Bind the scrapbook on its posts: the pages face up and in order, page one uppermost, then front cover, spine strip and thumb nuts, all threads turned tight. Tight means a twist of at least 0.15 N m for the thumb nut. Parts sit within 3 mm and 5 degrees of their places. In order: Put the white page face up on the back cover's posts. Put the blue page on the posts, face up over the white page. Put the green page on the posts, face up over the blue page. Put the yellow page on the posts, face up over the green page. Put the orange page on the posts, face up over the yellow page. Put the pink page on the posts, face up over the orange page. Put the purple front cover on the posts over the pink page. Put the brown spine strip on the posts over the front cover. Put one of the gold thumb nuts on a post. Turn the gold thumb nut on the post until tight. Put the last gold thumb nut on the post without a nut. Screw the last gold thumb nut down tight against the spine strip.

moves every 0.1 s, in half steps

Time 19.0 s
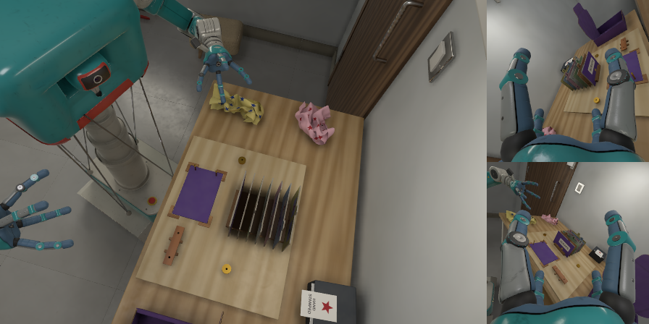C562 R422645296590507544539532414126t500427623i572500623m500572623r428500623e338696299 L503662397525507403403498475126t500573623i573500623m500427623r427500623e469698505

R500498500 L499498501
R499492501e494492500 L499492501
R499480501e487476498 L500478500e503480503
R499470501e484466498 L500468500e504466504
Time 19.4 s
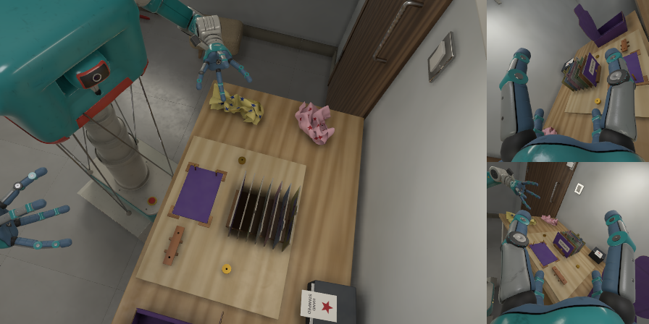C562 R422642296590507544539532414126t500427623i572500623m500572623r428500623e337694299 L503659396525506403403498475126t500573623i573500623m500427623r427500623e470697505

R499472501e487466498 L499472501e500468506
R500484500e489480500 L499486501e498482504
Le500494503
hold
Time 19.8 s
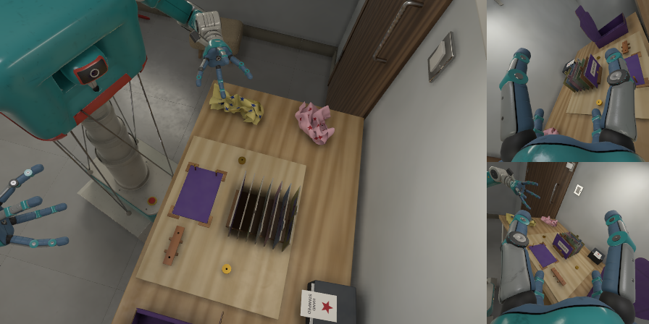C562 R422639296590507544539532414126t500427623i572500623m500572623r428500623e334689299 L503657397525507404403498474126t500573623i573500623m500427623r427500623e470692506

hold
hold
R512492522504498510500t500507500i494500500m500494500r506500500 L505492509504510524500t500493500i493500500m500507500r507500500
R526486542509496522500t500512500i488500500m500488500r512500500 L512490516508518550500t500488500i488500500m500512500r512500500
R532484549512496524500t500511500i489500500m500489500r511500500 L518488522512520563500t500489500i489500500m500511500r511500500
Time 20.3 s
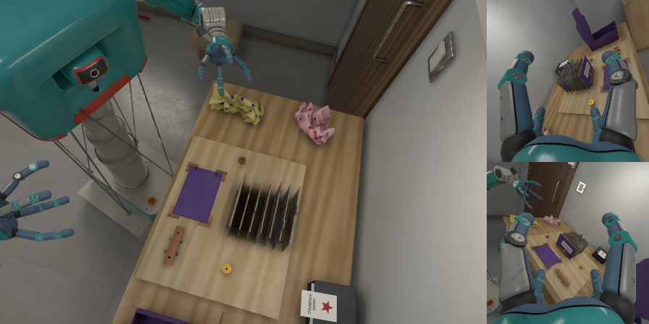C562 R425638300588513545538538416118t500434624i566500624m500566624r434500624e335686295 L504656398517513402404481481118t500566624i566500624m500434624r434500624e475686509

R534486548512496524500t500509499i490500499m500490499r510500499 L518486525516518567500t500491500i489500500m500511500r511500500
R533486546511494520500t500506500i490500500m500490500r510500500 L519484523522514570500t500494500i489500500m500511500r511500500
R535488546509494519500t500505500i489500500m500489500r511500500 L522486523528508570500t500495500i489500500m500511500r511500500
R537490548508494517500t500505500i488500500m500488500r512500500 L525486523535500569500t500495500i489500500m500511500r511500500
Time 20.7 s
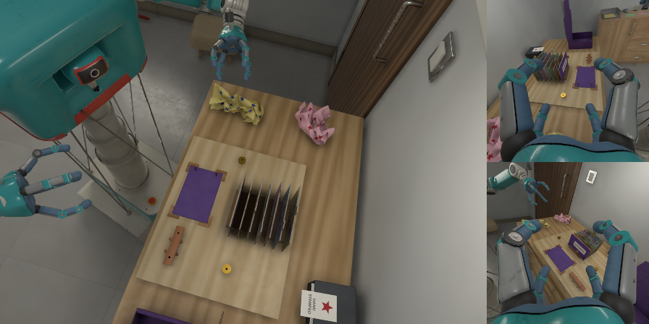C562 R433636310583523550534551421096t500444623i553500623m500553623r447500623e340677287 L508654403496532405423438483095t500556624i553500624m500447624r447500624e486673512

R537492545507492516500t500506500i489500500m500489500r511500500 L525488523538492566500t500494500i489500500m500511500r511500500
R537494542505492511500t500507500i489500500m500489500r511500500 L525490521541482561500t500493500i489500500m500511500r511500500
R540496542503492509500t500508500i488500500m500488500r512500500 L526492519545474557500t500492500i488500500m500512500r512500500
R540498542501492507500t500509500i488500500m500488500r512500500 L528494518547466552500t500491500i488500500m500512500r512500500
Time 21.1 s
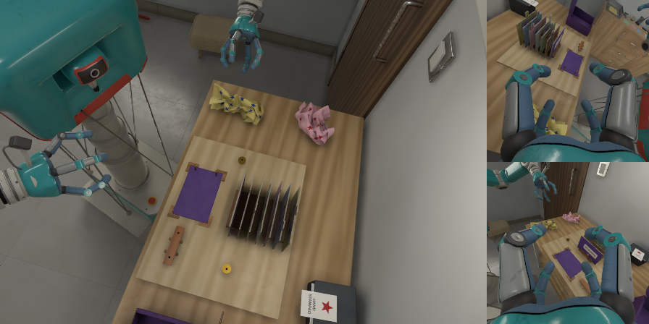C562 R441636320578529556533557425074t500452623i540500623m500540623r460500623e349671281 L514653408486555417462420454074t500548624i540500624m500460624r460500624e495656512

R541500541498492504500t500509500i488500500m500488500r512500500 L528496515547460547500t500491500i488500500m500512500r512500500
R541504541497490500500t500512500i489500500m500489500r511500500 L529496514544454541500t500489500i487500500m500513500r513500500
R543506540496490496500t500512500i494500500m500494500r506500500 L528498512543448537500t500488500i492500500m500508500r508500500
R544510535493490493500t500512500i496500500m500496500r504500500 L527500511543444531500t500487499i494500499m500506499r506500499
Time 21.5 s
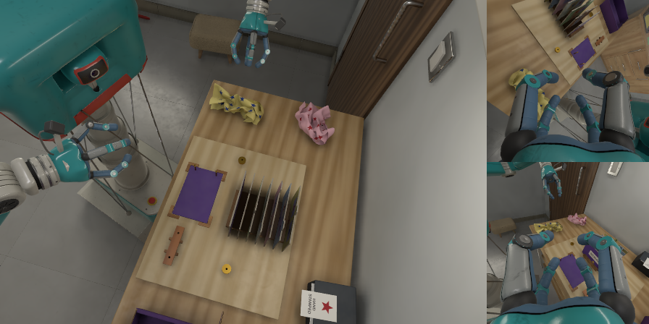C562 R451637329574530561538556426048t500466623i527500624m500527624r473500624e361669280 L520654411490575435508436424048t500535624i526500624m500474624r474500624e501641508

R544512532488490490500t500504499i492500498m500492498r508500498 L528500509540440528500t500487499i495500499m500505499r505500499
R546516531486490485500t500512495i479500491m500479491r521500491 L529500508539436524500t500493498i487500496m500513496r513500496
R546518528485490481500t500504499i495500498m500495498r505500498 L527502505536434521500t500498500i498500500m500502500r502500500
R546520525481490477500t500511497i489500495m500489495r511500495 L525502504535434517500t500495499i494500498m500506498r506500498
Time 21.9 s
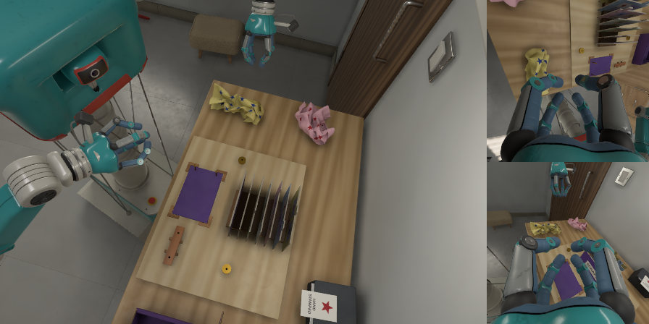C562 R461641335572529563549544425024t500477621i514500619m500514619r486500619e371672282 L527655414499590457554464424028t500524622i518500622m500482622r482500622e506633501

R545524521477490475500t500498502i511500504m500511504r489500504 L527504505533432515500t500486494i483500491m500517491r517500491
R543526517475490474500t500497502 L525504504534430512500t500500501i501500500m500499500r499500500
R538524514478492474500i511500504m500511504r489500504 L523504504529434508500t500503502i508500503m500492503r492500503
R522514509486496483500 L513502502517458503500
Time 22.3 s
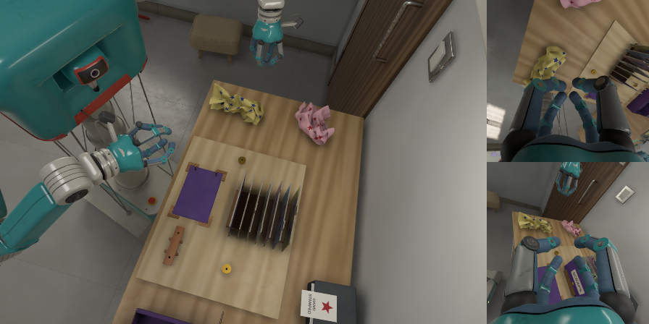C562 R471647339572526564561520423034t500476623i523500622m500523622r477500622e377676286 L533656415506598481588486455022t500520622i515500620m500485620r485500620e510629490

R507502504495498494500
hold
L499496501500500500500
hold
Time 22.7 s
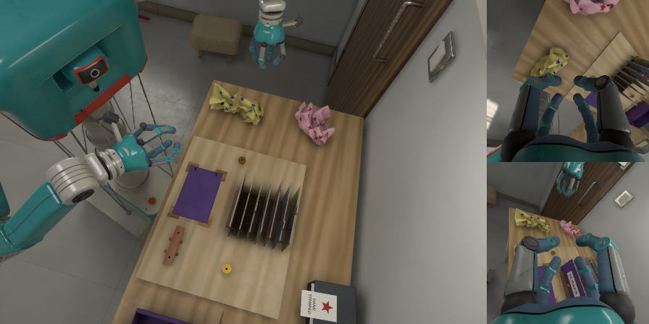C562 R472648340572526564562517423036t500475623i525500623m500525623r475500623e378676287 L533657415506599484591488461029t500521623i521500623m500479623r479500623e511629489

hold
hold
R496496501
R496494501 L496496501
hold
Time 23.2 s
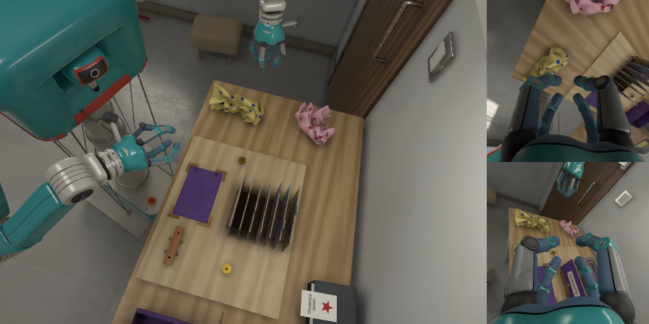C562 R471647340572526564562517423036t500475623i525500623m500525623r475500623e378676287 L533656415506599484591488461029t500522623i521500623m500479623r479500623e511629489

hold
hold
B500500497
B498500489
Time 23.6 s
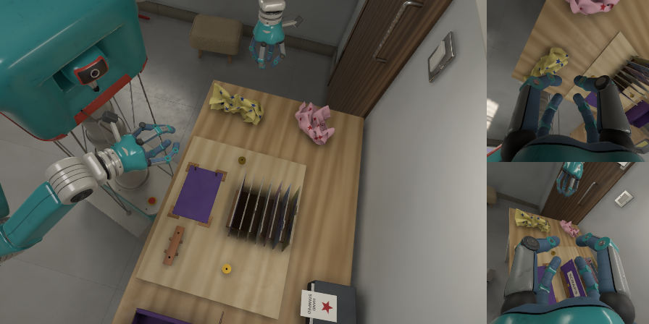C562 R471647340572526564562517423036t500475623i525500623m500525623r475500623e378676287 L533656415506599484591488461029t500522623i521500623m500479623r479500623e511629489

B496500475
B494500461
L499496499 B493499451
R499498499 L500498497 B491497442
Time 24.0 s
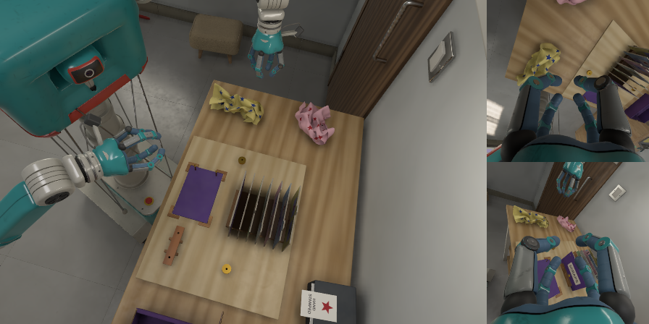C562 R462647335578526557554517418036t500475623i525500623m500525623r475500623e365676291 L531656404505598483587488452029t500522623i521500623m500479623r479500623e516629479

L500498497 B490496432
R497498500 B489494423
R498498499 B489492418
R498498499500502500500 L501498498 B489490413
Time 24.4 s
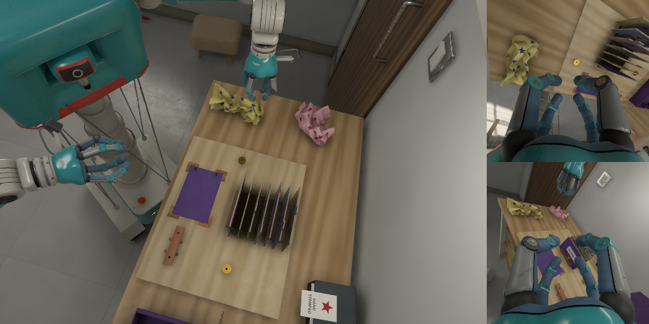C562 R444647326587526541538517409036t500475623i525500623m500525623r475500623e340676301 L525656382502599483577488437029t500522623i521500623m500479623r479500623e524629459

L499498497500502500500 B489489410
B490486410
B491484413
B493482423
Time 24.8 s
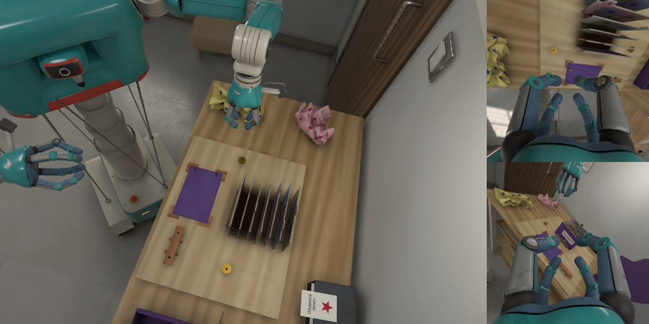C562 R423647321594526522518517403036t500475623i525500623m500525623r475500623e316676318 L513656358498599483562488422029t500522623i521500623m500479623r479500623e528629434

B494480434
B495478450
R502498500 L501498502 B496476466
B499475480
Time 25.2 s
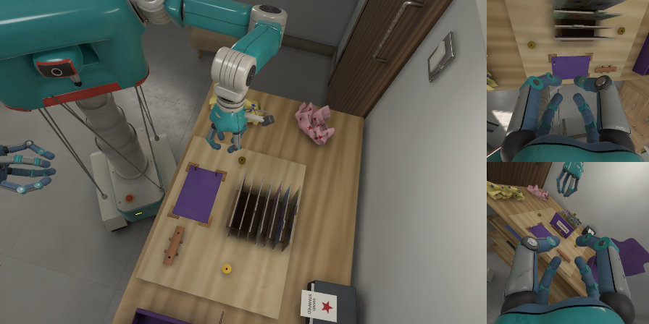C562 R410647318596526509504517402036t500475623i525500623m500525623r475500623e303676330 L504656343496599483551488415029t500522623i521500623m500479623r479500623e529629416

R502498502500498500500 L501496504500498500500 B506473492
B519473505
R503500494 L503500496 B534474518
B544475521
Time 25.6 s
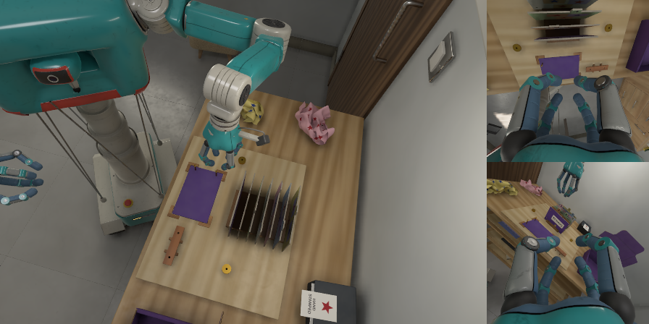C562 R407647309597526505500517401036t500475623i525500623m500525623r475500623e301676326 L502656329495599483547488412029t500521623i521500623m500479623r479500623e531629401

B550476522
B549476522
R500496502 B543477522
B531477523
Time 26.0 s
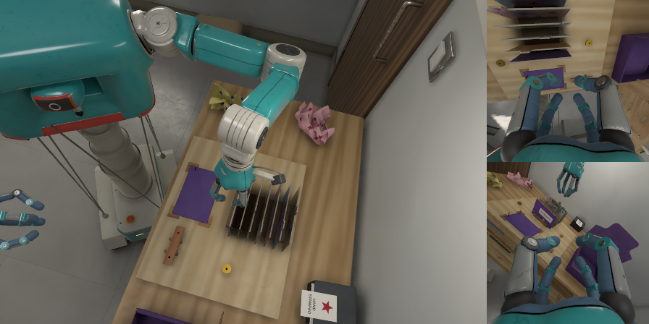C562 R413647288596526504500517402036t500475623i525500623m500525623r475500623e307676306 L509657308495599484546488412029t500522623i521500623m500479623r479500623e538629380

B515477524
L497494510
hold
hold
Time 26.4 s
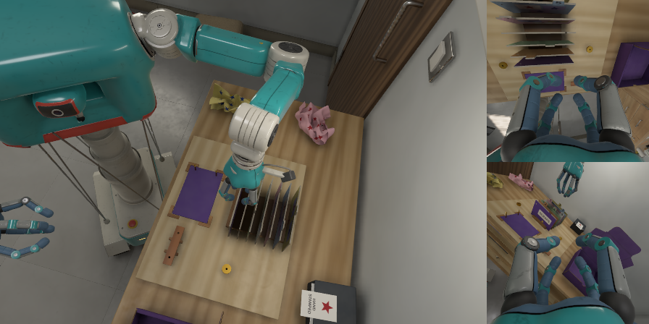C562 R419647287596526509504517401036t500475623i525500623m500525623r475500623e312676299 L513656311496598483550488414029t500522623i521500623m500479623r479500623e539629383

L499500494
hold
R499496506
hold
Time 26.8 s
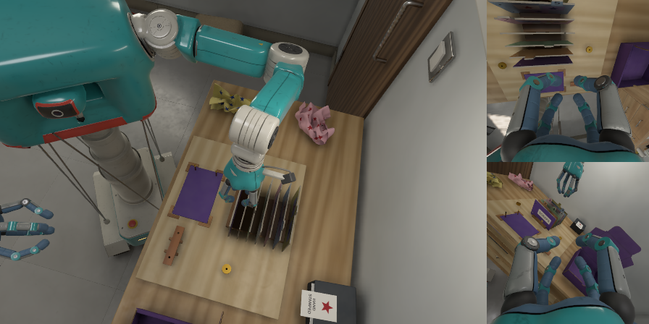C562 R419647286596526508504517402036t500475623i525500623m500525623r475500623e312676299 L513656310496599484550488414029t500522623i521500623m500479623r479500623e539629383

hold
hold
B500500500
E512505
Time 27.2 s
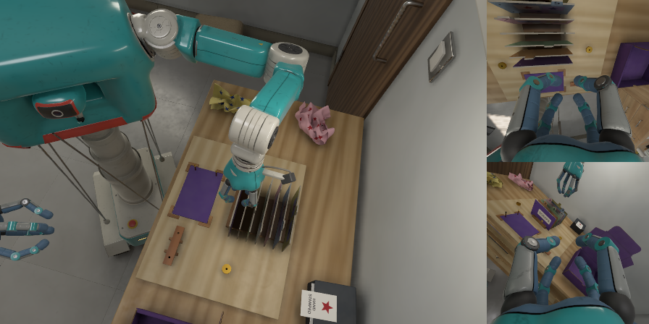C562 R419647286596526509504517402036t500475623i525500623m500525623r475500623e312676298 L513656310496599483550488414029t500522623i521500623m500479623r479500623e539629383

E537516
E570531
E602546
L498498499 E627558
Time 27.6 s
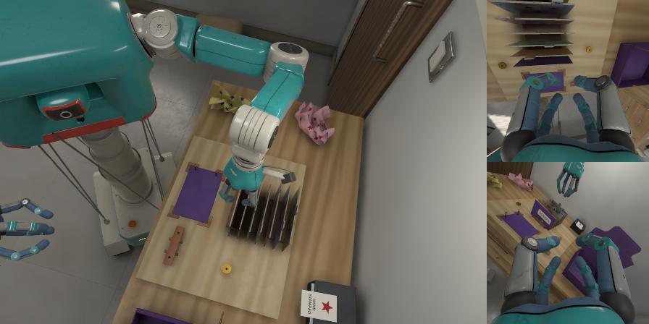C562 R419647286596526509504517402036t500475623i525500623m500525623r475500623e312676298 L513656310496599484550488414029t500522623i521500623m500479623r479500623e539629383

E641564
E644565
E633560
R498498501 E611550
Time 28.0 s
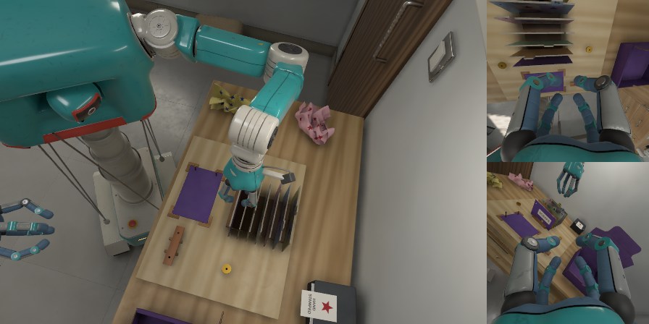C562 R419647286596526509504517402036t500475623i525500623m500525623r475500623e312676299 L513656310496599484550488414029t500522623i521500623m500479623r479500623e539629383

E579535
hold
hold
hold
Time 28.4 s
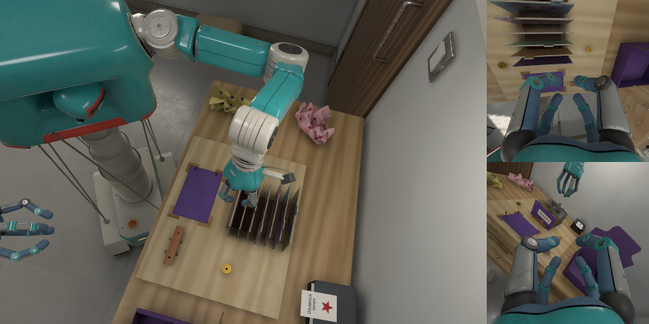C562 R418647286596526509504517402036t500475623i525500623m500525623r475500623e312676299 L513656310496599484550488414029t500522623i521500623m500479623r479500623e539629383

hold
hold
R501496502 L501496504
hold
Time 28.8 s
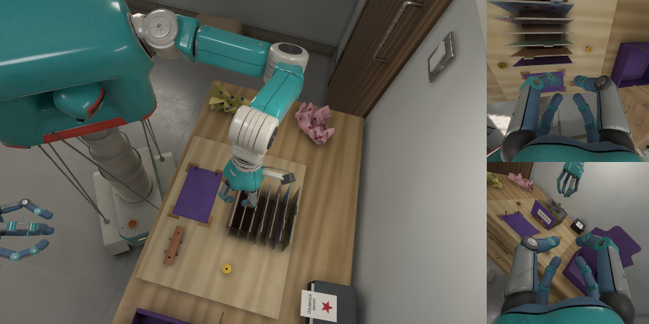C562 R418647286596526508504517402036t500475623i525500623m500525623r475500623e312676299 L513656310496599484550488414029t500522623i521500623m500479623r479500623e539629383

R513500511495494497500 L510506497t500499500i498500500m500502500r502500500
R548506531485482490500 L529528486t500492497i489500496m500511496r511500496
R577508547477470483500 L547548475t500498499i497500499m500503499r503500499
R591510554474466482500 L556556470t500492497i488500495m500512495r512500495
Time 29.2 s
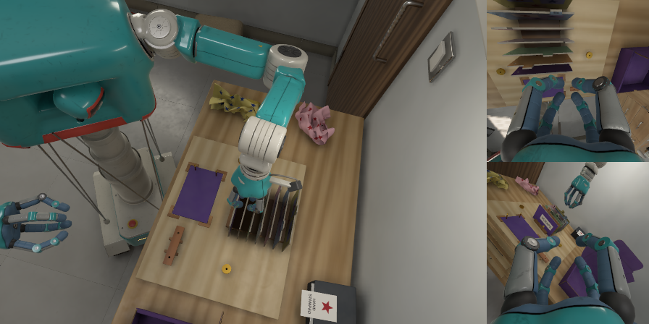C562 R428649292596521518517507402036t500475623i525500623m500525623r475500623e320678298 L519662307496599484550488414019t500517621i515500621m500485621r485500621e539631383

R589510554472466483500 L554554471t500503502i504500502m500496502r496500502
R588510555472466481500 L551556474
R588510555472466481500 L542548478498500501500i507500503m500493503
R589512554472466483500 L524526489
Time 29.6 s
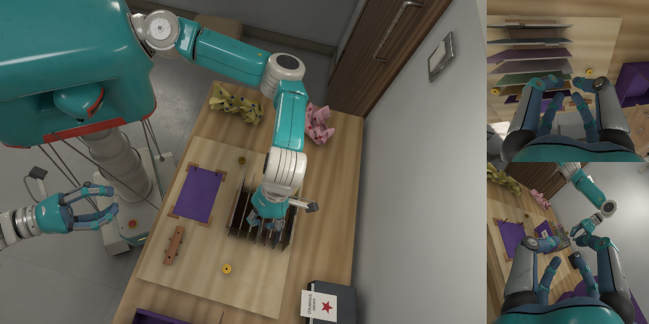C562 R447651304591514539541483410036t500475623i525500623m500525623r475500623e339680299 L530674301495599484550488414024t500519623i518500622m500482622r482500622e538637381

R575508546477470485500
R538502527487484491500
hold
hold
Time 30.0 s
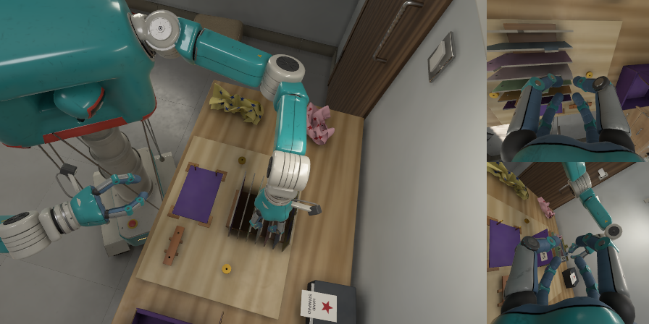C562 R457653310586512550551471419036t500475623i525500623m500525623r475500623e350679300 L531675301495598483550488414026t500520623i519500623m500481623r481500623e538637381

R498498501
hold
hold
L493518498
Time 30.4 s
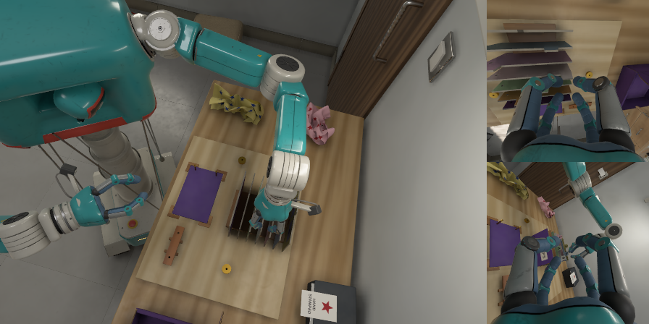C562 R457653310586512550551471419036t500475623i525500623m500525623r475500623e350679300 L531675300495598483550488414026t500520623i519500623m500481623r481500623e538637381

L490538494499498498500
L490542494
L495536497
L496532501
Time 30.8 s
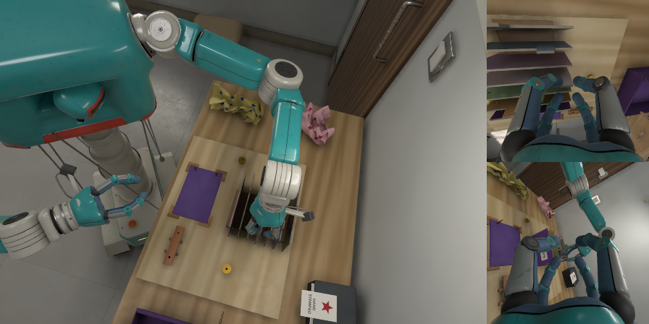C562 R457653310586512550551471419036t500475623i525500623m500525623r475500623e350679300 L529684299496599483551487415026t500520623i519500623m500481623r481500623e537641380

L499528502
L501514502
hold
hold
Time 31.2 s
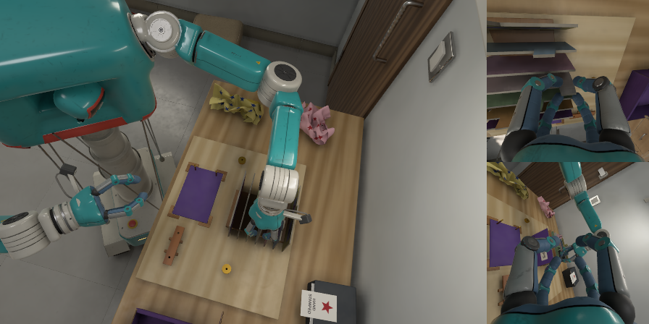C562 R457653310586512550551471419036t500475623i525500623m500525623r475500623e350679300 L529688299496599483551487415026t500520623i519500623m500481623r481500623e537643380

L497456503498502501500
L495424504498504501500
L497440503
L498478501
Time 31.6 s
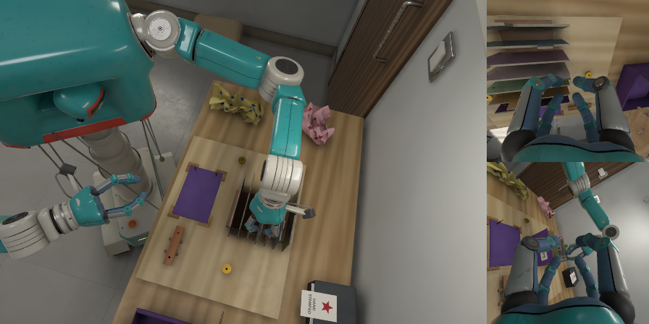C562 R457653310586512550551471419036t500475623i525500623m500525623r475500623e350679300 L528678299496598482549487414026t500520623i519500623m500481623r481500623e538638380

L500496500
hold
hold
hold
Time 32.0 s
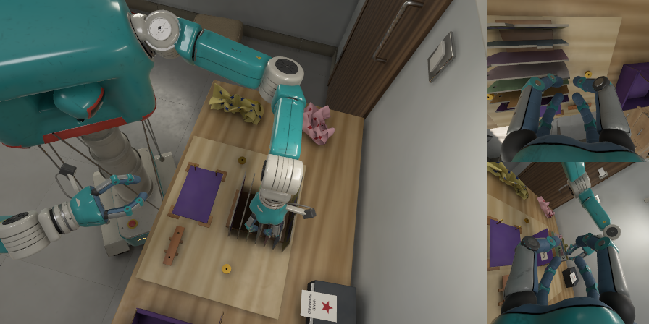C562 R457653310586512550551471419036t500475623i525500623m500525623r475500623e350679300 L528678299496598482549487414026t500520623i519500623m500481623r481500623e537638380

L501514502
L503530503502498499500
L503534503
L501528502
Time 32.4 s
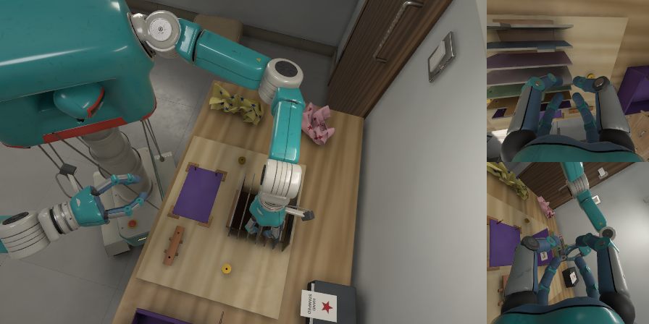C562 R457653310586512550551471419036t500475623i525500623m500525623r475500623e350679300 L529683299496599483550488414026t500520623i519500623m500481623r481500623e537640380

L498526501
L499522502
L501512502
hold
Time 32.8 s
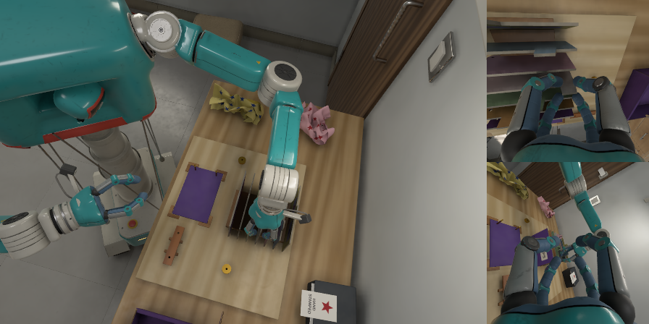C562 R457653310586512550551471419036t500475623i525500623m500525623r475500623e350679300 L529688299496599483550488414026t500520623i519500623m500481623r481500623e537643380

hold
hold
Lt500495500i496500500m500504500r504500500
hold
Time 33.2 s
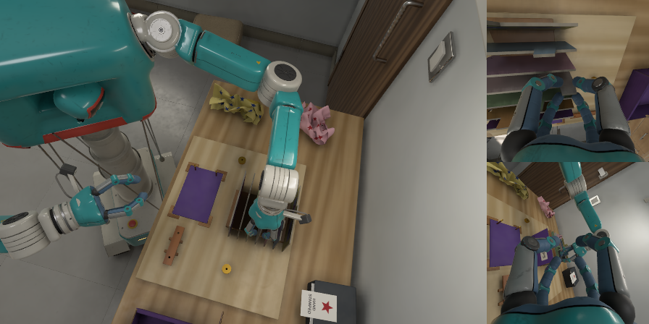C562 R457653310586512550551471419036t500475623i525500623m500525623r475500623e350679300 L529688299496599483550488414022t500517623i518500623m500482623r482500623e537643380

Lt500495500i495500500m500505500r504500500
Lt500495500i495500500m500505500r505500500
Lt500495500i495500500m500505500
L499498502t500495500i495500500m500505500r505500500
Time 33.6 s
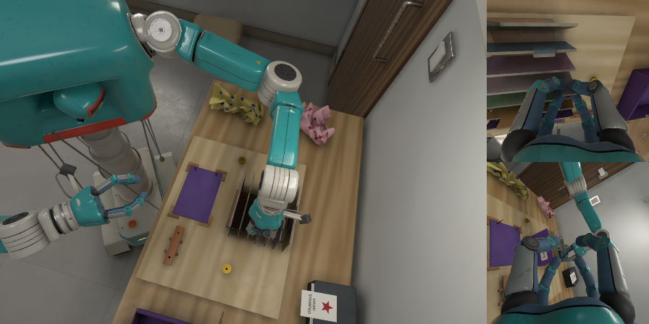C562 R457653310586512550551471419036t500475623i525500623m500525623r475500623e350679300 L529688299496599483550488414010t500511623i512500623m500488623r487500623e537643380

Lt500495500i495500500m500505500r505500500
Lt500495500i495500500m500505500r505500500
Lt500500499i495500500m500501500r501500500
Lt500493496i492500495m500509495r509500495
Lt500482488i477500483m500524483r524500483
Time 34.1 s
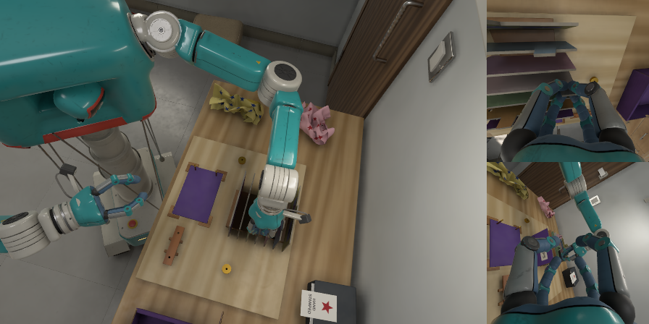C562 R457653310586512550551471419036t500475623i525500623m500525623r475500623e350679300 L529688299496599483550488414004t500508623i508500623m500491623r491500623e537643380

Lt500474480i467500469m500535469r535500469
L500480500t500473478i465500466m500536466r535500467
L500448500
L501416502
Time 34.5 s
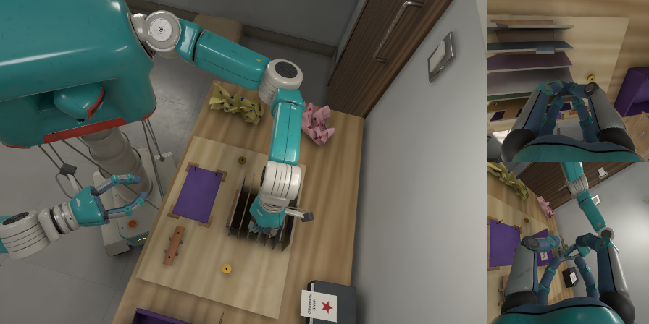C562 R457653310586512550551471419036t500475623i525500623m500525623r475500623e350679300 L529681299496599483550487414001t500506622i507500622m500492622r492500622e537641380

L499398502
L499388502
L498384501
L491388505499500502500
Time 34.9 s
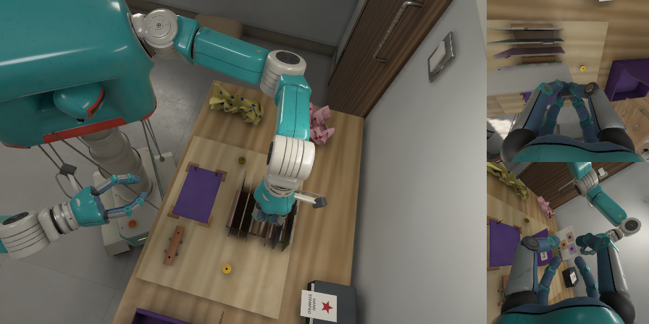C562 R457653310586512550551471419036t500475623i525500623m500525623r475500623e350679300 L529658299496598483550487414001t500506622i507500622m500492622r492500622e537630377

Re500500500 L478398510498504507500e494452493
L461416517494510516500e500460508
Re505504505 L443442526487518528500e510484528
L430464533482524540500
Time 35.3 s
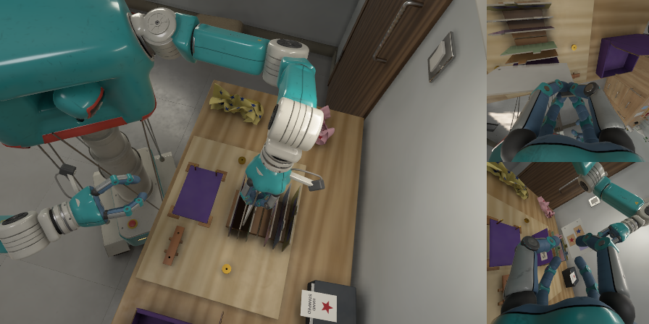C562 R457653310586512550551471419036t500475623i525500623m500525623r475500623e350680301 L518642303478595477543488411001t500506622i507500622m500492622r492500622e537623379

L429478538480526547500
L431484537478528549500
L433490537479528551500
L439496533479528551500
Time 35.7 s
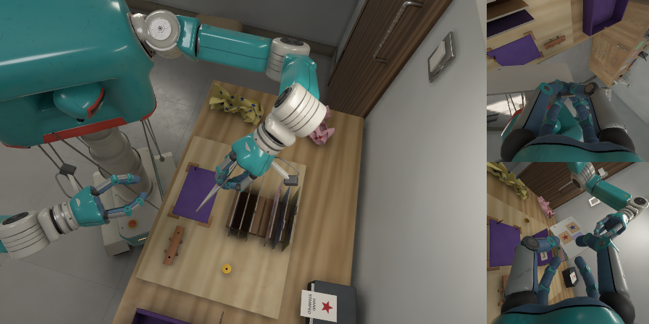C562 R457653310586512550551471419036t500475623i525500623m500525623r475500623e350680301 L503639311441576472529487405001t500506622i507500622m500492622r492500622e541630389

L442502532478530549500
L446506529480528547500
L453510525481526545500
L464508520485520535500t500475480
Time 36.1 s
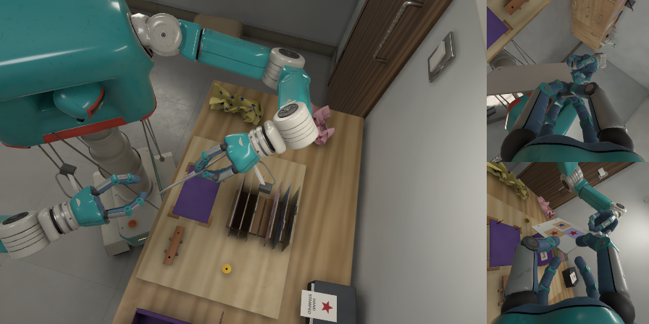C562 R457653310586512550551471419036t500475623i525500623m500525623r475500623e350680301 L491641316415547477515480403001t500506622i507500622m500492622r492500622e541643395

L478506512491512521500
L489500505496506509500
L495498504499502504500
L499498502
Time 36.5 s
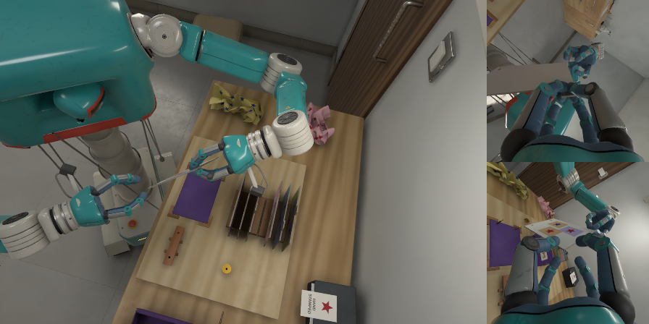C562 R457653310586512550551471419036t500475623i525500623m500525623r475500623e350680301 L489641317411540479513478403001t500506622i507500622m500492622r492500622e540648395

L499498502500500500500
hold
hold
hold
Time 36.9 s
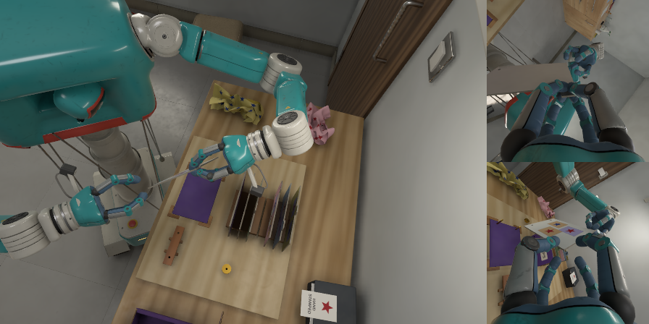C562 R457653310586512550551471419036t500475623i525500623m500525623r475500623e350680301 L489641318411540479513478403001t500506622i507500622m500492622r492500622e540648395

R513506503498494501500t500505500i495500500m500495500r505500500
R527514507496492501500
R538512517496494501500t500505500i495500500m500495500r505500500
R537506521t500505500i495500500m500495500r505500500
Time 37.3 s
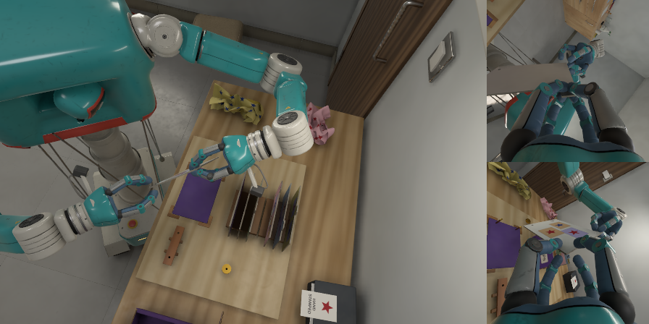C562 R463656312584514553555470422026t500480623i520500623m500520623r480500623e355679302 L489641317411540479513478403001t500506622i507500622m500492622r492500622e540648395

R521500517500500500500t500505500i495500500m500495500r505500500
R506498507t500505500i495500500m500495500r505500500
Rt500505500i495500500m500495500r505500500
Rt500505500i495500500m500495500r505500500
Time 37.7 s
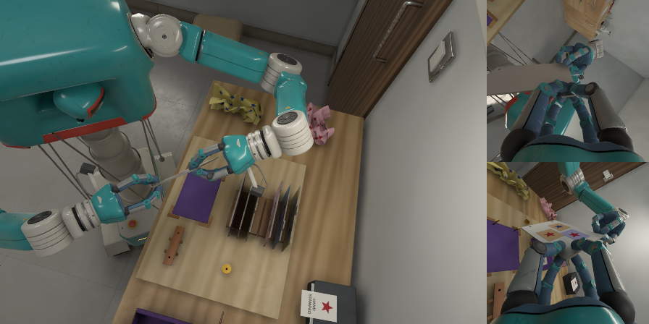C562 R465656313584514553554470422015t500487623i515500623m500515623r485500623e358678302 L489641317411540479513478403001t500506622i507500622m500492622r492500622e540648395

Rt500505500i495500500m500495500r505500500
Rt500505500i494500500m500494500r506500500
Rt500505500i494500500m500494500r506500500
Rt500500499i494500500m500496500r506500500
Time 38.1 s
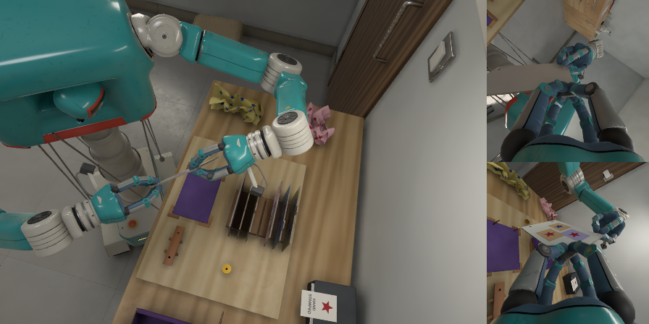C562 R465656313584514553554470422006t500491624i510500624m500510624r490500624e358678302 L489641318411540479513478403001t500506622i507500622m500492622r492500622e540648395

Rt500502499i497500498m500496498r503500498
Rt500513492i483500488m500481488r518500488
Rt500523484i470500474m500469474r531500474
Rt500528478i464500465m500463464r537500465
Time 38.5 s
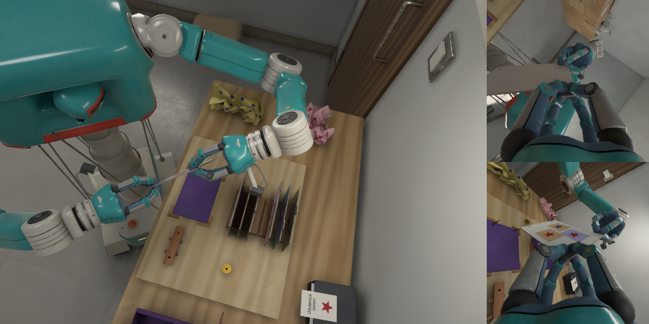C562 R465656313584514553554470422001t500493622i507500622m500508623r493500623e358678302 L489641317411540479513478403001t500506622i507500622m500492622r492500622e540648395

Rt500526479m500464466r535500466
Ri465500467
Rr535500466 Lt500481486i471500476m500529476r528500478
L502496501t500493496i489500494m500511494r511500494
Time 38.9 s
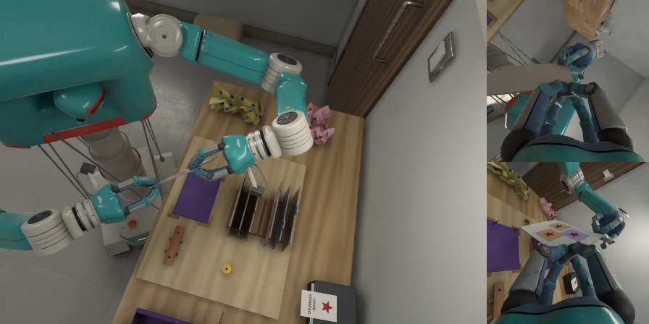C562 R465656313584514553554470421001t500493622i507500622m500508623r493500622e358678302 L489641318411540479513478403001t500507622i507500622m500492622r492500622e540648395

R496500501502500501500 L504496501t500501500i501500500m500499500r499500500
R498510499510500506500 L514492505t500502500i502500500m500498500r498500500
R500528500520502511500 L526488505499500498500t500503499i503500499m500497499r497500499
R506552500536506519500 L547494504504494491500t500503499i503500499m500497499r497500499
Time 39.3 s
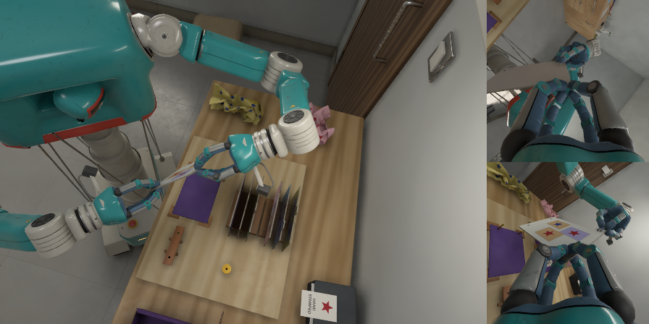C562 R465660313584513553555482418001t500494622i507500622m500508623r493500622e357680303 L493640318411541479513478403008t500510622i512500623m500489622r490500622e541647396

R512572499551508526500 L560506498509488479500t500509500i510500500m500492500r491500501
R515578500556508530500 L571528487515482465500r492500501
R516582500558510532500 L577546477519476455500i507500501m500494501
R516584500558510530500 L578554473522472452500
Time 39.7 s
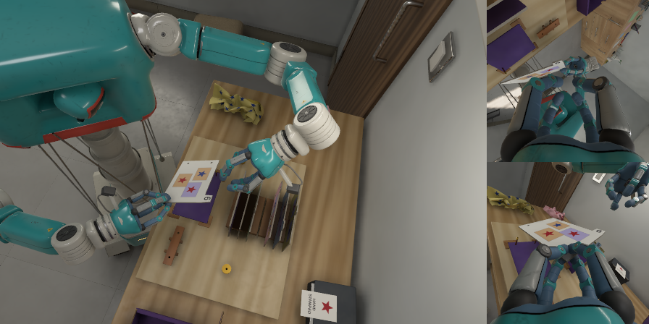C562 R469678312585509552547530417001t500494622i507500622m500508623r493500622e357686309 L510649314430566473523485404024t500519623i519500623m500482623r482500623e542640396

R515582502553508529500 L578556473522470451500r498500500
R513578501541506522500 L577556471521470449500
R512576499529506517500 L579556470521472449500
R510574499522504513500 L577558471520474453500
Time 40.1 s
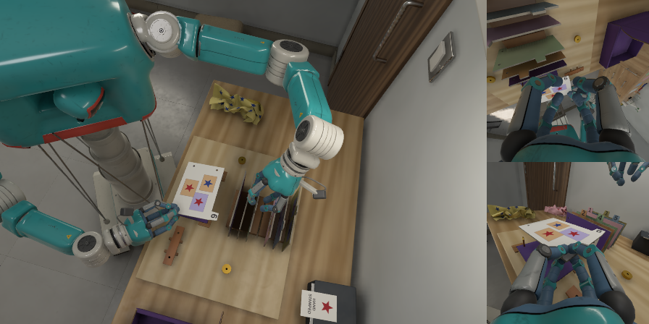C562 R472696312586507550537559428001t500494622i507500622m500508623r493500622e360691316 L528662308465590475539489408025t500519623i520500623m500481623r480500623e541634392

R509568502517502510500 L575562471519474455500
R507540502510502506500 L574566474516476460500
R502512499 L566562476514480467500
L539538485509488479500
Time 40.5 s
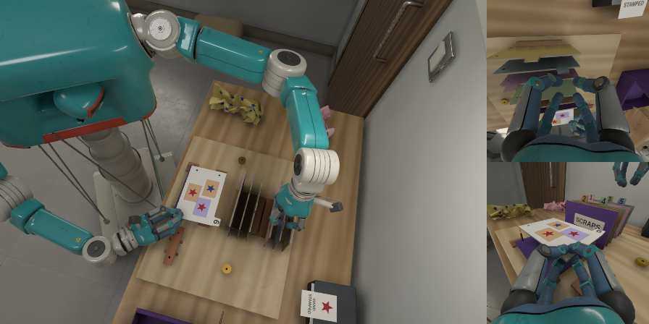C562 R473704312586507550534565432001t500494622i507500622m500508623r493500622e363692319 L543676302494598483550489414025t500519623i520500623m500481623r480500623e539635383

hold
L501496502
hold
hold
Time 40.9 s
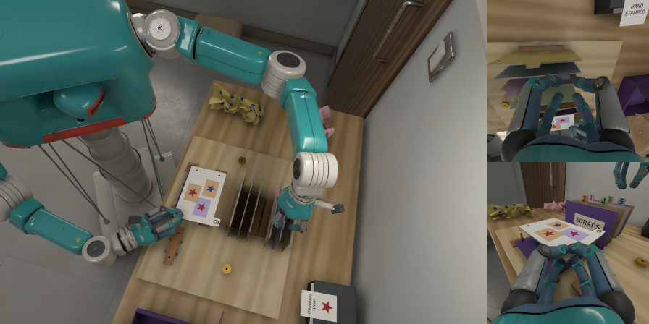C562 R473704312586507550534565432001t500494622i507500622m500508623r493500622e363692319 L544676302496599483551488415025t500519623i520500623m500481623r480500623e538635382

hold
R489498522497504503500 L499508502
R480500541493508504500 L499520502
R480502541495506504500 L497524503
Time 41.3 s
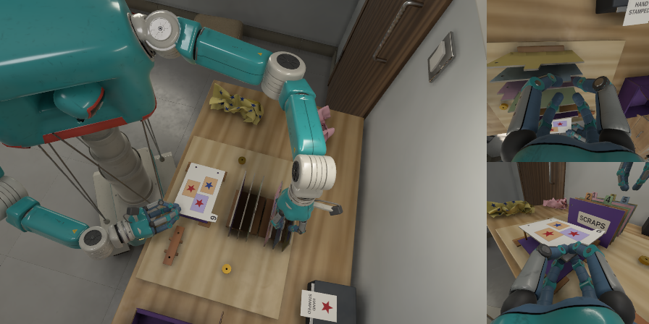C562 R470705318588511546530563429001t500494622i507500622m500508623r493500622e358695320 L544680302495599483550488414025t500519623i520500623m500481623r480500623e539636382

R486500526498502501500t500524481i465500466m500464465 L499522502
R494502514 L501524502
R497502505 L501524502
R499502502498500501500 L499522502
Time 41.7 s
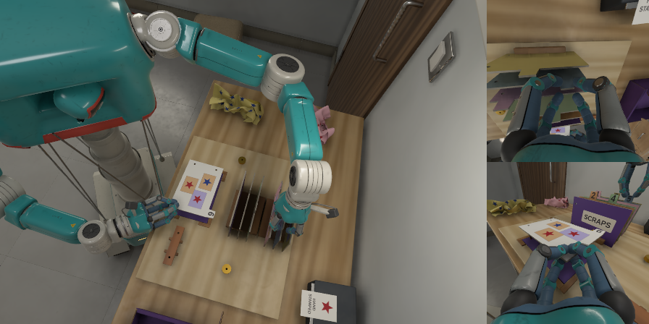C562 R469705320588511546529563428001t500494622i507500622m500508623r493500622e355697321 L544685302495599483550488414025t500519623i520500623m500481623r480500623e539639383

R501504502 L499520502
R500502500498500501500 L499512502499500498500
R500500500496500501500
R501500502494500502500
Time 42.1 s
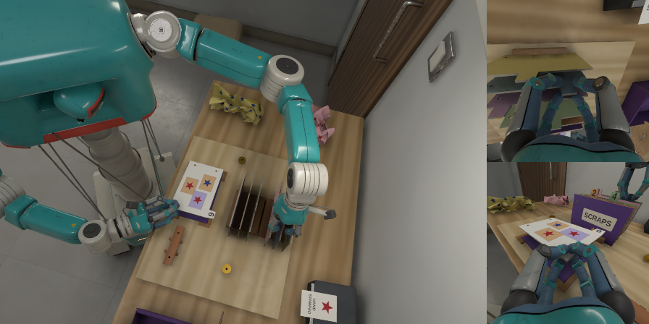C562 R469706320588513546529562427001t500494622i507500622m500508623r493500622e355697321 L544688302496599483550487414025t500519623i520500623m500481623r480500623e539640383

R501502504494500502500
R499502504492500502500
R497502503492500502500
hold
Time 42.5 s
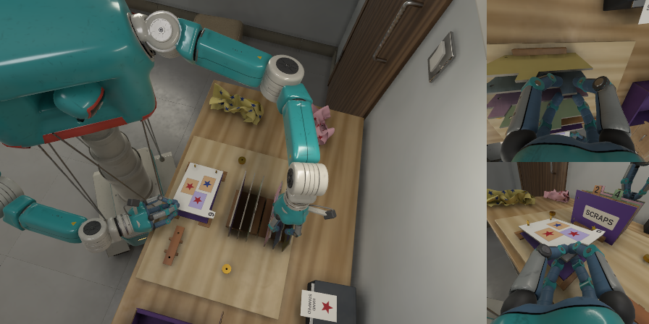C562 R469708320588517545528558424001t500494622i507500622m500508623r493500622e354696320 L544688302496599483550487414025t500519623i520500623m500481623r480500623e539640383

hold
hold
R501508502497500519500t500513492i479500486m500479486r521500486e502488483 Lt500495500i495500500m500505500r504500500
R502518501495500541500t500501500i499500500m500499500r501500500
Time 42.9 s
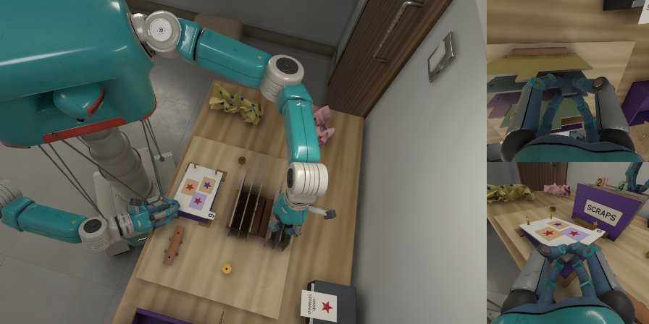C562 R469709320586526545522560423002t500493622i507500622m500508623r492500623e354695319 L544688302496599483550487414021t500517623i518500623m500483623r482500623e539640383

R500518500494500545500t500499500i501500500m500501500r499500500 Lt500495500i495500500m500505500r504500500
R497516497495500541500t500498499i503500499m500502499r498500499 Lt500495500i495500500m500506500r504500500
R488504493498500530500t500497499i503500499m500503499r497500499 Lt500495500i495500500m500506500r504500500
R478488487498500517500t500492500i509500500m500507499r492500499 Lt500495500i495500500m500506500r504500500
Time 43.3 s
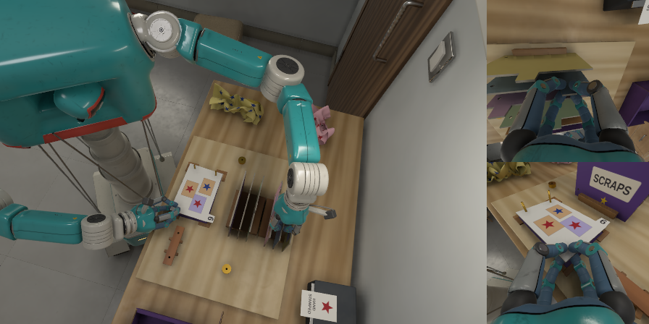C562 R467712319576548544506562421010t500489622i511500622m500512623r488500623e356687309 L544688302496599483550487415009t500511623i512500623m500489624r486500623e539640383

R471462485497500505500t500483500i517500500m500516499r484500499 Lt500495500i494500499m500506499r505500500
R471436485495498497500t500486501i514500501m500514500r486500500 Lt500500499i494500500m500502499r505500500
R474420488488494487500t500492501i509500501m500509501r491500501 Lt500501500i494500500m500501499r505500500
R480414489479488475500i503500501m500503501r497500501 L501492502t500494497i492500496m500509495r507500496
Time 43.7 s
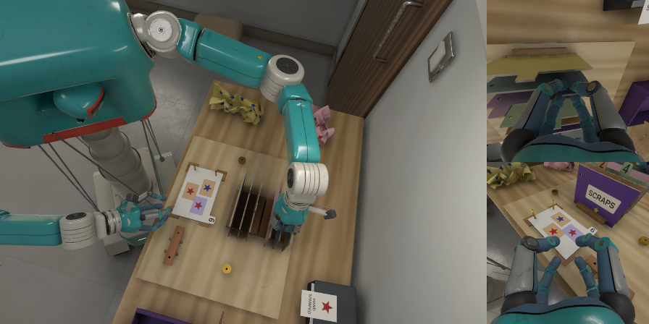C562 R462699315577547543512555418037t500475623i525500623m500525623r475500623e351683303 L544688302496599483550487414007t500510623i509500625m500490624r490500624e539640383

R482412488469484463500 L500466500t500483490i477500483m500525484r522500485
R484410488463482454500 L500434500t500474481i466500468m500536469r533500470
R482410488460480453500 L499404502t500473479i464500464m500538464r534500467
R485410490460480453500e487502499 L499390502t500475480i465500465
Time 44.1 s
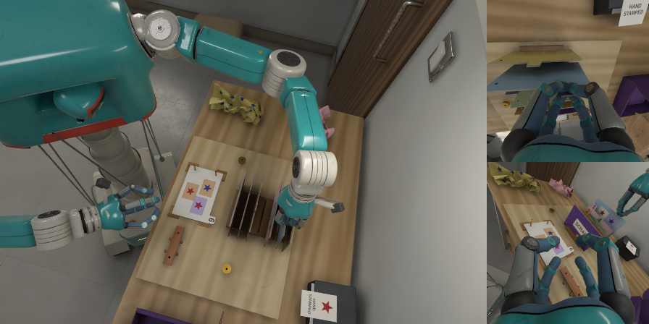C562 R458679312584532543537522410037t500475623i525500623m500526623r474500623e345681300 L544672302496598483550487415001t500506622i507500623m500492623r492500622e539635383

R485410490460480453500 L499386502r533500469
R485412490460480453500 L497386503i465500466
R484412488460480453500 L483394507497502505500
R487418489463482456500 L466406513495506512500
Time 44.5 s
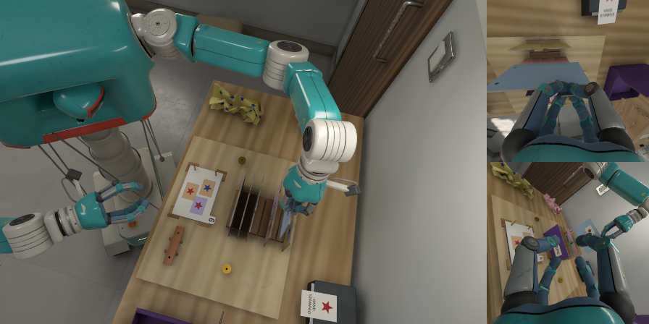C562 R455660309586516548550481416037t500475623i525500623m500526623r474500623e345680300 L541650303493598482550487414000t500506622i507500623m500492623r492500622e538625380

R492448494478490473500 L442434524490514524500
R498480499491496490500 L422458534485522535500
L411478539481526545500
L409488539480528549500
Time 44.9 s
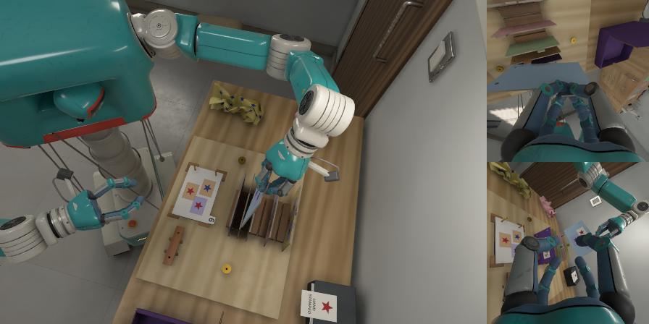C562 R455656309586512550551471419037t500475623i525500623m500526623r474500623e346679299 L524641309464590474538489408000t500506622i507500623m500492623r492500622e540625387

L411498539478528549500
L413502538476528550500e510556545
L414508536479530551500e506562536
L420512532479530551500e500570531
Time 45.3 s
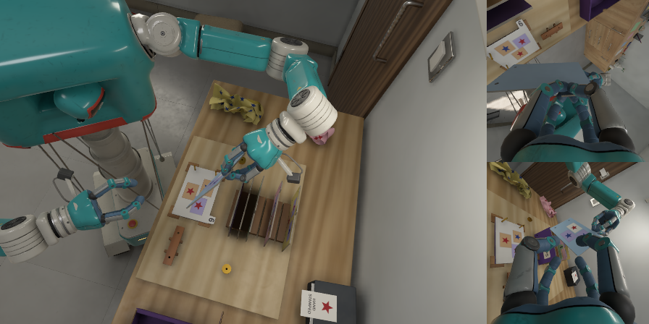C562 R455656309586512550551471419037t500475623i525500623m500526623r474500623e346680299 L504642317429565473522485404000t500506622i507500623m500492623r492500622e542636397

L426514526480526547500
L438516523482522540500
R499498502 L457512516489516528500
L475504509494510516500
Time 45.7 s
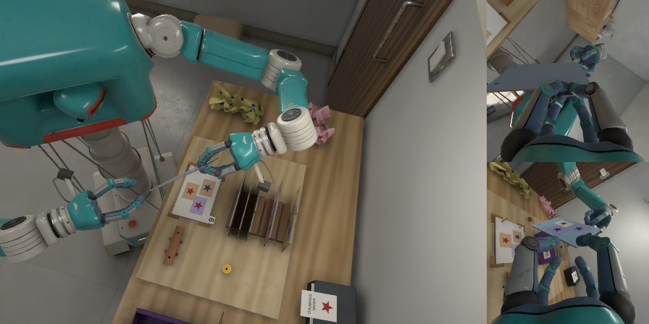C562 R455656309586512550551471419037t500475623i525500623m500526623r474500623e346679299 L492645321412541479513478403000t500506622i507500623m500492623r492500622e541649400

hold
hold
L501498502500500500500
Lt500475480i466499466m500537464r533499470
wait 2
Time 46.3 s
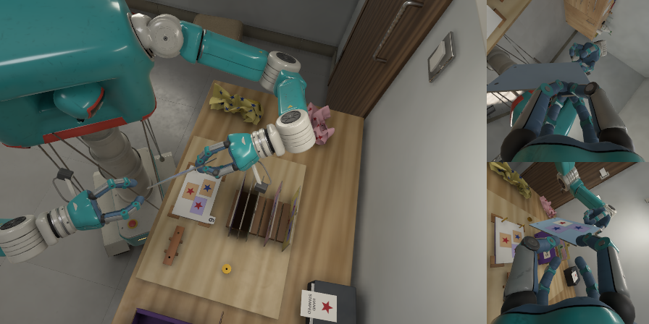C562 R455656309586512550551471419037t500475623i525500623m500526623r474500623e346679299 L492645321411540479512478403000t500506622i507500623m500492623r492500622e540651400

R514484496495494505500t500505500i494500500m500494500r505500500
R525472491492488510500
R527478499t500505500i494500500m500494500r506500500
R524496512499498502500t500505500i494500500m500494500r506500500
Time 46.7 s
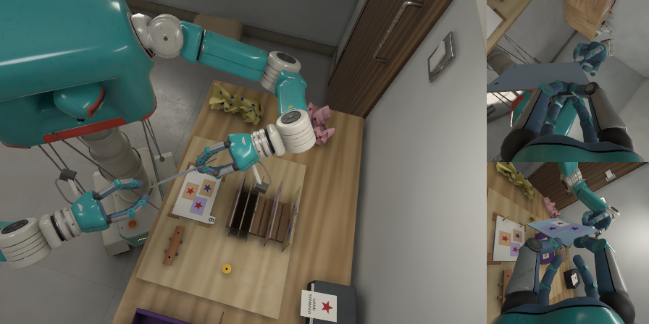C562 R459653308582518554557471423028t500479623i520500624m500521624r479500623e352673296 L492645321411540479512478403000t500506622i507500623m500492623r492500622e540651400

R531504523t500505500i494500500m500494500r506500500
R536504527t500505500i494500500m500494500r506500500 Li466499467m501537463r533499471
R526504520t500505500i494500500m500494500r506500500 Li466499467r533499471
R508500508t500505500i494500500m500494500r506500500 Li466499467r533499471
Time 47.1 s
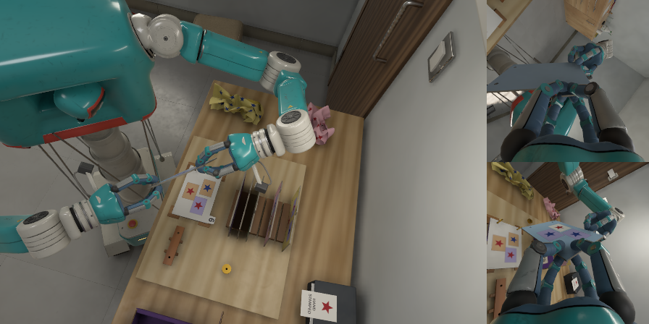C562 R465654312582518554557471423015t500486623i514500624m500514624r485500624e357673298 L492645321411540479512478403000t500506622i507500623m500492623r492500622e540651400

Rt500505499i493500499m500493499r506500499 Li466499467r533499471
Rt500505500i493500499m500493499r506500499 Li466499467m501537463r533499471
Rt500505500i495500499m500497499r506500499 Li466499467m501537463r533499471
Rt500504497i491500495m500491495r508500496 Li466499467m501537463r532499471
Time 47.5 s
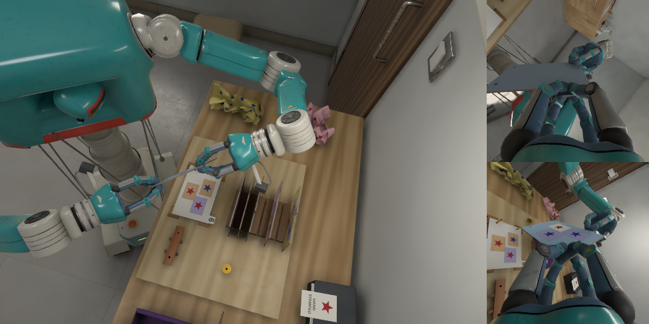C562 R465654312582518554557471423006t500491624i509500624m500510624r490500624e357673298 L492645321411540479512478403000t500506622i507500623m500492623r492500622e540651400

Rt500515490i476500483m500476483r523500484 Li466499467r532499471
Rt500523481i465500468m500465468r534500469 Li466499467r532498471
Rt500525479i464500464m500463464r535500465 Lt500475479i466499467m501537462r532498471
Rt500524480i464500465m500464465r534500467 Li466498466m501537462r532498471
Rt500523481 Li466498466m501537462r532498471
Li466498466m501537462r532498471
Li466498467m501537462r532498471
Li466498467m501537462r532498471
Lt500480486i472498477m501531474r526498480
R496498501 Lt500493496i489499494m500512493r510499495
R496498499 L505496503t500501500i501500500m500499500r499500500
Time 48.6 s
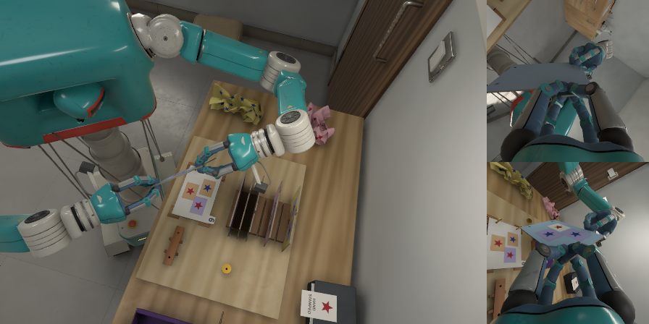C562 R466654312582518554557471423001t500493621i507500623m500508623r493500622e357673298 L492645321411540479513478403001t500507622i507500623m500492623r492500622e540651400

R496504499505500503500 L518490505t500502500i502500500m500498500r498500500
R498516499512502507500 L533488508501498496500t500502499i503500499m500497499r497500499
R502538499526504514500 L545498504506492484500t500503499i503500499m500497499r497500499
R509558502540508518500 L549514499511484472500t500509500i510500499m500491499r492500500
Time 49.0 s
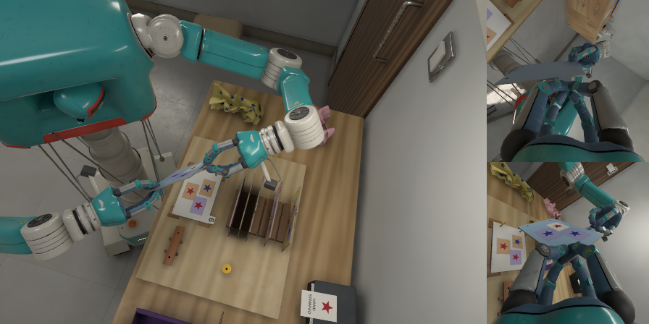C562 R465659312582517554557482419001t500493621i507500623m500508623r493500622e356675299 L498645322413545478514479403008t500510622i510500623m500489623r489500622e541648401

R512570505550510524500 L550532493518476458500t500509501i509500500m500492500r492500501
R512574505552510525500 L546546487523470448500i507500501
R513576503552510525500 L546552485525468446500t500503501m500497501
R513576503552510525500 L545554484523468446500
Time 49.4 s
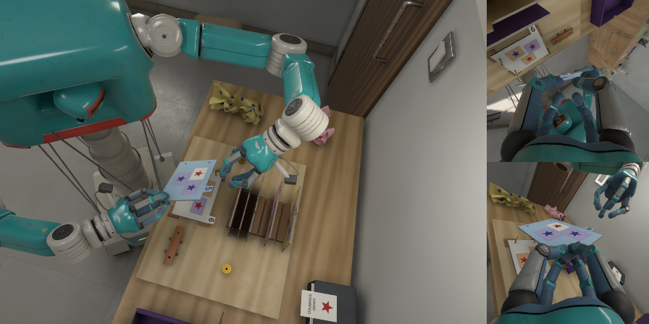C562 R468675312584511553550524417001t500493621i507500623m500508623r493500622e357683306 L509655319440575472528487405024t500519623i519500623m500481623r481500623e543638403

R513576503548510524500 L549556482522468444500i501500500
R511572503541508520500 L549560482524470444500
R509570502531506514500 L551570482525470446500
R508566500522504511500t500522482i464501465m500464466r534501467 L551572480520472451500
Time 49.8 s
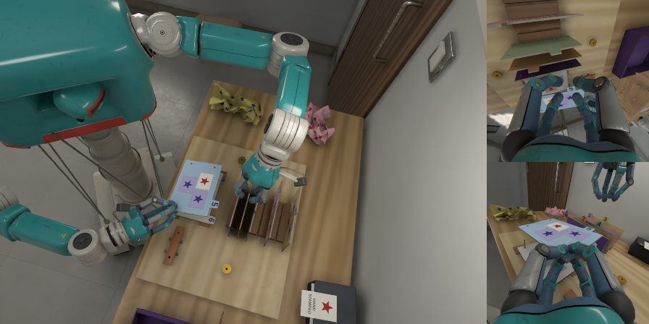C562 R471691313586507551539556426001t500493621i507500623m500508623r493500622e358689313 L521669315481596479545489411026t500520623i519500623m500480623r481500623e542634397

R509566502517504510500 L532546489512482470500
R509560502514504506500 L512514497503494489500
R503536503507502504500
R501510502
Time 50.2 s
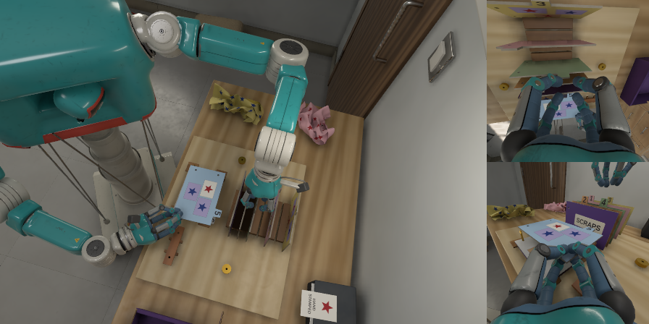C562 R472704313587507550534565432001t500493621i507500623m500508623r493500622e361691317 L526676314496598483550487414026t500520623i520500623m500480623r481500623e541635393

hold
R500496500500500500500
hold
hold
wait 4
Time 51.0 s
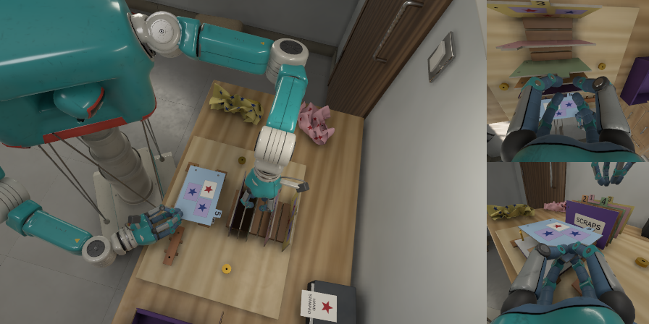C562 R472704313587507550534565432001t500493621i507500623m500508623r493500622e362691317 L526676313496598483550487414026t500520623i520500623m500480623r481500623e541635393

R489498522496504501500t500522483i464501465r534501467 L499506502
R481498538492508502500i464501465r534501467 L499516502
R481498538492506502500i464501465r534501467 L499520502
R486500526i464501465r534501467 L501520502
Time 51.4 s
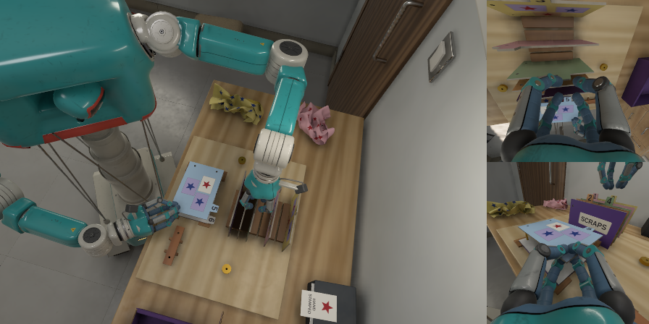C562 R470704319588510546530563428001t500493621i507500623m500508623r493500622e355695318 L526679314496598483550487414026t500520623i520500623m500480623r481500623e541637394

R493502512i464501464m501464466r534501467 L500522500
R497502505i464501464m501464466r534501467 L498520501502498499500
R501502502i464501464m501464466r534501467 L499520502
R501504502498500501500i464501464m501464466r534501467 L501520502
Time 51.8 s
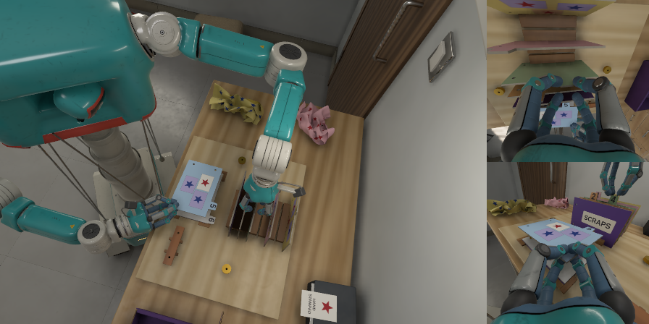C562 R469705320588511546530562428001t500493621i507500623m500508623r493500622e354696319 L526684314496599483551488415026t500520623i520500623m500480623r481500623e541639393

R501504502496500501500i464501464m501464466r534502467 L501520502
R500502500496500501500i464502464m501464466r534502467 L499518502
R501500502494500500500i464502464m501464466r534502467
R501502504492500500500i464502464r534502467 L500500500
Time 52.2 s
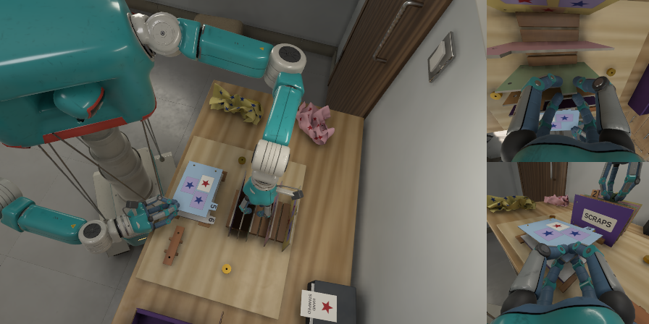C562 R469706320588513546530560426001t500493621i507500623m500508623r493500622e354695319 L526688314496599484551488415026t500520623i520500623m500480623r481500623e541640394

R499502504494500502500i464502464m501464465r534502467
R497500503494500502500i464502464m501464465r534502467
Ri464502464m501464466r534502467
R498498501i464502464m501464466r534502467
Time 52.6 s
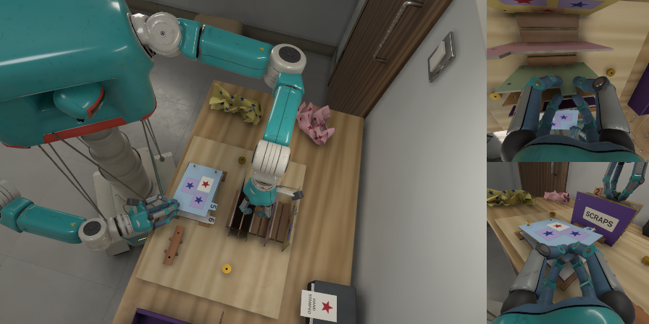C562 R469707321588515545529557423001t500493621i507500623m500508623r493500622e353695318 L526688314496599483551488415026t500520623i520500623m500480623r481500623e541641394

Ri464502464m501464466r534502467
Ri464502464m501464466r534502467
R498498501499502504500t500517488i470502475m501471476r528502477 L499498502t500496500i496500500m500504500r503500500
R500506500498502523500t500506497i488501494m500489494r511501494 Lt500495500i495500500m500505500r504500500
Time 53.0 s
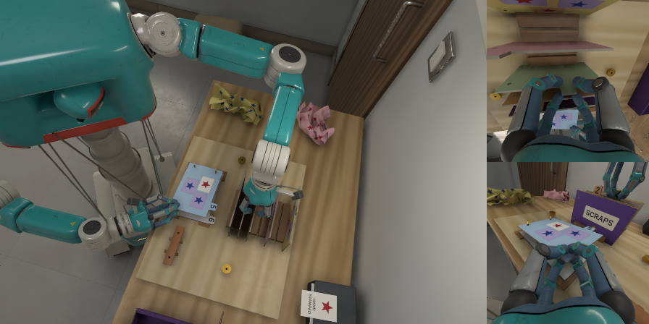C562 R469708320588518544527558423001t500493621i507500623m500508623r493500622e353695318 L526688314496599483551488415022t500518623i518500623m500482623r482500623e541641394

R502516501496500545500t500499500i501500500m500501500r499500500e508454446 Lt500495500i495500500m500505500r504500500
R500518500495500551500t500498500i502500500m500502500r498500500 Lt500495500i495500500m500506500r504500500
R495512497496500545500t500497499i503500499m500502499r497500499 Lt500495500i495500500m500506500r504500500
R485498490497500528500t500496499i504500499m500503499r497500499 Lt500495500i495500500m500506500r504500500
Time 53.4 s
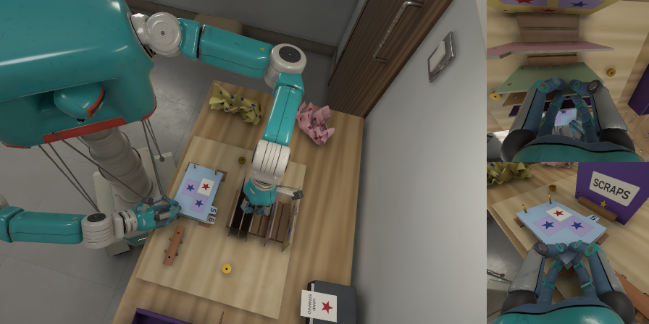C562 R468712320577547544507561421009t500490621i511500623m500512623r489500623e356684307 L526688314496599483551488415010t500511623i512500623m500488624r487500623e541641394

R475480486497500513500t500486501i515500500m500513499r487500500 Lt500495500i495500500m500506500r505500500
R471456485t500484502i518500500m500517500r483500500 Lt500495500i494500500m500506499r505500500
R474432486495498497500t500490501i513500500m500512500r488500500 Lt500500499i494500500m500501499r505500500
R478420487485494483500i505500500m500505500r495500500 Lt500493496i491500495m500511494r508500496
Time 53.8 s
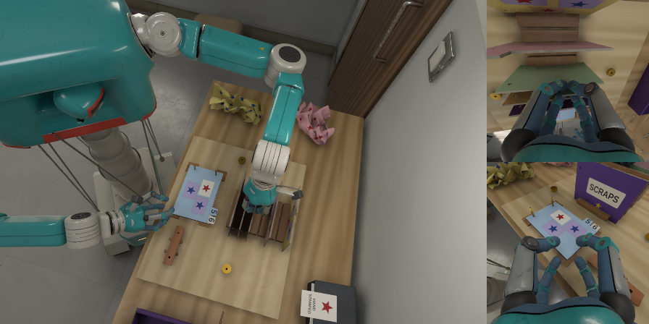C562 R463701316576549542507558419037t500475623i526500623m500525623r475500622e351679300 L526688314496599483551487415006t500509624i509500625m500490624r490500624e541641394

R480414489476488471500m500501500 L500492500t500482489i477500483m500526482r523500484
R483416490469484461500t500500501 L500466500t500474480i466500468m500537468r533500470
R484414488463482456500 L499432502t500473478i464500465m500538464r535500467
R484414488461480455500 L499406502
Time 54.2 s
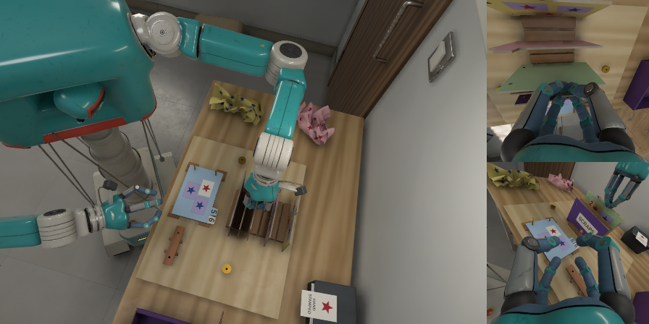C562 R459683313583537541531531410037t500475623i526500623m500525623r475500623e345677297 L526679314496599483551487415000t500506622i507500623m500493623r492500622e541638393

R485414490461480455500 L499392502r534500468
R484416488463480454500 L501384502i465500465
R484414488462480452500 L496386501501500502500
R486414487460480453500 L487394506497502505500
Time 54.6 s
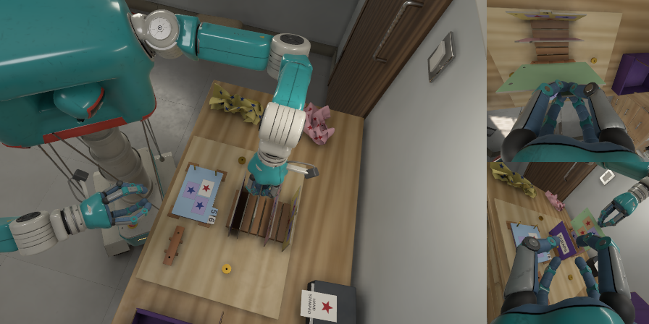C562 R456664310587519546548491413037t500475624i526500623m500525623r475500623e343676296 L525655314495598483551488415000t500506622i507500623m500493623r492500622e541628390

R489420489463482456500 L476408511494508510500e496464495
R492450494478490473500 L462438519490514524500e502470524
L451466524485522537500
L448486529481526545500
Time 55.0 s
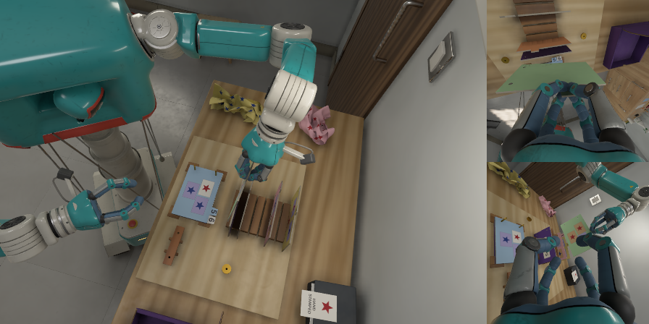C562 R455656309586512549550471419037t500475624i526500623m500525623r475500623e344677297 L516643318473593476542489410000t500506622i507500623m500493623r492500622e541623394

R501496502500500500500 L447496527478528549500
L449504526478528549500e509542547
R499498502 L451508524478528549500e504552538
L452516521476530550500e502560531
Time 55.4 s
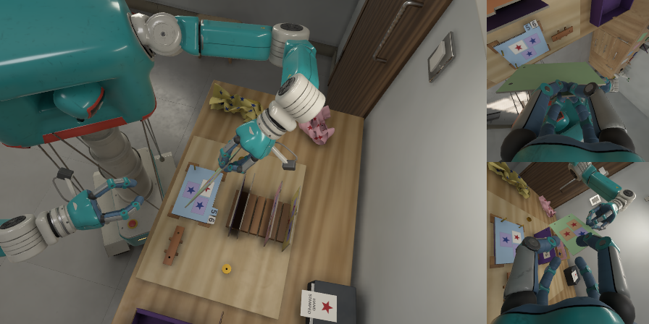C562 R455656309586512549550471419037t500475623i526500623m500525623r475500623e344676297 L504644323436572472526486404000t500506622i507500623m500493623r492500622e543631404

L455520518478528549500e498568517
L460522513482526546500e495572505
L465520509482524540500e492570500
L475514507487516528500e491554498
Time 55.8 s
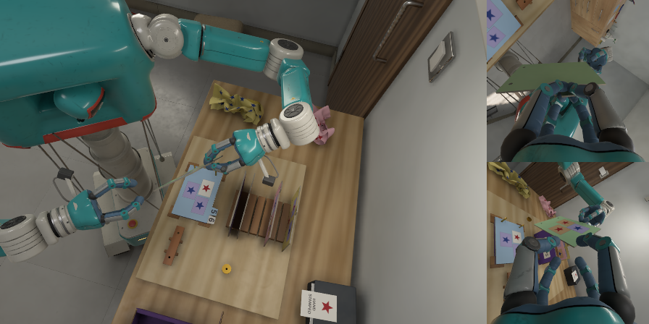C562 R455656309586512549550471419037t500475623i526500623m500525623r475500623e344677297 L495649325413544478514479403000t500506622i507500623m500493623r492500622e542646406

L485508506494508514500t500475480
L493502504497504505500
hold
hold
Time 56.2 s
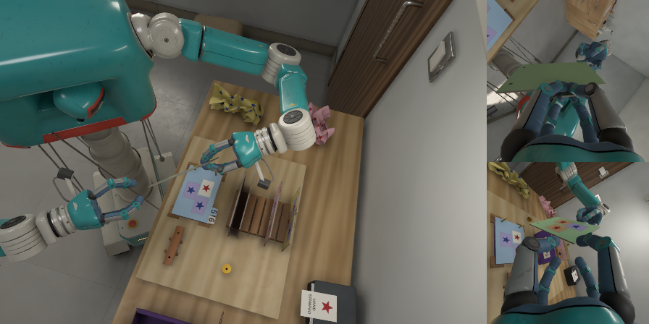C562 R455656309586512549550471419037t500475623i526500623m500525623r475500623e344676297 L494650325411540479512477403000t500506622i507500623m500493623r492500622e541650406

R512488497496494501500t500505500i497500501m500497501r503500501 L499498502500500500500
R524480496492490502500t500506500i496500501m500496501r504500501
R528484503t500506499i495500500m500495500r504500500
R524496512498498501500t500506500i494500500m500494500r506500500
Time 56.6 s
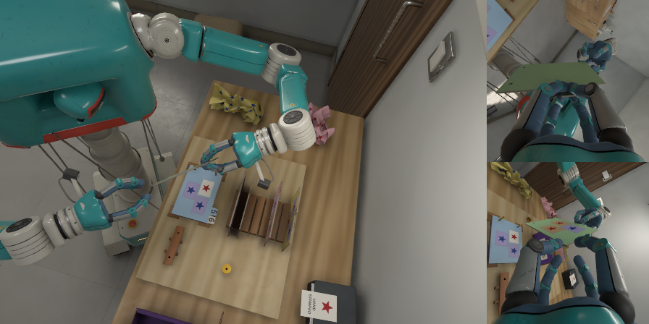C562 R460654309584514553554469422027t500481623i522500623m500522623r478500623e349673295 L494650326411540479512477403000t500506622i507500623m500493623r492500622e541650406

R531504523t500505500i494500500m500494500r506500500
R541504528t500505500i494500500m500494500r505500500
R531502521t500505500i494500500m500494500r506500500
Rt500505500i494500500m500494500r506500500
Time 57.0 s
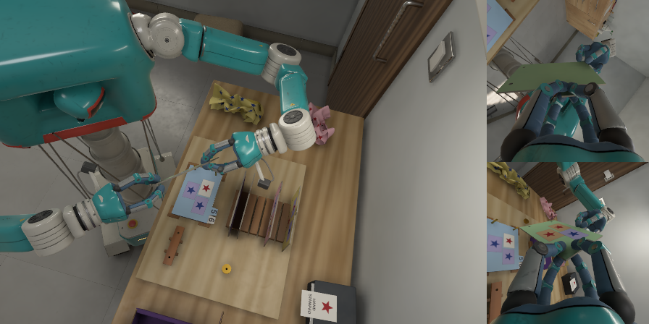C562 R466655313584515553555469422014t500488623i515500624m500515624r485500624e355672297 L494650326411540479512477403000t500506622i507500623m500493623r492500622e541650406

Rt500505500i494500500m500494500r506500500 L498496501
Rt500506499i494500499m500494499r506500499
Rt500500499i494500499m500494499r506500499
Ri494500499m500498499
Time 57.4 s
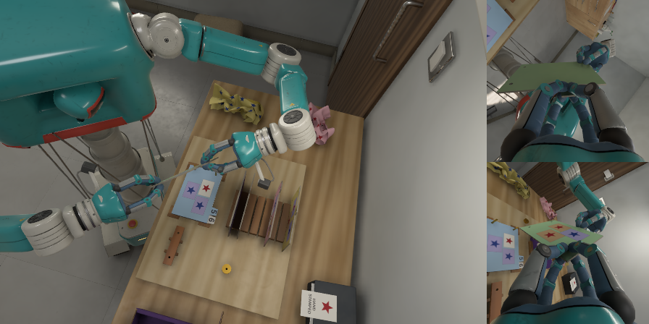C562 R466655313584515553554469422007t500490623i509500624m500510624r490500624e355672297 L494650325411540479512477403000t500506622i507500623m500493623r492500622e541650406

Rt500502499i498500499m500497499r502500499
Rt500514493i484500490m500483490r516500490 Li465500464
Rt500524485i471500476m500469476r530500476
Rt500528478i464500465m500463465r536500466
Ri466500467
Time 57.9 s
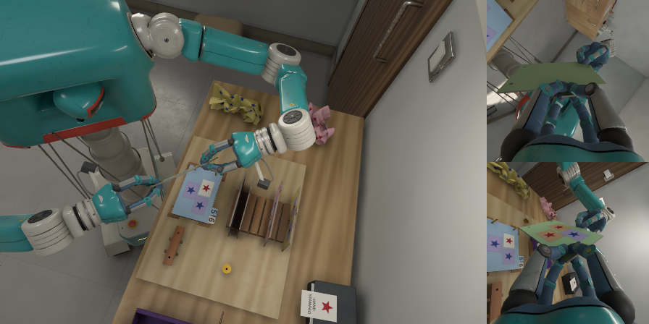C562 R466655313584515553554469422001t500493622i507500622m500508623r492500622e355672297 L494650325411540479512477403000t500506622i507500623m500493623r492500622e541650406

Rt500526479
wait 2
Lt500487491i479500484m500522485r520500486
R498498499 L505496503t500499500i499500500m500501500r501500500
R498504499505500503500 L514492505t500501500i501500500m500499500r499500500
R498514499512500507500 L527488507t500502500i502500500m500498500r498500500
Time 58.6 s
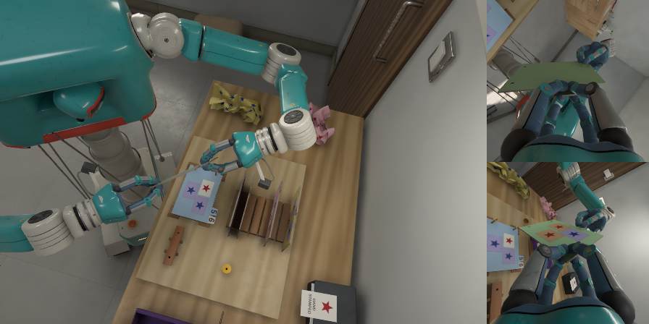C562 R466655313584514553554471421001t500493622i507500622m500508623r492500622e355672297 L495650326411540479512477403005t500509624i509500624m500490624r490500623e541649406

R499538498526504514500 L547490506500494494500t500502499i503500499m500497499r497500499
R504558501541506522500 L562500500502486485500t500507499i508500499m500493498r492500499
R509568504549508526500 L575516492505476474500t500509500i510500500m500491499r491500500
R513572503551508528500 L583532486507470465500t500508500r493500501
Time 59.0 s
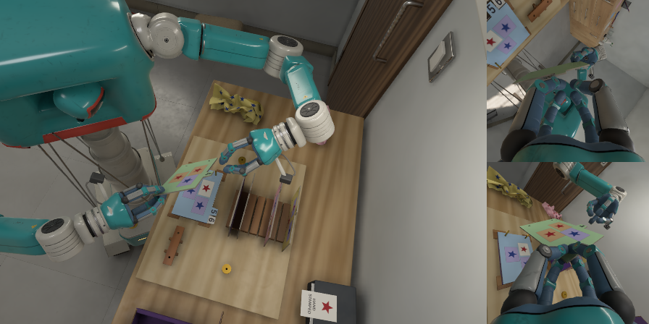C562 R467667313584512553553501415001t500494622i507500622m500508623r493500622e355678301 L508651325418550471520478405017t500515623i515500623m500485623r484500622e542644410

R513574501553508527500 L586540481508466461500
R511574501553508527500 L587542478508464461500
R511574501548508524500 L587542478508464461500
R511572501541508522500 L587544478505464459500r499500500
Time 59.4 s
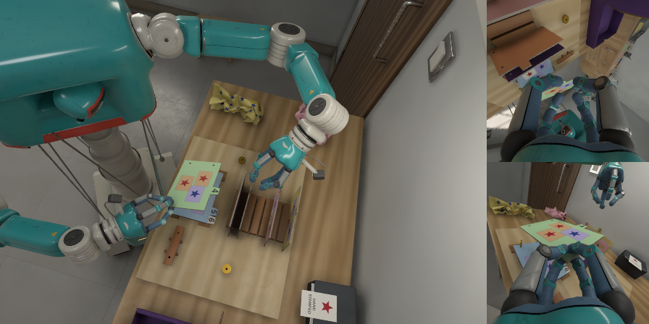C562 R470683312585508552544543421001t500494622i507500622m500508623r493500622e356685307 L528661320445572457537475411026t500519623i520500623m500481623r481500623e543637413

R508568500531506516500 L585546479506466461500
R508566500522504513500 L583548477507468465500
R508566500517502510500 L583548477506472467500
R506560500515502508500 L577548479505476472500
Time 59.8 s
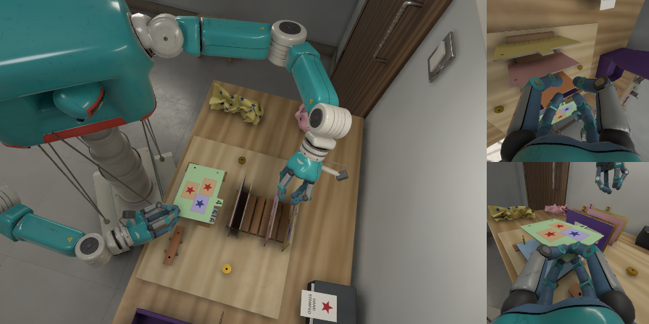C562 R472699312586507550536562430001t500494622i507500622m500508623r493500622e359689313 L547672315478585452550467420026t500520623i520500623m500480623r480500623e543636411

R504536501 L547530489504484482500
hold
R499498502500500500500 L501496502
R499496502
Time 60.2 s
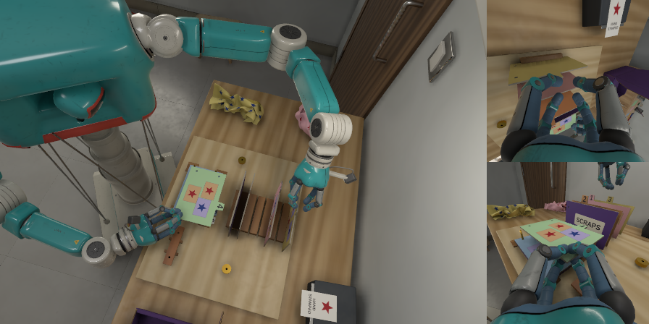C562 R472704312586507550534565432001t500494622i507500622m500508623r493500622e361690315 L554676313488587452553465423026t500520623i520500623m500480623r480500623e543637409

L498498501
hold
Ri466499467r534499468
hold
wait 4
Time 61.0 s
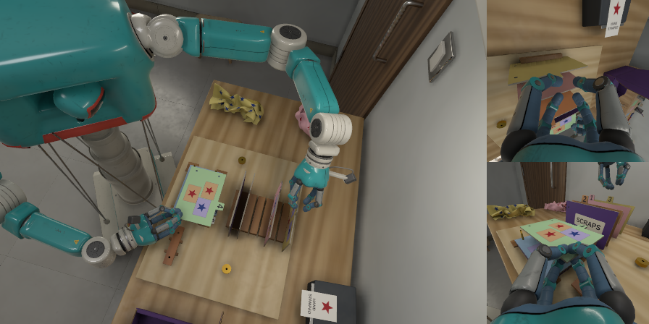C562 R472704312586507550534565432001t500494622i507500622m500508623r493500622e361689315 L554676313487587452552465423026t500520623i520500623m500480623r480500623e543637409

R491500521496504501500 L501506502
R482500540492506502500 L501516502
R482500540t500525480i466499466r534499468 L499520502
R486500526498500501500 L498518501
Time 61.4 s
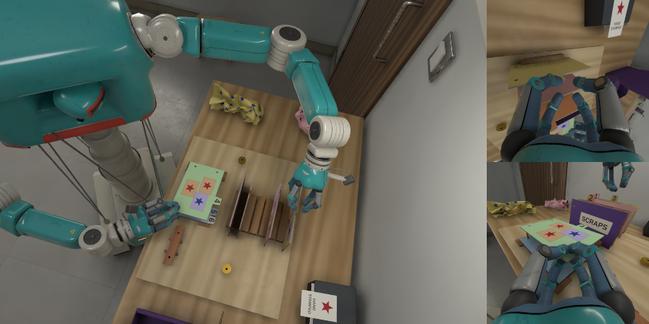C562 R470704318588510547531563429001t500493622i507500622m500508623r493500622e355693316 L554679313487587452552465423026t500520623i520500623m500480623r480500623e543638409

R494502514 L500520500
R497502505 L500520500
R501502502498500501500 L501518502
R500502500 L501518502498498501500
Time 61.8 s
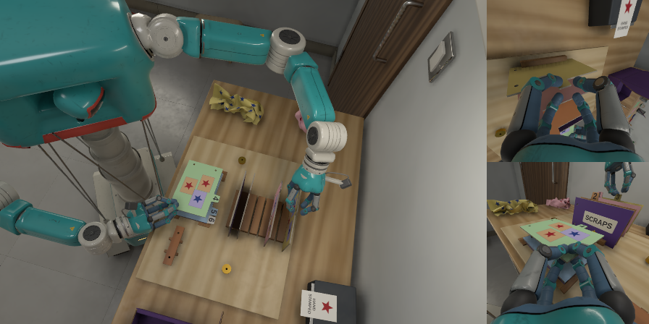C562 R469705320587511548531563429001t500493622i507500622m500508623r493500622e354694316 L554684313487587452552465423026t500520623i520500623m500480623r480500623e543640409

R500502500498500501500 L499518502
R500502500496500501500i466499466r534499468 L499518502
R501502502494500502500i466499466r534499468 L500510500
R501502504492500502500i466499466r534499468 L500502500
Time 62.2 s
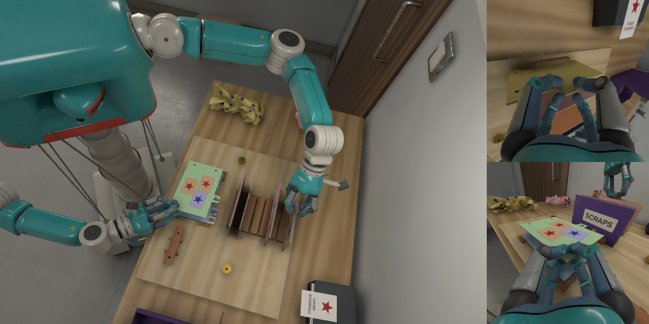C562 R469706320587513547531561427001t500493622i507500622m500508623r493500622e354693316 L554688313488586451553464423026t500520623i520500623m500480623r480500623e542642410

R499502504492500502500i466499466m501465466r534499468
R497500503494500502500i466499466m501465466r534499468
R496500501496500501500i466499466m501465466r534499468
Ri466499466m501465466r534499468
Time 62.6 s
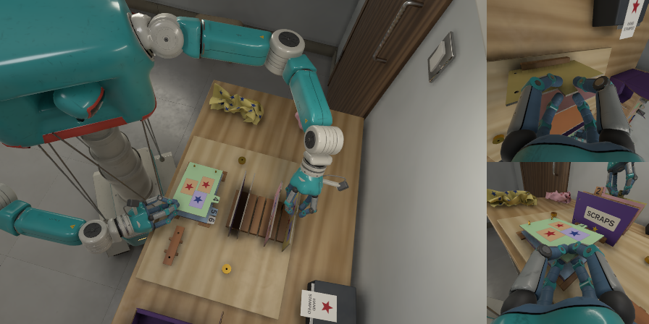C562 R469707320587516547530558425001t500494622i507500622m500508623r493500622e353693315 L554688313488586451553464423026t500520623i520500623m500480623r480500623e542642410

Ri466499466m501465466r534499468
Ri466499466m501465466r534499468
R500498500499500502500t500520486i472499476m501471476r527499478 Lt500497500i496500500m500503500r504500500
R501506502497500526500t500507496i489499494m500489494r511499494 Lt500496500i495500500m500504500
R501514502492502548500t500499500i501500500m500501500r499500500 Li495500500m500504500r505500500
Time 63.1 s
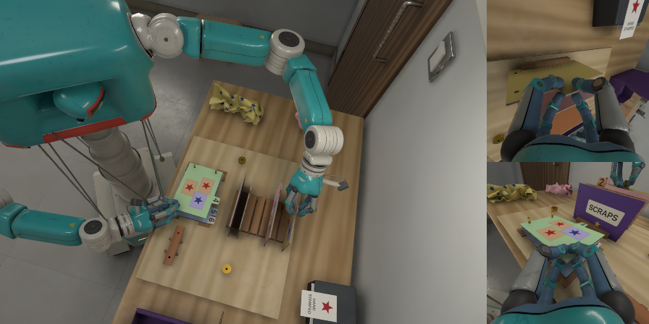C562 R469709320584527546522560423003t500493623i508500622m500509623r492500623e353690312 L554688313488586451553464423020t500517623i517500623m500483623r483500623e542642410

R497514497493504550500t500498500i502500500m500502500r498500500e512434437 Lt500496500i495500500m500504500r505500500
R492508494495502541500t500497499i503500499m500502499r498500499 Lt500496500i495500500m500504500r505500500
R483492490497502526500t500496500i504500500m500503499r497500499 Lt500496500i495500500m500505500r505500500
R474472486497500511500t500487500i513500500m500512499r488500499 Lt500496501i494500500m500505500r505500500
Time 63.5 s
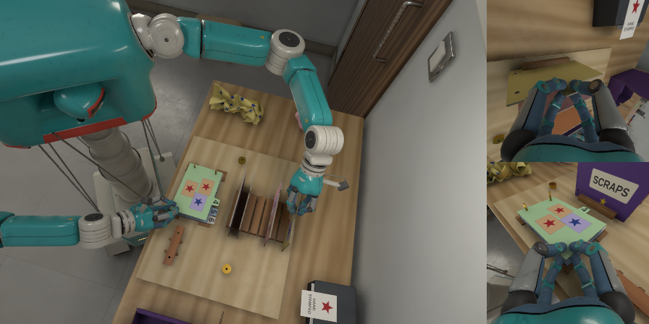C562 R466710318576549543506561421011t500488623i512500622m500513623r487500623e355678301 L554688313488586451553464423011t500512623i511500624m500488623r488500623e542642410

R471448485496498501500t500484500i518500500m500516499r483500499 Lt500496501i494500500m500505500r505500500
R474428486494496493500t500489500i512500500m500512500r487500500 Lt500495500i494500499m500505500r506500500
R478414489485492481500i506500501m500506501r494500501 Li499500499m500501500r501500500
R482408488475488469500m500501501r499500501 L501492502t500489493i482500489m500516490r517500489
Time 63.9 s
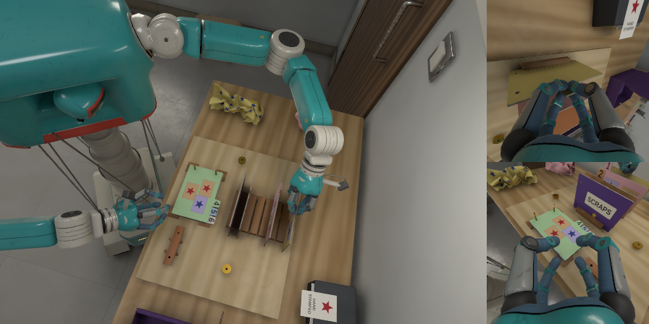C562 R461694315578546542514553416037t500475623i526500623m500526623r474500623e349672295 L554688313488586451553464423006t500509624i509500624m500490624r490500625e542642410

R484404488467484461500 L500466500t500479485i469500475m500529477r531500475
R485404490463482456500 L500434500499500498500t500473478i462500463m500536465r537500463
R485402490463480454500 L499406502t500475479m500535467r536500465
R485404490463480456500 L499390502
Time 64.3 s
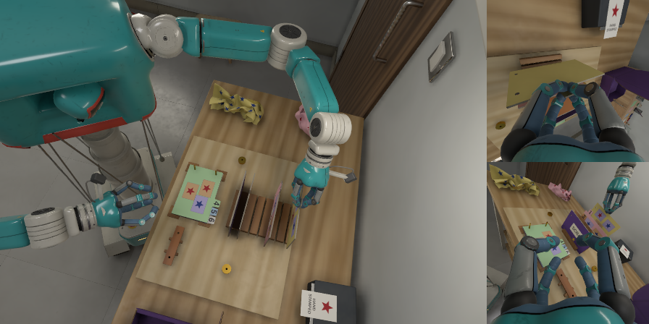C562 R458673312585531543538520410037t500475623i526500623m500525623r474500623e343670292 L554673313488586451553464423001t500506622i507500623m500492622r493500623e543637410

R487406489463482456500 L499386502i464500465
R486406487463482454500 L494386502t500476480
R487404489463480454500 L483394507499504504500
R487410489464482458500 L468406513495508512500
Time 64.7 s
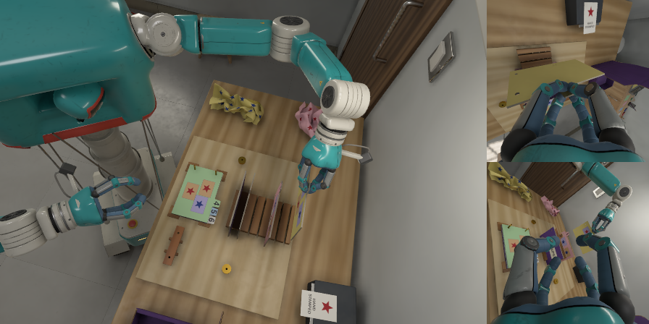C562 R456653309586515548551480416037t500475623i526500623m500525623r474500623e343670292 L551650314485586451552464423001t500506622i507500623m500492622r493500623e543628407

R492444494478490473500 L444436523490514524500
L420462532485520535500
L406484536481526543500
R501498502500500500500 L404494535478530548500e499532548
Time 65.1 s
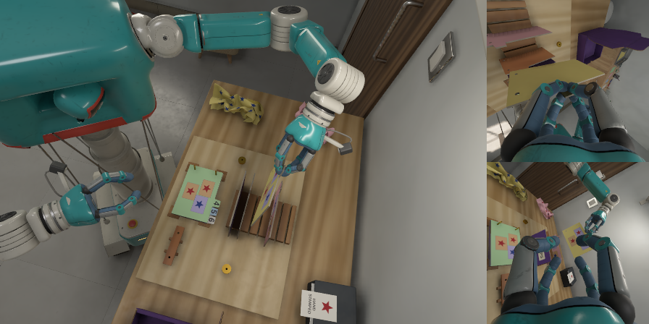C562 R455648309586512550551471419037t500475623i526500623m500525623r474500623e344670293 L533643320456571446548468419001t500506622i507500623m500492622r493500623e542627415

L403500533476530550500e498548540
R501498502 L405506530479530551500e496566532
L406512528479530551500
L409512525478530549500
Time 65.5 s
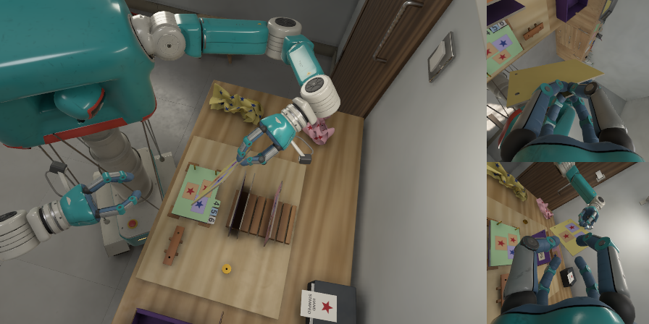C562 R455648309586512550551471419037t500475623i526500623m500525623r474500623e344670292 L512644326423539450541471414001t500506622i507500623m500492622r493500623e542640422

L415518521479528545500
L424518517482524540500
L447512512486516526500
L471504508494508514500
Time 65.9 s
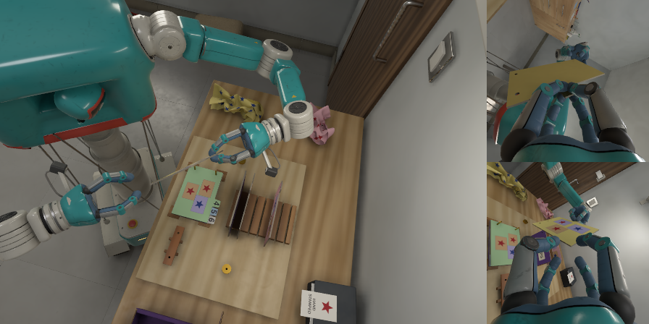C562 R455648309586512550551471419037t500475623i526500623m500525623r474500623e344670292 L498647329409513460535470411001t500506622i507500623m500492622r493500623e538659421

L486500504498504507500
hold
hold
hold
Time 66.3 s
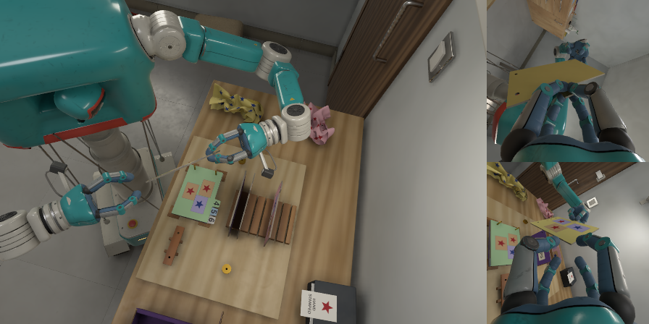C562 R455648309586512550551471419037t500475623i526500623m500525623r474500623e344670292 L497647330409511461535471411001t500506622i507500623m500492622r493500623e538661420

R520496505500496500500t500503500i495500500m500496500r504500500
R540494510500494500500t500504500i494500500m500495500r505500500
R551498521500494500500i494500500m500495500
R550502530t500504501i494500500m500495500r505500500
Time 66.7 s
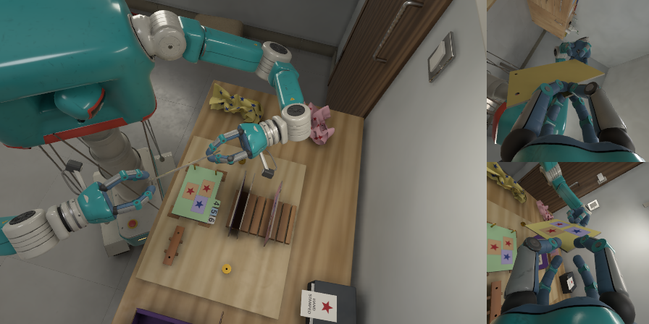C562 R464648312584512553554471421029t500478623i520500624m500521623r479500623e352669293 L497647330409511461535471411001t500506622i507500623m500492622r493500623e538661420

R531500523t500504501i494500500m500495500r505500500
Rt500505500i494500500m500495500r505500500
Rt500506500i494500500m500494500r505500500
R498498501t500506500i494500500m500494500r505500500
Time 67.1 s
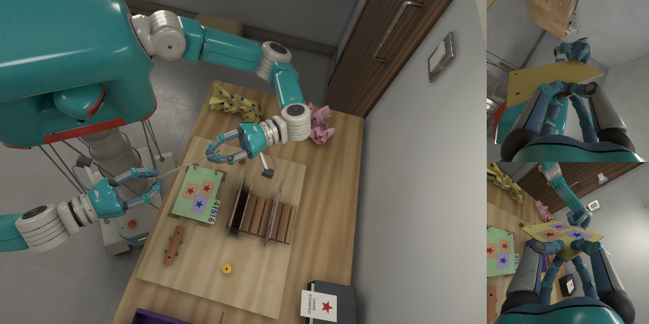C562 R466648313584512553554471421017t500485623i514500624m500515624r484500623e355668294 L497647329409511461535471411001t500506622i507500623m500492622r493500623e538661420

Rt500505500i494500500m500494500r505500500
Rt500506500i493500500m500494500r505500500
Rt500506500i493500499m500494500r505500500 Lt500477481i464499465m500535466r536499465
Rt500506500i498500499m500498499r506500500
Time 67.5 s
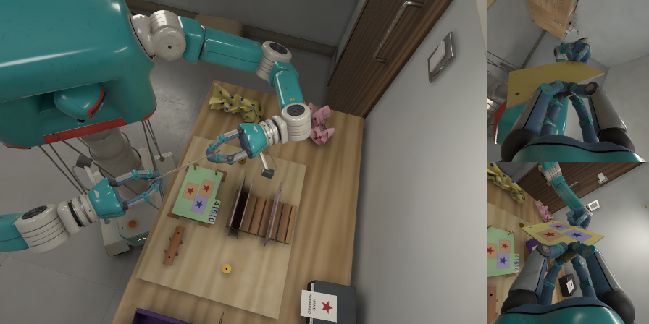C562 R466648313584512553554471421006t500491624i509500625m500510625r489500624e355668294 L497647330409511461535471411001t500506622i507500623m500492622r493500623e538660420

Rt500501500r504500500
Rt500512492i481500488m500481488r516500490
Rt500522483i467500474m500467475r529500476
Rt500528476i460500462m500461464r536500464 Li464499465r536499465
Rt500527478i462500463m500463465r534500466 Li464499465r536499465
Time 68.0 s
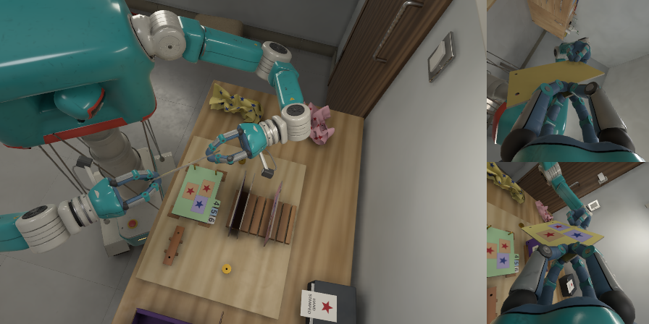C562 R466648313584512553554471421001t500493622i507500623m500508623r492500623e355668294 L497647330409511461535471411001t500506622i507500623m500492622r493500623e538660420

Li464499465r536499465
Rt500526479 Lt500482487i470499476m500529477r529499476
R496498501i463500464 Lt500493496i488499493m500511493r511499493
R496498499501500502500 L505496505t500501500i501500500m500499500r499500500
R498506499505500503500 L517496510t500502500i502500500m500498500r498500500
R498520499512502507500 L530496512501498496500t500502499i503500499m500497499r498500499
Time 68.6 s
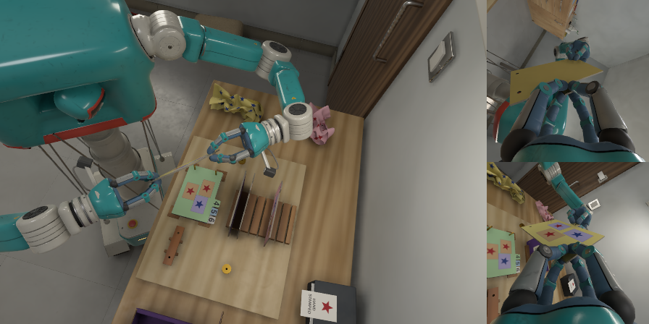C562 R466650313584511553554474420001t500494622i507500623m500508623r492500623e355669294 L499647331409511461535471411007t500510623i510500624m500489623r490500623e538660421

R501546498527504515500 L541506514506492486500t500503499i503500499m500497499r497500499
R506566498542506524500 L544518511512484474500t500509500i510500499m500491500r491500500
R511580501551508528500 L540530504518476460500m500492501r491500501
R513586503553508529500 L534540497522472451500t500506501i507500501
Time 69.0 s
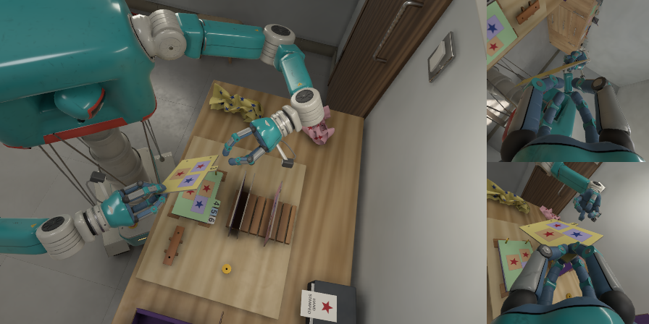C562 R468665313585510552551510415001t500494622i507500623m500508623r493500622e354676298 L508653331421536451540471413022t500517622i518500622m500482623r483500623e539651427

R511588501553508529500 L529544494523470446500t500503501
R511588501552508529500 L529546494525468446500
R510586499544506525500 L531550494525468446500
R510578499536506519500 L531554494525468448500e495404491
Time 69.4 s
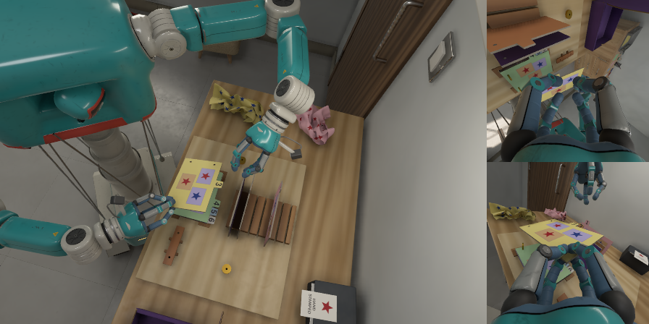C562 R470685313586508551541549423001t500494622i507500623m500508623r493500622e355684305 L516665330455572446548469418025t500519623i520500623m500481623r481500623e540630431

R508574500527504515500 L537564492525468448500e500440477
R508568500518502512500 L537564492522470451500e507490465
R508568500515502508500 L526542495512480468500
R506562500512502507500
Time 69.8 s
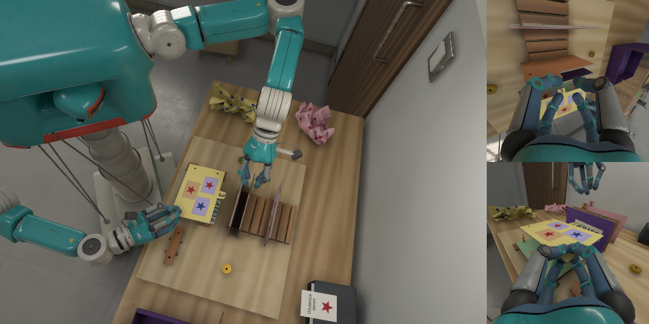C562 R472701313586507550535563431001t500494622i507500623m500508623r493500622e359688312 L523676328487586451553464423025t500519623i520500623m500481623r481500623e540624426

R502536501507502504500 L501498502501500498500
Rm501463466
L500498500
hold
Rm501463466r534501466
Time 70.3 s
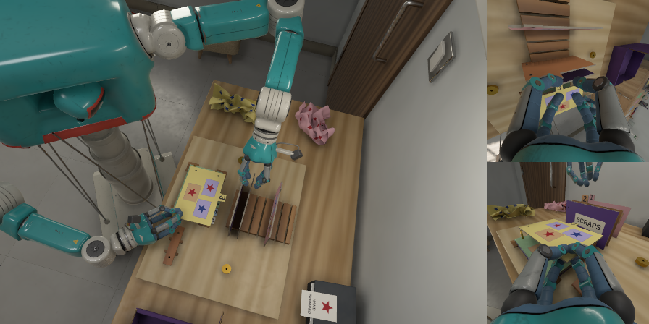C562 R472704313586508550533565432001t500494622i507500623m500508623r493500622e360689314 L523676328487587452552465422025t500519623i520500623m500481623r481500623e541624426

Rm501463466
R500498500m501463466
Rt501526479m501463466
Rt501526479i463501464m501463466r534501466
Rt501526479i463501464m501463466r534501466
Rt501526479m502463466r534501466
Rt501526479m502463466r534501466
Rt501526479m502463466r534501466
Rt501526479m502463466r534501466
Rt501526479m502463466r534501466
Rt501526479m502463466r534501466
Rt501526479m502463466r534501466
R500498500t501525479m502463466r534501466
Rt501525479m502463466r534501466
Rt501526479i463501465m502464466r534501466
Rt501525479i463501465m502463466r534501466
Rt501525479i463501465m502463466r535501466
R497498505t501525479i463501465m502463466r535501466
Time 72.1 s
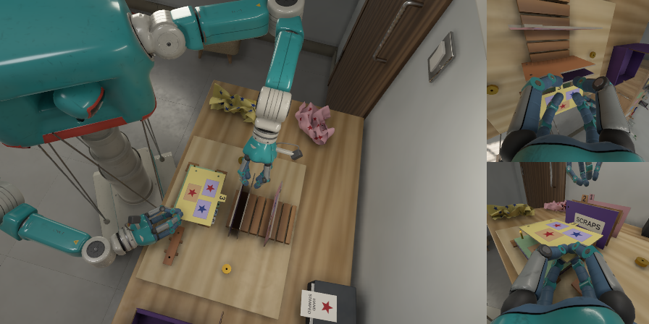C562 R472704312586508550533565432001t500494622i507500623m500508623r493500622e360689313 L523676328487587452552465422025t500519623i520500623m500481623r481500623e541624426

R489498522496504501500t501525479i463501464m502463465r535501465 L499506502
R481498538494508502500t501525479i463501464m502463465r535501465 L499516502
R481500538496506501500t501525479i463501464m502463465r535501465 L498520501499498498500
R488500526498502501500t501525479i463501464m502463465r535501465 L500520500
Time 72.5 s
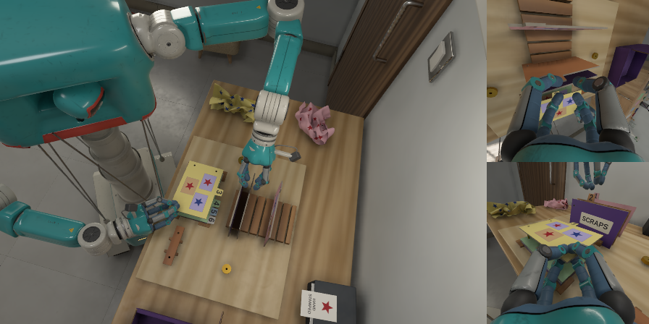C562 R469704319588510546530564429001t500494622i507500623m500508623r493500622e354692314 L523680328488587451552464423025t500519623i520500623m500481623r481500623e541626426

R495502514t501525479i463501464m502463465r534501465 L500520500
R497504505t501525479i463501464m502463465r534501465 L501520502
R499502502498500501500t501525479i463501464m502463465r534501465 L501518502
R501502502t501525479i463501464m502463465r534501465 L500518500
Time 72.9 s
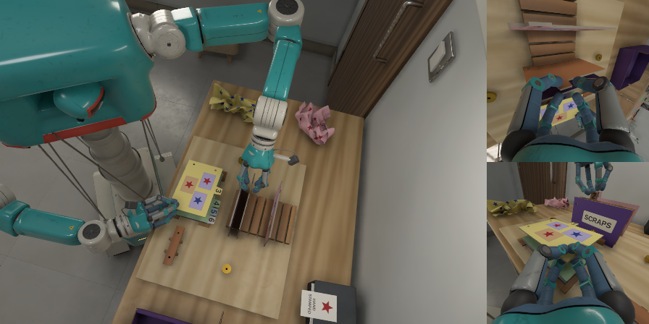C562 R469705320588511546530563428001t500494622i507500623m500508623r493500622e353693315 L523685328488587451553464423025t500519623i520500623m500481623r481500623e541629425

R500502500496500499500t501525479i463501464m502463465r534501465 L498520501
R502502499496500499500t501525479i463501464m502463465r534501465 L498518501
R501502502496500501500t501525479i463501464m502463465r534501465
R499502504494500502500t501525479i463501464m503463465r534501465 L501502502
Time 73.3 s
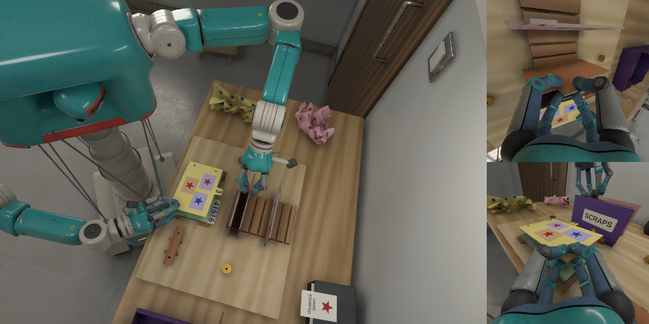C562 R469707320588512546530561426001t500494622i507500623m500508623r493500622e353693315 L523688328488587451553464423025t500519623i520500623m500481623r481500623e541631425

R499502502492500502500t501525479i463501464m503463465r534501465
R499500502492500502500t501525479i463501464m503463465r534501465
Rt501525480i463501465m503463466r534501466
R498500501t501525480i463501465m503463466r534501466
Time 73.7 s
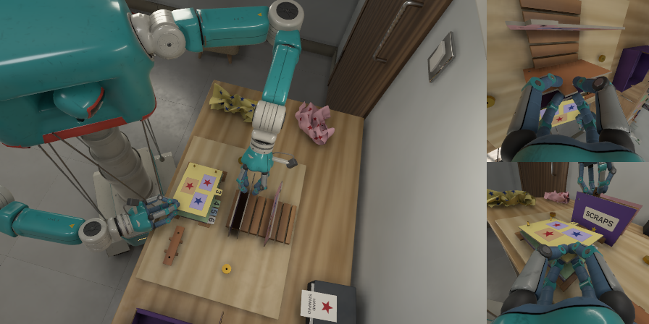C562 R469707320588515545529558424001t500494622i507500623m500508623r493500622e352692314 L523688328488587451553464423025t500519623i520500623m500481623r481500623e541631425

Rt501525479i463501464m503463465r534501465
R498498501t501525479i463501464m503463465r534501465
R498498501499500504500t501520485i469501475m502470476r528501476 Lt500496500i495500500m500503500r505500500
R501504502497500526500t500507496i488500494m501488494r511500494 Lt500495500m500504500
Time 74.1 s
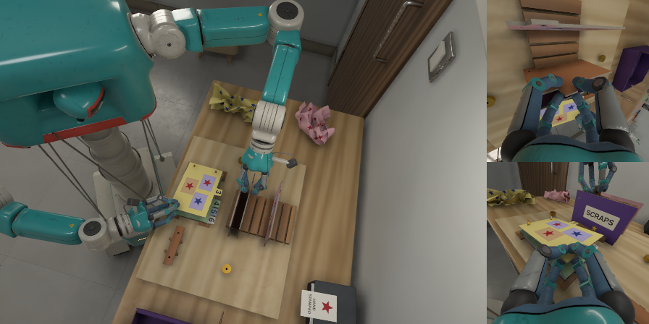C562 R469708320587518545527559424001t500493622i507500623m500508623r493500622e352692313 L523688328488587451553464423022t500517623i518500624m500482623r482500624e541631425

R502510501494500547500t500499500i501500500m500501500r499500500 Lt500495500i494500500m500504500r506500500
R498512499493500552500t500498500i502500500m500502500r498500500 Lt500495500i494500500m500505500r506500500
R492508494495500543500t500497499i503500499m500502499r498500499 Lt500495500i494500500m500505500r506500500
R482492488497500528500t500497499i504500499m500503499r497500499 Lt500495500i494500499m500505500r506500499
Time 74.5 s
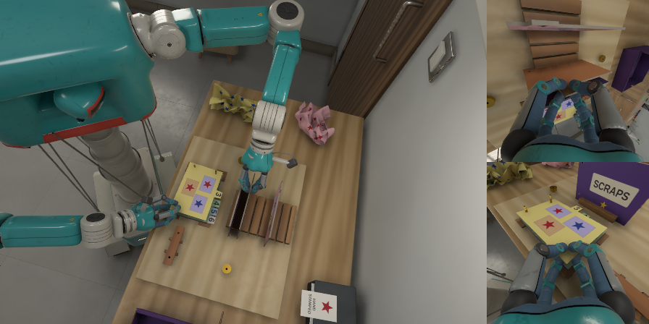C562 R468710319576548544507561421009t500490622i511500624m500512624r488500623e356676300 L523688328488587451553464423011t500511623i511500624m500487623r489500624e541631425

R473472485t500487500i513500499m500511499r488500499 L498496501t500495500i494500499m500505500r506500499
R471448485498498501500t500484500i518500498m500517498r483500499 Li494500500m500505500r501500500
R474428488494496493500t500488501i513500500m500512500r487500500 Lt500500499i499500500
R480414489483492482500i506500501r494500501 Lt500489493i484500489m500516490r518500489
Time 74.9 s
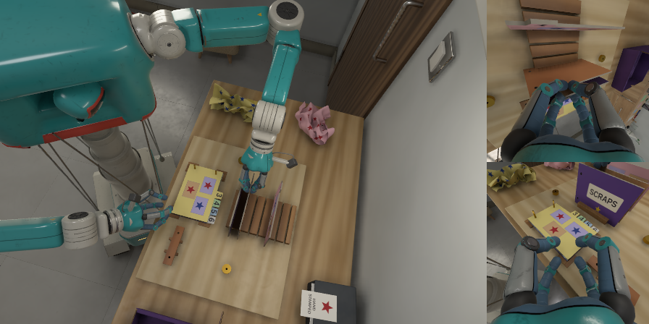C562 R462699316576548543509558419037t500475623i525500622m500525623r474500622e351668293 L523688328488587451553464423006t500510624i509500624m500490624r490500624e541631425

R482408488473488470500t500499501m500501501r499500501 L500492500t500478484i471500475m500529477r532500475
R482406488469484461500 L500462500t500472478i463500464m500535465r538500463
R484406488465482456500r501500500 L501426502t500474479i465500466m500534467r536500465
R485404490463482454500 L499398502
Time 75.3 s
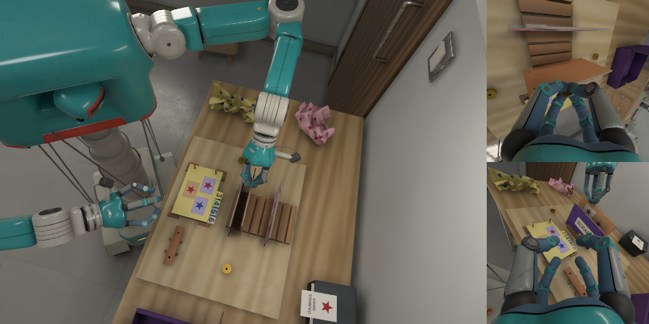C562 R459678313584535542532530410037t500475624i525500623m500525623r474500623e344665290 L523678328488587451553464423001t500507622i507500622m500492622r493500623e541627425

R485406490461482457500 L498386501t500475480
R484406488463480456500 L494382502
R486406487463480454500 L487388506497502505500
R487408489463482454500 L476412513494510516500e473426524
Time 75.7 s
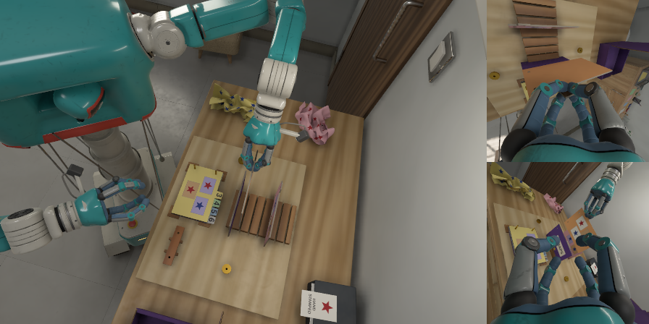C562 R456658310586520546549491413037t500475624i525500623m500525623r475500623e341666290 L521654329485585450552464423001t500507622i507500622m500492622r493500623e539615427

R487414491466484458500 L465442518489518528500e454396529
R492444494478488473500 L463466516482524540500
R498476499 L464480514478526548500
R502496499498500499500 L466492513477528552500
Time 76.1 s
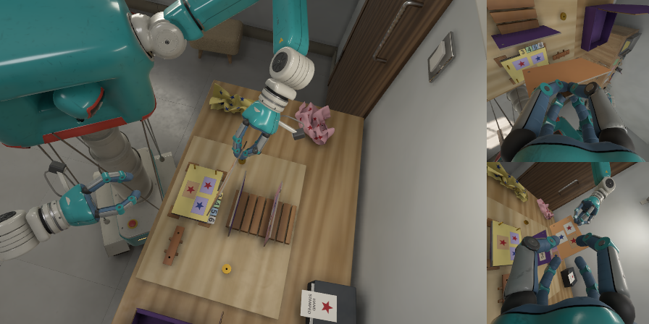C562 R455648309586512550551471419037t500475624i525500623m500525623r475500623e343667291 L513647332453569446548469418001t500507622i507500622m500492622r493500623e531599432

L464500512475530554500
L462506506473532555500
L462510504473532555500
L463516502477530552500
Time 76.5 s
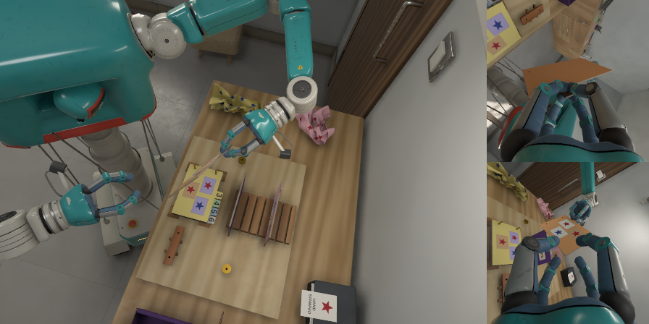C562 R455648309586512550551471419037t500475624i525500623m500525623r475500623e343667291 L504649333419534452540471413001t500507622i507500622m500492622r493500623e536609429

L465518499479526545500
L473512499484518531500
L484506500491512519500
hold
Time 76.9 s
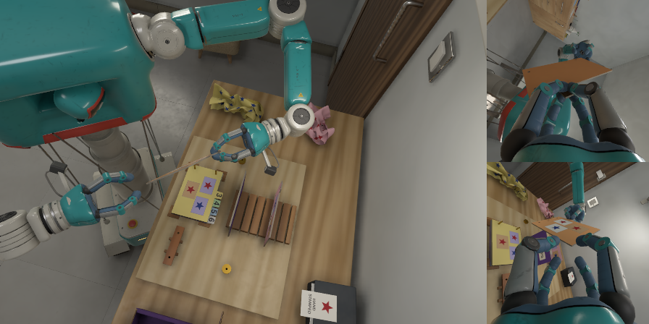C562 R455648309586512550551471419037t500475624i525500623m500525623r475500623e343667291 L499652333409511460535471411001t500507622i507500622m500492622r493500623e541624424

hold
hold
R512494497502496499500t500504500i497500500m500497500r502500500
R523492492506492498500t500506500i495500500m500495500r505500500
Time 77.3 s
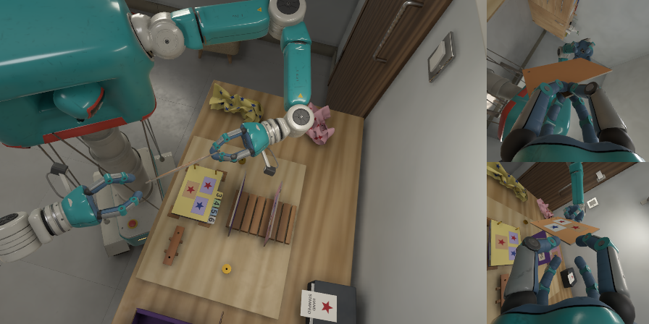C562 R457648308585511552553472420034t500477624i524500623m500524623r475500623e344667291 L499651333409511460535471411001t500507622i507500622m500492622r493500623e541624424

R527494499t500506500i495500500m500495500
R526500512t500506500i494500500m500495500r505500500
R533502524t500506500i494500500m500495500r505500500
R544502532t500506500i494500500m500495500r505500500 L499498502
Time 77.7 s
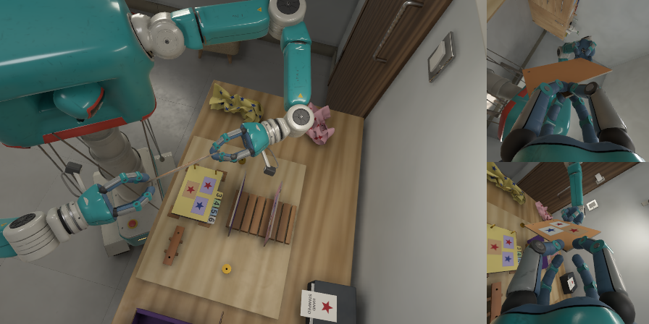C562 R464648311584510553554473420020t500484624i518500624m500518623r481500623e351667293 L499651333409511460535471411001t500507622i507500622m500492622r493500623e541624424

R531500523t500506500i494500500m500494500r505500500 Lt500476481
Rt500506500i494500500m500494500r505500500
R498498501t500506500i494500500m500494500r505500500
Rt500506500i494500500m500494500r506500500
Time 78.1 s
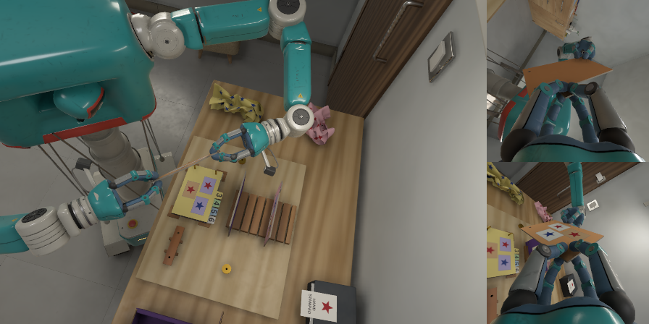C562 R466649312584510553554473420008t500491624i511500624m500512624r487500623e354667293 L499652333409511460535471411001t500507622i507500622m500492622r493500622e541624424

R501498502t500505499i494500499m500494499r506500499
Rt500501499i493500499m500499499r506500500
Rt500504498i497500498m500496498r503500499
Rt500515491i482500488m500481488r517500489
Rt500525482i470500474m500468475r530500475
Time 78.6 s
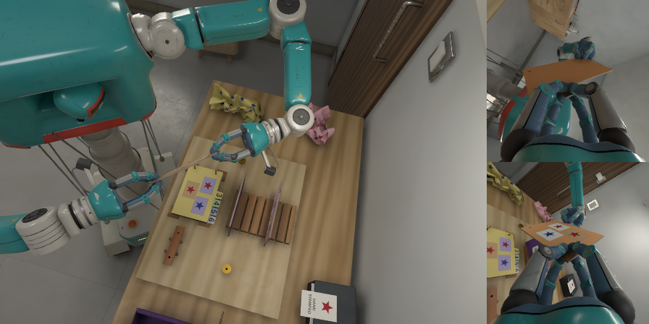C562 R466649313584510553554473420004t500493624i508500623m500510623r490500623e354667293 L499652333409511460535471411001t500507622i507500622m500492622r493500622e541624424

Rt500530475i463500464m500462464r536500465
Rt500529476i464500465m500464466r535500467
Rt500528477i465500466
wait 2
R496496501 L502498501t500487492i479500485m500520486r521500485
R496498499 L505496505t500499500i499500500m500501500r501500500
R497506497505500503500 L517496510t500501500i501500500m500499500r499500500
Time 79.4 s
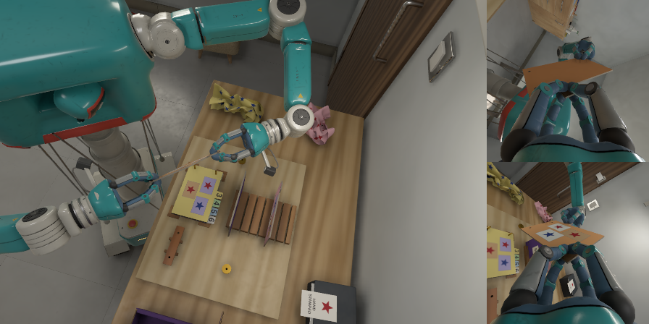C562 R466649313584510553554473420001t500494623i507500622m500508622r492500622e354667293 L499651333409511460535471411003t500508623i508500623m500491623r492500623e541624424

R497518497512502507500 L533498514501498498500t500502500i503500500m500498500r498500500
R501544498527504515500 L553504512506492486500t500503499i503500499m500497499r497500499
R506570500541506522500 L564514507513484472500t500507499i509500499m500493499r492500499
R511582501549508526500 L566526499518476460500t500509500i510500500m500491500r491500500
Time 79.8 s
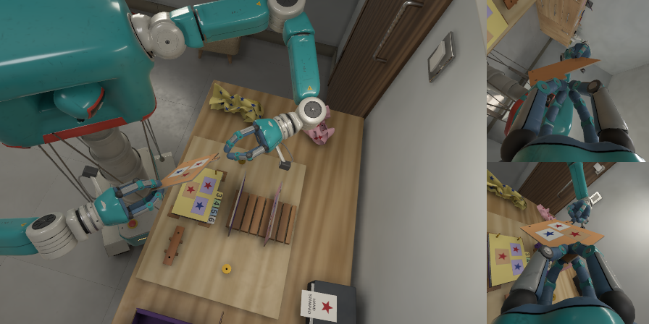C562 R467658312585509552553494415001t500494623i507500622m500508622r492500622e354672296 L509653335413523456538471412011t500512622i512500622m500488622r488500623e540619426

R511588501552508529500 L568536492524472450500i508500501
R511590503552506531500 L568540490525470448500
R511588501552506529500 L567540488525468446500r498500500
R511584501544506525500 L567542488525468446500
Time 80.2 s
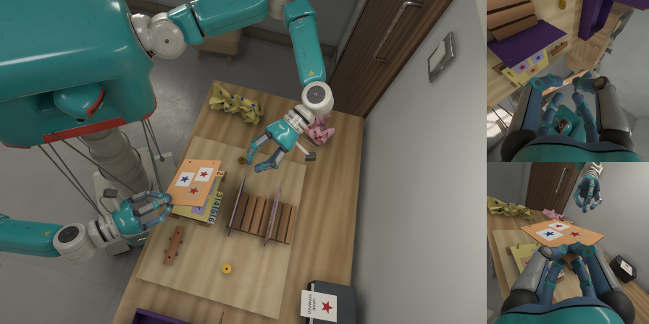C562 R469678312586508551545538419001t500494623i507500622m500508622r492500622e354680302 L525663333441560447546471416025t500519623i519500623m500481623r481500623e537612429

R511578501535506522500 L571542487525468446500t500501500r499500500
R509572502525504516500 L575550486525470448500
R506570500517504510500 L575554486522472452500
R506566500514504506500 L549534491514482469500
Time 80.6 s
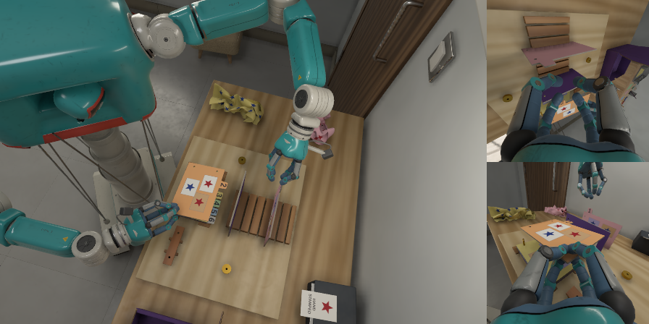C562 R471695312586508550536559428001t500494623i507500622m500508622r492500622e357686308 L542674329480584450553467422026t500520623i520500623m500480623r480500623e539615426

R506560500512502507500 L518510497
R504536501507500504500
R500510500502500501500
Ri465499466m500464467r534499467 L499498502
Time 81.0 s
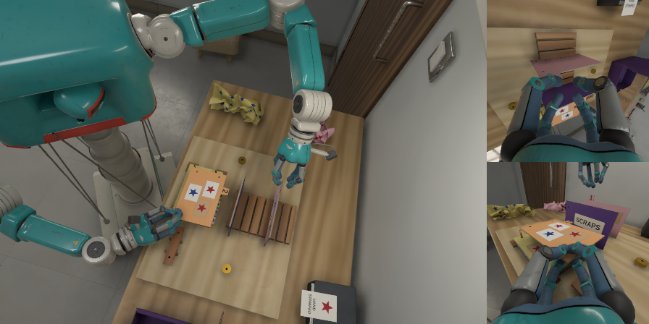C562 R472704312587507550534565432001t500494623i507500622m500508622r492500622e360688312 L544676329486587452553466422026t500520623i520500623m500480623r480500623e539616425

hold
hold
hold
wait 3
R492498525499502502500 L501506502
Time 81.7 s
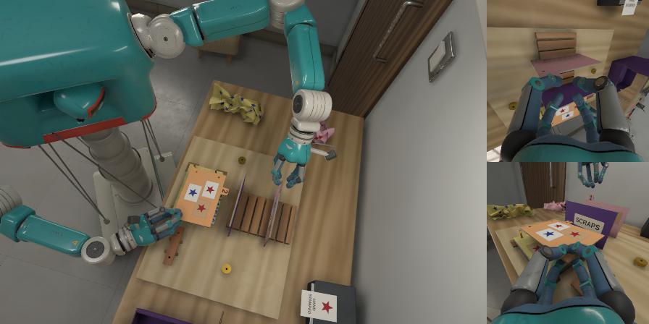C562 R472704312587507549534565432001t500494623i507500622m500508623r492500622e360688312 L544676329486587452553466422026t500520623i520500623m500480623r480500623e539616425

R485500545497504503500e462514498 L501516502499498498500
R483502544 L499520502
R487502528 L498520501498500499500
R493502512498500501500 L500520500
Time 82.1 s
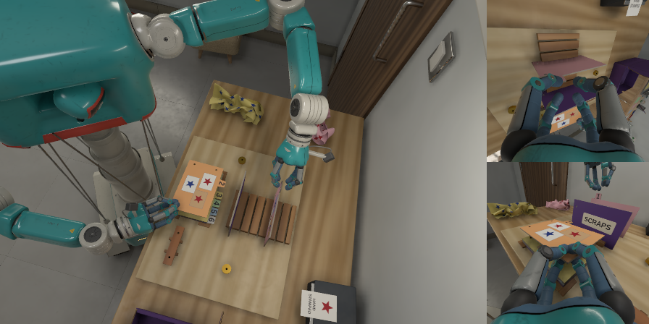C562 R469704320587509548531564430001t500494623i507500622m500508623r492500622e353691312 L544680329487586451553465423026t500520623i520500623m500480623r480500623e540617425

R497502505 L501520502499500498500
R501504502 L499520502
R500506500498500501500 L499520502
R500502500 L501520502499500498500
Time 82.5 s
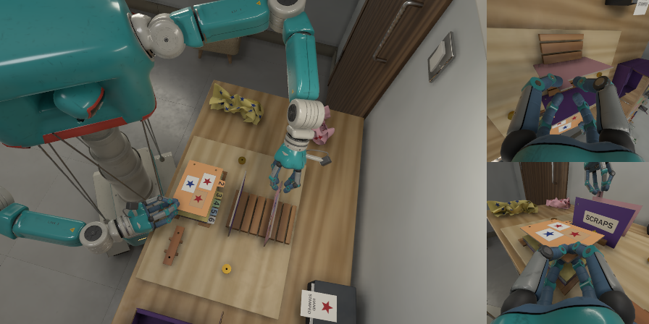C562 R469706320587510547531564429001t500494623i507500622m500508623r492500622e353691312 L544685329487586451553464423026t500520623i520500623m500480623r480500623e540619424

R500500500496500501500 L501518502
R501500504494500502500i465499466m501465468r534499467 L499510502
R500502506494500502500i465499466m501465468r534499467
R499502504494500502500i465499466m501465468r534499467
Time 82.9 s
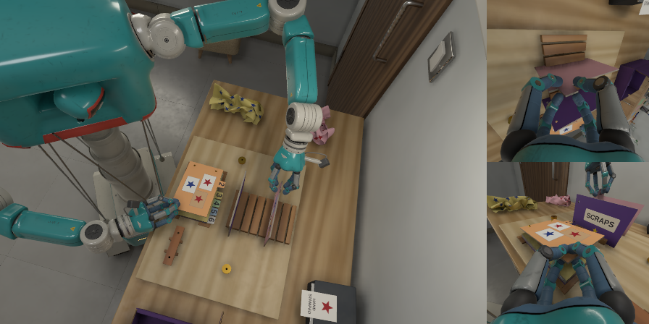C562 R469707321587513547530561427001t500494623i507500622m500508623r492500622e353690312 L545688329488586451553464423026t500520623i520500623m500480623r480500623e540621424

R496502501492500502500i465499466m501465468r534499467
Ri465499466m501465468r534499467
Ri465499466m501465468r534499467
Ri465499466m501465468r534499467
Ri465499466m501465468r534499467
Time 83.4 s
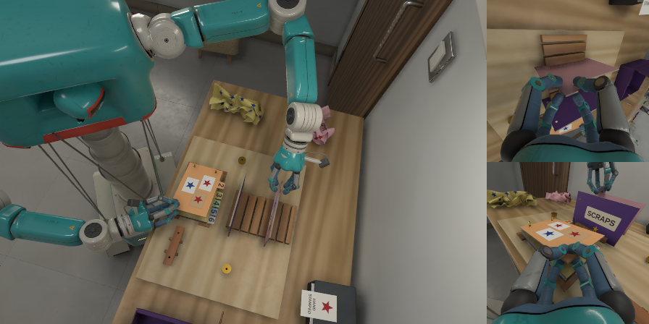C562 R469707321587515547530559425001t500494623i507500622m500508623r492500622e353690311 L545688329488586451553464423026t500520623i520500623m500480623r480500623e540620424

R501498502499500504500t500522484i471499476m501471478r528499477 Lt500497500i496500500m500504500r504500500
R503502503497500526500t500508496i489499494m500489494r511499494 Lt500496500i495500500
R502506501492500546500t500499500i501500500m500501500r499500500 Li495500500m500504500r505500500
R497508497491502550500t500498500i502500500m500502500r498500500 L500498500t500496501i494500500m500505500r505500500
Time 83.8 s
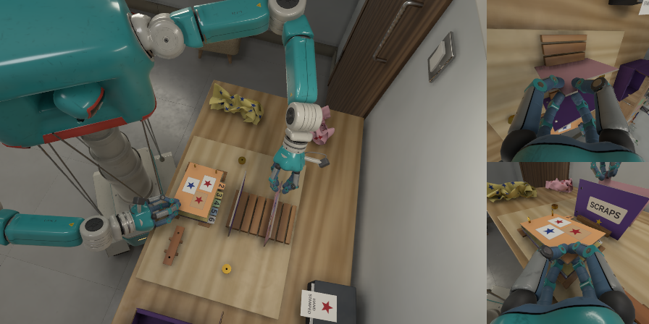C562 R469709321583532546519561423003t500493624i508500623m500510623r490500623e354681302 L544688329488586451553464423019t500516623i516500623m500484623r484500623e540620424

R490504494493502541500t500497499i503500499m500502499r498500499 Lt500496501i494500500m500505500r505500500
R481488491497502526500t500496500i504500500m500503499r497500499 Lt500496500i494500500m500505500r505500500
R473472485499500511500t500487499i512500500m500511499r489500499 Lt500494500i494500500m500505500r505500500
R471448483498498501500t500483499i518500499m500517499r482500499 Lt500494500i494500500m500505500r505500500
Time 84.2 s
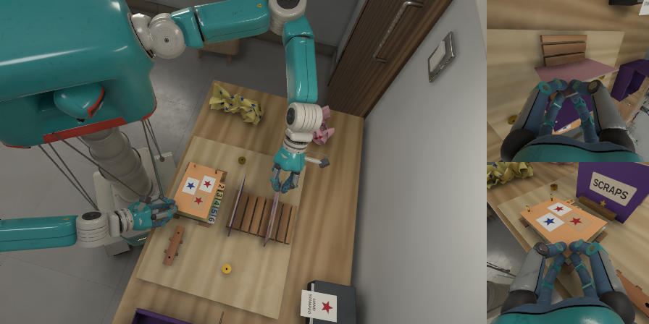C562 R466707318575549544506561421015t500486623i513500623m500515623r485500623e355666293 L545688329488586451553464423009t500511623i510500624m500489623r489500624e540621424

R476428488494496493500t500488499i513500500m500512500r487500500 Lt500495500i498500499m500505500r506500500
R480416489483492482500i507500501m500505501r495500501 Lt500495496i490500494m500508495r509500495
R482410488473488470500t500499501 L501492502t500484489i475500482m500524483r524500483
R482406488469484461500 L498462501t500475480i464500467m500534469r534500468
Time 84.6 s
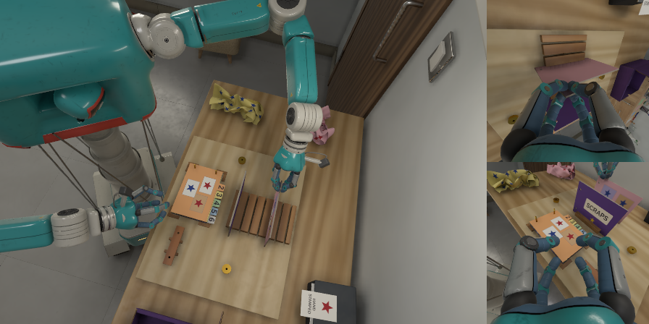C562 R461690315579545542517550415038t500474623i526500623m500526623r474500623e348659288 L545688329488586451553464423003t500508623i508500623m500492623r492500623e540620424

R484406488465482456500 L500426500t500474478i462500463m500535466r536500465
R484406488463482454500 L498398501t500475479i463500464m500534467r535500466
R486408487463482454500 L499384502t500476480
R486406487463480454500 L493380504498500501500i464500465
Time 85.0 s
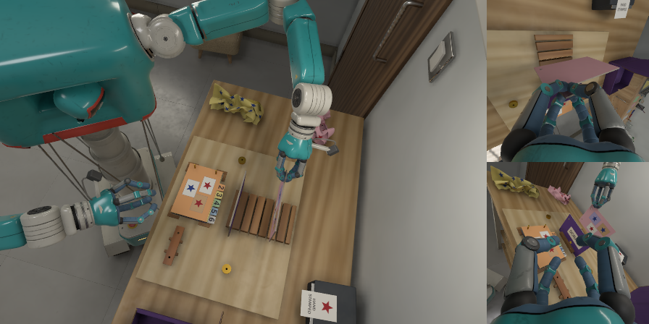C562 R458670312585529543540516410037t500474623i526500623m500525623r475500623e341661288 L545668329488586451553464423001t500507622i507500623m500492622r493500622e538613426

R486408487461480457500 L483388507497502505500
R486408487461482457500 L466414513492510517500
R487414489466484458500 L449444520488518530500
R492444494478490473500 L438474523482526542500
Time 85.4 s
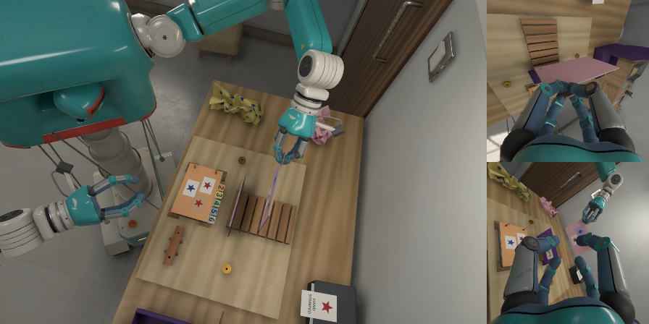C562 R455650309586514549551476417037t500474623i526500623m500525623r475500623e341664289 L537650332475581448552466421001t500507622i507500623m500492622r493500622e535605430

L432494523478530549500
L429504519475530554500
R501500502500500500500 L428510518475532554500
L426516512475532554500
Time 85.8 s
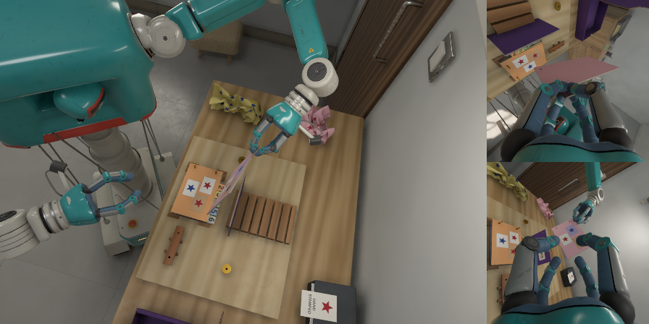C562 R455648309586512550551471419037t500474623i526500623m500525623r475500623e342664289 L521650336436555447545470416001t500507622i507500623m500492622r493500622e534605432

L425520508475530554500
L429522505476528550500
L436522503481524543500
L455516502487518528500
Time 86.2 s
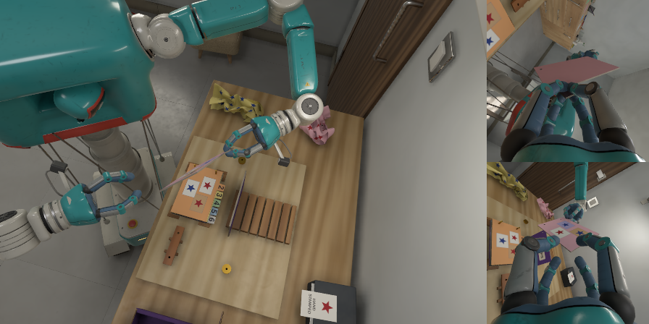C562 R455648309586512550551471419037t500474623i526500623m500525623r475500623e342664289 L505655337412519457537471412001t500507622i507500623m500492622r493500622e539617426

L473508501492510517500
L488502501496504507500
hold
hold
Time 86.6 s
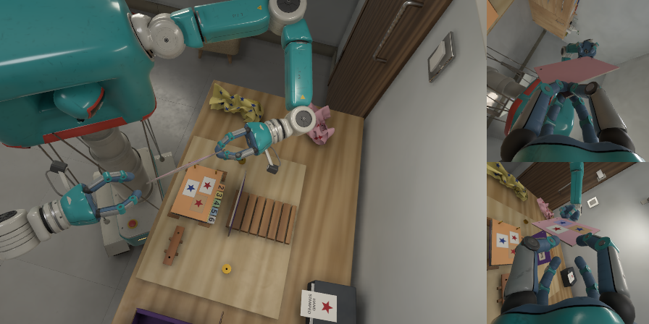C562 R455648309586512550551471419037t500474623i526500623m500525623r475500623e342664289 L502656337409510460535471411001t500507622i507500623m500492622r493500622e541621424

hold
R512492492504496499500t500506500i494500500m500494500r505500500
R525490487506492498500
R528492497t500506500i494500500m500494500r505500500
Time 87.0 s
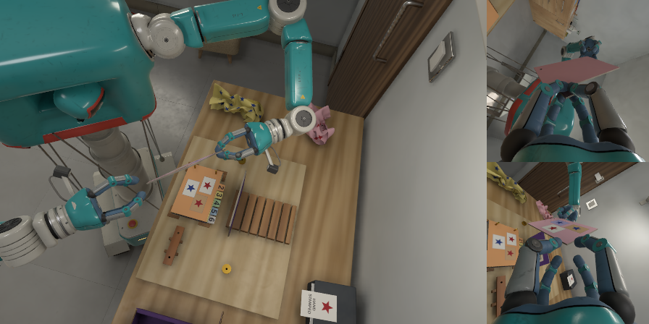C562 R459647307584510553554473420028t500479624i521500624m500521624r478500623e346665290 L502656337409511460535471411001t500507622i507500623m500492622r493500622e541621424

R525498510t500506500i494500500m500494500r505500500
R535502524t500506500i494500500m500494500r505500500
R543502530t500506500i494500500m500494500r505500500 Lt500477482m501535467
R531500521t500506500i494500500m500494500r506500500e523490502
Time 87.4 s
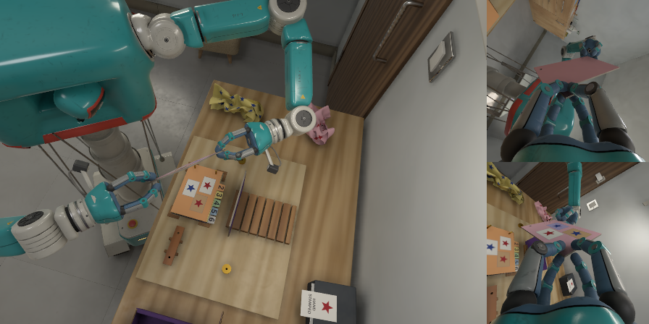C562 R467648311584510553554473420014t500486624i515500624m500514624r484500623e353664292 L502656337409511460535471411001t500507622i507500623m500492622r493500622e541621424

Rt500506500i494500500m500494500r506500500
R498498501t500506499i493500499m500494499r506500499
Rt500506499i493500499m500493499r506500499
Rt500501499i494500499m500498499r506500500
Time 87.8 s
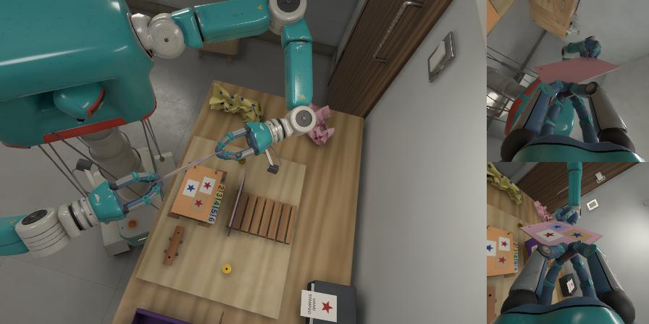C562 R467648312584511553554473420006t500491624i509500624m500510624r489500623e354663291 L502656337409511460535471411001t500507622i507500623m500492622r493500622e541621424

Rt500502499i497500499m500496498r501500499
Rt500513492i483500489m500481488r516500490
Rt500523484i470500475m500468475r529500476
Rt500528477i464500464m500462464r535500467
Rm500464465
Ri465500466r533500469
Rt500526479
hold
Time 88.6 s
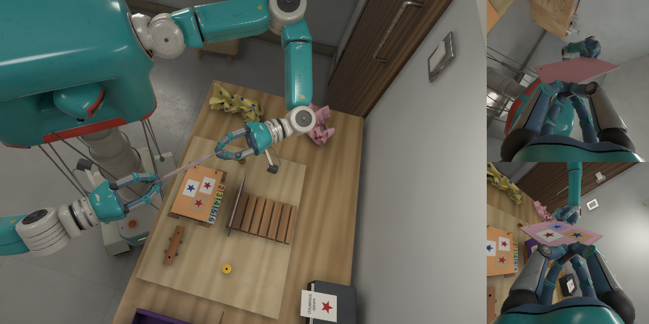C562 R467648312584511553554473420001t500493622i507500623m500508623r492500622e354663291 L502656337409511460535471411001t500507622i507500623m500492622r493500622e541621424

Lm501535466r535499465
Lt500482487i470499475m501529476r529499475
R496496501 L502496501t500493497i488500494m500511494r511500494
R496498499 L505496505t500501500i501500500m500499500r499500500
R498506499505500503500 L517496508t500502500i502500500m500498500r498500500
R498518499512502507500 L528498511501498498500t500502499i503500499m500497499r498500499
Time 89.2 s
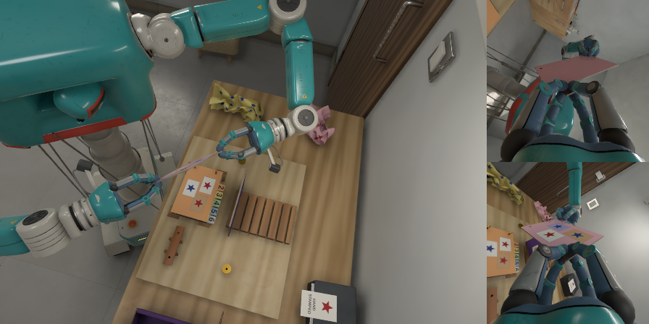C562 R467649311584510553554475419001t500493622i507500623m500508623r492500622e354663291 L504656338409511460535471411008t500510623i510500624m500489623r490500623e541621424

R502544499527504515500 L533506506506492486500t500503499i503500499m500497499r497500499
R507568502542504524500 L529514494512486474500t500510500i511500500m500491500r490500500
R509584504549506528500 L519526478517478462500t500509501r491500501
R511588503552506529500 L509536466522472452500i507500501m500494501
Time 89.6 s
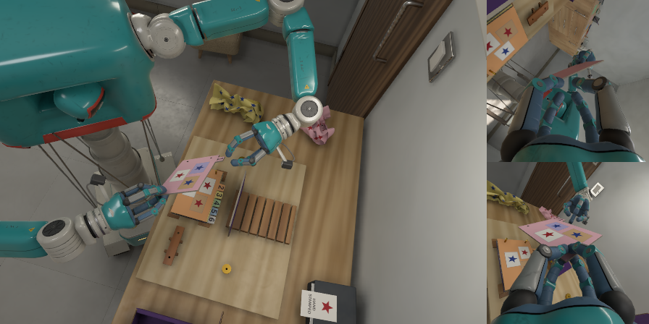C562 R468665311585509552551511415001t500494622i507500623m500508623r492500622e353670295 L510661335420535451540472413023t500519623i518500623m500482623r482500623e539616426

R511588503552506529500 L504538460523468446500i503500500
R511588503552508529500 L504540460523468446500
R509576502542506524500 L505536464520472451500
R507562502529504517500 L506532467518474458500
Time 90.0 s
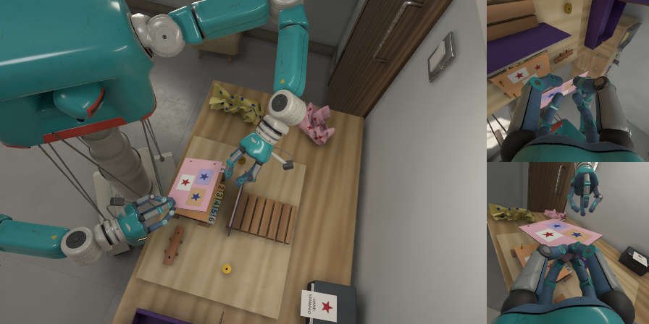C562 R471683312586507551542548423001t500494622i507500623m500508623r492500622e355679301 L512670326451567445548468418026t500520623i520500623m500481623r481500623e539614426

R506554500522504513500 L506534469516476460500
R504548501515502510500 L506540467517476462500
R504546501510502508500 L505544464517476462500
R504548501510502506500 L506538467514480467500
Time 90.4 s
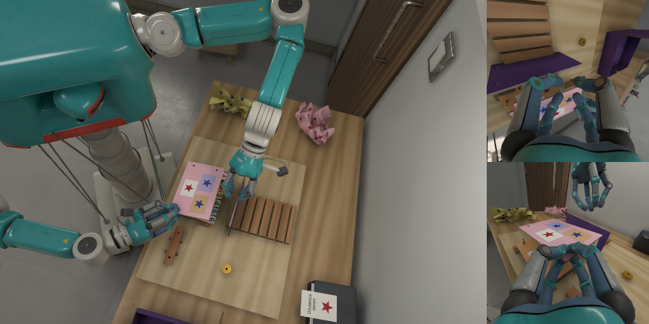C562 R472695312586507551537560429001t500494622i507500623m500508623r492500622e357683306 L513680318480583448552464422026t500520623i520500623m500481623r481500623e542620416

R506556500512502507500 L505518482505488482500
R504552501510502506500
R503528503505502503500
hold
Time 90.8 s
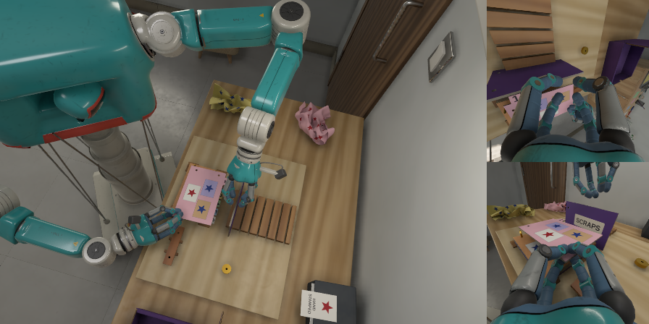C562 R473704312586507550534565432001t500494622i507500623m500508623r492500622e360686310 L513681317486585449553463424026t500520623i520500623m500481623r481500623e542622412

hold
hold
R489498522497504503500i465500465 L501508502e499496496
R480500541495508504500 L499520502
R479502539 L497524503499498498500
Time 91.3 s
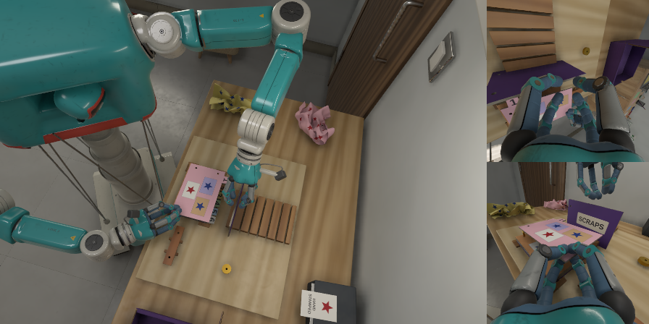C562 R471704316588510547531564430001t500494622i507500622m500508623r492500622e355688310 L514684317486585449553463424026t500520623i520500623m500481623r481500623e542622412

R486500526498502501500 L497526503
R494502514498500501500 L501526502
R497504505 L500524500
R501504502 L498524501
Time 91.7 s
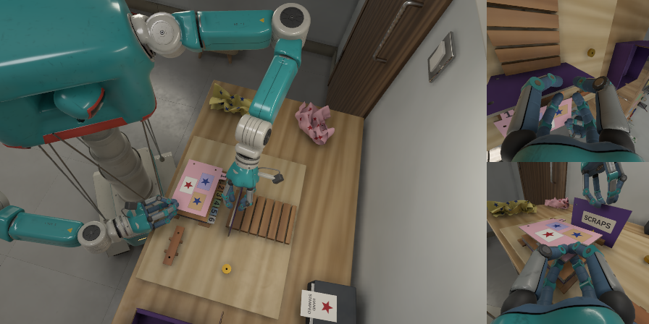C562 R469705320588511546530563429001t500494622i507500622m500508623r492500622e352690310 L513690317487585449553462424026t500520623i520500623m500481623r481500623e543625411

R501502502498500501500 L499522502500498500500
R500502500496500501500 L499514502
R502500499496500501500
R501500502494500502500
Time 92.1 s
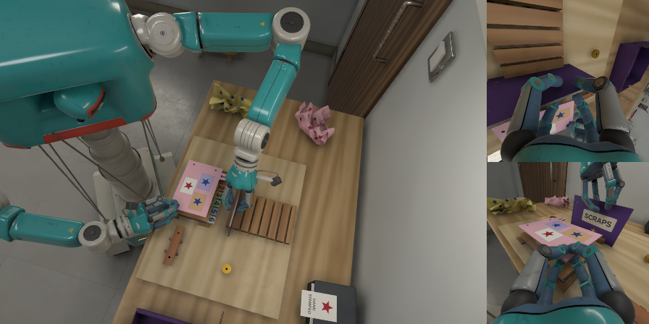C562 R469706319588512546529562428001t500494622i507500622m500508623r492500622e352689310 L513693317487585449554462425026t500520623i520500623m500481623r481500623e543627410

R499500504492500502500
R499500504492500502500
R497500503494500502500
hold
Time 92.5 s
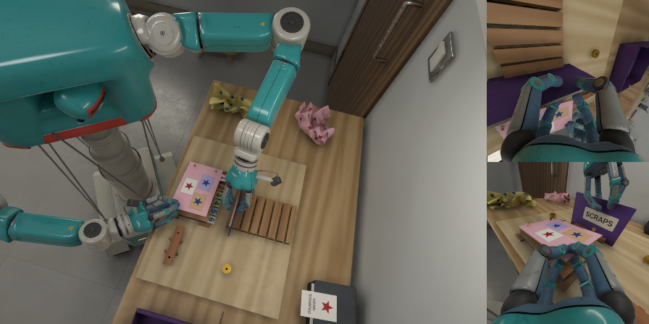C562 R469707320588516545529559424001t500494622i507500622m500508623r492500622e352688308 L513693317487585449554462425026t500520623i520500623m500481623r481500623e543627410

hold
hold
R502502501497500526500t500514491i479500485m501478485r519500487e508444454 Lt500495500i495500500m500505500r506500500
R502508501493498550500t500501500i499500500m500499500r501500500
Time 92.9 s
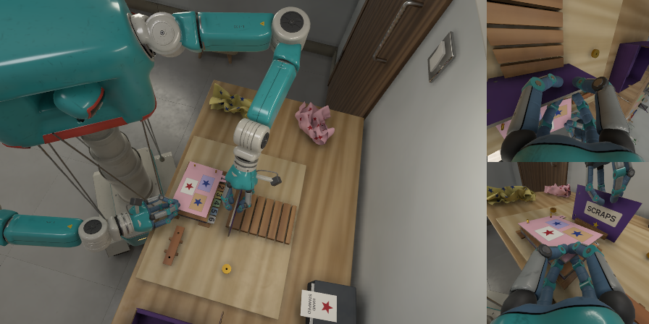C562 R469707320585527545521561423002t500493622i507500623m500508623r492500622e352684305 L513693317487585449554462425021t500517623i518500623m500482623r483500624e543627410

R498508499491500550500t500499500i501500500m500501500r499500500 Lt500495500i495500500m500505500r506500500
R490504494493500541500t500497500i503500500m500502500r498500500 Lt500495500i495500500m500505500r506500500
R480488489497500526500t500497499i503500499m500502499r498500499 Lt500495500i495500500m500505500r506500500
R471472485499500511500t500492499i508500499m500507498r493500499 Lt500495500i495500500m500506500r506500500
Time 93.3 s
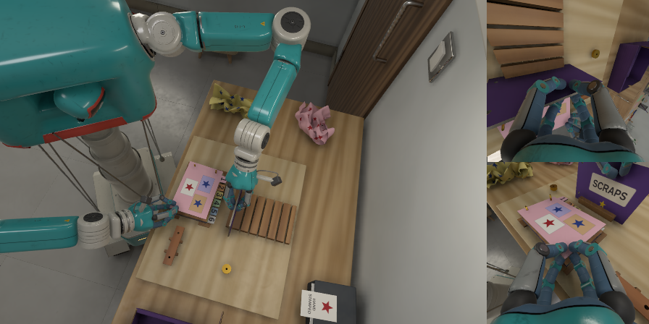C562 R466708318575549544506561421009t500489623i511500623m500512624r488500623e357663293 L513693317487585449554462425010t500511623i512500623m500488624r489500624e543627410

R471448485498500501500t500483499i517500499m500516498r484500499 Lt500495500i495500500m500506500r507500499
R476426488494498493500t500486501i515500500m500513500 Lt500500499m500506500r501500499
R480414489483492482500t500492501i509500501r492500501 Lt500494496i491500495m500509495r511500494
R482412488473486470500m500503501e462474483 L499492502t500482488i476500483m500524482r526500481
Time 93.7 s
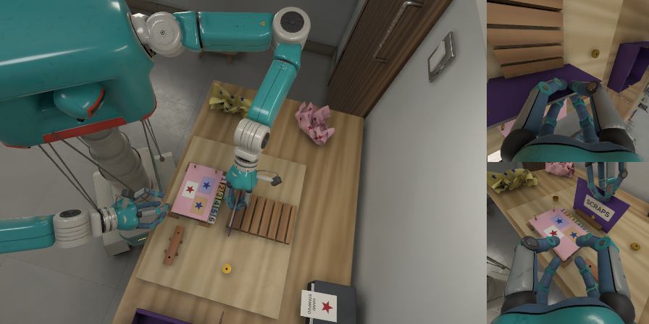C562 R461692315578546542514553416036t500475623i525500623m500525623r474500623e350654287 L513693317487585449554462425005t500510623i510500623m500491624r491500624e543627410

R482410488467482461500e460492490 L494466502498502501500t500474481i466500469m500534468r536500468
R485406490463482456500e462508496 L487434506497504505500t500473479i464500466m500535465r537500464
R485408490463482454500e465518501 L472416512493510519500i465500467m500535466r537500465
R485410490463482454500 L461410515486518531500t500475480
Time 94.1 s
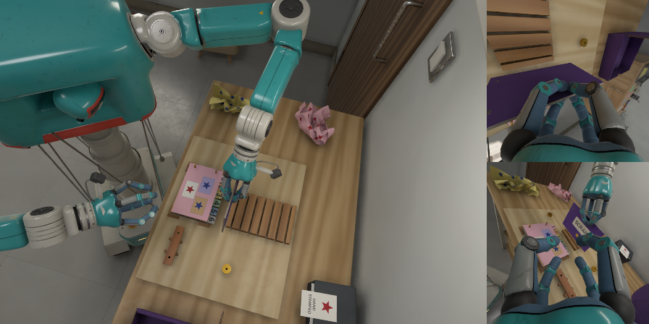C562 R458672312585532542538520410037t500474623i526500623m500525623r475500623e342654286 L509679318477581446553464423002t500508622i509500622m500493623r493500623e542621414

R487412489463482456500 L457416518482524540500e491478544
R487414489466482459500 L460422519480528547500e493496541
R487414489466482458500 L461426517478530549500e497512534
R487414489466482458500 L462426514477532552500e501524518
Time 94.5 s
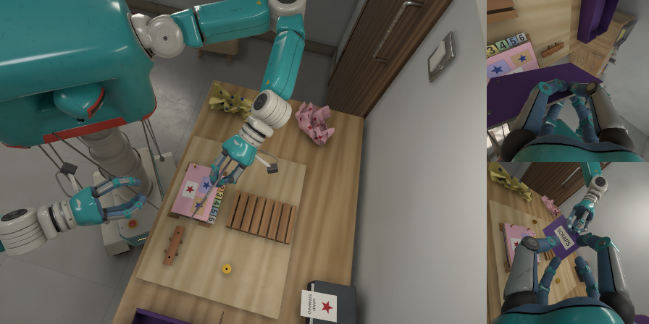C562 R455653309586516548550482415037t500474623i526500623m500525623r475500623e339660287 L499663322441559444548469418002t500508622i509500622m500493623r493500623e540619422

R492440492475488469500 L464428514475532554500e505536509
R498474499 L466430511473530553500e507554496
L469440508476530550500e509572489
R499498502500500500500 L475450507479526545500e507574479
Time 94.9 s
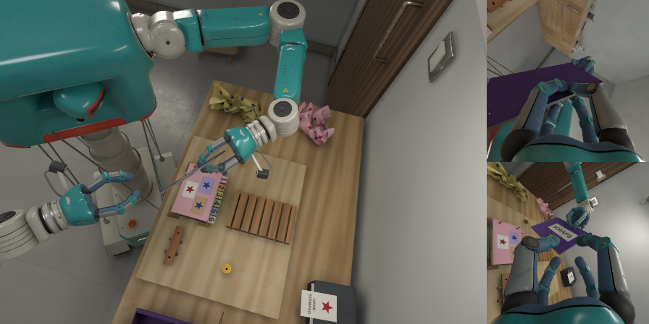C562 R455648309586512550551471419037t500474623i526500623m500525623r475500623e340661288 L492649324414522453540471413002t500508622i509500622m500493623r493500623e542629422

L481464505484520533500e504554482
L488480503491512519500e501536489
L492490502e500516494
hold
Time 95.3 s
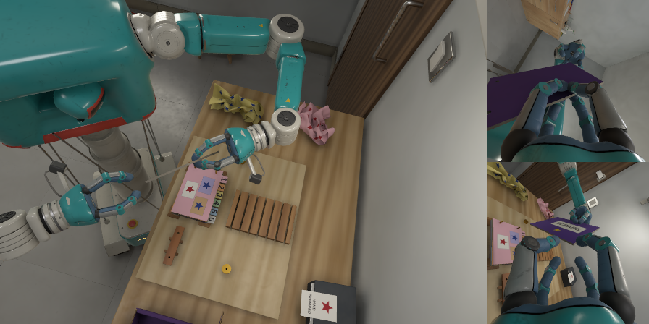C562 R455648309586512550551471419037t500474623i526500623m500525623r475500623e340661288 L490645325409508459537470412002t500508622i509500622m500493623r493500623e542638419

L499496502500500500500
hold
hold
R512490497497494503500t500503500i497500500m500497500r503500500
R523484494495490504500t500505500i495500500m500495500r505500500
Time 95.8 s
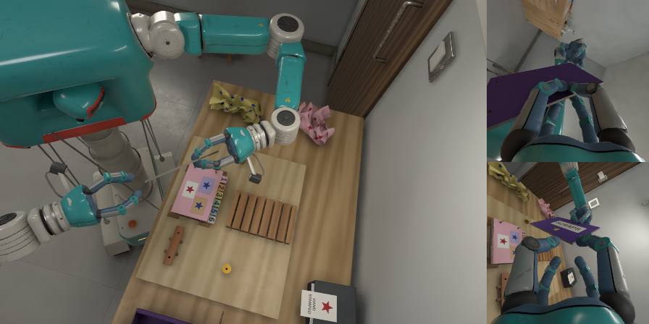C562 R456647308584514552554470421035t500476623i524500623m500524623r476500623e342660288 L489645325409508459537470412002t500508622i509500622m500493623r493500623e542638419

R528488503t500505500i495500500m500495500r505500500
R526496514t500505500i495500500m500495500r505500500 Li465501466r536501466
R535502524t500505500i495500500m500495500r505500500
R543504530t500505500i495500500m500495500r505500500
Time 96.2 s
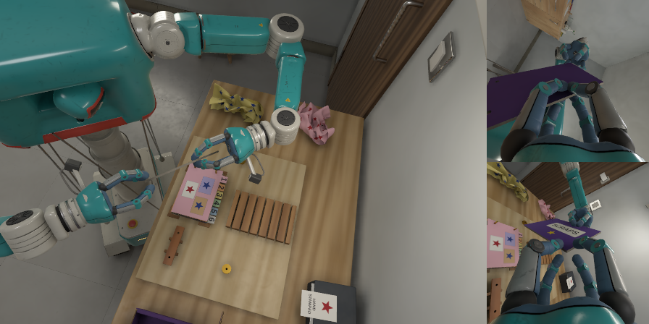C562 R464647311583515553555470422022t500483623i519500623m500518623r482500623e349659288 L489645325409508459537470412002t500508622i509500622m500493623r493500623e542638419

R531504523t500505500i495500500m500494500r505500500
Rt500505500i494500500m500494500r505500500
Rt500505500i494500500m500494500r506500500
Rt500505500i494500500m500494500r506500500
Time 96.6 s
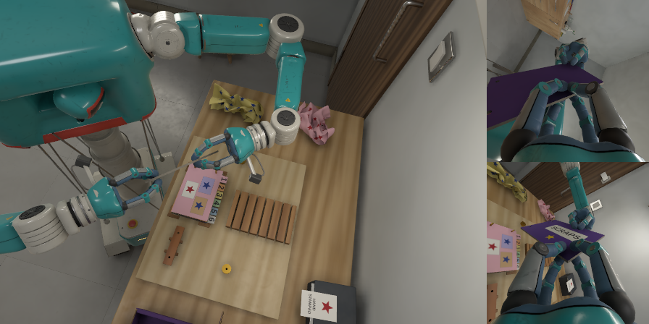C562 R466648313583515553555470422010t500488624i512500624m500512624r488500624e353658289 L489645325409508459537470412002t500508622i509500622m500493623r493500623e542638419

Rt500500499i494500500m500494500r506500500 L501498502
Ri494500499m500494499r506500499
Rt500507497i491500495m500491495r508500495
Rt500519490i476500483m500477483r523500484
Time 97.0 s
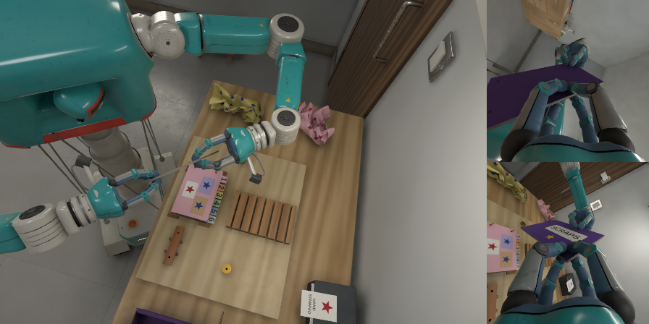C562 R466648313583515553555470422005t500490623i510500624m500509624r491500623e353658289 L490645325409508459537470412002t500508622i509500622m500493623r493500623e542638419

Rt500526482i465500468m500466468r534500469
Rt500525482i465500468m500466468r534500469
Rt500525481i465500468m500465467r534500468
Rt500523482i466500469m500466469r533500470
Rt500521485i469500474m500469473r530500474
Rt500518488i472500478m500472478r527500479
Rt500520486i471501476m500471476r528501477 Lt500481487i471501476m500529476r529501477
Rt500519487i472501478m500472478r527501479 Lt500493497i489500494m500511494r511500494
R496498499t500520486i471501476m500471476r528501477 L505498505t500501500i501500500m500499500r499500500
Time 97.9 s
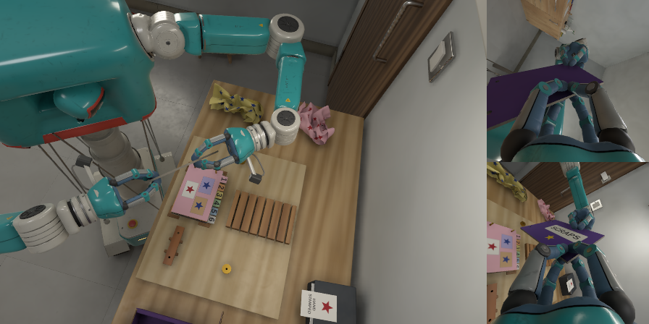C562 R466648313584515553555470422002t500492622i508500623m500508623r492500622e353658289 L489645325409508459537470412003t500508622i509500623m500492623r492500623e542638419

R498506499505500503500t500519487i472501478m500472478r527501479 L515496508t500502500i502500500m500498500r498500500
R499520498515502508500t500520486i471501476m500471476r528501477 L528496511t500502499i503500499m500497499r498500499
R502546499529504517500t500522483i468501472m500468471r531501472 L536500511504498493500t500503499i503500499m500497499r497500499
R506570500543506521500t500521484i469501473m500469473r530501474 L536508505512496482500t500512500i512500500m500487500r487500500
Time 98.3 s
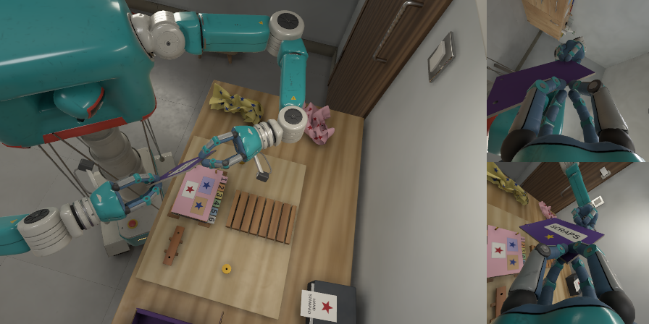C562 R467653312583514554555482419002t500492622i508500623m500508623r492500622e352662290 L495645326410510459537471412009t500512622i513500623m500489623r489500623e542635421

R511584501551510526500t500519487i472501478m500472478r527501479 L527522484523494469500t500520501i521500500m500480501r479500501
R513588503553510529500i472501478r527501479 L516532467532490456500t500519500i520500500m500479500r479500500
R513590503555510528500i472502478r527502479 L509538458536486451500t500512500i513500500
R511590501553510529500i472502478r527502479 L509540456536486449500t500506500
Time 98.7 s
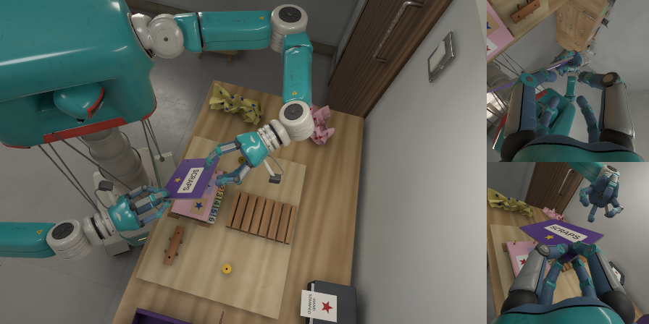C562 R469672312585510552548527416002t500492622i508500623m500508623r492500622e353673296 L499653320420544458536480409050t500532623i532500623m500469623r469500623e543628415

R509586504546508525500i472502478r527502479e508538529 L508542454536486449500m500497500
R511580501538506519500i472502479r527502479e512534530 L508542452537486446500
R508574500528504513500i472502479r527502479 L508542452537486446500
R507568502519504509500i472502479r527502479 L508540452535486447500
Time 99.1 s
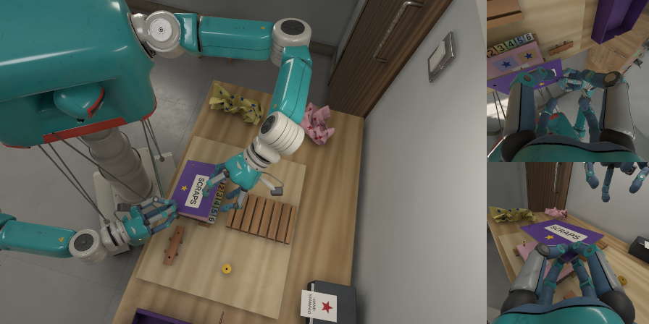C562 R471691313586507551538557427002t500492622i508500623m500508623r492500622e356681303 L502663310448580469539491409056t500535623i534500623m500466623r466500623e542627398

R507566502515504508500i472502478r527502479 L508540452535486447500
R506562500512502507500i473502478r526502479 L507542450537486446500
R504536499507502504500i473502478r526502479 L505544451536486449500
R501510502i473503479r526503480 L504540455532486452500
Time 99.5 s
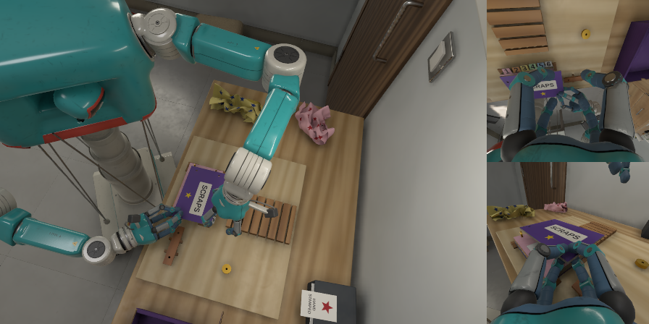C562 R472704313587507549534565432002t500492622i508500623m500508623r492500622e359685309 L504674300485599491547499412056t500535623i534500623m500466623r466500623e535626374

R499498502i473503479r526503479 L503522474520492468500
Ri473503479r526503479 L500504494
Ri473503479r526503480 L501498504
Ri473503479r526503480
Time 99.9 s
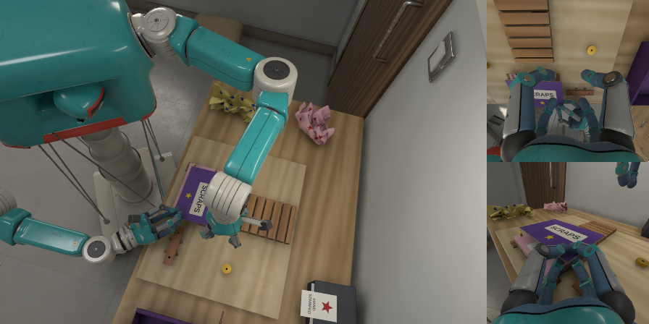C562 R472704313587507549533565432002t500492622i508500623m500508623r492500622e359685309 L505677297500600500550500413056t500535623i534500623m500466623r466500623e530626365

Rt500520486i473503479r526503479
Ri473503479r526503479
R499498504i473503479r526503480
R492498523498502501500i473503479r526503480
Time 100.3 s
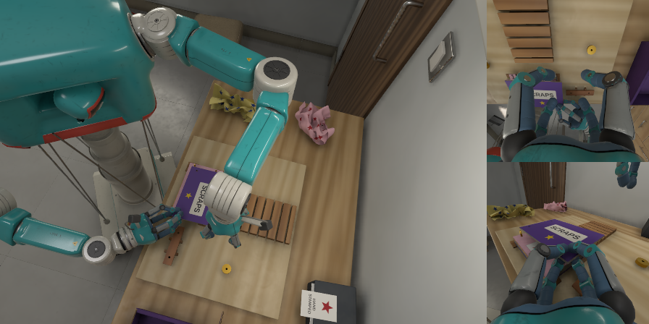C562 R472704313587507549533565432002t500492622i508500623m500508623r492500622e359685309 L505677297500600500550500413056t500535623i534500623m500466623r466500623e530626365

R482500540497504503500i473503479r526503480
R481502538i473504479r526504480
R487500528i473504479r526504480
R494502516i473504479r526504480
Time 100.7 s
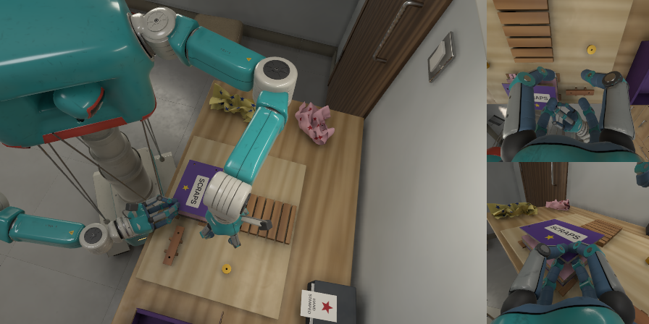C562 R469705320588509547531564430002t500492622i508500623m500508623r492500622e353688309 L505677297500600500550500413056t500535623i534500623m500466623r466500623e530626365

R497502505498500501500i473504479r526504480
R500504500i473504479r526504480
R500502500i473504479r526504480
R501502502498500499500i473504479r526504480
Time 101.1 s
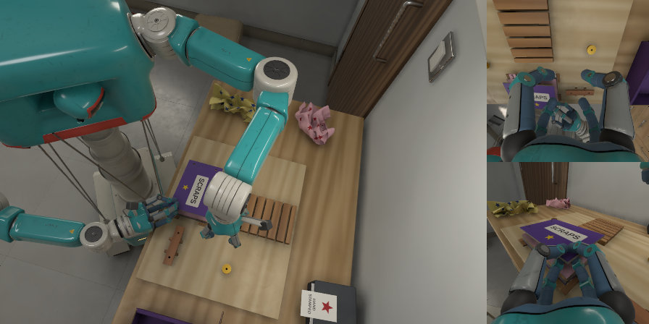C562 R469706320588510547531564430002t500492622i508500623m500508623r492500622e353688309 L505677297500600500550500413056t500535623i534500623m500466623r466500623e530626365

R501500502496500499500i473504479r526504480
R501498504494500502500i473504479r526504480
R501496504492500502500i473504479r526504480
R499498504492500502500i473504479r526504480
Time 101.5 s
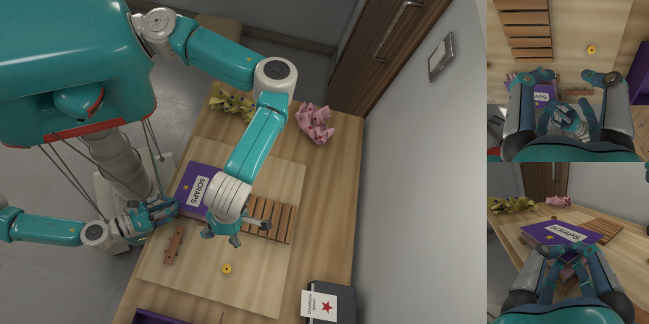C562 R470706321587512547531561427002t500492622i508500623m500508623r492500622e353687308 L505677297500600500550500413056t500535623i534500623m500466623r466500623e530626365

R497498503494500502500i473504479m500472477r526504480
R496496501i473504479r526504480
Ri473504479r526504480
Ri473504479r526504480
Ri473504479r526504480
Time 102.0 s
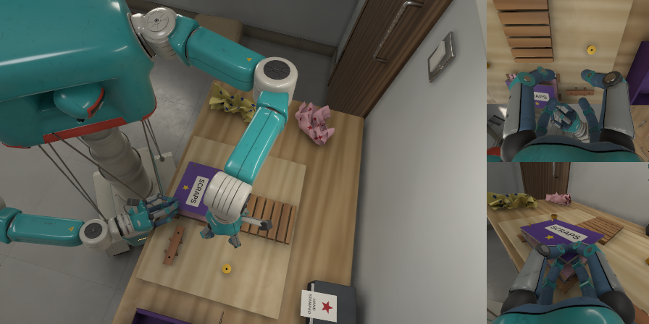C562 R469706321587514547530559425002t500492622i508500623m500508623r492500622e352687307 L505677297500600500550500413056t500535623i534500623m500466623r466500623e530626365

R499498502499500504500t500515490i479502486m500477484r521502486
R501502504495500526500t500505497i492501496m500492496r508501496
R501504504490500548500t500499500i501500500m500501500r499500500
R498504501491502552500t500498500i502500500m500502500r498500500
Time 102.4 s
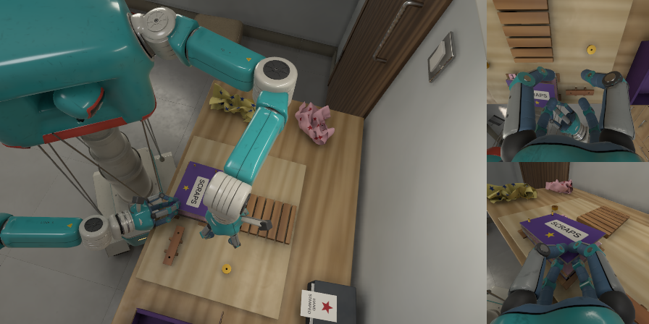C562 R469707321583532546519561423005t500491622i510500623m500509624r491500623e354675298 L505677297500600500550500413056t500535623i534500623m500466623r466500623e530626365

R491502496493502543500t500497500i503500500m500502499r497500499e535380447
R480486489495502526500t500496500i504500500m500503499r497500499
R471468483497500511500t500486500i513500499m500513499r488500499
R462450481499500504500t500485501i516500499m500516499r484500499
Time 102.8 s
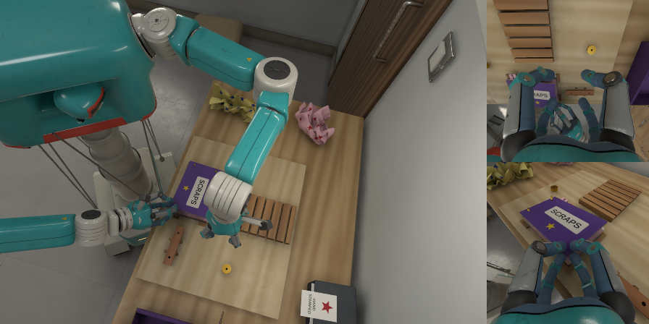C562 R466705318575550543505561421017t500484622i515500623m500514623r485500623e357655289 L505677297500600500550500413056t500535623i534500623m500466623r466500623e530626365

R453438480t500490501i511500500m500512500r488500500
R433442468497500505500i505500500m500505500r494500500
R412454458496498507500r499500501 L492502502
R398462451496498507500 L466522505
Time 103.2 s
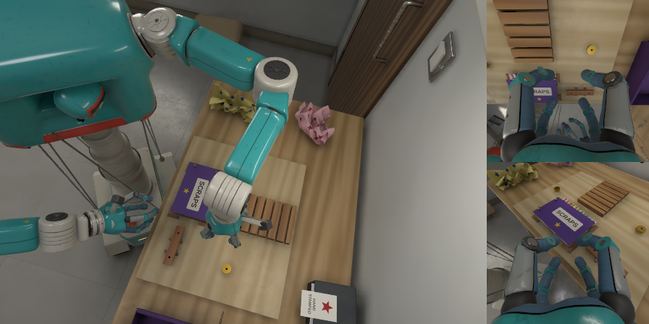C562 R451694311573554542503560420037t500474623i526500623m500525623r474500623e344643283 L505677297500600500550500413056t500535623i534500623m500466623r466500623e530626365

R393468450496500507500 L436544509
R391468449494500510500i499500500e398462499 L422554511500498500500
R396470452494498510500e410466506 L420554511
R436480470e446482506 L422554511
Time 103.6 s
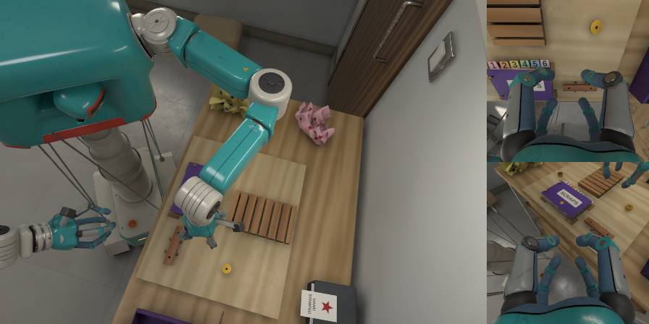C562 R428688300569560540499556417038t500474623i525500623m500525623r474500623e322636283 L490688298500600500550500414056t500535623i534500623m500466623r466500623e527631361

R479492491 L422554511
L424556508500500500500
L428552509
L454530506
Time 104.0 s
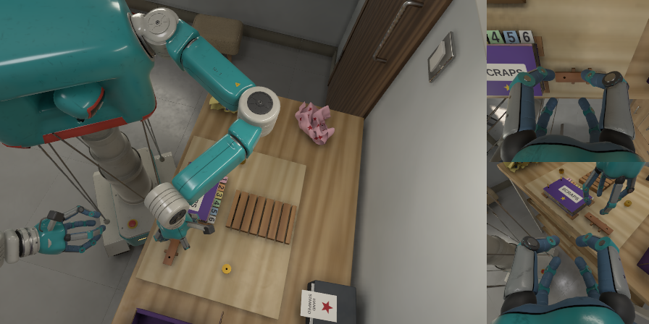C562 R425687298569560540499556417038t500474623i525500623m500525623r474500623e319635283 L473701300500600500550500414056t500535623i534500623m500466623r466500623e521639354

L485508504
L499498502500500500500
hold
hold
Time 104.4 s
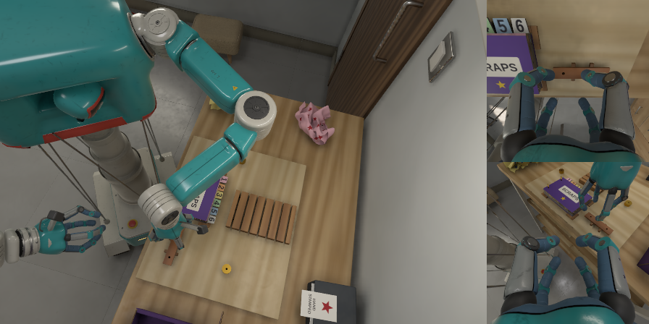C562 R425687299569560540499556417038t500474623i525500623m500525623r474500623e319635283 L471702300500600500550500414056t500535623i534500623m500466623r466500623e520640353

hold
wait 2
L503516495t500497499i496500499m500504499r504500499
L504538491t500488497i483500495m500517495r517500495
L502548493t500496499i494500499m500506499r506500499
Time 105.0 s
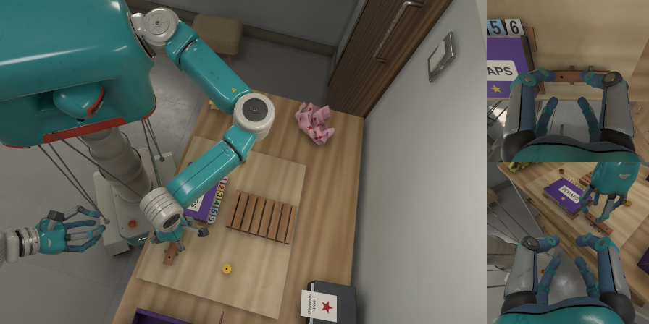C562 R425687299569560540499556417038t500474623i525500623m500525623r474500623e319635283 L471707299500600500550500414047t500531622i529500622m500471622r471500622e519642353

L501544498t500487496i482500494m500518494r518500494
L499530502t500505502i507500503m500493503r493500503
L499516502i509500503r491500503
hold
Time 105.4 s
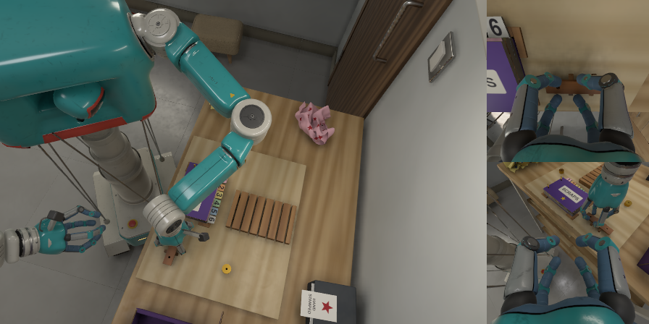C562 R425687299569560540499556417038t500474623i525500623m500525623r474500623e319635283 L472714299500600500550500414041t500529622i525500621m500474622r476500621e518646353

L501504502t500503501i508500502m500494501r492500502
Li503500501
Li501500500
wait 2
Lt500495500i495500500m500505500r505500500
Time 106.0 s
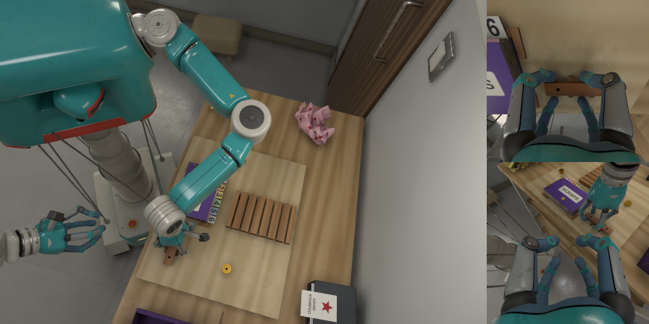C562 R425687299569560540499556417038t500474623i525500623m500525623r474500623e319635283 L472714299500600500550500414050t500532623i532500623m500468623r468500623e518646353

hold
Lt500495500i495500500m500505500r505500500
Lt500495500i495500500m500505500r505500500
Lt500495500i495500500m500505500r505500500
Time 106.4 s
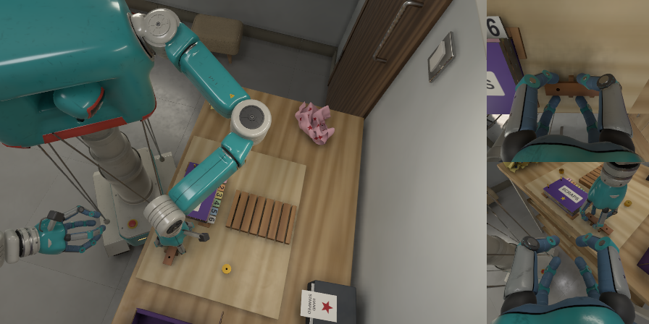C562 R425687299569560540499556417038t500474623i525500623m500525623r474500623e319635283 L472714299500600500550500414039t500526623i526500623m500474623r474500623e518646353

Lt500495500i495500500m500505500r505500500
Lt500496498i495500498m500505498r505500498
Lt500489495i484500493m500516493r516500493
Lt500482490i475500486m500526486r526500486
Lt500480490i473500485m500528485r528500485
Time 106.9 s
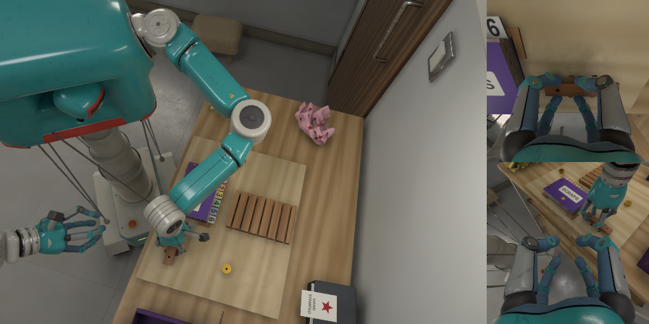C562 R425687299569560540499556417038t500474623i525500623m500525623r474500623e319635283 L472714299500600500550500414031t500522622i522500622m500478622r477500622e518646353

L502486506500502500500m500526485
L506464513500508500500r526500486
L512448530498522501500t500482491
L521446552500538500500m500526486
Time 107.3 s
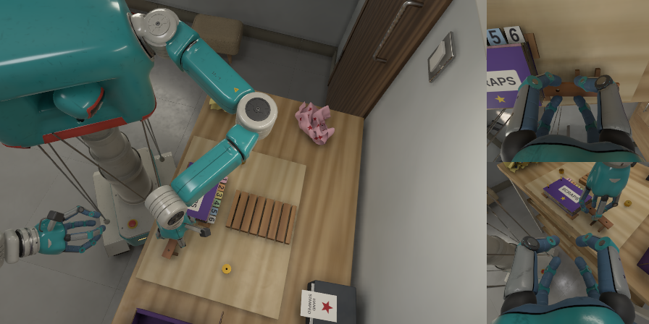C562 R425687298569560540499556417038t500474623i525500623m500525623r474500623e319635283 L474707303500600500540500408030t500522622i522500622m500478622r478500622e521643355

L528456565500552500500
L529472569500562500500
L530486571500566500500
L530492571500568500500e539476558
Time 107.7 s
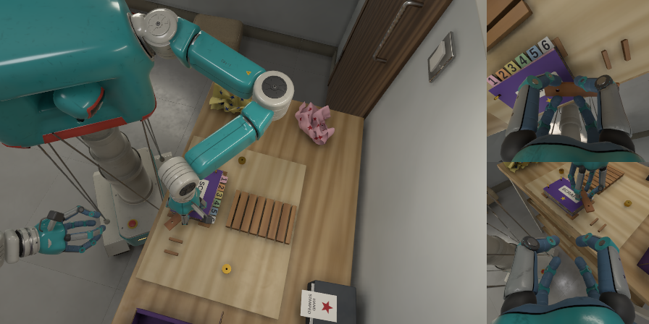C562 R425687298569560540499556417038t500474623i525500623m500525623r474500623e319635283 L480702318500600500495500400030t500522622i522500622m500478622r478500622e531637366

L530496571500568500500
L530494571500568500500
L530494571501568502500
L530494571501568502500
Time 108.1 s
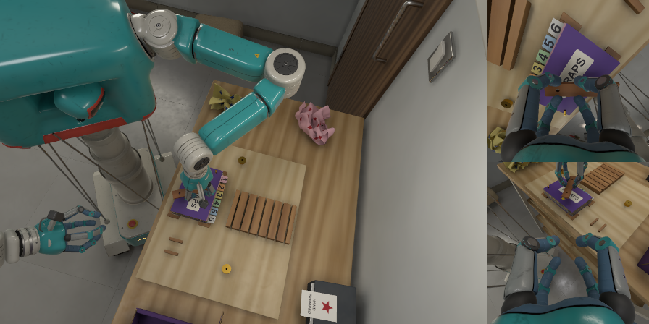C562 R425687299569560540499556417038t500474623i525500623m500525623r474500623e319635283 L487701333500600499446499416030t500522622i522500622m500478622r478500622e538632380

L527496569500564500500
L529498567500558500500
L526502564500548500500
L525506560500538500500
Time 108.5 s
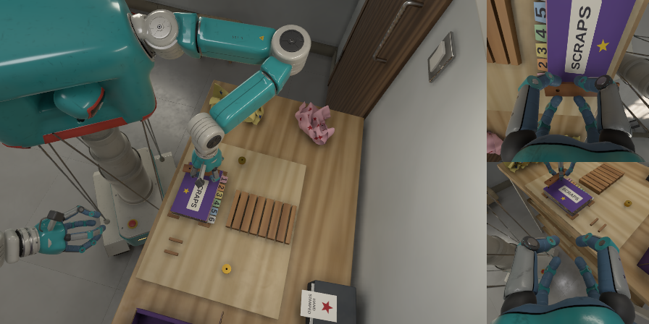C562 R425687299569560540499556417038t500474623i525500623m500525623r474500623e319635283 L493702347500600499418499443030t500522622i522500622m500478622r478500622e542628395

L518508543502524499500
L508502521
L502498506
L500498500500500500500
hold
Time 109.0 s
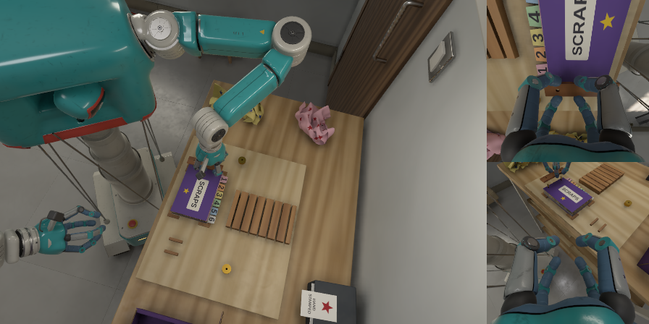C562 R425687299569560540499556417038t500474623i525500623m500525623r474500623e319635283 L494703351500600500414500450030t500522622i522500622m500478622r478500622e542626401

hold
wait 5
L500500500498500501500
L500504500
L500506500498500499500
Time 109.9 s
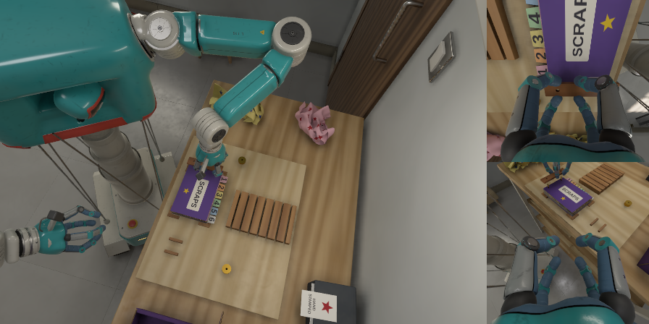C562 R425687299569560540499556417038t500474623i525500623m500525623r474500623e319635283 L494704351500600499414499450030t500522622i522500622m500478622r478500622e542627401

L498508501498500499500
L498510501
L500510500
L501508502
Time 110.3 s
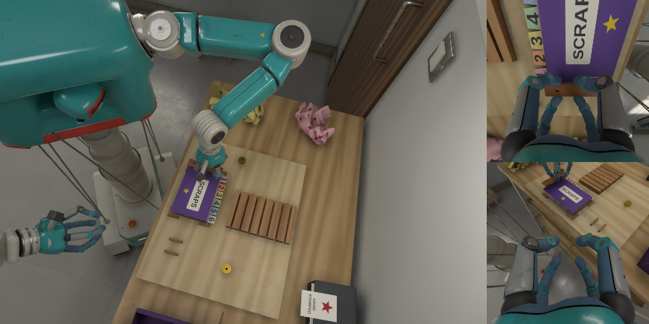C562 R425687299569560540499556417038t500474623i525500623m500525623r474500623e319635283 L494706351500600498414499450030t500522622i522500622m500478622r478500622e542628400

L499508502e498500494
L499508502
L500508500
L500508500
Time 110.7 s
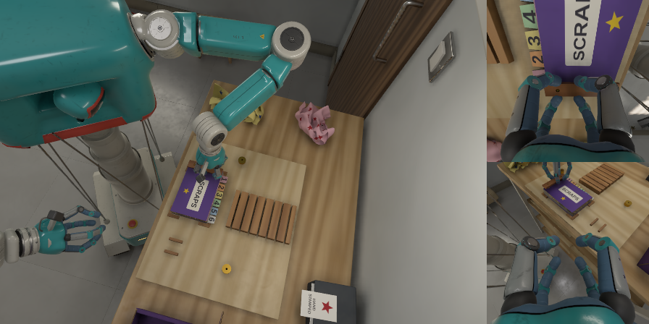C562 R425687299569560540499556417038t500474623i525500623m500525623r474500623e319635283 L494708351500600498414499450030t500522622i522500622m500478622r478500622e542629399

L500504500
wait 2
Lt500489495i484500493m500516492r517500492
Lt500498499i497500499m500503499r503500499
Lt500501500i501500500m500499500r499500500
Lt500502500i502500500m500498500r498500500
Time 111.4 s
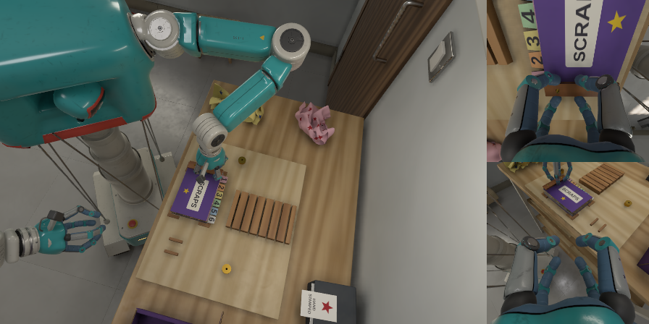C562 R425687299569560540499556417038t500474623i525500623m500525623r474500623e319635283 L494709351500600498414499450035t500524623i524500622m500476623r475500623e542629399

Lt500503500i503500500m500498500r497500500
Lt500504500i504500500m500496500r496500500
Lt500505500i505500500m500495500r495500500
Lm500495500
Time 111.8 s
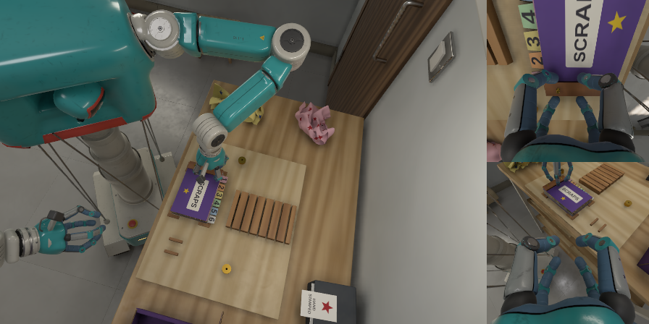C562 R425687299569560540499556417038t500474623i525500623m500525623r474500623e319635283 L494709351500600498414499450044t500529623i528500622m500471623r471500623e542629399

L499498502i502500501m500497501
Li501500501m500499501
L501490502500498500500
L505468505502490499500
L517452510502474499500
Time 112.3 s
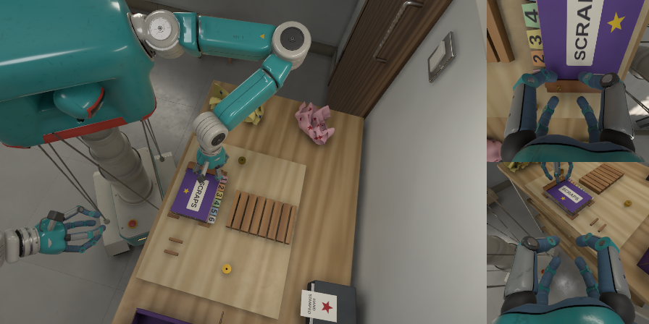C562 R425687299569560540499556417038t500474623i525500623m500525623r474500623e319635283 L495707351500600499415500447047t500530623i530500623m500469624r469500623e542627400

L532452520502448499500
L547460529500428500500
L554472531500416500500
L556486532500412500500
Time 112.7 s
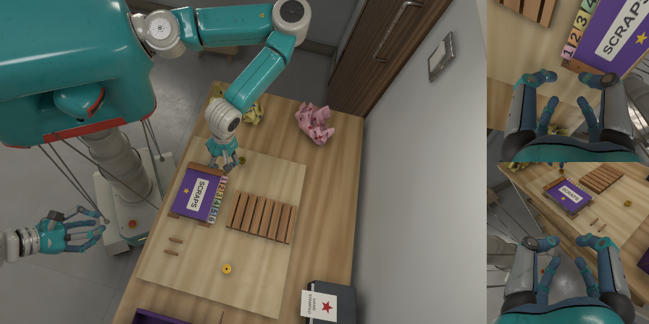C562 R425687299569560540499556417038t500474623i525500623m500525623r474500623e319635283 L504698356500600499450500413047t500530623i530500623m500470624r469500623e542619413

L556496532502414499500
L554508531502428499500
L549524526500452500500
L539530521499474498500
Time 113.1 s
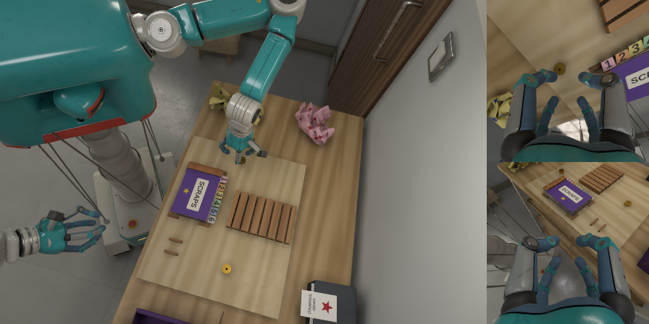C562 R425687299569560540499556417038t500474623i525500623m500525623r474500623e319635283 L516701363500600500501500400047t500530623i530500623m500470624r469500623e540615423

L520518513499490498500
hold
L498498501500500500500
hold
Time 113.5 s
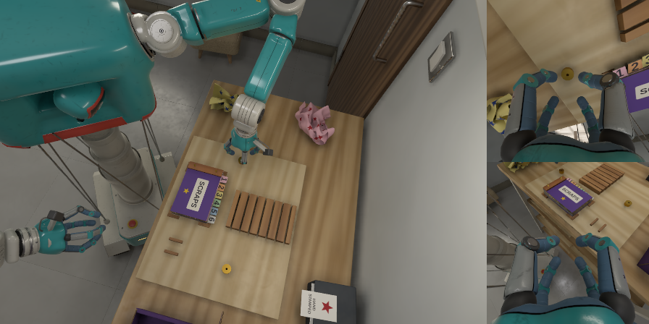C562 R425687299569560540499556417038t500474623i525500623m500525623r474500623e319635283 L519703364501600500506500400047t500530623i530500623m500470624r469500623e539615424

hold
hold
hold
L502528501t500499501i497500500m500503500r501500501
L506558500501500502500t500496501i496500500m500504500r504500501
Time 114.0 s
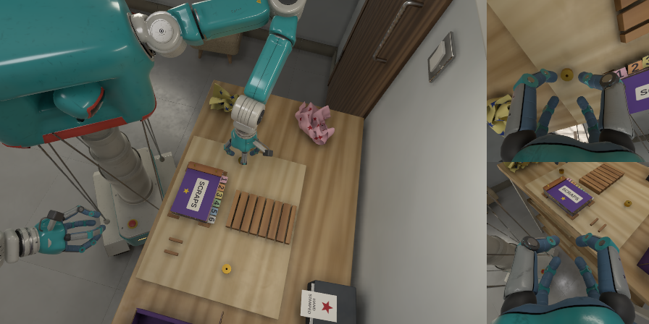C562 R425687299569560540499556417038t500474623i525500623m500525623r474500623e319635283 L519706364501600500505500400046t500530623i530500623m500470624r469500623e540616423

L504558501
L501540502t500495498i492500497m500509497r508500497
L499518502t500499500i499500500m500501500r502500500
hold
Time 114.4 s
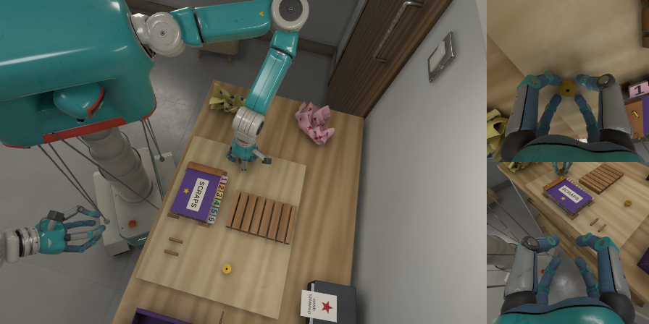C562 R425687299569560540499556417038t500474623i525500623m500525623r474500623e319635283 L519715364500600500505500400035t500525622i523500622m500477622r476500622e541621420

hold
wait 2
Lt500494500i495500500m500506500r506500500
hold
Lt500494500i495500500m500506500r506500500
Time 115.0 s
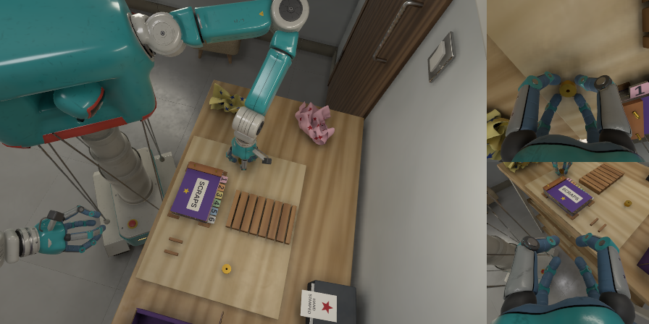C562 R425687299569560540499556417038t500474623i525500623m500525623r474500623e319635283 L519715364500600500505500400031t500522624i523500623m500477624r477500624e541621420

Lt500494500i495500500m500506500r506500500
Lt500494500i495500500m500506500r506500500
Li495500500m500506500r506500500
Lt500497499i498500499m500503499r503500499
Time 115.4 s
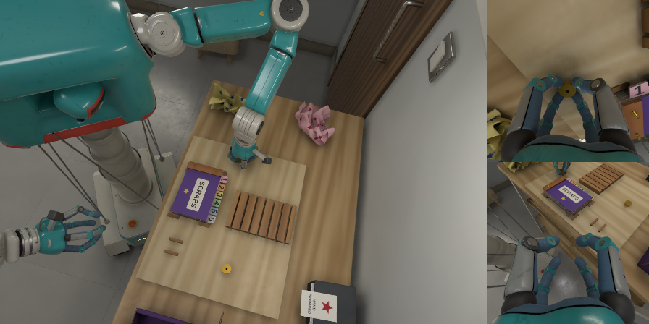C562 R425687299569560540499556417038t500474623i525500623m500525623r474500623e319635283 L519715364500600500505500400023t500517625i519500624m500481625r482500625e541621420

Lt500492495i490500495m500511494r511500494
Lt500486493i483500491m500519490r518500490
Lt500484491i478500488m500524486r522500487
L498484501498498501500i478500488
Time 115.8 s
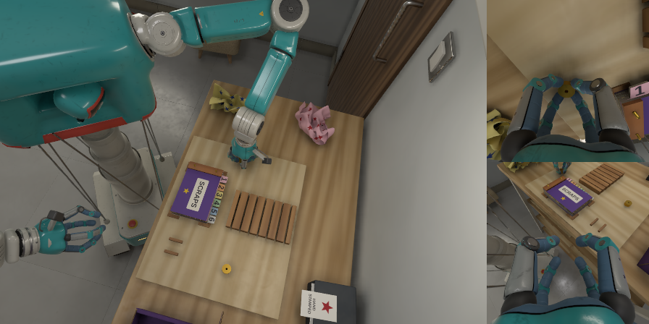C562 R425687299569560540499556417038t500474623i525500623m500525623r474500623e319635283 L519715364500600500506500400020t500515623i518500623m500482624r485500623e541621420

L493458498498496501500r519500489
L480436489499488498500m500523487
L461430478499474498500
L441444466500458500500e505498465
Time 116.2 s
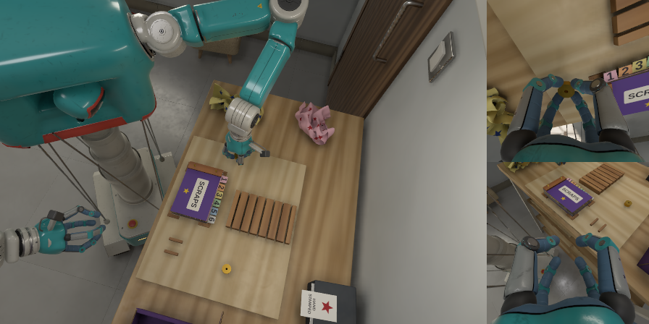C562 R425687299569560540499556417038t500474623i525500623m500525623r474500623e319635283 L513703360500600499520499402020t500515623i518500623m500482624r485500622e541617421

L424466458500448500500e509518433
L422490457500452500500
L432510463500466500500
L453514473500480500500
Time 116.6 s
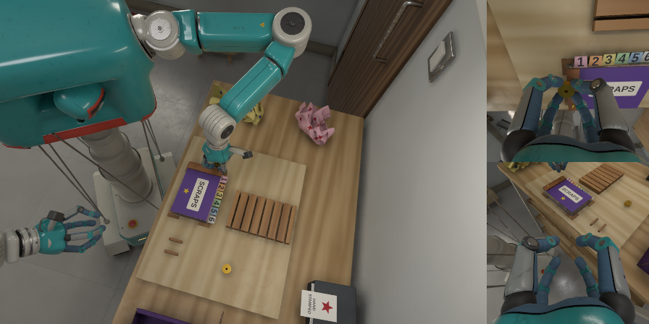C562 R425687299569560540499556417038t500474623i525500623m500525623r474500623e319635283 L498702352500600500548500412020t500515623i518500623m500482624r485500622e542623405

L480508489t500486493i477499487m501523487r518499490
L496500499i477499487m501524486r518499490
Li477499487m501524486r518499490
Li477499487m501523487r518499490
Li477499487m502523487r518499490
Li477499487m502523486r518499490
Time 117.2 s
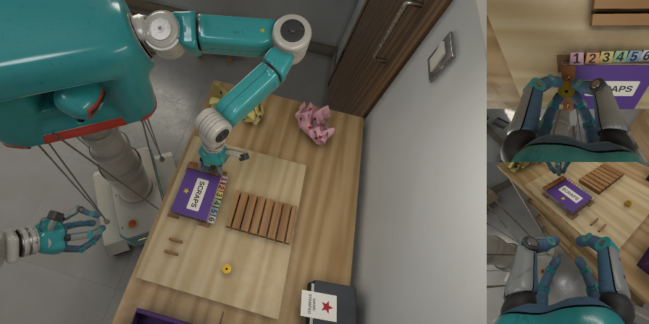C562 R425687299569560540499556417038t500474623i525500623m500525623r474500623e319635283 L497703351500600500550500413020t500515623i518500623m500482624r485500622e542626402

Li477499487m502524486r518499490
Li477498487m502523486r518498490
Li477498487m502523487r518498490
Li477498487m502523487r518498491
Li477498487m502523487r518498491
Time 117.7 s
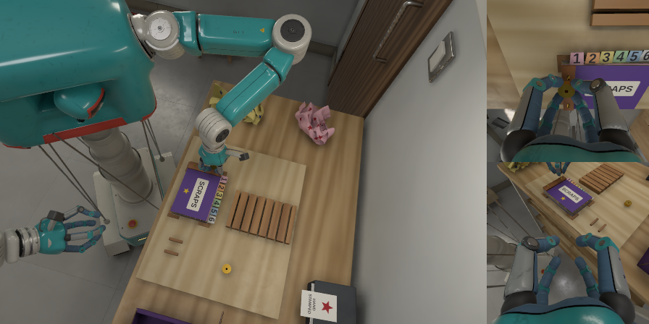C562 R425687299569560540499556417038t500474623i525500623m500525623r474500623e319635283 L497703351500600500550500413020t500515623i518500623m500482623r485500623e542626402

Li477498487m502523487r518498491
Li477498487m502523487r518498490
L500498500i477498487m503523487r518498490
L504500499i477498487m503523487r518498490
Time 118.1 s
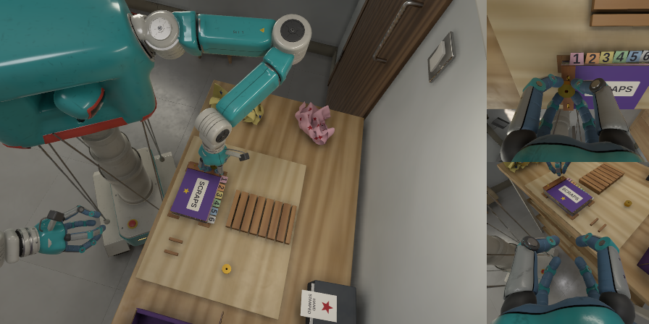C562 R425687299569560540499556417038t500474623i525500623m500525623r474500623e319635283 L497703351500600500550500413020t500515623i518500623m500482623r485500623e542626402

L505502496t501486493i477498487m503524487r518498490
L505504496t501486493i477498487m503524487r518498490
L503504497t501486493i477498487m503524487r518498490
L503502497i477498486m503524486r518498490
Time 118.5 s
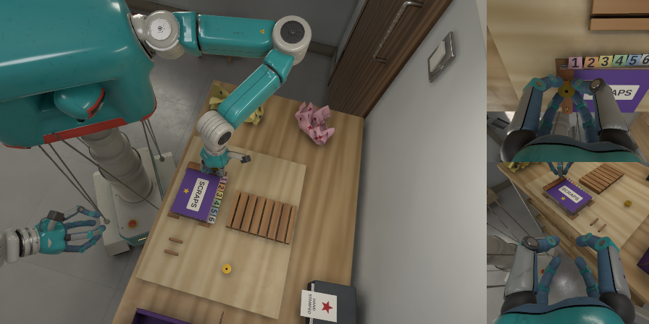C562 R425687299569560540499556417038t500474623i525500623m500525623r474500623e319635283 L498704350500600500550500413020t500515623i518500623m500482623r485500623e543626402

L502502499i477498486m503524486r518498490
L500504500i478498487m503524486r518498490
L501506502i478498487m503524486r518497490
L501506502i478498487m503524486r518497490
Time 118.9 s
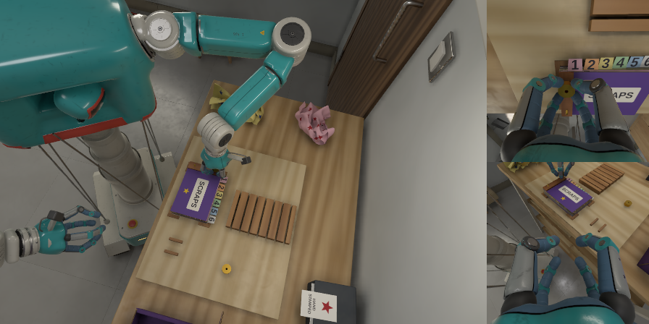C562 R425687299569560540499556417038t500474623i525500623m500525623r474500623e319635283 L498706350500600500550500413020t500515623i518500623m500482623r485500623e543627401

L500506500i478498487m503524486r518497490
L500506500t501487493i478497487m503524486r518497490
Lt501487493i478497487m503524486r518497490
Lt501487493i478497487m503524486r518497490
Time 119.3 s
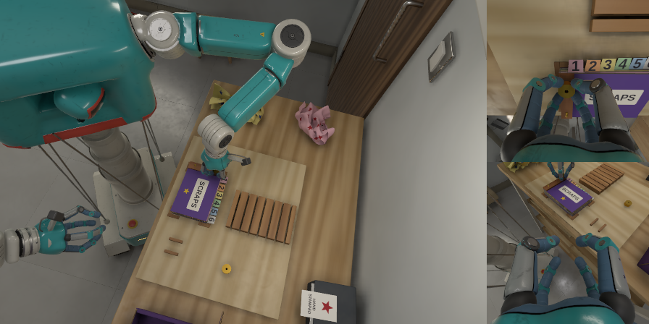C562 R425687299569560540499556417038t500474623i525500623m500525623r474500623e319635283 L498707350500600500550500413020t500515623i518500623m500482623r485500623e543628401

Lt501487493i478497487m503524486r517497490
Lt501487493i478497488m503524486r517497491
Lt501487493i478497488m503524486r517497491
L498498501500524500500t501487493i478497487m503524486r517497491
L499498502500568500500t501487493i478497487m503524486r517497491
L499498502500598500500t501487493i478497487m503524486r517497491
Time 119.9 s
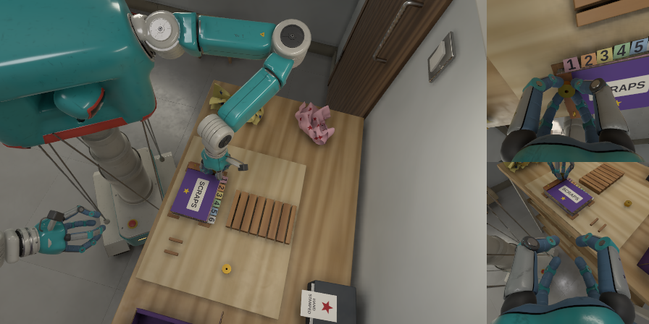C562 R425687299569560540499556417038t500474623i525500623m500525623r474500623e319635283 L498707350500600500519500402020t500515623i518500623m500482623r485500623e543628401

L497498503500608500500t501487493i478497487m503524486r517497491e498494494
L497498503501612502500t501487493i478497487m503524486r517497491
L499498502501612502500t501487493i478497487m504524486r517497491
L499498504498612501500t501487493i478497487m504524486r517497491
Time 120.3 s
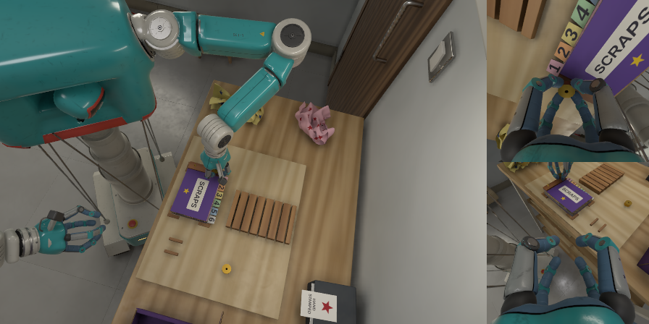C562 R425687299569560540499556417038t500474623i525500623m500525623r474500623e319635283 L498707350500600500441500419020t500515623i518500623m500482623r485500623e542627400

L499498504498610501500t501487493i478497487m504524486r517497491e498492499
L499498504501610502500t501487493i478497487m504524486r517497491
L501498504501612502500t501487493i478497487m504524486r517497491
L501498504500612500500t501487493i478497487m504524486r516497491
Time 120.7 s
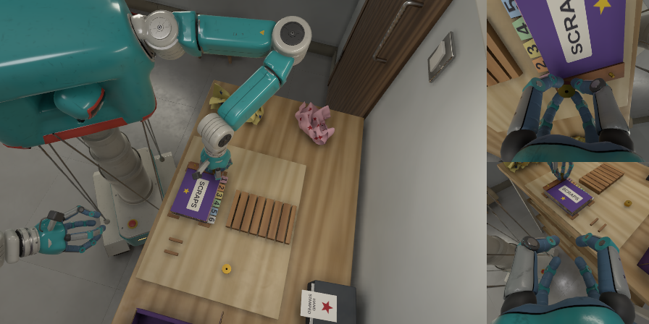C562 R425687299569560540499556417038t500474623i525500623m500525623r474500623e319635283 L498707350500600500401500489020t500515623i518500623m500482623r485500623e542625401

L501498504500610500500t501487493i478497487m504524486r516497491
L501498502501610502500t501487493i478497487m504524486r516497491e499488496
L502498501501612502500t501487494i478497488m504524486r516497492
L502498501500612500500t501487494i478497488m504524486r516497492
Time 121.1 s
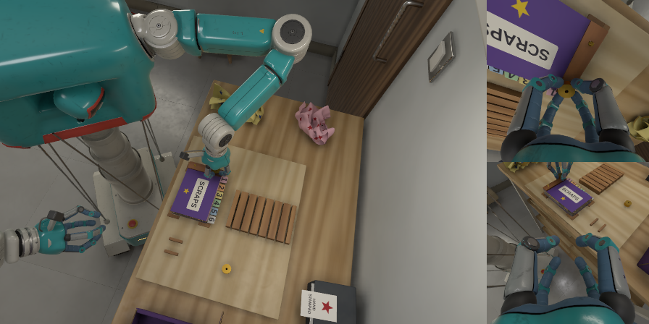C562 R425687299569560540499556417038t500474623i525500623m500525623r474500623e319635283 L498707350500600500424500566020t500515623i518500623m500482623r484500623e542624400

L502498501500612500500i478497488m504524486r516496492
L502498501501610502500t501487493i478497488m504524486r516496492
L502498501501610502500t501487493i478497488m504524486r516496492
L502498499498610501500t501487493i478497487m504524486r516496492e499492498
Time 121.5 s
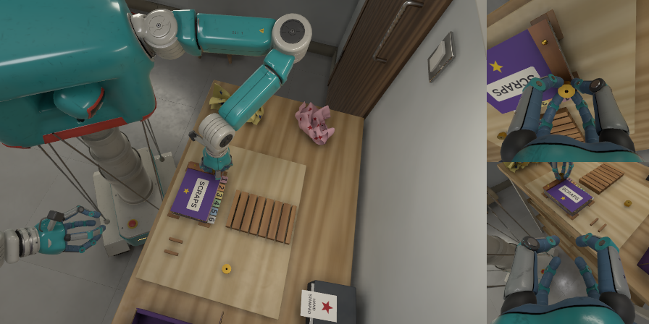C562 R425687299569560540499556417038t500474623i525500623m500525623r474500623e319635283 L499707350500600500497500600020t500515623i518500623m500482623r484500623e542624400

L502498499498612501500t501487493i478497487m504524486r516496492
L500498500500588500500t501487493i478497487m504524486r516496492
L500498500500542500500t501487493i478497487m504524486r516496492
Lt501487493i478496487m504524486r516496492
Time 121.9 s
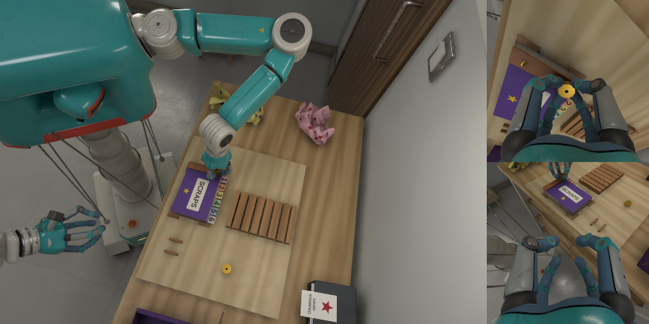C562 R425687299569560540499556417038t500474623i525500623m500525623r474500623e319635283 L499707350500600500545500589020t500515623i518500623m500482623r484500623e542623400

Lt501487493i478496487m504524486r516496492
Lt501487493i478496487m504524486r516496492
Lt501487493i478496487m504524486r516496492
Lt501490495i483498491m502519490r512497494
L501498502500498500500t500497498i494499497m501507497r504499498
L501498502500488500500t500501500i501500500m500499500r499500500
L500498500500448500500t500502500i502500500m500498500r498500500
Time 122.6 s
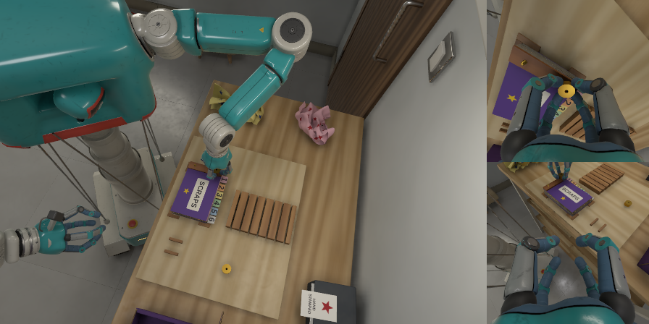C562 R425687299569560540499556417038t500474623i525500623m500525623r474500623e319635283 L499707350500600500542500591022t500517623i519500623m500481624r483500623e542623400

L498498501502408499500t500503500i503500500m500497500r497500500
L498498501502390499500t500503500i503500500m500497500r496500500
L498496501499386498500i502500500m500498500e499500498
L498496501499386498500i499500500
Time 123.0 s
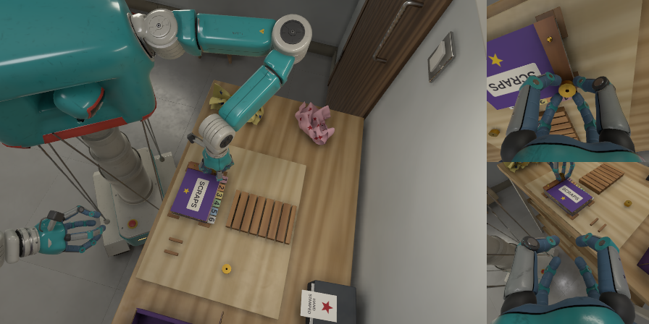C562 R425687299569560540499556417038t500474623i525500623m500525623r474500623e319635283 L499707350500600500468500595029t500520624i523500623m500478624r480500623e542624400

L498496501500386500500t500502500
L501498502500384500500i499500500r499500500
L501498502500386500500
L501498502500386500500e501500504
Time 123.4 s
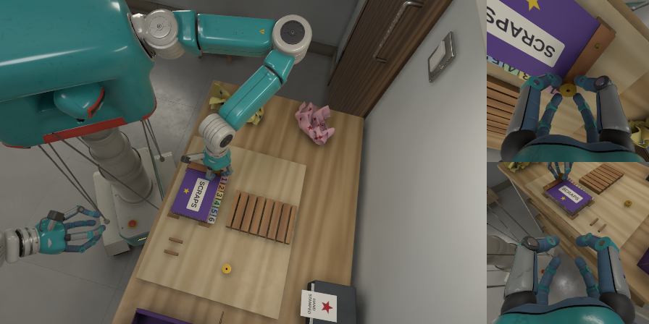C562 R425687299569560540499556417038t500474623i525500623m500525623r474500623e319635283 L499707350500600500408500538031t500522624i521500623m500478624r479500623e542625401

L500496500500386500500
L500496500499386498500
L499498502502386499500
L499498502500386500500
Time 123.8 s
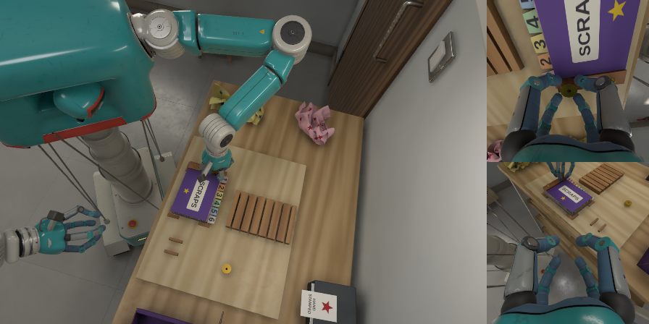C562 R425687299569560540499556417038t500474623i525500623m500525623r474500623e319635283 L499707350499600500410499456031t500522624i521500623m500478624r478500623e542626401

L499498502499384498500e500502500
L499498502499384498500
L500498500500386500500
L500498500500386500500
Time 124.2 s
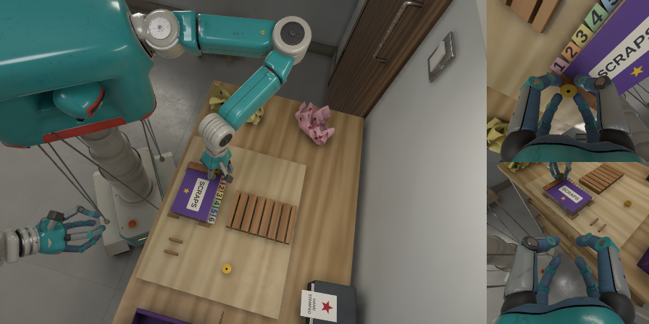C562 R425687299569560540499556417038t500474623i525500623m500525623r474500623e319635283 L499707350500600499474499403031t500522624i521500623m500478624r478500623e543627402

L501498502500386500500e501500502
L498496501500386500500
L500496500502386499500
L501498502502384499500
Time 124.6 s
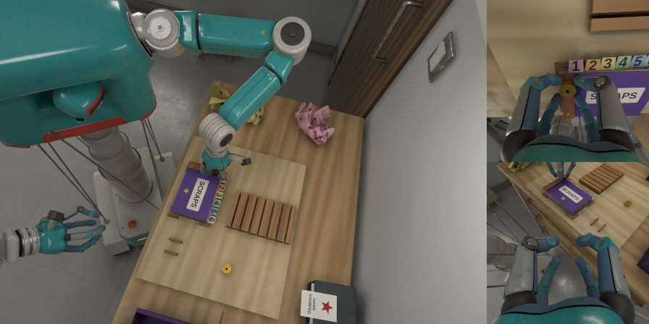C562 R425687299569560540499556417038t500474623i525500623m500525623r474500623e319635283 L499707350500600500556500417031t500522624i521500623m500478624r478500623e543627402

L501498502499386498500
Re502500499 L498498501499386498500e500504500
L498498501500386500500
L498496501500386500500
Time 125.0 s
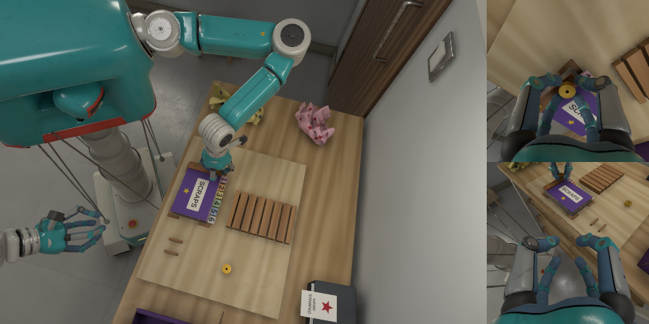C562 R425687299569560540499556417038t500474623i525500623m500525623r474500623e319635283 L499707350500600499599500488031t500522624i521500623m500478624r478500623e543629402

L501498502500394500500
L501498502500432500500
hold
hold
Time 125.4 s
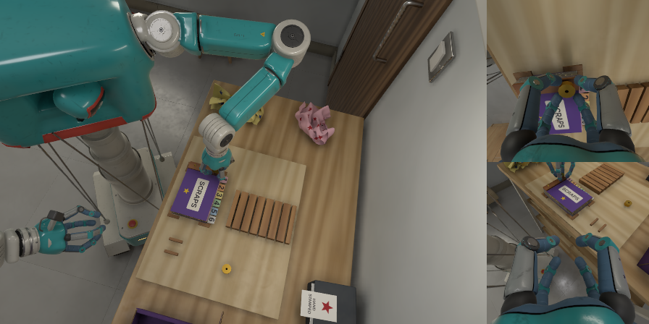C562 R425687299569560540499556417038t500474623i525500623m500525623r474500623e319635283 L499707350500600499592500538031t500522624i521500623m500478624r478500623e543630403

hold
L498498501500506500500t500494500i495500500m500506500r505500500
L498498501500518500500
L501498502500556500500t500494500i495500500m500506500r505500500e501492496
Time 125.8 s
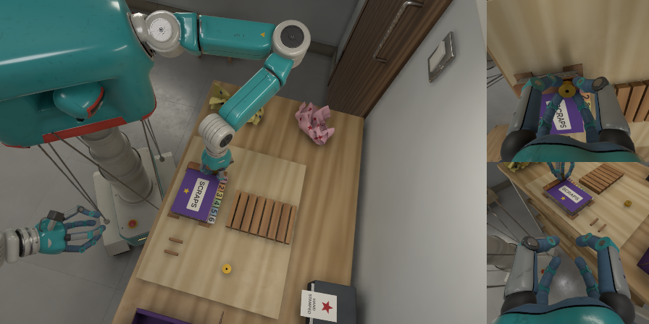C562 R425687299569560540499556417038t500474623i525500623m500525623r474500623e319635283 L499707350500600500595500533024t500518624i519500623m500481624r481500623e543630403

L501496502500592500500t500496500i500500499m500502500r505500500
L501498502500608500500t500496498i495500498m500507497r504500498
L501498502500614500500t500491495i487500494m500516492r512500494
L499498502500614500500t500489494i483500492m500519490r516500491
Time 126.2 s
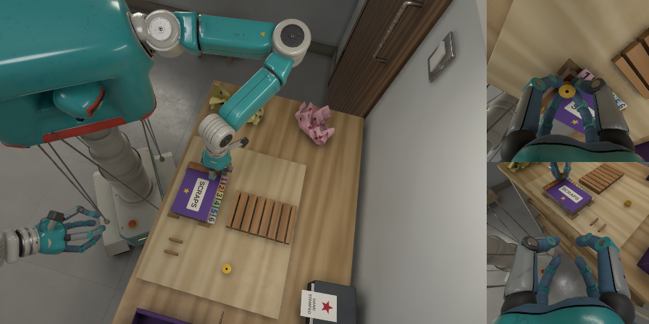C562 R425687298569560540499556417038t500474623i525500623m500525623r474500623e319635283 L499707350500600500591500459021t500516624i518500623m500482624r483500623e543629402

Re502500499 L501498502500614500500t500488493i483500491m500520489r518500490e499490496
L501496502500614500500t500489494i485500493m500518491r515500492
L501496502500614500500r516500492
L501496502498612501500t500490495i486500493r515500492
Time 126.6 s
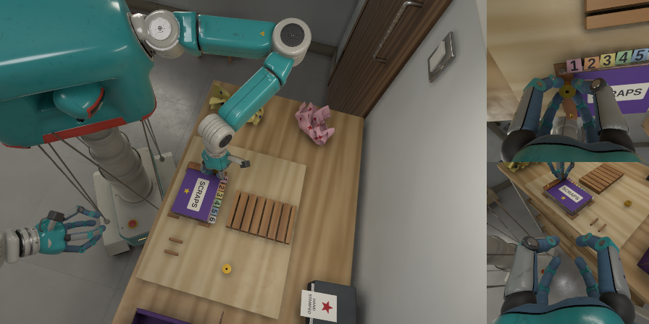C562 R425687298569560540499556417038t500474623i525500623m500525623r474500623e320635283 L499707350500600500529500404020t500516623i517500623m500482624r483500623e543627401

L501496502498614501500t500489495i485500493r516500492
L501496502500614500500t500487493i483500491m500520489r518500490e499492498
L501496502500612500500t500486493i481500490m500522488r520500489
L501496502500614500500t500485492i480500489m500523487r521500488
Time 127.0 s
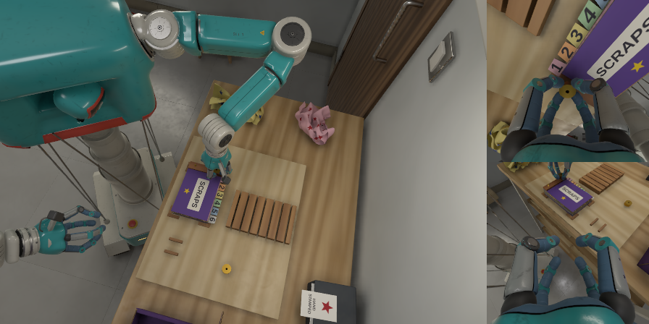C562 R425687298569560540499556417038t500474623i525500623m500525623r474500623e320635283 L499707350500600499448500414020t500516623i517500623m500483623r484500623e542626401

L501496502500614500500
L501496502500614500500e499488496
L500496500500614500500
L502496499500614500500
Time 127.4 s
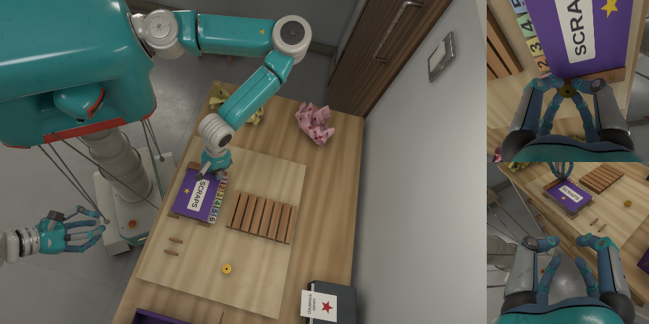C562 R425687299569560540499556417038t500474623i525500623m500525623r474500623e319635283 L498707350500600500402500482020t500516623i517500623m500483623r484500623e542625400

L502496499499614502500t500487493i483499491m500520489r518499490
L502496499499614502500t500486492i481499490m500522488r520499489
L500496500500614500500t500485492i480499489m500522487r521499488
L500496500500612500500e498492492
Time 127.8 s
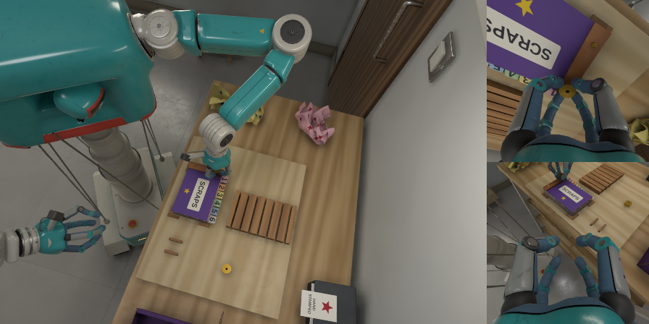C562 R425687299569560540499556417038t500474623i525500623m500525623r474500623e319635283 L499707350500600500422500562020t500516623i517500623m500483623r484500623e542624401

L500496500500614500500
L500496500498614501500t500489495i486499494m500516492r515499493
L500496500498614501500t500488494i484499492m500518490r517499491
L500496500500614500500t500489495i486499494m500517492r515499493
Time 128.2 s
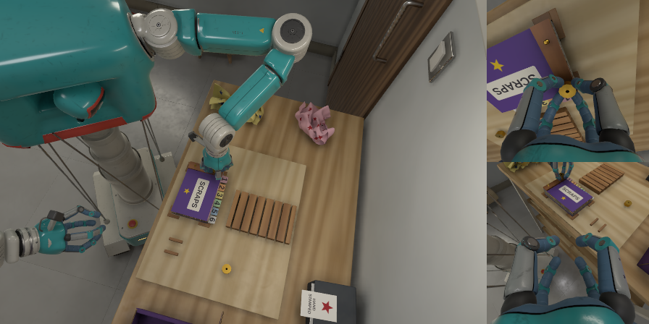C562 R425687299569560540499556417038t500474623i525500623m500525623r474500623e319635283 L499707350500600499495501600020t500516623i517500623m500483623r484500623e542623400

L500496500500606500500i486499493e498492494
L500496500500566500500
L498496501500524500500
hold
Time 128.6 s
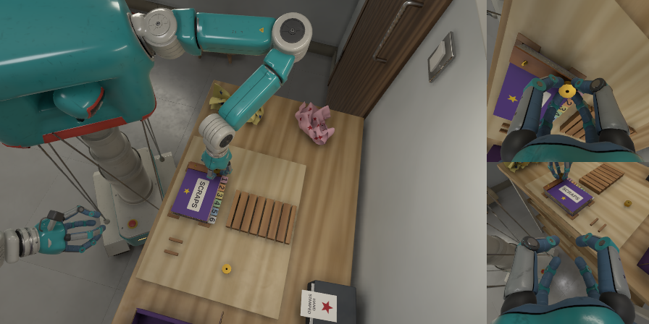C562 R425687299569560540499556417038t500474623i525500623m500525623r474500623e319635283 L499707350500600500544500590020t500516623i517500623m500483624r484500623e542622399

hold
hold
L499496502500498500500t500492496i489500495m500513494r511500494
L501496502500488500500t500497498i496500498m500505498r504500498
L501496502500448500500t500501500i501500500m500499500r499500500
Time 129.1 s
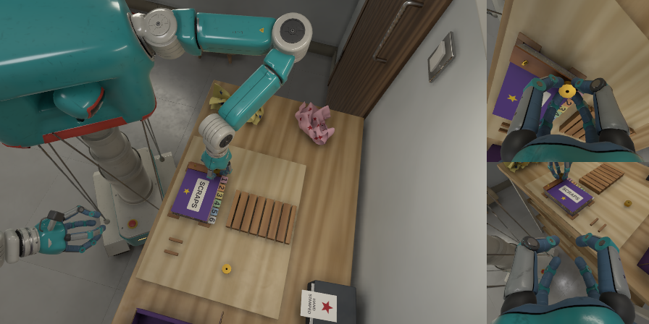C562 R425687299569560540499556417038t500474623i525500623m500525623r474500623e320635283 L499707350500600500541500591021t500516623i518500623m500482624r483500623e542622399

L498496501499408498500t500502500i502500500m500498500r498500500
L498496501499390498500t500503500i503500500m500497500r497500500
L499496502500386500500t500504500i504500500m500496500r497500500e498502499
L501496502500386500500i503500500r497500500
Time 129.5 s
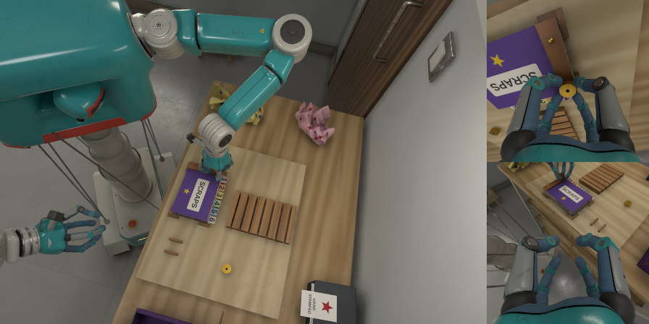C562 R425687299569560540499556417038t500474623i525500623m500525623r474500623e320635283 L499707350500600500467500595028t500520624i521500623m500479624r480500623e542623400

L501496502502386499500i501500500m500499500r498500500
L501498502502386499500
L498500501499386498500m500501499
L500498500499386498500
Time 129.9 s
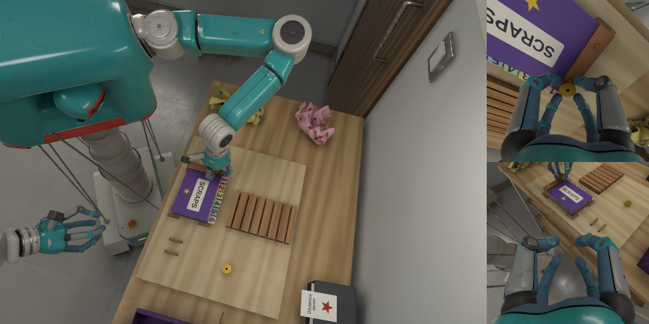C562 R425687299569560540499556417038t500474623i525500623m500525623r474500623e319635283 L499707350500600500407500538031t500522624i522500623m500478624r478500623e542625400

L501498502500386500500e501498502
L501496502500386500500
L499496502499386498500
L499498502502386499500
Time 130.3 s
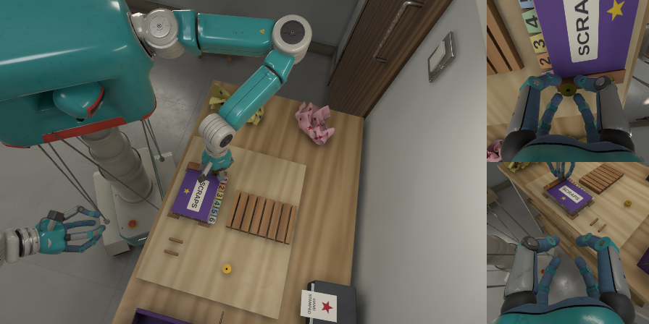C562 R425687299569560540499556417038t500474623i525500623m500525623r474500623e320635283 L499707350500600500411500455030t500522624i522500623m500479623r478500623e542625401

L498498501502386499500
L500498500499386498500
L500498500499386498500e500498500
L499498502500386500500
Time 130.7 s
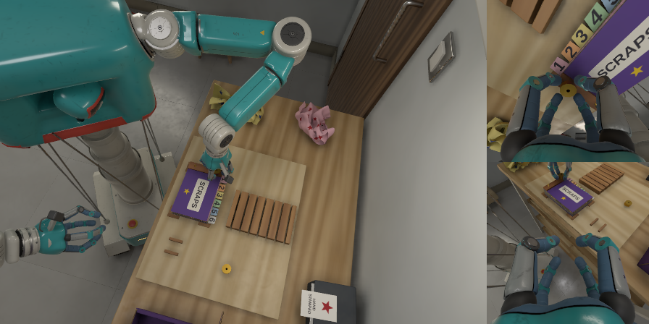C562 R425687299569560540499556417038t500474623i525500623m500525623r474500623e320635283 L499707350500600500475500403030t500522624i522500623m500479623r478500623e542626401

L499496502500386500500
L501498502501386498500
L500498500501386498500
L500498500500386500500
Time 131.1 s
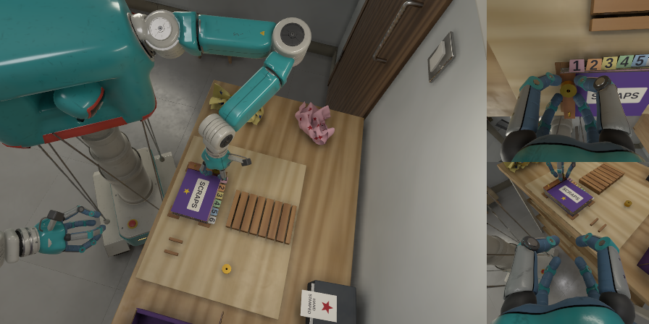C562 R425687299569560540499556417038t500474623i525500623m500525623r474500623e319635283 L499707350500600500556500417030t500522624i522500623m500479623r478500623e543627401

L499496502500384500500e498500501
L499496502499386498500
L500498500499386498500
L501498502500386500500
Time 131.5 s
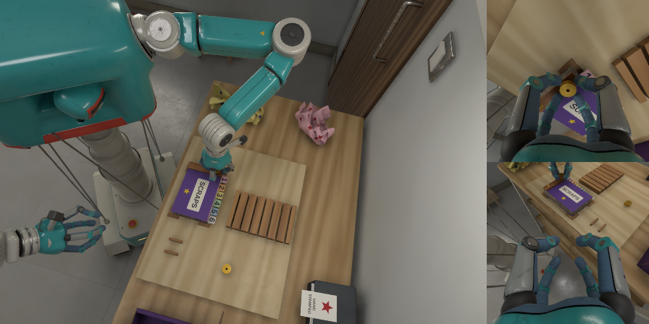C562 R425687299569560540499556417038t500474623i525500623m500525623r474500623e319635283 L499707350500600499599500488030t500522624i522500623m500479623r478500623e543628402

L501498502502394499500
L498498501502434499500
L498498501500474500500
hold
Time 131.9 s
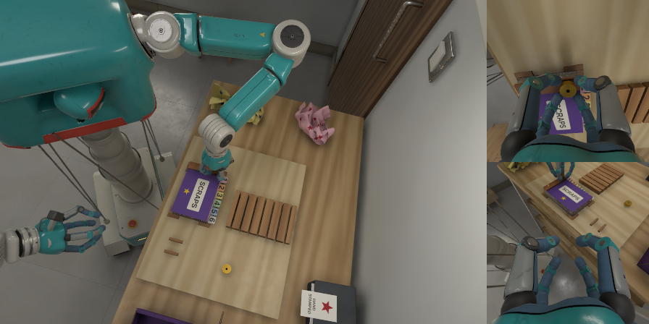C562 R425687298569560540499556417038t500474623i525500623m500525623r474500623e319635283 L499707350500600500593500538030t500522624i522500623m500479623r478500623e543629402

hold
L501498502500506500500t500495500i496500500m500504500r505500500
L501498502500520500500t500494500i495500500m500505500
L501498502500556500500t500494500i495500500m500505500r506500500e499490498
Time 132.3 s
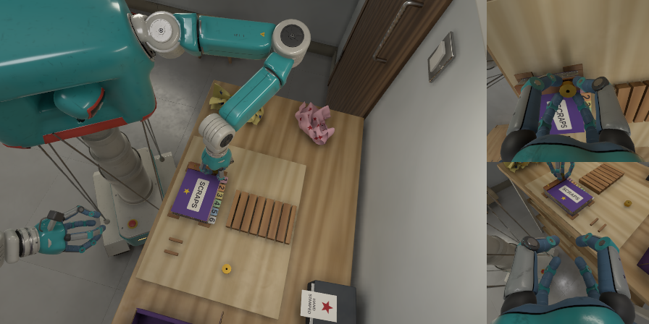C562 R425687299569560540499556417038t500474623i525500623m500525623r474500623e319635283 L499707350500600500595500532024t500518624i519500623m500481623r481500624e543629403

L498496501498592501500t500494500i495500500m500503500
L498498501498608501500t500499499i497500500m500500499r501500499
L499498502500614500500t500493496i491500496m500510496r510500495
L499498502500614500500t500488493i485500491m500517491r517500491
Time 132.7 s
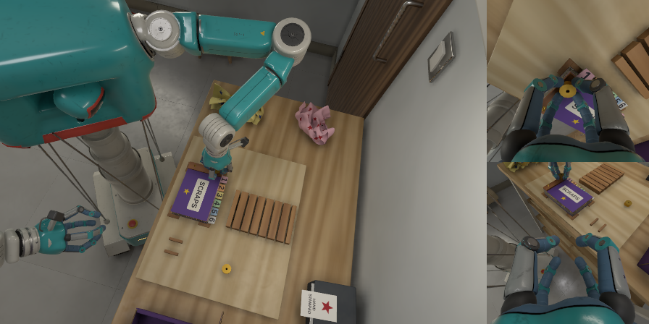C562 R425687299569560540499556417038t500474623i525500623m500525623r474500623e319635283 L499707350500600500591500459022t500517624i517500624m500481623r482500624e543628402

L498498501499614502500t500488494i485500492m500517492
L500496500499614502500e499488498
L501496502498614501500
L499496502498614501500
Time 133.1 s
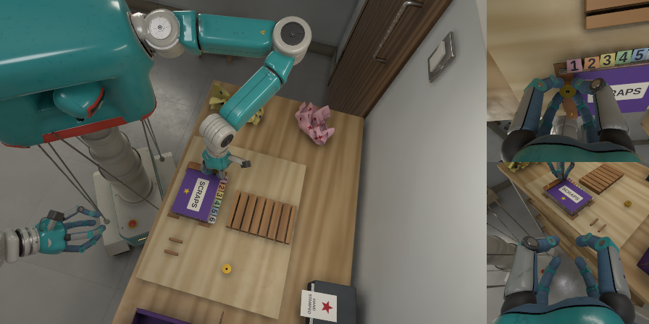C562 R425687299569560540499556417038t500474623i525500623m500525623r474500623e320634283 L499707350499600500529500404020t500516623i516500623m500482623r483500623e543626402

L499496502500614500500
L501496502500614500500
L501496502498614501500e496492495
L501496502498612501500
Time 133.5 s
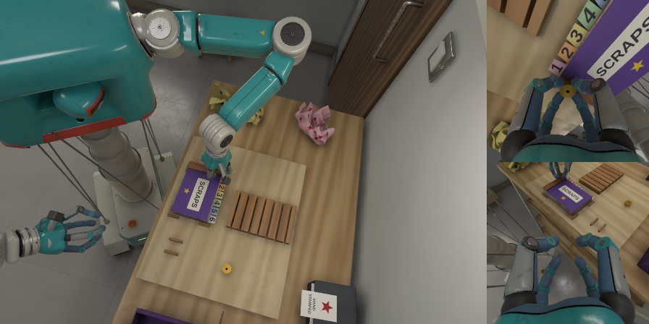C562 R425687299569560540499556417038t500474623i525500623m500525623r474500623e320635283 L499707350499600500448500415020t500516623i516500623m500482623r483500623e542626401

L501496502498614501500t500488494i485500492m500517492r517500492
L501496502500614500500t500489495i486500493m500516493r516500493
L501496502500614500500t500487494i484500492m500518492r518500491
L501496502501612502500t500486493i482500490m500519490r520500489e499490496
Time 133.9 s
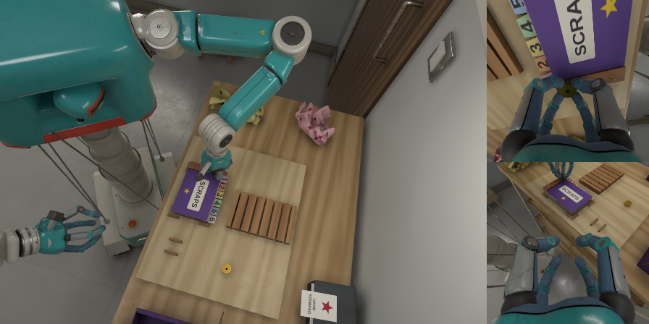C562 R425687299569560540499556417038t500474623i525500623m500525623r474500623e319635283 L498707350500600500401500483020t500516623i516500623m500483623r483500623e542625401

L501496502499614502500t500484492i480500489m500521488r522500488
L501496502498614501500
L501496502498614501500
L500496500500614500500t500486493i482500490m500519490r519500490
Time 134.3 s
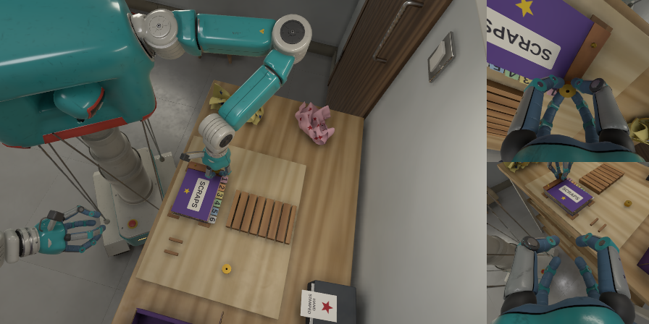C562 R425687299569560540499556417038t500474623i525500623m500525623r474500623e319635283 L498707350500600500422500563019t500516623i516500623m500483623r483500623e542624400

L500496500500612500500t500484491i480500488m500521488r521500488e498494492
L500496500498614501500t500486492i482500490m500519489r519500489
L500496500499614502500t500484491i480500488m500521488r521500488
L500496500499614502500
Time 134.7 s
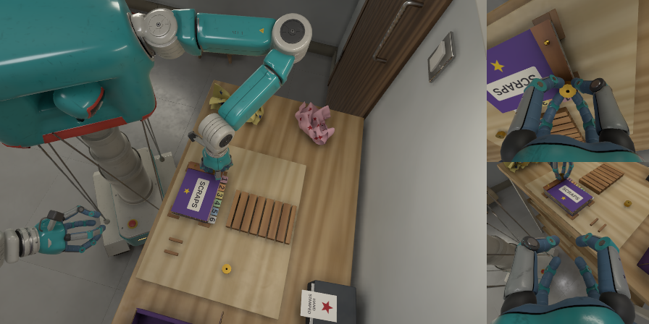C562 R425687299569560540499556417038t500474623i525500623m500525623r474500623e319635283 L499707350500600500495500600019t500516623i516500623m500483623r483500623e542623400

L500496500498606501500t500487493i483500491m500518490r518500490
L500496500500568500500t500488494i485500492m500516492r516500492e498492494
L500496500500526500500t500487493i483500491m500518490r518500490
Lt500489494i486500492m500516492r515500492
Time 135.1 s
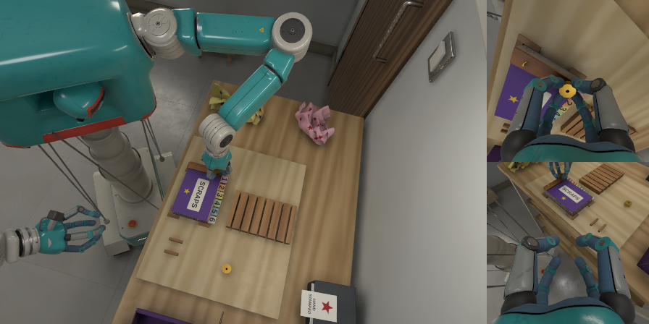C562 R425687299569560540499556417038t500474623i525500623m500525623r474500623e320635283 L499707350500600500545500589020t500516623i517500623m500483623r483500623e542622399

Lt500488494i484500492r516500492
Lt500490496i487500494m500513494r513500494
L498498501500496500500t500497498i495500498m500505498r505500498
L500498500500486500500t500501500i501500500m500499500r499500500
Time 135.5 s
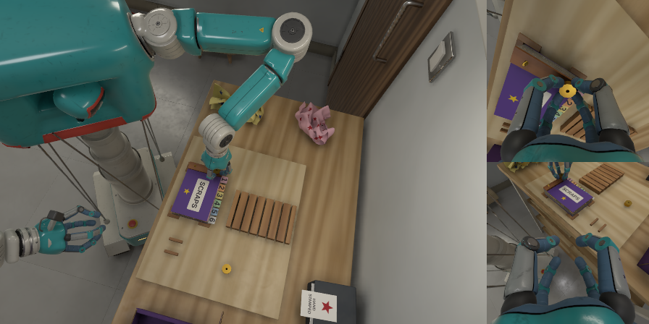C562 R425687299569560540499556417038t500474623i525500623m500525623r474500623e320635283 L499707350500600500543500591021t500517624i517500623m500482623r482500623e542622399

L501498502500450500500t500502500i502500500m500498500r498500500
L501498502502410499500t500503500i503500500m500497500r497500500
L499498502502390499500t500503500i503500500m500497500r496500500
L498498501501384498500r498500500
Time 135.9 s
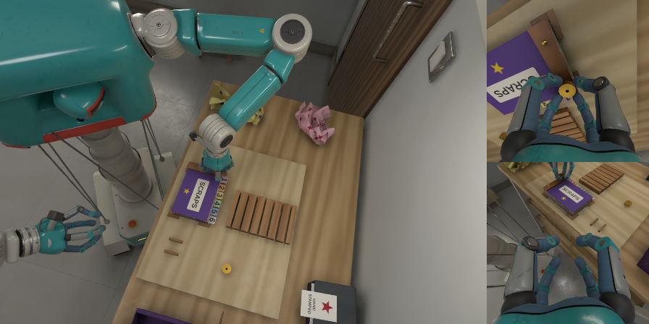C562 R425687299569560540499556417038t500474623i525500623m500525623r474500623e320635283 L499707350499600500478500597028t500520624i521500623m500479623r479500623e542623400

L500496500499386498500t500502500m500499500e501504502
L501498502500386500500
L499498502500386500500
L499498502502386499500e499500498
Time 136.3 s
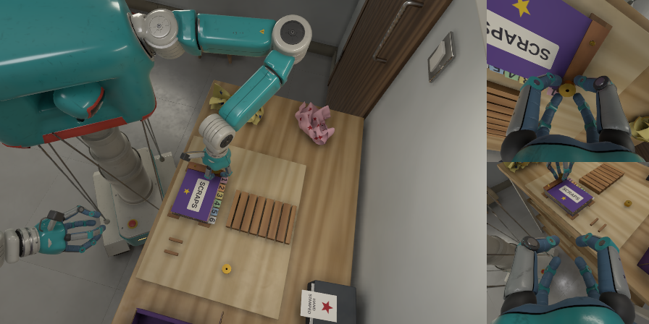C562 R425687299569560540499556417038t500474623i525500623m500525623r474500623e320635283 L499707350499600500412499548030t500522624i522500623m500478623r479500624e542625400

L498496501502386499500
L500496500499384498500
L501498502499386498500
L501498502500386500500
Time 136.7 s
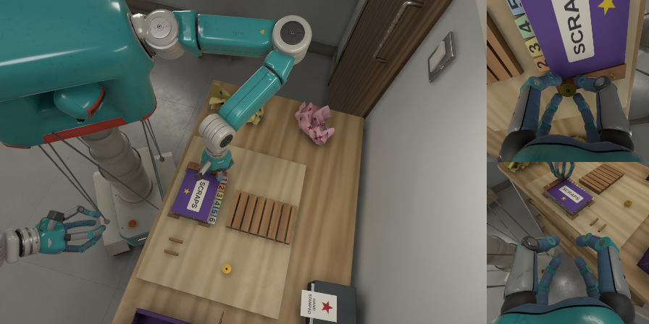C562 R425687299569560540499556417038t500474623i525500623m500525623r474500623e319635283 L499707350499600500406499465030t500522624i522500623m500478623r479500624e542625401

L501498502502386499500
L501498502501386498500e499502498
L499498502499386498500
L498496501500386500500
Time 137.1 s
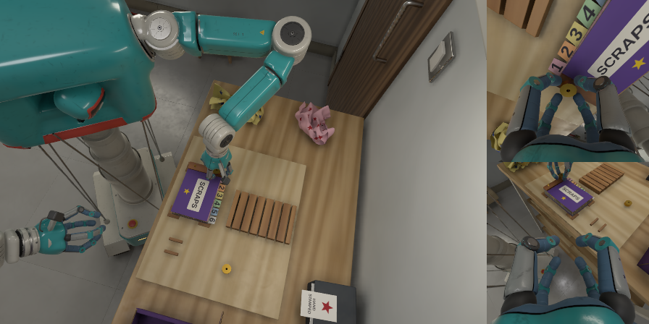C562 R425687299569560540499556417038t500474623i525500623m500525623r474500623e319635283 L499707350499600500464499407030t500522624i522500623m500478623r479500624e542626401

L500496500500386500500
L500498500502384499500
L499498502502386499500e499500498
L499498502501386498500
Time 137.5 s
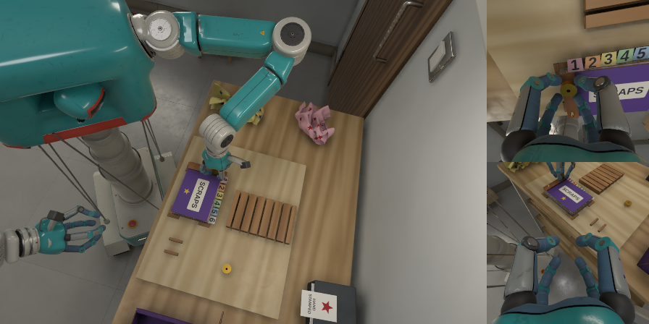C562 R425687299569560540499556417038t500474623i525500623m500525623r474500623e319635283 L499707350499600500547500412030t500522624i522500623m500478623r479500624e543627402

L500496500499386498500
L501498502500384500500
L501498502500386500500
L499498502502386499500
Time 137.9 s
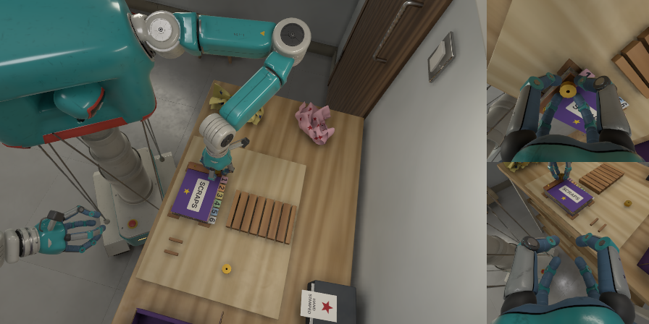C562 R425687299569560540499556417038t500474623i525500623m500525623r474500623e319635283 L499707350499600499597501478030t500522624i522500623m500478623r479500624e543628403

L498498501502386499500e499504498
L500498500501394498500
L500496500499432498500
hold
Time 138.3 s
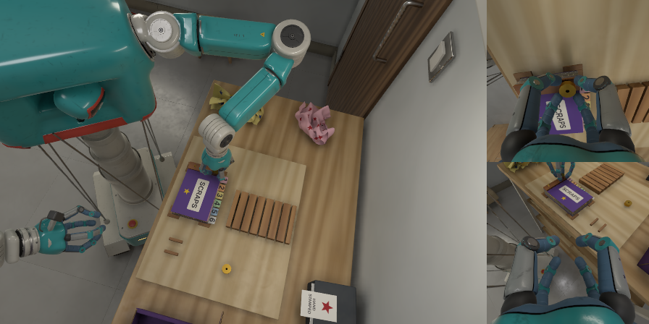C562 R425687299569560540499556417038t500474623i525500623m500525623r474500623e319635283 L499707350500600500592500538030t500522624i522500623m500478623r479500624e543629402

L499498502500496500500
hold
hold
L500498500500506500500t500495500i495500500m500505500r505500500
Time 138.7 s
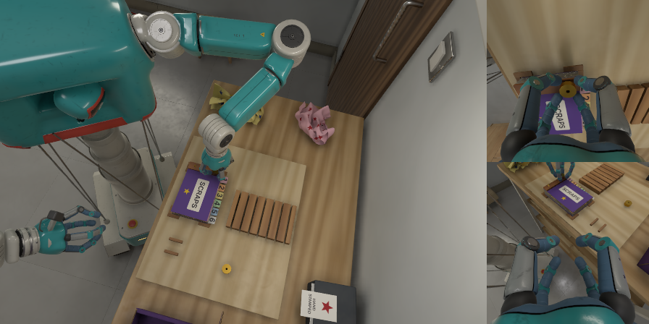C562 R425687299569560540499556417038t500474623i525500623m500525623r474500623e319635283 L499707350500600500592500538030t500521624i521500623m500478623r479500624e543629402

L500498500500520500500t500494500m500506500r506500500
L501496502500556500500t500494500i494500500m500506500r506500500
L499496502501592502500t500497499m500501499r501500499e500492500
L499498502501610502500t500494497i491500496m500510495r510500495
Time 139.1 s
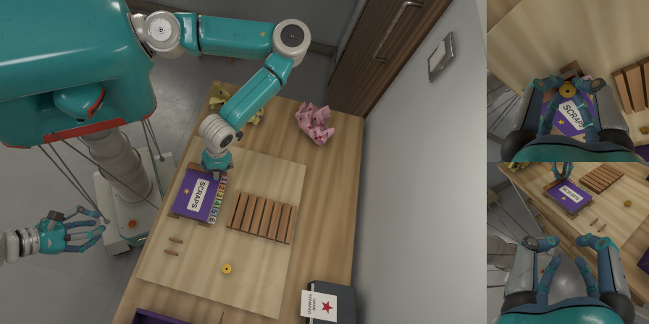C562 R425687299569560540499556417038t500474623i525500623m500525623r474500623e319635283 L499707350500600500600500490023t500517624i517500624m500481624r481500624e543629402

L499498502498614501500t500488493i484500491m500518490r518500490
L498498501498614501500t500484491i479500487m500523487r524500486
Re498500501 L498496501500614500500t500485492i480500488m500522488r523500487e499490496
L500496500500614500500t500490495i487500493m500516492r516500492
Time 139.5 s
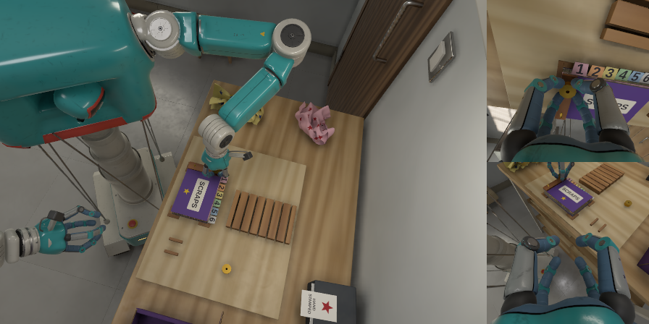C562 R425687299569560540499556417038t500474623i525500623m500525623r474500623e319635283 L499707350500600500558500418020t500516623i516500623m500483623r483500623e543628401

L501496502499614502500
L501496502499614502500
L501496502500614500500i486500493
L498496501500614500500e501490496
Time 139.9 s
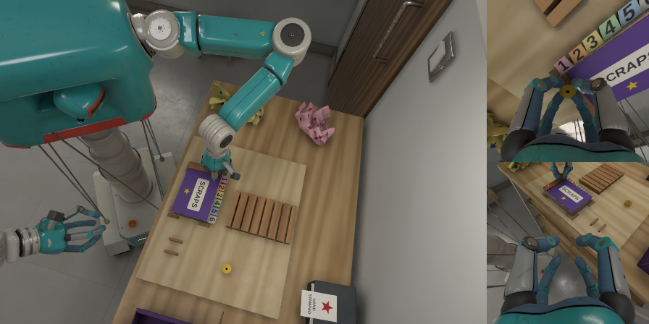C562 R425687299569560540499556417038t500474623i525500623m500525623r474500623e319635283 L499707350500600500477500403020t500516623i516500623m500483623r483500623e543627401

L499496502500614500500
L499496502498612501500
L501496502498614501500
L501496502501614502500
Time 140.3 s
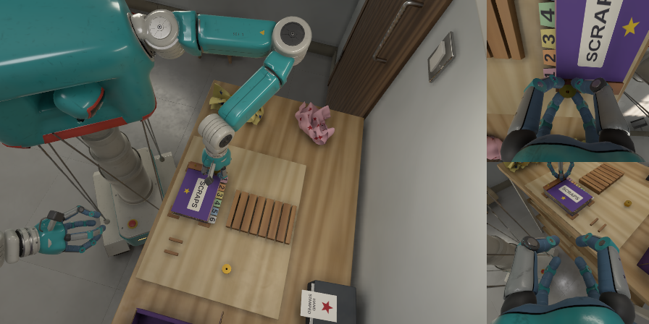C562 R425687299569560540499556417038t500474623i525500623m500525623r474500623e319635283 L499707350500600500412500453020t500516623i516500623m500483623r483500623e542626401

L501496502500614500500e499488496
L501496502500614500500t500488494i484500492m499517492r518500491
L501496502500614500500t500487493i482500490m499519490r520500489
L501496502500612500500t500485492i480500489m499521489r522500488
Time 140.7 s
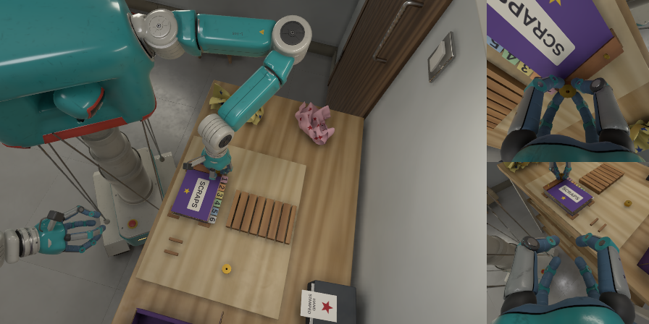C562 R425687299569560540499556417038t500474623i525500623m500525623r474500623e319635283 L498707350500600500406500535020t500516623i516500623m500483623r483500623e542624400

L500496500498614501500m499521489
L502496499499614502500m499521489
L502496499501614502500t500487493i482500490m499519490r520500489e499492498
L500496500500614500500t500485492i480500489m499521489r522500488
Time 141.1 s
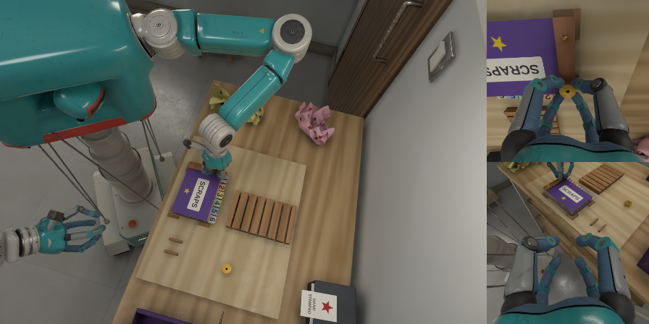C562 R425687299569560540499556417038t500474623i525500623m500525623r474500623e319635283 L499707350500600500464500593020t500516623i516500623m500483623r483500623e542624400

L500496500500614500500m499521489
L500496500498614501500m499521489e499490498
L500496500498606501500m499521489
L500496500500568500500m499521489
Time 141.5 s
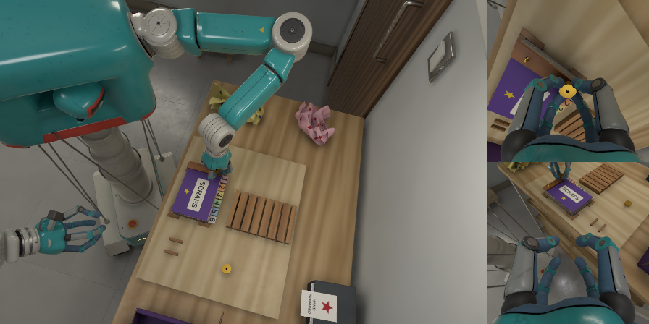C562 R425687299569560540499556417038t500474623i525500623m500525623r474500623e320635283 L499707350500600499540501591020t500516623i516500623m500483623r483500623e542622399

Lt500490495i486500493m499515493r516500493
L500496500500504500500m499515493
Lt500489494i485500492m499516492r517500491
L500498500t500491496i488500494m499513494r514500493
L500498500500496500500t500497499i496500498m500505498r505500498
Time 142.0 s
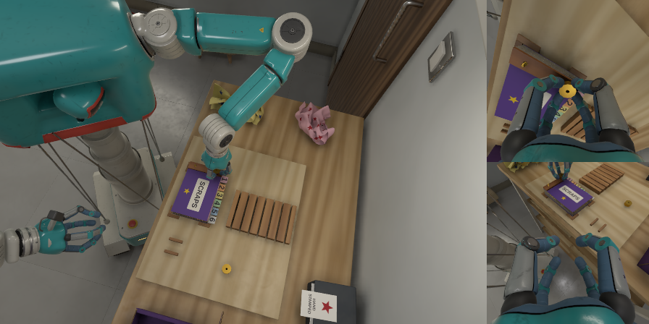C562 R425687299569560540499556417038t500474623i525500623m500525623r474500623e320635283 L499707350500600500545500589020t500516623i517500623m500483623r483500623e542622399

L500498500500486500500t500501500i501500500m500499500r499500500
L500496500500450500500t500502500i502500500m500498500r498500500
L500496500500410500500t500503500i503500500m500497500r497500500
L500498500499390498500t500503500m500497500r496500500
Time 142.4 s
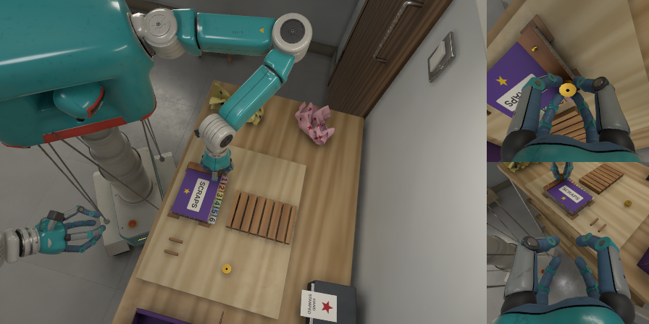C562 R425687299569560540499556417038t500474623i525500623m500525623r474500623e320635283 L499707350500600499499501600026t500520624i520500623m500480623r480500624e542623400

L499498502501386498500r497500500
L499498502502386499500e499500496
L499498502500386500500i501500500
L500496500499386498500
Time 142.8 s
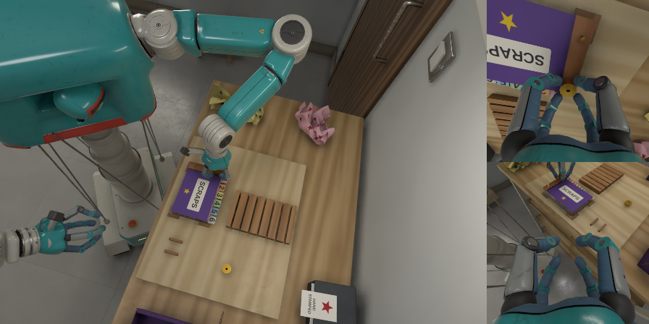C562 R425687299569560540499556417038t500474623i525500623m500525623r474500623e319635283 L499707350500600500425500566030t500521624i521500623m500478624r478500624e542624399

L501496502500384500500
L499498502500384500500
L499498502500386500500
L498498501499386498500e499502496
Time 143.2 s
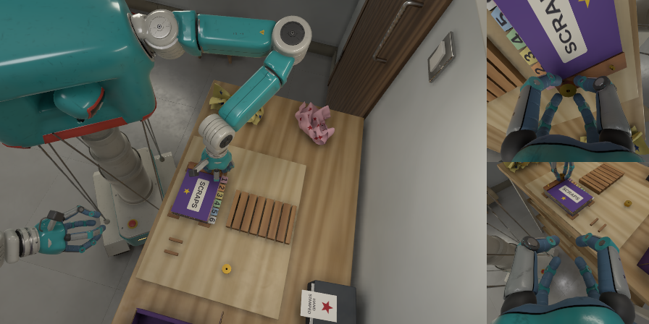C562 R425687299569560540499556417038t500474623i525500623m500525623r474500623e319635283 L499707350500600500401500486030t500521624i521500623m500478624r478500624e542625400

L501498502501386498500
L501496502502386499500
L501498502500386500500
L500498500499386498500
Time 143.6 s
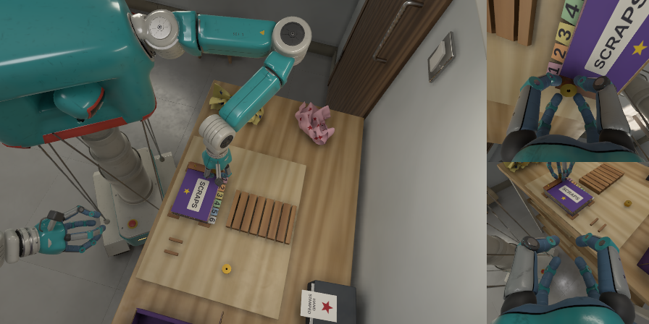C562 R425687299569560540499556417038t500474623i525500623m500525623r474500623e319635283 L499707350500600500445500416030t500521624i521500623m500478624r478500624e542626401

L498498501499386498500e499502498
L498496501500386500500
L499496502500386500500
L501498502502386499500
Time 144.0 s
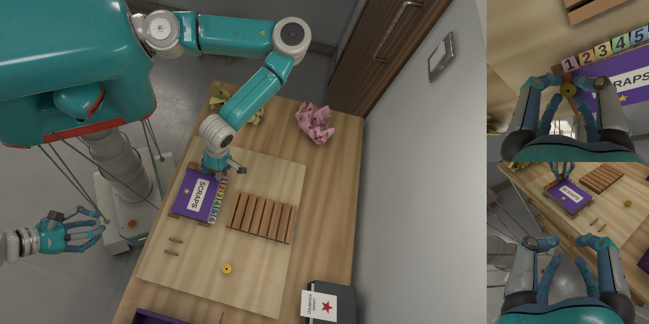C562 R425687299569560540499556417038t500474623i525500623m500525623r474500623e319635283 L499707350499600500526500404030t500521624i521500623m500478624r478500624e543627401

L501498502501386498500
L500498500499384498500e501502502
L498498501499384498500
L499496502500386500500
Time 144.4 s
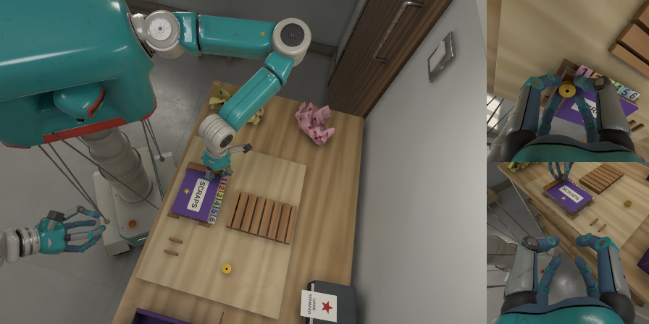C562 R425687299569560540499556417038t500474623i525500623m500525623r474500623e320635283 L499707350500600500590500457030t500521624i521500623m500478624r478500624e543628402

L499498502500388500500
L501498502502386499500
L500498500502394499500e501504498
L500498500500432500500
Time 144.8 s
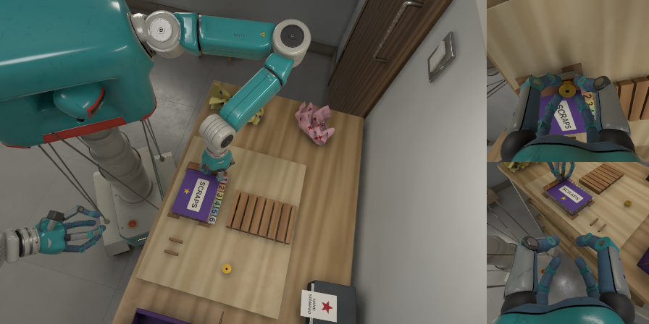C562 R425687299569560540499556417038t500474623i525500623m500525623r474500623e319635283 L499707350499600500594501533030t500521624i521500623m500478624r478500624e543629402

hold
L499498502500496500500
hold
hold
L500496500500506500500t500495500i495500500m500505500r505500500
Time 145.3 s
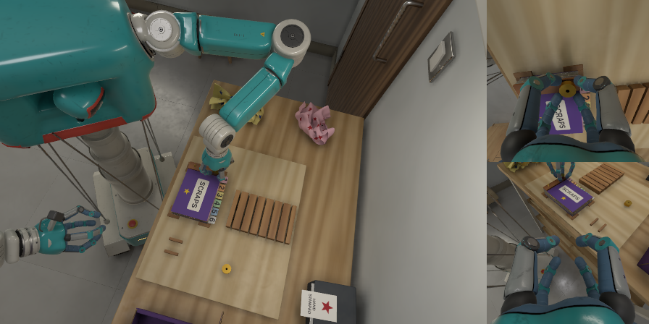C562 R425687299569560540499556417038t500474623i525500623m500525623r474500623e320635283 L499707350499600500593501538030t500521624i521500623m500478624r478500624e543629402

L500496500500518500500t500494500m500506500r506500500
L501498502498556501500t500494500i494500500m500506500r506500500
L499498502498592501500t500499499i499500499m500502499r506500499
Re502500499 L499498502498608501500t500495497i494500497m500507497r506500497e499492496
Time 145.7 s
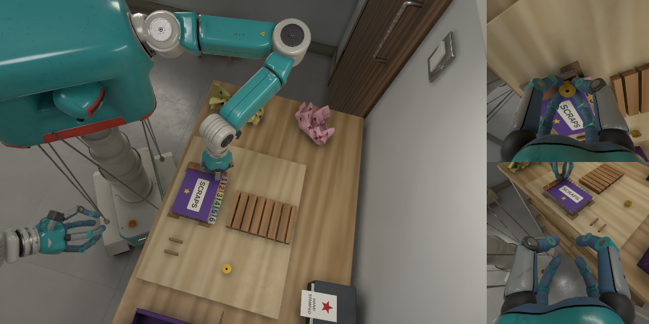C562 R425687299569560540499556417038t500474623i525500623m500525623r474500623e320635283 L499707350499600499600501500023t500517624i518500624m500481624r482500624e543629403

L498498501500614500500t500490495i487500494m500515493r514500493
L501498502500614500500t500487494i484500492m500517491r516500491
L501496502498614501500
L501496502498612501500
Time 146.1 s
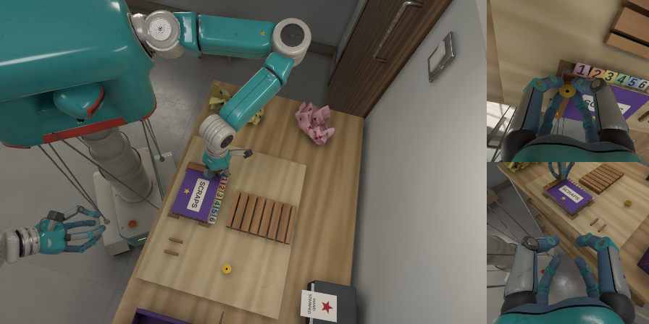C562 R425687299569560540499556417038t500474623i525500623m500525623r474500623e320634283 L499707350499600500566500425020t500516623i517500623m500483623r483500623e543628402

Re500502500 L501496502498614501500m500516492e499490496
L501496502498614501500
L501496502498614501500t500487494i483500492m500518491r518500491
L501496502500612500500t500489495i485500493m500516492r516500492
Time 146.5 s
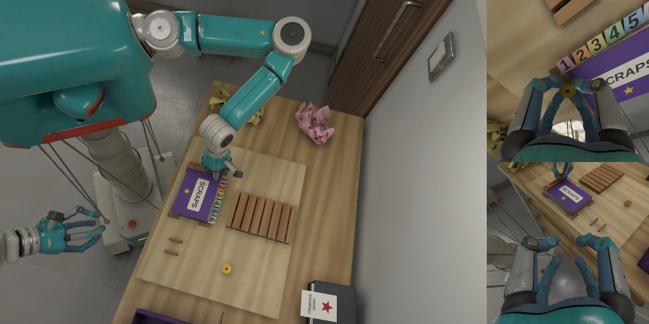C562 R425687298569560540499556417038t500474623i525500623m500525623r474500623e319635283 L499707350499600499487499401020t500516623i517500623m500483623r483500623e543626401

L501496502500612500500t500488494m500517491r517500491
L501496502499614502500t500486493i483500491m500519490r519500490e496492495
L501496502499614502500t500485492i481500489m500521488r521500488
L500496500498614501500t500484492i480500489m500522488
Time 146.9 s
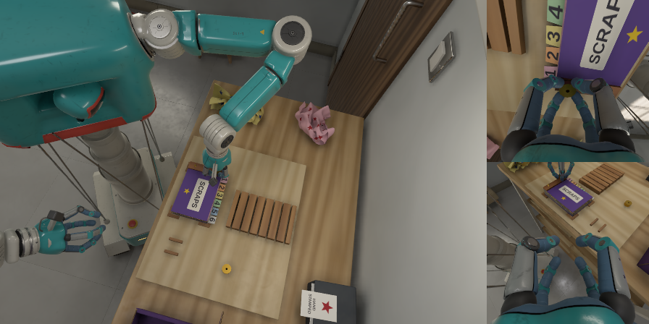C562 R425687299569560540499556417038t500474623i525500623m500525623r474500623e320635283 L499707350499600500418499443020t500516623i517500623m500483623r484500623e542625401

L500496500498614501500
L500496500498614501500
L500496500498614501500e499492496
L500496500498614501500
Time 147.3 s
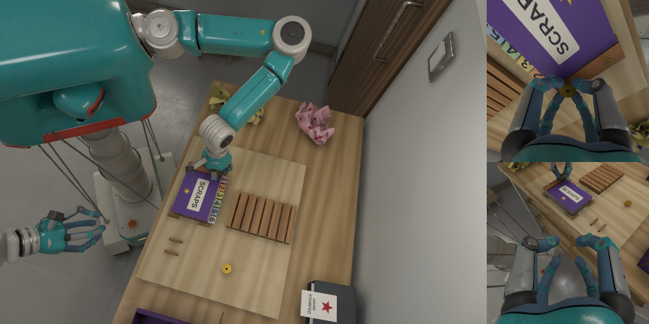C562 R425687299569560540499556417038t500474623i525500623m500525623r474500623e320635283 L499708350499600500403499525019t500516623i517500623m500483623r484500623e542625400

L500496500498612501500
L500496500498614501500
L500496500500614500500e498494492
L500496500500614500500
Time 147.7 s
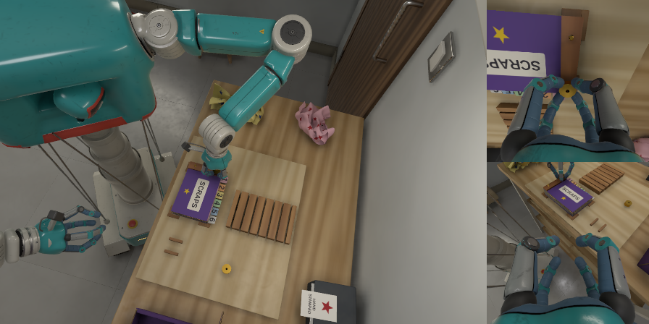C562 R425687299569560540499556417038t500474623i525500623m500525623r474500623e320635283 L499708350500600500454500589019t500516623i517500623m500483623r484500623e542624400

L500496500498614501500
L500496500499614502500
L500496500501606502500
L500496500500566500500e498490494
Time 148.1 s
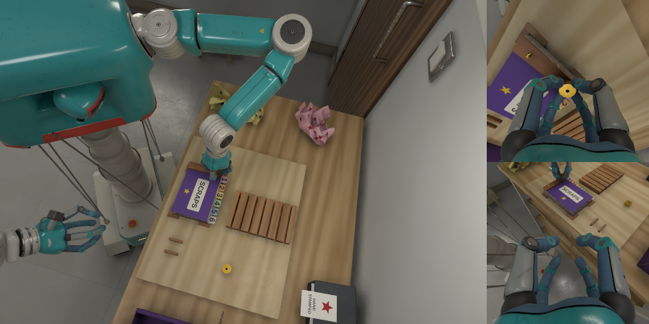C562 R425687299569560540499556417038t500474623i525500623m500525623r474500623e320635283 L499708350499600500534500594019t500516623i517500623m500483623r484500623e542623399

hold
hold
hold
L500496500500498500500t500492496i489500495m500511495r511500495
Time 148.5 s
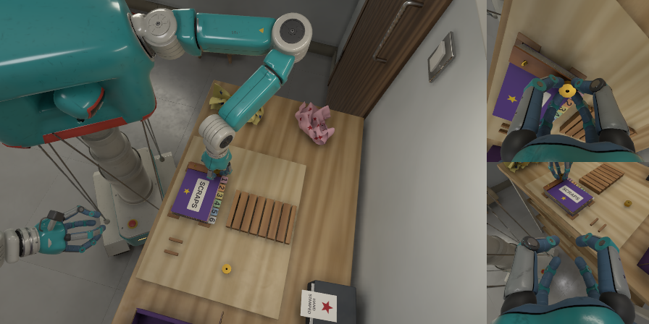C562 R425687299569560540499556417038t500474623i525500623m500525623r474500623e319635283 L499708350500600500543500590020t500516623i517500623m500483623r484500623e542622399

L500496500500488500500t500501500i499500500m500501500r501500500
L500496500500450500500t500502500i501500500m500499500r499500500
L499496502499410498500t500502500i502500500m500498500r497500500
L499498502499390498500t500503499i503500499m500497499r497500499
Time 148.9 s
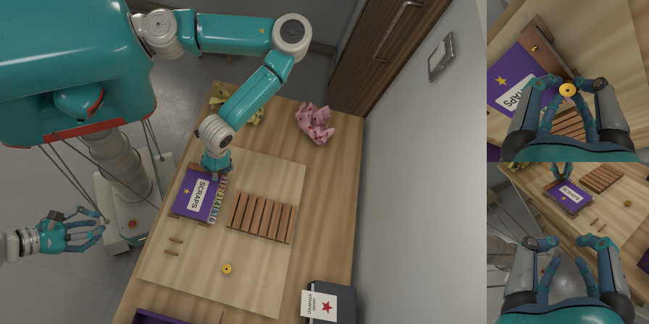C562 R425687299569560540499556417038t500474623i525500623m500525623r474500623e319635283 L499707350500600500499500600025t500519624i520500624m500481624r481500623e542623399

L499498502499386498500i503500499m500497499r497500499
L501498502502386499500t500503500i501500500m500498500r498500500
L501498502500384500500i501500500
L498498501499384498500t500501500e499502496
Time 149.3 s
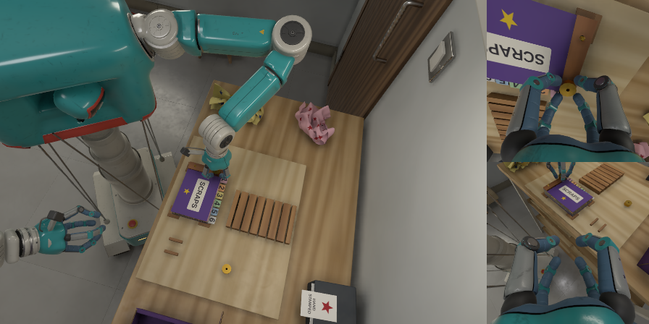C562 R425687299569560540499556417038t500474623i525500623m500525623r474500623e319635283 L499707350500600500423500564030t500522623i521500623m500478623r479500623e542624400

L499498502501386498500r499500500
L498496501500386500500
L501498502500386500500
L501498502501388498500
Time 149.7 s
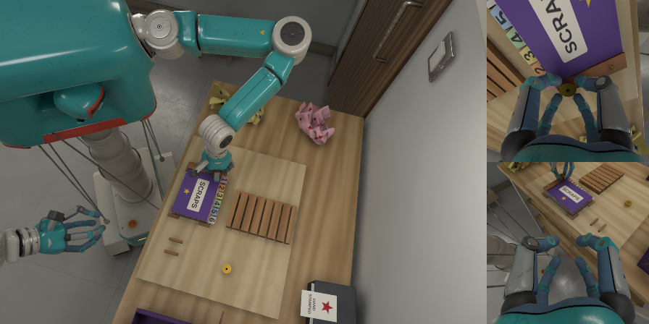C562 R425687299569560540499556417038t500474623i525500623m500525623r474500623e319635283 L499707350500600501401500485030t500522623i522500623m500478623r478500623e542625400

L500498500501386498500e502502499
L498498501499386498500
L499498502499386498500
L499498502499386498500
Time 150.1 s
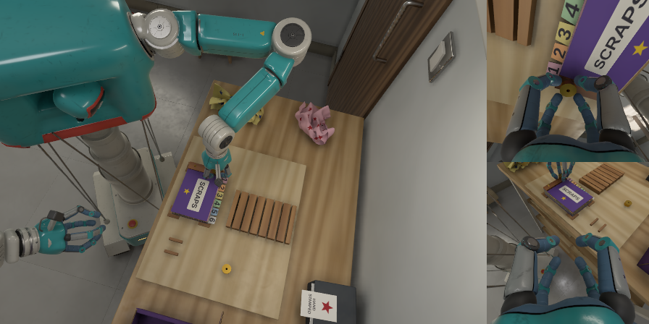C562 R425687299569560540499556417038t500474623i525500623m500525623r474500623e320634283 L499708350500600501446501416030t500522623i522500623m500478623r478500623e542626400

L500496500499386498500e501500502
L500496500500386500500
L499496502500386500500
L499498502501386498500
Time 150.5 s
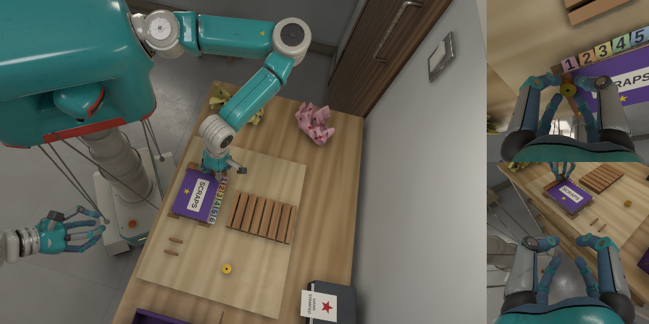C562 R425687299569560540499556417038t500474623i525500623m500525623r474500623e320635283 L499707350499600501527501404030t500522623i522500623m500478623r478500623e543627401

L501498502501386498500
L500498500499386498500e501500502
L501498502500386500500
L499498502500386500500
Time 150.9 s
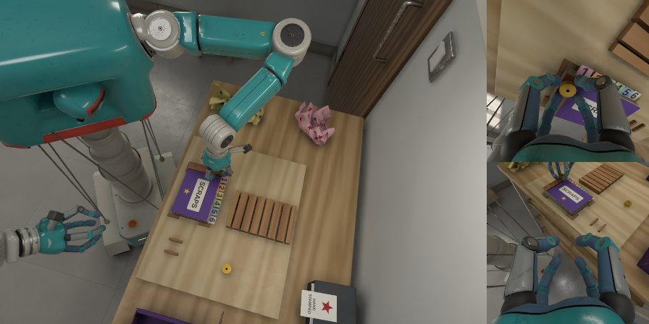C562 R425687299569560540499556417038t500474623i525500623m500525623r474500623e320635283 L499707350499600500590501457030t500522623i522500623m500478623r478500623e543628402

L499498502501386498500
L500496500501386498500
L500496500500394500500e500502500
L501498502500432500500
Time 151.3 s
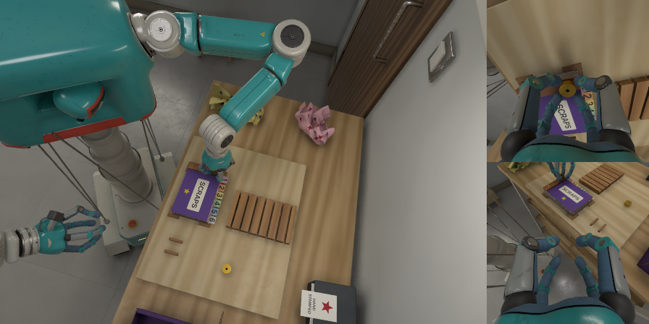C562 R425687299569560540499556417038t500474623i525500623m500525623r474500623e320635283 L499707350499600500594501533030t500522623i522500623m500478623r478500623e543629402

hold
L498498501500496500500
hold
hold
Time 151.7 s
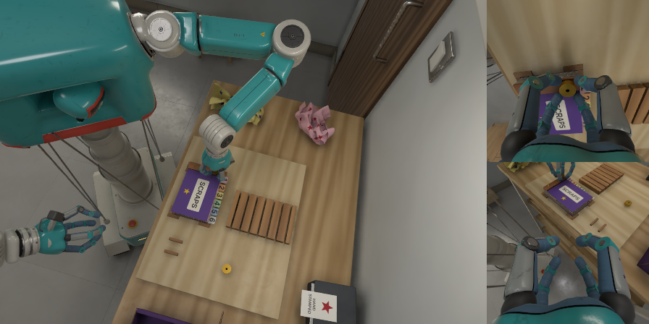C562 R425687299569560540499556417038t500474623i525500623m500525623r474500623e320635283 L499707350499600500593501538030t500522623i522500623m500478623r478500623e543629402

L501498502500506500500t500496500i496500500m500505500r504500500
L501498502500518500500t500495500r505500500
L499498502500556500500t500495500i496500500m500506500
L499498502498592501500t500495500i495500500m500501499r505500500
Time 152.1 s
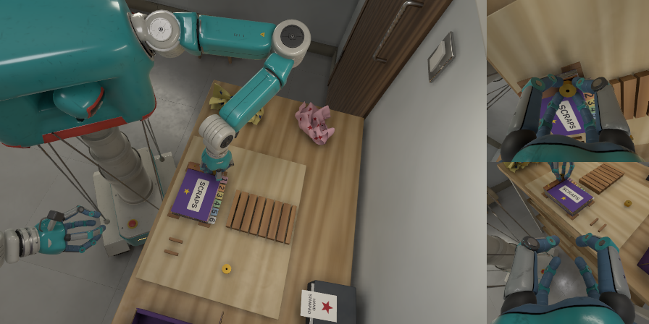C562 R425687299569560540499556417038t500474623i525500623m500525623r474500623e320635283 L499707350499600500600501509023t500518624i518500623m500482624r481500623e543629402

L500498500498608501500t500499500i495500500r501500500
Re502500499 L500498500498612501500t500497498i496500498m500507497r505500498e499490496
L498498501498614501500t500491495i489500494m500516493r513500493
L498496501498614501500t500488494i485500491m500519491r517500491
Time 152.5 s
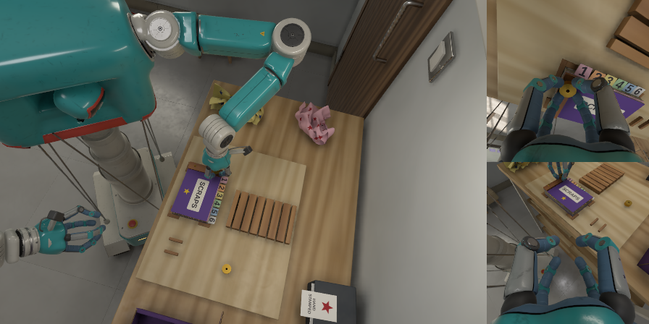C562 R425687299569560540499556417038t500474623i525500623m500525623r474500623e320634283 L499708350499600500574500433021t500517623i517500623m500483623r483500623e543628402

L501496502501614502500t500489495i485500492m500517492r516500492
L501496502500614500500i486500493
L499496502498614501500i486500493m500517492r516500492e499490498
L499496502498616501500t500487493i483500491m500519490r518500490
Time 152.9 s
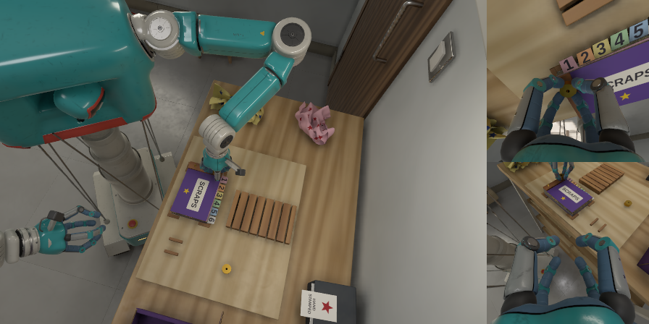C562 R425687299569560540499556417038t500474623i525500623m500525623r474500623e320634283 L499708350499600500499500400020t500517623i517500622m500483623r483500623e543627401

L501496502499614502500t500486493i481500490m500521489r520500489
L501496502499610502500t500485492i481500489m500522488r521500488
L501496502498584501500
L499496502500554500500
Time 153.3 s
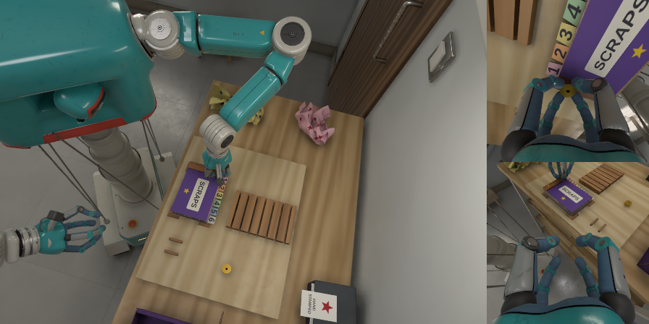C562 R425687299569560540499556417038t500474623i525500623m500525623r474500623e320634283 L499708350499600500435499424020t500517623i516500622m500484623r483500623e542626401

L499496502500542500500
L500496500500538500500
L501498502500490500500
hold
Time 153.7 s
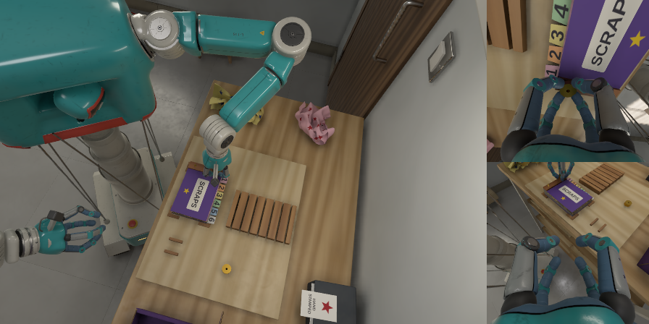C562 R425687299569560540499556417038t500474623i525500623m500525623r474500623e320634283 L499708350499600500430499429020t500517623i516500622m500484623r483500623e542627401

hold
hold
hold
L498496501500524500500
L498496501500550500500m499520489
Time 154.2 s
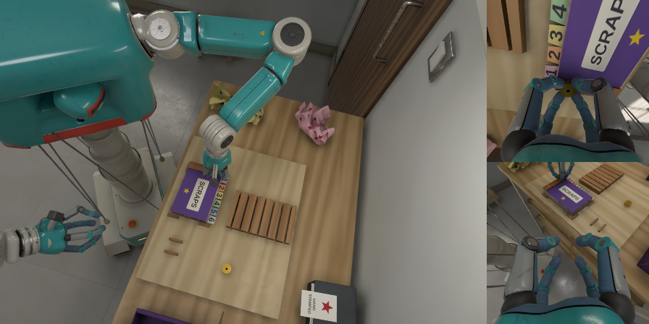C562 R425687299569560540499556417038t500474623i525500623m500525623r474500623e320634283 L499708350499600501422500437019t500517623i516500622m500484623r483500623e542627401

L500498500498560501500
L500498500498558501500
L499496502498536501500
L500498500500514500500
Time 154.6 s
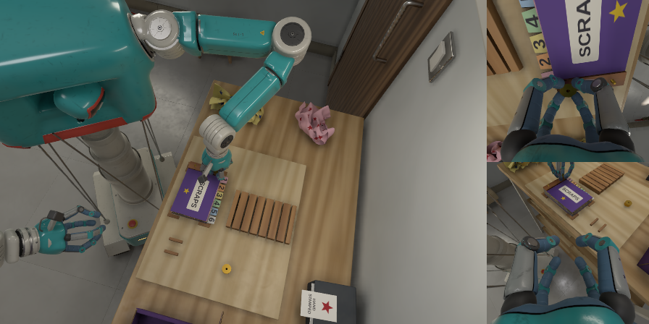C562 R425687299569560540499556417038t500474623i525500623m500525623r474500623e320634283 L499708350499600500406499465020t500517623i516500622m500484623r483500623e542626401

hold
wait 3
L499496502t500492496i490500495m500511495r511500495
Lt500501500i499500500m500501500r501500500
L500492500t500502500i501500500m500499500r499500500
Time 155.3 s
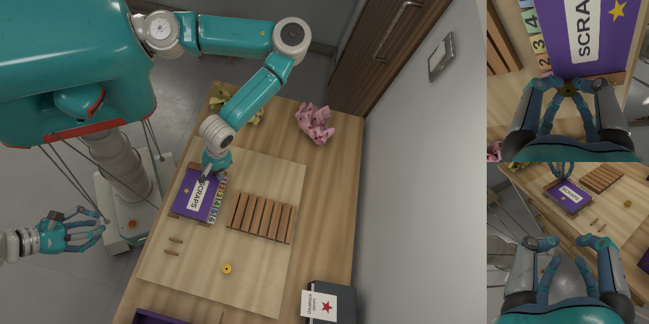C562 R425687299569560540499556417038t500474623i525500623m500525623r474500623e320634283 L499707350499600500406499465022t500518623i518500623m500483623r482500623e542627401

L500488500t500502500i502500500m500498500r497500500
L500478492499496498500t500503499i503500499m500497499r497500499
L502468477499486498500t500507500i508500500m500492500r492500500
L508466444500466500500t500510500i511500501m500489500r490500500e494490462
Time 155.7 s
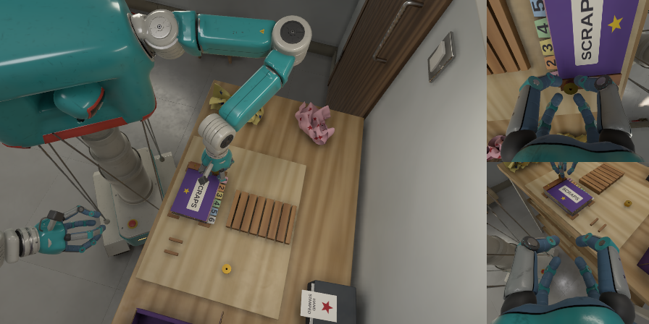C562 R425687299569560540499556417038t500474623i525500623m500525623r474500623e320634283 L499703346500600500409500458033t500524623i522500622m500477623r476500623e542625400

L511470412500450500500i509500501
L513476395499440498500
L513480389499434498500t500502500i503500500
L514484384500432500500
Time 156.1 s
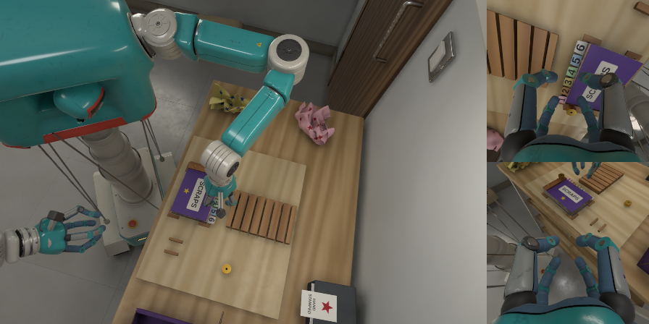C562 R425687299569560540499556417038t500474623i525500623m500525623r474500623e320634283 L502698322500600500438500422046t500530623i530500623m500470623r470500623e539627385

L514492384500432500500
L514496384499432498500
L514498384499432498500
L514504391498442499500
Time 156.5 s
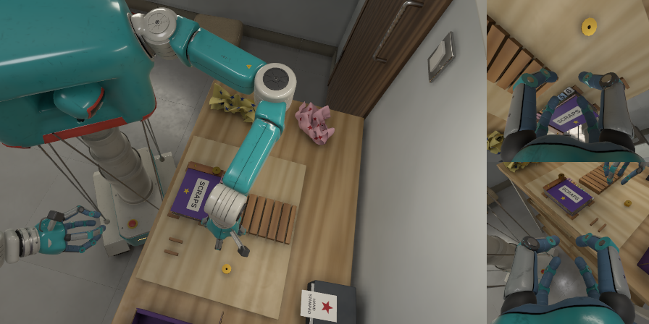C562 R425687299569560540499556417038t500474623i525500623m500525623r474500623e320634283 L505698297500600501483501401047t500530623i530500623m500470623r470500623e531631366

L514512399498456499500
L514522413499474498500
L512528428
L507518459
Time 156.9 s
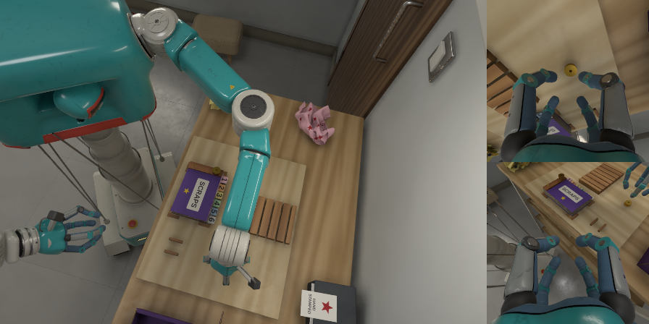C562 R425687298569560540499556417038t500474623i525500623m500525623r474500623e320634283 L507703279500600501500501400047t500530623i530500623m500470623r470500623e519637351

L503504487498500499500
hold
hold
hold
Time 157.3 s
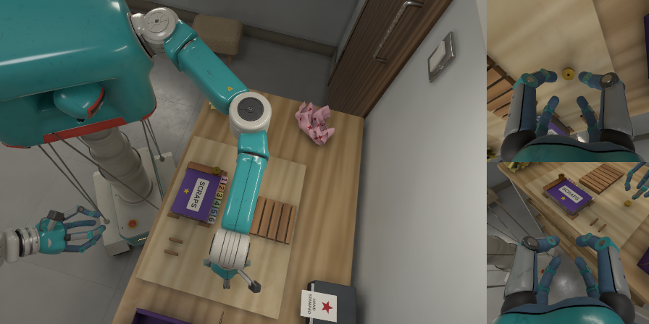C562 R425687299569560540499556417038t500474623i525500623m500525623r474500623e320634283 L508703279500600500500500400047t500530623i530500623m500470623r470500623e517637350

L502530499t500496500i496500500m500504500r504500500
L502558499t500496499i495500499m500506499r505500499
L501558502501500502500t500497500i497500500m500503500r502500500
L498538501t500496499i494500498m500506498r506500498
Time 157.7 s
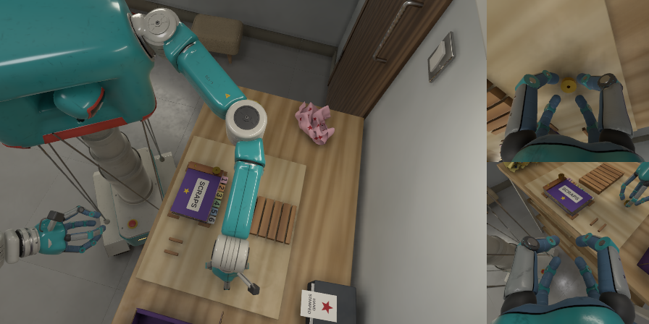C562 R425687298569560540499556417038t500474623i525500623m500525623r474500623e320634283 L508713278500600500500500400039t500526623i526500623m500474623r474500623e515642349

L499520502t500491497i487500495m500513495r513500495
Lt500498499i497500499m500504499r503500499
Lt500503501i504500502m500495502r496500502
Lt500505502i508500503
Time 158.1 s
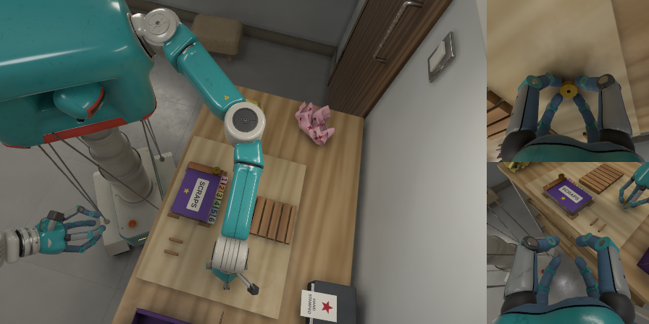C562 R425687299569560540499556417038t500474623i525500623m500525623r474500623e320634283 L508715279500600500500500400033t500524622i523500622m500478622r477500622e515644349

Li505500502r495500502
hold
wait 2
Lt500496500i495500500m500505500r504500500
hold
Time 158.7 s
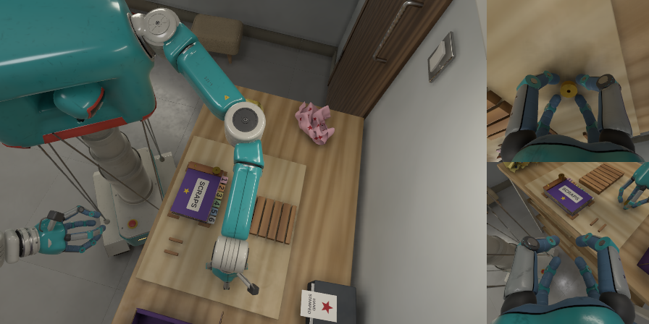C562 R425687299569560540499556417038t500474623i525500623m500525623r474500623e320634283 L508715279500600500500500400035t500524623i524500623m500476623r476500623e515644349

Lt500496500i495500500m500505500r505500500
Lt500496500i495500500m500505500r505500500
Lt500496500i495500500m500505500r505500500
Lt500496500i495500500m500505500r505500500
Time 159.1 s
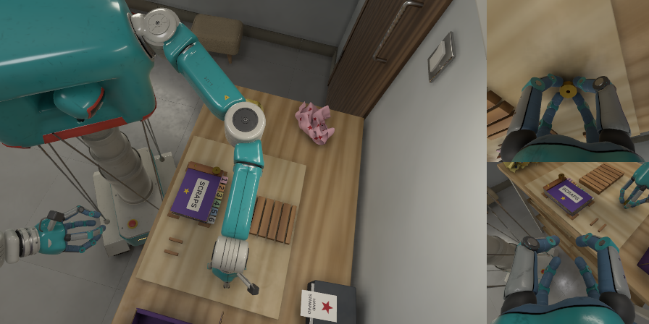C562 R425687299569560540499556417038t500474623i525500623m500525623r474500623e320634283 L508715279500600500500500400024t500519623i519500623m500481623r481500623e515644349

Lt500496500i495500500m500505500r505500500
Lt500498499i496500498m500504498r503500498
Lt500493496i488500494m500512494r511500494
Lt500487493i481500489m500519489r519500490
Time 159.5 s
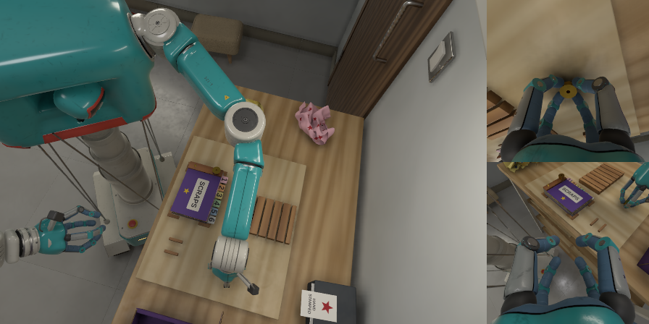C562 R425687298569560540499556417038t500474623i525500623m500525623r474500623e320634283 L508715279500600500500500400021t500518623i517500623m500484623r483500622e515644349

L500490500t500486493i479500488m500520488r520500489
L500478500i480500489
L499476502
L499486502
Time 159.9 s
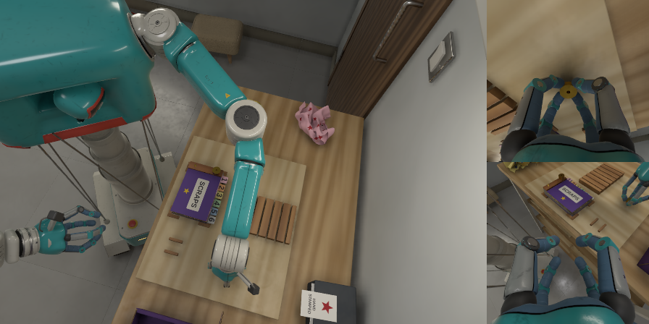C562 R425687299569560540499556417038t500474623i525500623m500525623r474500623e320634283 L508712279500600500500500400020t500517622i516500622m500484622r483500622e515643349

hold
hold
hold
R499492502e494506502 L499492502
R501478502e493516504 L499478502e500478500
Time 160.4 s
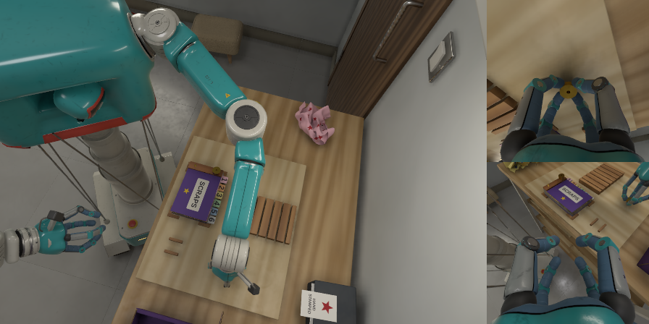C562 R425687299569560540499556417038t500474623i525500623m500525623r474500623e319635283 L508712278500600500500500400020t500517622i516500622m500484622r483500622e515642349

R501462502e490516509 L500460500e501464502
R499452502e490510509 L500450500e499462502
R499456502e494502510 L501456502e499466502
R501462502e498496509 L501462502e499466502
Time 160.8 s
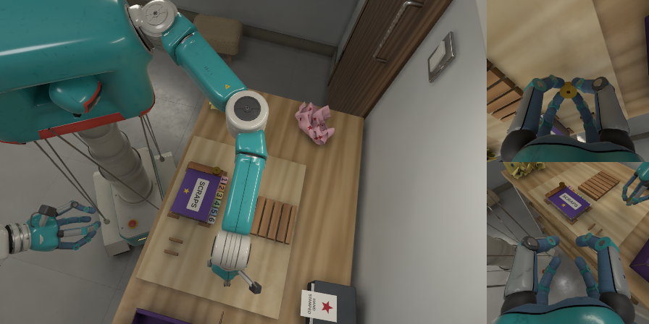C562 R425678299569560541499556417038t500474623i525500623m500525623r474500623e318637285 L508703278500600500500500400020t500517622i516500622m500484622r483500622e515634349

R500468500e498494509 L501468502e496470501
R498466501e499496511 L499466502e496468501
R501466502e499500513 L499468502e496468501
R501480502e501512512 L498480501e496478499
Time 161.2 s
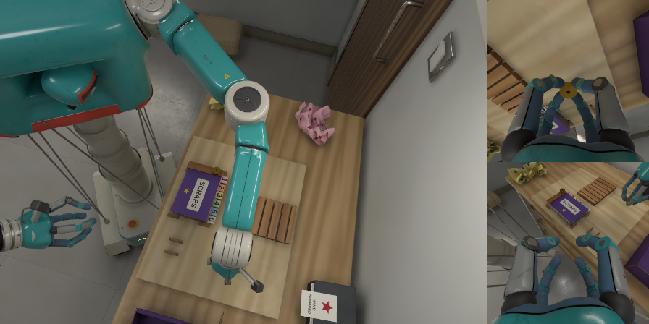C562 R425671299569560541499557418038t500474623i525500623m500525623r474500623e317636287 L508696278500600500500500400020t500517622i516500622m500484622r483500622e514627349

Re500516508 Le496494501
hold
hold
hold
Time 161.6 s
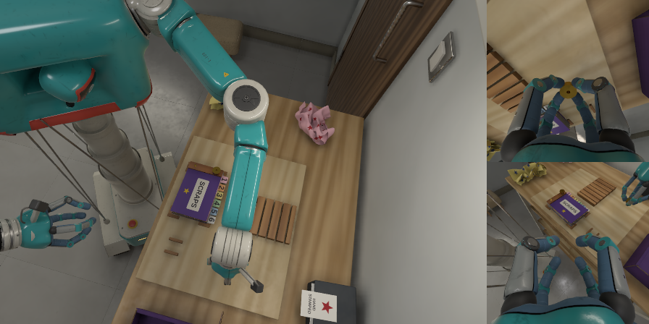C562 R425671298569560541499557418038t500474623i525500623m500525623r474500623e318638288 L508696278500600500500500400020t500517622i516500622m500484622r483500622e514626349

L486496541499492498500
L470500581499482498500
L464504603500478500500i480501489m500519490r519501490
L460504611500476500500
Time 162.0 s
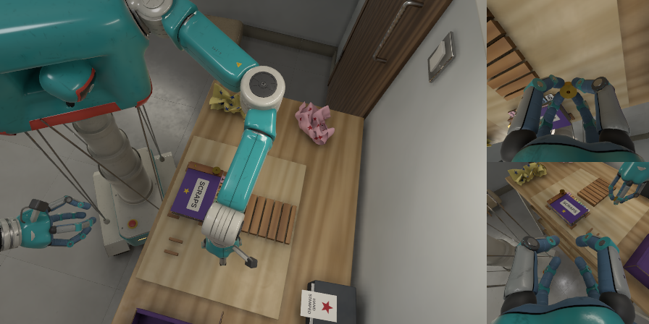C562 R426670299569560541499557418038t500474623i525500623m500525623r474500623e318638288 L503697292500600500510500401020t500517622i516500622m500484622r483500622e524624359

L457504615500474500500
L455504618500472500500
L456502620500472500500
L453500618500474500500
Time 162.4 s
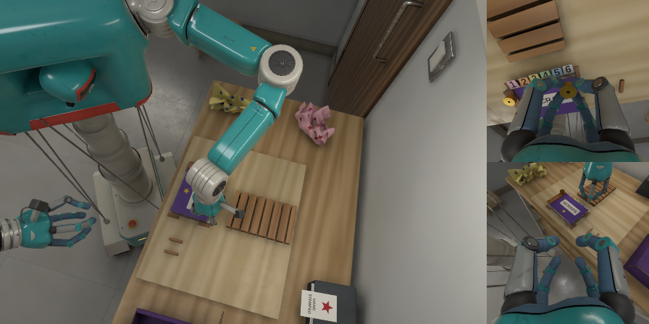C562 R425671299569560541499557418038t500474623i525500623m500525623r474500623e318638288 L494698317501600499530499405020t500517622i516500622m500484622r483500622e534623374

L455500616502474501500
L457498615502474501500
L460500606500478500500
L465504591500486500500e510502530
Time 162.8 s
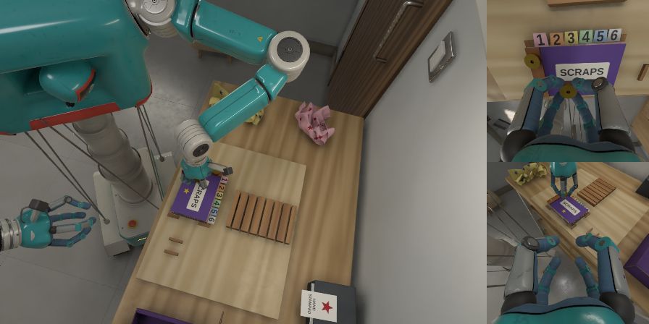C562 R425671299569560541499557418038t500474623i525500623m500525623r474500623e318638288 L485699341501600499547499412020t500517622i516500622m500484622r483500622e538623385

L469510577502492499500
L475512567
L482510548
L492502523501500502500
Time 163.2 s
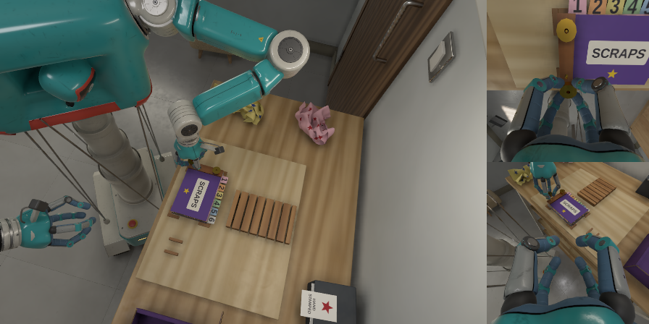C562 R425671299569560541499557418038t500474623i525500623m500525623r474500623e318637288 L480702355501600500550499413020t500517622i516500622m500484622r483500622e539626389

Lt500487493i481501489r519501490
Li481501489r519501490
L500498500i481501489r519501490
Li481501489r519501489
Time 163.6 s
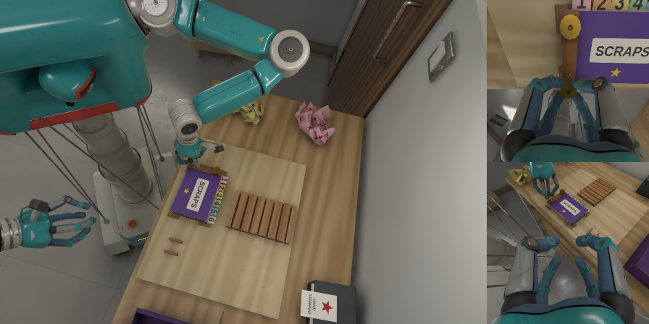C562 R425671299569560541499557418038t500474623i525500623m500525623r474500623e318637288 L479702356500600500550500413020t500517622i516500622m500484622r483500622e539626389

Li481501489r519501489
Li481501489r519501489
Li481501489r519501490
Li481501489r519501490
Li481501489r519501490
Li481501489r519501490
Li481501489r519501490
Li481501489r519501490
L500498500i481501489r519501490
L502502499i481501490r519501490
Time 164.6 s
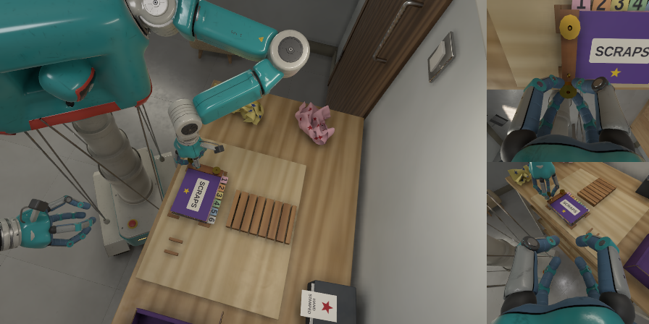C562 R425671299569560541499557418038t500474623i525500623m500525623r474500623e318637288 L479702356500600500550500413020t500517622i516500622m500484622r483500622e539626389

L504504499i481501490r519501490
L504506501i481501489m499519490r519501490
L506504498i481501489m499519490r519501490
L506504498i481501489m499519490r519501490
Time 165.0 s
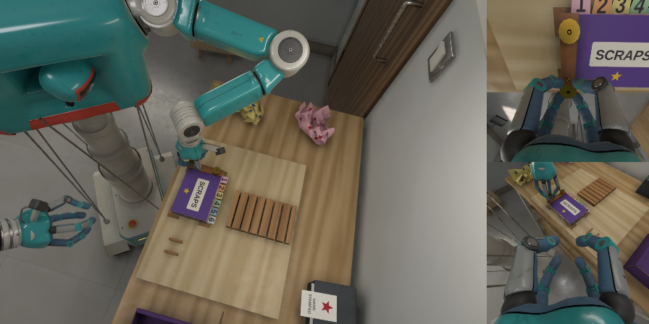C562 R425670299569560541499557418038t500474623i525500623m500525623r474500623e318637288 L481704355500600500550500413020t500517622i516500622m500484622r483500622e539626390

L504504499i481501489m499519490r519501490
L504504499i481501489m499519490r519501490
L504504499i481501489m499519490r519501490
L502506501i481501490m499519490r519501490
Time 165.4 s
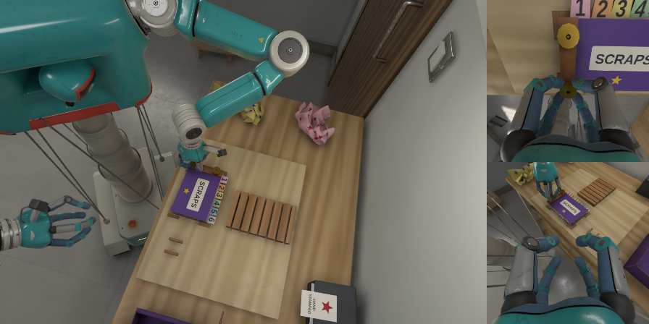C562 R425671299569560541499557418038t500474623i525500623m500525623r474500623e318637288 L482705355500600500550500413020t500517622i516500622m500484622r483500622e539627390

L501506502i481501490m499519490r519501490
L498506501i481502489m499519490r519502490
L498506501i481502489m499519490r519502490
L498506501i481502489m499519490r519502490
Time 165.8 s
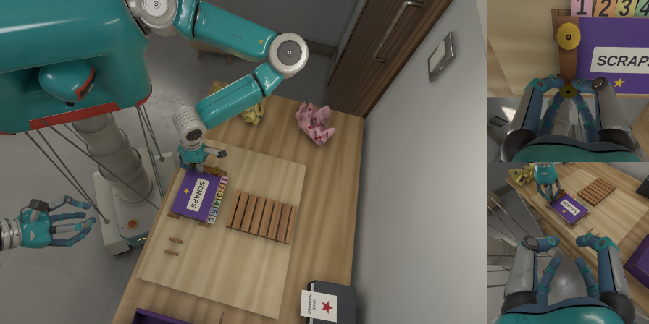C562 R425671299569560541499557418038t500474623i525500623m500525623r474500623e318637288 L481707355500600500550500413020t500517622i516500622m500484623r483500622e539628390

Li481502489m499519490r519502490
L501500502i481502489m499519490r519502490
L501498502i481502489m499519490r519502490
Li481502489m499519490r519502490
Li481502490m499519490r519502490
Li481502490m499519490r519502490
L501498502500508500500i481502490m499519490r519502490
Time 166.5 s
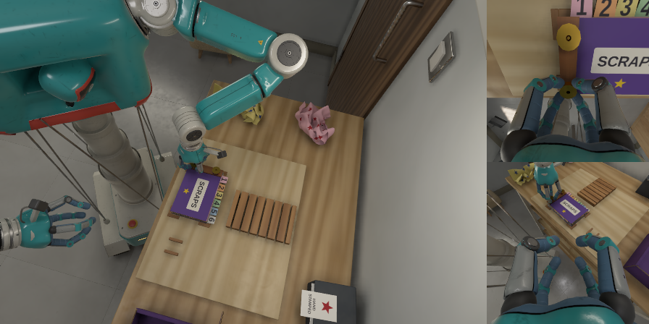C562 R425671299569560541499557418038t500474623i525500623m500525623r474500623e318637288 L481708355500600500549500413020t500517622i516500622m500484623r483500622e539628390

L501498502500548500500i481502490m499519490r519502490
L500498500500594500500i481502489m499519490r519502490e500480484
L500498500498614501500i481502489m499519490r519502490
L500498500498618501500t500487493i481502490m499519490r519502490
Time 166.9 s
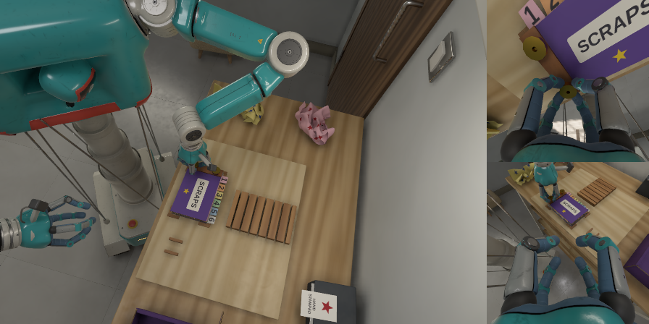C562 R425671299569560541499557418038t500474623i525500623m500525623r474500623e318638288 L482708355500600499484499401020t500517622i516500622m500484623r483500622e539625388

L500498500500620500500i481502490m499519490r519502490e497478482
L500498500500620500500i481502490m499519490r519502490
L500498500501618502500i481502489m499519490r519502490e495478483
L500498500501618502500i481502489m499519490r519502490
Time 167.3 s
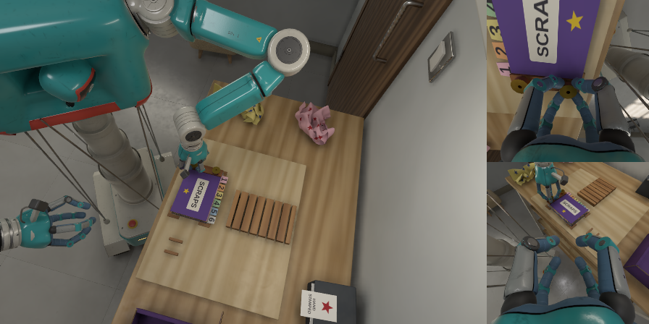C562 R425671299569560541499557418038t500474623i525500623m500525623r474500623e318638288 L482708355500600500413500450020t500517622i516500622m500484623r483500622e538620384

L500498500501618502500i481502490m499519490r519502490e492478479
L498498501498620501500i481502490m499519490r519502490
L498498501498618501500i481502490m499519490r519502490e491472475
L498498501501618502500i481502490m499519490r519502490
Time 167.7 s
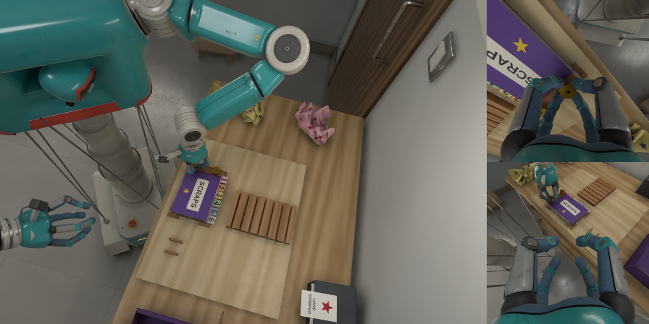C562 R425670299569560541499557418038t500474623i525500623m500525623r474500623e318637288 L481708354500600500407500536020t500517622i516500622m500484623r483500622e537615380

L498498501501618502500i481502490m499519490r519502490
L498498501501620502500i481502490m499519490r519502490
L498498501500620500500i481502490m499519490r519502490e486476473
L498498501500618500500i481502490m499519490r519502490
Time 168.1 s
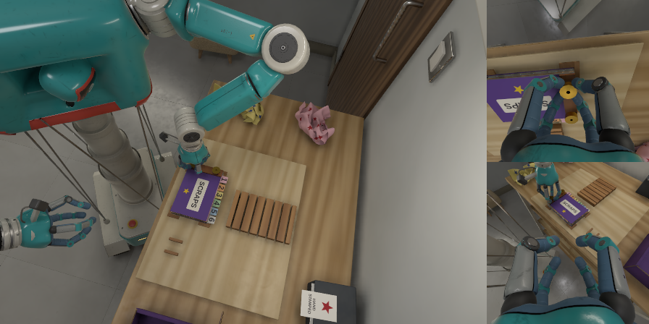C562 R425671299569560541499557418038t500474623i525500623m500525623r474500623e318637288 L481708354500600500469500595020t500517622i516500622m500484623r483500622e535610375

L498498501500618500500i481502490m499519490r519502490e483470469
L499500502501618502500i481502490m499519490r519502490
L499498502501620502500i481502490m499519490r519502490
L499498502500612500500i481502490m499519490r519502490e489484482
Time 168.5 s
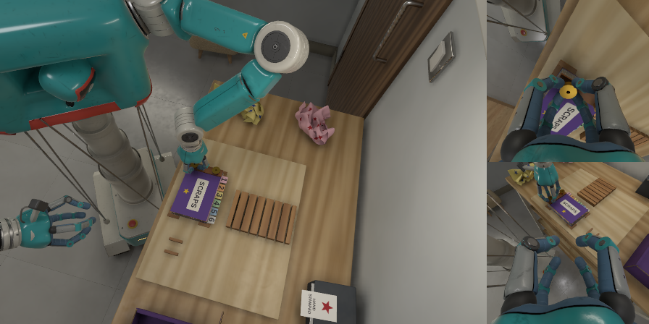C562 R425670299569560541499557418038t500474623i525500623m500525623r474500623e318637288 L481708354500600500554500584020t500517622i516500623m500484623r483500622e531604369

L499500502500570500500i481502489m499519490r519502490
Li481502489m499519490r519502490
Li481502489m499519490r519502490
L501498502500500500500i481502490m499519490r519502490
Li481502490m499519490r519502490
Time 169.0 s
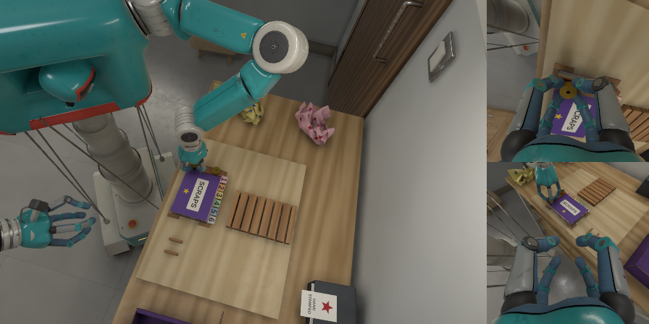C562 R425671299569560541499557418038t500474623i525500623m500525623r474500623e318637288 L481708355500600500570500571020t500517622i516500622m500484623r483500622e530603368

Li481502490m499519490r519502490
L499500502500498500500t500490495i485501493m499515493r515501493
L499498502500496500500t500496499i495500498m500505498r505500498
L499498502500486500500t500501500i501500500m500499500r499500500
L501498502500448500500t500502500i502500500m500498500r498500500
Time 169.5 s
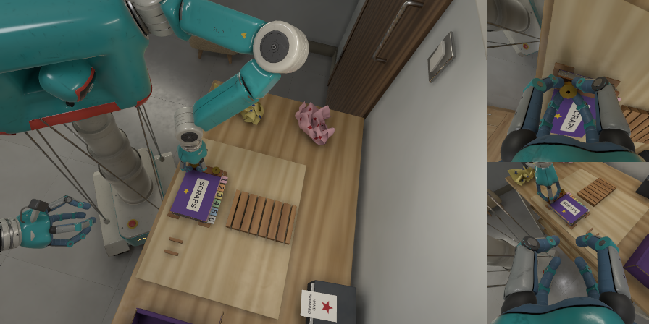C562 R425671299569560541499557418038t500474623i525500623m500525623r474500623e318637288 L481708355500600500567500575022t500518623i517500623m500483623r482500623e530603368

L501496502500408500500i502500500m500498500r498500500
L501496502499388498500
L501496502501386498500t500501500e515526523
L500496500500384500500t500500499
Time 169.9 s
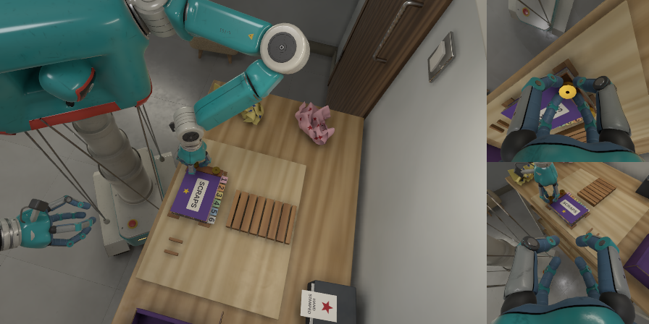C562 R425670299569560541499557418038t500474623i525500623m500525623r474500623e318637288 L481707355500600501497499600026t500520623i519500623m500480623r480500623e534609374

L500496500499384498500
L501498502499386498500t500499500i501500500m500499500e510524520
L499498502499386498500t500501501i502500500
L498498501499384498500
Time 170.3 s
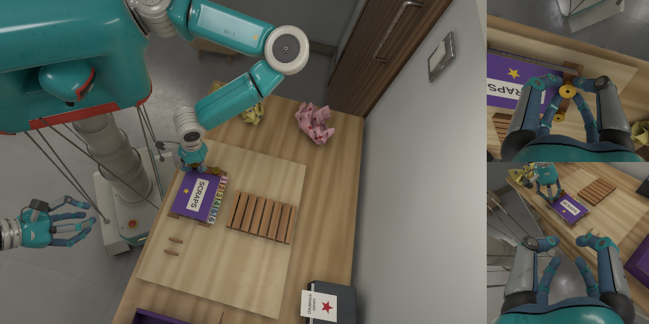C562 R425671299569560541499557418038t500474623i525500623m500525623r474500623e318637288 L481707355500600501422500563026t500520622i520500623m500480623r480500623e537614379

L501496502499384498500m500499500r499500500
L501498502499386498500t500501500m500499500e507520517
L498498501500386500500
L498498501500384500500t500501500m500499500r499500500
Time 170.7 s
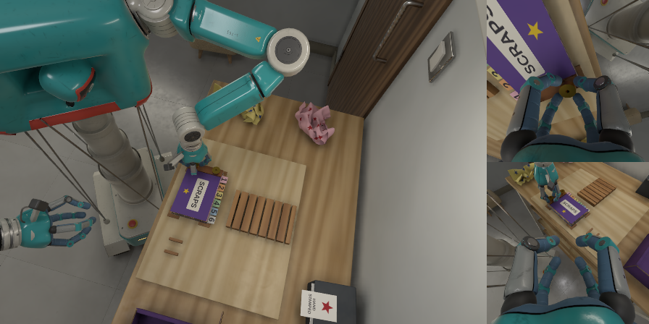C562 R425671299569560541499557418038t500474623i525500623m500525623r474500623e318637288 L481707355500600501402500482028t500521623i521500623m500479623r479500623e538619383

L501498502499384498500e504518515
L501498502499384498500
L500496500499386498500
L500498500499386498500
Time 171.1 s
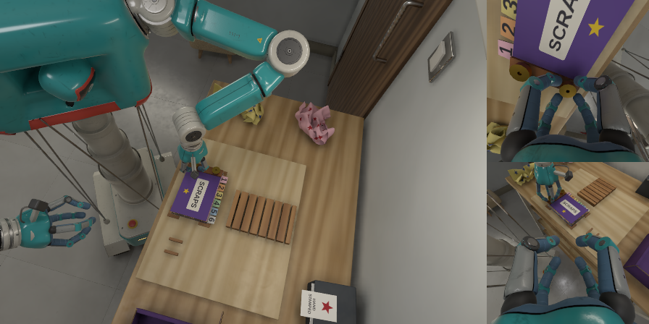C562 R425670299569560541499557418038t500474623i525500623m500525623r474500623e318637288 L481707354500600500450500414030t500521623i521500623m500478623r479500623e539624387

L499498502499384498500e501520512
L499498502499384498500
L498496501499384498500
L500498500499384498500
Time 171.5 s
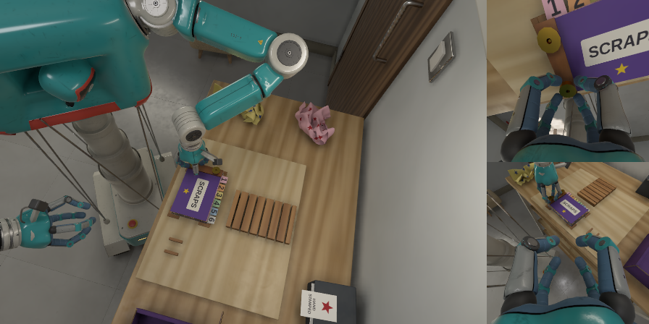C562 R425671299569560541499557418038t500474623i525500623m500525623r474500623e318637288 L481707355500600500533500406030t500521623i521500623m500478623r479500623e539628390

L501498502500386500500e499516511
L501498502500386500500
L498496501499384498500
L498498501501384498500
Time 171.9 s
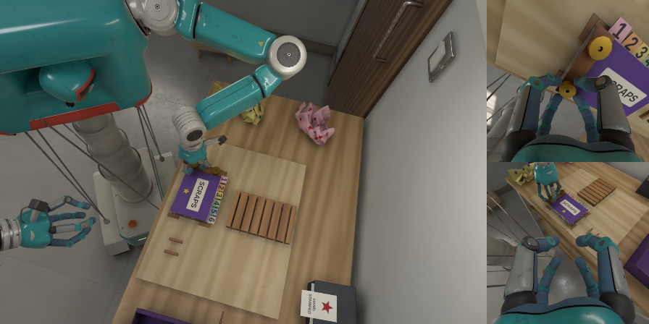C562 R425670299569560541499557418038t500474623i525500623m500525623r474500623e318638288 L481707355500600500593500463030t500521623i521500623m500478623r479500623e539633393

L501498502500392500500e495520512
L501498502500432500500
L498498501500476500500
L498498501
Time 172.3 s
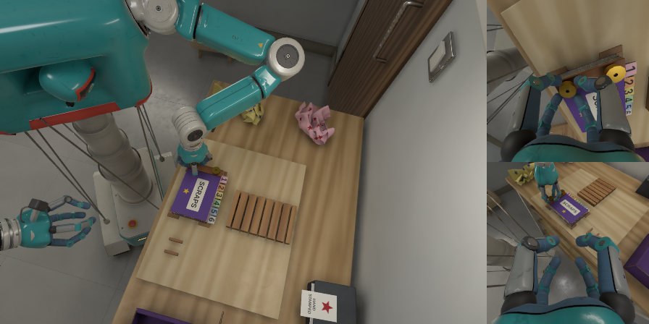C562 R425670299569560541499557418038t500474623i525500623m500525623r474500623e318637288 L481707355500600501599500514030t500521623i521500623m500478623r479500623e539636395

hold
Lt500497500i496500500m500504500r503500500
L501498502500506500500t500496500i495500500m500505500r504500500
L501498502500518500500t500496500i495500500m500505500r504500500
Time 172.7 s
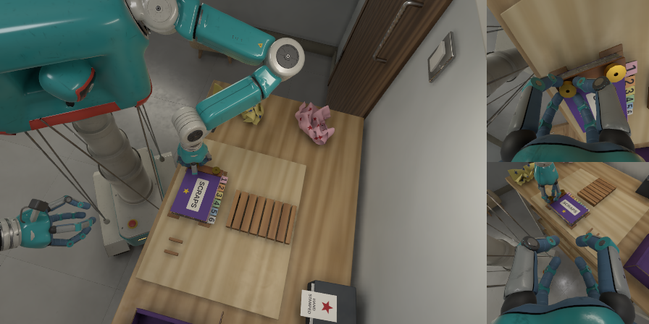C562 R425671299569560541499557418038t500474623i525500623m500525623r474500623e318637288 L481707355500600501599500510024t500519623i519500623m500481624r481500623e539635395

L498498501498554501500t500496500i499500500m500506500r504500500
L498498501498590501500t500498499i496500498m500505498r503500499
L500498500500608500500t500493496i488500494m500512494r511500495e504476484
L501498502501612502500t500490494i483500491m500515491r514500492
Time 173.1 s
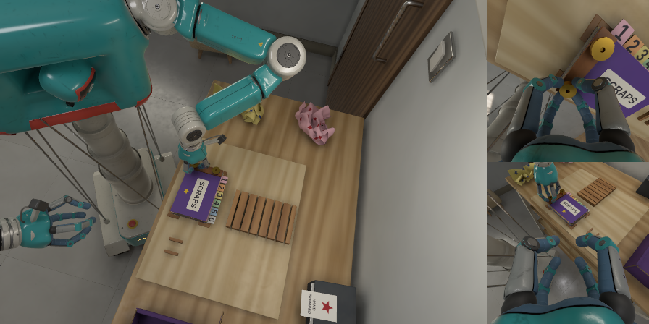C562 R425671299569560541499557418038t500474623i525500623m500525623r474500623e318637288 L481707355500600500585500447021t500517622i517500623m500483623r483500623e539633392

L500496500501612502500t500490495i485500492r514500493
L498496501499612502500t500491496i485500493m500514493r513500494e500478485
L498496501499612502500
L501496502498612501500
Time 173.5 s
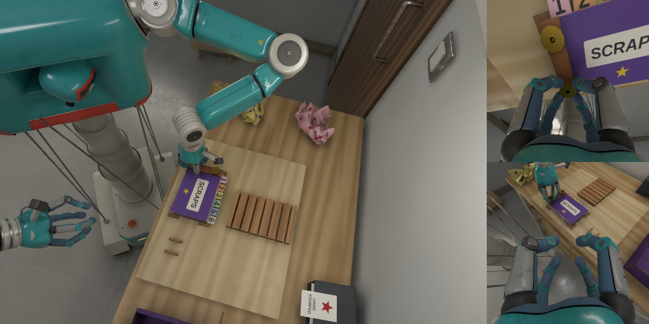C562 R425671299569560541499557418038t500474623i525500623m500525623r474500623e318638288 L481708355499600500518500402020t500517622i517500623m500483623r483500622e539628390

L501496502500612500500e500478485
L499496502501612502500
L498496501501612502500
L498496501501612502500e500476484
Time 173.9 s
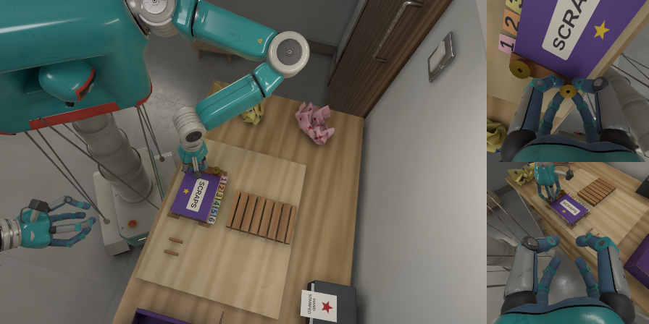C562 R425671299569560541499557418038t500474623i525500623m500525623r474500623e318637288 L481708355500600501439500421020t500517622i517500623m500484623r483500622e539624387

L501496502499612502500
L501496502499612502500
L499496502501612502500e497476482
L498496501501612502500
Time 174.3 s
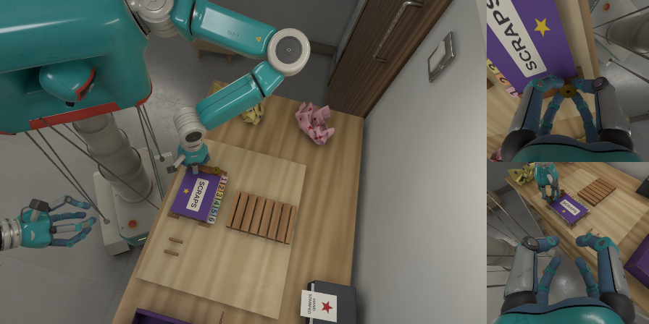C562 R426671299569560541499557418038t500474623i525500623m500525623r474500623e318637288 L481708355499600501400500492020t500517622i517500623m500484623r483500622e538619383

L498496501500612500500
L499496502498612501500
L501496502501612502500e492474479
L499496502501612502500i486501493r513501493
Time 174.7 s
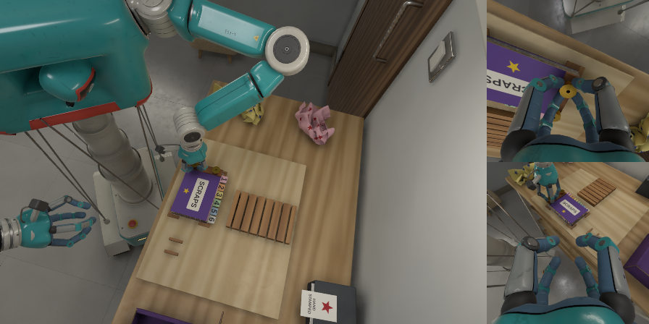C562 R425670299569560541499557418038t500474623i525500623m500525623r474500623e318637288 L481708355500600501427499568020t500517622i517500623m500484623r483500623e537615379

L498496501501612502500
L500496500501612502500e490474480
L500496500501612502500
L498496501499612502500i486501493r513501493
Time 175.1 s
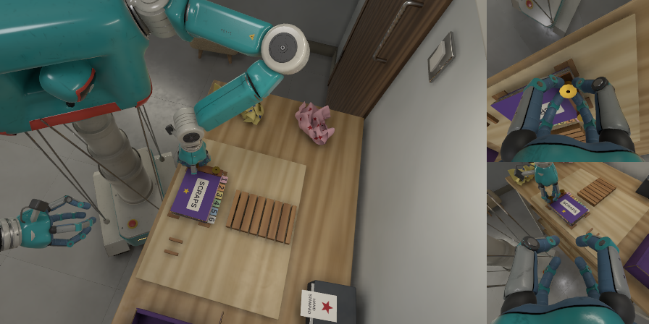C562 R425671299569560541499557418038t500474623i525500623m500525623r474500623e318638288 L481708355500600501502499600020t500517622i517500623m500484623r483500622e535610375

L499496502499612502500i486501493r513501493e485470475
L499496502500612500500i486501494r513501494
L500496500500610500500i486501494r513501494
L500498500501604502500i486501493r513501493
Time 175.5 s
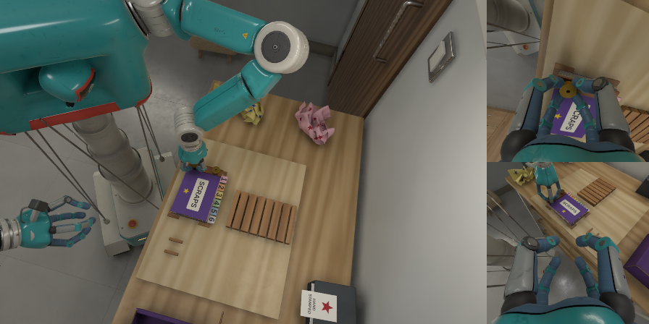C562 R425671299569560541499557418038t500474623i525500623m500525623r474500623e318637288 L481708355500600501575499566020t500517622i517500623m500484623r483500622e531604369

L501496502500566500500i486502493r513502494
Li486502493r513502494
Li486502493r513502494
Li486502493r513502493
Lt500493496i489501495m500510495r510501495
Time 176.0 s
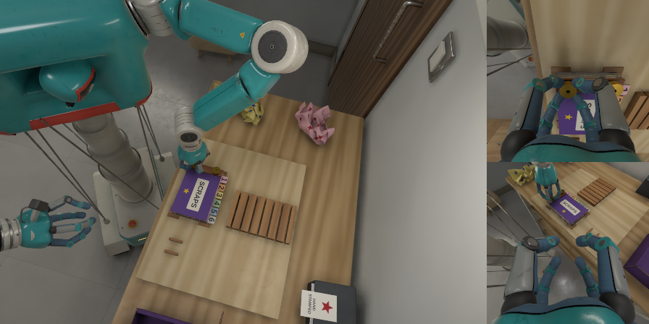C562 R425671299569560541499557418038t500474623i525500623m500525623r474500623e318638288 L481708355501600501586499550020t500517622i517500623m500484623r483500622e529602367

L498496501500498500500t500498499i496500499m500504499r504500499
L498496501500488500500t500501500i501500500m500499500r499500500
L499496502498450501500t500502500i502500500m500498500r498500500
L501496502498410499500t500502500i502500500m500498500r498500500e517524524
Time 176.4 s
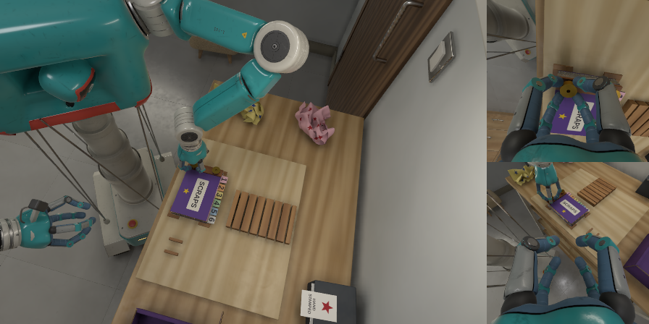C562 R425671299569560541499557418038t500474623i525500623m500525623r474500623e318637288 L481707355500600500571500571025t500520623i519500623m500482623r481500623e531603369

L501496502499392498500
L501496502499388498500
L501496502499388498500i502500500m500498500
L501498502499388498500r499500500e512524520
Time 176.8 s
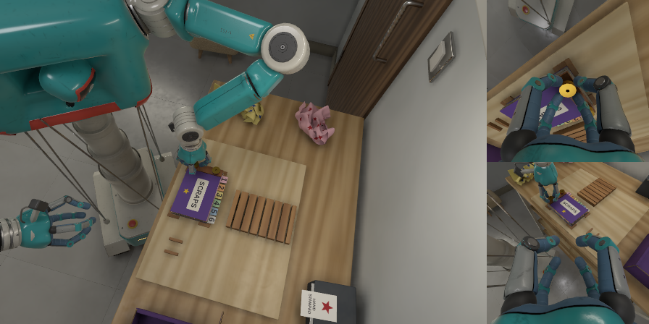C562 R425671299569560541499557418038t500474623i525500623m500525623r474500623e318638288 L481707355501600501495499600027t500521623i520500623m500480623r480500623e534609374

L498498501499390498500
L498496501498390499500t500501500m500499500r499500500
L501496502498388499500m500499500r499500500
L501498502499388498500e506520515
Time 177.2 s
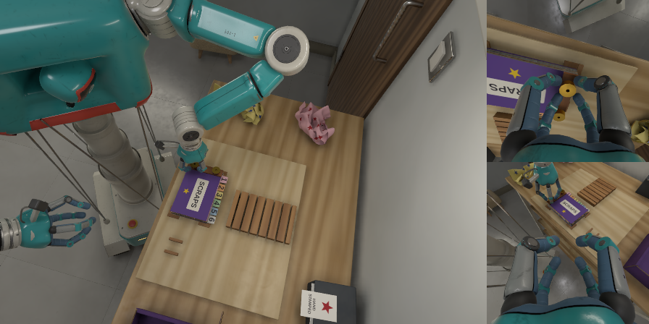C562 R425670299569560541499557418038t500474623i525500623m500525623r474500623e318638288 L481707355501600501423500564029t500521623i521500623m500479623r479500623e537614379

L500498500499388498500
L498498499499388498500
L501498502499388498500
L501498502498388499500e504518515
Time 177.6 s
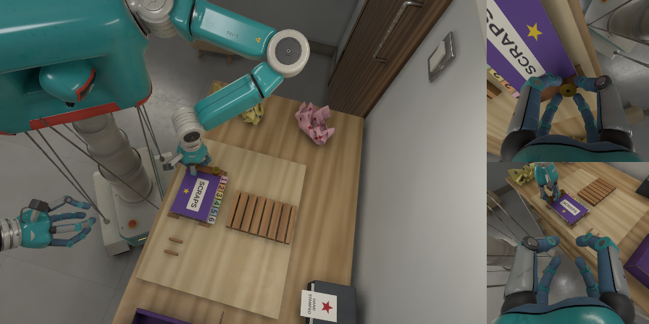C562 R425671299569560541499557418038t500474623i525500623m500525623r474500623e318638288 L481707355501600501401501485030t500521623i521500623m500478623r479500623e538619382

L499498502498388499500
L498498501499390498500
L501498502499390498500
L500498500499388498500e501518512
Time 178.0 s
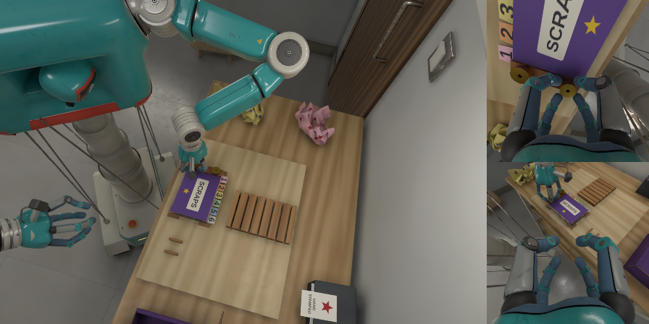C562 R425671299569560541499557418038t500474623i525500623m500525623r474500623e318638288 L481707355501600501444501417030t500521623i521500623m500478623r479500623e539624386

L498496501499388498500
L498498501499388498500
L501498502499388498500
L501498502499388498500e501516512
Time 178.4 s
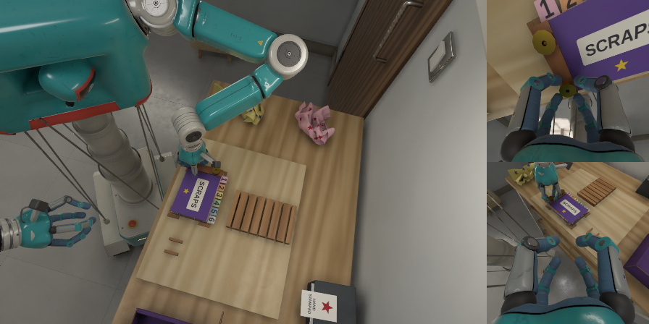C562 R425671299569560541499557418038t500474623i525500623m500525623r474500623e318637288 L481707355500600501525501403030t500521623i521500623m500478623r479500623e539628389

L501498502499390498500
L500496500499388498500
L499496502499388498500
L499498502499388498500e499520513
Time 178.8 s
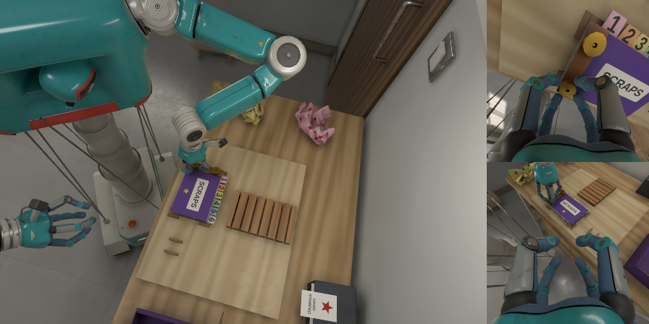C562 R425670299569560541499557418038t500474623i525500623m500525623r474500623e318637288 L481707355500600501588501453030t500521623i521500623m500478623r479500623e539632392

L498498501499388498500
L500498500499396498500
L501498502499434498500
hold
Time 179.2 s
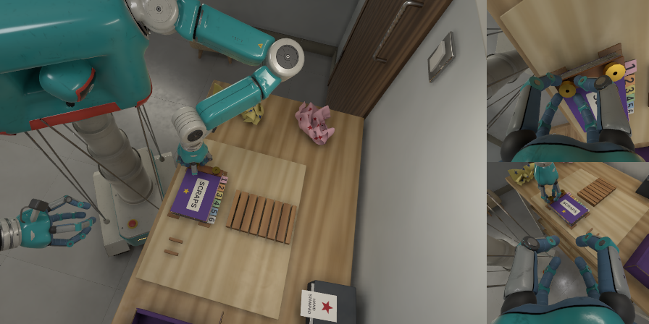C562 R425670299569560541499557418038t500474623i525500623m500525623r474500623e318638288 L481707355500600501599500511030t500521623i521500623m500478623r479500623e539636395

hold
L498498501500500500500
hold
hold
L500496500500506500500t500497501i495500500m500505500r504500501
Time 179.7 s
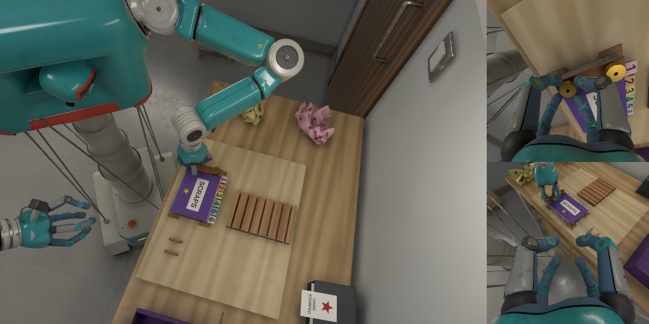C562 R425670299569560541499557418038t500474623i525500623m500525623r474500623e318638288 L481707355500600501599500512030t500521623i521500623m500478623r479500623e539636395

L500496500500518500500t500496501i494500500
L501498502501554502500t500495500i494500500m500505500r505500500e502484493
L501498502501590502500t500494499i499500499m500506499r506500499
L500498500499608502500t500497499i495500498m500505498r505500498
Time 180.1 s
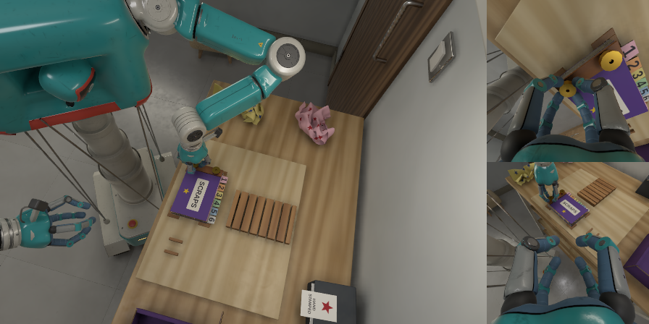C562 R425670299569560541499557418038t500474623i525500623m500525623r474500623e318637288 L481707355500600501597500474022t500518624i518500624m500482624r482500624e539634393

L498498501499612502500t500492496i486500493m500513493r513500493e503478487
L499498502501610502500t500489494i481500491m500517491r517500491
L500498500500612500500i483500491m500516492r516500492
L500498500501612502500e500478484
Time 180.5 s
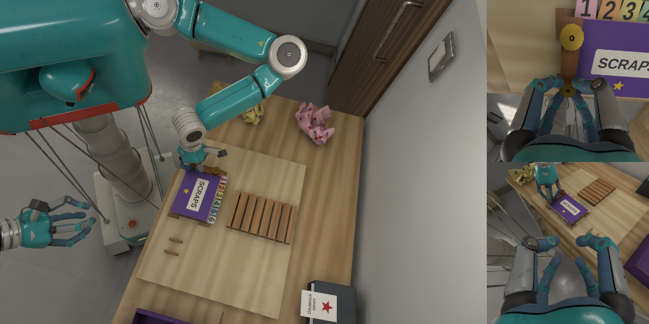C562 R425671299569560541499557418038t500474623i525500623m500525623r474500623e318637288 L481707355500600501546501411020t500517623i517500623m500483623r483500623e539630390

L501496502501612502500
L500496500501612502500i484500492
L498498501501612502500
L499498502499610502500e498478484
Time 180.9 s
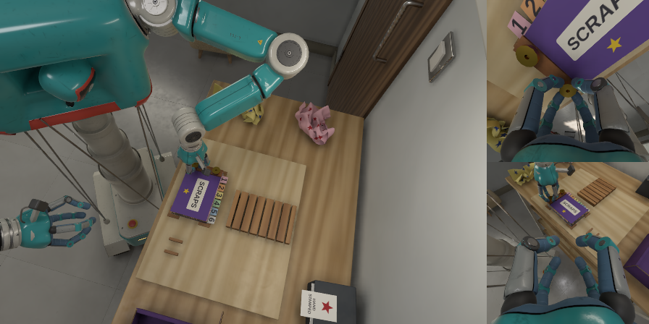C562 R425671299569560541499557418038t500474623i525500623m500525623r474500623e318637288 L481707355501600502465502406020t500517623i517500623m500483623r483500623e539626387

L499496502499610502500
L499496502501612502500
L499498502501612502500
L501498502501612502500e493480481
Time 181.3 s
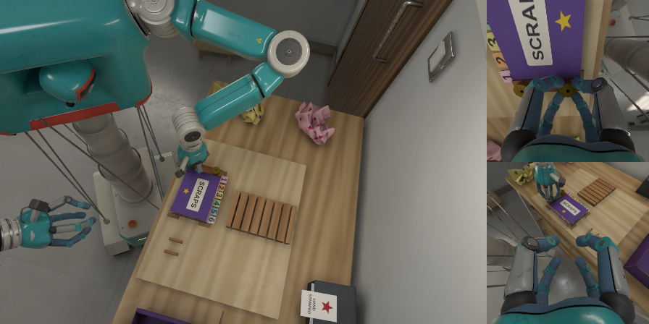C562 R425670299569560541499557418038t500474623i525500623m500525623r474500623e318638288 L481707355501600501407501462020t500517623i517500623m500483623r483500623e538621384

L501496502501612502500
L498498501501612502500
L498498501501610502500e492476477
L498496501501612502500
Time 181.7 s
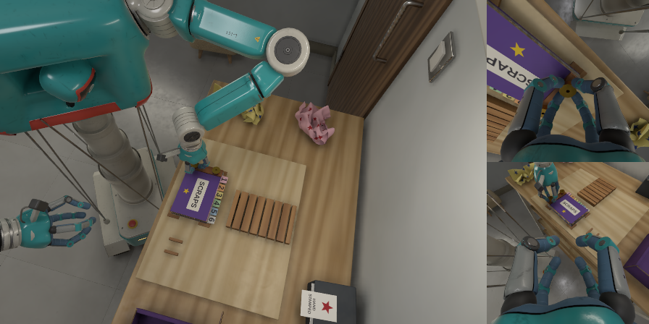C562 R426670299569560541499557418038t500474623i525500623m500525623r474500623e318637288 L481707355500600501410500543020t500517623i517500623m500483623r483500623e537616380

L498498501501612502500
L501498502501610502500
L501496502501612502500
L501498502501612502500e487474476
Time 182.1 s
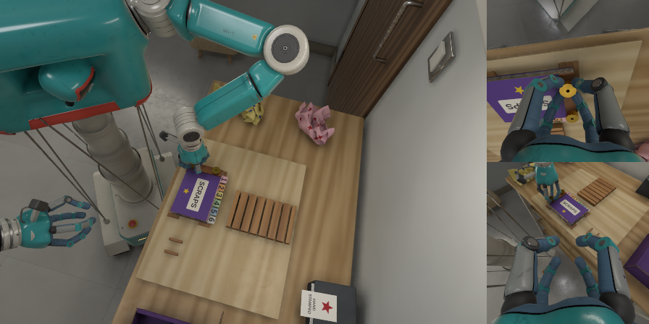C562 R425671299569560541499557418038t500474623i525500623m500525623r474500623e318637288 L481707355500600501471499596020t500517623i517500623m500483623r483500623e536612377

L498498501501612502500
L498498501501610502500
L499498502501612502500
L501498502501612502500e480472472
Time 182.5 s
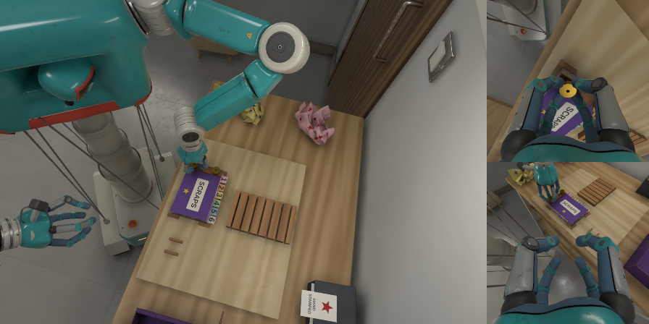C562 R425671299569560541499557418038t500474623i525500623m500525623r474500623e318637288 L481707355500600501551499586020t500517623i517500623m500483623r483500623e533606372

L501498502500604500500
L501496502500564500500
L501498502500524500500
hold
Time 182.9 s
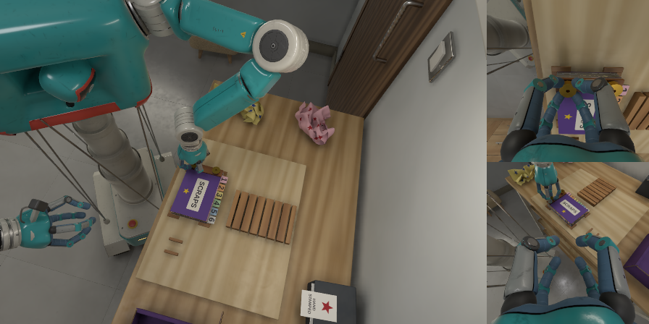C562 R425670299569560541499557418038t500474623i525500623m500525623r474500623e318637288 L481707355500600501586499551020t500517623i517500623m500483623r483500623e530602368

Li484499492m500516492r516499492
L498498501500498500500t500492496i488500494m500512494r512500494
L498498501500496500500t500497499i496500498m500504498r504500498
L501496502500486500500t500501500i501500500m500499500r499500500
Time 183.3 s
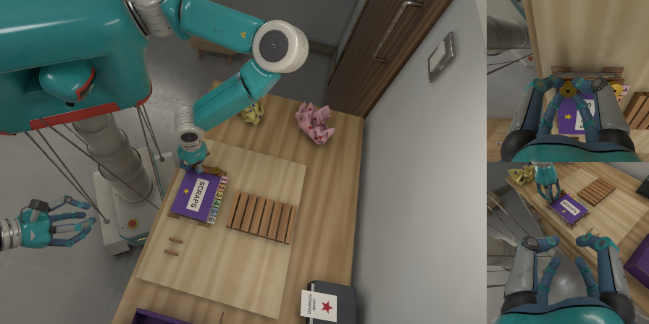C562 R425670299569560541499557418038t500474623i525500623m500525623r474500623e318638288 L481707355500600501586499552021t500517623i517500623m500483623r483500623e530602368

L501496502500450500500t500502500i502500500m500498500r498500500
L499498502499410498500t500503500i503500500m500497500r497500500e515520519
L499498502499392498500m500497500r497500500
L498498501499390498500i502500500
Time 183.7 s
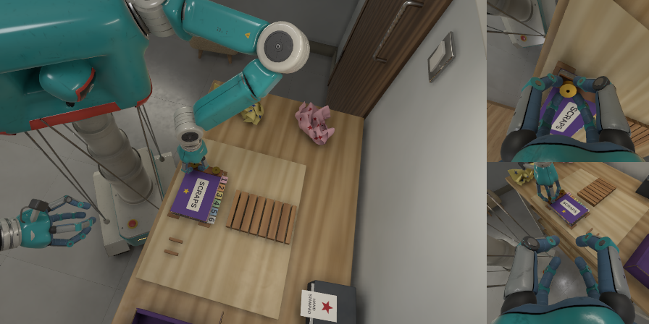C562 R425670299569560541499557418038t500474623i525500623m500525623r474500623e318637288 L481707355500600501545499589027t500520623i520500623m500480623r480500623e533606372

L500498500499388498500i502500500
L501498502499388498500t500501500
L501498502499388498500e513524524
L501498502499390498500
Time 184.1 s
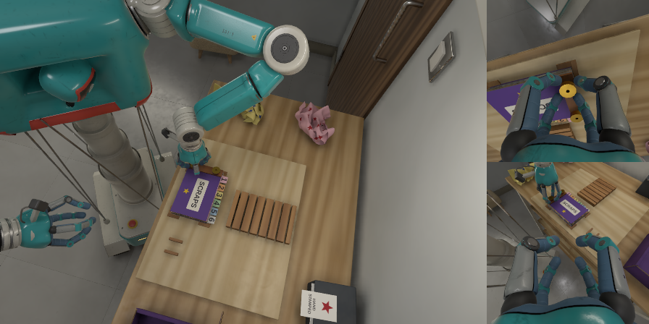C562 R425670299569560541499557418038t500474623i525500623m500525623r474500623e318637288 L481707355500600501464499593029t500521623i522500623m500479623r478500624e536612377

L498498501498388499500
L498498501499388498500e506522515
L501496502499388498500
L500496500499388498500
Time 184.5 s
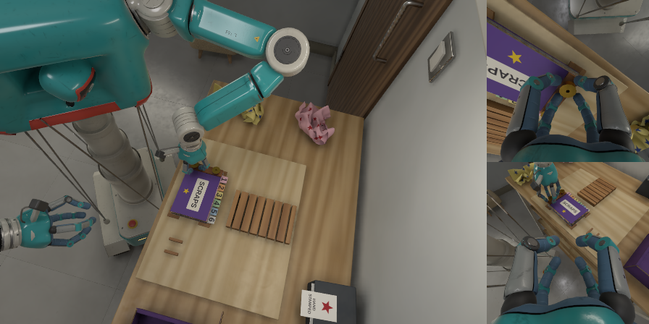C562 R425671299569560541499557418038t500474623i525500623m500525623r474500623e318637288 L481707355501600501407500536030t500522623i522500623m500479623r478500624e537617381

L501498502499388498500e504520515
L501498502499390498500
L498498501499388498500
L498498501499388498500
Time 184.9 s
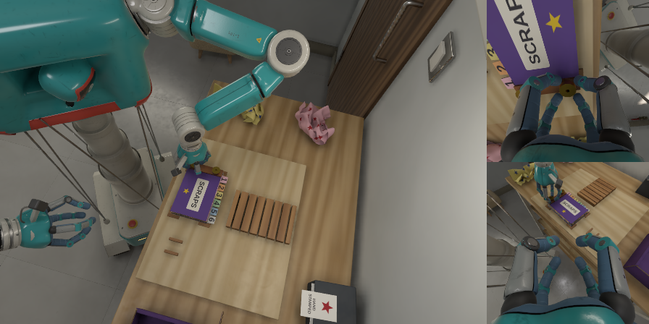C562 R425670299569560541499557418038t500474623i525500623m500525623r474500623e318637288 L481707355500600501411501455030t500522623i522500623m500479623r478500624e538622385

L501498502499388498500e502520514
L501498502499388498500
L498498501499388498500
L501496502499390498500e499518513
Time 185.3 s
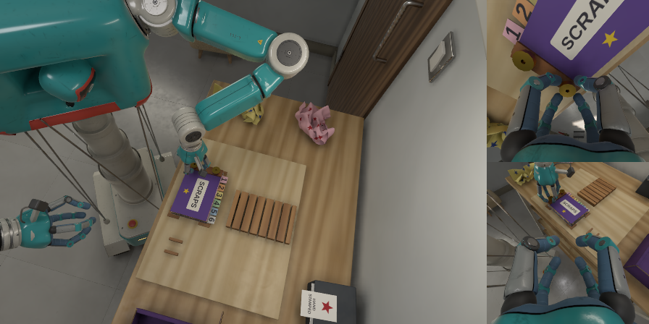C562 R425671299569560541499557418038t500474623i525500623m500525623r474500623e318637288 L481707355500600501474501403030t500522623i522500623m500479623r478500624e539627388

L501496502499390498500
L500498500499388498500
L498500501499388498500e499522511
L498498501499388498500
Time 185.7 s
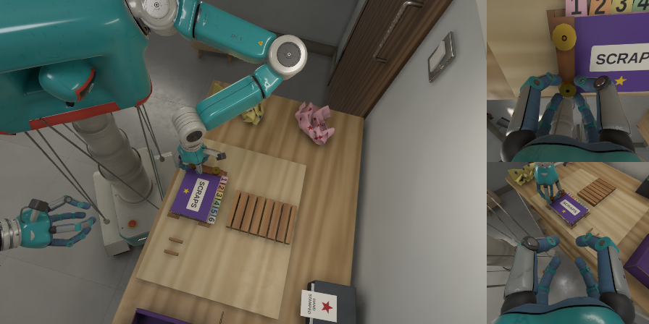C562 R425671299569560541499557418038t500474623i525500623m500525623r474500623e318638288 L481707355500600501554501416030t500522623i522500623m500479623r478500624e539631391

L499496502499388498500
L501498502499388498500
L500498500499388498500e497520511
L498498501499396498500
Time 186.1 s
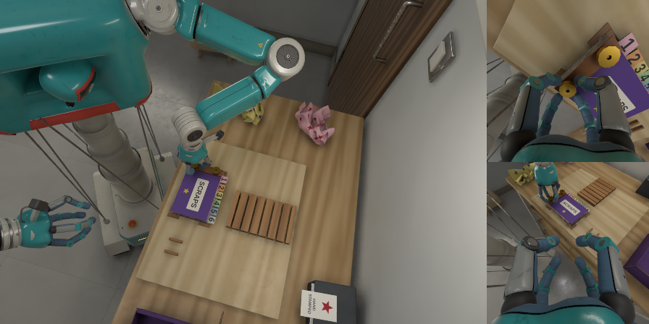C562 R425670299569560541499557418038t500474623i525500623m500525623r474500623e318637288 L481707355500600501599500484030t500522623i522500623m500479623r478500624e539635394

L498498501499436498500
L499498502500476500500
hold
hold
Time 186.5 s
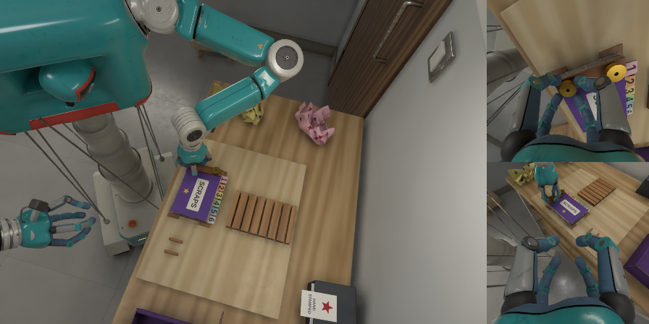C562 R425671299569560541499557418038t500474623i525500623m500525623r474500623e318637288 L481707355500600501599500513030t500522623i522500623m500479623r478500624e538637395

L501498502500506500500t500494500i494500500m500505500r506500500
L501498502500518500500
L501498502500554500500t500494500i494500500m500506500r506500500
L498498501501590502500t500500499i498500499r502500499e502480485
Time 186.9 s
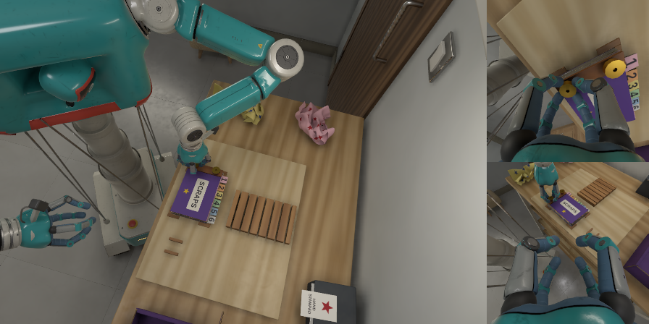C562 R425670299569560541499557418038t500474623i525500623m500525623r474500623e318637288 L481707355500600501600500493023t500518624i518500624m500482624r482500624e539636395

L498498501501608502500t500493497i491500496m500509496r510500496
L498498501501612502500t500487494i483500491m500516491r518500491
L501496502500610500500t500483491i478500487m500521487r523500487e502476483
L501496502498610501500r522500487
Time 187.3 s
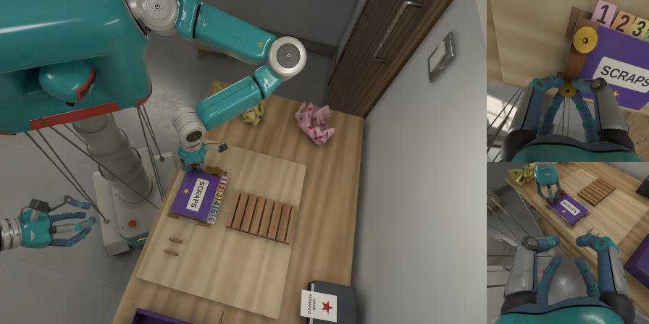C562 R426671299569560541499557418038t500474623i525500623m500525623r474500623e318638288 L481707355501600501564500423020t500517623i517500623m500483623r483500624e539631391

L498496501501610502500i479500488
L498496501501612502500t500485492
L501496502501612502500e500474485
L501496502501612502500
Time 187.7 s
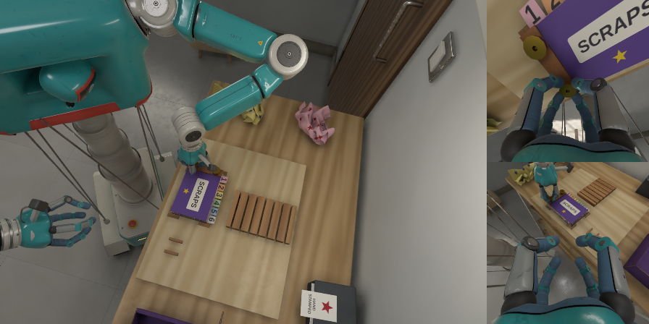C562 R425670299569560541499557418038t500474623i525500623m500525623r474500623e318637288 L481708355500600501487501401019t500516623i517500623m500483623r484500623e539627388

L500496500501612502500
L498496501499612502500e496482485
L498496501499612502500
L499496502500610500500
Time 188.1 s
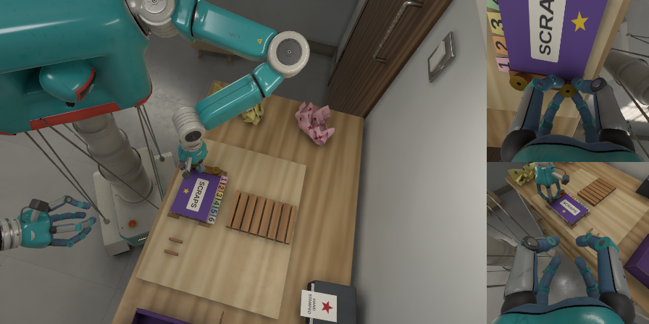C562 R425671299569560541499557418038t500474623i525500623m500525623r474500623e318638288 L481708355500600500418500443019t500516623i517500623m500483623r484500623e539623385

L501496502500610500500e495476481
L501496502501612502500
L498496501501612502500
L498496501501612502500
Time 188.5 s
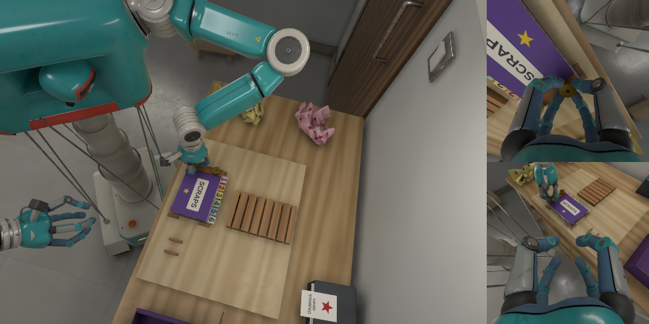C562 R425670299569560541499557418038t500474623i525500623m500525623r474500623e318637288 L481708355500600500402500522019t500516623i517500623m500483623r484500623e538618382

L498496501501612502500e495474481
L501496502501610502500
L501496502501610502500
L499496502501610502500e489476476
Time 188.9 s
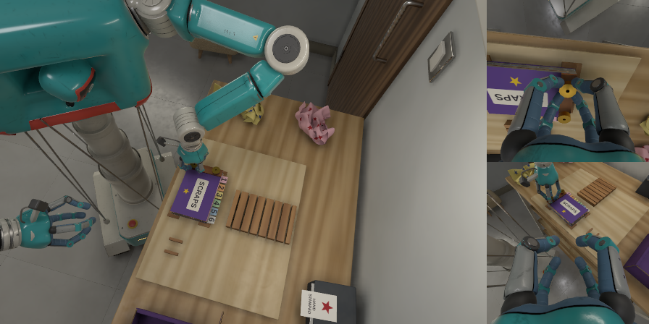C562 R425671299569560541499557418038t500474623i525500623m500525623r474500623e318637288 L481708355500600501451499587019t500516623i517500623m500483623r484500623e536613378

L498496501500612500500
L498496501500612500500
L501498502501612502500e485472475
L501496502501610502500
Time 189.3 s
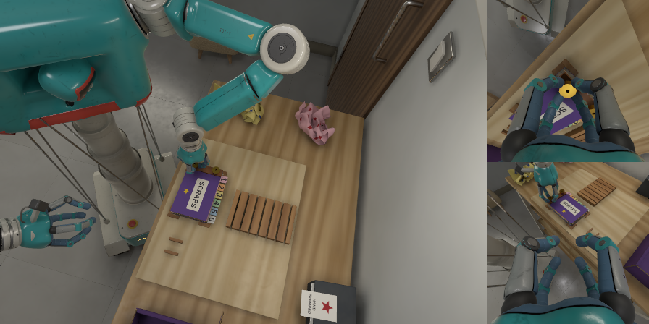C562 R425671299569560541499557418038t500474623i525500623m500525623r474500623e318638288 L481708355500600501531499595019t500516623i517500623m500483623r484500623e533608373

L498496501501610502500
L498498501501602502500
L501496502500566500500
L501496502500524500500
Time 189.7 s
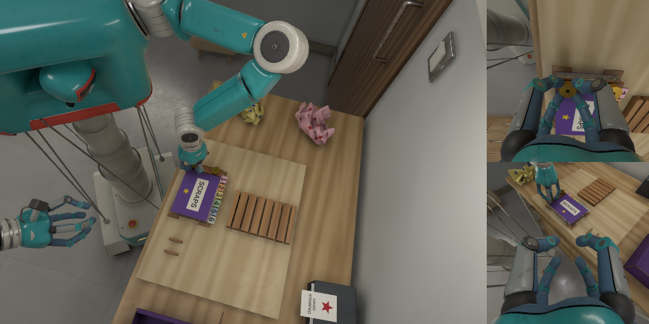C562 R425670299569560541499557418038t500474623i525500623m500525623r474500623e318638288 L481708355500600501584499554019t500516623i517500623m500483623r484500623e530603368

hold
hold
L499496502500498500500t500489494i484501492m500516492r516501491
L499496502500488500500t500496499i494500498m500506498r506500498
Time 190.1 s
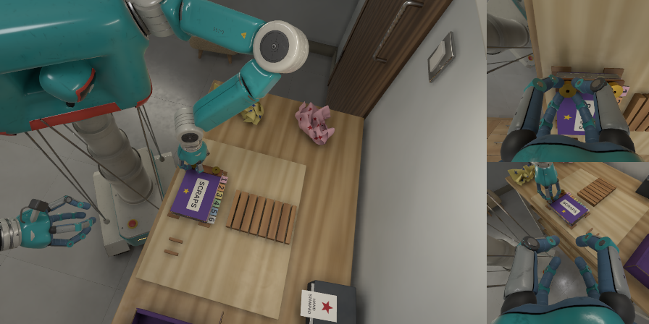C562 R425671299569560541499557418038t500474623i525500623m500525623r474500623e318638288 L481708355500600501585499553020t500516623i517500623m500483623r484500623e530603368

L498496501499450498500t500501500i501500500m500499500r499500500e506510507
L498496501499410498500t500502500i502500500m500498500r498500500
L498496501499392498500t500503499i503500499m500497499r497500499
L501498502499390498500i503500499m500497499r497500499
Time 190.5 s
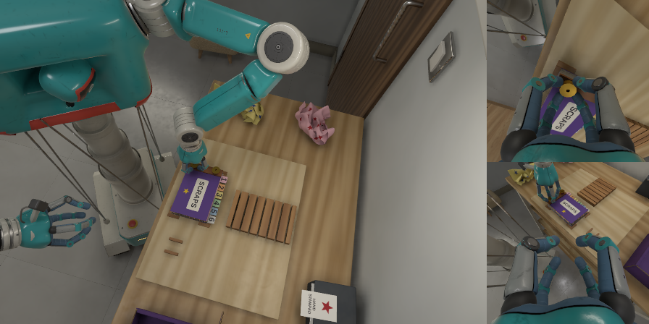C562 R425671299569560541499557418038t500474623i525500623m500525623r474500623e318638288 L481707354500600501544499590025t500520624i519500623m500481623r481500623e533607372

L501498502499388498500t500502500m500497500
L501496502499388498500t500501500m500499500r498500500e510524520
L499496502499388498500t500501500
L498498501499388498500m500499500
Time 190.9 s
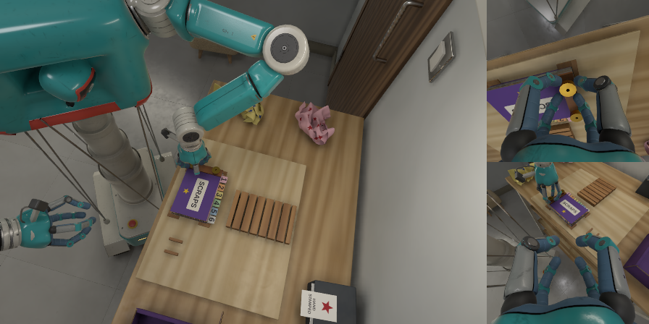C562 R425670299569560541499557418038t500474623i525500623m500525623r474500623e318637288 L481707355500600501463499593029t500521623i521500623m500479623r479500623e536612377

L501498502499388498500
L501498502499390498500e507520517
L501498502499388498500
L498498501499390498500
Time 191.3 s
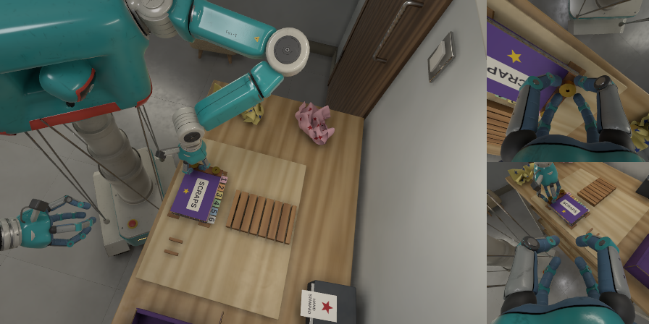C562 R425671299569560541499557418038t500474623i525500623m500525623r474500623e318638288 L481707355500600501406500535030t500522623i521500623m500478623r478500623e537617381

L498498501499388498500e504520514
L501498502499388498500
L501498502501388498500
L500498500501390498500
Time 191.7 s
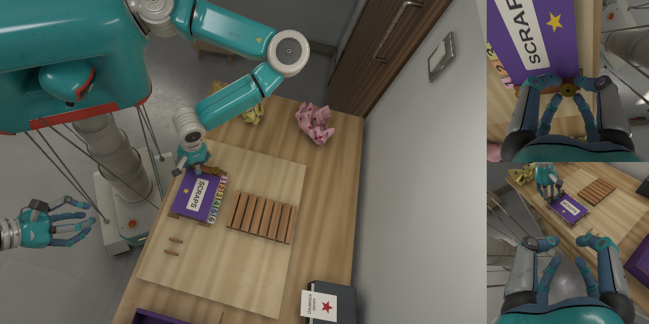C562 R425671299569560541499557418038t500474623i525500623m500525623r474500623e318637288 L481707355500600502411501454030t500522623i521500623m500478623r478500623e538622385

L500496500499388498500e501516512
L499496502499388498500
L499498502499390498500
L501498502499390498500
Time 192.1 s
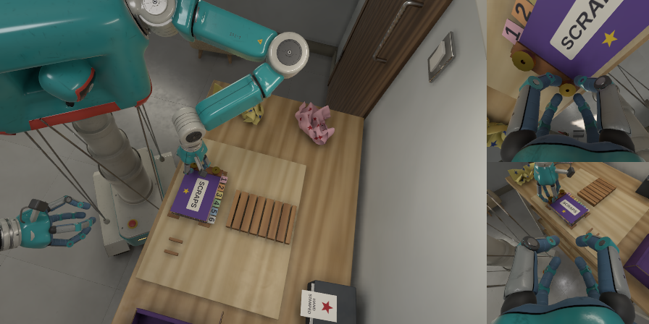C562 R425671299569560541499557418038t500474623i525500623m500525623r474500623e318637288 L481707355499600501474501403030t500522623i521500623m500478623r478500623e539626388

L501498502499388498500e502516514
L498498501501388498500
L498498501501390498500
L500498500499390498500
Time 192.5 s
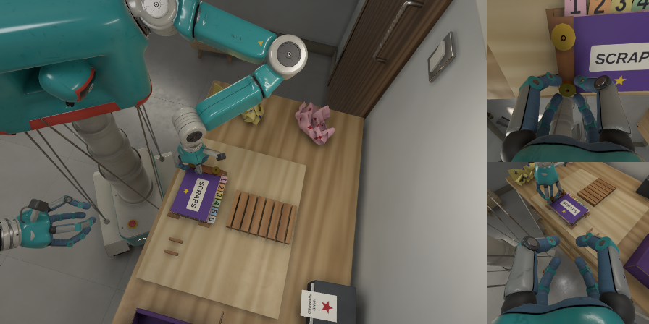C562 R425671299569560541499557418038t500474623i525500623m500525623r474500623e318637288 L481707354499600501554501416030t500522623i521500623m500478623r478500623e539630391

L501498502499388496500e499520513
L499498502499388498500
L498496501499390498500
L501498502501396498500e496520509
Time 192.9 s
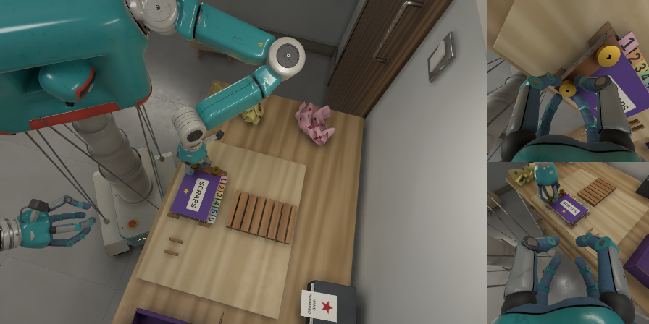C562 R425670299569560541499557418038t500474623i525500623m500525623r474500623e318637288 L481707355500600500599500483030t500522623i521500623m500478623r478500623e539635394

L501498502499434498500
L498498501500476500500
hold
hold
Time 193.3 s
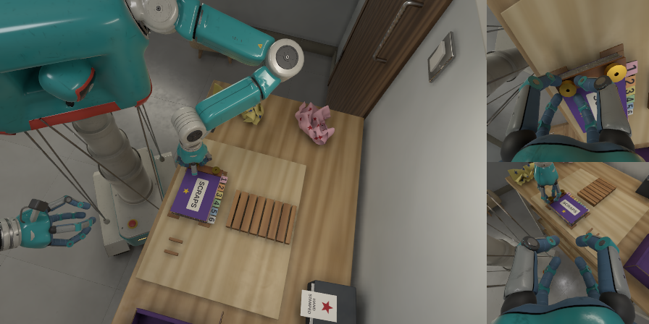C562 R425671299569560541499557418038t500474623i525500623m500525623r474500623e318637288 L481707355500600501599500513030t500522623i521500623m500478623r478500623e539636395

hold
hold
L501498502500506500500t500495500i496500500m500504500r505500500
L501498502500518500500
L501498502500554500500t500495500
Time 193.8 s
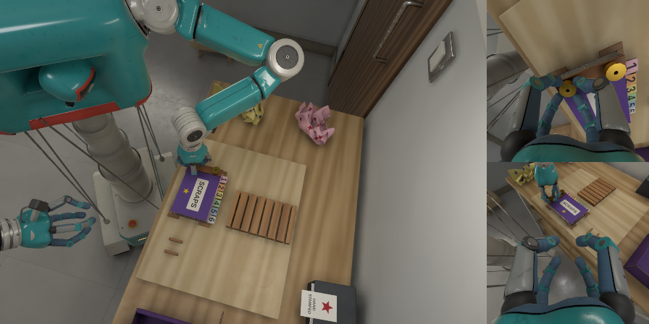C562 R425671299569560541499557418038t500474623i525500623m500525623r474500623e318637288 L481707355500600501600500506025t500519623i519500623m500480623r481500623e539636395

L499498502498590501500t500501500i501500500m500504500r505500500
L498498501499606502500t500497498i496500498m500504498r505500498e502476485
L498496501501610502500t500491496i488500495m500511495r512500494
L501496502501610502500t500488495i485500493m500513493r514500492
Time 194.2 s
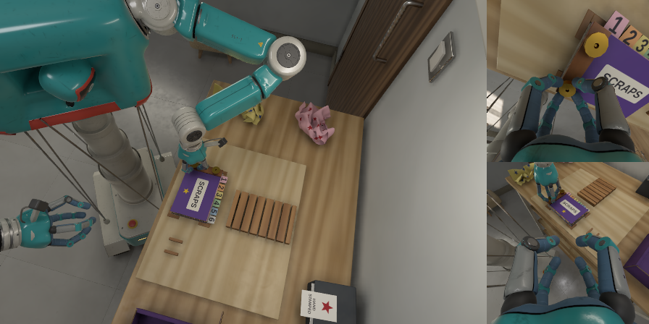C562 R425671299569560541499557418038t500474623i525500623m500525623r474500623e318637288 L481708354500600501578500438022t500517623i518500622m500482623r483500623e539632392

L501496502501612502500
L499496502499612502500m500513494e500476485
L499496502499612502500m500514493r514500493
L500496500499610502500t500490495i486500493
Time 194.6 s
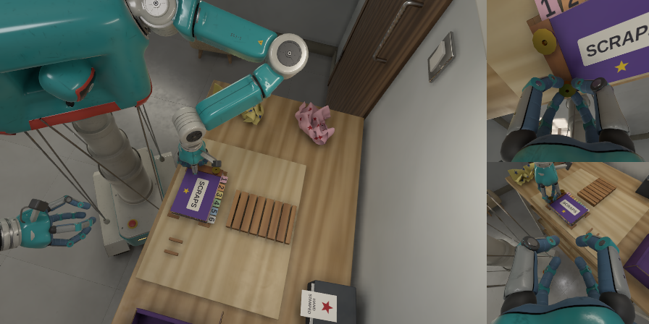C562 R425670299569560541499557418038t500474623i525500623m500525623r474500623e318637288 L481708355499600501507501400020t500516623i518500622m500483622r484500623e539627389

L500496500501610502500i485500493r515500492
L500496500500610500500m500515493e499478482
L498496501498612501500
L498496501499612502500t500489494i485500492m500516492r516500491
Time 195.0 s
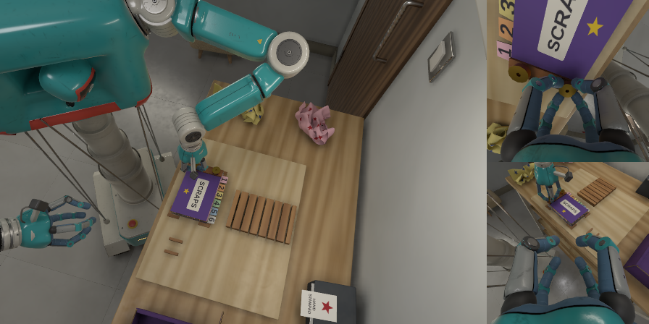C562 R425671299569560541499557418038t500474623i525500623m500525623r474500623e318638288 L481708354500600501431501427020t500516623i517500622m500483622r484500623e539623386

L501496502501610502500i484500492e498478486
L501496502501610502500r517500491
L498496501501610502500t500488494m500517491e495478481
L498496501501612502500i483500492
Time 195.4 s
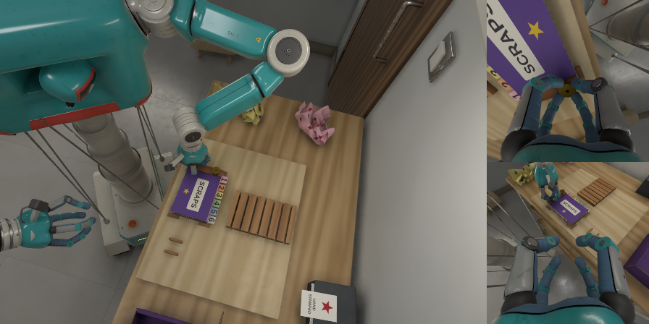C562 R425670299569560541499557418038t500474623i525500623m500525623r474500623e318638288 L481708355500600501400500501020t500516622i517500622m500483622r484500622e538619382

L501496502501612502500e493478481
L499498502499612502500i482500491m500518491r518500490
L498496501499610502500t500487493m500518490e493476481
L498496501501610502500i482500490r519500489
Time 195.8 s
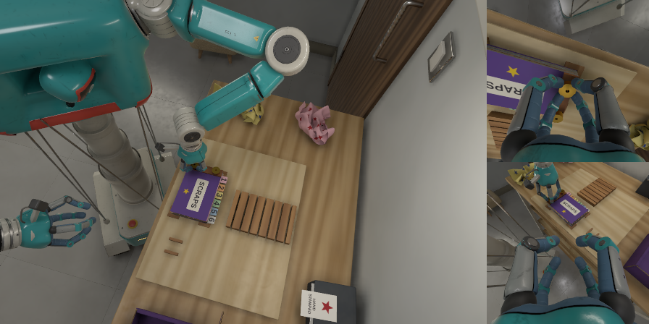C562 R425671299569560541499557418038t500474623i525500623m500525623r474500623e318638288 L481708355500600501433499575020t500516623i517500622m500483622r484500622e537614379

L501496502501610502500m501519490
L501496502501612502500e487472476
L499496502501612502500
L498496501500612500500
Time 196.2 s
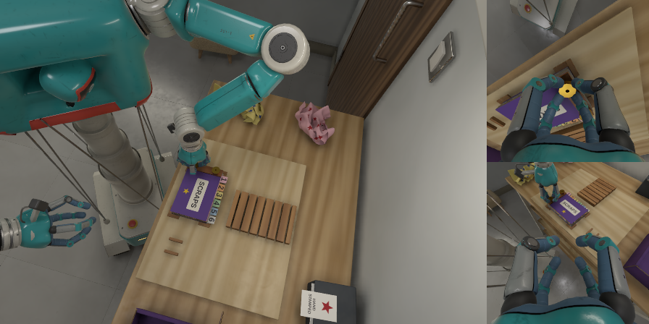C562 R425670299569560541499557418038t500474623i525500623m500525623r474500623e318637288 L481708355500600501510499599020t500516623i517500622m500483622r484500622e534609374

L498496501499610502500
L498496501499610502500e482470474
L499496502501602502500
L499496502500566500500
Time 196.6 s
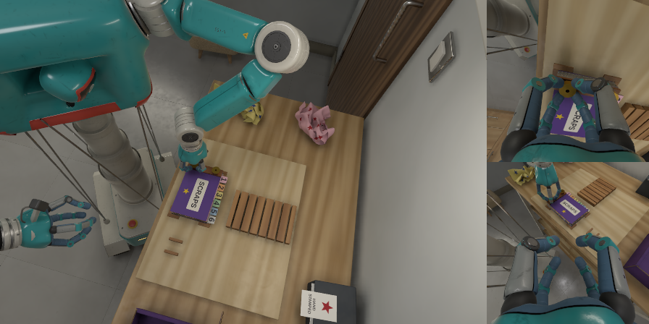C562 R425671299569560541499557418038t500474623i525500623m500525623r474500623e318638288 L481708354500600501579500562020t500516623i517500622m500483622r484500622e531603368

hold
hold
hold
L499496502500498500500t500490495i486500493m500514493r515500492
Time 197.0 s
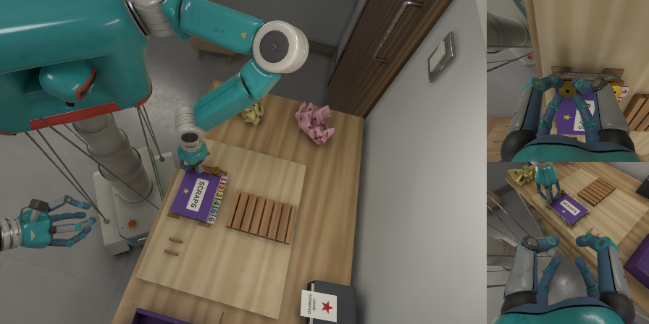C562 R425671299569560541499557418038t500474623i525500623m500525623r474500623e318638288 L481708355500600501584500554020t500516623i517500622m500483622r484500622e530602368

L499496502500488500500t500496499i495500498m500505498r505500498
L499496502500450500500t500501500i501500500m500499500r499500500
L499496502499410498500t500502500i502500500m500498500r498500500
L498496501499392498500t500502500i502500500m500498500r498500500
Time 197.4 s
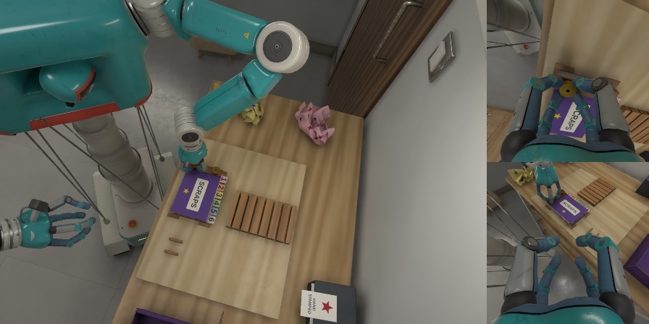C562 R425670299569560541499557418038t500474623i525500623m500525623r474500623e318638288 L481707355500600501560499580024t500518623i519500622m500481622r481500623e532605371

L498496501499390498500i502500500e516522522
L501496502500388500500t500501499i501500500
L501498502500388500500
L501498502501388498500i499500500
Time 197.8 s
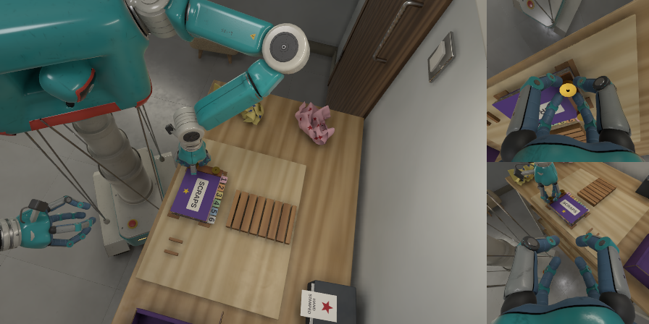C562 R425671299569560541499557418038t500474623i525500623m500525623r474500623e318638288 L481707355500600501481499598026t500520623i520500622m500480622r480500623e536611377

L500498500501390498500t500501500i500500501r499500500e506524515
L500498500499390498500i501500500m500499500
L501498502499390498500i501500500
L499498502499388498500t500501501i501500500r499500500e507522517
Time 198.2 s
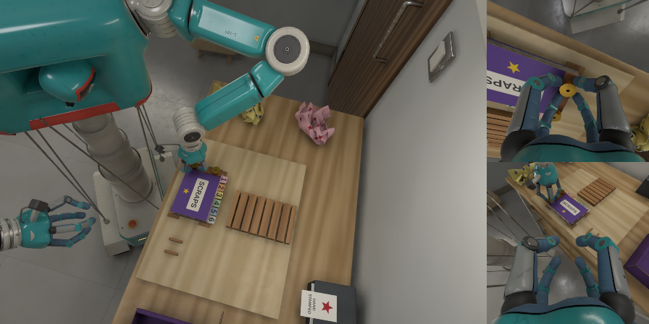C562 R425671299569560541499557418038t500474623i525500623m500525623r474500623e318637288 L481707355500600501415499553028t500521622i520500623m500480622r480500623e537616381

L498498501499388498500m500499501r499500500
L500496500499390498500
L501498502499390498500e504516514
L499498502499388498500i501500500
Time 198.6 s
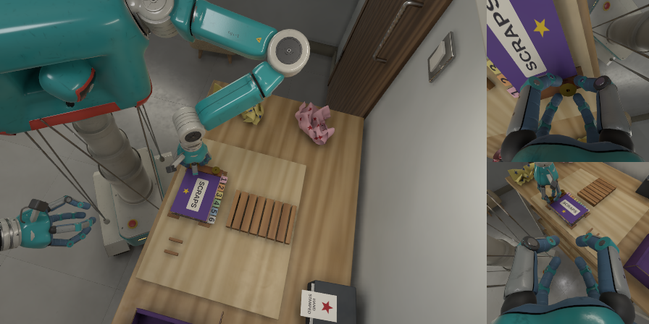C562 R425670299569560541499557418038t500474623i525500623m500525623r474500623e318637288 L481707355500600501404500473030t500521623i521500623m500478623r479500623e538620384

L498498501499388498500
L501498502499388498500
L501498502499390498500
L501496502499390498500e501516512
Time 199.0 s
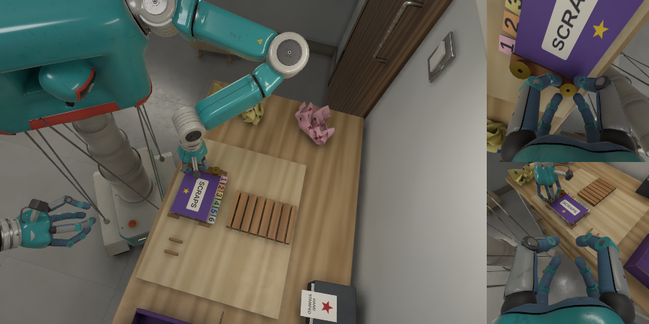C562 R425671299569560541499557418038t500474623i525500623m500525623r474500623e318637288 L481707355500600500455500411030t500522623i522500623m500478623r479500623e539626388

L498496501499390498500
L498498501499388498500
L499498502500388500500
L501498502500388500500e500518515
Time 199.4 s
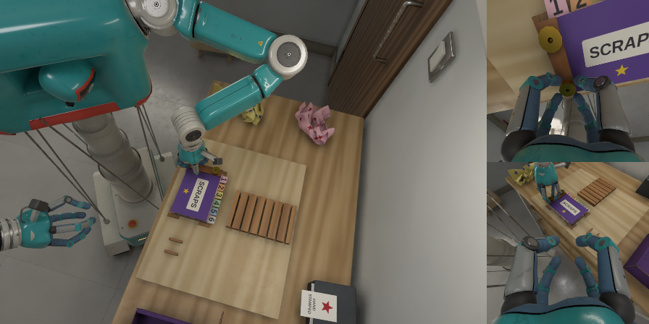C562 R425671299569560541499557418038t500474623i525500623m500525623r474500623e318637288 L481707355500600500535500406030t500522623i522500623m500478623r479500623e539630391

L500498500501388498500
L500498500501388498500
L501498502499388498500e499518513
L499498502499388498500
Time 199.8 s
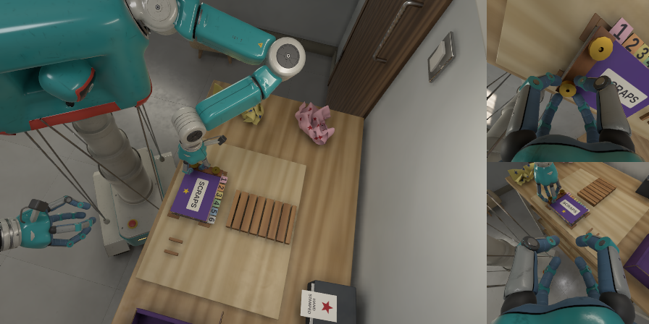C562 R425671299569560541499557418038t500474623i525500623m500525623r474500623e318637288 L481707355500600501593500464030t500522623i522500623m500478623r479500623e539634393

L498496501499398498500
L498498501500436500500
L501498502500476500500
hold
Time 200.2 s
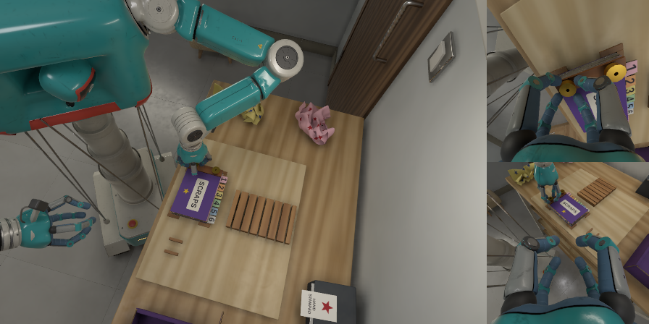C562 R425670299569560541499557418038t500474623i525500623m500525623r474500623e318637288 L481707355500600501599500513030t500522623i522500623m500478623r479500623e539637395

hold
L498498501500508500500t500495500i497500500m500505500r504500500
L498498501500520500500i496500500m500506500r505500500
L500498500500554500500t500494500i496500500m500506500r505500500
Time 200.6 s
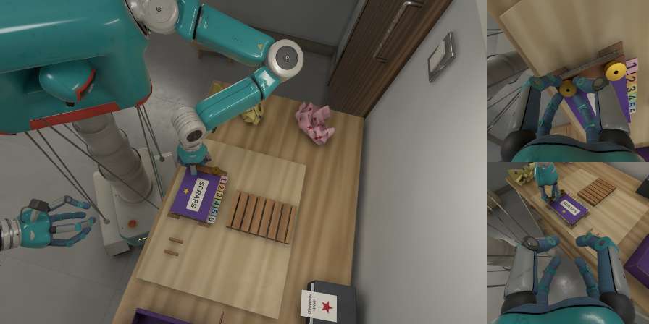C562 R425670299569560541499557418038t500474623i525500623m500525623r474500623e318637288 L481707355500600501600500506024t500519624i520500623m500481624r481500623e538637395

L501498502501590502500t500500499i496500500r505500500e503478487
L499498502501608502500t500496498i497500499m500506497r504500498
L498498501499610502500t500491496i489500495m500514493r512500494
L501496502499612502500t500485493i482500490m500521488r519500489e500476485
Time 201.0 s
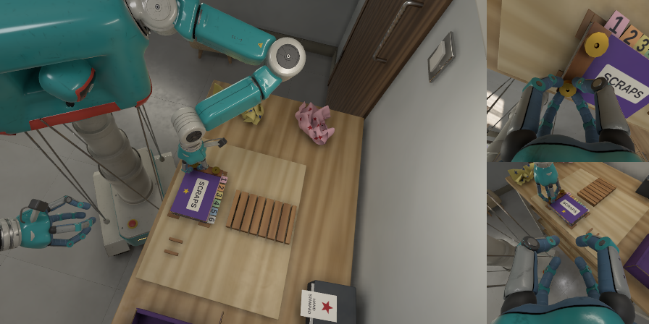C562 R425671299569560541499557418038t500474623i525500623m500525623r474500623e318637288 L481708355500600501578501438021t500518623i518500623m500483624r483500623e539633392

L501496502498612501500t500484492i480500489m500522487r521500488
L498496501500610500500
L498496501501612502500r520500489e500478484
L498496501501612502500
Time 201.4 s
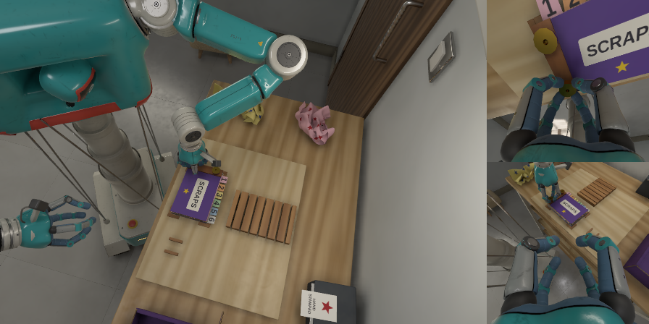C562 R425671299569560541499557418038t500474623i525500623m500525623r474500623e318638288 L481708355500600501507501400020t500517623i517500622m500483623r484500623e539628389

L499496502501608502500
L499498502500458500500
Li479500488r517500490
hold
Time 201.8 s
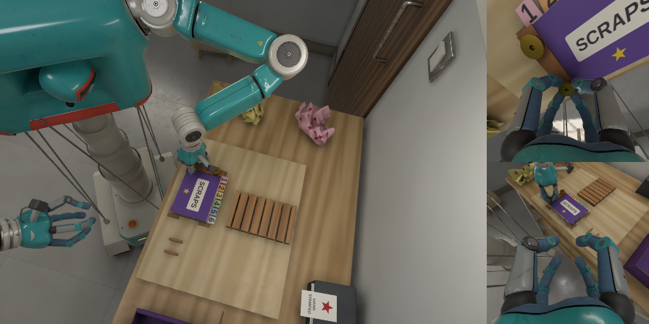C562 R425670299569560541499557418038t500474623i525500623m500525623r474500623e318638288 L481708355500600501501501400020t500517623i519500623m500484623r486500622e539628389

hold
hold
L501496502500524500500e498492492
L501496502500548500500
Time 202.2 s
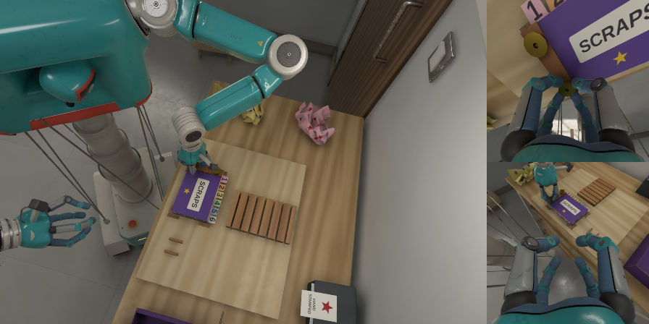C562 R425671299569560541499557418038t500474623i525500623m500525623r474500623e318638288 L481708355500600501498501400020t500517623i519500623m500484623r485500622e539628389

L501498502500560500500
L501498502500556500500m501521488r516500491
L501498502500536500500i478500488m502521488
Li478500488m502522488
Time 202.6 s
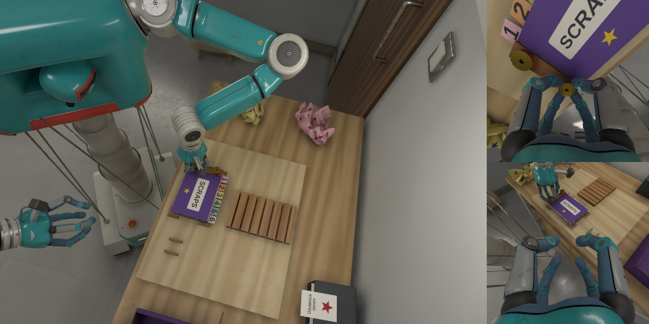C562 R425670299569560541499557418038t500474623i525500623m500525623r474500623e318638288 L481708355501600501462501408019t500516623i518500622m500484623r485500622e539626388

Lm502522488
Lm502522488
L498496501501504502500t500483491i476500486m502524486r519500489
L498496501501526502500t501482489i474500484m502526483r521500487e500488494
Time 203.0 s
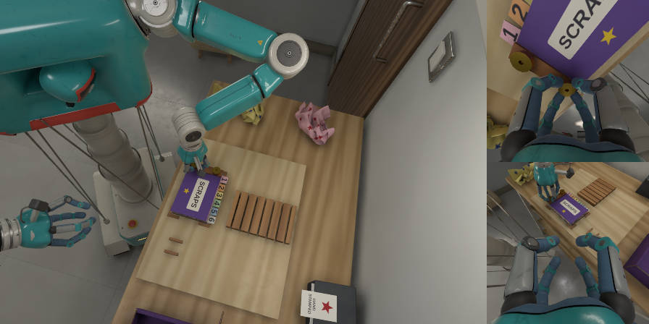C562 R425671299569560541499557418038t500474623i525500623m500525623r474500623e318638288 L481708355500600501458501409019t500516623i518500622m500484623r485500622e539626388

L499498502500550500500t501481489i473500484m502527483r522500487
L499498502500560500500m502527483
L499496502501558502500m503527483
L501498502501536502500m503527483
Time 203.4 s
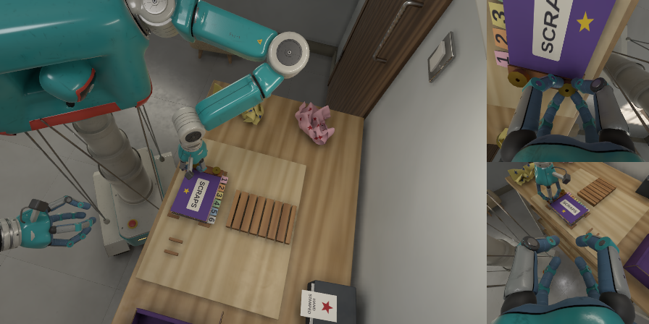C562 R425671299569560541499557418038t500474623i525500623m500525623r474500623e318638288 L481708355500600501427501432019t500516623i518500622m500484623r485500622e539624386

L499498502500514500500m503527483
Lt501482489m503527483
Lm503527483
Lt501486493i480500489m502521489r517500491
L499496502t500495498i493500497m501508497r506500497
Lt500501500i501500500m500499500r499500500
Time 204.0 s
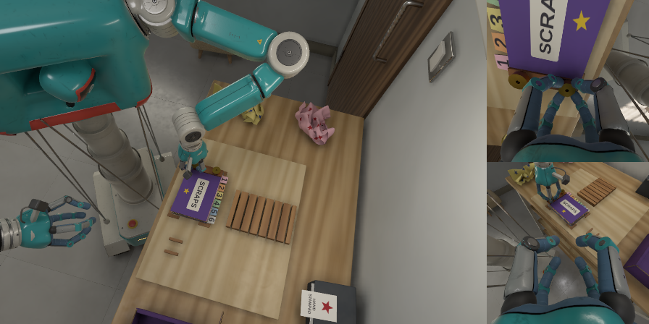C562 R425671299569560541499557418038t500474623i525500623m500525623r474500623e318638288 L481708355500600501425501434020t500517623i518500622m500483623r485500622e539624386

Lt500502500i502500500m500498500r498500500
Lt500503500i502500500m500497500r497500500
Lt500503500i503500500m500496500r496500500
Lt500512500i512500500m500488500r488500501
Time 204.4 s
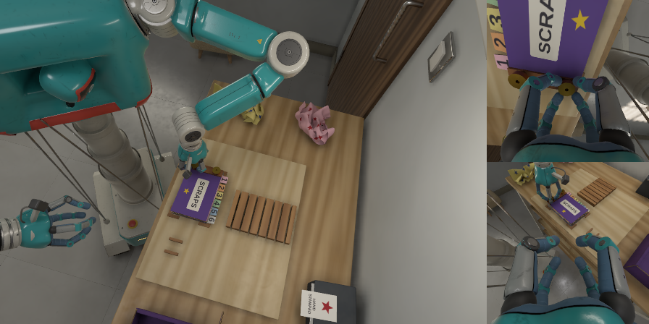C562 R425670299569560541499557418038t500474623i525500623m500525623r474500623e318638288 L481708355500600501425501434027t500520623i522500623m500480624r482500622e539623386

Li513500500m500488500r487500501
Li508500500
hold
hold
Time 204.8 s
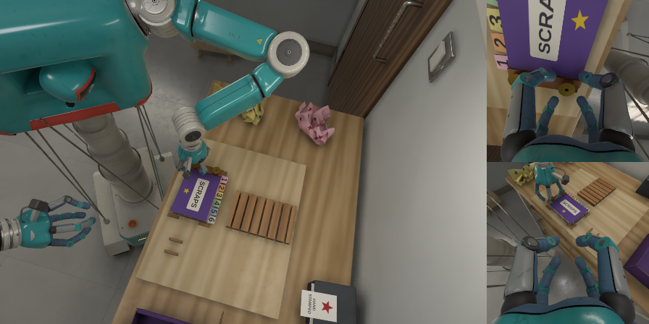C562 R425670299569560541499557418038t500474623i525500623m500525623r474500623e318638288 L481708355500600501425501434049t500531623i532500623m500468624r469500623e539623386

Lt500501500
hold
L501494502
L500490500
L503478497498500501500
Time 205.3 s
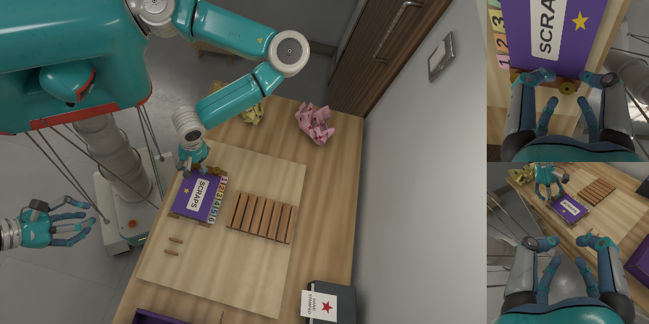C562 R425671299569560541499557418038t500474623i525500623m500525623r474500623e318638288 L481706355500600501425501434050t500532623i532500623m500468624r469500623e539623386

L511464493496498499500
L527454478488492495500
L545450461481486493500
L559450449475482492500e506456536
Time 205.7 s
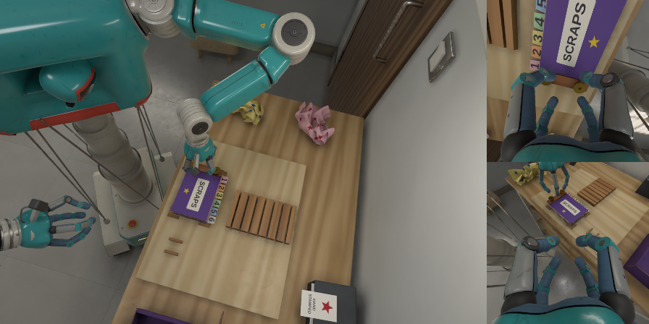C562 R425670299569560541499557418038t500474623i525500623m500525623r474500623e318638288 L489697348504599491430496429050t500532623i532500623m500468624r469500623e540616391

L567452440472480489500e508458535
L569452440472478489500e505464532
L569452440470478489500
L570450437470478489500
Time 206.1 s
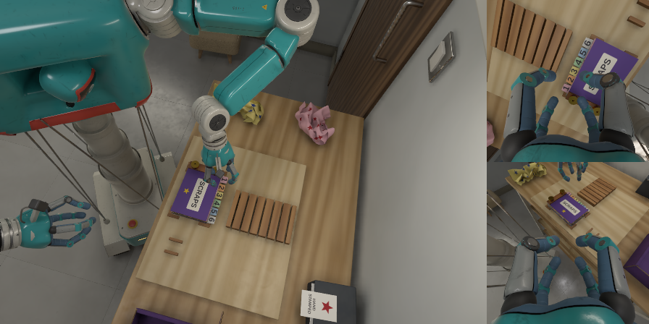C562 R425671299569560541499557418038t500474623i525500623m500525623r474500623e318638288 L504686334515595471441485421050t500532623i532500623m500468624r469500623e541608398

L563454443472480489500
L540470464483488492500
hold
hold
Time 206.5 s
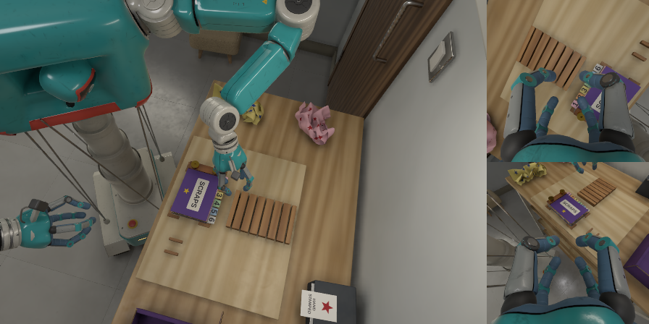C562 R425671299569560541499557418038t500474623i525500623m500525623r474500623e318638288 L512681327521591463447479418050t500532623i532500623m500468624r469500623e542606401

hold
hold
hold
hold
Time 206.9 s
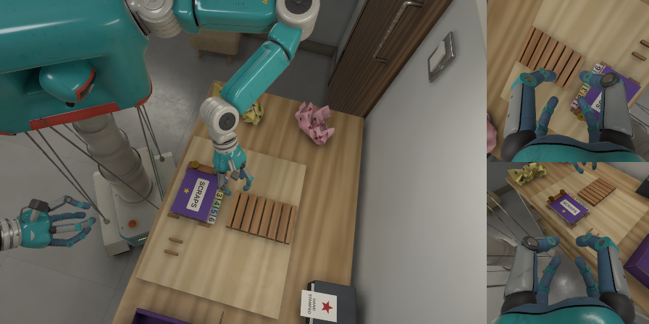C562 R425671299569560541499557418038t500474623i525500623m500525623r474500623e318638288 L512681328521591463446479418050t500532623i532500623m500468624r469500623e542606400

hold
hold
hold
hold
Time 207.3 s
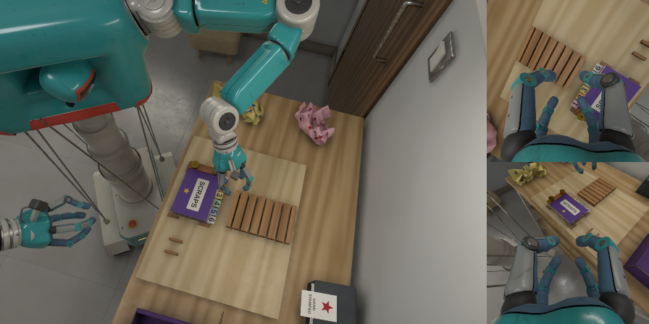C562 R425670299569560541499557418038t500474623i525500623m500525623r474500623e318638288 L511682328521591463446479418050t500532623i532500623m500468624r469500623e542606400

done
